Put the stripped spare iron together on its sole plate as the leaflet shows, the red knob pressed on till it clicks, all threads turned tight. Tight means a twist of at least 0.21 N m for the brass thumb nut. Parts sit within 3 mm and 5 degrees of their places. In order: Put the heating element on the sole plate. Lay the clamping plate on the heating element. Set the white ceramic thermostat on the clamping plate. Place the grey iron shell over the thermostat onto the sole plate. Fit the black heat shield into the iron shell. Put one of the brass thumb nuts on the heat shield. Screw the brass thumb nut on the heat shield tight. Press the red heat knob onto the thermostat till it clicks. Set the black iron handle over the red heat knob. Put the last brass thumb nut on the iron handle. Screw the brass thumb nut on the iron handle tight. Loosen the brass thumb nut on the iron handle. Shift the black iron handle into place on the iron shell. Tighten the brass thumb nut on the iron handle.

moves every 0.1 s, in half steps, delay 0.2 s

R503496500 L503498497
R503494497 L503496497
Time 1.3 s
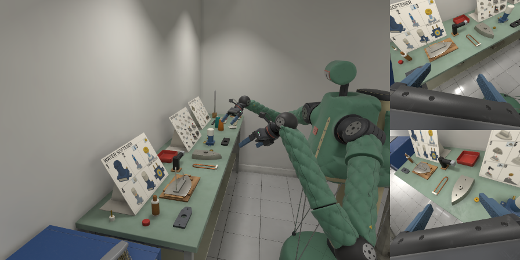C517 R554616679435564459454510588110e687632762 L560601518445565552580522556110e631656413

R503488497e496484502 L501490498e497494503
R503478497e496474502 L501480498e497484503
R503470500e496466502 L504470498e500476503
R503462500e496458502 L504462498e500468503
R504454498e496450502 L501454498e497460503
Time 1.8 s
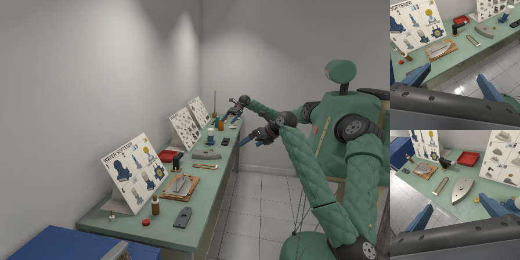C517 R554614679435564459454510588110e687628762 L560598518445565552580522556110e631652413

R503446497e493442505 L501448498e495454503
R503438497e491438505 L503440497e490450502
R501440498e492440504 L503442497e490450502
R503450500e495446503 L503450497e496456502
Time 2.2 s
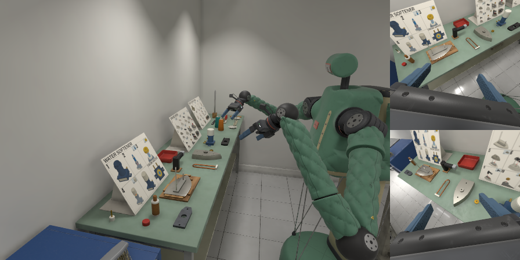C517 R554604679435564459454510588110e687618762 L560589518445565552580522556110e630642413

R504454498e496450502 L503456500e497460503
R504452498e496448502 L501454498e497460503
R503454497e496448502 L503454497e500460503
R501454498e496448502 L503454497e500458503
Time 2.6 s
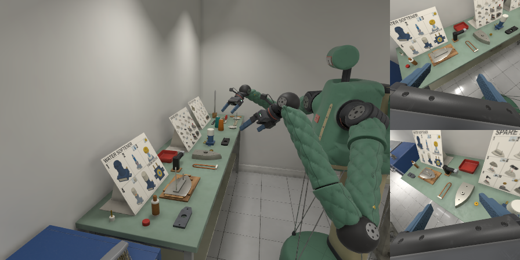C517 R554594679435564459454510588110e687609762 L560579518445565552580522556110e629633413

R503452497e496446502 L504452498e499456502
R504448498e495444503 L503450497e497456503
R504454498e496448502 L503454497e499460502
R504452498e495448503 L501454498e497458503
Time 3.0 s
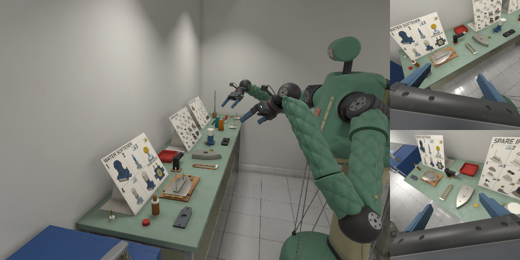C517 R554585679435564459454510588110e687600762 L560569518445565552580522556110e629623413

R503454497e495448503 L501456498e497458503
R501454498e495448503 L503456497e500460503
R501454498e496448502 L503456497e500460503
R504448498e495444503 L504450498e496456505
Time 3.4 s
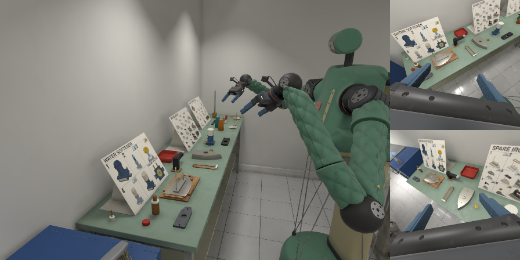C517 R554575679435564459454510588110e687591762 L560560518445565552580522556110e629614412

R504450498e495444503 L504450498e495456503
R504456498e496450502 L503456497e497460503
R503456497e495450503 L503456497e497462503
R503454497e495448503 L503456497e497462503
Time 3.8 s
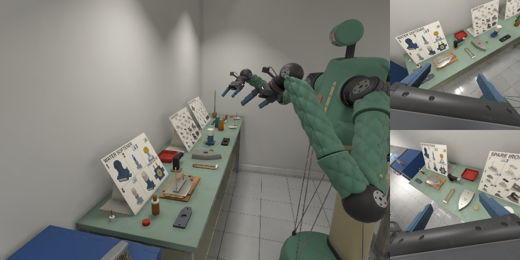C517 R554566679435564459454510588110e687581762 L560550518445565552580522556110e629605412

R504452498e495448503 L503454497e497460503
R504456498e496452502 L503458497e500462503
R504454498e495448503 L503454497e497458503
R503456497e495448503 L503456497e497462503
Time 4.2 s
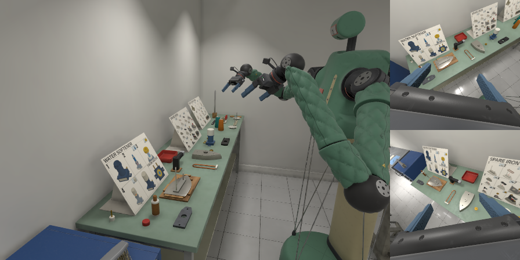C517 R554557679435564459454510588110e687573762 L560542518445565552580522556110e630596413

R503456497e495448503 L503458497e499462504
R503464497e497454500 L503466500e505468504
R504472498e497462500 L504474498e506474502
R504482498e496474502 L503482497e503486503
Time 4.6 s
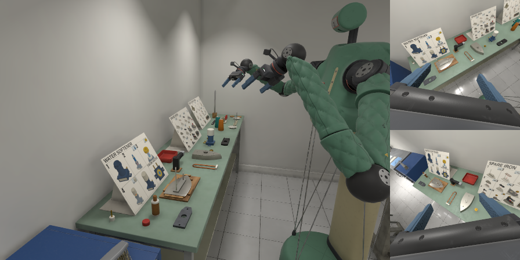C517 R554549679435564459454510588110e687564762 L560534518445565552580522556110e630588413

hold
hold
hold
hold
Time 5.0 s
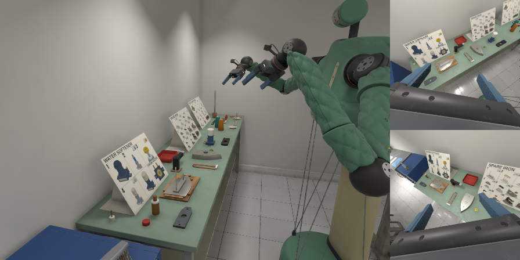C517 R554547679435564459454510588110e688562762 L560531518445565552580522556110e631586413

hold
B501501500
B505506500
B513514500
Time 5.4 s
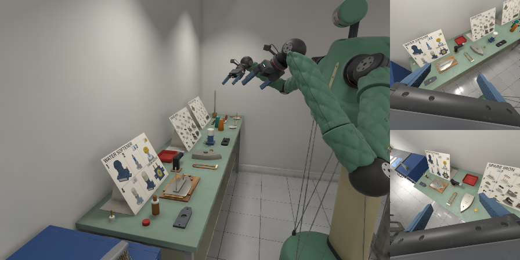C517 R554546679435564459454510588110e687562762 L560531518445565552580522556110e631586412

B522523500
B529531499
B534537499
B537540500
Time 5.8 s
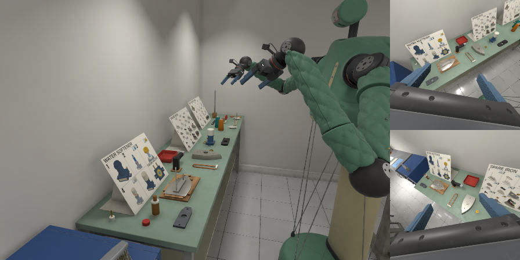C517 R548546672435564459454510588110e678560754 L554530512445565552580522556110e624586404

B536539500
B535537500
B529531500
B523525500
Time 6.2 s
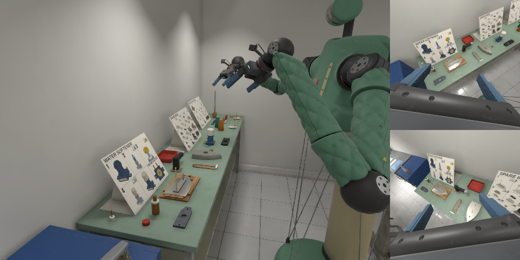C517 R532546655435565460454510588110e665562737 L537531494445565552580521556110e607586388

B514515500
hold
hold
hold
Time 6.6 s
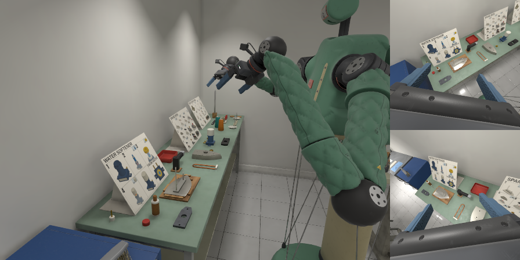C517 R524546647435565460454510589110e659563730 L530531486445565553580522556110e601585381

hold
hold
hold
hold
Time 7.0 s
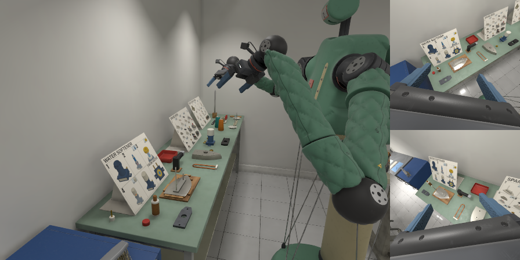C517 R525546648435564459454510588110e658562731 L531530487445565552580522556110e601586381

hold
hold
hold
hold
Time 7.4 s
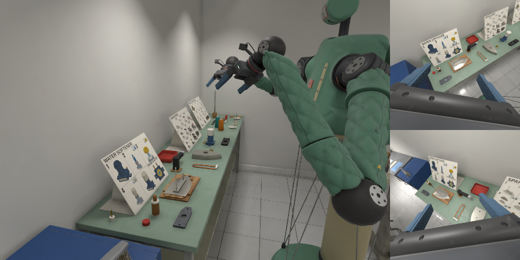C517 R524546647435565459454510588110e658562731 L530531487445565552580522556110e601586381

Le506480484
Le517454460
Le526436446
Le526432449
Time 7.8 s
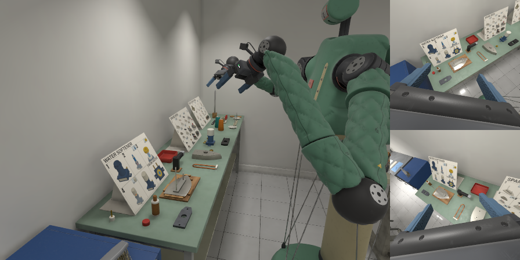C517 R524546648435564459454510588110e658562731 L530531487445565552580522556110e603581377

Le525432453
Le523432457
R503498500 Le522432461
Le521434465
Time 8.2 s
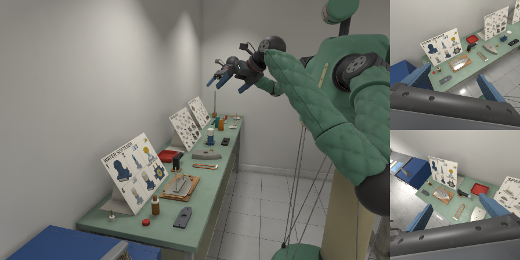C517 R525546647435564459454510588110e658562731 L530531487445565552580522556110e609566367

Le520438470
Le517440473
Le515444479
Le512446482
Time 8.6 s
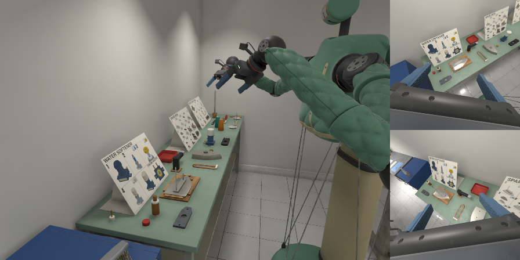C517 R525546648435564459454510588110e658562731 L530531487445565552580522556110e614552360

Le513452485
Le510456488
Le506460489
Le505466491
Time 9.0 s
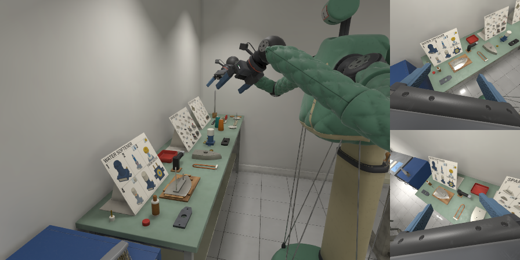C517 R525546648435564459454510588110e658562730 L530531487445565552580522556110e617540356

hold
hold
hold
hold
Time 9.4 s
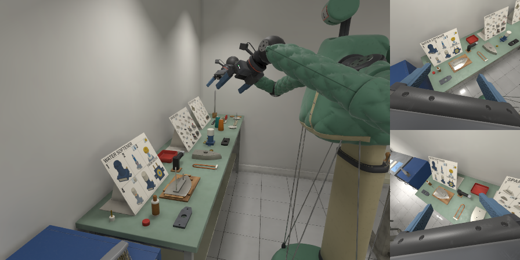C517 R525546648435564459454510588110e658562731 L530531487445565552580522556110e619535354

L493518518497498497500
L483542540495494496500
L468568564492490494500
L462580575489488491500e379572574
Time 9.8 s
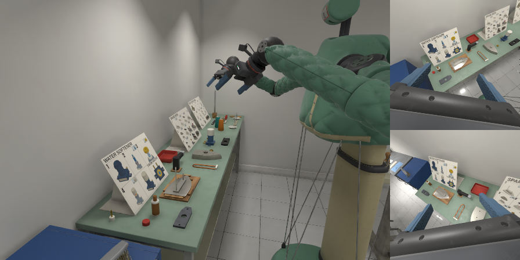C517 R525546647435564459454510589110e658562731 L528535491445567550579522557110e612540357

L463586583488486490500e374570590
L466586586486484489500e378566594
L469588585487484487500e386568603
L470588584487482484500
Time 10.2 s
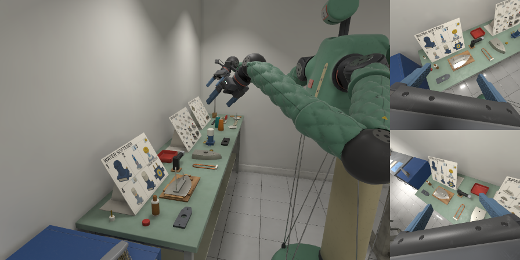C517 R524547648435565459454510588110e658562731 L520553507446575539575521563110e588554373

L474588582488480483500
L480588584487480481492
L489592586488478480500
L496592587487476479485
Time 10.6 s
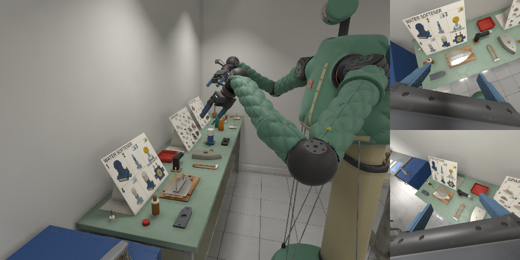C517 R525546648435564459454510588110e658562731 L514572525452584525568518571110e569566395

L504592589489476478500
L509588587491476477494
L510588586493476476500e461546613
L507588586493476476494e457516602
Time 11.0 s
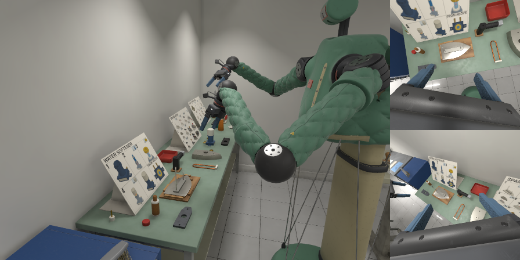C517 R524547648435564459454510588110e658562731 L513592544463592511558514580089e557578420

L503590588495478478500e461512600
L500586588497478479494
L502590589499478479500
L502586589501480480494
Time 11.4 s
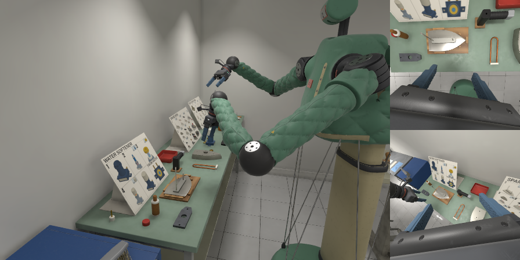C517 R525547648435564459454510588110e658562731 L513611563478598502545508589077e550583441

L500588591501482483500
L500588591500482484500
L499586590501482486500
L500588591501484486500
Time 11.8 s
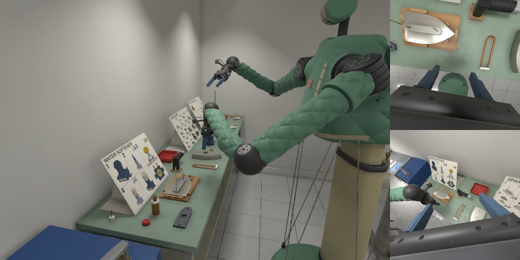C517 R525546648435564459454510588110e658562731 L513630582492600499533504594071e550593462

L498586591502490491500
L496588593502494494500
L496584587
L496576580
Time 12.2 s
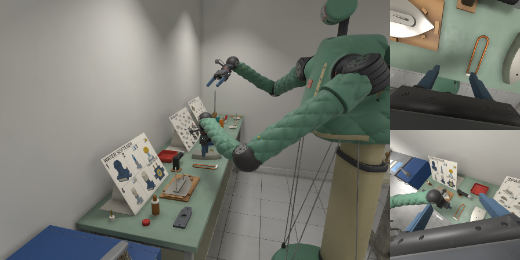C517 R525546648435564459454510588110e658561731 L512649602501600499525501597071e553599482

L495556563
L496544546e515508567
L497532532e514508553
L500524526
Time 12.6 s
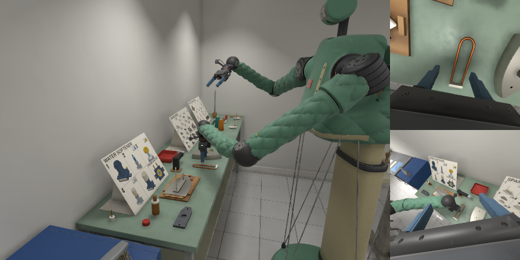C517 R525546648435564459454510588110e658561731 L511663616501600499525501597071e556601497

L499510514
hold
hold
hold
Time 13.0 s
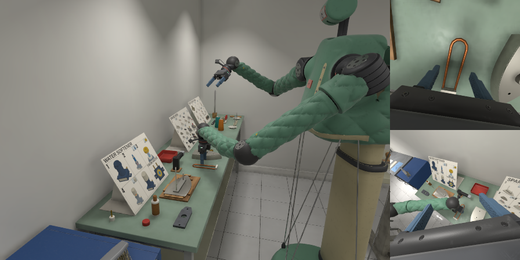C517 R525546648435564459454510588110e658561731 L511666620501600500525500597071e557602502

hold
hold
L501494496
L502492494
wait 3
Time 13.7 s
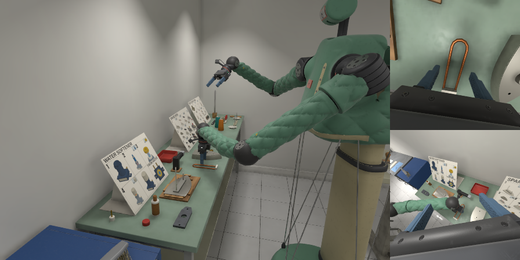C517 R525546648435564459454510588110e658561731 L511666619500600500525500597071e557602501

hold
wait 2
L500514500
L499532502502500501500
L500540500
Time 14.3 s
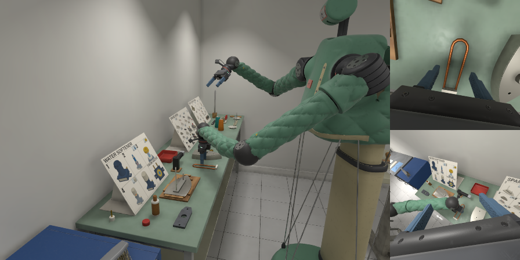C517 R525546648435564459454510588110e658561731 L511667619500600500525500597071e557602501

L501534498
L501524498
L501518498
hold
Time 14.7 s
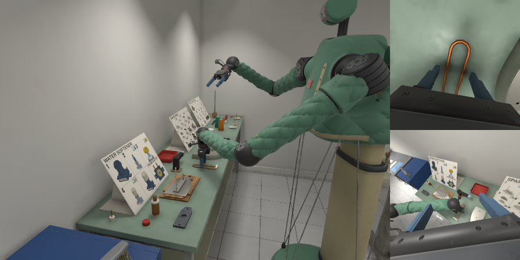C517 R525546648435564459454510588110e658561731 L510675619500600500525500597071e559604503

L503500497
hold
L501498498499498502460
L501496498499498502460
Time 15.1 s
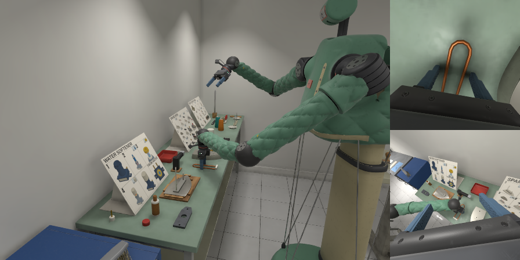C517 R525546648435564459454510588110e658561731 L510676619500600500525500597071e559604503

L503496500500500500460
L503496497500500500460
L503498497500500500490
L501498498500500500490
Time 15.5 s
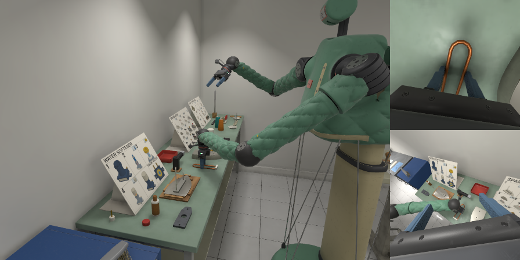C517 R525546648435564459454510588110e658561731 L511676619500600500524500597047e559604503

L501498498500500500490
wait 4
L501472498
L501446496502504501500
L499418486502516501500
L495404468500532500500
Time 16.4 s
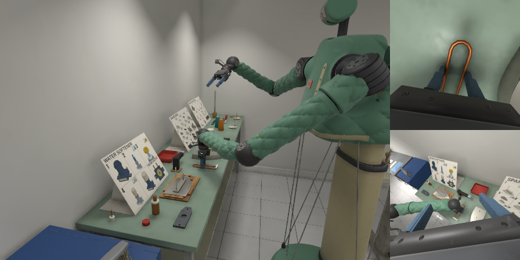C517 R525547648435564459454510588110e658561731 L510673619499600500524500597047e558603502

L486396439498548499500e461456447
L480402411500558497500
L475418394500564497500
L473430388500568500500
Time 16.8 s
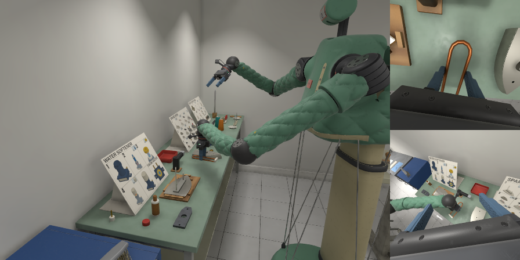C517 R525546648435564459454510588110e658561731 L508654611499600500549501587047e550595488

L472438383500574500500
L473440385498576499500
L470440385498576499500
L465442386500574497500e487446412
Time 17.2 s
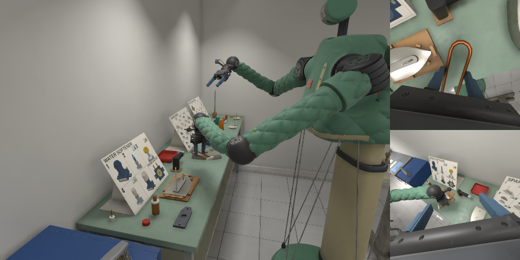C517 R525546648435564459454510588110e658562731 L503641588499600501584501554047e544583465

L451450393501568498500
L441460402500562500500
L434474420500550500500
L437490435498538499500
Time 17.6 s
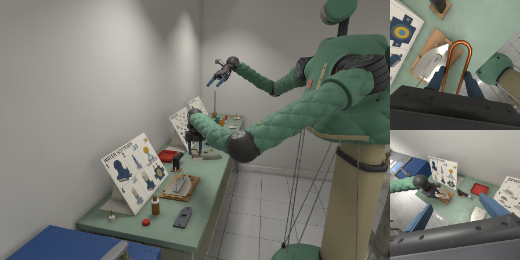C517 R525546648435564459454510588110e658562731 L494631566500600501600500506047e542572446

L444500451498530499500
L454504462499522502500
L469504475500514503500
L481500482502510501500
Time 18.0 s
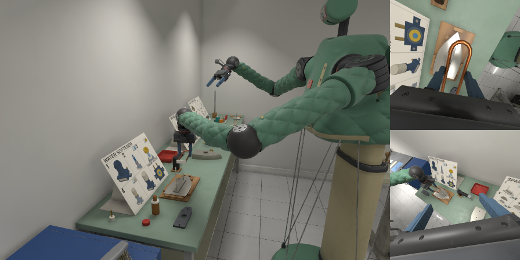C517 R524547648435564459454510588110e658562731 L481630554501600501598499479047e541567442

L492498491500506500500
hold
hold
hold
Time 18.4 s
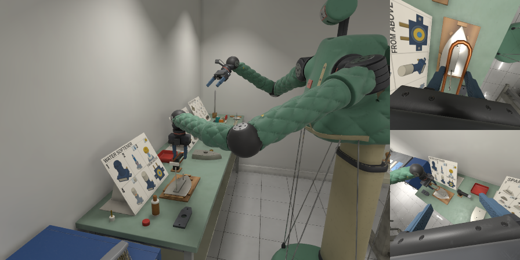C517 R525546648435564459454510588110e658562731 L477631551500600501596500473047e541566441

L501496498
hold
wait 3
L503522497
L503548497
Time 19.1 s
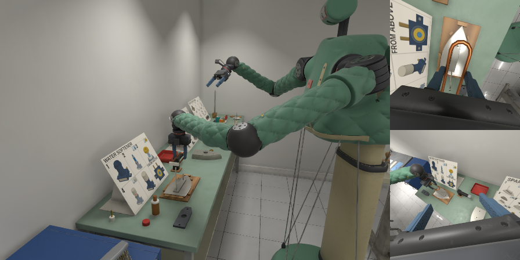C517 R525546648435564459454510588110e658562731 L477631551500600501596500473047e541566441

L503566497
L500568497499500502500
L503572497
L503574497
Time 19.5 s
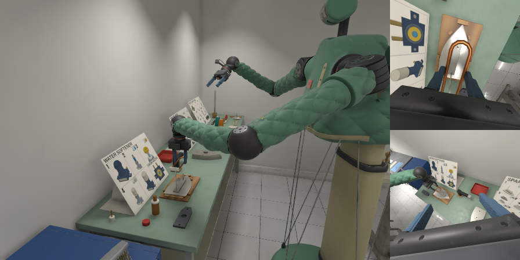C517 R525546648435564459454510588110e658562731 L477641551501600501596500473047e543571443

L503572497
L503570497
L503562500
L503552500
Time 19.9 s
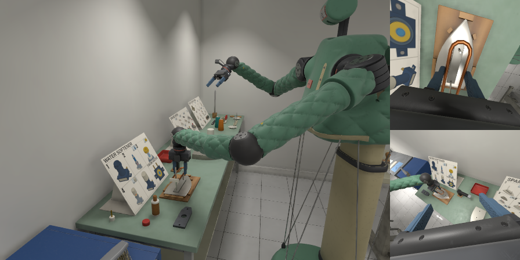C517 R525546648435564459454510588110e658562731 L477657551500600500596500473047e545578446

L503538497
L503524497
L501514498
L501512498
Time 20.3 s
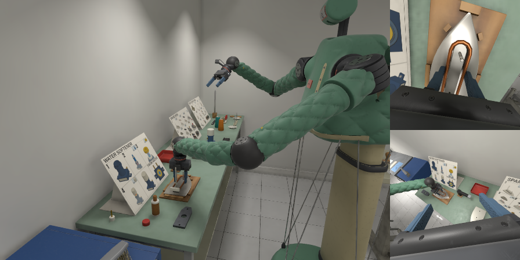C517 R524546648435564459454510588110e658562731 L477668551500600500596500473047e546582449

hold
hold
hold
L501500496500500500517
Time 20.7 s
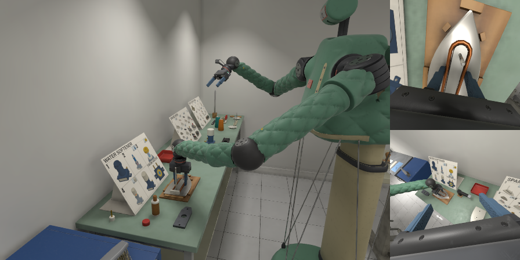C517 R525546648435564459454510588110e658562731 L477670551500600500596500473047e547582449

hold
hold
hold
hold
L503496500
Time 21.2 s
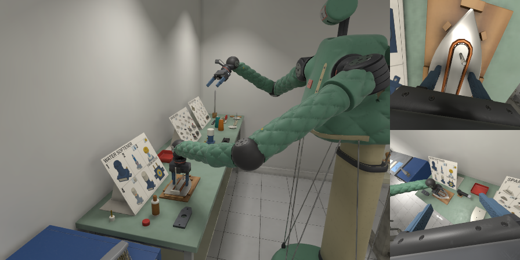C517 R524547648435564459454510588110e658562731 L477670551500600500596500473064e547582449

hold
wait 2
R497516472501498498500 L501474498
R490534446501494498500 L501448498500498500500
R486546432501492498500 L501432496502494501500
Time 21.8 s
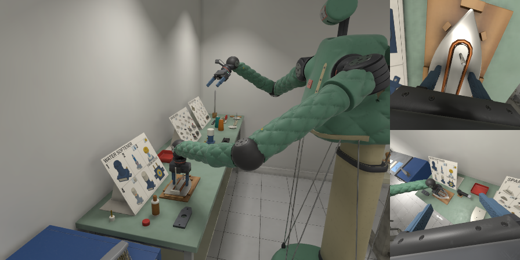C517 R524547647435564459454510588110e657561731 L477670551500600500596500473064e547582449

R486550429501492498500e454472506 L501430496503490500500
R488552426501492498500e442506491 L502426494506488499500e498488490
R485558418503490500500e426564470 L505408491508482499500
R482568405504488498500e413610449 L505390481510476498500
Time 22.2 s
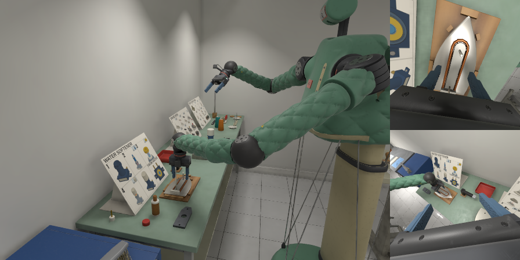C517 R521557634438566457450510586110e649555732 L477657551500600502598500478064e545577444

R478574394503486497500 L503378461513470497500
R478576388503486497500 L504382441514466499500
R479580387504484498500 L508408411516462500500
R479576390504484498493 L512436391516460500500
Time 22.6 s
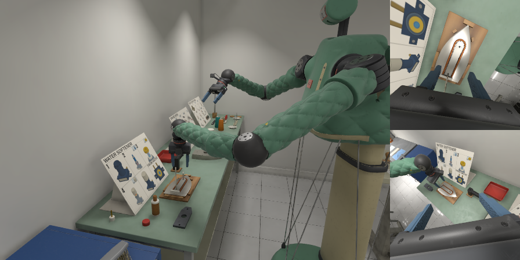C517 R516572614443568453443509581110e632577720 L478635545500600509600501496064e548571431

R478576391505482497500 L513460374517458501500
R477576393505482497489 L510472371517456504500
R478578391504480498500 L508482367519454505500
R478578394506480499495 L509488370518454507500
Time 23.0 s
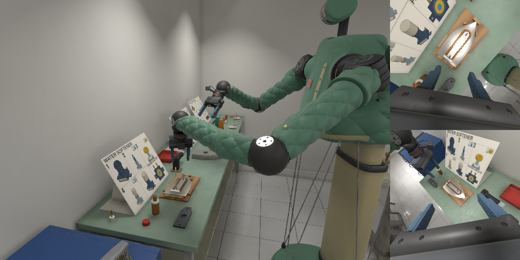C517 R511589591451570449433507574098e617594704 L480623523494598520597501525064e561569407

R477580393507480498500 L509492363516452508500
R476580390507480498494 L509494363517452511500
R477578393506480499500 L508496367515456510500
R477578393506480499495 L508496364514458511500
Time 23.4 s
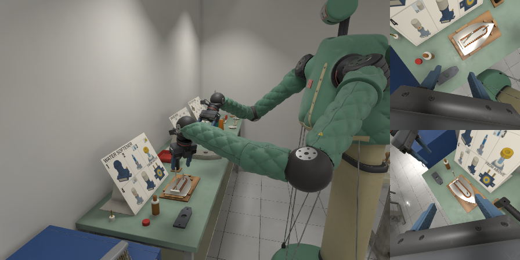C517 R506605569460573445423506564087e605606688 L481620495481594528583500556064e581568385

R476576397506482499500 L508496367511462512500
R476576397506482499495 L510496365508464512500
R476578397506482499500 L509494370507466511500e576466446
R476576397506482499500 L508494377507470511500e567462454
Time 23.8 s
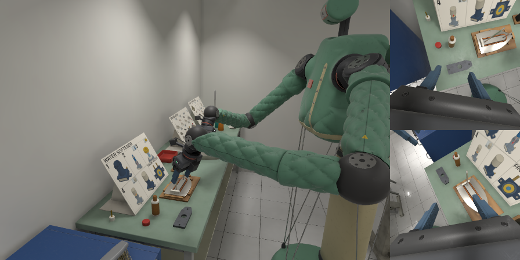C517 R500622546468576443415504553077e594613670 L482620467465589529563500578064e602563369

R476578397504484501500 L508494393505474509500
R474576399504486501500 L507496413504480508500
R474578399504486501500 L507496438502486504500
R473576397504486501500 L504496457500490503500
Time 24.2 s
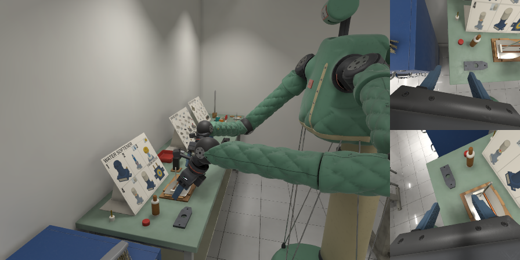C517 R495639524476578443409502542077e585618651 L484620442453585524545500589064e616555360

R475572402504488501500 L502496481
R477570406503488503500
R479558421502490501500 L503496503
R485546436502492501500e479502415
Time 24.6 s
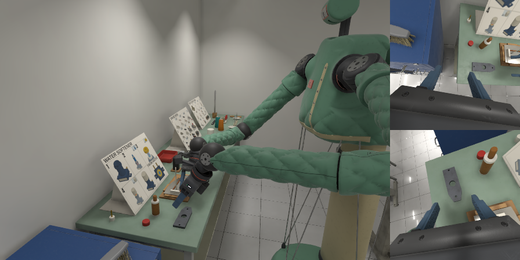C517 R489656503482580443405501532077e578619631 L484620434450584522540500592064e619553358

R489532457502496501500
R496520471
R497506487
R500502497500500500500
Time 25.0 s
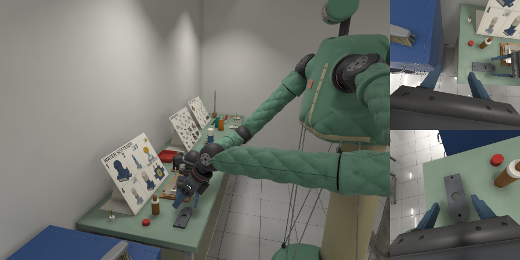C517 R486666489484581443404500527077e575620619 L484620434450584522540500592064e619553358

R500498503
hold
hold
hold
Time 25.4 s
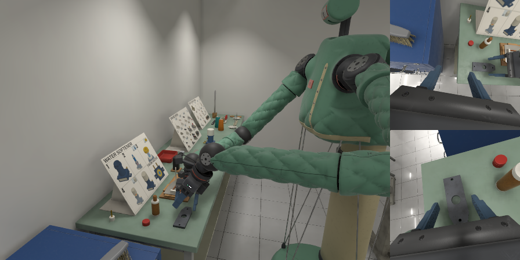C517 R486666489484581443404500527077e575620618 L484620434450584522540500592064e619553358

R503494503 L503496503
R503492503 L503496505
hold
hold
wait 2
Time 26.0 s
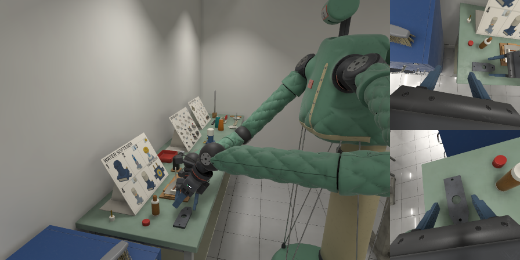C517 R486666489484581443404500527077e575620618 L484620434450584522540500592064e619553358

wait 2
R499512494
R497526487
R497532482500498500500
R496526483
R496520486
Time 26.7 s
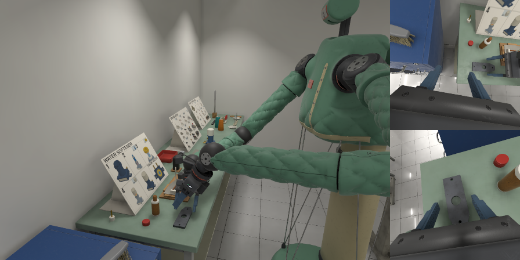C517 R485670487485581443404500527077e575620615 L484620434450584522540500592064e619553358

R499512492
R501504496
hold
hold
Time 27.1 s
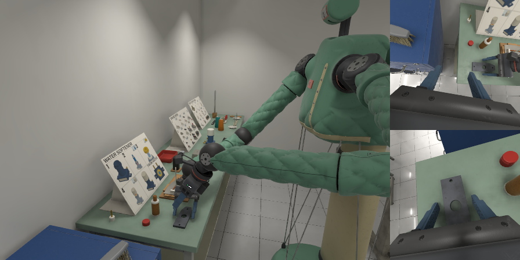C517 R484674484485581443404500526077e575620612 L484620434450584522540500592064e619553358

R502496501500500503460
R502496501500500503460
R502496501500500500460
R502496501498500499460
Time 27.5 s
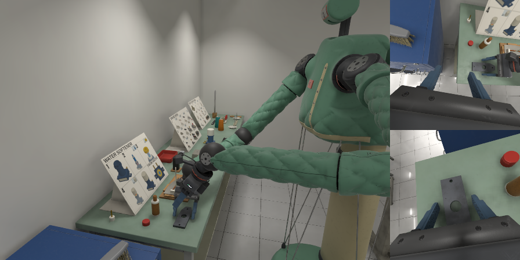C517 R484674484484581443404499526069e575620612 L484620434450584522540500592064e619553358

R502496501500500500490
R502496501500500500490
R502496501500500500490
hold
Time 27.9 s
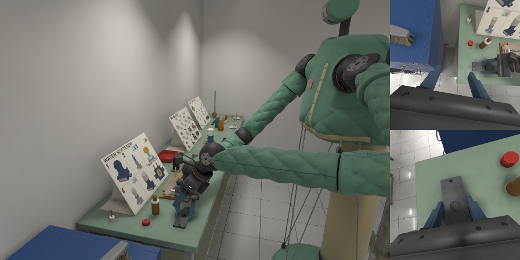C517 R484674484484581444404499526054e575620612 L484620434450584522540500592064e619553358

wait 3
R502472501
R503444505
R507414524
R515400551e492486548
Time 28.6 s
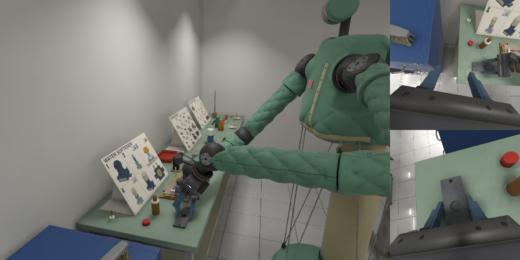C517 R484672484484581444404499526054e574619613 L484620434450584522540500592064e619553358

R519396581
R521402597
R519408612
R517418618
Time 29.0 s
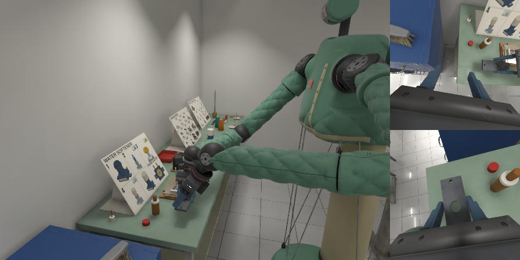C517 R487653495484581444404499527054e574616629 L484620434450584522540500592064e619553358

R511430615
R504438615e515478580
R496450603
R489462592
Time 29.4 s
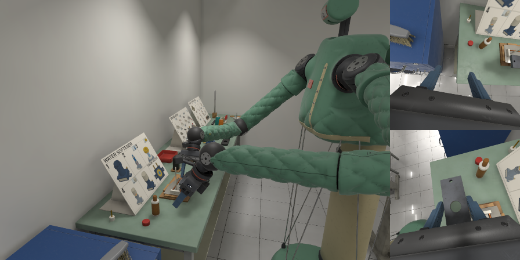C517 R489637519484581444404499526054e577611650 L484620435450584522540500592064e619553358

R483470577
R482476563
R486482545
R491488529
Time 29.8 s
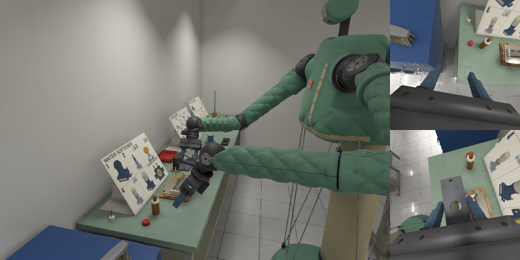C517 R486630537484581444403500526054e579607661 L484620434450584522540500592064e619553358

R497492513
R501492506499500502500
L503496503
hold
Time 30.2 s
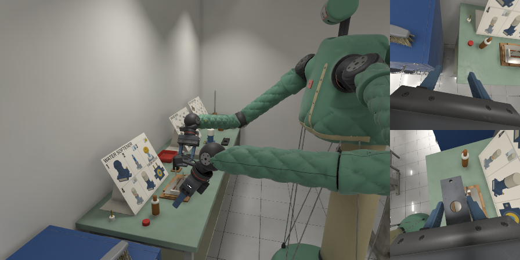C517 R485629541484581444404500526054e579606663 L484620434450584522540500592064e619553358

hold
R502496504
hold
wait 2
R483498514
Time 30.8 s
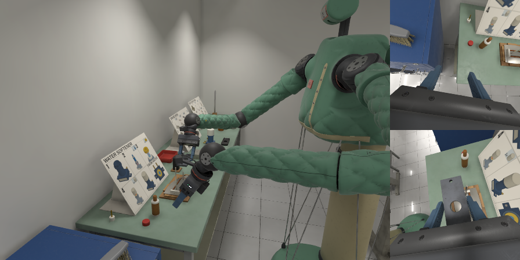C517 R485629541484581443404499526054e579606663 L484620435450584522540500592064e619553358

R466500526
R460502529
R471504523
R482506516
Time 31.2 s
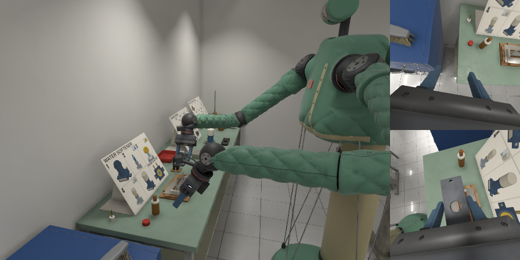C517 R478630545484581443403499526054e578604663 L484620435450584522540500592064e619553358

R492508509
R499510504
R503514503
R503520503
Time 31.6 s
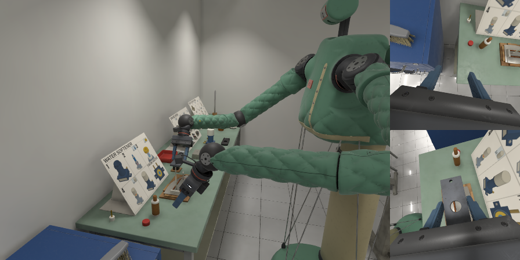C517 R476633547484581443404499526054e578604663 L484620434450584522540500592064e619553358

R503530503498500499500
R502542504
R503552503
R503558503
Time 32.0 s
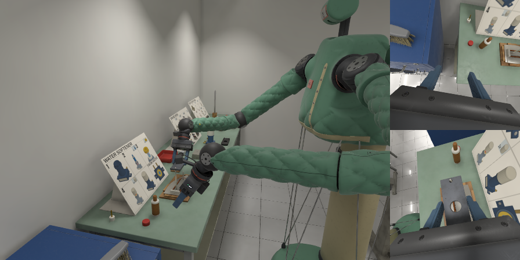C517 R476640547485581443403500526054e579606662 L484620435450584522540500592064e619553358

R503556503
R502544504e505518475
R503534503
R503538503
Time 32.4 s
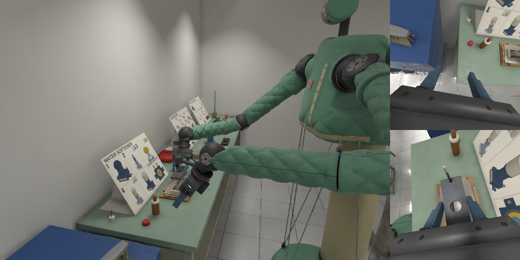C517 R476652547485581443403500526054e582610660 L484620435450584522540500592064e619553358

R503544503
R503546503
R500538503
R502528501
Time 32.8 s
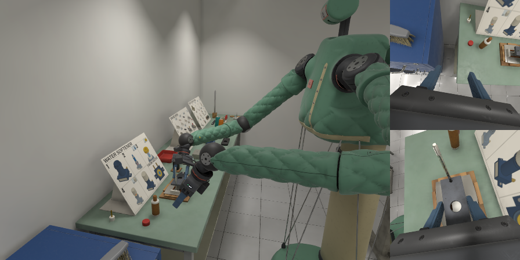C517 R476662547485581443403500526054e584613658 L484620434450584522540500592064e619553358

R503516503
R503504503
hold
hold
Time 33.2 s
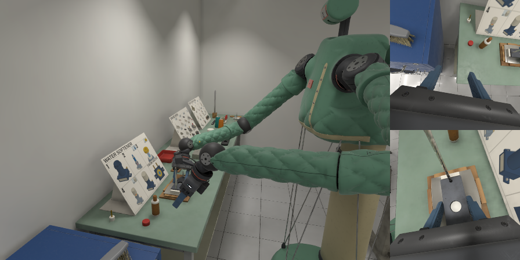C517 R476667547484581443403500526054e585614656 L484620435450584522540500592064e619553358

R502498501500500500516
hold
hold
R503498503
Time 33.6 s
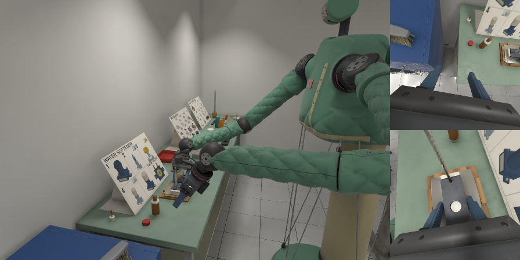C517 R476667547484581443403500526070e584614656 L484620435450584522540500592064e619553358

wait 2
R506478515 L480508515502502501500
R510456532 L455522530500504503500
R512438554500508500500 L426538546500506503500
R515432570500516500500 L410544556500508503497
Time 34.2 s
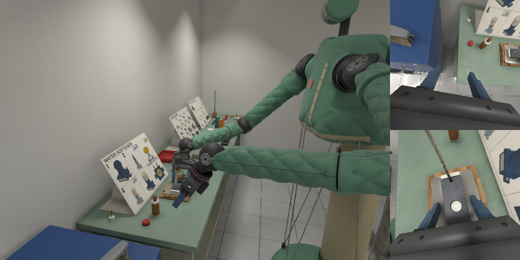C517 R477664549484581443404500526070e585613660 L481622436450584523541500591064e615557361

R516426591503524500500 L402548559502510504500
R519422603501530498500e538478570 L402548559501512506500
R518418616501538498500e546478574 L401552561502512504495
R520424617501542498500 L401548561503512505489e405548590
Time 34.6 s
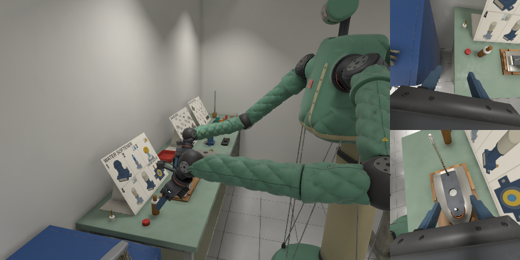C517 R479650564477581447408499539070e592608675 L462632447450583527547500588061e598569374

R519426622504544498500 L401550561502514507500
R517432620503542497500 L401548558502514507496
R516434616503538497500 L402552559502512504500
R514436612501532498500 L399550560502510504500
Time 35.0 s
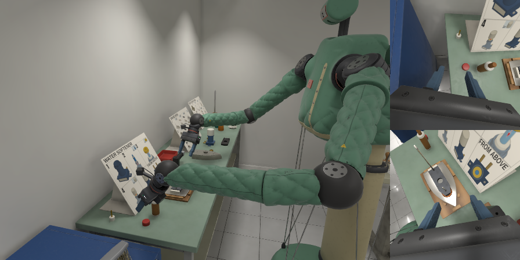C517 R483635588464583457423500564070e604601692 L442643459451581533555500583046e581578391

R512446593501524498500 L407546556501510506500
R511454579501520498500 L414544551501508506500
R508466550500512500500 L429534540502506504500
R506478534500508500500 L444528534500504503500
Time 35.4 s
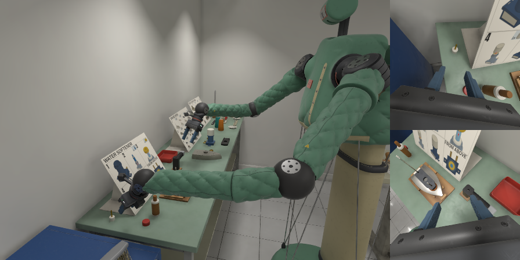C517 R485623610456584466439500579070e612593703 L421654471452579539562499578046e564584414

R505488512 L462516521500502503500
L477508512
L490504502
L497498500
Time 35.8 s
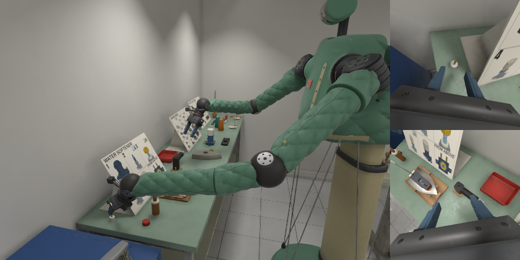C517 R486620616455584468443500582070e614591706 L410660478452578541565499576046e557585428

hold
hold
hold
hold
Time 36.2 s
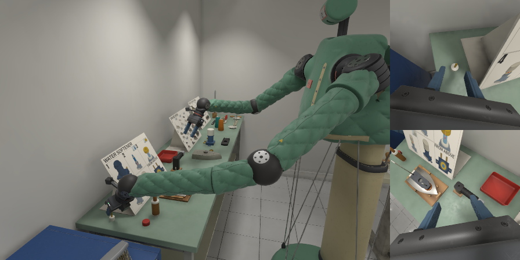C517 R486620616455584469443500582070e614591706 L409661478452578541564500577046e556585429

hold
R502498494
hold
hold
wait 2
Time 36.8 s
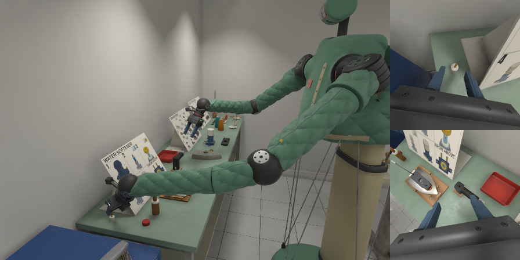C517 R486620616455584469443500582070e614591705 L409661478452578541564500577046e556585429

hold
R501496498
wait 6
L494514508500502500500
L484534516
L481540523
L483532517499500502500
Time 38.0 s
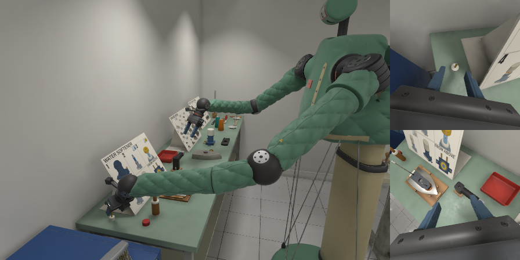C517 R486620616455584469443500582070e614591705 L407663479452578541565500576046e553585435

L487524515
L494518511
L499506504
hold
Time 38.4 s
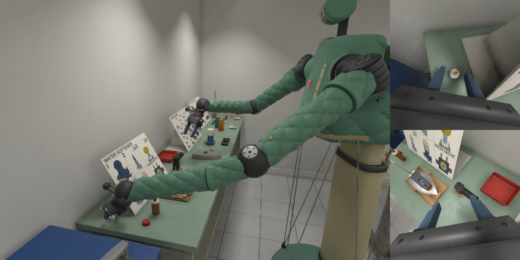C517 R486620616455584468443500582070e613591705 L403670483452578541565500576046e549585447

L507494498
L506494499500500500460
L506494499500500500460
L506492499500500500460
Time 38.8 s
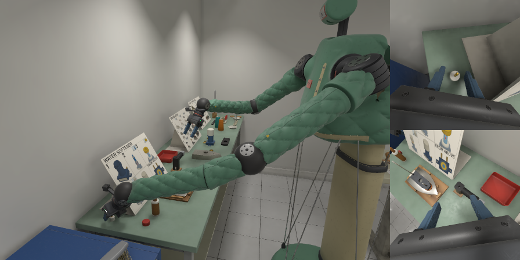C517 R486620616455584469443500582070e614591705 L403672483452578541565500576046e549585448

L507492498500500500460
hold
hold
hold
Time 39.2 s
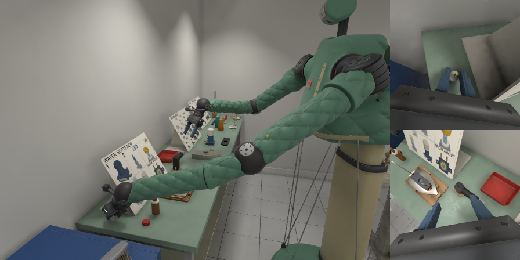C517 R486620616455584469443500582070e614591705 L403672484453578541566500576022e549585448

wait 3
L505468497
L507442495
L519418487500496500500
L537410484502494501500
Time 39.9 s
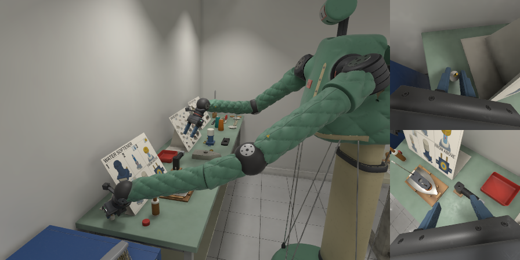C517 R486620616455584468443500582070e613591705 L403667483452578541565500576022e550584443

L560410490502494501500
L582414508500494500500
L598422529501492498500
L606434548501490498500e545500433
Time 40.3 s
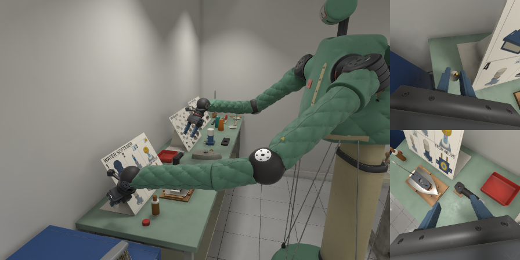C517 R486620616455584469443500582070e614591705 L414650483450578538562501579022e559581419

L613448561501490498500
L615464568501488498500
L616480570501488498500
L619492572500488500500
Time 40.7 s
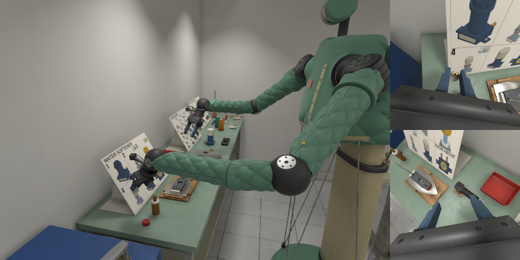C517 R486620616455584469443500582070e614591705 L436638494447578534555501583022e570581404

L619502569500488500500
L621510571501488498500
L613516570501488498500
L608522576500488500500
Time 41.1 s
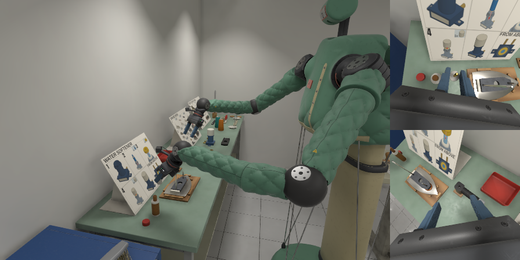C517 R486620616455584469443500582070e613591705 L463639510444578529546500589022e578588401

L592532583500488500500
L577542592500490500500e505560561
L547544588500492500500e493552569
L525546583500494500500e487548575
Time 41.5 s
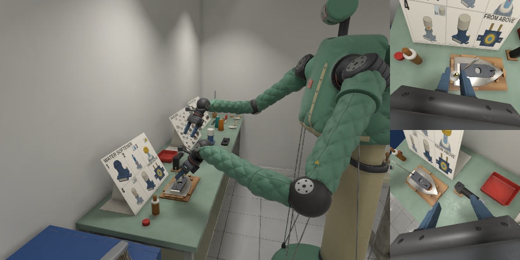C517 R486620616455584469443500582070e613591705 L479645525442578525540500592022e583600408

L505540566500494500500e484538570
L497534554
L494522536
L494516523502498501500
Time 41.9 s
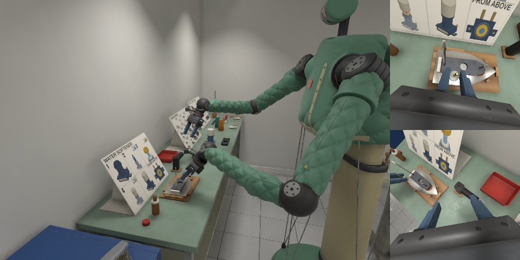C517 R486620616455584468443500582070e613591705 L481654541442578522536500593022e581608421

L497508510
hold
hold
hold
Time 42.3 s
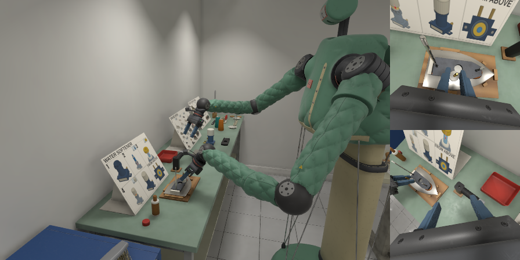C517 R486620616455584469443500582070e613591705 L480657544441578522535500594022e580610425

hold
hold
L500496497
L501496496
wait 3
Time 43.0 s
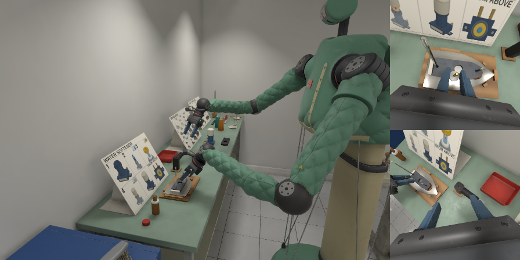C517 R486620616455584469443500582070e613591705 L480657544441578522535500593022e580610425

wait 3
L487502513
L474506525
L474506528
L483508517
L494510508500498500500
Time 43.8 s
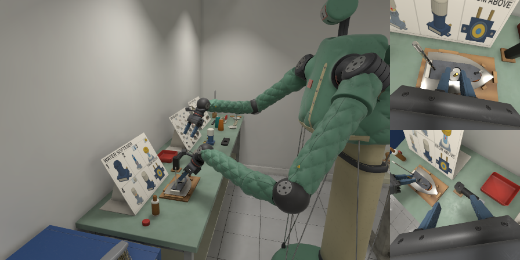C517 R486620616455584469443500582070e613591705 L476658548441578522536500593022e577610430

L499510502
L501512498
L501514498
L501514498
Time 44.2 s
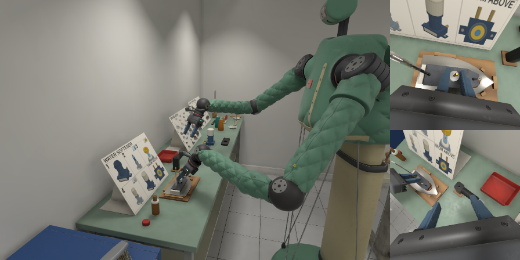C517 R486620616455584469443500582070e613591705 L475661549441578522535500594022e577611432

L501512498
L501506498
hold
hold
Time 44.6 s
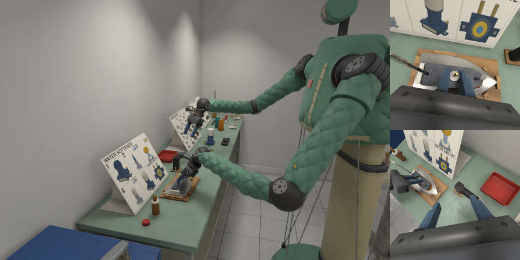C517 R486620616455584469443500582070e613591705 L475664549441578522535500594022e578612433

L501496498500500500518
hold
hold
hold
hold
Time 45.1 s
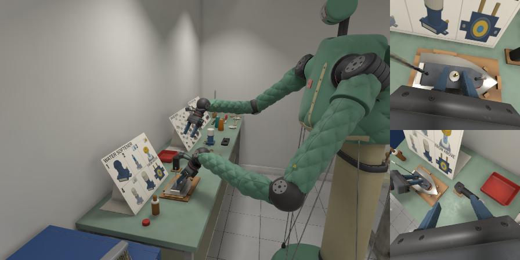C517 R486620616455584469443500582070e613591705 L474664549441578522535500594040e578612433

hold
R517512517501506498500 L516480493
R534530538501514498500 L531460487
R549548561503520500500 L544442482e501484470
R560558572502526501492 L551432479
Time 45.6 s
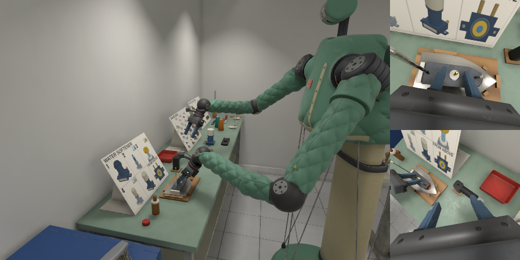C517 R489623620454584471447500585070e617591707 L477661548441578522535500594040e579612430

R564566583501534498500 L560416471498500496500
R566568583500538497484 L568406465496500492500
R565568585501540498500 L564398457498500490500
R564568583501540498497 L554400446496500489500e494456448
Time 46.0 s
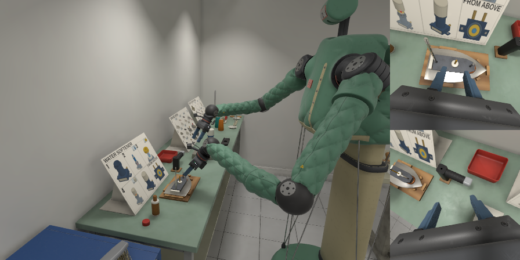C517 R501636636450585482467500594054e635588715 L489644543443579521535500594040e581607420

R560562578503536497500 L524412427495500491500e490448443
R555556571501530498500 L490424411496500492500e494444441
R549548561501522498500 L468448404e504448441
R540538549501516498500 L459462405
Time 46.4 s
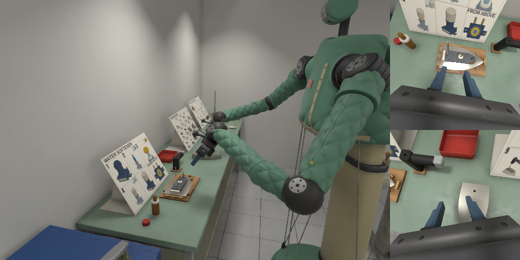C517 R513650652448585496492500600051e649586719 L495627529448583519535500594040e581597407

R529524531501510498500 L462476417
R519514521500506500500 L466480431
R510506510 L477486455
L486490470
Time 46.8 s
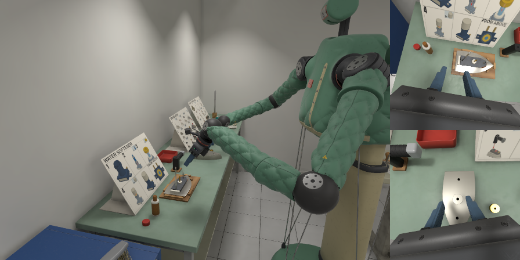C517 R520657661449586500500500600051e656583721 L486620511449584519535500594040e584589397

L493494486
hold
R503496497
hold
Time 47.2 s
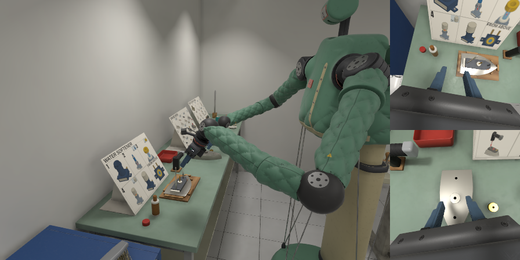C517 R520657661449586500500500600051e656583721 L484620509449584519535500594040e584587395

hold
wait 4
R493510499
R486524499503502500500
R483532499 L503498497
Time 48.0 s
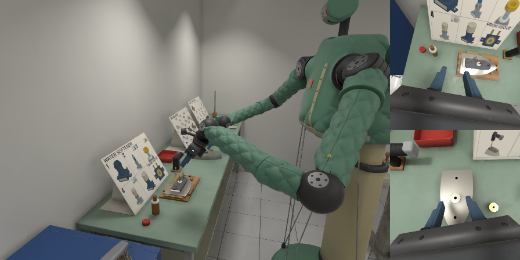C517 R519659661449586500500500600051e656583721 L484620509449584519535500594040e584587395

R484526497
R487520500
R491512498
hold
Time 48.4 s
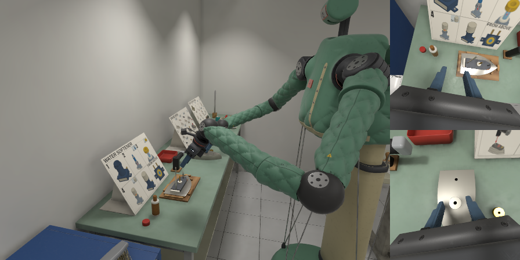C517 R515664661449586501501499600051e654590717 L484620509449584519535500594040e584587395

R501500498
hold
R501496498499500502460
R501496498499500502460
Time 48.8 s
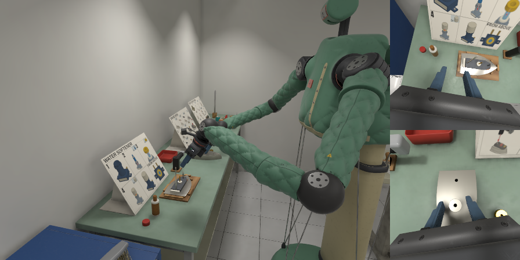C517 R515666661449586501501499600051e653591716 L484620509449584519535500594040e584587395

R501496498500500500460
R501496498500500500471
hold
hold
hold
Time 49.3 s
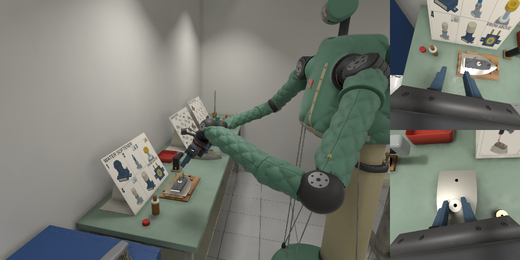C517 R515666661448586501501500600029e653590716 L484620509449584519535500594040e584587395

hold
R503472500
R502446494500498500500
R498422475500488500500
R494414448500476500500
R488414417500466500500
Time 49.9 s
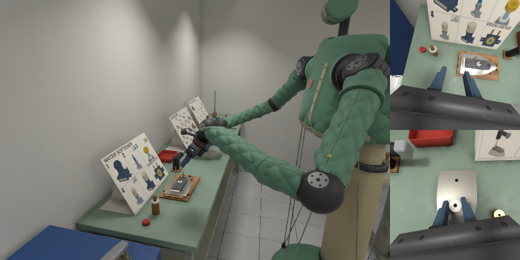C517 R515659660449586500500500600029e652586719 L484620509449584519535500594040e584587395

R482418392500460500500
R483432380500456500500
R480436373500452500500
R482444371499448502500
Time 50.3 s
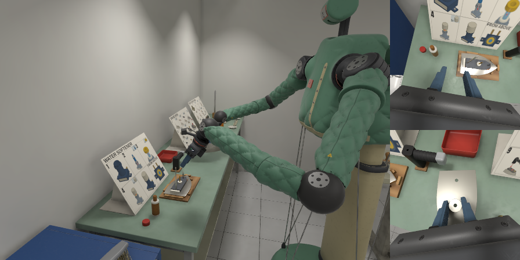C517 R512643642450586488475500597029e642586718 L484620509449584519535500594040e584587395

R483450370499444502500
R484456365500440500500
R484462362500440500500
R484468362499440502500
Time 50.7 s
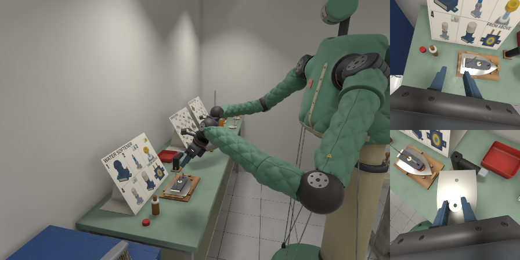C517 R508633616458586470441499581029e626591711 L484620509449584519535500594040e584587395

R484472365499442502500
R484470365500444500500
R483470367500448500500
R482472374500456500500
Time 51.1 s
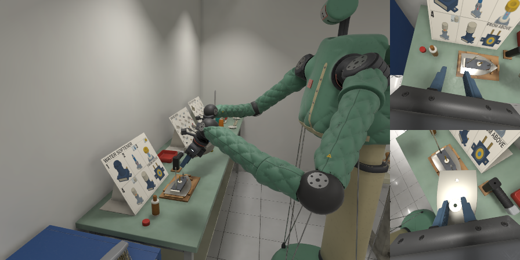C517 R504627588474586456413499549029e606596697 L484620509449584519535500594040e584587395

R484476381497460500500
R484478396499468502500
R486480410500474500500
R487484430500480500500
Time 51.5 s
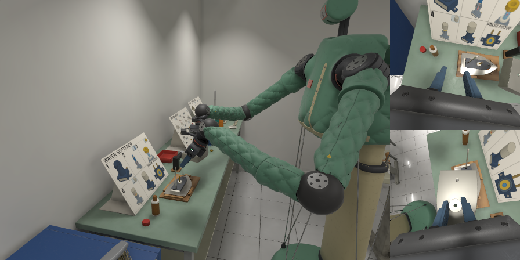C517 R500623563490586450402500519029e588599681 L484620508449584519535500594040e584587395

R490488446500484500500
R494490464499490502500
R496492476
R499496492
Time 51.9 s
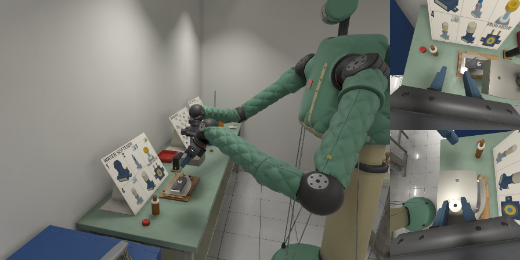C517 R497621548497586449400500506029e578599671 L484620508449584519535500594040e584587395

R501496498
hold
hold
hold
hold
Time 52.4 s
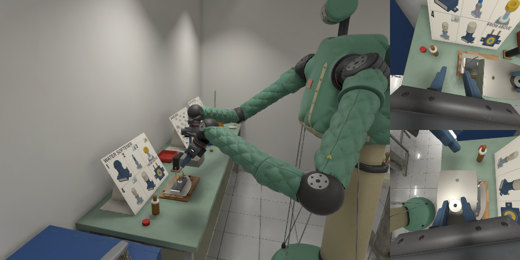C517 R496620546497586449400499505029e578599669 L484620508449584519535500594040e584587395

R502496504
hold
R502496504
R503496503
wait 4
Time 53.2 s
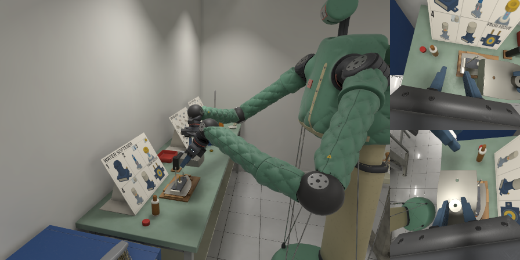C517 R496620547497586449400500505029e578599670 L484620508449584519535500594040e584587395

hold
R480498502500498500500
R457498501
R445498501500498500500
R443500503500498500500
R445500504500498500500e466494462
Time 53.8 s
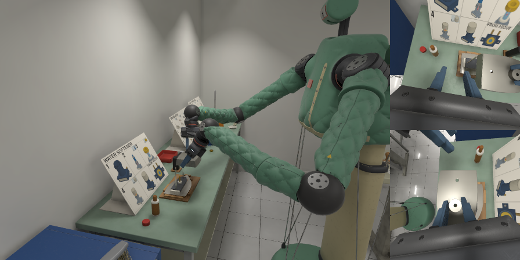C517 R489621547498586449400500503029e574598667 L484620508449584519535500594040e584587395

R449500502500498500500e469496462
R462500502502498501500
R476502501
R490508502500500500500
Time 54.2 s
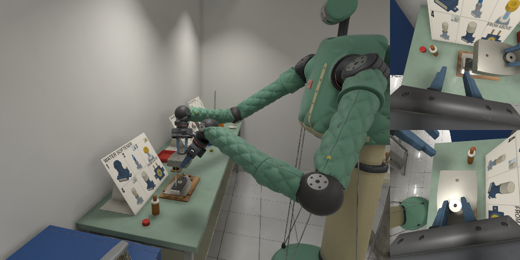C517 R478622547500586449400500501029e569596661 L484620508449584519535500594040e584587395

R497510503
R502512504
R503516503
R503528503
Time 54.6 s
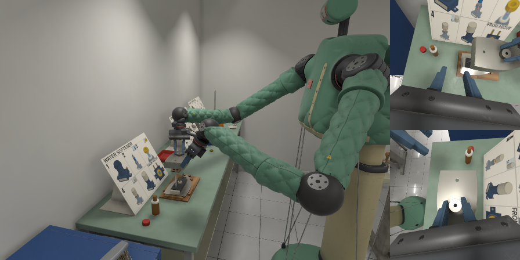C517 R477625547500586449400501501029e569597660 L484620508449584519535500594040e584587395

R502544501
R502554501
R502558501
R503556503
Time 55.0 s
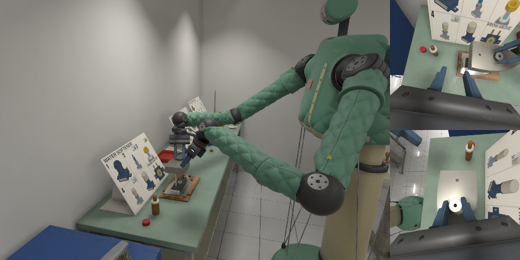C517 R476634547500586449400501501029e570599659 L484620508449584519535500594040e584587395

R503558503
R500558503
R499556504e508522475
R499544504
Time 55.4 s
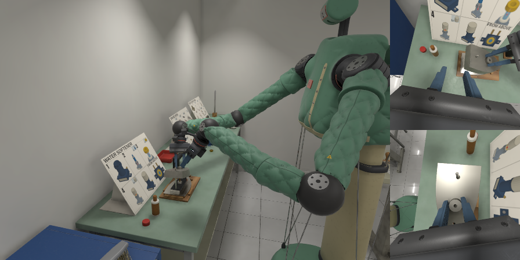C517 R477648547500586449400501500028e573603658 L485620508449584519535500594040e584587395

R500534503
R497532503
R499534504
R499540504
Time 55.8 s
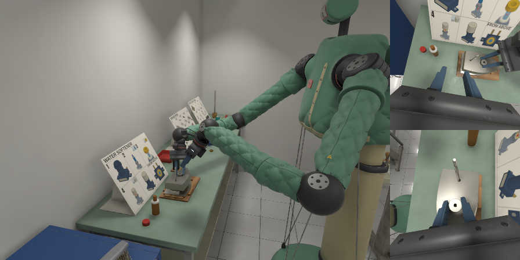C517 R477654547501586449400501500028e575606656 L485620508449584519535500594040e584587395

R499544504
R499546504
hold
hold
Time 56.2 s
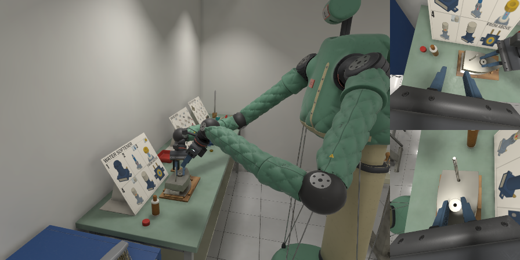C517 R477654547500585447400500500028e575606655 L485620508449584519535500594040e584587395

hold
hold
hold
R502536504504502501500
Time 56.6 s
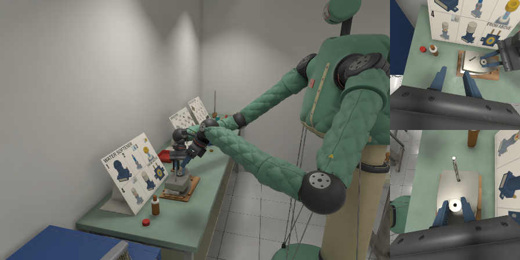C517 R477654547501585447400500499028e574606655 L485620508449584519535500594040e584588396

R502526504503500500500
R502516504500498500500
R502506504500498500500
R503498503500498500500
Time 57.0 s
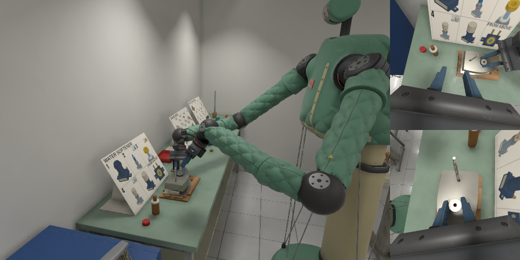C517 R476654547502585447400500497028e574606655 L484620508449584519535500594040e584588395

R505492504499498502500
R505492504499498502500
hold
R504492501
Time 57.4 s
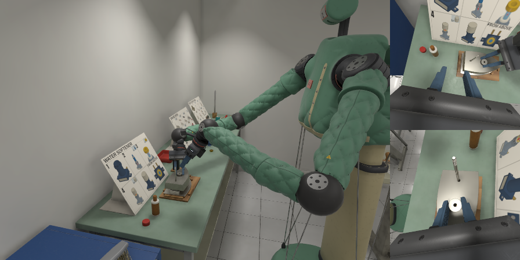C517 R476653547503584446400500495028e575606656 L484620508449584519535500594040e584587395

hold
hold
hold
hold
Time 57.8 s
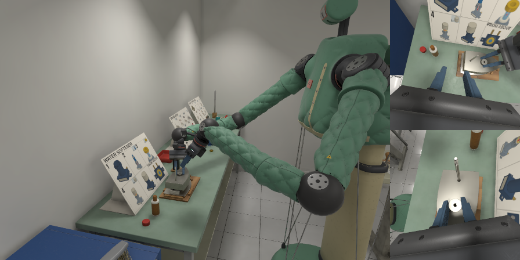C517 R477653547503584446400500495028e575605656 L484620508449584519535500594040e584587395

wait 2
R502498501
R500502500
R500508500
R502514501
R503520503
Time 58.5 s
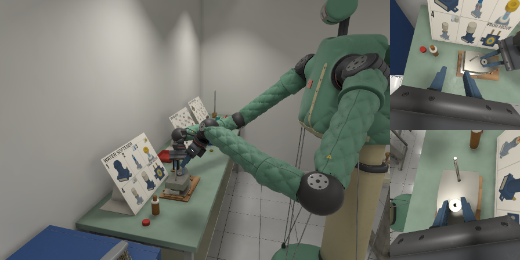C517 R476654547503584446400500495028e574606656 L484620508449584519535500594040e584587395

R503524503
R502520501
R502514501
hold
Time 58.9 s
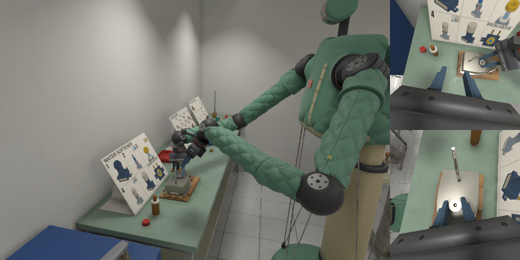C517 R477659547503584446400500495028e575607655 L484620508449584519535500594040e584587395

hold
hold
R502498501500500500517
hold
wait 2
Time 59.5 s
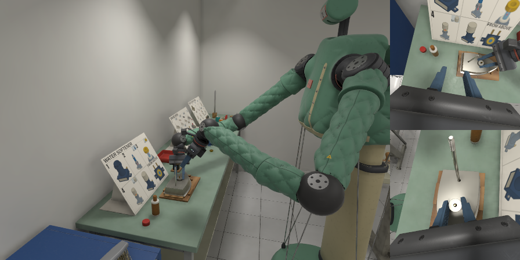C517 R476660547503584446400500495028e575607654 L484620508449584519535500594040e584587395

hold
hold
hold
hold
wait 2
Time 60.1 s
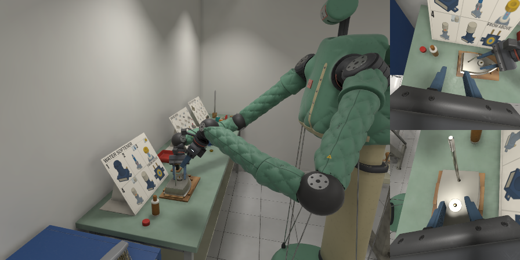C517 R476660547503584446400500495045e575607654 L484620508449584519535500594040e584587395

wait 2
R503476515
R504456529500502500500
R509442552500512500500e514490537
R520444571500524500500
R530446592500536500500
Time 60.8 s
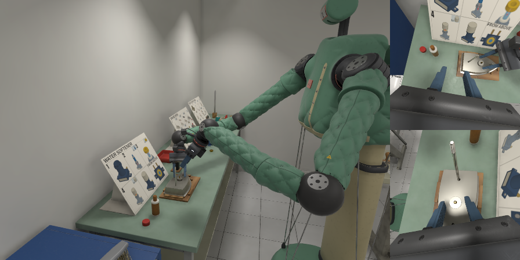C517 R477655551502584446400500496045e577605660 L484620508449584519535500594040e584587395

R539448610500544500500
R544456619498550499500
R546460621498552499500e588490591
R546464621500556500500
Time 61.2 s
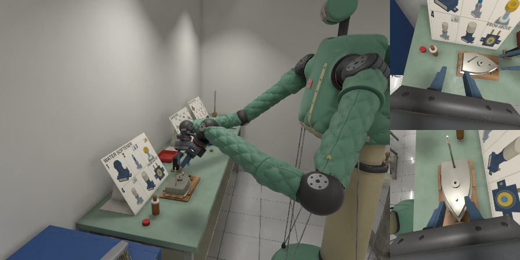C517 R483644571487584448403500524045e592603681 L485620508449584519535500594040e584587395

R547466622500558500500
R548466625500562500500
R549466626500564500506
R551470627500568500500
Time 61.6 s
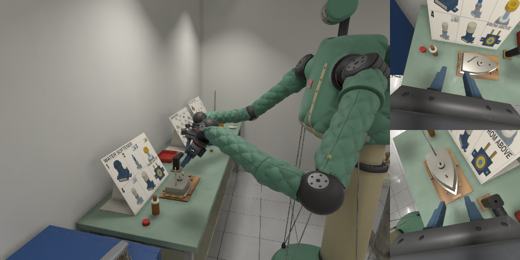C517 R492637596468584457420500560045e612598700 L484620508449584519535500594040e584587395

R551474624500570500511
R553476624500572500500
R553478624502574501504e579482534
R556482624502576501500
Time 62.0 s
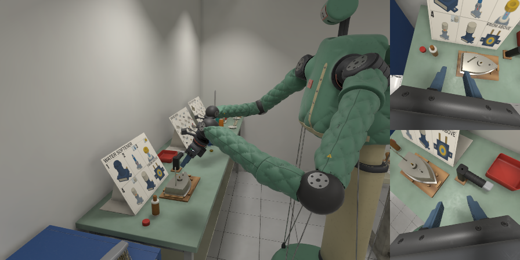C517 R503631622451584477458501591056e632590713 L485620509449584519535500594040e584587395

R557486622500576500505
R560492622501574498500
R563498625501576498505
R566504621501576498500
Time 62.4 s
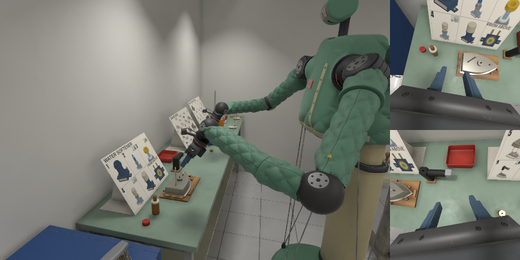C517 R514628648446584504510501599065e649584720 L484620509449584519535500594040e584587395

R570510622501576498506
R573520622503574500500
R574528621503574500504
R577536618501572498500
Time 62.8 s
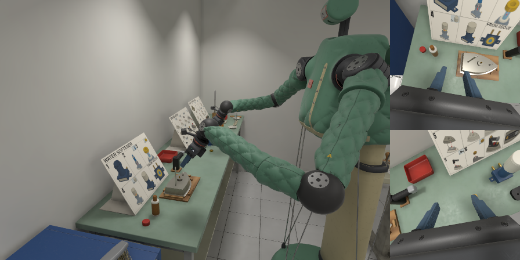C517 R527629674456584531559501581076e661581723 L484620509449584519535500594040e584587395

R578542613501568496500
R575554613503566497500e534508494
R570560610501562498500e515478510
R563566609501560498500e499460520
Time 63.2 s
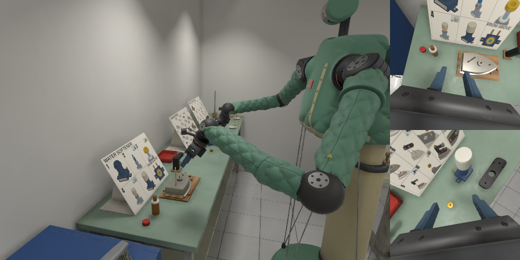C517 R542637698476584548590501543080e672581722 L484620509449584519535500594040e584587395

R557570607501556498500e498488506
R551572596501550498500e493504499
R545572587500546500500e488508498
R532556571500536500500e485516493
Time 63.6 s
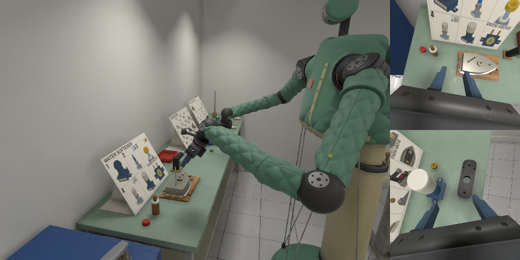C517 R554651721498584554600501503080e674576724 L484620509449584519535500594040e584588395

R527550556500530500500
R519536536500522500500
R512520523501514498500
R507508511
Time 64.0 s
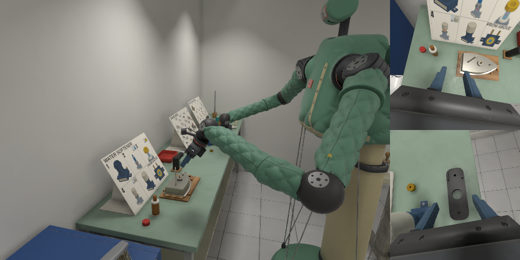C517 R560664735512584553597500478080e673579723 L484620509449584519535500594040e584587395

hold
hold
hold
hold
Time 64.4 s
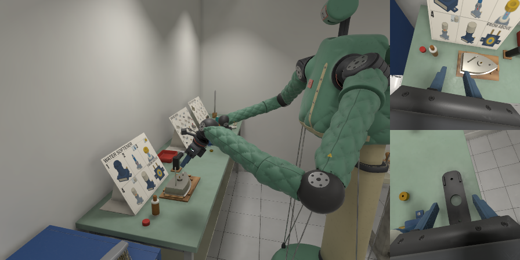C517 R561666737514584553596500474080e673580722 L484620509449584519535500594040e584587395

hold
R503494497
hold
R503494497
hold
hold
R501496498
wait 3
R505510507
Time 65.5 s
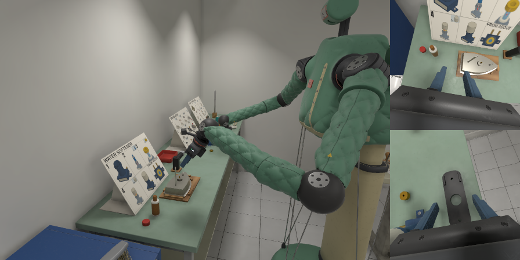C517 R561666737514584553597500474080e673580722 L484620509449584519535500594040e584587395

R507524514499500502500
R509530518
R507526516
R505520512
R504512508
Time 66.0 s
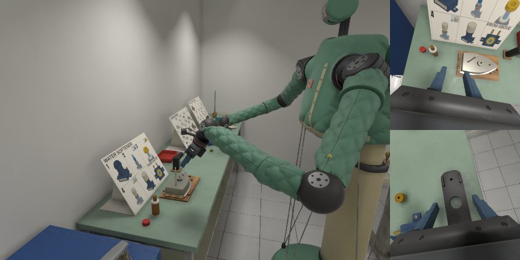C517 R562671740514584552596500474080e673582721 L484620509449584519535500594040e584587395

R505504504
R504500501
hold
R501496498500500500460
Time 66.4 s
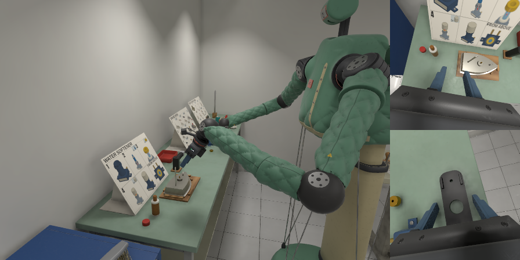C517 R563674741514584552596500474080e673583721 L484620509449584519535500594040e584587395

R501496498500500500460
R501496498500500500460
R504496498500500500460
R504496498500500500490
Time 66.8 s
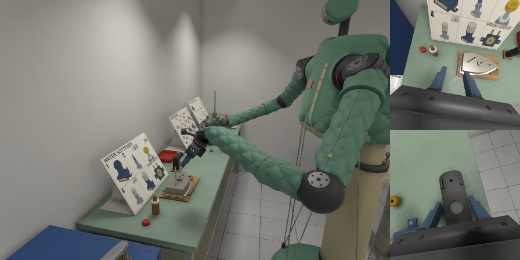C517 R562674742514584552597500474058e673583721 L484620509449584519535500594040e584587395

R501496498500500500490
R501496498502500501490
hold
hold
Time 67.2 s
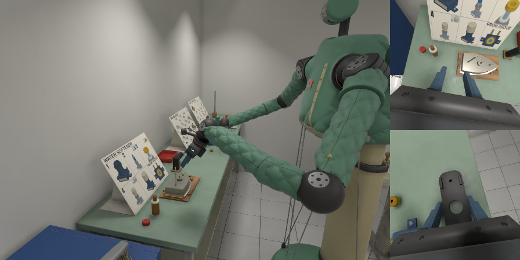C517 R562674742514584552597500474058e673583721 L484620509449584519535500594040e584587395

hold
hold
R501472498
R501444498500498500500
R498414496500488500500
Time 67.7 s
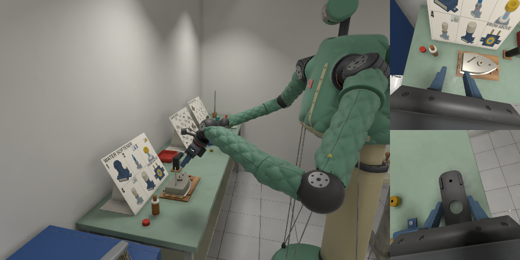C517 R563673741514584552597500474058e674582721 L484620509449584519535500594040e584587395

R496394489500474500500
R488380474500464500500
R482376456500460500500
R469390431500456500500
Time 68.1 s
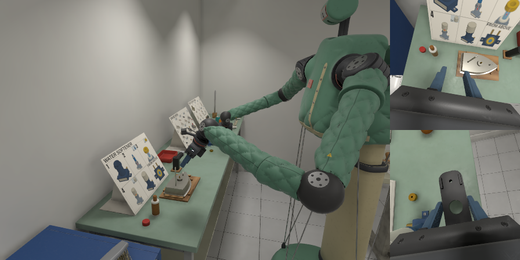C517 R560650738503584554600501493058e676565729 L485620509449584519535500594040e584587395

R461408409501454498500
R454436392501452498500
R450456381500450500500
R449470376499448502500
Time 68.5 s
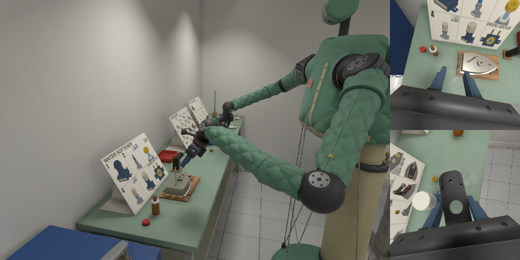C517 R553635721488584553597500523058e673552733 L484620508449584519535500594040e584587395

R448476372499444502500
R447482369499442502500
R447486369499440502500
R446490365499436502500
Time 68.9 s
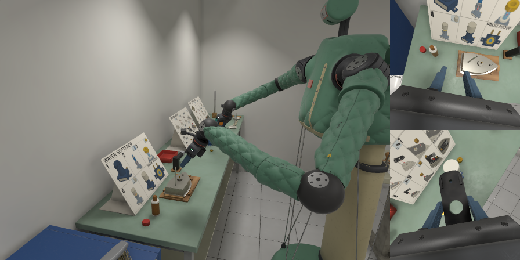C517 R542630696469584545582500558058e665554733 L484620509449584519535500594040e584587395

R446490365500434500500
R445492362500432500500
R447494360499430502500
R449496360497430500500
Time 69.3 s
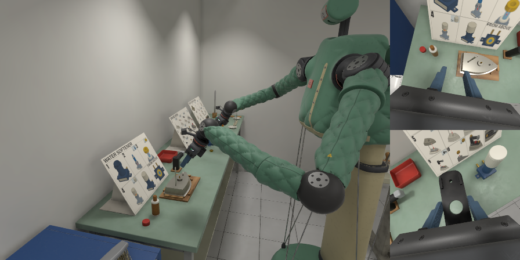C517 R531629668453584526548499588058e658568728 L484620509449584519535500594040e584587395

R449494360497432500500e433562465
R451494361499432502500e425558462
R451496361499432502500
R454496361499434502500
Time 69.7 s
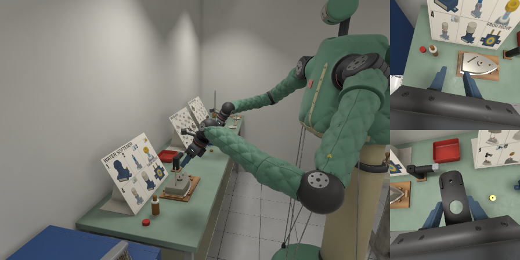C517 R520629640446584500501500600058e646580722 L484620509449584519535500594040e584588395

R452496360499434502500
R455496362499438502500
R455496362498440499500
R455496362500444500500
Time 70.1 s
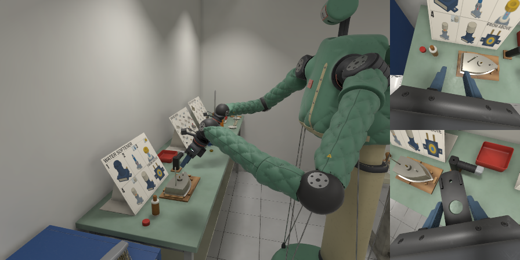C517 R511629613451584476456500590058e629590712 L484620509449584519535500594040e584587395

R456494365500446500500
R457494361499448502500
R459494368499452502500
R462494370500454500500
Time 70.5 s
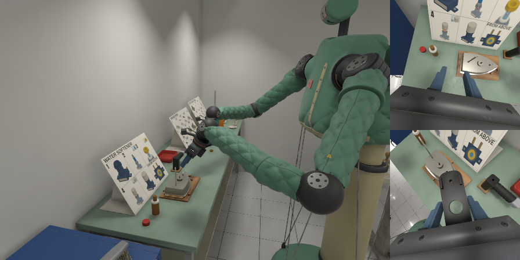C517 R500629581466584458422500563058e608598697 L484620509449584519535500594040e584587395

R463494381500458500500
R467494395500466500500 L503496500
R473496413499472502500
R479494428499476502500
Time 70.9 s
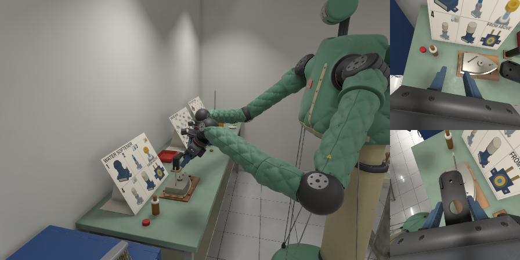C517 R493629560478584451409500541058e589601680 L484620508449584519535500594040e584587395

R483494445500482500500
R489496460500486500500
R492496475500492500500
hold
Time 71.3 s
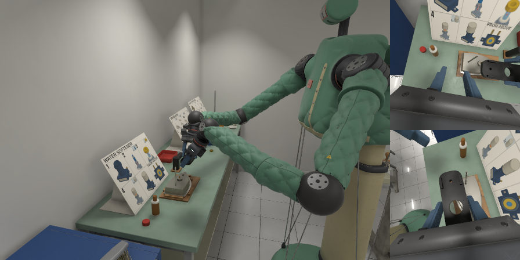C517 R489629547486584448404500527058e580602670 L484620508449584519535500594040e584587395

R501496498
R503496503499500502500
hold
hold
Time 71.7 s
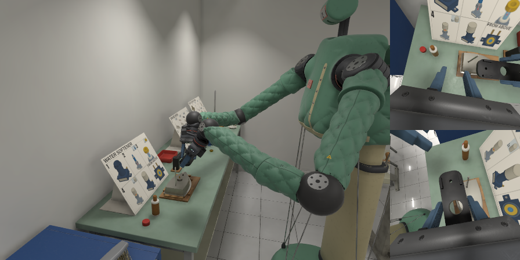C517 R488629546486584448404500526058e579602668 L484620508449584519535500594040e584587395

hold
hold
R502498501
R502498504
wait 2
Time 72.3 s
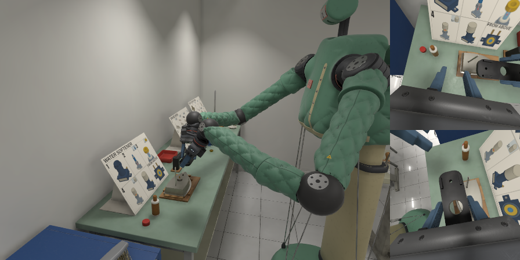C517 R488629546486584448404500526058e579602668 L484620508449584519535500594040e584587395

hold
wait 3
R480500502
R457502501
R445504501
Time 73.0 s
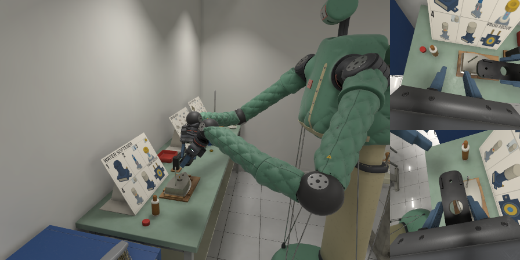C517 R488629546486584448404500526058e579602668 L484620508449584519535500594040e584587395

R450504501
R466504500
R480504502
R496508502
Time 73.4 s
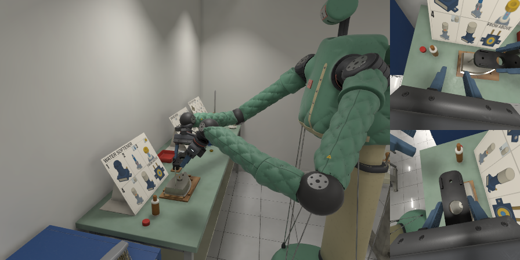C517 R477631546486584448403500526058e574600663 L484620508449584519535500594040e584587395

R502512501
R502516501
R502522501
R502536501
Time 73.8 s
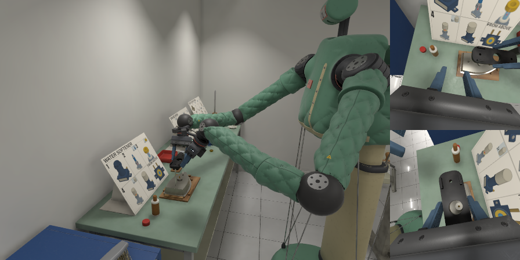C517 R476633546486584448404500526058e574601663 L485620508449584519535500594040e584587395

R503550503
R503560503
R503560503
R502552501
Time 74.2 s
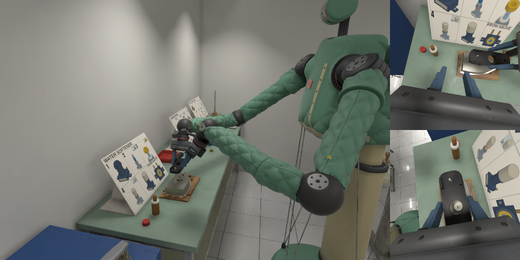C517 R476643546486584448403500526058e576604661 L484620508449584519535500594040e584587395

R503542503
R503530503
R503520503
R502508501
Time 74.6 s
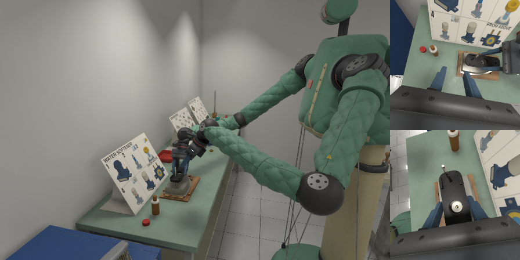C517 R476654546486584448404500526058e578607660 L484620508449584519535500594040e584587395

R502500501
hold
hold
hold
hold
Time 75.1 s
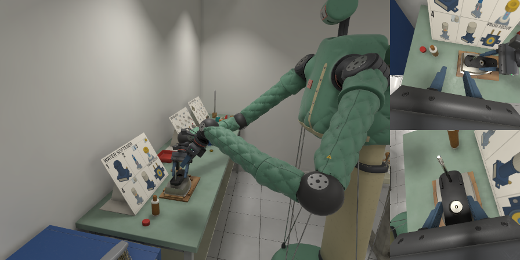C517 R476656546486584448404500526058e578607659 L484620508449584519535500594040e584587395

hold
R502498501498500499500
R502502501
R502508501
R502512501
R502512501
R502514501
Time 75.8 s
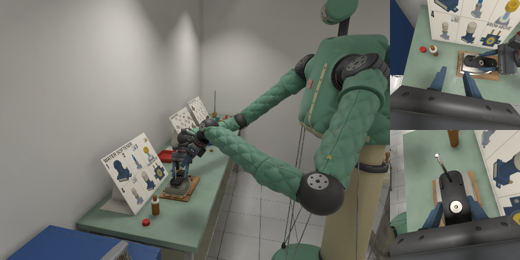C517 R476657546486584448404501526058e578608659 L484620508449584519535500594040e584587395

R502510501
R502510501500500500500
hold
hold
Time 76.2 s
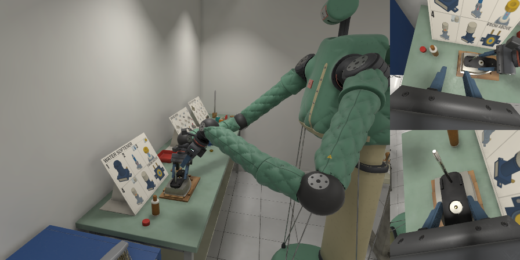C517 R476658546486584447404501526058e579608658 L485620508449584519535500594040e584587395

R502506501494500501500
R502502501487500503500
R503498503487500503500
R503498503490500502500
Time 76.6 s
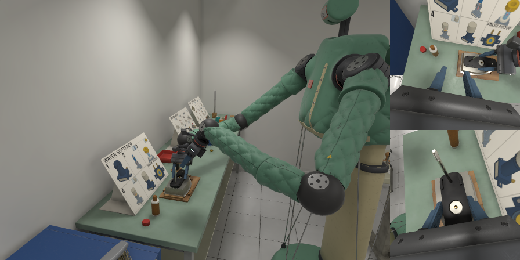C517 R476658546486582444404502527058e580609659 L484620508449584519535500594040e584588395

hold
hold
hold
hold
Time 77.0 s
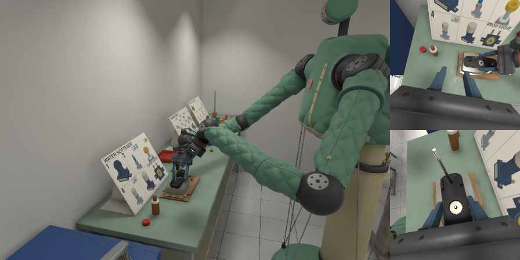C517 R476658546486579441404502527058e581610659 L484620508449584519535500594040e584587395

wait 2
R503498503493500502500
R503498503489502504500
R503500503489502504500
R503504503490500502500
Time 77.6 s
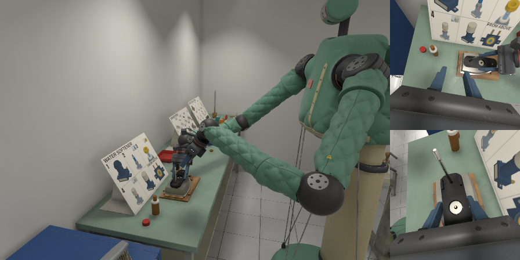C517 R476658546484577438404502527058e583611660 L484620508449584519535500594040e584587395

R502504501493500502500
R503504500496500502500
R503504500
hold
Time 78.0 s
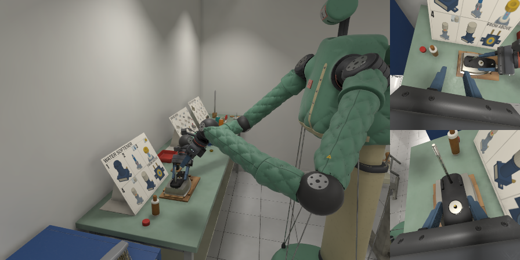C517 R476660546483574435404502527058e585613660 L484620508449584519535500594040e584587395

hold
hold
R503500503500500500516
hold
hold
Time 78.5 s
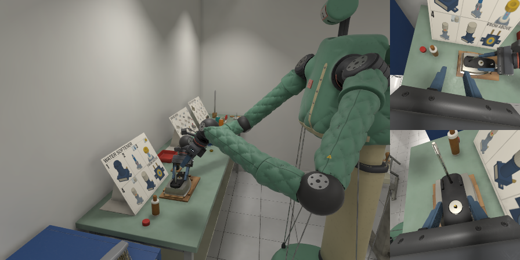C517 R476660546483574434404502527058e585613660 L484620508449584519535500594040e584587395

hold
hold
hold
R504480514e497500497
R508460525
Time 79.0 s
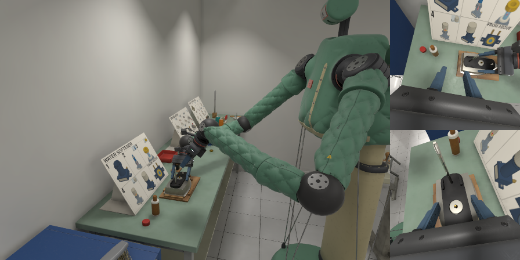C517 R476660546483573434404501527073e585613660 L484620508449584519535500594040e584587395

R510436534501504498500
R512422539501506498500
R514402543503510500500
R517390542504514498500 L505498507
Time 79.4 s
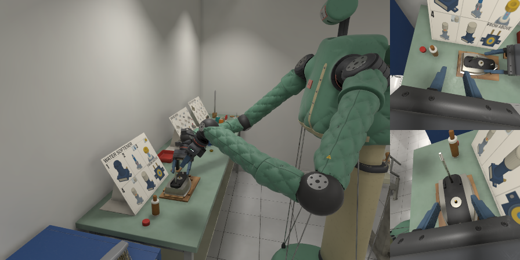C517 R477649552481574435404502529074e587610667 L484620508449584519535500594040e584587395

R516378544507518498500 L514506527
R514378543507518498500 L528516557500502500500
R514376540507520498500 L543526590500506500500
R514380537505520497500e484462523 L552530607499510502500e476540563
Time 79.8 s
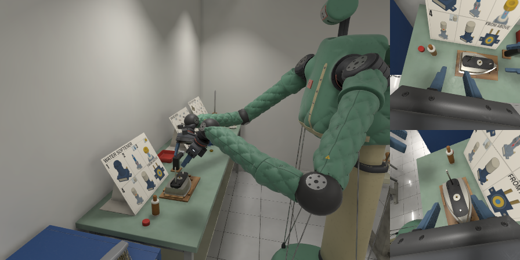C517 R480625561475577441409501541074e587601678 L487621514449584519535500594040e583590398

R514378537507522495500e480462518 L558532615500516503500e477540566
R513374534507522495500 L563534619502522501500e479540566
R515376533508520496500 L566534619502524501500e481538567
R514378530507518498500 L566530619503526503500
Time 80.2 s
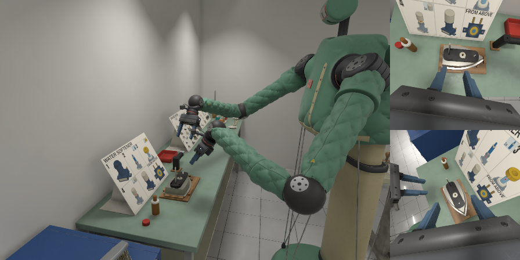C517 R483601569468580449416501555074e584592684 L498629537451583525545500589040e579598410

R513382529505516497500 L566530619503530503500
R511390527505516497500 L562534620503532503503
R511410522503512497500 L552534620503532503500
R509426518501508498500 L544536626503536503500e468520583
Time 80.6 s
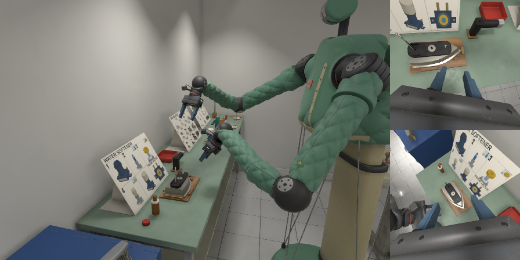C517 R485574576464583458425500566074e579582688 L512637565456582537565500576043e576606424

R507448511501506498500 L532534628503536503500e462510588
R505466504 L523530630503536503503e461504592
R503480500 L521528631503536503500e460502599
L520526630503536503500e463498602
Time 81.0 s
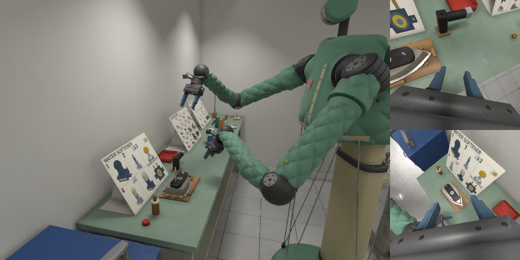C517 R486566579463584459427501568074e576576689 L518644589464581547580500560046e570609442

L520526630504534501500e466498604
L520526630504532501503e469494610
L520528627504528501500e474494613
L520526630504526501500e479490620
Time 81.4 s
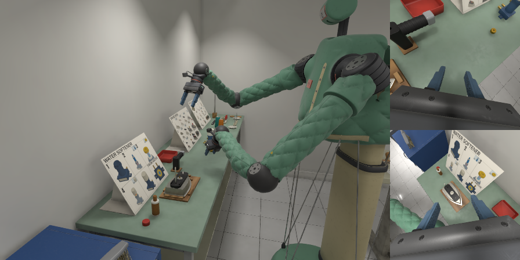C517 R486565579463584459427501568074e575576689 L521650617476579556592500539049e563609463

L520526627504524501500
L520526627503522500500
L518528626502518501500
L516526625502512501500
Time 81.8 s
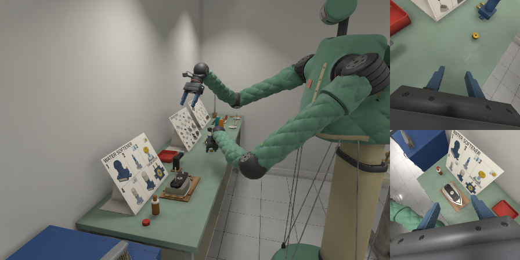C517 R486565579463584459427501568074e575576689 L525657645487578561598500522049e560607488

L516524619
L514522610
L512518590
L506514565
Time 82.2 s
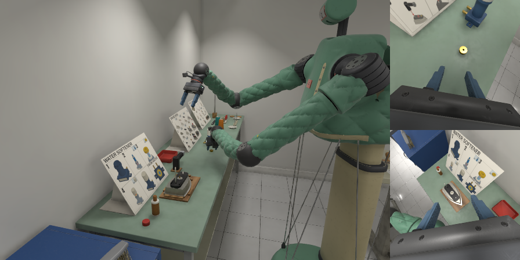C517 R486565579463584459427501568074e575576688 L528663670490578562599500516049e563605514

L505508548
L505506535
L505502519
hold
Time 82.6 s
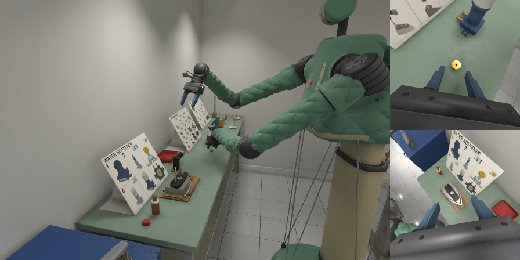C517 R486565579463584459427501568074e575576688 L529666682490578562599500516049e567604526

hold
hold
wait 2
R504496493
hold
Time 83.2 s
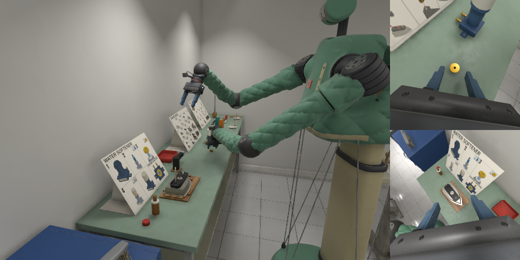C517 R486565579463584459427501568074e575576688 L529666683490578562599500517049e567604527

hold
hold
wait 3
Le493486515
Le479470513
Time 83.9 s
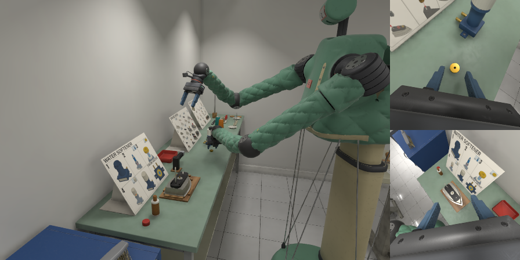C517 R486565578463584459427501568074e575576688 L529666683489578562599500517049e567604527

Le469458513
L501494498e469452516
Le470452517
Le474452520
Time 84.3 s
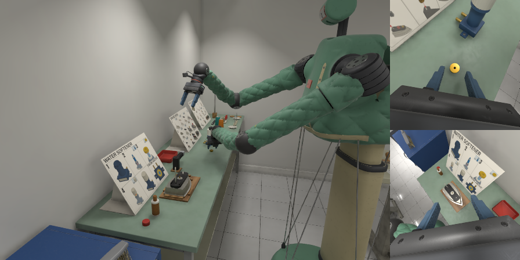C517 R486565578463584459427501568074e575576688 L529666683489578562599500517049e561597527

L502504501e487466525
L500514510e508486538
L499524517
L501524521500502500500e525500552
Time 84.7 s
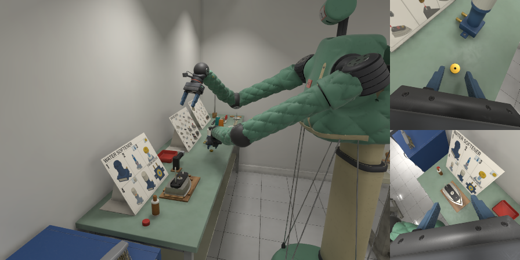C517 R486565578463584459427501568074e575576688 L529668684489578562599500517049e557590530

L499518514e517492545
hold
hold
hold
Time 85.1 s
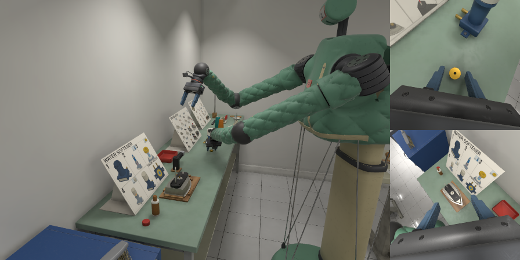C517 R486565578463584459427501568074e575576688 L528672688490578562599500516049e560589536

hold
L504496498
hold
hold
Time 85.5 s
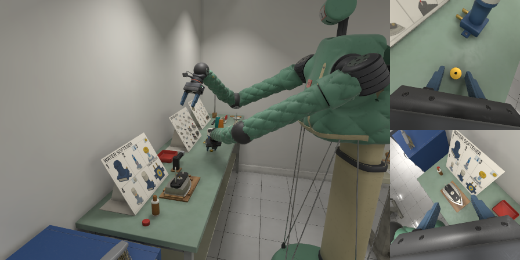C517 R486565578463584459427501568074e575576688 L528672687490578562599500516049e559589536

hold
R503502497e500510497 L503494497e505504512
R503512497e500520497 Le501510511
R503522497e501528498 Le498516509
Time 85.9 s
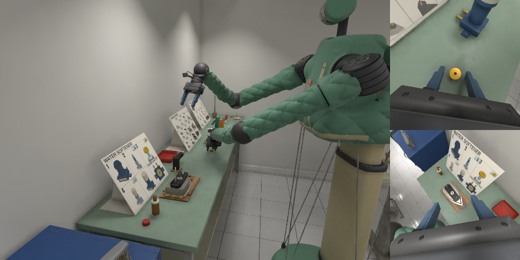C517 R486565578463584459427501568074e575576688 L528672688490578562599500516049e559589536

R503524497e501530498 Le499520507
R503520497e501526498 L503496497e499518507
R503512497e501520498 Le502512510
hold
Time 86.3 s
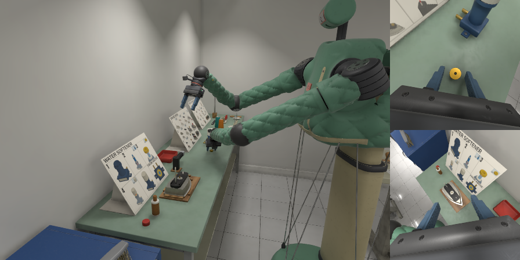C517 R486570578463584459427501568074e575582688 L528673688490578562599500516049e557592534

L504494498
hold
hold
hold
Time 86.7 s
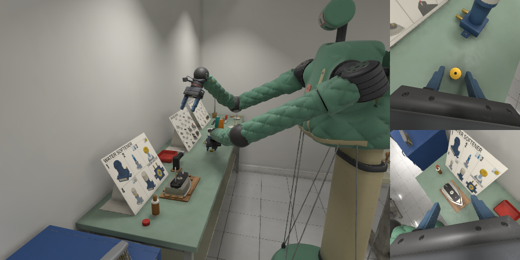C517 R486571578463584459427501568074e575582688 L528672688490578562599500516049e557592534

L503502503500498500471
L502508507
hold
hold
hold
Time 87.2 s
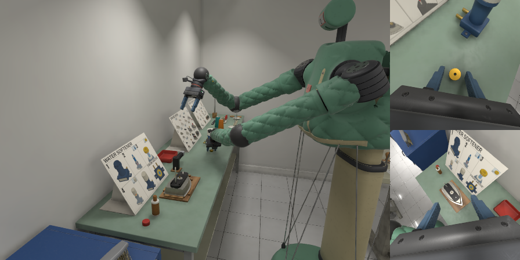C517 R486571578463584459427501568074e575583688 L528674689490578562599500517034e558593536

hold
hold
L504496498500500500490
hold
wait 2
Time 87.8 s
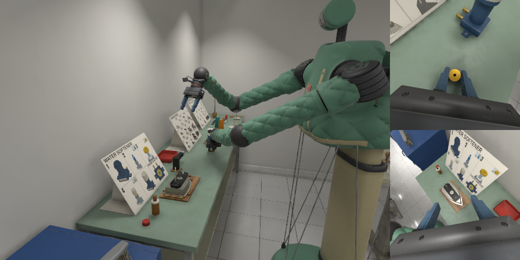C517 R486571578463584459427501568074e575583688 L528674689490578562599500517026e558593536

hold
hold
hold
hold
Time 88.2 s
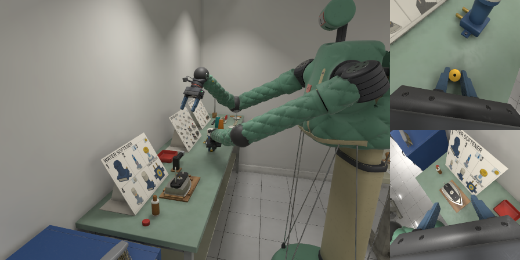C517 R486571578463584459427501568074e575583688 L528674689490578562599500517026e558593536

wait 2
L504470495
L502444494
L500418487
L498404475500498500500
L489398447500496500500
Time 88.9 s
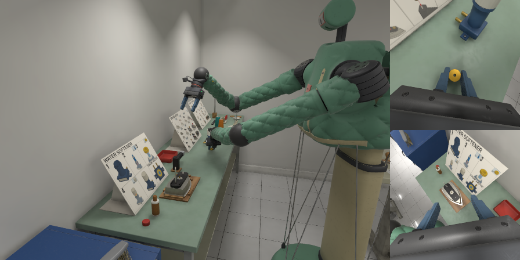C517 R486571578463584459427501568074e575583687 L528665688489578562599500517026e554589532

L482408418498494499500
L474428393500494500500
L473448382500492500500
L469466374500492500500e469488387
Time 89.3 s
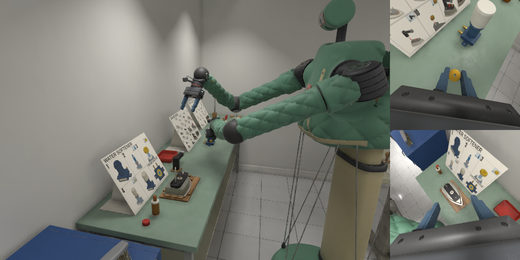C517 R486571578463584459427501568074e575583687 L525648676487578561598500520026e544582515

L469476374500492500500e475488389
L467486370498490499500e484494384
L470494369500490497500e493500388
L467498370500490500500e500500386
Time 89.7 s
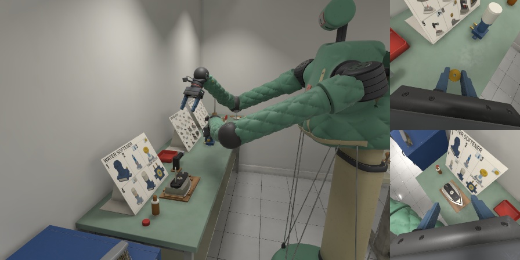C517 R486571578463584459427501568074e575583688 L518641650483578561596501526026e538580489

L467502370500488500500e505498387
L469502368500488500500e511498390
L468502372500490500500e512494394
L465502373500490500500e517492397
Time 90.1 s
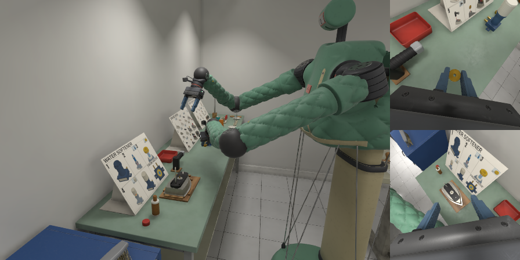C517 R486571578463584459427501568074e575583688 L511641623478578559594500534026e539580464

L463504369498490499500e520488397
L460506369500490500500e523486403
L457510376500490500500e524486411
L445516397500492500500e519488436
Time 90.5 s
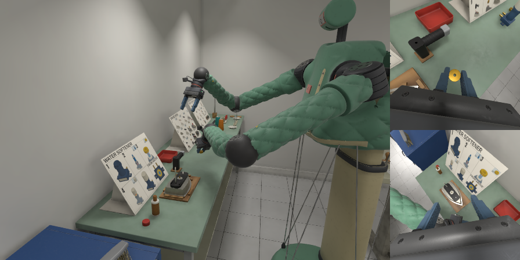C517 R486571578463584459427501568074e575583688 L503642597474578557591500541026e544577441

L429522416500492500500e510488462
L423520442500494500500e500486487
L425512456500494500500e493486502
L434504469
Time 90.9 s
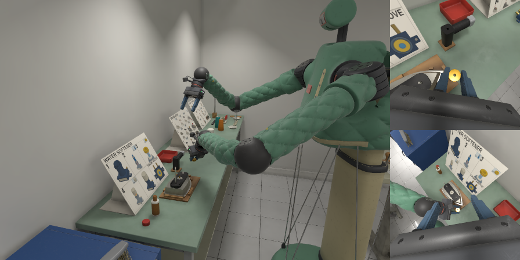C517 R486571578463584459427501568074e575583688 L491647577471578556588500547026e547575430

L448502475500496500500
L466500482
L480498486
L492496494
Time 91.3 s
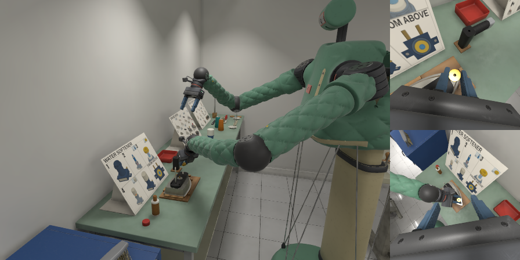C517 R486571578463584459427501568074e575583688 L478649571470578555587499549026e546572429

hold
L503498500
hold
hold
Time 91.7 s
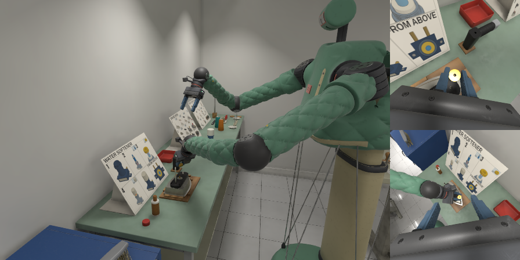C517 R486571578463584459427501568074e575583688 L476648570469578555587500549026e546572430

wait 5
L503498500
hold
hold
hold
L514500480
L522504464
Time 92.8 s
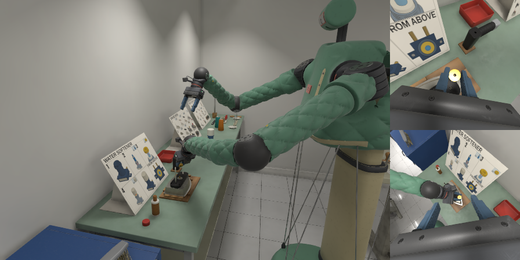C517 R486571578463584459427501568074e575583688 L476649570469578555587500549026e546572430

L520508462502500501500
L513506475
L509508486
L505512494e497504510
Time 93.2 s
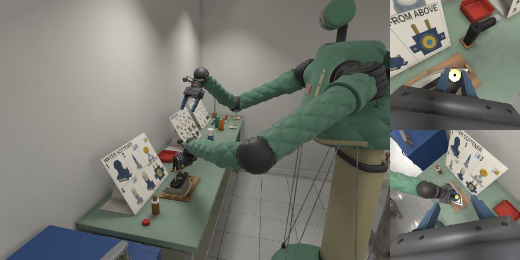C517 R486571578463584459427501568074e575583688 L479650564469578555587500549026e549574424

L503516497e495504512
L501514498
L503512497
L504512498
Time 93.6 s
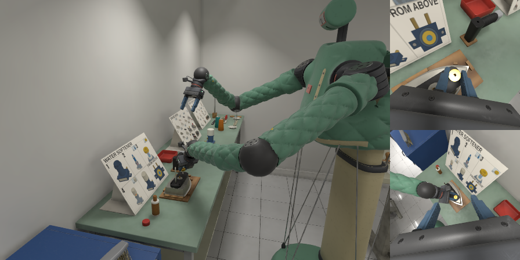C517 R486571578463584459427501568074e575583688 L479654563469578555587500549026e549574424

hold
hold
hold
L501498498499500502513
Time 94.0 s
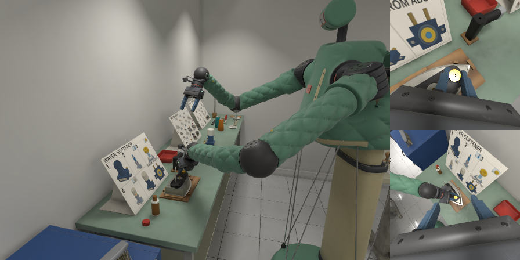C517 R486571578463584459427501568074e575583688 L479656563469578555587500549025e550575424

hold
hold
hold
hold
hold
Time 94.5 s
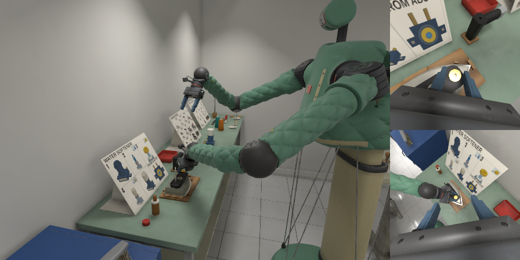C517 R486571578463584459427501568074e575583688 L479656563469578555587500549038e550576424

R504496498 L504494498492488494500
L503492497477470484500
L503492497466458475500e463486568
L503496497463454470500e457480581
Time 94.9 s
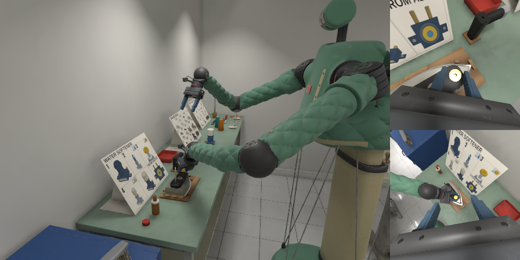C517 R486571578463584460427501568074e576583689 L479656563468583546582500557038e548575427

L504500495465452466500
L505500494468452463500
L506500492471452460500
L506498492475452458500
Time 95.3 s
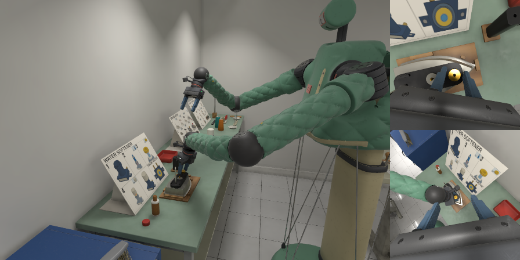C517 R486571578463584459427501568074e575583688 L480656563479596516559499581038e541572441

L505500494484438466500
L504498498492414481500e496518546
L504498498498396493500
L503494497500390500500
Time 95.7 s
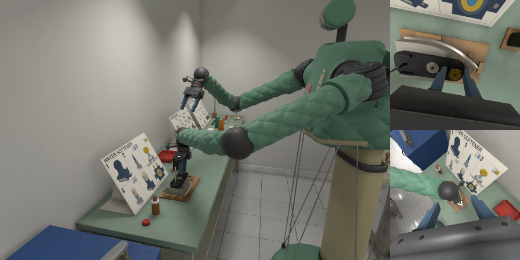C517 R486571578463584459427501568074e575583688 L480657562500600500507500600038e538573452

L503496497500388500500
L504498498500388500500
L501498498500388500500
L501498498500388500500
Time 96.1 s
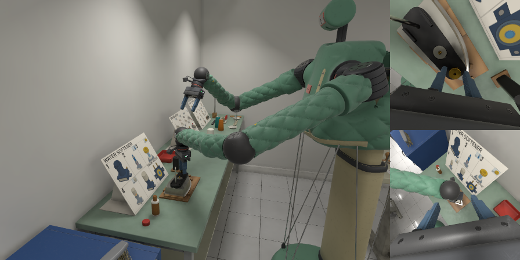C517 R486571578463584459427501568074e575583688 L480656562500600500441500581038e541579452

L501498498500412500500
L503498500500454500500
hold
hold
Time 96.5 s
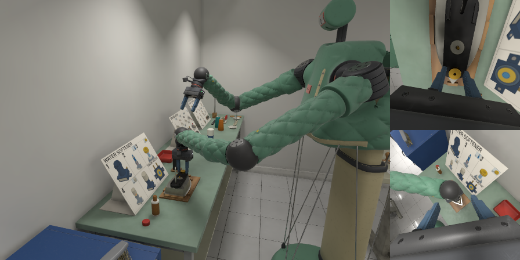C517 R486571578463584459427501568074e575583688 L480657562501600500406500533038e543584453

hold
L503496497500502500481
hold
hold
hold
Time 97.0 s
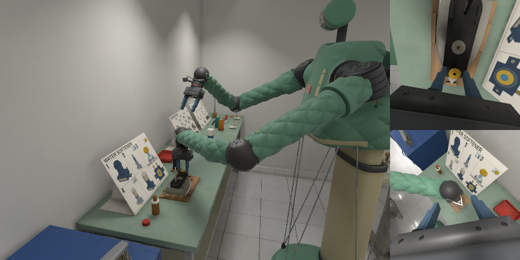C517 R486571578463584459427501568074e575583688 L480656562501600500406501533026e543584453

L501498498500524500500
L501498498500566500492
L501498498500600500500
L501498498500612500500
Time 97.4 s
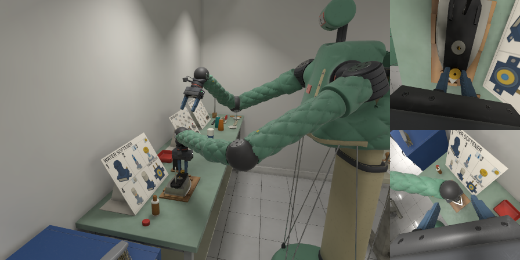C517 R486571578463584459427501568074e575583688 L480656562501600500410501544025e542582453

L501498498500614500500
L501498498502614501500
L501498498502612501500e484470513
L501498498500612500500
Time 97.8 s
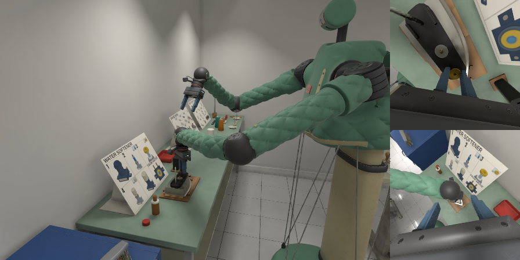C517 R486571578463584459427501568074e575583688 L480656562500600500469501595025e539576453

L501498498502614501500
L501498498502614501500
L501498498500614500500
L501498498500612500500
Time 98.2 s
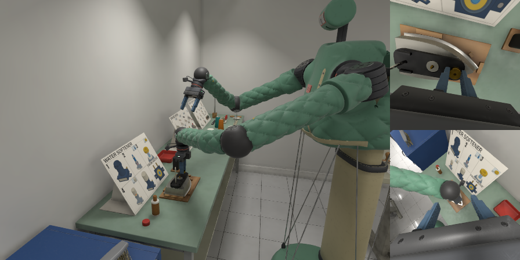C517 R486571578463584459427501568074e575583688 L480656562500600500548500588025e537569453

L501498498500614500500
L500498497500614500500
L500498497502616501500
L500498497502614501500
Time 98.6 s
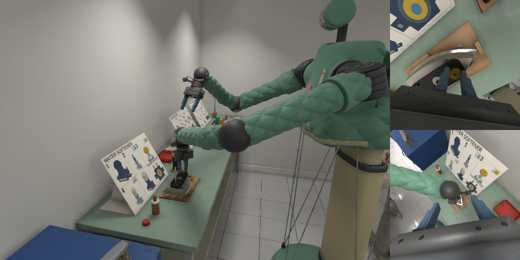C517 R486571578463584459427501568074e575583688 L480656562500600500597500526025e535564453

L500498497500614500500
L500498497500614500500
L501498498500612500500
L501498498500614500500
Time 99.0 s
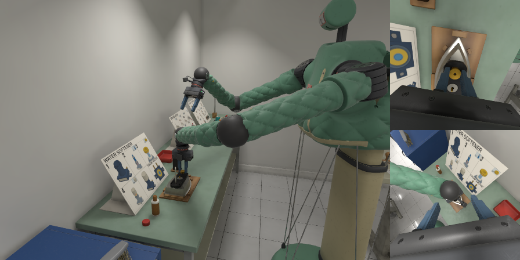C517 R486571578463584459427501568074e575583688 L480657562500600500585500447025e534560454

L501498498500614500500
L501498498500612500500
L500498500500612500500
L500498500500614500500
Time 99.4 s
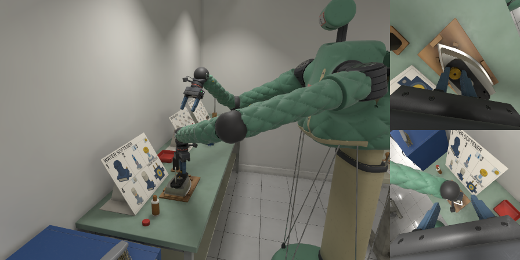C517 R486571578463584459427501568074e575583688 L480657562500600500519500402025e532557455

L500498500502614501500
L501498498502614501500
L501498498500590500500
L501498498500544500500
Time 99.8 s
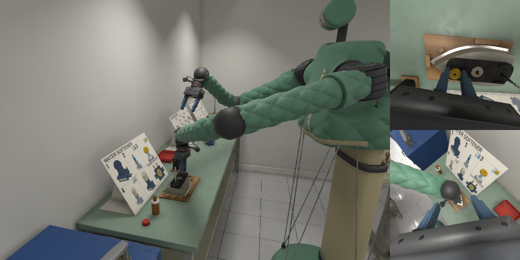C517 R486571578463584459427501568074e575583688 L480657562500600500442500419025e532554456

hold
hold
L500498500502500501514
hold
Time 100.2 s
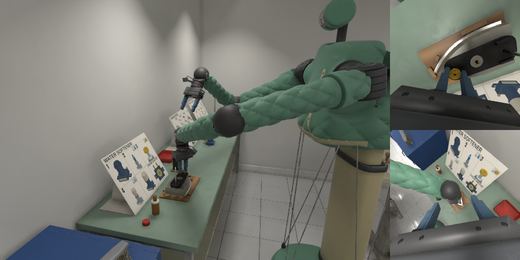C517 R486571578463584459427501568074e575583688 L480657562500600500420500440025e531553456

hold
hold
L504496498500492500500
L503496497500456500500
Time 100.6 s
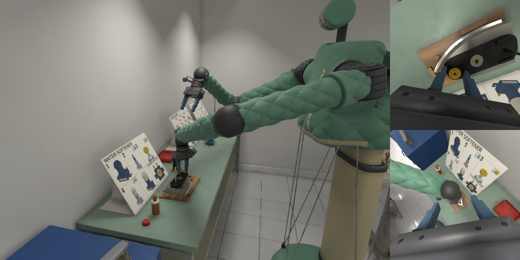C517 R486571578463584459427501568074e575583688 L480657562500600500420500440039e531553456

L503496497500414500500
L503498497500392500500e501520514
L503498497500388500500
L501496498500386500500
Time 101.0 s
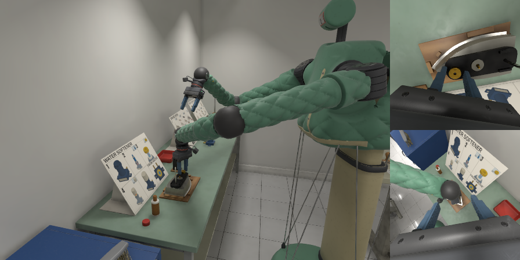C517 R486571578463584459427501568074e575582688 L480657562500600500450500413039e532555455

L503496500500386500500
L503496500500382500500
L503498497500380500500
L503498497500382500500
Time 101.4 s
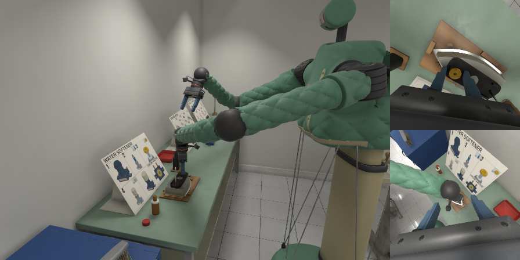C517 R486571578463584459427501568074e575582688 L480657562501600500530500405039e533558455

L501498498500384500500
L503496500499384502500
L503498500499382502500
L503496500502382501500
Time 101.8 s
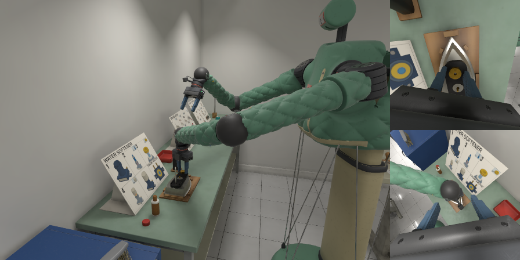C517 R486571578463584459427501568074e575582688 L480657562501600500591499459039e534562454

L501496498502382501500
L503498497500384500500e505524512
L503498497500382500500
L501496498500384500500
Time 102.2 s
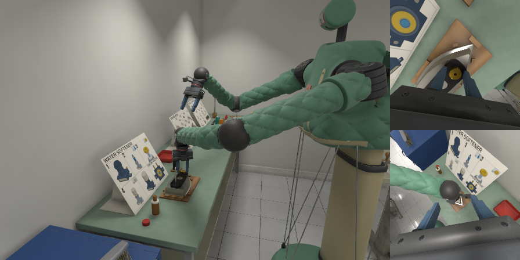C517 R486571578463584459427501568074e575582688 L480657562500600500591500541039e536567453

L503498500500384500500
L503498500500384500500
L503496497499382502500
L503496497500382500500
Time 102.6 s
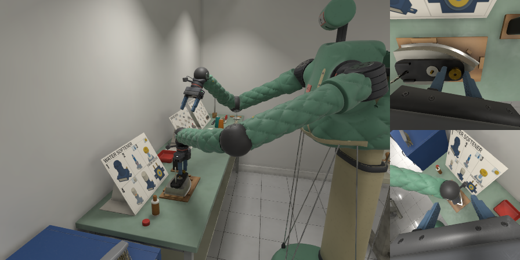C517 R486571578463584459427501568074e575582688 L480657562500600500530500595039e538572452

L501496498500382500500
L501498498500384500500
L501498498499382502500
L504498498500382500500
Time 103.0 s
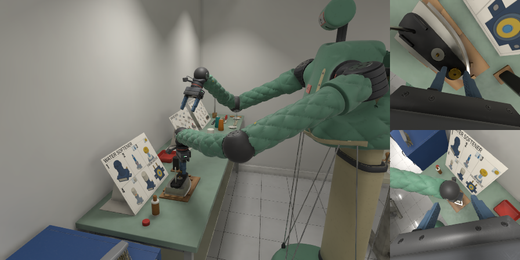C517 R486571578463584459427501568074e575582688 L480657562500600500448500586039e541578452

L503498500500384500500
L501498498500420500500
L501496498500466500500
hold
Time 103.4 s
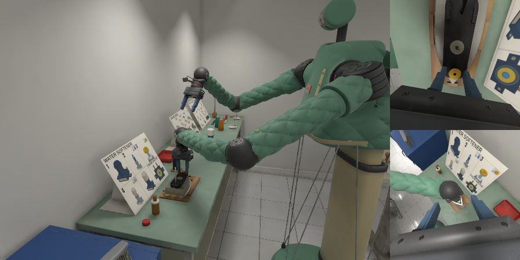C517 R486571578463584459427501568074e575582688 L480657562500600500402500521039e544585453

hold
L501498498500500500481
hold
hold
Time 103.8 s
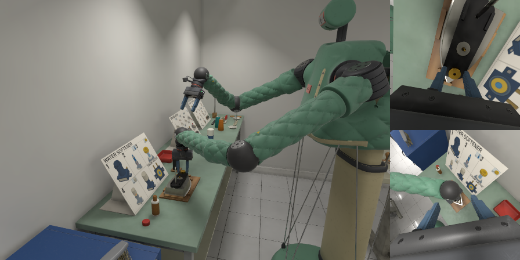C517 R486571578463584459427501568074e575582688 L480657562500600500401500514039e544585453

L501496498
L501496498500504500500
L501496498500538500492
L501496498502582501500
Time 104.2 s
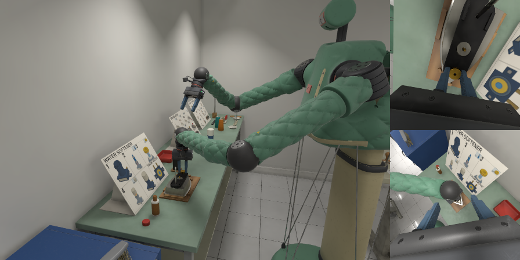C517 R486571578463584459427501568074e575582688 L480657562500600500401500514025e544585453

L501496498502610501500
L501496498500616500500e480462509
L501496498500620500500
L501496498502618501500
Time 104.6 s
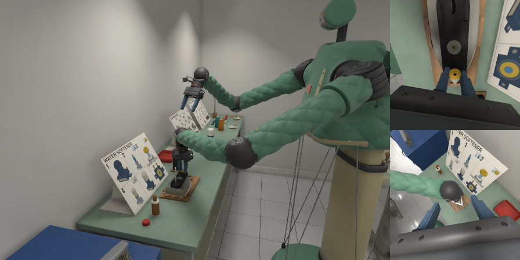C517 R486571578463584459427501568074e575583688 L480657562500600500426500567025e541579453

L501496498502618501500
L501496498502618501500
L501496498502618501500
L501496498502620501500
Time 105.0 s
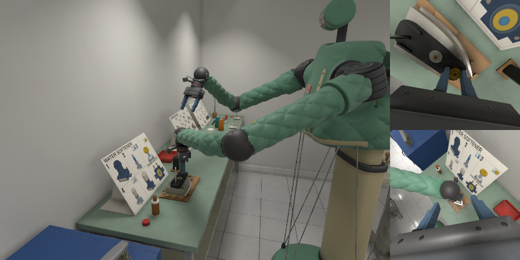C517 R486571578463584459427501568074e575583688 L480657562500600500500500600025e538572453

L501496498502620501500
L501496498500618500500
L501496498500620500500
L501496498500618500500
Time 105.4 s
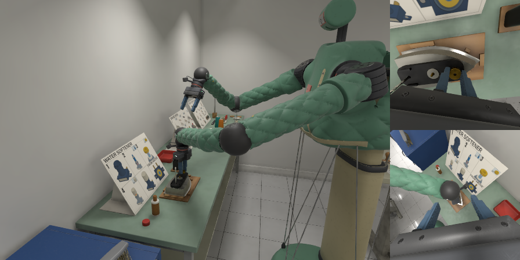C517 R486571578463584459427501568074e575583688 L480657562500600500575500566025e536567453

L501496498500620500500
L503498497500620500500
L503498497500616500500
L503498497500616500500
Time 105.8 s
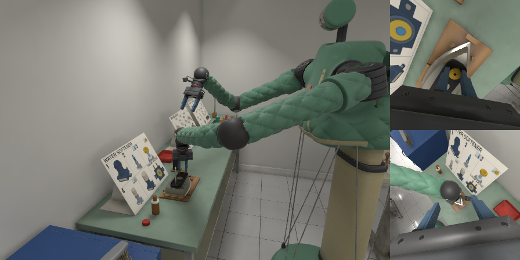C517 R486571578463584459427501568074e575583688 L480657562500600500599500487025e534562454

L501498498500618500500
L501498498500620500500
L501498498500616500500
L501498498500616500500
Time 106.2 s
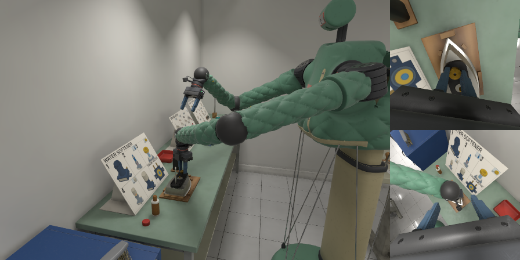C517 R486571578463584459427501568074e575583688 L480657562500600500557500418025e533558454

L501498498500614500500
L501498498500612500500
L503498497500612500500
L503498497500610500500
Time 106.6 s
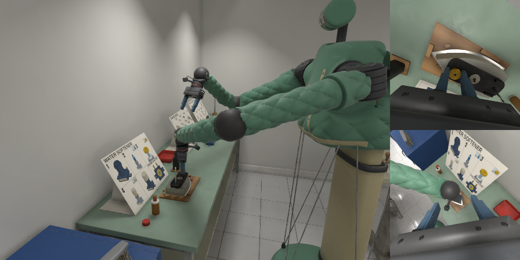C517 R486571578463584459427501568074e575583688 L480657562500600500468500405025e532555455

L503498497500588500500
L501498498500546500500
hold
hold
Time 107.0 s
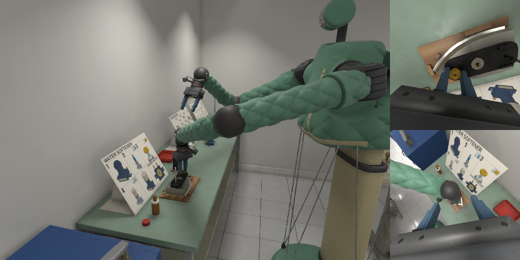C517 R486571578463584459427501568074e575583688 L480657562500600500421500438025e531553456

hold
L501498498500500500514
hold
hold
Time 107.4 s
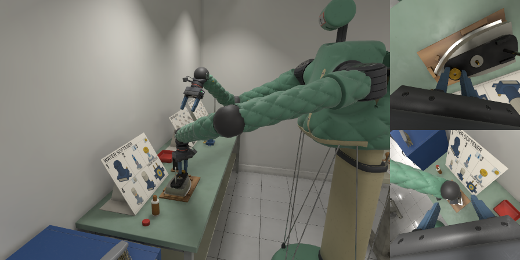C517 R486571578463584459427501568074e575583688 L480657562500600500420500440037e531553456

L503496497
L503496497500474500500
L503496497500432500500
L503496500500400500500e501516514
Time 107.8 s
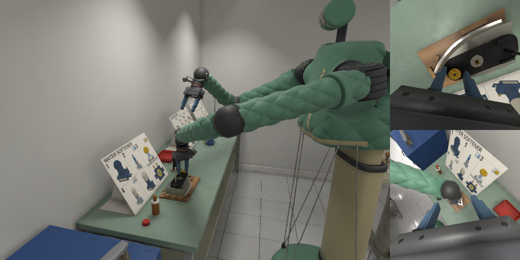C517 R486571578463584459427501568074e575583688 L480657562500600500424500435039e531553456

L501496498500386500500
L501496498500382500500
L503498497500382500500
L501496498500382500500
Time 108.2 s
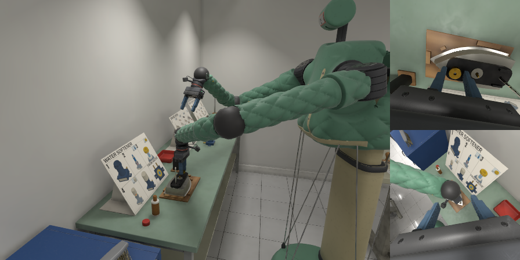C517 R486571578463584459427501568074e575583688 L480657562500600500490500401039e532555455

L503498497500384500500
L504498498500384500500
L503498500500382500500
L503496500500382500500
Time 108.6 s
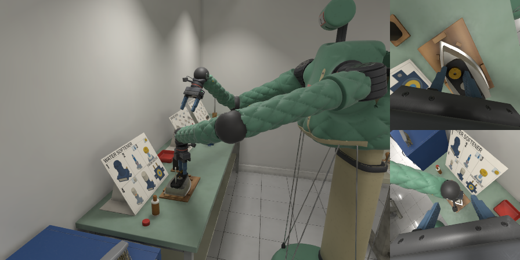C517 R486571578463584459427501568074e575583688 L480657562501600500568500426039e533559454

L501496498499380502500
L501498498499382502500
L503496500500380500500
L504498498500380500500
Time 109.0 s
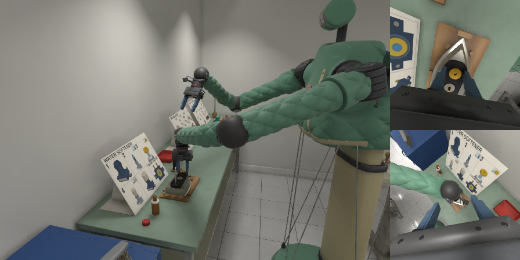C517 R486571578463584459427501568074e575583688 L480657562500600500600500502039e535563454

L501498498502384501500
L501498498499384502500
L503496497500382500500e505526512
L504498498500382500500
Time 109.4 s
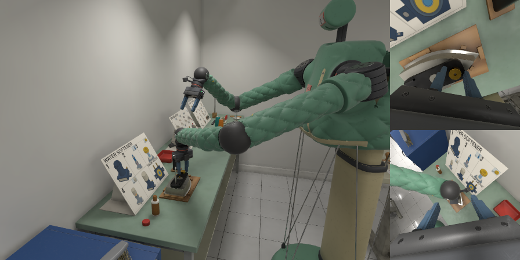C517 R486571578463584459427501568074e575583688 L480657562500600500556500583039e537569453

L501496498500382500500
L503496500500380500500
L501496498500380500500
L503496497499382502500
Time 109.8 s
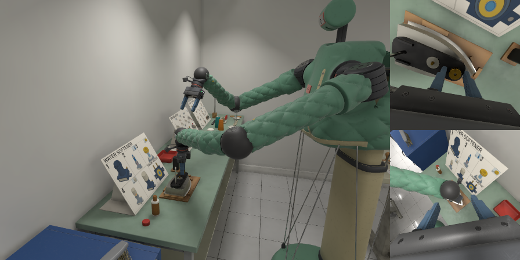C517 R486571578463584459427501568074e575583688 L480657562500600500486500599039e539574452

L503498497499382502500
L501498498500380500500
L501498498500382500500
L503498500500404500500
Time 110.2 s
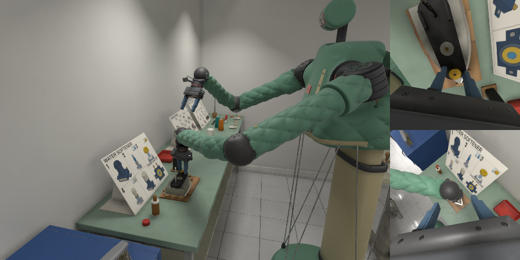C517 R486571578463584459427501568074e575583688 L480657562500600500416500555039e542580452

L503498500500446500500
hold
hold
hold
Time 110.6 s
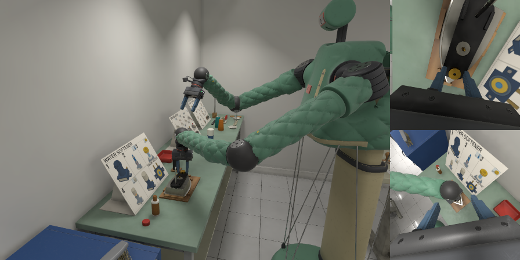C517 R486571578463584459427501568074e575583688 L480657562500600500401500513039e543585453

L503496497500500500481
hold
hold
hold
L503498500500522500500
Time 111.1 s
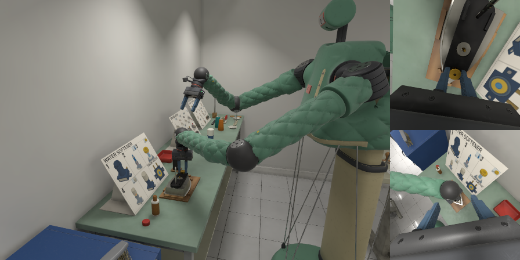C517 R486571578463584459427501568074e575583688 L480657562500600500401500514025e543584453

L503498500500566500492
L503498500502602501500
L503498500502618501500
L503498500500618500500
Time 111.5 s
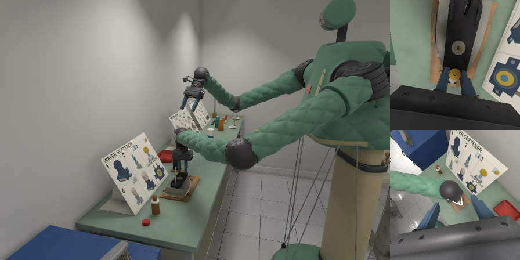C517 R486571578463584459427501568074e575583688 L480657562500600500414500552025e542581453

L504498498500618500500
L504498498500618500500e484468513
L504498498500618500500
L504498498500616500500
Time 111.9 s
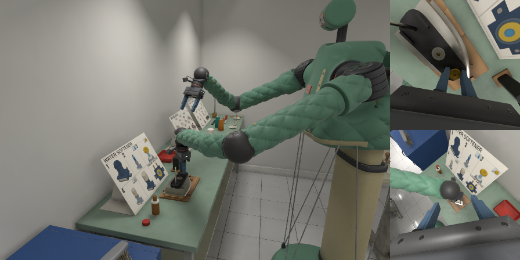C517 R486571578463584459427501568074e575583688 L480657562500600500482500598025e539574453

L504498498500618500500
L504498498500620500500
L505498497500618500500
L505498497500618500500
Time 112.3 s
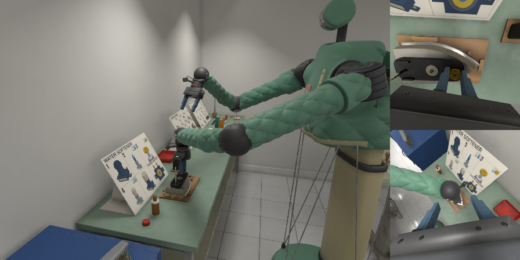C517 R486571578463584459427501568074e575583688 L480657562500600500561500579025e536568453

L504498495500616500500
L504498495500618500500
L504498495500618500500
L504498495500618500500
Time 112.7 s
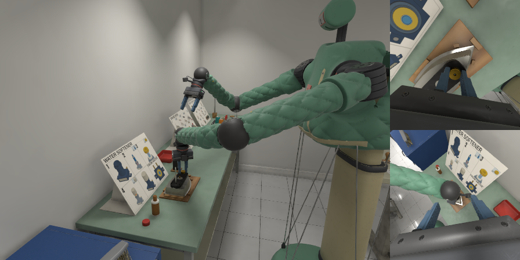C517 R486571578463584459427501568074e575583688 L480657562500600500600500496025e535563453

L501498496500618500500
L501498496500620500500
L501498496500620500500
L501498496500618500500
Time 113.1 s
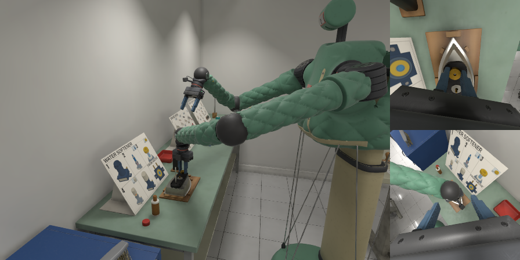C517 R486571578463584459427501568074e575583688 L480657562500600500571500430025e533559454

L501498496500616500500
L501498496500618500500
L500498497500618500500
L500498497500616500500
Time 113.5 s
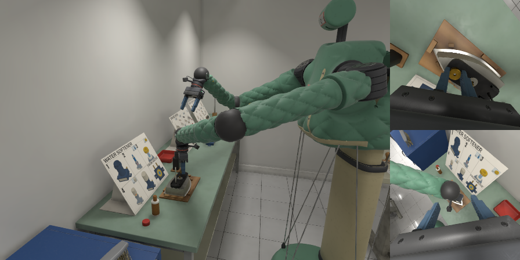C517 R486571578463584459427501568074e575583688 L480657562500600500494500400025e532556455

L500498497500614500500
L500498497500598500500
L500498497500556500500
hold
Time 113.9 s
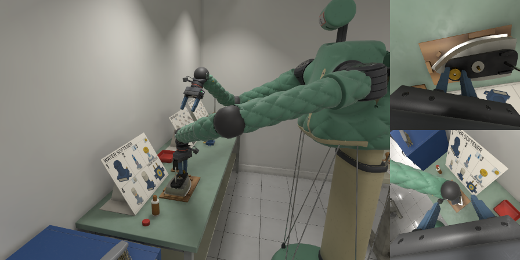C517 R486571578463584459427501568074e575583688 L480657562500600500425500434025e531553456

hold
hold
L501498498500498500514
hold
hold
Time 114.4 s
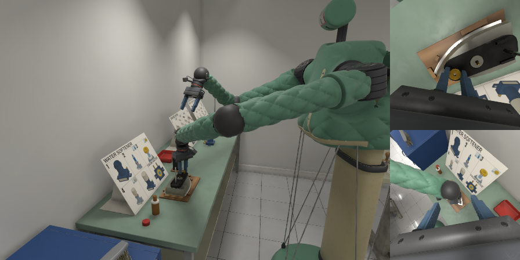C517 R486571578463584459427501568074e575583688 L480657562500600500420500440025e531553456

L501496498
L501496498500496500500
L503496497499460502500
L503496497499416502500e502514510
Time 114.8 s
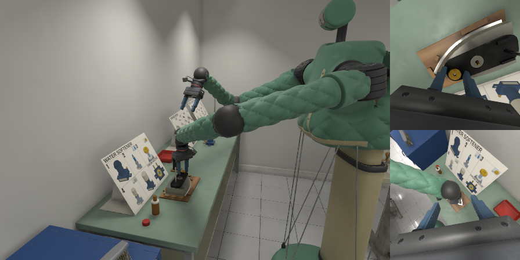C517 R486571578463584459427501568074e575583688 L480657562501600500421500439039e531553456

L501496498502390501500
L501496498502384501500
L504498498500382500500
L503496500500382500500
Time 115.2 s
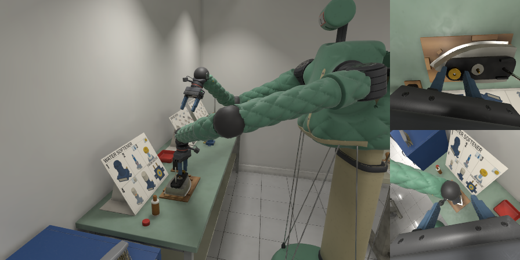C517 R486571578463584459427501568074e575583688 L480657562500600500468500405039e532555455

L501496498500384500500
L503498497500382500500
L503498497500380500500
L503498500500380500500e504522511
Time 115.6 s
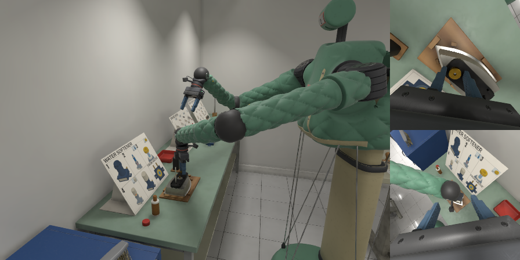C517 R486571578463584459427501568074e575583688 L480657562501600500548499412039e533559455

L503496500500384500500
L503496500499384502500
L501498498499382502500
L501498498502382501500
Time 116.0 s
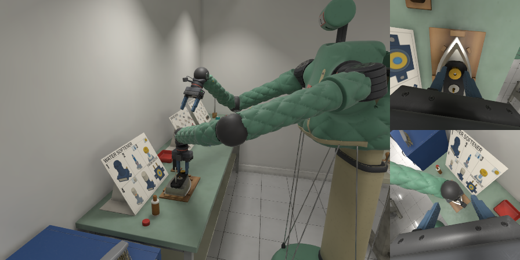C517 R486571578463584459427501568074e575583688 L480657562501600500598499479039e534562454

L503496497502384501500
L503496497500382500500
L503496500500384500500
L501498498500384500500
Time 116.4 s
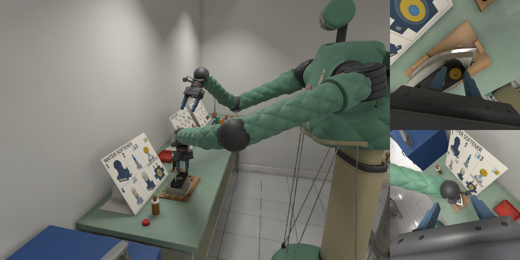C517 R486571578463584459427501568074e575583688 L480657562500600500580500560039e536567453

L503498500500382500500
L501498498500380500500
L503498497499380502500
L503498497500382500500
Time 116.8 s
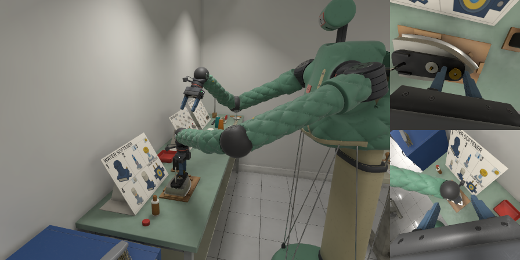C517 R486571578463584459427501568074e575583688 L480657562500600501509499600039e538573452

L501496498500384500500
L501498498500380500500
L503496500500382500500e510530519
L504498498500388500500
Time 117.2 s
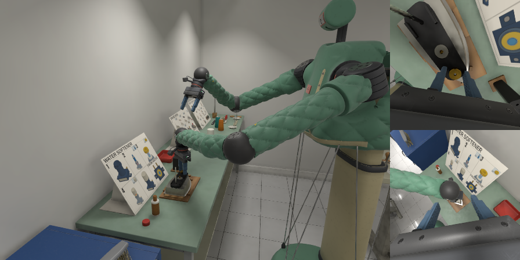C517 R486571578463584459427501568074e575583688 L480657562500600500431500572039e541580452

L501496498500420500500
L504498498500464500500
hold
L501498498
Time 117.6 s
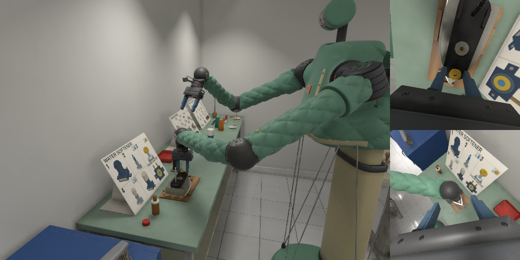C517 R486571578463584459427501568074e575583688 L480657562500600500401500514039e543584453

L501498498500502500481
hold
hold
hold
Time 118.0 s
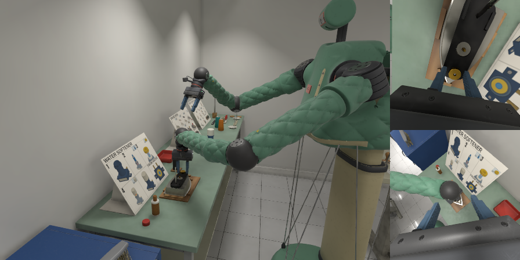C517 R486571578463584459427501568074e575583688 L480657562500600500401500514039e543584453

hold
hold
L501496498500502500492
L501496498500538500500
L501496498500584500500
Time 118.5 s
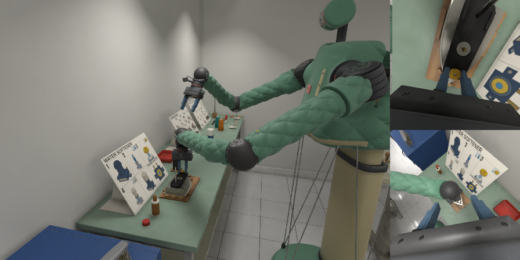C517 R486571578463584459427501568074e575583688 L480657562500600500401500514025e543584453

L501496498500610500500
L503496497500616500500
L503496497500618500500
L503496497500616500500
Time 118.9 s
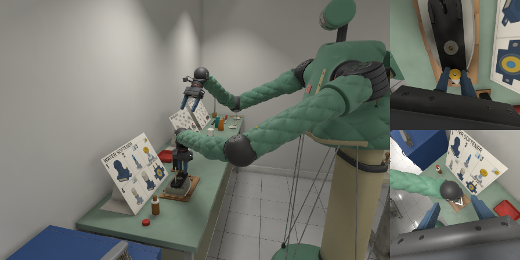C517 R486571578463584459427501568074e575583688 L480657562500600500433500575025e540578453

L503496497500618500500
L503496497502620501500
L503496497502618501500
L501496496500618500500
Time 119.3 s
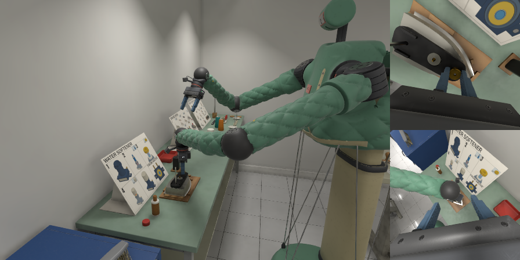C517 R486571578463584459427501568074e575583688 L480657562500600500511500599025e538572453

L501496496500618500500
L500496497500616500500
L500496497500620500500
L500496497500620500500
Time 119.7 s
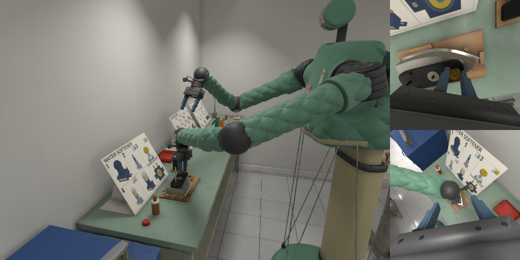C517 R486571578463584459427501568074e575583688 L480657562500600500581500558025e536567453

L500496497500616500500
L500496497500618500500
L500496497500616500500
L500496497500618500500
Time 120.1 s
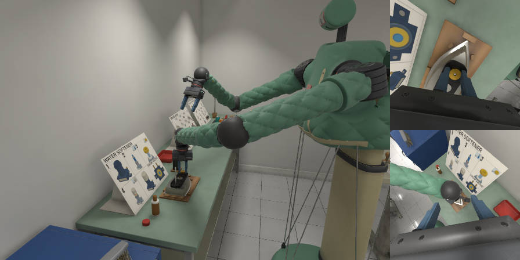C517 R486571578463584459427501568074e575583688 L480657562500600500594500467025e534562454

L500496497500618500500e491484521
L500498497500618500500
L500498497500616500500
L500498497500620500500
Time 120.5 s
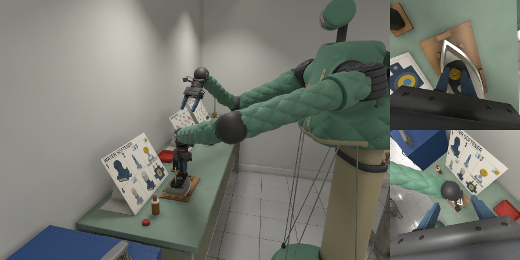C517 R486571578463584459427501568074e575583688 L480658562500600500538500408025e533558455

L500498497500620500500
L500498497500618500500
L501498498500618500500
L501498498500614500500
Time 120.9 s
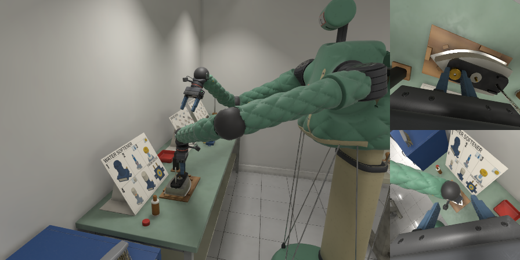C517 R486571578463584459427501568074e575583688 L480658562500600500456500410025e532555456

L501498498500582500500
L501498498500538500500
hold
hold
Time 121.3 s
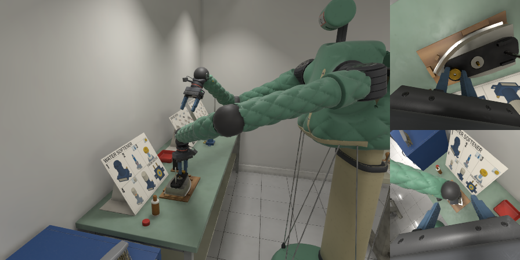C517 R486571578463584459427501568074e575583688 L480658562500600499420500440025e531553456

L501498498500498500514
hold
hold
hold
hold
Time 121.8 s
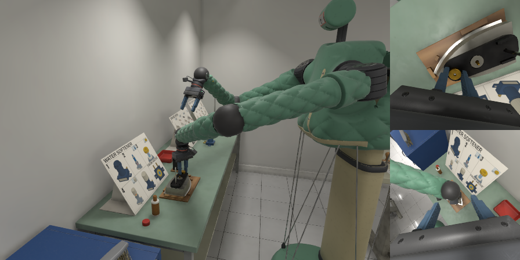C517 R486571578463584459427501568074e575583688 L480658562500600499420500440039e531553457

L503494497500466500500
L503494497500420500500
L501496498500392500500
L501498498502384501500
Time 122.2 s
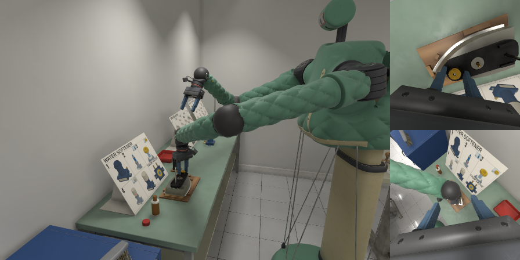C517 R486571578463584459427501568074e575583688 L480657562500600499439500421039e531554456

L501498498502382501500e502520510
L503498497500382500500
L503496500500382500500
L504498498500382500500
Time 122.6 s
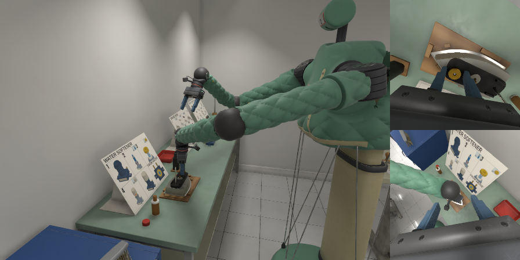C517 R486571578463584459427501568074e575583688 L480658562500600500518500402039e532556455

L503496497500384500500
L501498498500384500500
L501498498500382500500
L503498500500382500500
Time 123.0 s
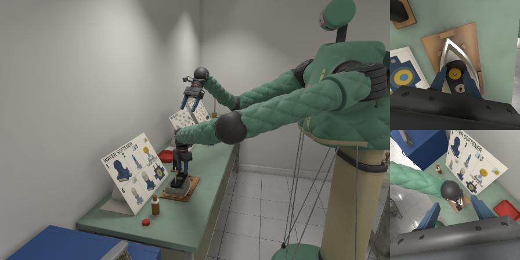C517 R486571578463584459427501568074e575583688 L480658562501600500585499448039e533560454

L501496498499384502500
L503496500499382502500
L501496498502384501500
L504498498502384501500
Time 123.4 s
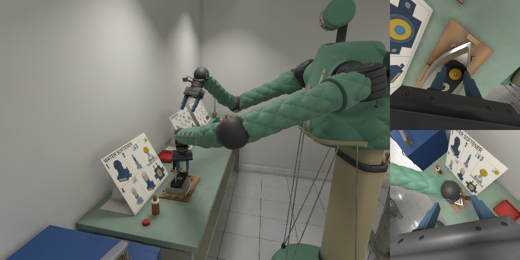C517 R486571578463584459427501568074e575583688 L480657562500600500595500530039e535564454

L503498497500382500500
L501496498500382500500
L501498498500384500500
L503496500500382500500e507528516
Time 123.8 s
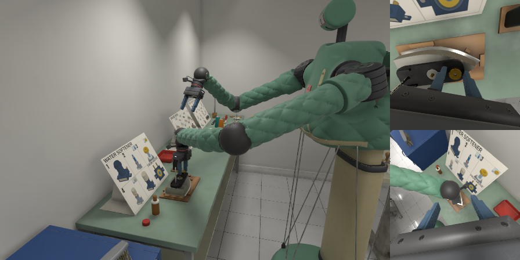C517 R486571578463584459427501568074e575583688 L480658562500600500541500591039e537570453

L504498498500382500500
L503498497500384500500
L503498497500382500500
L501496498500384500500
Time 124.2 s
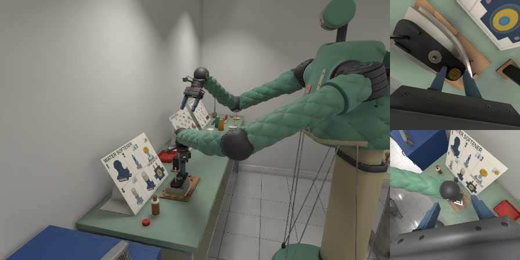C517 R486571578463584459427501568074e575583688 L480658562500600500451500587039e539575452

L501496498499380502500
L504498498498382499500
L503498500500416500500
L501498498500460500500
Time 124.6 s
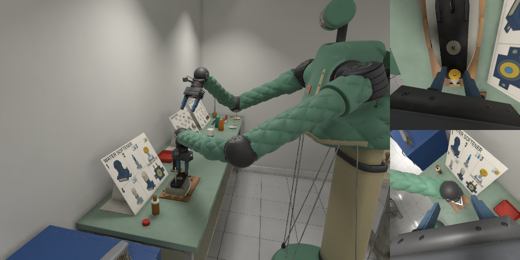C517 R486571578463584459427501568074e575583688 L480657562500600500405500531039e542582453

hold
hold
L503496500500500500481
hold
hold
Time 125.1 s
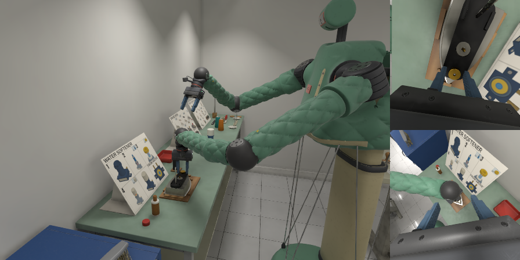C517 R486571578463584459427501568074e575583688 L480658562500600500401500514039e543584453

hold
L503498497500502500500
L503498497500532500492
L501498498502574501500
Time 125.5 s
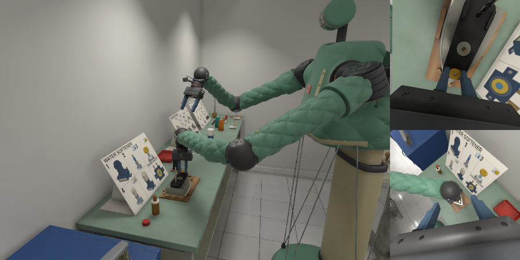C517 R486571578463584459427501568074e575583688 L480657562500600500401500514025e543584453

L501498498502602501500
L501498498500608500500
L501498498500610500500e483468512
L501498498502610501500
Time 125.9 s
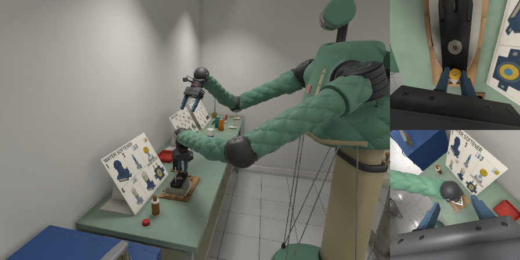C517 R486571578463584459427501568074e575583688 L480658562500600500422500562025e541579453

L501498498502612501500
L501498498502612501500
L501498498502610501500
L501496498502612501500
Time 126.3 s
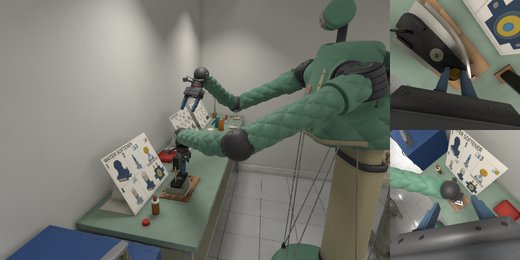C517 R486571578463584459427501568074e575583688 L480658562500600500489500599025e538572453

L501496498502610501500
L503496500502608501500
L504496498502608501500
L504496498500610500500
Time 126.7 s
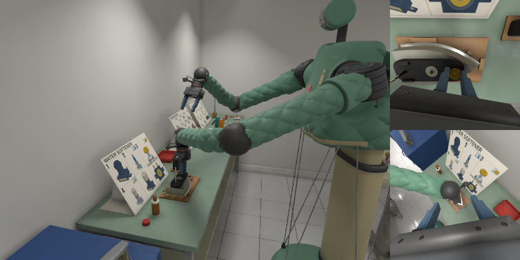C517 R486571578463584459427501568074e575583688 L480658562500600500563500577025e536567453

L504496498500612500500
L504496498500610500500
L503496497500612500500
L503496497500612500500
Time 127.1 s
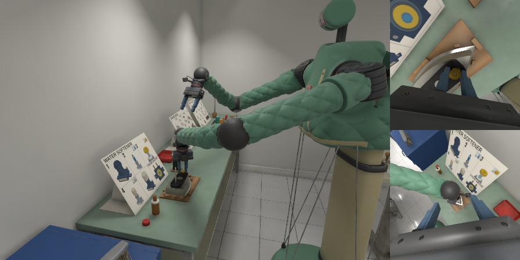C517 R486571578463584459427501568074e575583688 L480658562500600500599500511025e534563454

L503496497500610500500
L503496497500608500500
L503496497500610500500
L503496497500612500500
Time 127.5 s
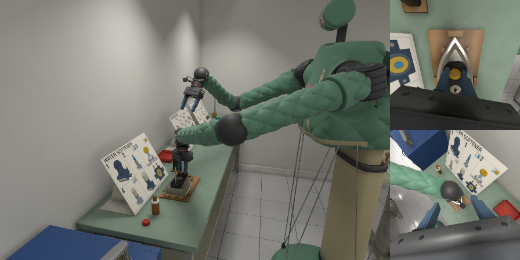C517 R486571578463584459427501568074e575583688 L480658562500600500578500437025e533559454

L503496497500610500500
L503496497500610500500
L503496497500580500500
L503496497500538500490
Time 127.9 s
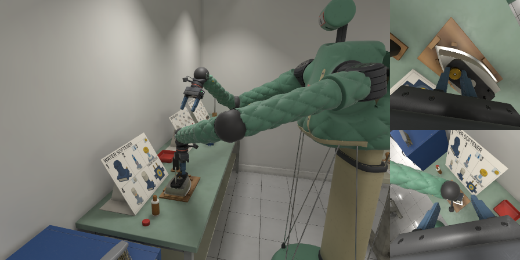C517 R486571578463584459427501568074e575583688 L480658562500600500510500400026e532556455

L503496497500512500490
L503496497500502500490
hold
hold
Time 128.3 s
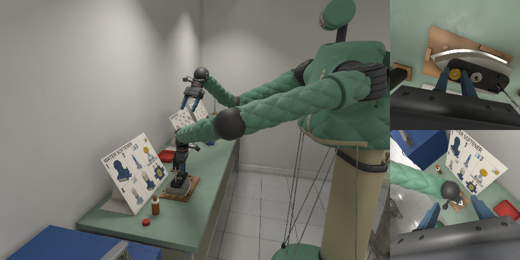C517 R486571578463584459427501568074e575583688 L480658562500600500484500401027e532556455

hold
hold
L503496497500500500513
hold
hold
L501496498
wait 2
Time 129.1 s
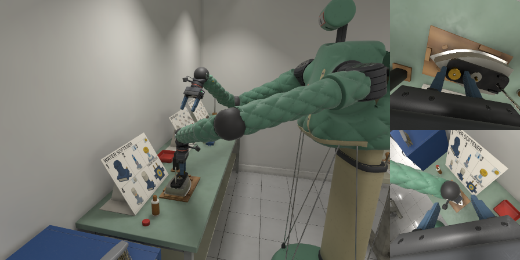C517 R486571578463584459427501568074e575583688 L480658562500600500484500401040e532555455

hold
L503472497e494492513
L502448494500498500500e493478505
L505426481500484497500e496468486
L513426459499468492500
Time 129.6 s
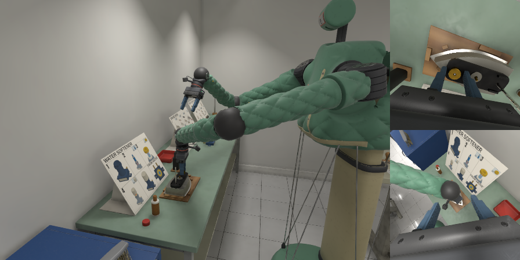C517 R486571578463584459427501568074e575582688 L480654562500600500484500401040e531552454

L519432423500450487500
L526454392501438483500
L527470379504430483500
L524480383506428484500
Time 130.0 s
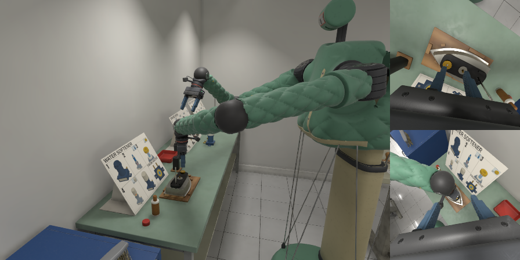C517 R486571578463584459427501568074e575583688 L483641551506600501510500401040e534546439

L520494394507430485500
L513500399508428484503
L505512409511430486500e548522423
L494518410513428487500e551522425
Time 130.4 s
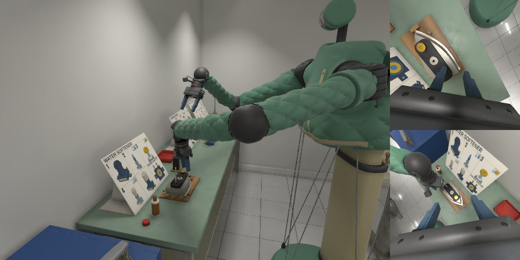C517 R486571578463584460427501568074e576583689 L487638528515598511557500418040e545548416

L488526417516428490500
L479532421516428493500
L471536422518428494500
L466534425517430496500
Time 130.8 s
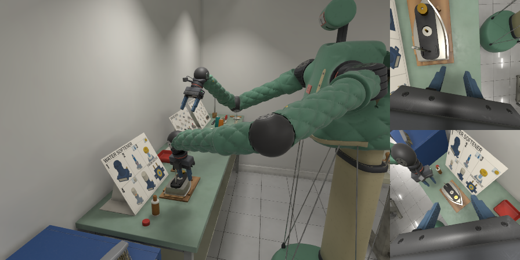C517 R486571578463584459427501568074e575583689 L485643510513595528591500458043e557552399

L460536423517428498503
L453536425517428501500e539526468
L442542419517428504500e532526477
L431540420515430507500
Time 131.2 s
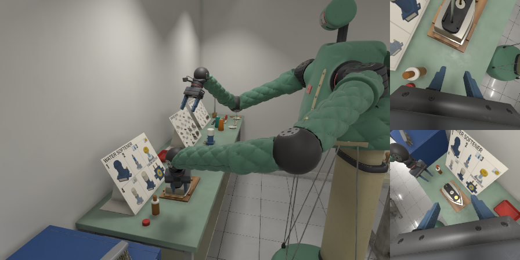C517 R486571578463584460427501568074e575583688 L477651494497590542600499508046e568557389

L418540427514432509500
L409540438512438510500
L413532457510450510500
L426524473506460508500
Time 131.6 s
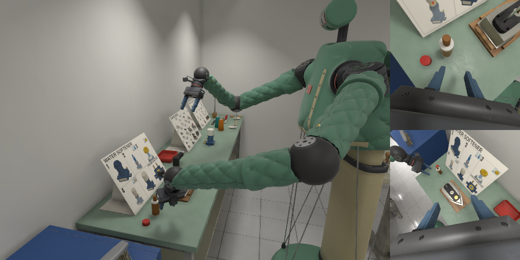C517 R486571577463584460427501568074e575583688 L459661477469584544581499559046e572562387

L448512491503472505500
L465506495502482504500
L486500501500492503500
hold
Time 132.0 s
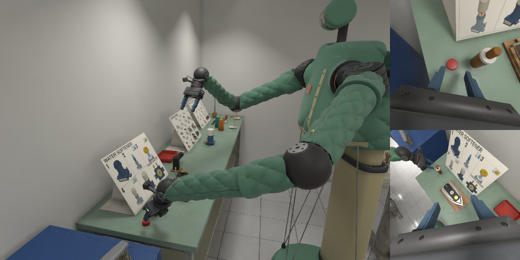C517 R486571577463584460427501568074e575583688 L448665472457581539567499575046e570565391

L502496501
hold
hold
hold
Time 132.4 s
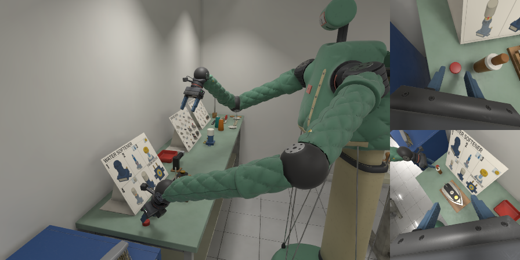C517 R486571578463584460427501568074e575583688 L446665472456581539565499576046e569565391

hold
hold
hold
hold
L502496504
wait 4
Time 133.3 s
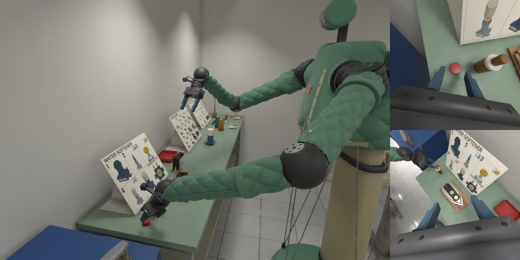C517 R486571578463584460427501568074e575583688 L446665473456581539565499576046e569566392

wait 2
L496510507499500502500
L490524515
L488530518e473526542
L487524515e474522541
L490518512
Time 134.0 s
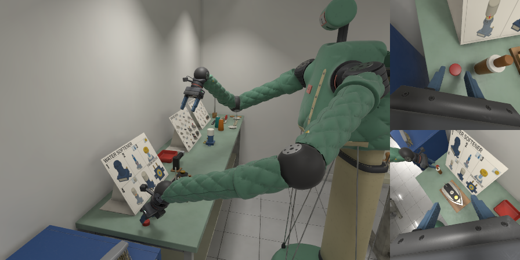C517 R486571578463584460427501568074e575583688 L445669474456581538565500576046e567568395

L494512511
hold
hold
hold
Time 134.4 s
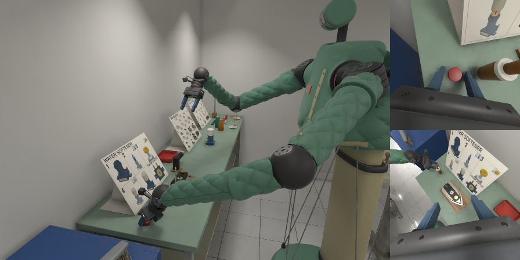C517 R486571578463584460427501568074e575583689 L442673477456581538565500576046e565570398

L502496501499498502460
L502496501499498502460
L502496501500500500460
L503496500500500500467
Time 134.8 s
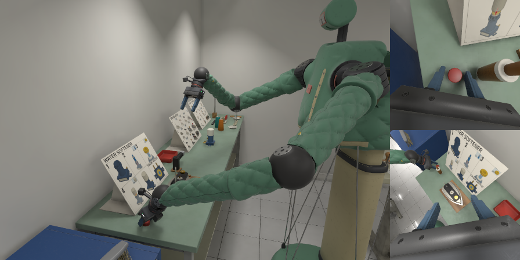C517 R486571578463584460427501568074e576583689 L442673477455581538565501576038e565570398

hold
hold
hold
hold
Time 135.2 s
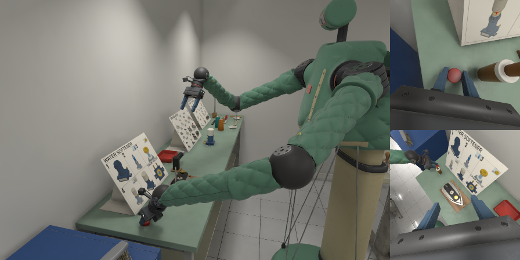C517 R486571578463584460427501568074e576583689 L442673476455581538565501576032e565570398

L503472503
L500446503
L486418501500498500500
L472406508500492500500
L460398529500482500500
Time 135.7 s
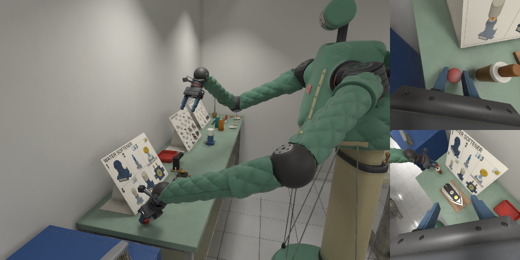C517 R486571578463584460427501568074e576583689 L442667476455581537564501576032e565565396

L461408554500474500500
L479426586500466500500e448478553
L499444608500462500500
L517462620500458500500
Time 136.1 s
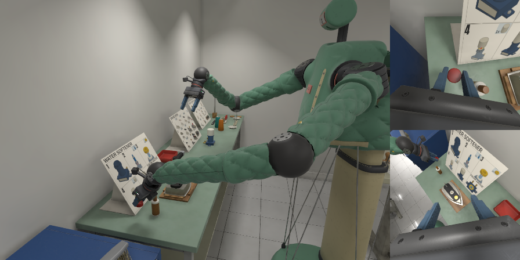C517 R486571578463584460427501568074e576583689 L433646486449581530550500587032e559558400

L525470621500454500500
L531478626500450500500e450534596
L533482623499450502500
L543488624499450502500
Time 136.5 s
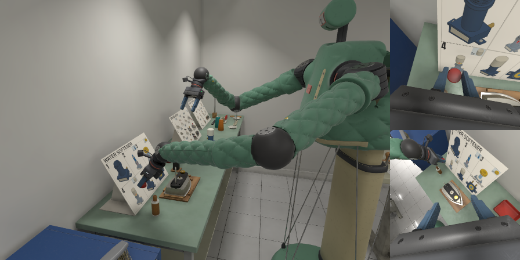C517 R486571578463584460427501568074e575583689 L436640508443581515525500597032e551562413

L553496618500452500500
L563506606500458500500e466536607
L573518588498464499500
L579526565498470499500
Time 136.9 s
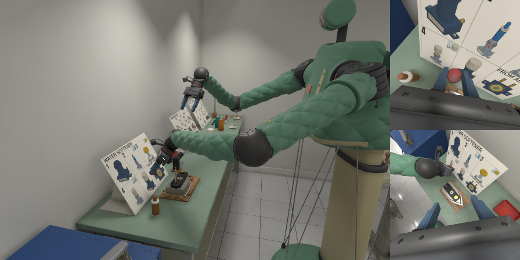C517 R486571578463584459427501568074e575583688 L445639533441581494490500600032e543569433

L576530537500476500500
L568526515500482500500
L557524500500488500500
L541516495500494500500
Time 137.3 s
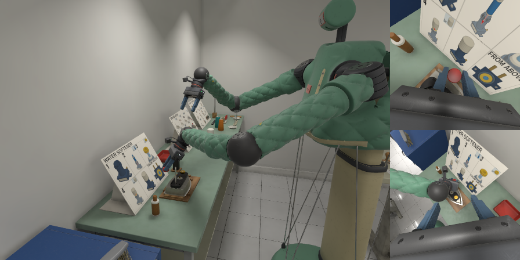C517 R486571578463584459427501568074e575583688 L461645545444581482470501595032e543576441

L528512494
L515504497
hold
hold
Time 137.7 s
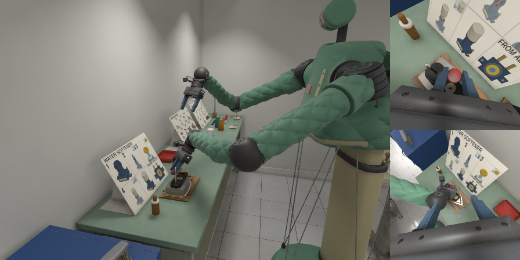C517 R486571578463584459427501568074e575583688 L468648545444581480467501594032e545579441

hold
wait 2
L501496496
L502496494
L501496496
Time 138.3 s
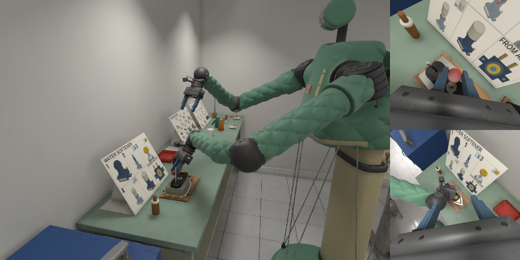C517 R486571578463584459427501568074e575583688 L468648545444581480467501594032e545579440

hold
hold
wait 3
L521502507
L536506516503500500500
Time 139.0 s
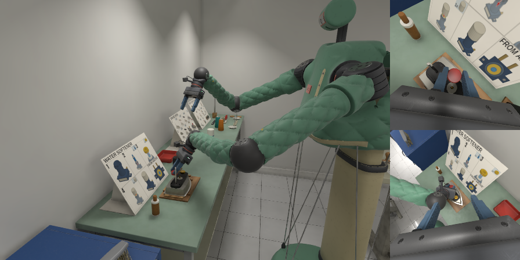C517 R486571578463584459427501568074e575583688 L468648544444581480467501594032e545579440

L537510518
L524508512
L513510506
L506512502e497504516
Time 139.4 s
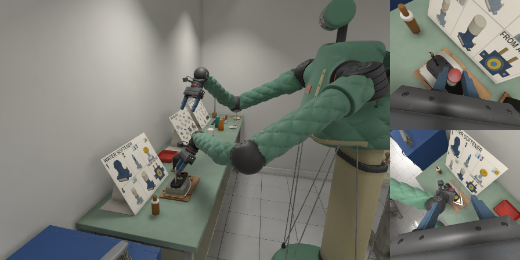C517 R486571578463584459427501568074e575583688 L473650547445581481467500594032e546582441

L504514498
L504514498
L504516498
L503512500
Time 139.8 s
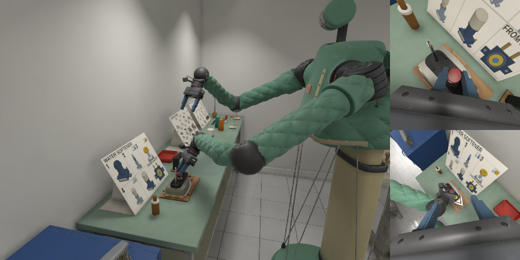C517 R486571578463584459427501568074e575583688 L474653548445581480467500594032e546582442

hold
hold
hold
hold
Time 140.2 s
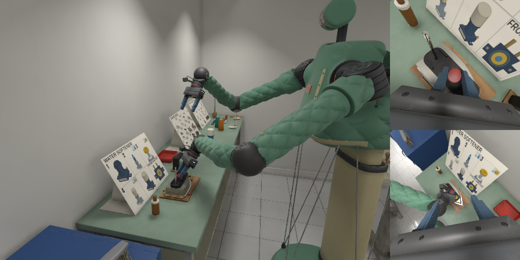C517 R486571578463584459427501568074e575583688 L475656548445581481467500594032e546583442

L500504497
L501510498
L503516497
L503520497
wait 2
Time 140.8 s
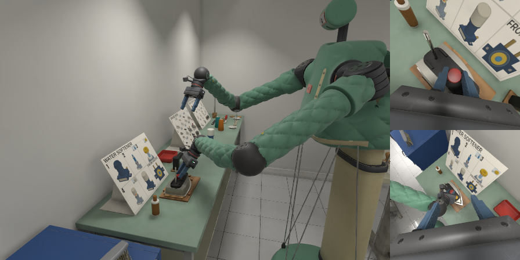C517 R487571578463584459427501568074e575583688 L475656548444580480467500594032e546584442

L500506497
L501494498
L501484498
L501478498
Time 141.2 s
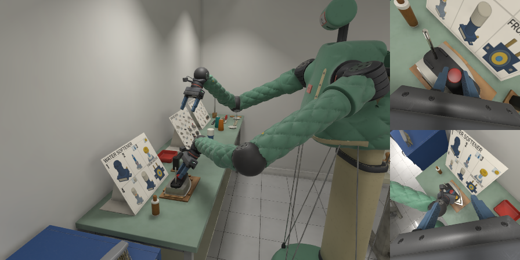C517 R486571578463584459427501568074e575583688 L475656548444581480467500594032e546584442

L501478498
hold
hold
hold
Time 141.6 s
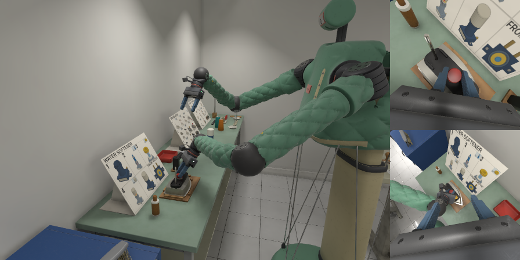C517 R486571578463584459427501568074e575583688 L475655548445581481467500594032e546583442

hold
L501494498
L501498498
L501502498
L501506498500500500518
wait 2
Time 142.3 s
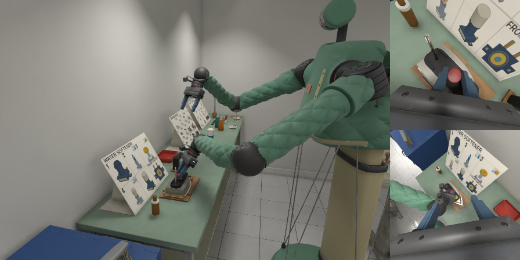C517 R487571578463584459427501568074e575582688 L475655548445581481467500594032e546583442

hold
hold
hold
hold
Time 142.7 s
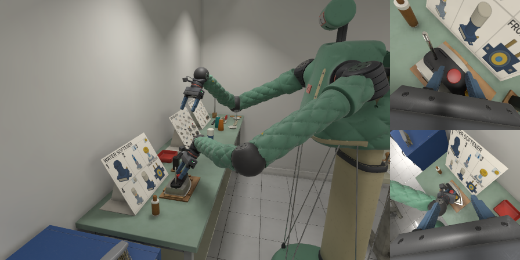C517 R486571578463584459427501568074e575583688 L474656548445581481467500594050e546584442

hold
L503498500
hold
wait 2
Re495488503
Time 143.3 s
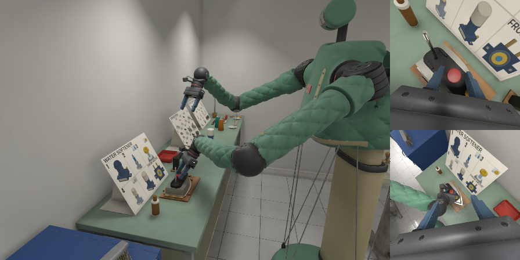C517 R486571578463584459427501568074e575583688 L475656548445581481467500594050e546584442

Re493464518
Re493444528
Re494442526
Re494440526
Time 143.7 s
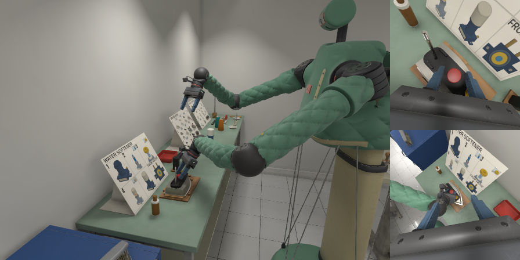C517 R486571578463584460427501568074e575576693 L475656548445581481467500594050e546584442

R503496497500500500500e494442523
Re495444522
Re495442519
Re494444516
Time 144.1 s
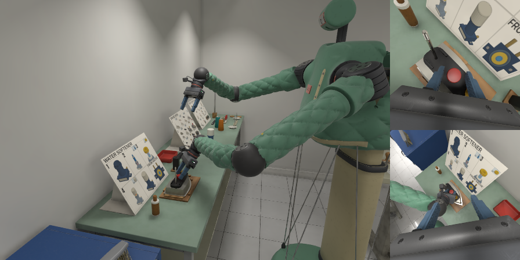C517 R486571578463584460427500568074e575563699 L475656548445581481467500594050e546584442

Re494446513
Re494446511
Re493458505
R504496498
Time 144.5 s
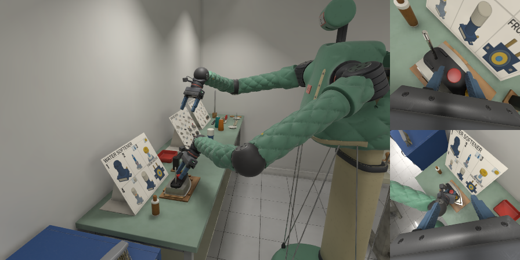C517 R486571578463584460427500568074e575550703 L475656548445581481467500594050e546584442

hold
hold
hold
R495524509500496500500 L516480503
R488556524500492500500 L529460506
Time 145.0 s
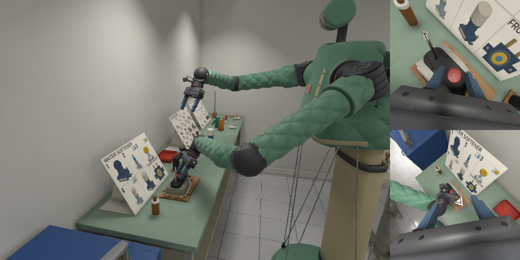C517 R486571578463584460427501568074e575547704 L475656548445581481467500594050e546584442

R481590542500488500500 L543442504e492482494
R478604549502484501497e527536512 L550434492e495478481
R475614552500480500500e525538508 L564430467e506476455
R475616552499476502500e520540504 L575430437501500498500e517476432
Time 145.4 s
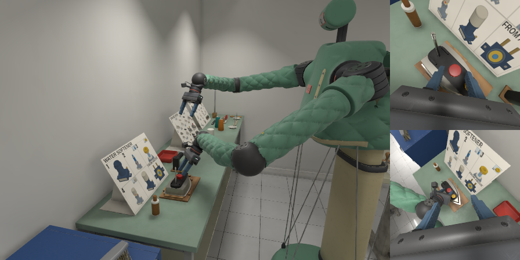C517 R483585584466584457423501563074e580553707 L481648549445581481467500594050e546580439

R477616551499476502495 L577436419502498494500e526476415
R477614551500476503490 L575442409502498491500e534478411
R475614552500476503500 L572448406502500491500e539474408
R474614554500476500500 L570452405502500491500e545472408
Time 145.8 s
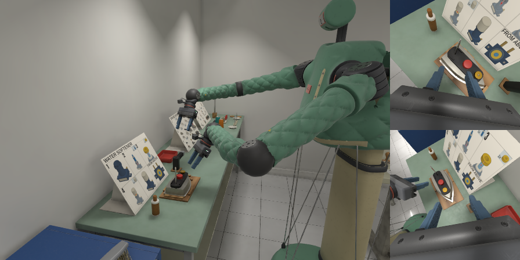C517 R477609595473583452413501549061e585560708 L496634536447583481466499594050e551575421

R476614555500478500500 L566456404501500493500e548470410
R476602548499482502500 L557462412e548472420
R483592543502486501500 L549468424e543476432
R485572534502490501500 L541472438e537480445
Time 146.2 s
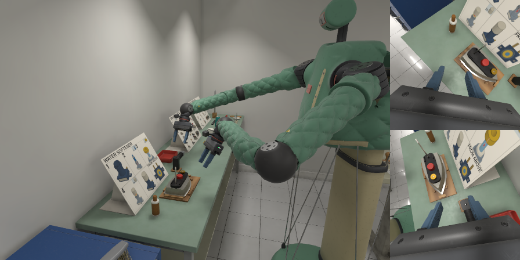C517 R472633607481583448406500534061e586568706 L509625518451585483467500594050e561569402

R489546522502494501500 L528480456
R493528515500496500500 L518486471
R498512506 L510494485
hold
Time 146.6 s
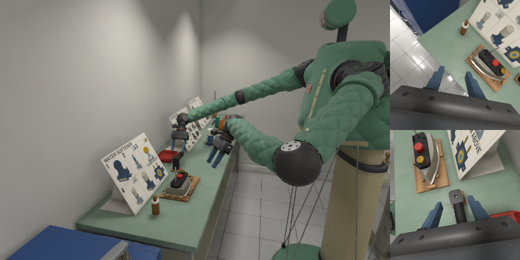C517 R469647613484583446404500528061e586573703 L516620507451585483467500594050e568565393

hold
hold
hold
hold
hold
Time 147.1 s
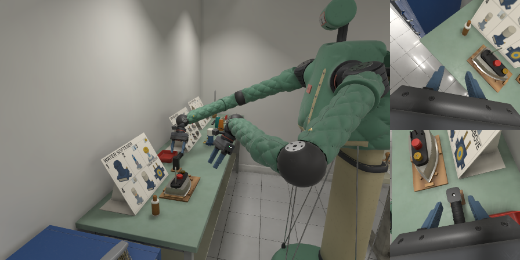C517 R468648614485583446404500527061e586573703 L517620506451585482467500594050e568565392

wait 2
R501512486500498500500
R499528473
R497538466500498503500
R494536469
R496530476500500500500
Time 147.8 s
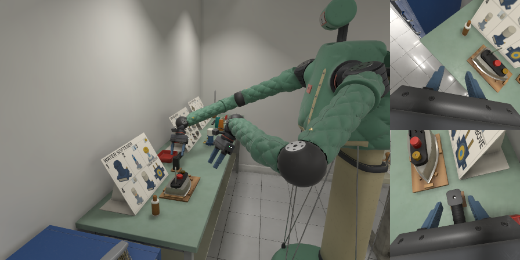C517 R468654610485583446403500526061e584576700 L517620506451585482467500594050e568565392

R498522480
R500512490
hold
hold
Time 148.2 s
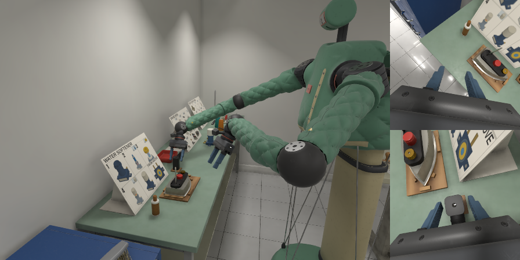C517 R467659606485583446403500526061e582580696 L517620506451585482467500594050e568565392

R501494498500500500460
R501496498500500500460
R501496498502500501460
R501496498502500501460
R501496498500500500490
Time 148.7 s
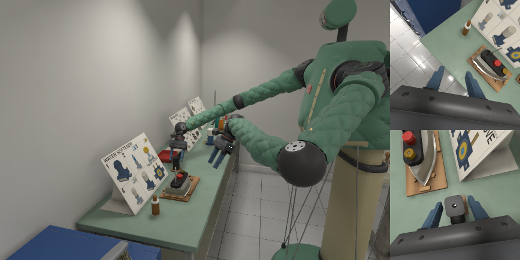C517 R467659606485583446403500526040e582580696 L517620506451585482467500594050e568565392

R501496498500500500490
R504496498500500500490
hold
hold
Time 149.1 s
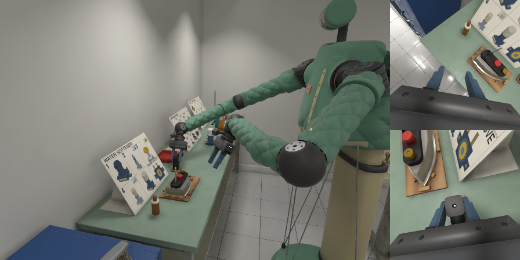C517 R467659606485583446403500526038e582580696 L517620506451585482467500594050e568565392

R501496498
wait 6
R502494501
hold
hold
hold
R503472500
R503448500
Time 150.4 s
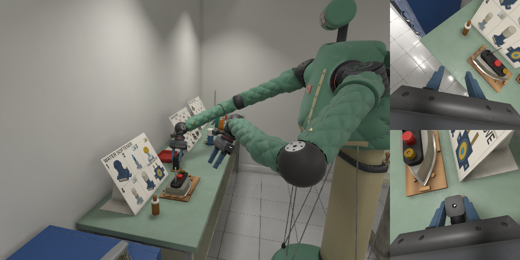C517 R467659606485583446403500526038e582580696 L517620505451585482467500594050e568565392

R500430500
R503432500
R501428498
R502428494
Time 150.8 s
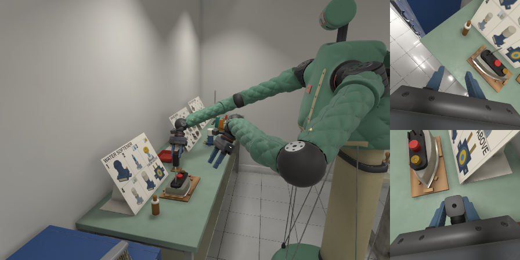C517 R467650606485583446403500526038e582575699 L517620506451585482467500594050e568565392

R505422468
R508418440
R512424404
R516438383
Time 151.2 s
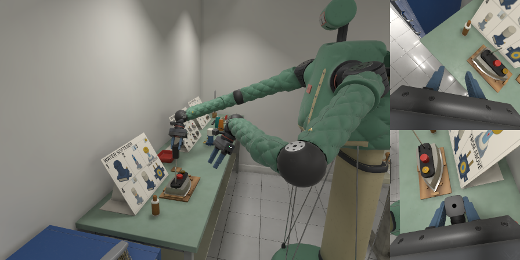C517 R467635602485583446403500526038e580570700 L517620506451585482467500594050e568565392

R516454373
R513460371e439502439
R514466376e440502435
R511468382e442506432 L503496500
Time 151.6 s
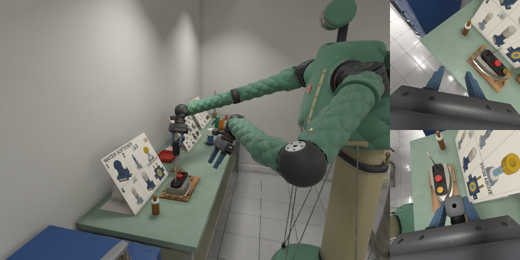C517 R469624579485583446403500526038e571569692 L517620505451585482467500594050e568565392

R511472395e448506434
R507478410
R503478430
R504484441
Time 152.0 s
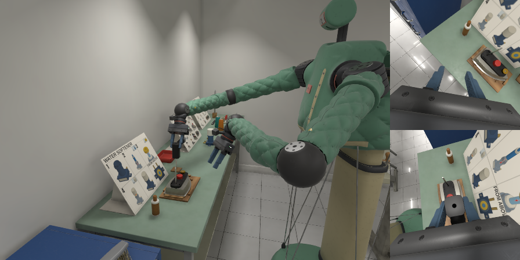C517 R471619556485583446403500526038e561569681 L517620505451585482467500594050e568565392

R503488461
R505490475
hold
R504496498
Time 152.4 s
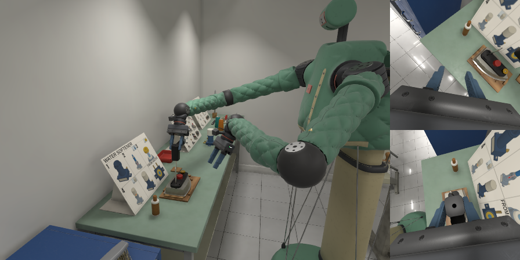C517 R471616545485583446403500526038e557569675 L517620505451585482467500594050e568565392

hold
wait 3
R503496503
R502496504
hold
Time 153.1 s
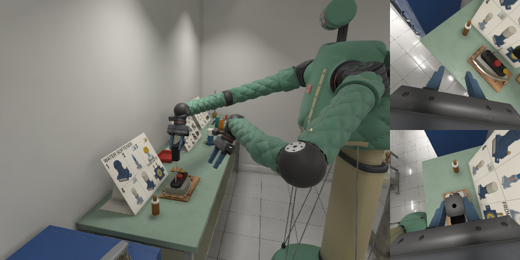C517 R472616544485583446403500526038e557569675 L517620505451585482467500594050e568565392

R503496503
hold
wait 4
R502498478
R503502458
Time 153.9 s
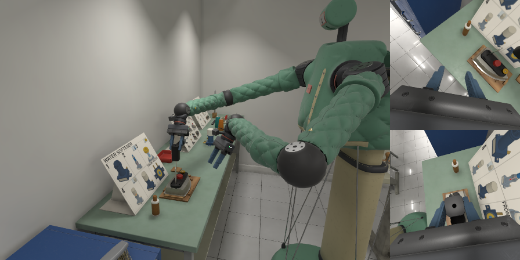C517 R472616544485583446403500526038e557569675 L517620505451585482467500594050e568565392

R504504444
R503504449500502500500
R503504461
R504504480
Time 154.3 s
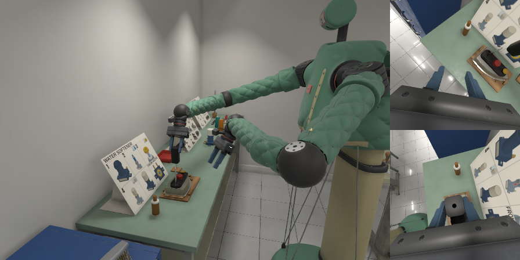C517 R472617536485583446403500526038e553571668 L517620505451585482467500594050e568565392

R502508494
R503510500
R503512503
R502516501
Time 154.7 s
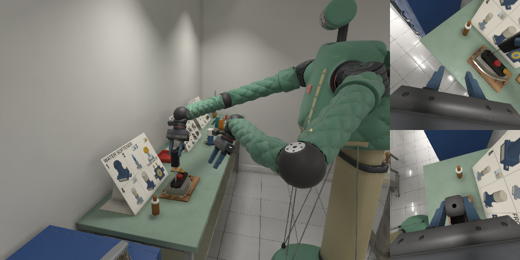C517 R472620532485583446404500527038e553572666 L517620505451585482467500594050e568565392

R502530501
R504542501
R504552501
R503558500
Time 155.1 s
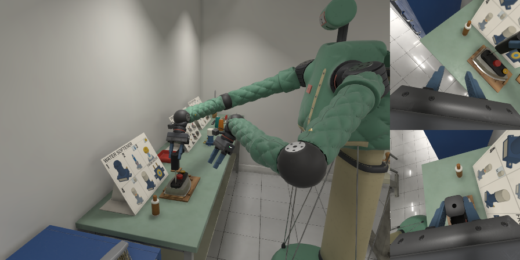C517 R472625532485583446404500527037e554575665 L517620505451585482467500594050e568565392

R503556503
R503552503
R503540503
R503526503e496510483
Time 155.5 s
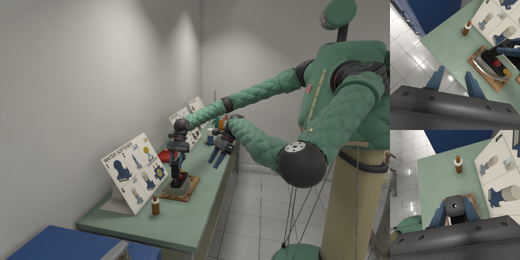C517 R472637531485583446404500527038e555581663 L517620505451585482467500594050e568565392

R503512503
R503510503
hold
R502500501
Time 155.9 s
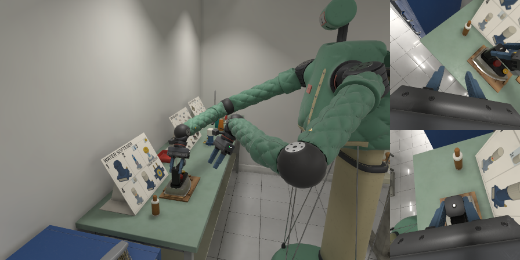C517 R472644532485583446404500527038e556582662 L517620505451585482467500594050e568565392

hold
hold
R502498501500500500516
hold
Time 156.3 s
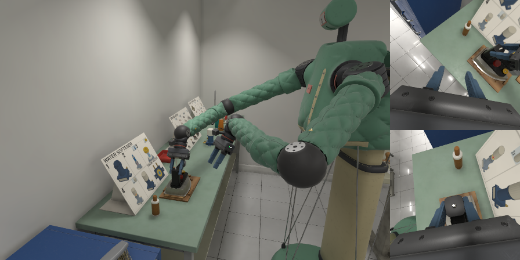C517 R472644531485583446404500527038e556582662 L517620505451585482467500594050e568565392

hold
hold
hold
hold
R503472503
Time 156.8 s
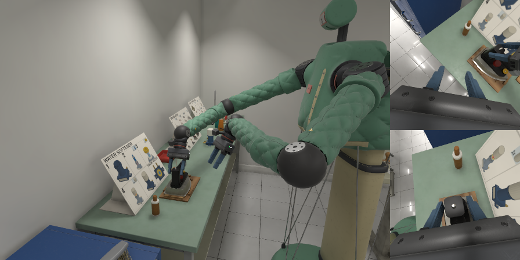C517 R472644531485583446404500527054e556582662 L517620505451585482467500594050e568565392

R505450507
R506442528503504500500
R513450557504506498500
R517458589504510498500
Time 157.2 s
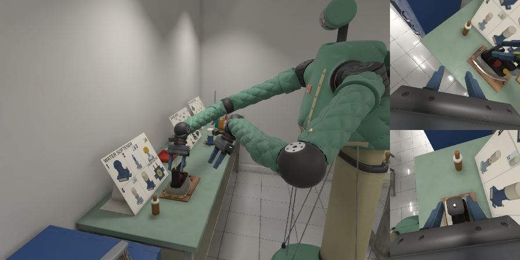C517 R472637533485583447404500528054e555579665 L517620505451585483467500594050e568565392

R522466612504512498500
R525472627507516498500
R525474630507516498500
R526476632507516498500e553466580
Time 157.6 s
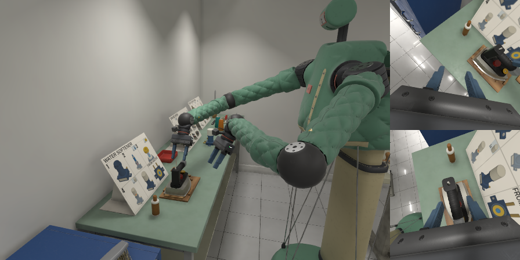C517 R476630555481585451407500536054e564573682 L517620505451585482467500594050e568565392

R526478632507516495500
R525478630507518495500
R527478634509518495500
R527478631509518495500
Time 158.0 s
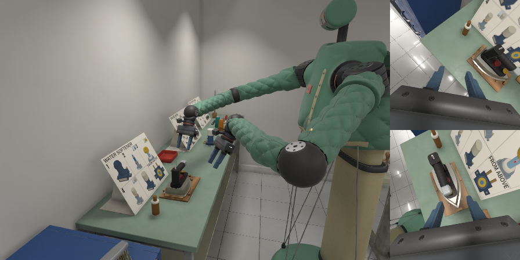C517 R481626583477588458412500547054e578565700 L517620505451585482467500594050e568565392

R526480632508520494500
R526484632508522494500e562466554
R525486630508522494500e559462548
R526486632508522494500
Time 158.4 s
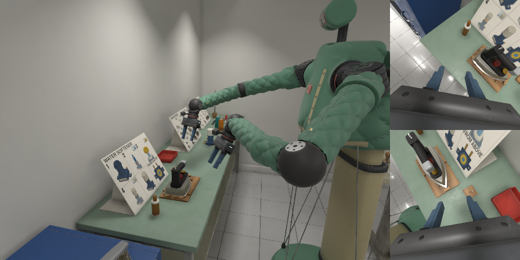C517 R486622610475591467420500560054e593558714 L517620506451585482467500594050e568565392

R526488635509524492500
R526490632509524492500
R524492631509524492500
R524494634508524491500
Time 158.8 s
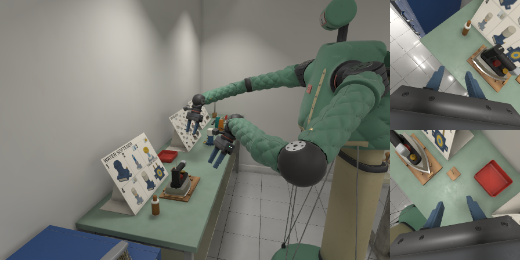C517 R491620638475594476431500572054e607550724 L517620506451585482467500594050e568565392

R524498631508524491497e542472521
R524502634508526491500
R523504636508526491500
R524510631508524491500
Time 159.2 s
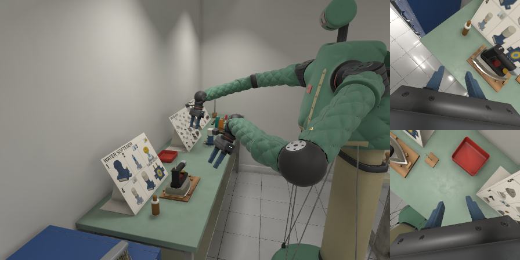C517 R496620667478596485445500583051e620543730 L517620506451585482467500594050e568565392

R523512630506524489500
R522518634505524491500
R521520631505522491500
R523524630505522491500
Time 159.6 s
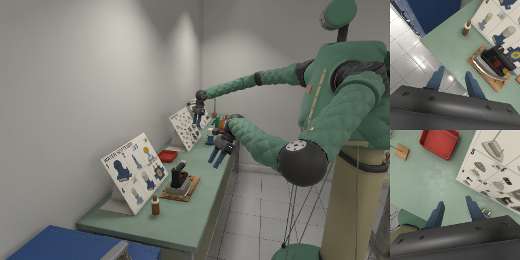C517 R501625698483598493462501592051e629540733 L517620506451585482467500594050e569565392

R524524626505522491500
R528528627505520491500e500500500
R532530625504520493500
R536536623504518493500
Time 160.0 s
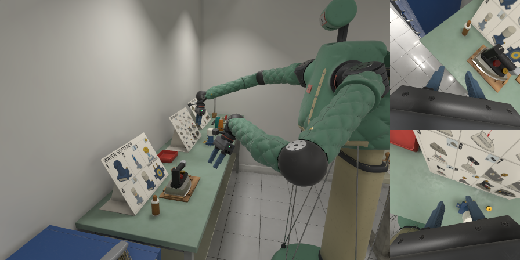C517 R505630721489599497475500597051e633539734 L517620506451585482467500594050e569565392

R543544618502518491500
R550556603502516491500
R559568592502516494500
R560582572502516494500
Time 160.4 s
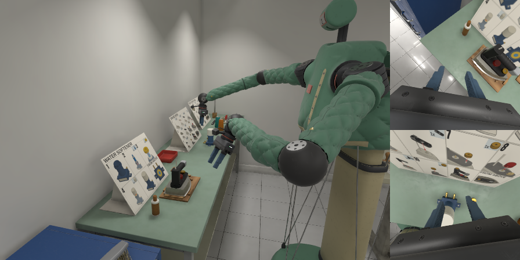C517 R513640746495600499487501599051e635539735 L517620506451585482467500594050e569565392

R555586556502514494500
R543578533501512496500
R535566521501510496500
R522546511
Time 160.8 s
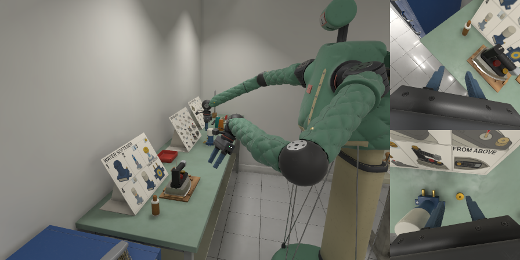C517 R524658759499600499497501600051e635543734 L517620506451585482467500594050e569565391

R515528504501504498500
R509510502
R504500498
hold
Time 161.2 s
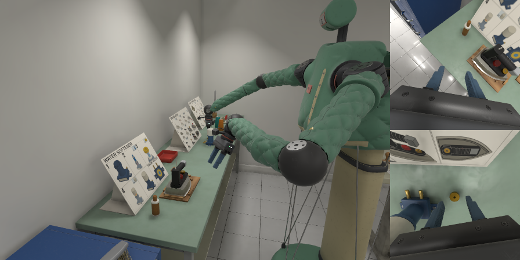C517 R527666761500600500501500600051e634546734 L517620506451585482467500594050e569565391

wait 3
R501494496
hold
R501494496
hold
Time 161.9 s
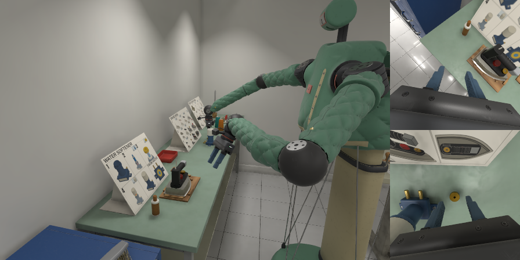C517 R527665760500600500501500600051e634546734 L517620506451585482467500594050e569565392

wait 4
R503514500
R503530500
R503538497e470526486
R503532497e469524487
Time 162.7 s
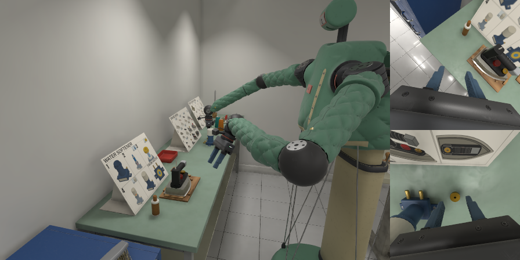C517 R527668760500600500501500600051e633548733 L517620506451585482467500594050e569565392

R501524498
R504516498
R504506498
hold
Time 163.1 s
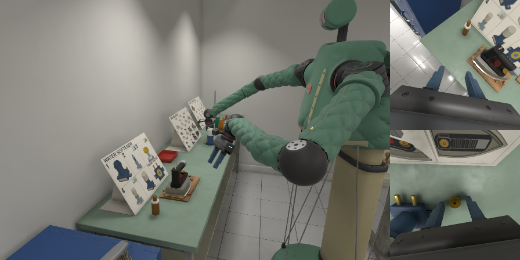C517 R527675760500600500501500600051e630550732 L517620506451585482467500594050e569565392

R501496498
R501496498502500501469
R500496497
hold
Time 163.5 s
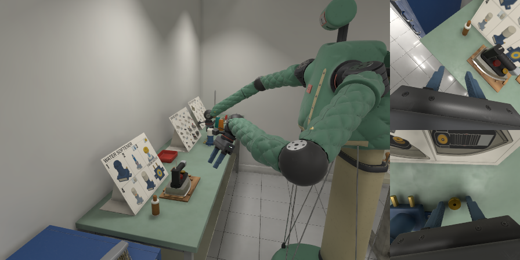C517 R527675760500600500501500600051e630550732 L517620506451585482467500594050e569565392

R501494498
hold
hold
hold
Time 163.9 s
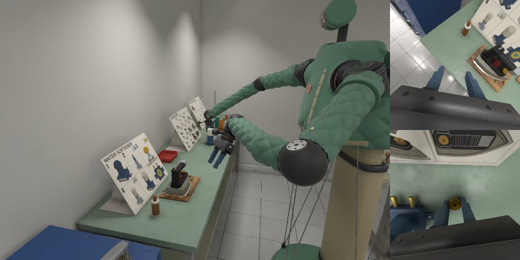C517 R527675760500600500501500600027e630550732 L517620506451585482467500594050e569565392

hold
R501470498500498500490
R500442497500496500500
R489414488500488500500
R474402471500476500500
R449400448500466500500
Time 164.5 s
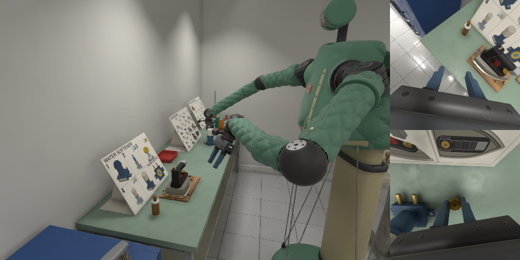C517 R527669760500600501499499600027e633546733 L517620506451585482467500594050e569565391

R432410429500460500500
R431432404498458499500
R438446387498458499500
R451458374500456500500
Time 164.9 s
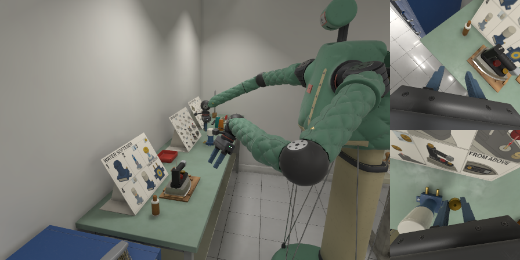C517 R515650749499600500474499597027e631543733 L517620505451585482466500594050e569565392

R462462370500454500500e452508486
R469466368500452500500
R471470365500448500500
R474476365500446500500
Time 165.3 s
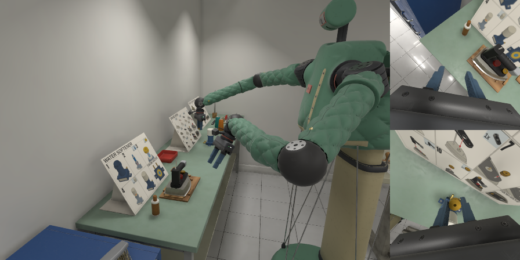C517 R505642723500600500445500583027e624544731 L517620506451585482467500594050e569565392

R474476365500444500500
R475478360498442499500
R478480366498442499500
R478480363500440500500e429518467
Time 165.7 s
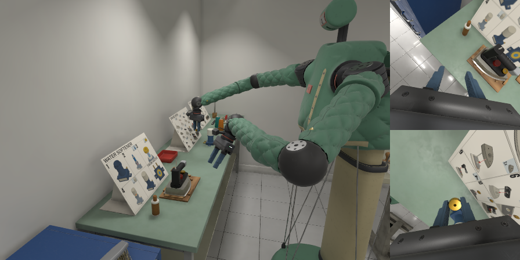C517 R499638695500600501417499556027e616547728 L517620506451585482467500594050e569565392

R477480362500438500500
R478480360500436500500
R480484364498438499500
R476484359499436502500
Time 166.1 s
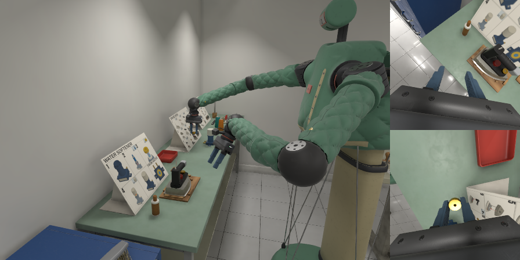C517 R494634667500600501401500515027e603550722 L517620506451585482467500594050e569565392

R475486363499438502500
R478486360500438500500e410518436
R478488363500440500500e407512431
R478490363500440500500
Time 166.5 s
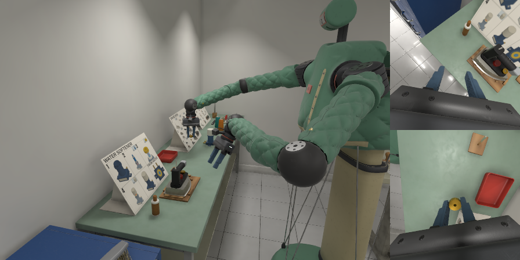C517 R488632635500600500407500464027e587554712 L517620506451585482467500594050e568565392

R477490362500442500500
R477492362500444500500
R475492363499448502500
R477494362499448502500
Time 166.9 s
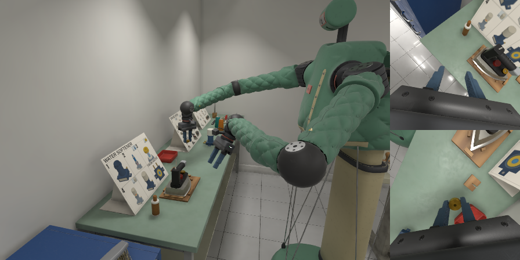C517 R484631610500600500426500433027e571556697 L517620505451585482467500594050e568565392

R477494364500452500500
R478494363500454500500
R476494366499456502500
R477494370499460502500
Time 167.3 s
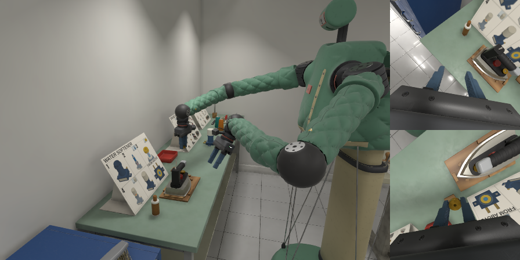C517 R479630582500600500455500411027e555558678 L517620505451585482467500594050e568565392

R479496374500462500500
R481496391500468500500
R482496408499474502500
R486494426499478502500
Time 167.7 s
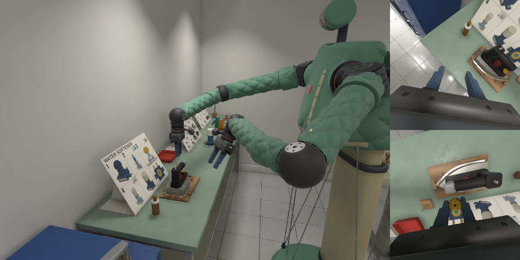C517 R474630555501600500482500402027e543559657 L517620505451585482467500594050e568565392

R490496440499482502500
R493496461499488502500
R498498475500492500500
hold
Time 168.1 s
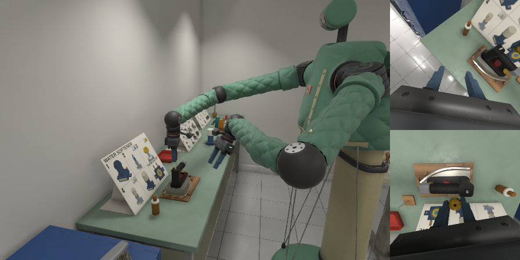C517 R470630540500600499497499400027e539559646 L517620505451585482467500594050e568565392

hold
R503496503
hold
hold
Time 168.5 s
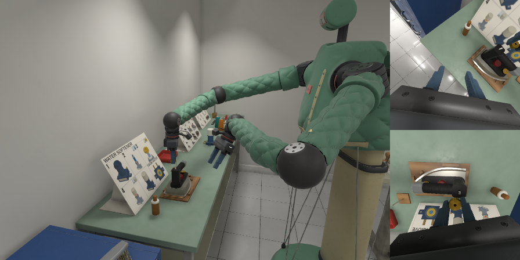C517 R470630537501600500499500400027e538559644 L517620505451585482467500594050e568565392

hold
R502498504
R503498505
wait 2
R503496503
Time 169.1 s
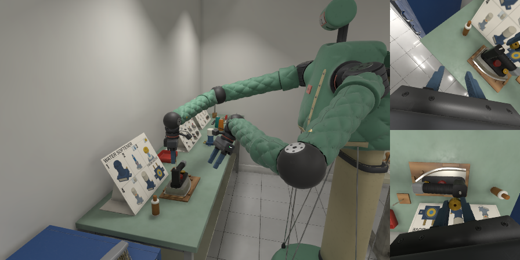C517 R470630538501600500499500400027e538559644 L517620505451585482467500594050e568565392

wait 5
R508504491502498501500
R512510479
R512512479
R509510489
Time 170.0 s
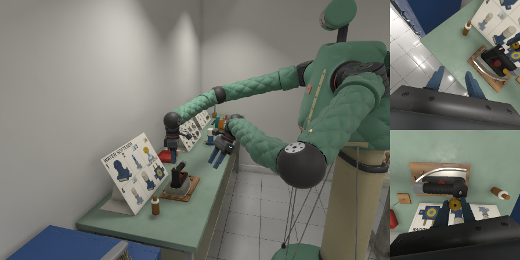C517 R471631536500600500500500400027e538559642 L517620505451585482467500594050e568565392

R505510497499500502500
R503510500
R503512503
R504512501
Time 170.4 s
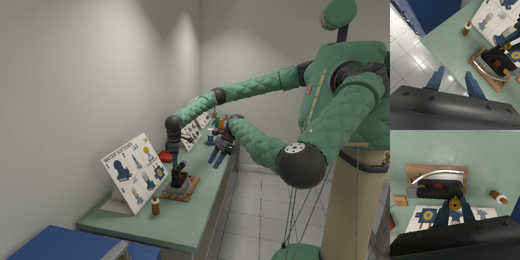C517 R472634534500600500500500400027e538561641 L517620505451585482467500594050e568565392

R504514501
R504520501
hold
hold
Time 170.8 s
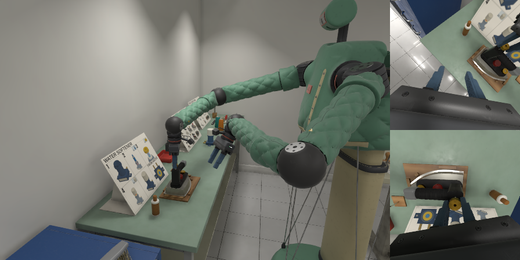C517 R472635534499600500500500400027e538562641 L517620505451585482467500594050e568565392

hold
hold
R504490501
R503474503500498503500
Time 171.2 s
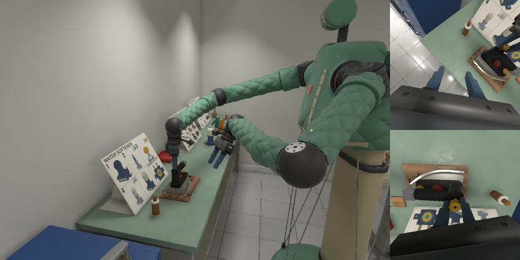C517 R472636534499600500500500400025e538562641 L517620505451585482467500594050e568565392

R501468506500500516500
R498472512498500527500
R500482513497500526500
R501488508498500519500
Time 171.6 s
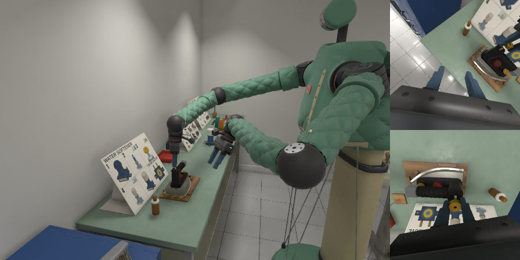C517 R471632535489599500500500400025e538559645 L517620505451585483467500594050e568565392

hold
R500498503
hold
hold
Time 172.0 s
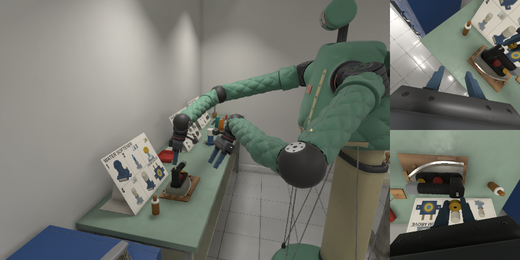C517 R471631536481598499500499400025e539559648 L517620505451585482467500594050e568565392

hold
hold
hold
hold
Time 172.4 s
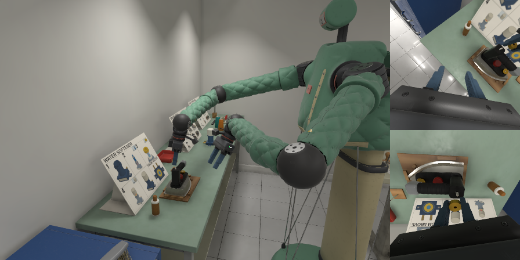C517 R471631536481598499500499400025e539559648 L517620505451585482467500594050e568565392

hold
R508506494
R510512488
R509516489
R505514497
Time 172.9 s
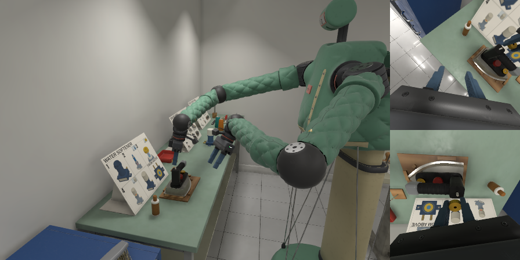C517 R472632535482598499500499400025e539560647 L517620505451585482467500594050e568565392

R504514501
R502514501
R500512503
R502514501
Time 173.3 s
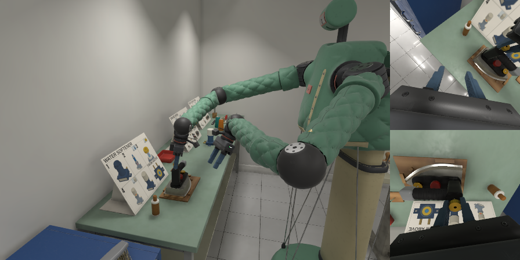C517 R472636534482598499500499400025e539561646 L517620505451585482467500594050e568565392

hold
hold
hold
R500494503
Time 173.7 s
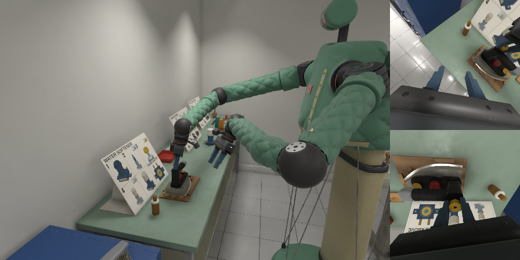C517 R472636534481598499500499400025e539561646 L517620505451585482467500594050e568565392

R499476504
R497466510
R497466516
R500480516
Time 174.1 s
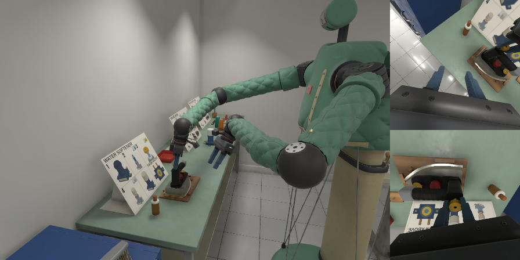C517 R472634534482598499500499400025e539560647 L516620505451586482467500594050e568565392

hold
hold
hold
hold
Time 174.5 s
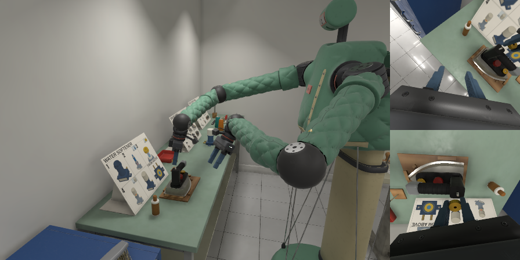C517 R471631536481598499500499400025e539558648 L517620505451585482467500594050e568565392

R502498501
hold
R502498501
hold
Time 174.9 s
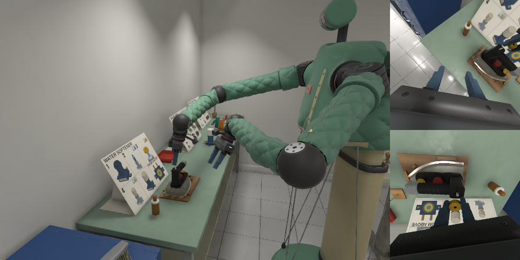C517 R471631536481598499500499400025e539558648 L517620505451585482467500594050e568565392

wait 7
R503496503
hold
hold
hold
hold
hold
hold
R508502494
R511508486
R512514489
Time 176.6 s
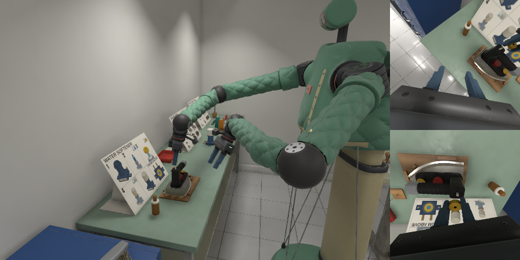C517 R471632535481598499500499400025e539559647 L517620505451585482467500594050e568565392

R507514495
R503514500
R502512501
R502512501
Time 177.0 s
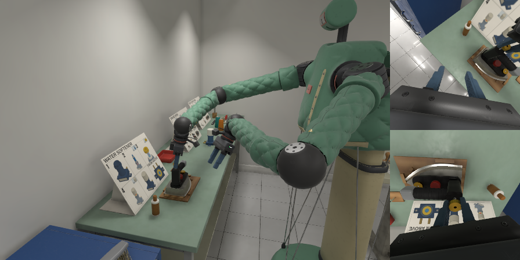C517 R472635533482598499500499400025e539561646 L517620505451585482467500594050e568565392

R502512501
hold
hold
hold
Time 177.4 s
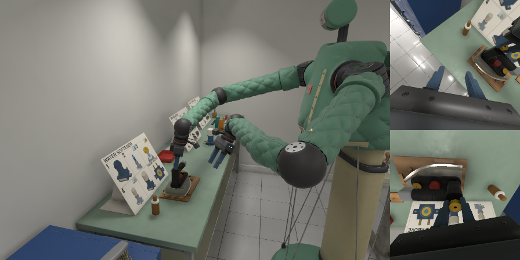C517 R472636533481598499500499400025e539561646 L517620505451585482467500594050e568565392

R503492503
R502474504
R497464510
R494468516
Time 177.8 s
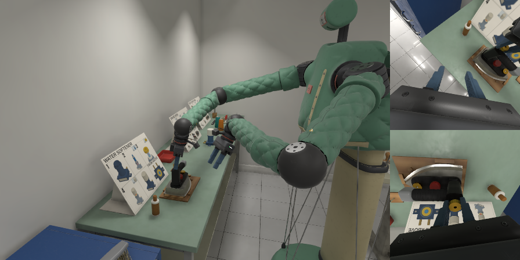C517 R472635534482598499500499400025e539560646 L516620505451585482467500594050e568565392

R499482514
hold
R503496503
hold
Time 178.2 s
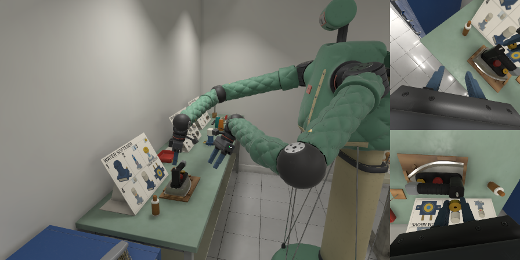C517 R471631536481598499500499400025e539558648 L517620505451585482467500594050e568565392

hold
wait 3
R507504495
R510512488
R509516489502500501500
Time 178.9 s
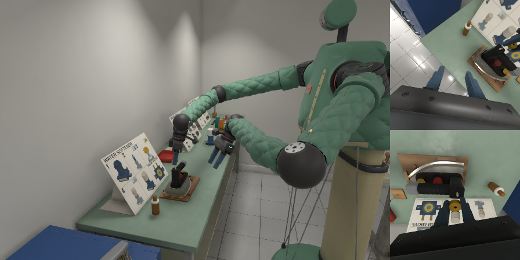C517 R471631536481598499500499400025e539558648 L517620505451585482467500594050e568565392

R504514495
R503514500
R502514501
R502512501
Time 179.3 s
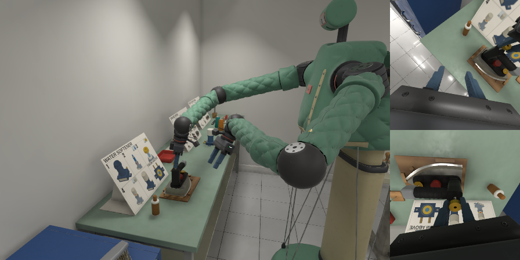C517 R472635534481598500500500400025e539560646 L517620505451585483467500594050e568565392

R503512503
hold
hold
hold
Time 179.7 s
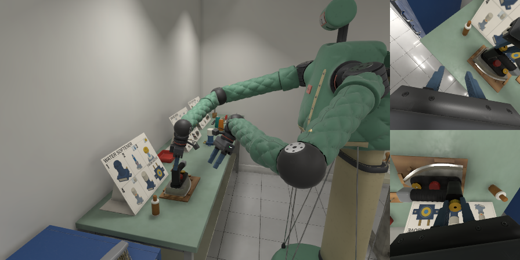C517 R472638534481598500500500400025e539562645 L517620505451585482467500594050e568565392

hold
R504500501498544499500
R504500501498590499500
R503500500500612500500
R503500500500618500500e499542445
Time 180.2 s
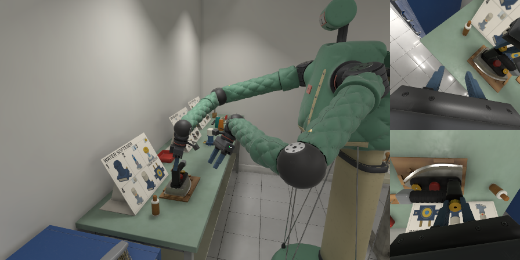C517 R472638534481598503480499402025e539563643 L517620505451585482467500594050e568565392

R503500500500620500500
R503500503500620500500
R502500501500620500500
R502500501500620500500
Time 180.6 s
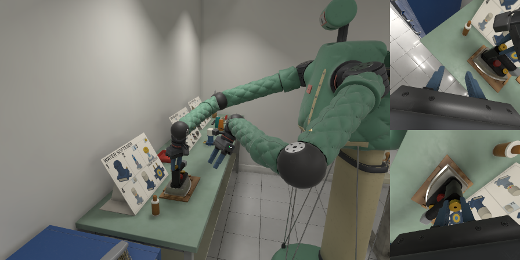C517 R472638534490598516414500449025e539570634 L517620505451585482467500594050e568565392

R502500501500618500500e508546455
R502500501500618500500
R502500501500618503500
R500500500500618503500
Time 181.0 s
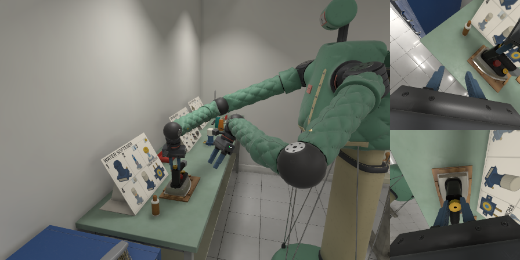C517 R472638534506598518405500531025e541579628 L517620505451585482467500594050e568565392

R499500502499620502500e521548478
R500502503500620500500
R500500503502618501500
R500502503502620501500
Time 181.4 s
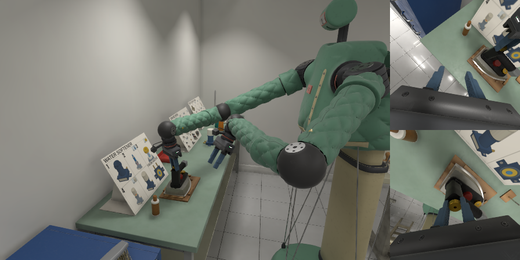C517 R473638534518598507460500592025e545588627 L517620505451585482467500594050e568565392

R500502503502620501500e531552497
R499502504502618501500
R499502504502618501500
R501502506502622501500e538554495
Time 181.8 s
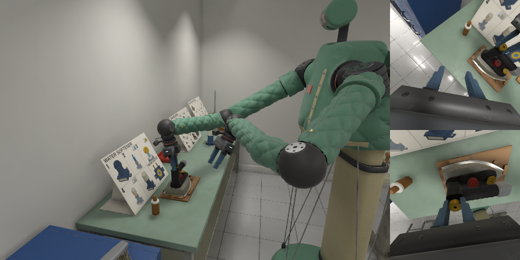C517 R473638533518598492542500591025e552598628 L517620505451585482467500594050e568565392

R502502504503620500500
R502502504501620498500
R502502504500620500500
R503502505500614500500e538552469
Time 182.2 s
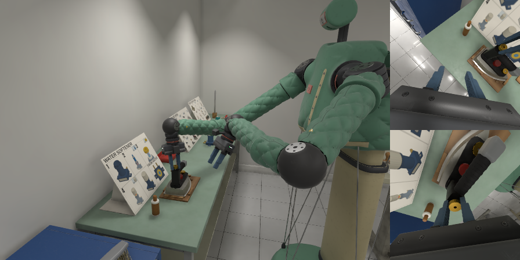C517 R472638533506598482596500528025e561609629 L517620505451585482466500594050e568565392

R503502505501574498500
R503502505501534498500
hold
R503502505
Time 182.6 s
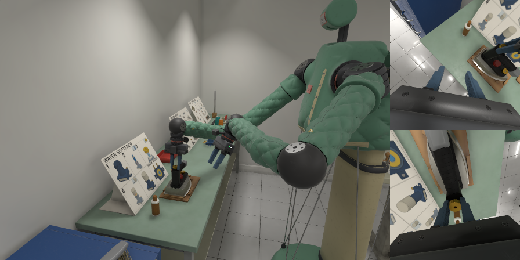C517 R472638533493598482593500463025e567617626 L517620505451585483467500594050e568565392

hold
R503500505
R503498505501498498514
R503496505
hold
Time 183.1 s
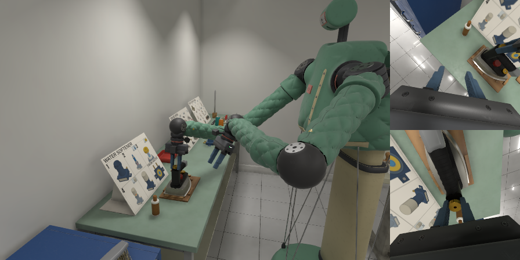C517 R472638533493598482592500462025e567617625 L517620505451585482467500594050e568565392

hold
R503496500502498501500
R501488498504482501500
R501482498508464499500
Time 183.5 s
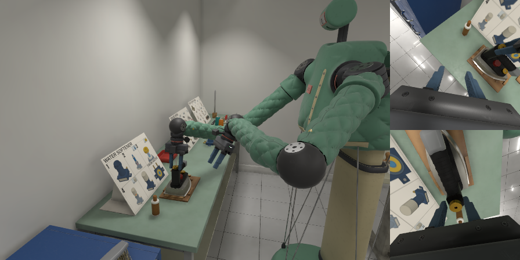C517 R472638534494598482593499462039e567617626 L517620505451585482467500594050e568565392

R500484500513456497500
R502492501514452499500
R503498503513452500500
R503498503513454500500
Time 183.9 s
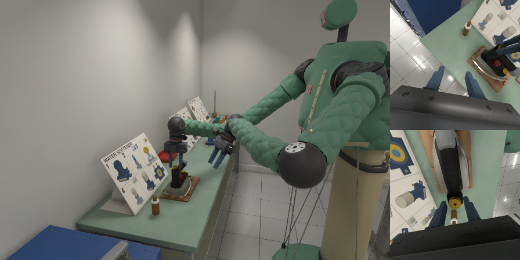C517 R472636533498599488599500486039e561610626 L517620505451585482467500594050e568565392

R503496503513454500500e462450505
R502496504512450502500e460442514
R501496506506430502500
R503498503502406501500
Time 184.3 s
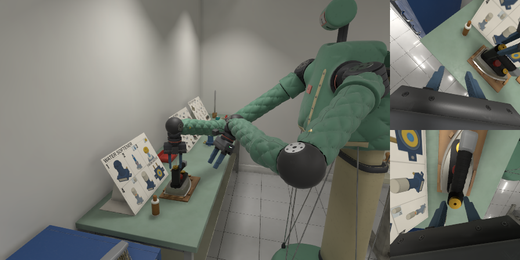C517 R472636533500600497598500520039e554601629 L517620505451585482467500594050e568565392

R502496501500392500500
R503496503500390500500
R503496503500390500500
R503496500500386500500
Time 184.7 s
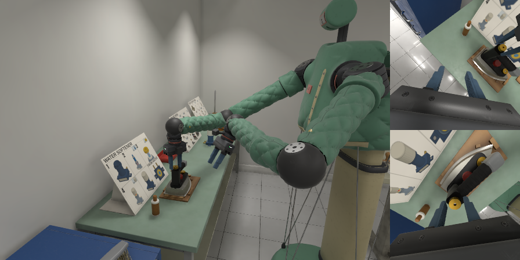C517 R472636534500600500565500576039e549592634 L517620505451585482467500594050e568565392

R502496501498388499500
R502496501498388499500
R503496503500390500500e486472499
R503496503500388500500
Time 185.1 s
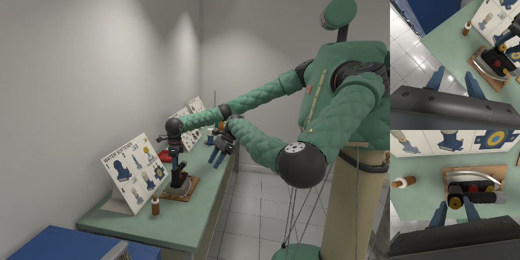C517 R472636534501600500489500599039e546583637 L517620505451585482467500594050e568565392

R503496503498386499500
R502496501498386499500
R502496501500390500500
R502496501500388500500
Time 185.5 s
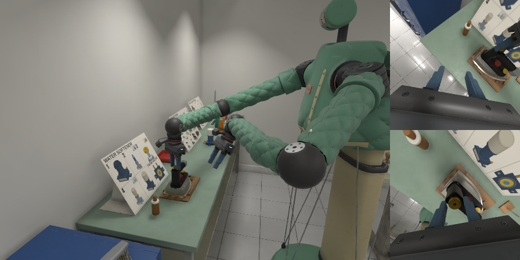C517 R472636534501600500421500561039e543576639 L517620505451585482467500594050e568565392

R503496503498390499500
R502496504498390499500
R502496504500388500500
R502496501500388500500e492482491
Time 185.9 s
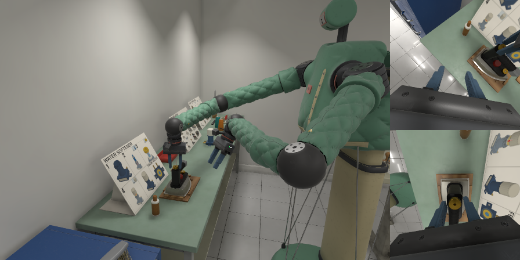C517 R472636534501600501403501476039e540570640 L517620505451585482467500594050e568565392

R503496500498386499500
R502498501498390499500
R502496501500388500500
R503496503500388500500
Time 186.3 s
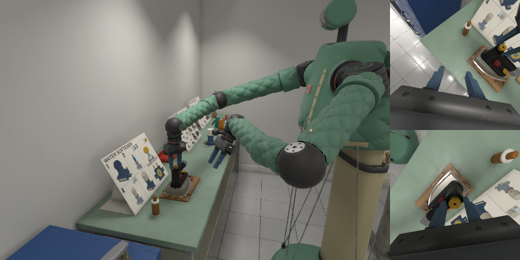C517 R472636534500600501441501419039e539565640 L517620505451585482467500594050e568565392

R502496501500388500500
R503498503500394500500
R502494501500428500500
R503496503498470499500
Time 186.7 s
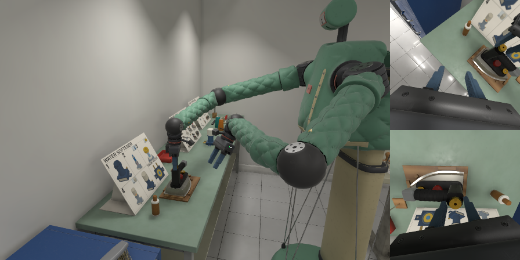C517 R472636534499600501526501404039e537559641 L517620505451585482467500594050e568565392

hold
hold
R503496500500502500481
hold
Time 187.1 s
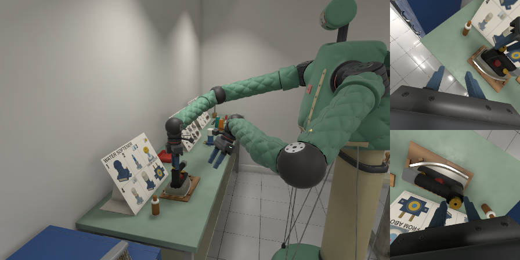C517 R472636534500600500539500408039e537559641 L517620505451585482467500594050e568565392

hold
hold
hold
hold
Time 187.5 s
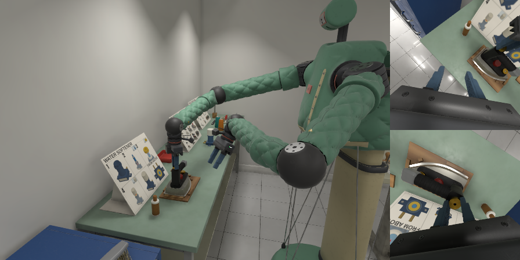C517 R472636533500600500539500408026e537559641 L517620505451585482467500594050e568565392

R500498503499504502492
R503498503499540502500
R503498503500582500500
R503498503500606500500e506532487
R503498503500612500500
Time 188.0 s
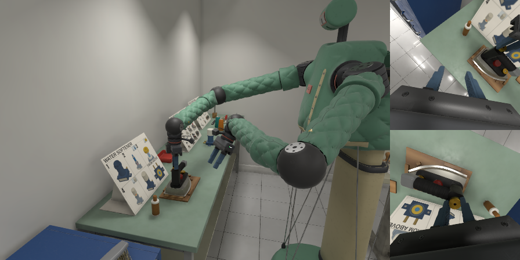C517 R472636533500600500511500401025e537560641 L517620505451585482467500594050e568565392

R503498503500614500500
R503498503502612501500
R503498503500610500500
R502498501500612500500
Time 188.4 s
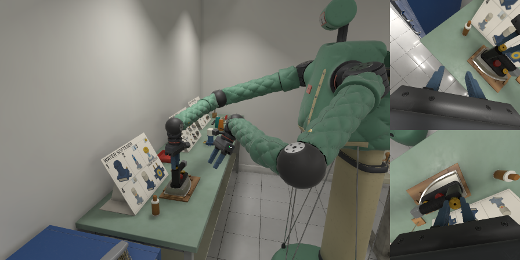C517 R472636533500600500437500423025e539565641 L517620505451585482467500594050e568565392

R502498501500614500500e508538481
R502498501500614500500
R502498501500612500500
R502498501500612500500
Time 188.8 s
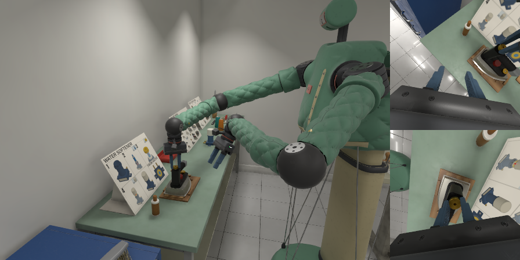C517 R472636534500600500400500492025e541572640 L517620505451585482467500594050e568565392

R502498501500614500500
R502498501500614500500
R502498501500614500500e512540476
R502498501500612500500
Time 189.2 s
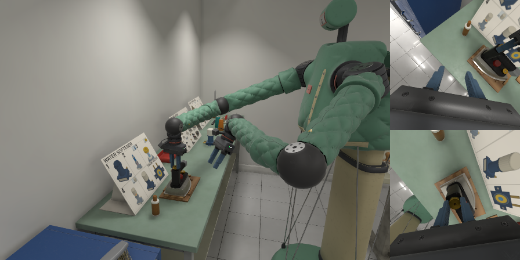C517 R472636534501600500425500566025e543577639 L517620505451585482467500594050e568565392

R502498501500614500500
R502498501500614500500
R502498501500614500500
R502498501500612500500
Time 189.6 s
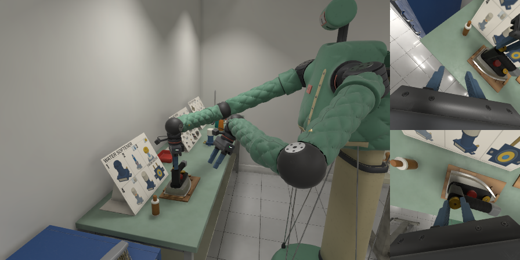C517 R472636533501600500496500600025e546585637 L517620505451585482467500594050e568565392

R502498501500612500500e517544467
R502498501500612500500
R502498501500612500500
R502498501500612500500
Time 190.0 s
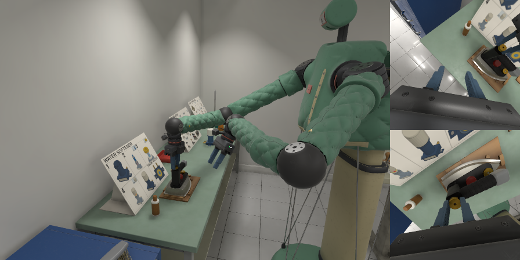C517 R472636533500600499576500565025e550594633 L517620505451585482467500594050e568565392

R502498501500612500500
R500498503500614500500
R502498501500614500500
R500498503500606500500e521540452
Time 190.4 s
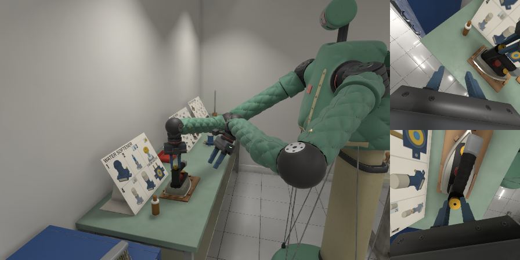C517 R472636533500600499600500500025e555602628 L517620505451585482467500594050e568565392

R500498503500574500500
hold
hold
hold
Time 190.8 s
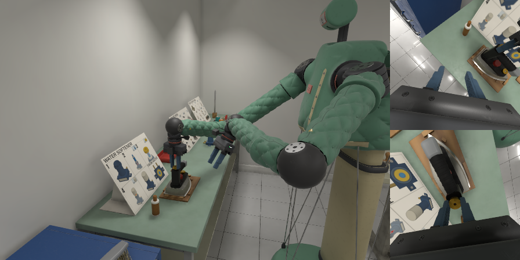C517 R472636533500600500587500450025e558608623 L517620505451585482467500594050e568565392

R500498503500500500514
hold
hold
hold
R504496501500478500500
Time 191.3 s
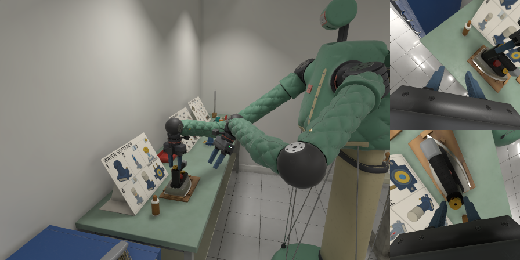C517 R472637534500600500586500450039e558608623 L517620505451585482467500594050e568565392

R504496501500434500500
R503496500500398500500
R502496501500384500500
R502496501499382502500
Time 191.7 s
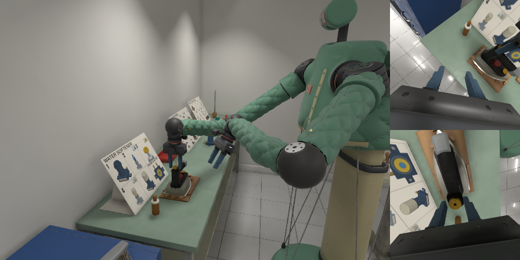C517 R472637533500600500599500488039e555603627 L517620505451585482467500594050e568565392

R502496504499384502500
R503496503498382499500
R503496503498382499500e476462507
R502496501500384500500
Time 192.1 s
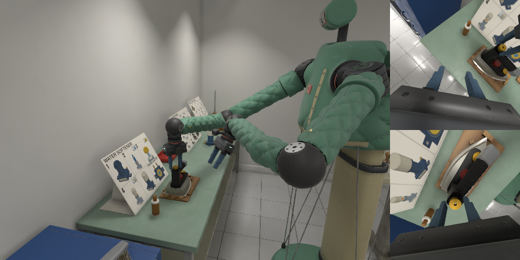C517 R472637534500600500574500567039e550593633 L517620505451585482467500594050e568565392

R503496500500380500500
R503494503500380500500
R503496503498382499500
R503496503498382499500
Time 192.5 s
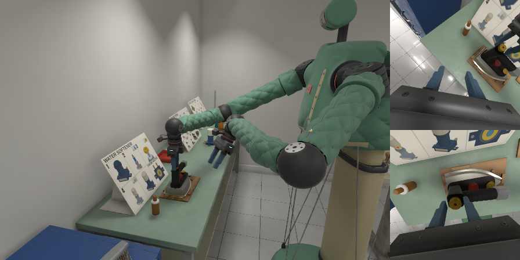C517 R472637533500600500500500600039e546585636 L517620505451585482467500594050e568565392

R502496501500382500500
R502496501499382502500e485474493
R502496501498382499500
R503498503498384499500
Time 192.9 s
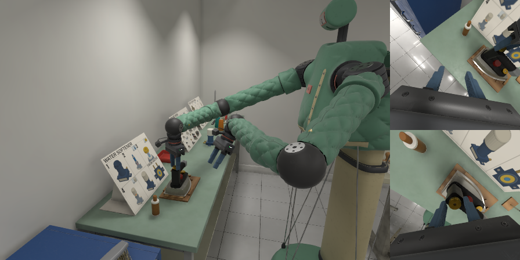C517 R472636533500600501425500566039e543577639 L517620505451585482467500594050e568565392

R502496504500382500500
R503496503500382500500
R502496501500380500500
R502496501500382500500
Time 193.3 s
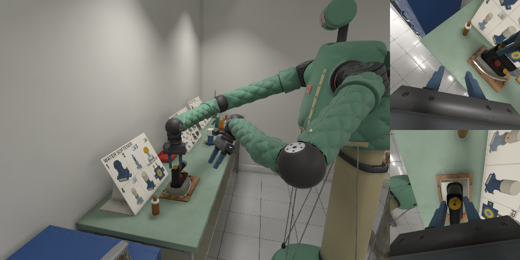C517 R472637534500600501401500488039e541571640 L517620505451585482467500594050e568565392

R502496501498382499500
R502496501498382499500
R503496503500380500500
R503496503500384500500e493488489
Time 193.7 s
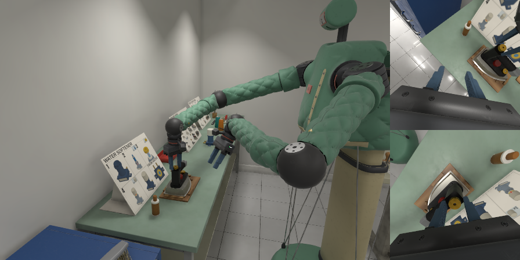C517 R472637533500600500444500417039e539564640 L517620505451585482467500594050e568565392

R502496501500384500500
R502498501500406500500
R502494501500446500500
hold
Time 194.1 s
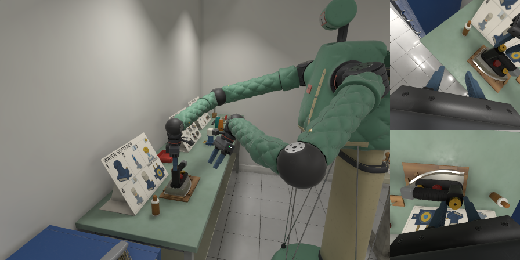C517 R472637534499600500519500402039e537560641 L517620505451585482467500594050e568565392

hold
hold
R504498501500500500481
hold
hold
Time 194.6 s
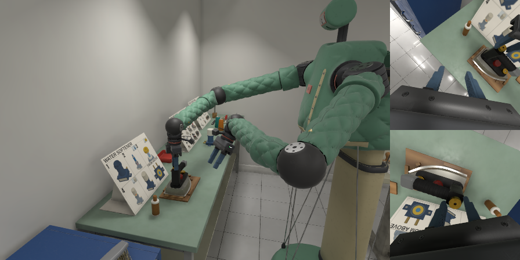C517 R472636534500600500526500404039e537560641 L517620505451585482467500594050e568565392

hold
R502496501500522500500
R502496501500566500492
R502496501499602502500
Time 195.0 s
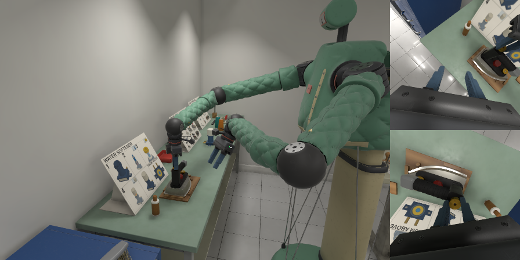C517 R472637533500600500526501403026e537560641 L517620505451585482467500594050e568565392

R500498503499618502500
R500498503500620500500
R500498503500616500500
R502498501500618500500
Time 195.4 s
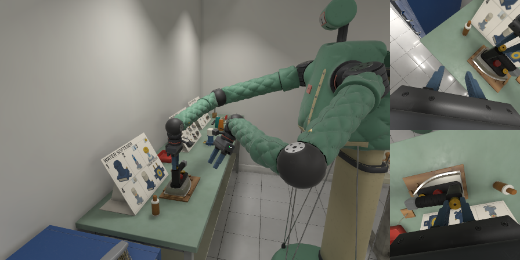C517 R472637533500600501456500410025e539564640 L517620505451585482467500594050e568565392

R502498501500618500500e508536484
R503498503500620500500
R502498504500618500500
R503498503502618501500
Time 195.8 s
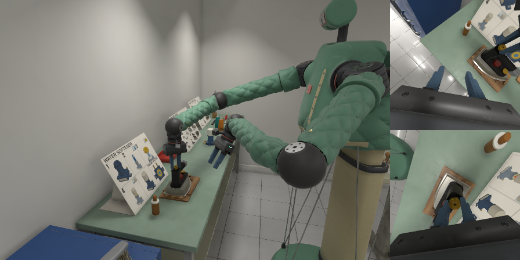C517 R472637533501600500404501473025e541570640 L517620505451585482467500594050e568565392

R503498503502616501500e511540480
R503498503500618500500
R503498503500618500500
R503498503500618500500
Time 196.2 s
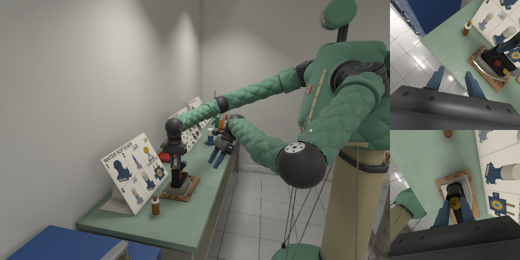C517 R472637533501600500422500563025e543577639 L517620505451585482467500594050e568565392

R503498503500618500500
R503498503500616500500
R503498503500616500500e516542471
R502498501500618500500
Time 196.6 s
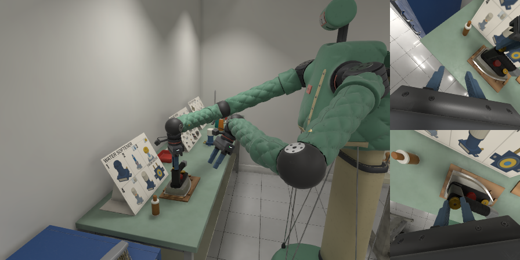C517 R472637533501600500485500599025e546584637 L517620505451585482467500594050e568565392

R502498501500618500500
R502498501500620500500
R502498501500618500500
R502498501500616500500e519544461
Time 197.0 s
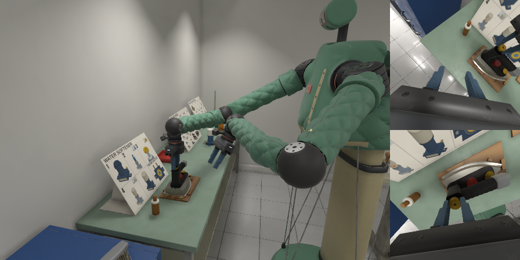C517 R472637534500600499565500576025e550593634 L517620505451585482467500594050e568565392

R502498501500620500500
R502498501500616500500
R502498501500618500500
R502498501500598500500
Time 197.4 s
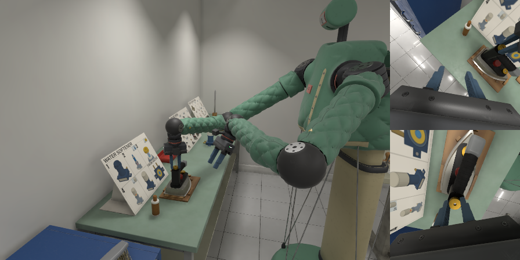C517 R472637534500600500600500503025e555602628 L517620505451585482467500594050e568565392

R502498501500552500500
hold
hold
R502498501500500500514
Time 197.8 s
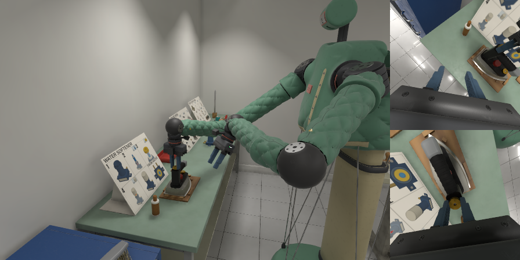C517 R472637534500600500587500450025e558607624 L517620505451585482467500594050e568565392

hold
hold
hold
R503496503500494500500
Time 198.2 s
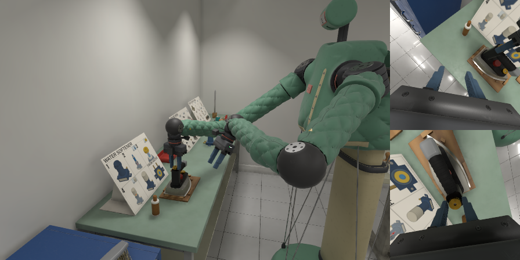C517 R472637534500600500587500450039e558607624 L517620505451585482467500594050e568565392

R503496503500458500500
R503496503498414499500
R502494501498388499500
R502496501498380499500e472456518
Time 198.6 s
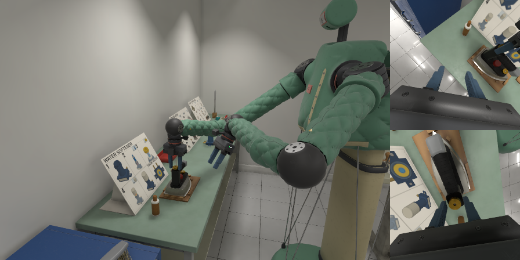C517 R472637534500600500597500477039e556603627 L517620505451585482467500594050e568565392

R502496504500384500500
R503496503500382500500
R502494501499382502500
R502496501498384499500
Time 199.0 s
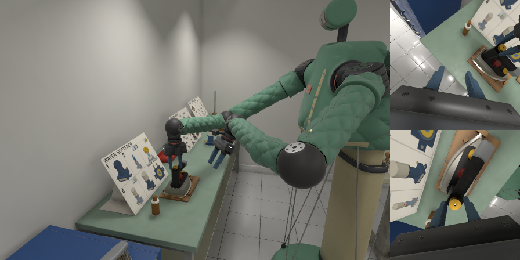C517 R472637534500600501581499559039e550594633 L517620505451585482467500594050e568565392

R502496501498380499500
R503496503500384500500e483468502
R503496503499384502500
R504496501498382499500
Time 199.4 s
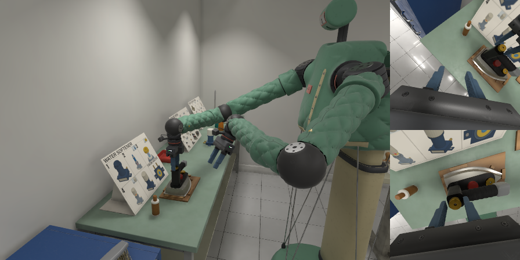C517 R472637534500600501510499599039e547586636 L517620505451585482467500594050e568565392

R502496501498384499500
R502496501500382500500
R502496501500380500500
R502496501500380500500
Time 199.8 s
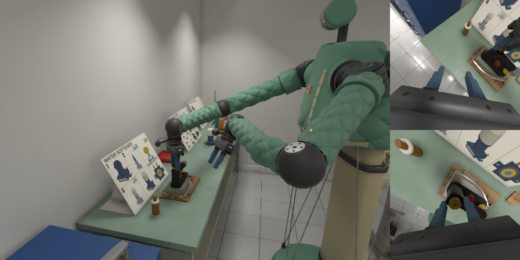C517 R472637534500600501433500574039e543578639 L517620505451585482467500594050e568565392

R503498503498382499500
R503496503498382499500
R503496503500380500500
R502494501499384502500e489482488
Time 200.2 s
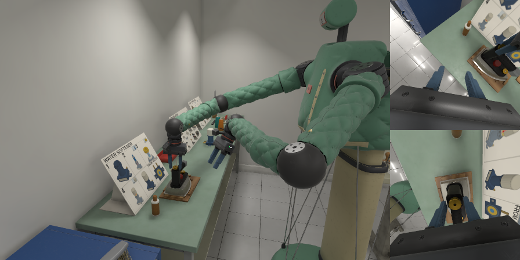C517 R472637534500600501400500498039e541571640 L517620505451585482467500594050e568565392

R502496501498382499500
R503496503498382499500
R502496501500382500500
R503498503500382500500
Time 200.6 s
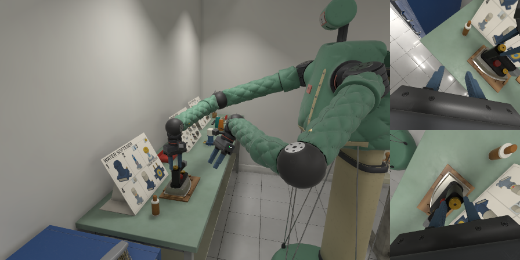C517 R472637534500600500435500424039e539565641 L517620505451585482467500594050e568565392

R502496501500382500500
R503498503500388500500
R502496501500426500500
R502496501500468500500
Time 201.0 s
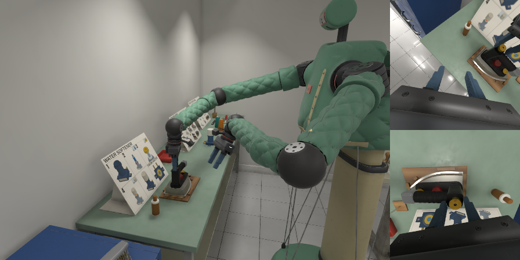C517 R472637534500600500512500401039e537560641 L517620505451585482467500594050e568565392

hold
hold
R503496503500500500481
hold
hold
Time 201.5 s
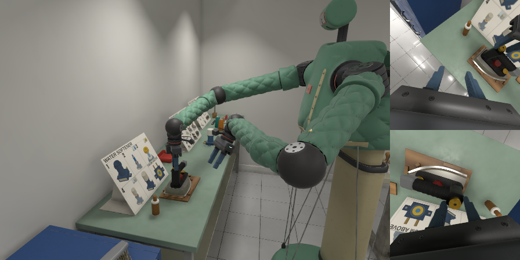C517 R472637534500600500526500404039e537559641 L517620505451585482467500594050e568565392

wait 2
R502498501
R502498501500506500492
R502498501500542500500
R502498501500586500500
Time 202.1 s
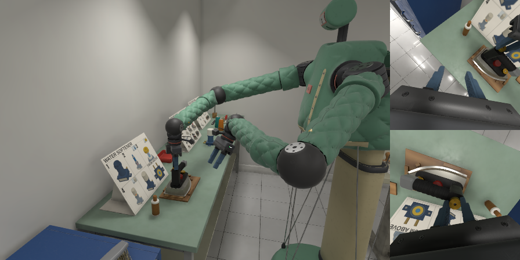C517 R472637534500600500526500403026e537559641 L517620505451585482467500594050e568565392

R502498501500614500500e507534488
R502498501500618500500
R502498501500620500500
R502498501499618502500
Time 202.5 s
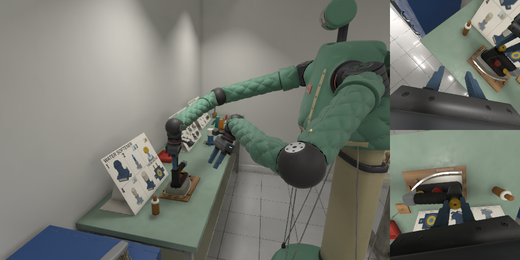C517 R472637534500600500466500406025e538564641 L517620505451585482467500594050e568565392

R502498501500618500500
R502498501500618500500
R502498501502620501500e510538482
R502498501502620501500
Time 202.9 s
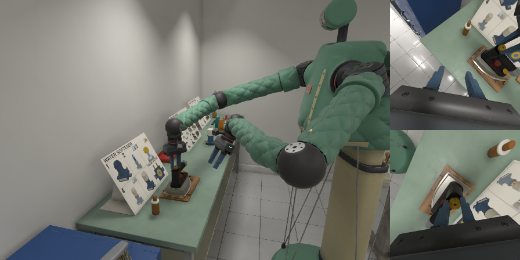C517 R472637534500600500407500462025e540569640 L517620505451585482467500594050e568565392

R502498501500618500500
R502498501499618502500
R502498501499620502500
R502498501500620500500
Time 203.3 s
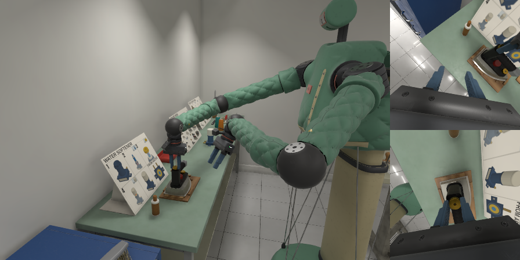C517 R472637534500600500410500544025e542576639 L517620505451585482467500594050e568565392

R502498501500616500500
R502498501500618500500e515544476
R502498501502616501500
R502498501502618501500
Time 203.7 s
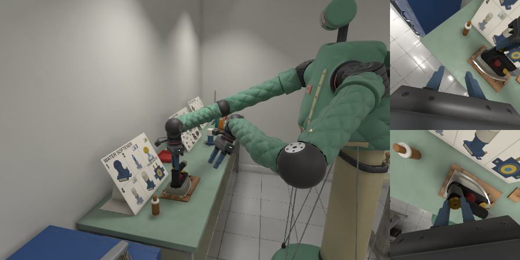C517 R472637534501600500475500597025e545583637 L517620505451585482467500594050e568565392

R502498501500618500500
R502498501500618500500
R502498501500618500500e519544467
R502498501500616500500
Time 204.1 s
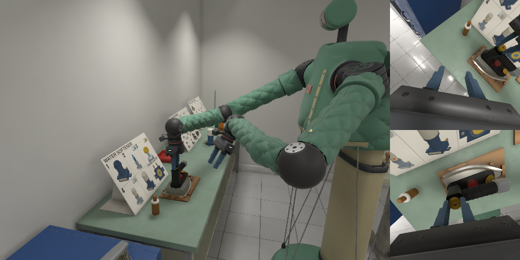C517 R472637534501600500556500583025e549591634 L517620505451585482467500594050e568565392

R502498501500618500500
R502498501500618500500
R502498501500616500500
R502498501500610500500e522544454
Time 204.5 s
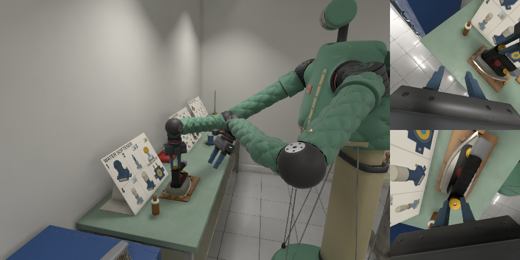C517 R472637534500600500599500513025e554600629 L517620505451585482467500594050e568565392

R502498501500574500500
R502498501500534500500
hold
hold
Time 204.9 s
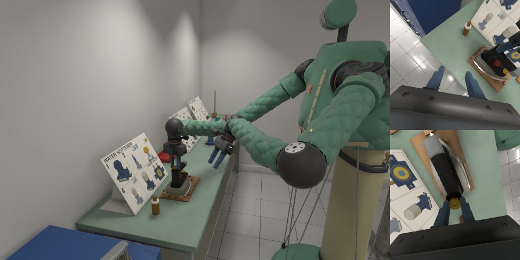C517 R472637534500600500587500451025e558607624 L517620505451585482467500594050e568565392

R502498501500500500514
hold
hold
hold
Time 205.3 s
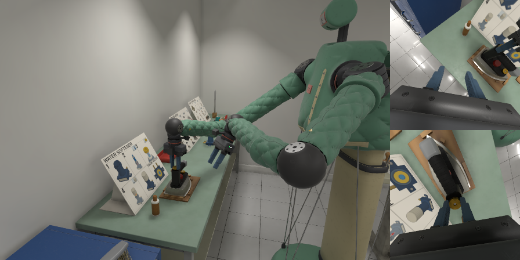C517 R472637534500600500586500450025e558607624 L517620505451585482467500594050e568565392

R503496503499494502500
R503496503499456502500
R503496503500412500500
R500494503500386500500
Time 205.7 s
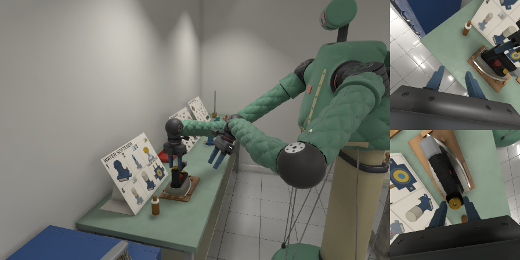C517 R472637533500600500592500460039e557606625 L517620505451585482467500594050e568565392

R502494501500382500500
R502496504500382500500
R503496503500384500500
R503496503498380499500
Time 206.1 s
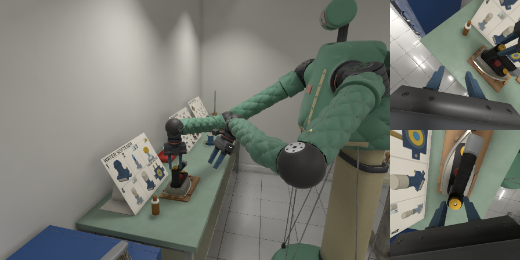C517 R472637533500600500592500539039e551596632 L517620505451585482467500594050e568565392

R502494501498382499500e479462503
R502496501500382500500
R503498503500382500500
R502496501500382500500
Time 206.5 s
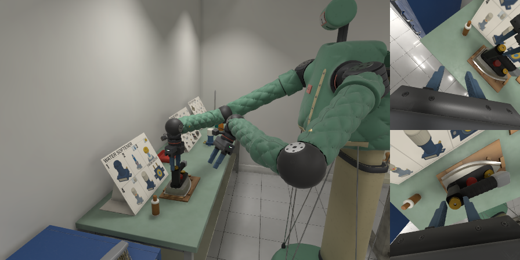C517 R472637534500600501531499595039e547587636 L517620505451585482467500594050e568565392

R502496501498384499500
R502496501498384499500
R503496503498384499500
R503496503500384500500e488476495
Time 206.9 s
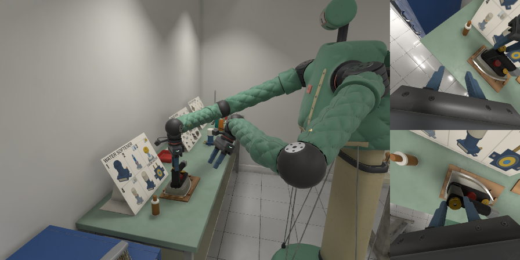C517 R472637534500600501440500580039e544579638 L517620505451585482467500594050e568565392

R502496501499384502500
R502496501498380499500
R503494503498382499500
R503496503500380500500
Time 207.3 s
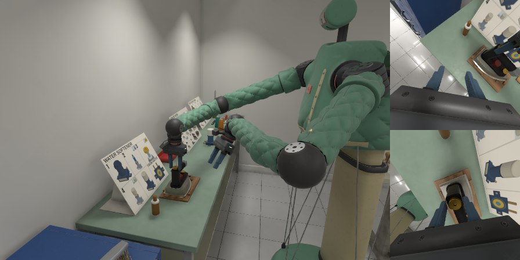C517 R472637533500600500402500520039e541573640 L517620505451585482467500594050e568565392

R502496501499384502500
R502496501500382500500
R502496501500384500500
R502496501500380500500
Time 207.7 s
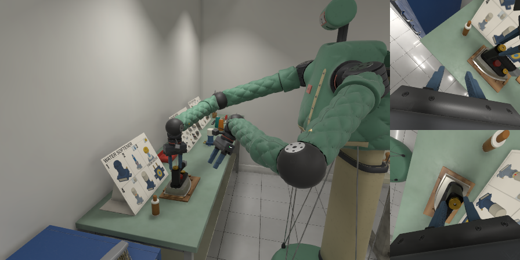C517 R472637534500600500420500440039e539566641 L517620505451585482467500594050e568565392

R503498503498384499500
R503496503500380500500
R503496503500388500500
R502496501500426500500
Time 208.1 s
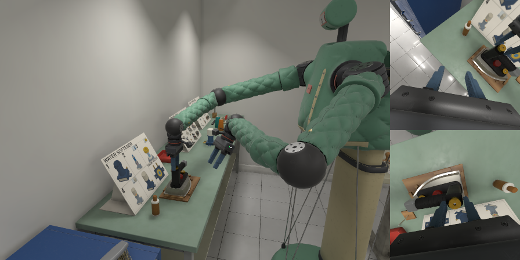C517 R472637534500600500494500400039e538560641 L517620505451585482467500594050e568565392

hold
R504498501500494500500
hold
R503496503500500500481
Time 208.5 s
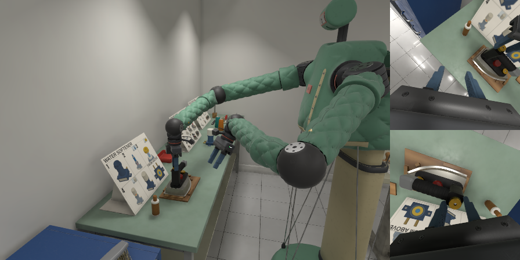C517 R472637534500600500526500404039e537558641 L517620505451585482467500594050e568565392

R502496501
hold
hold
R502496501500506500500e502516488
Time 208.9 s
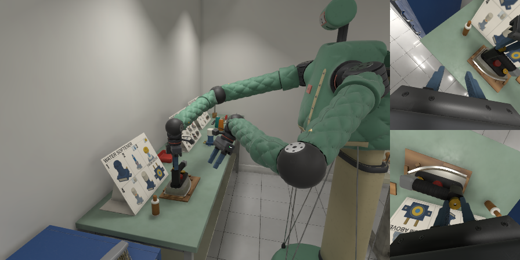C517 R472637534500600500527500404026e537558641 L517620505451585482467500594050e568565392

R502496501500542500492
R502496501500586500500
R502498501500612500500
R502498501500618500500
R502498501500620500500
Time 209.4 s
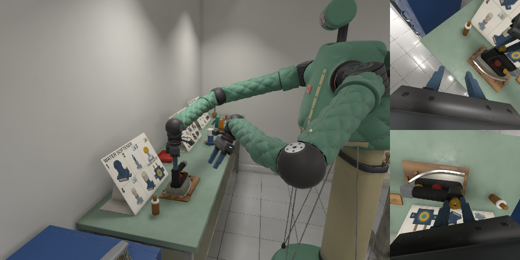C517 R472637534500600500487500401025e538562641 L517620505451585482467500594050e568565392

R502498501500616500500
R502498501500616500500
R502498501500620500500
R502498501500620500500
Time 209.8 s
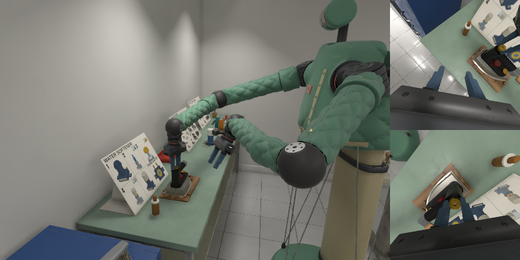C517 R472637534500600500417500444025e540567641 L517620505451585482467500594050e568565392

R502498501500616500500e510538482
R502498501500618500500
R502498501500620500500
R502498501500620500500
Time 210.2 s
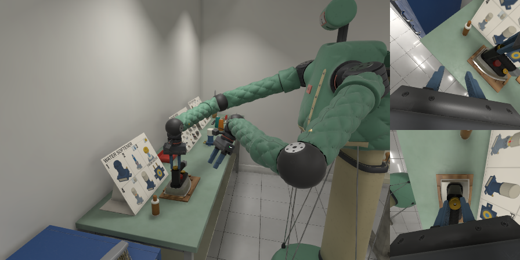C517 R472637534500600500403500525025e542574640 L517620505451585482467500594050e568565392

R502498501500618500500
R502498501500620500500e512540476
R502498501500620500500
R502498501500618500500
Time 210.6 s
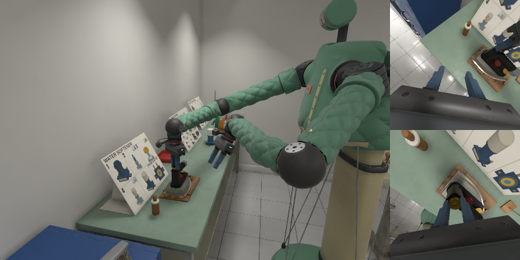C517 R472637534500600500455500589025e544580638 L517620505451585482467500594050e568565392

R502498501500618500500
R502498501500616500500e517544470
R502498501500616500500
R502498501500618500500
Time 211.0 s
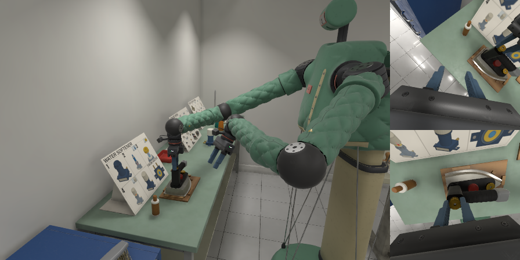C517 R472637534500600500546500589025e548588635 L517620505451585482467500594050e568565392

R502498501500620500500
R502498501500620500500
R502498501500620500500
R502498501500618500500e523546457
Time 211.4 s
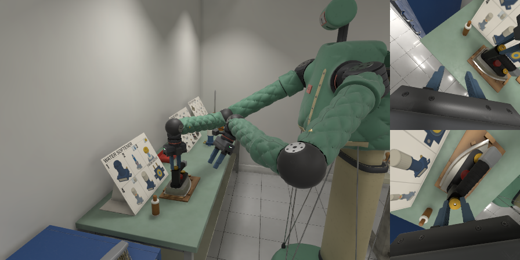C517 R472637534500600500594500535025e552597631 L517620505451585482467500594050e568565392

R502498501500612500500
R502498501500576500500
hold
hold
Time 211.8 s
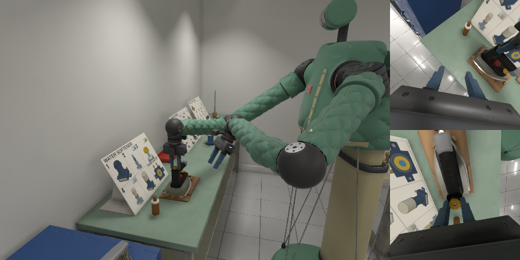C517 R472637534500600500590500456025e557606625 L517620505451585482467500594050e568565392

hold
R502498501500500500514
hold
hold
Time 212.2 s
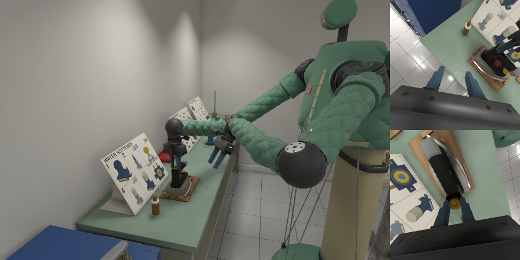C517 R472637534500600500587500451031e557606625 L517620505451585482467500594050e568565392

hold
R503496503499480502500
R503494503499440502500
R503494503500406500500
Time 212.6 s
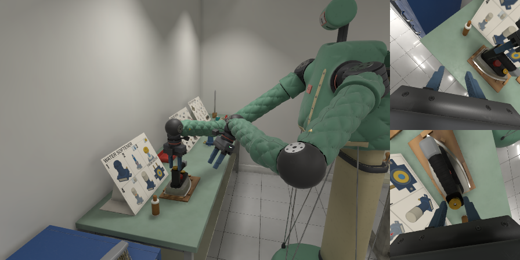C517 R472637533500600500589500454039e557605625 L517620505451585482467500594050e568565392

R502494501500394500500
R500496503500392500500
R502496501498390499500
R504496501498390499500
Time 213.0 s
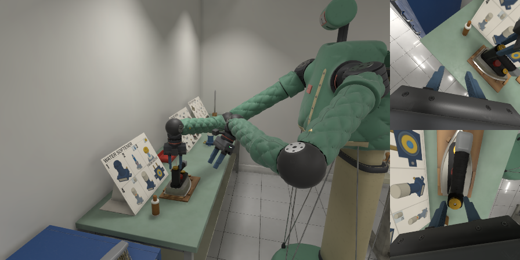C517 R472637534500600500597500524039e552597631 L517620505451585482467500594050e568565392

R503496503500390500500e481466505
R503496503500390500500
R502496501500390500500
R502496501498390499500
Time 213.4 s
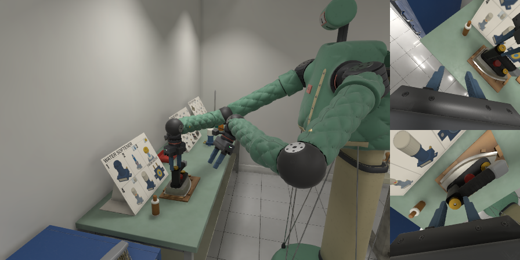C517 R472637533500600501551500586039e548589635 L517620505451585482467500594050e568565392

R502496501498390499500
R503496503500390500500
R503496503500390500500
R502496501498390499500
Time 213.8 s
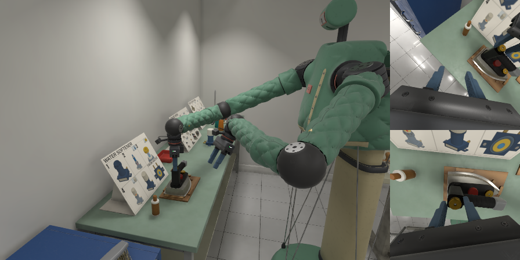C517 R472637534500600501476499597039e545581638 L517620505451585482467500594050e568565392

R502498501498392499500
R502496501499390502500
R503496503499390502500e489480494
R503496503500392500500
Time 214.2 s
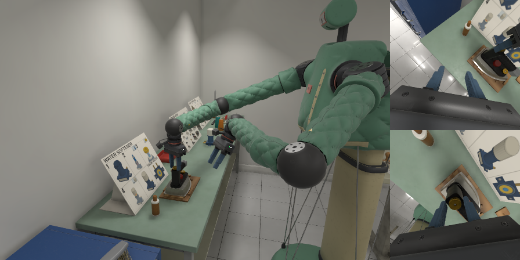C517 R472637533500600500414500551039e542574639 L517620505451585482467500594050e568565392

R503498503500392500500
R502496501498410499500
R502496501498450499500
hold
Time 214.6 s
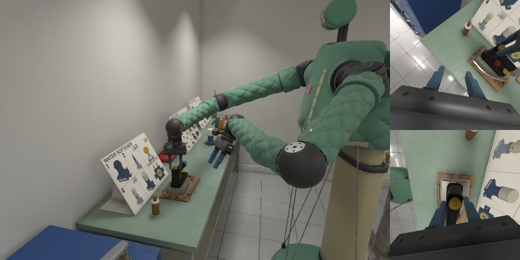C517 R472637534500600500402500480039e540569640 L517620505451585482467500594050e568565392

hold
R503496503500500500481
hold
hold
hold
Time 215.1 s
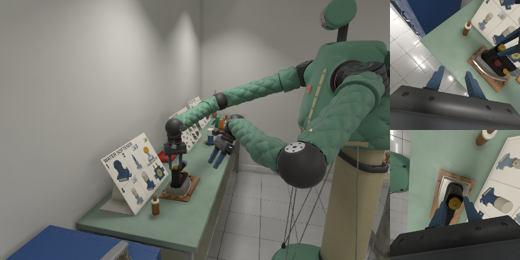C517 R472637534500600500404500473039e540569640 L517620505451585482467500594050e568565392

hold
hold
R502496501500506500492
R502496501500544500500
R502496501500586500500
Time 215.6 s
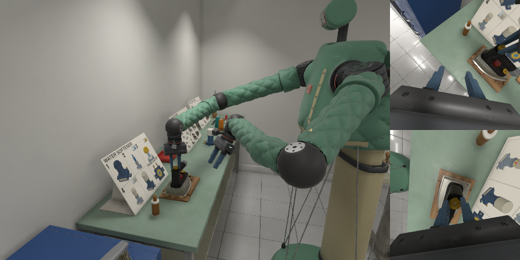C517 R472637534500600500403500475026e540569640 L517620505451585482467500594050e568565392

R502496501500612500500
R502496501500618500500
R502496501500620500500e511542478
R502496501500618500500
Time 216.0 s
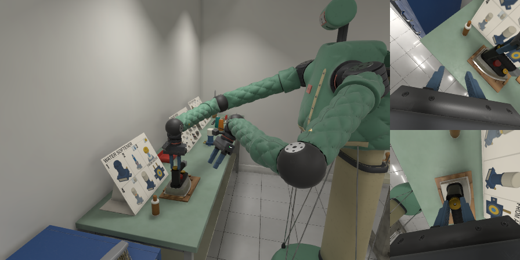C517 R472637534500600500410500543025e542573640 L517620505451585482467500594050e568565392

R502496501500618500500
R502496501500616500500
R502496501500620500500
R502496501500618500500
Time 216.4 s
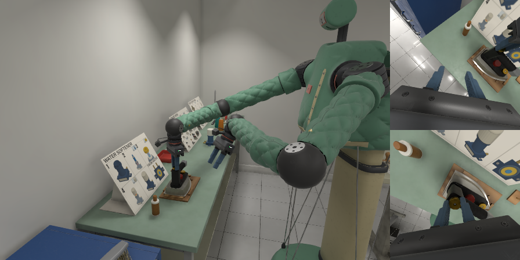C517 R472637534500600500472500596025e545581638 L517620505451585482467500594050e568565392

R502496501500618500500
R502496501500618500500e515544469
R500496503500620500500
R500496503500618500500
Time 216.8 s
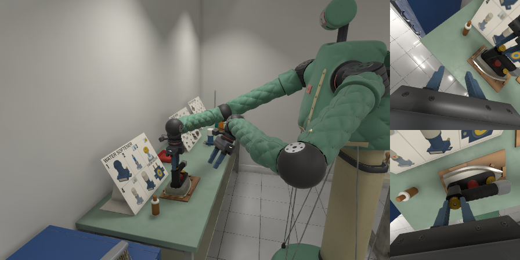C517 R472637534500600500554500584025e548589635 L517620505451585482467500594050e568565392

R502496501500616500500
R502496501500618500500
R502496501500618500500
R503496503500616500500
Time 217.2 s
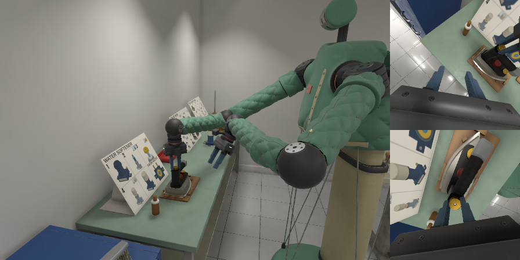C517 R472637534500600500600500507026e552598631 L517620505451585482467500594050e568565392

R502498501500580500500
R503498503500534500490
R503498503500508500490
R503498503500502500490
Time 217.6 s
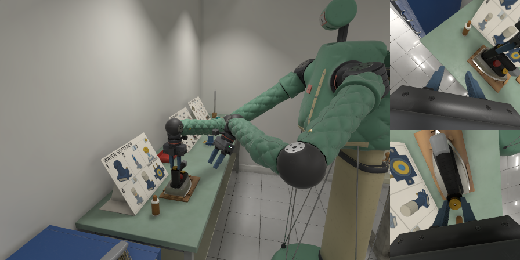C517 R472637534500600500593500463027e556603627 L517620505451585483467500594050e568565392

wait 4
R502498501500500500513
hold
hold
hold
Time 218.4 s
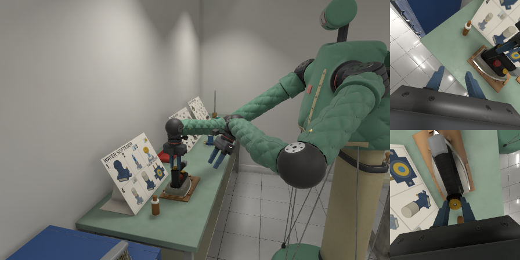C517 R472637534500600500593500462039e556603627 L517620505451585482467500594050e568565392

hold
R503496503
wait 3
R502474501e493494484
R499450504
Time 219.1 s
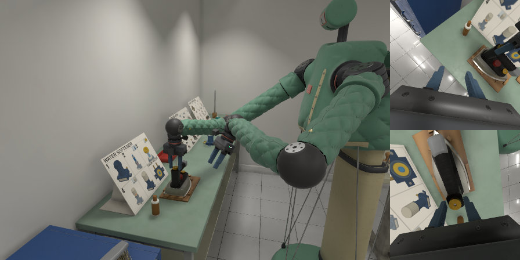C517 R472637534500600500593500462040e556603627 L517620505451585482467500594050e568565392

R488438521503494500500
R472448544507486498500
R450470573514466496500
R443494595521448494500
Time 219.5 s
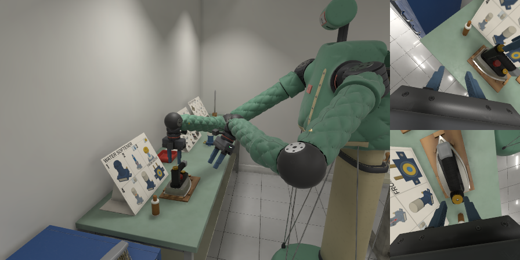C517 R469627538500600502594500467040e553598629 L517620505451585483467500594050e568565392

R452506606525438498500e468426546
R476506605526436500500e475424565
R503504601527434504500e492440576
R526500591528434507500
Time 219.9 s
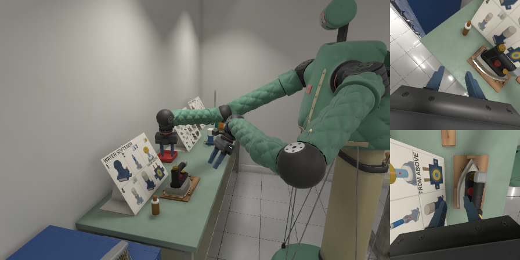C517 R459628558498598519600500508040e547584640 L517620505451585482467500594050e568565392

R546496579526434509500
R557484570524436512500
R570476557523438513500
R577468545520442514500
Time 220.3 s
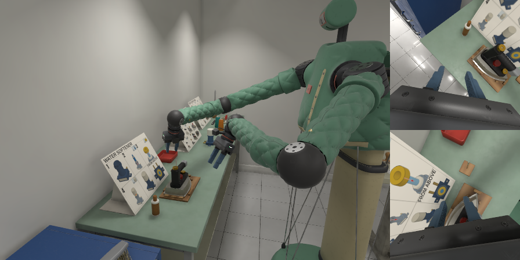C517 R467627575479592532585501553040e552576661 L517620505451585483467500594050e568565392

R573466531515450513500
R562468522511462512500
R545478514506476508500
R531484510503484505500
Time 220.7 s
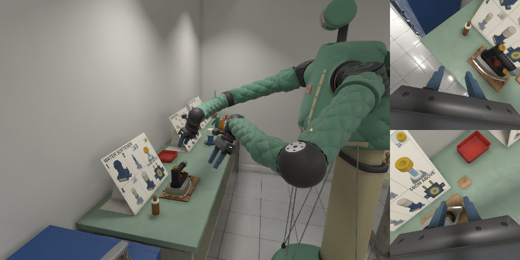C517 R481621582458585532560500580040e559570678 L517620505451585482467500594050e568565392

R516492503
hold
hold
hold
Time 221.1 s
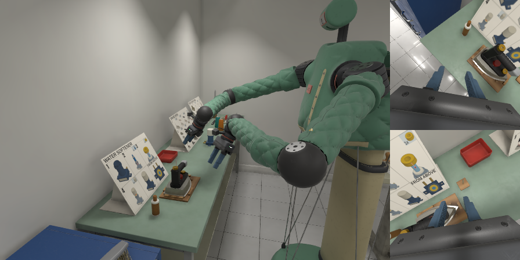C517 R485620583454584530555500584040e562568682 L517620505451585482467500594050e568565392

hold
hold
R503496500
R501496498
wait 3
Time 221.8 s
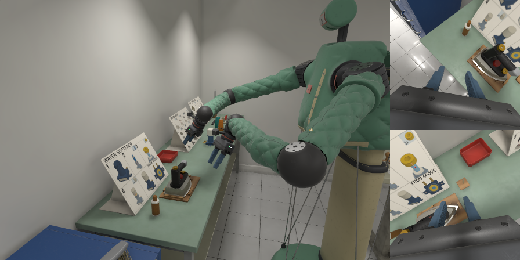C517 R485620583454584530555500584040e562568682 L517620505451585482467500594050e568565392

R493504471497482495500
R486512439493462486500
R479518418492446478500e471494463
R477518411490438474500e468490461
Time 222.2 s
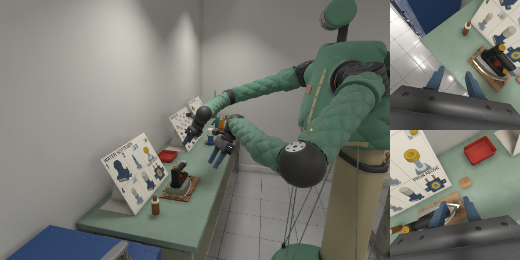C517 R484621577455586522544500590040e560569680 L517620505451585482467500594050e568565392

R480516411493434471500
R485514418496432471500
R487512427500432472500
R486510429503430471500
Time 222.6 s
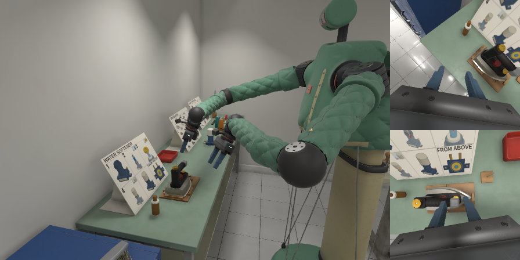C517 R479625559468595501500499600040e554566672 L517620505451585482467500594050e568565392

R486514426506432471500
R484512425509434474500
R483514429511442478500
R484516440510454485500
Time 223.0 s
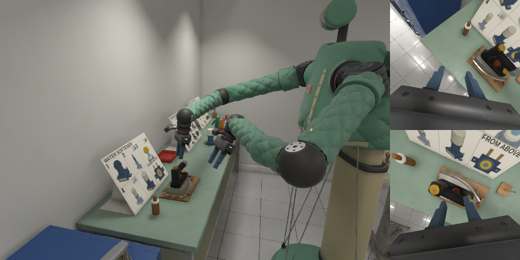C517 R475629544490599495453500588040e544563656 L517620505451585482467500594050e568565392

R489512457508468491500
R494506472505478494500
R499502489
hold
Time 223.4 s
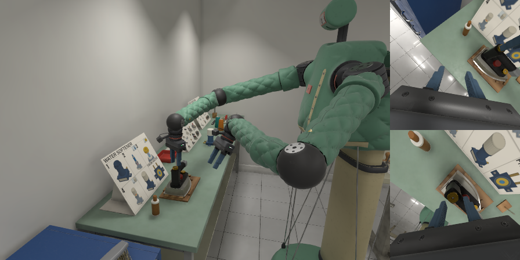C517 R472632534500600500432500573040e539562642 L517620505451585483467500594050e568565392

R502498504500500500500
hold
hold
R503496500
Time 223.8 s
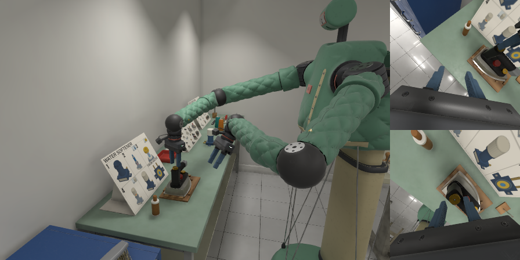C517 R472632534500600500431500572040e538562641 L517620505451585482467500594050e568565392

hold
hold
hold
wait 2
R502498504
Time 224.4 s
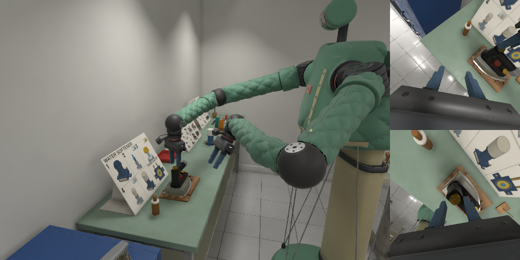C517 R472632534500600500431500572040e538562641 L517620505451585482467500594050e568565392

hold
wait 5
R502510501
R502522501
R503524500
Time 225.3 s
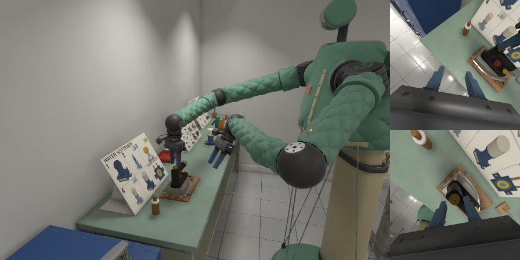C517 R472633534500600500431500572040e538563641 L517620505451585482467500594050e568565392

R503514500499500502460
R502506501
R503500503
hold
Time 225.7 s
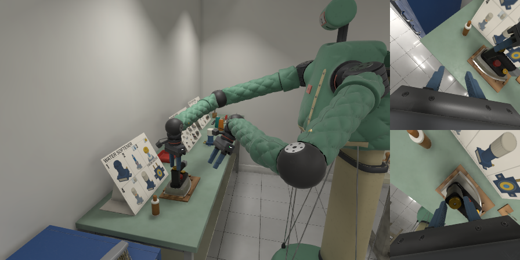C517 R472637534500600500431500572040e539565641 L517620505451585482467500594050e568565392

hold
hold
R502496501500494500500
R502496501500470500500
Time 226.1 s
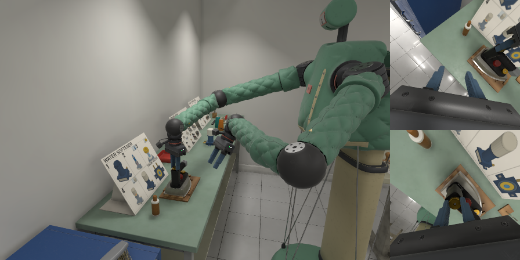C517 R472637534500600500431500572026e539565641 L517620505451585482467500594050e568565392

R502496501500442500500
R503496503500414500500
R503496503500398500500
R503496503500390500500
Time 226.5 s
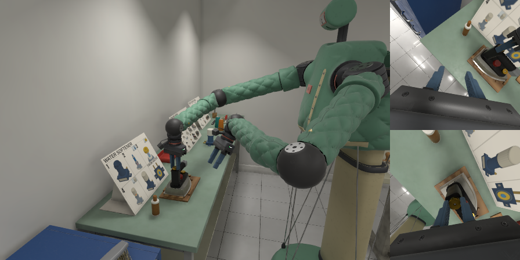C517 R472637533500600500410500543025e538563641 L517620505451585482467500594050e568565392

R503496503500396500500
R503496503500432500500
hold
hold
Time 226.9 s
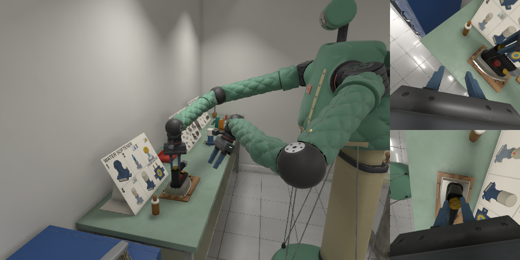C517 R472637533500600500403500476025e537559641 L517620505451585482467500594050e568565392

hold
R503496503500500500527
hold
R502496501
hold
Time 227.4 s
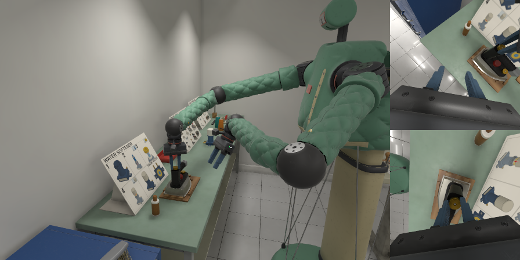C517 R472637534500600500403500476048e537559641 L517620505451585482467500594050e568565392

hold
hold
R503498503500516500500
R503496503500544500500
R503496503500564500500
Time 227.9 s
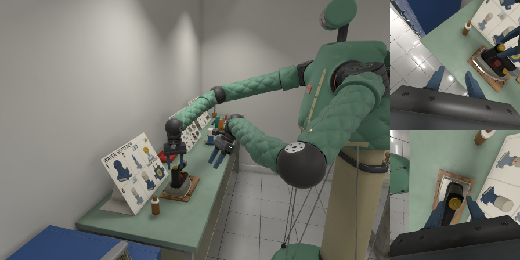C517 R472637533500600500402500480052e537559641 L517620505451585482467500594050e568565392

R502496501499568502500
R502504501499554502500
R502516501500528500500
R502524501
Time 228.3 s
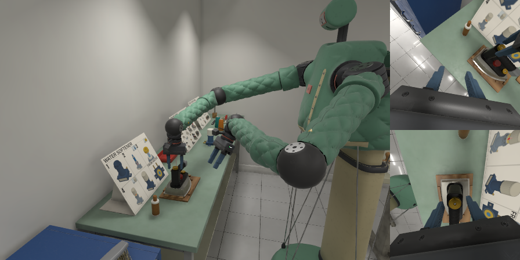C517 R472637533500600500402500519052e538561641 L517620505451585482467500594050e568565392

R502524501
R503516503500500500460
R503506503500500500460
R503498503499500502460
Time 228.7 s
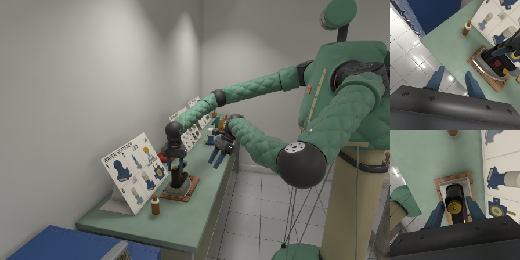C517 R472642533500600500404500526052e538564640 L517620505451585482467500594050e568565392

R500496503499500502490
R500496503502500501490
R500496503502500501490
hold
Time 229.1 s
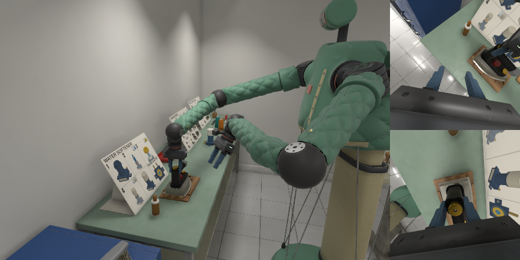C517 R472643533500600500404500527039e538564640 L517620505451585482467500594050e568565392

hold
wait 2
R500496503499496502500
R500496503499494502500
R500496503499492502500
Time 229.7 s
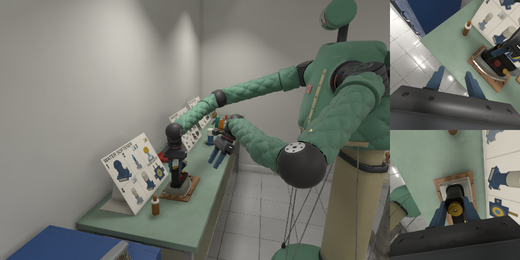C517 R472643533500600500403500526039e538564640 L517620505451585482467500594050e568565392

R500496503500492500500
R500496503500494500500
hold
hold
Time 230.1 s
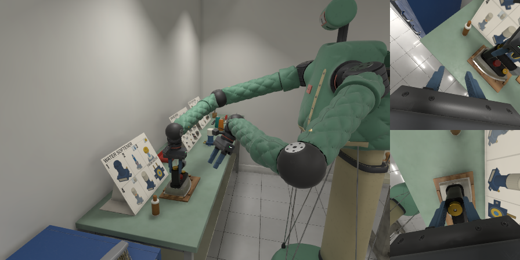C517 R472643533500600500402500522039e538564640 L517620505451585482467500594050e568565392

R500496503499498502500
R500496503499496502510
hold
hold
hold
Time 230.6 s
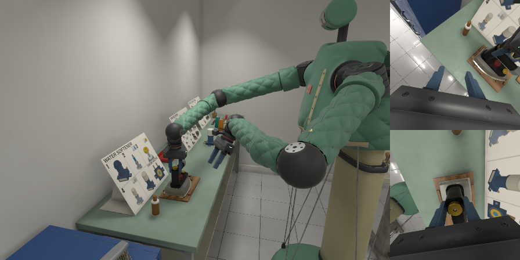C517 R472643533500600500402500520039e538564640 L517620505451585482467500594050e568565392

hold
R504482501
R504470501
R502468501
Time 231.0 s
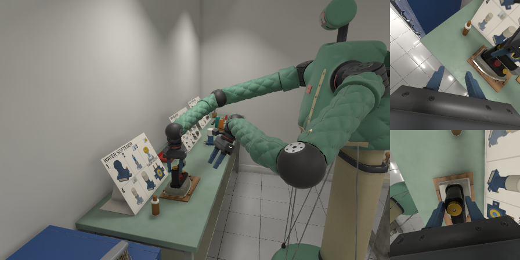C517 R472642534500600500402500520049e538563640 L517620505451585482467500594050e568565392

R502476501500492500500
R502484501500454500500
R502492501500416500500
R502498501500430500500
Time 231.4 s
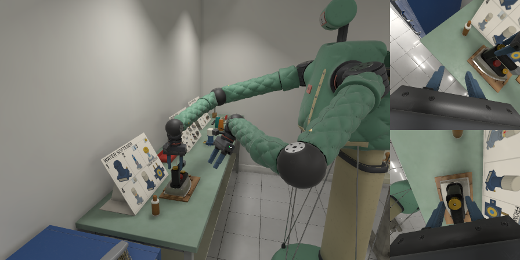C517 R472637534500600500400500499049e537560641 L517620505451585482467500594050e568565392

hold
R503496503500494500500
R503496503
R503496503500500500471
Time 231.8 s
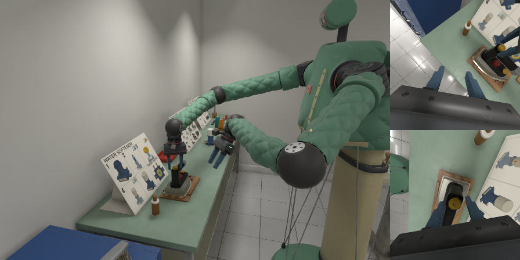C517 R472637533500600500403500476049e537559641 L517620505451585482467500594050e568565392

hold
hold
hold
hold
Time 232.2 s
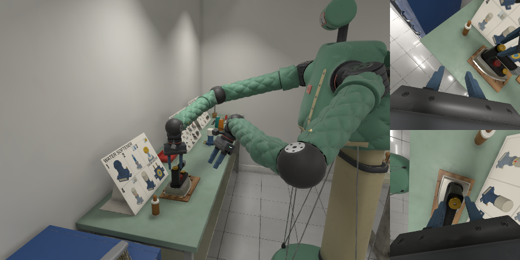C517 R472637534500600500403500476026e537559641 L517620505451585482467500594050e568565392

hold
R502498501500506500492
R502498501500538500500
R502498501500574500500
R502498501500598500500
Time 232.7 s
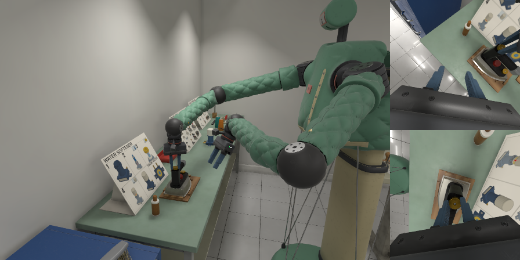C517 R472637534500600500401500485025e537559641 L517620505451585482467500594050e568565392

R502498501500600500500
R502498501500602500500
R502498501500602500500
R502498501500600500500
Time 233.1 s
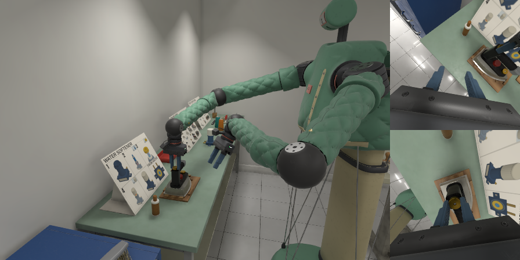C517 R472637534500600500420500560026e538563641 L517620505451585482467500594050e568565392

R502498501500590500500
R500498503500562500500
R503498503500528500490
R503496503499508502490
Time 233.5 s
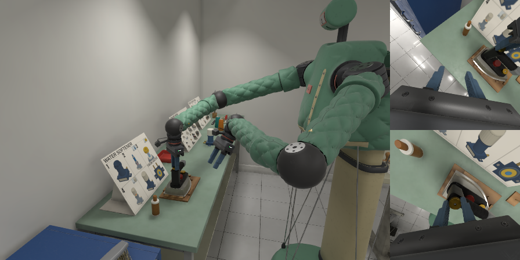C517 R472637533500600500458500591028e539567640 L517620505451585482467500594050e568565392

R503496503499502502490
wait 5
R502496504500500500513
hold
hold
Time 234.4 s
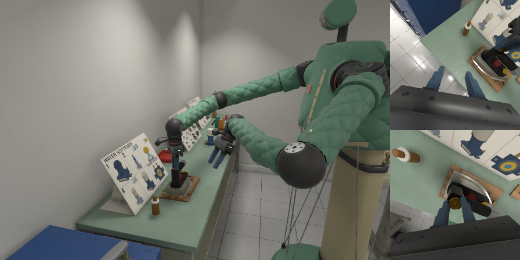C517 R472637533500600500461500592027e540567641 L517620505451585482467500594050e568565392

hold
R503498500
hold
hold
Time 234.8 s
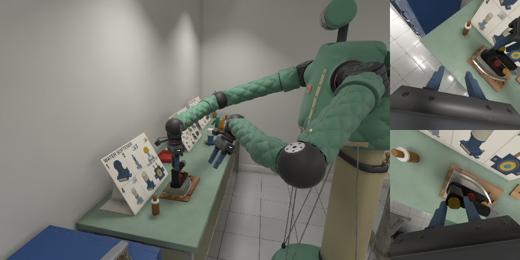C517 R472637534500600500461500592040e540567641 L517620505451585482467500594050e568565392

R502496501
hold
hold
R503474503
R505450504
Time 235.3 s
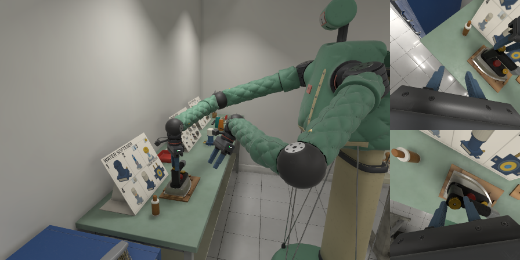C517 R472637534500600500461500592040e540567641 L517620505451585482467500594050e568565392

R513428506
R530422511
R561422524
R587432536
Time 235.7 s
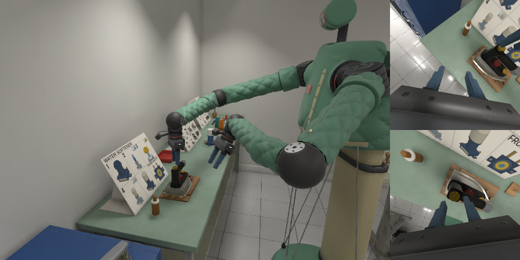C517 R475625534499600500461500592040e539561644 L517620505451585483467500594050e568565392

R601442541
R599454540
R590468532
R572478523
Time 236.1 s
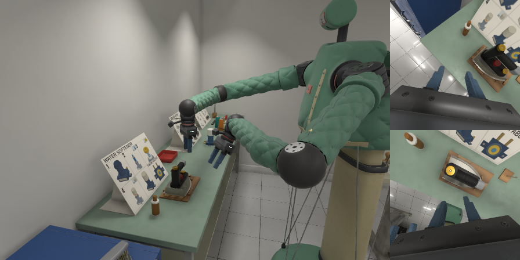C517 R493613542499600500461500592040e544558658 L517620505451585482467500594050e568565392

R550486515
R532490511
R518492507
hold
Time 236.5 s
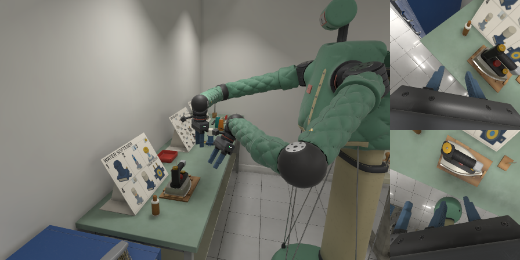C517 R504610545499600500461500592040e546558665 L517620505451585482467500594050e568565392

hold
hold
hold
hold
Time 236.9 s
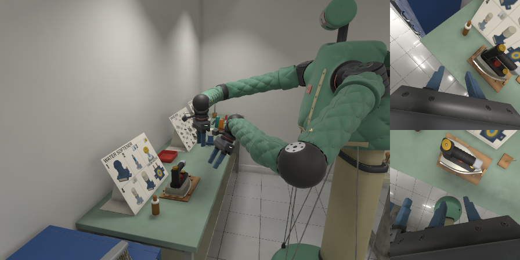C517 R505610546500600500461500592040e547557665 L517620505451585482467500594050e568565392

hold
hold
hold
hold
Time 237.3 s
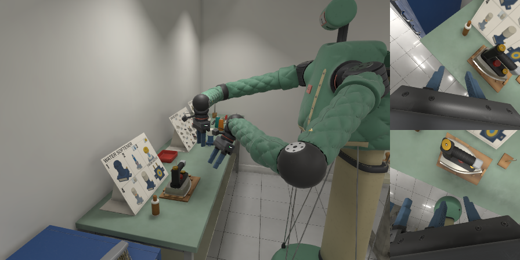C517 R505610546500600500461500592040e547557665 L517620505451585482467500594050e568565392

hold
hold
hold
hold
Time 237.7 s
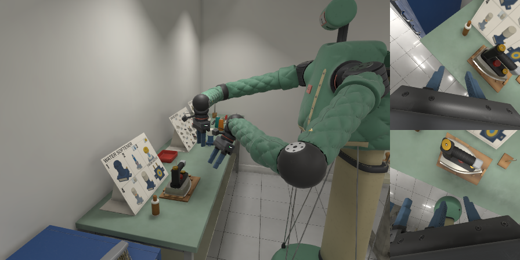C517 R505610546500600500461500592040e547557665 L517620505451585482467500594050e568565392

done
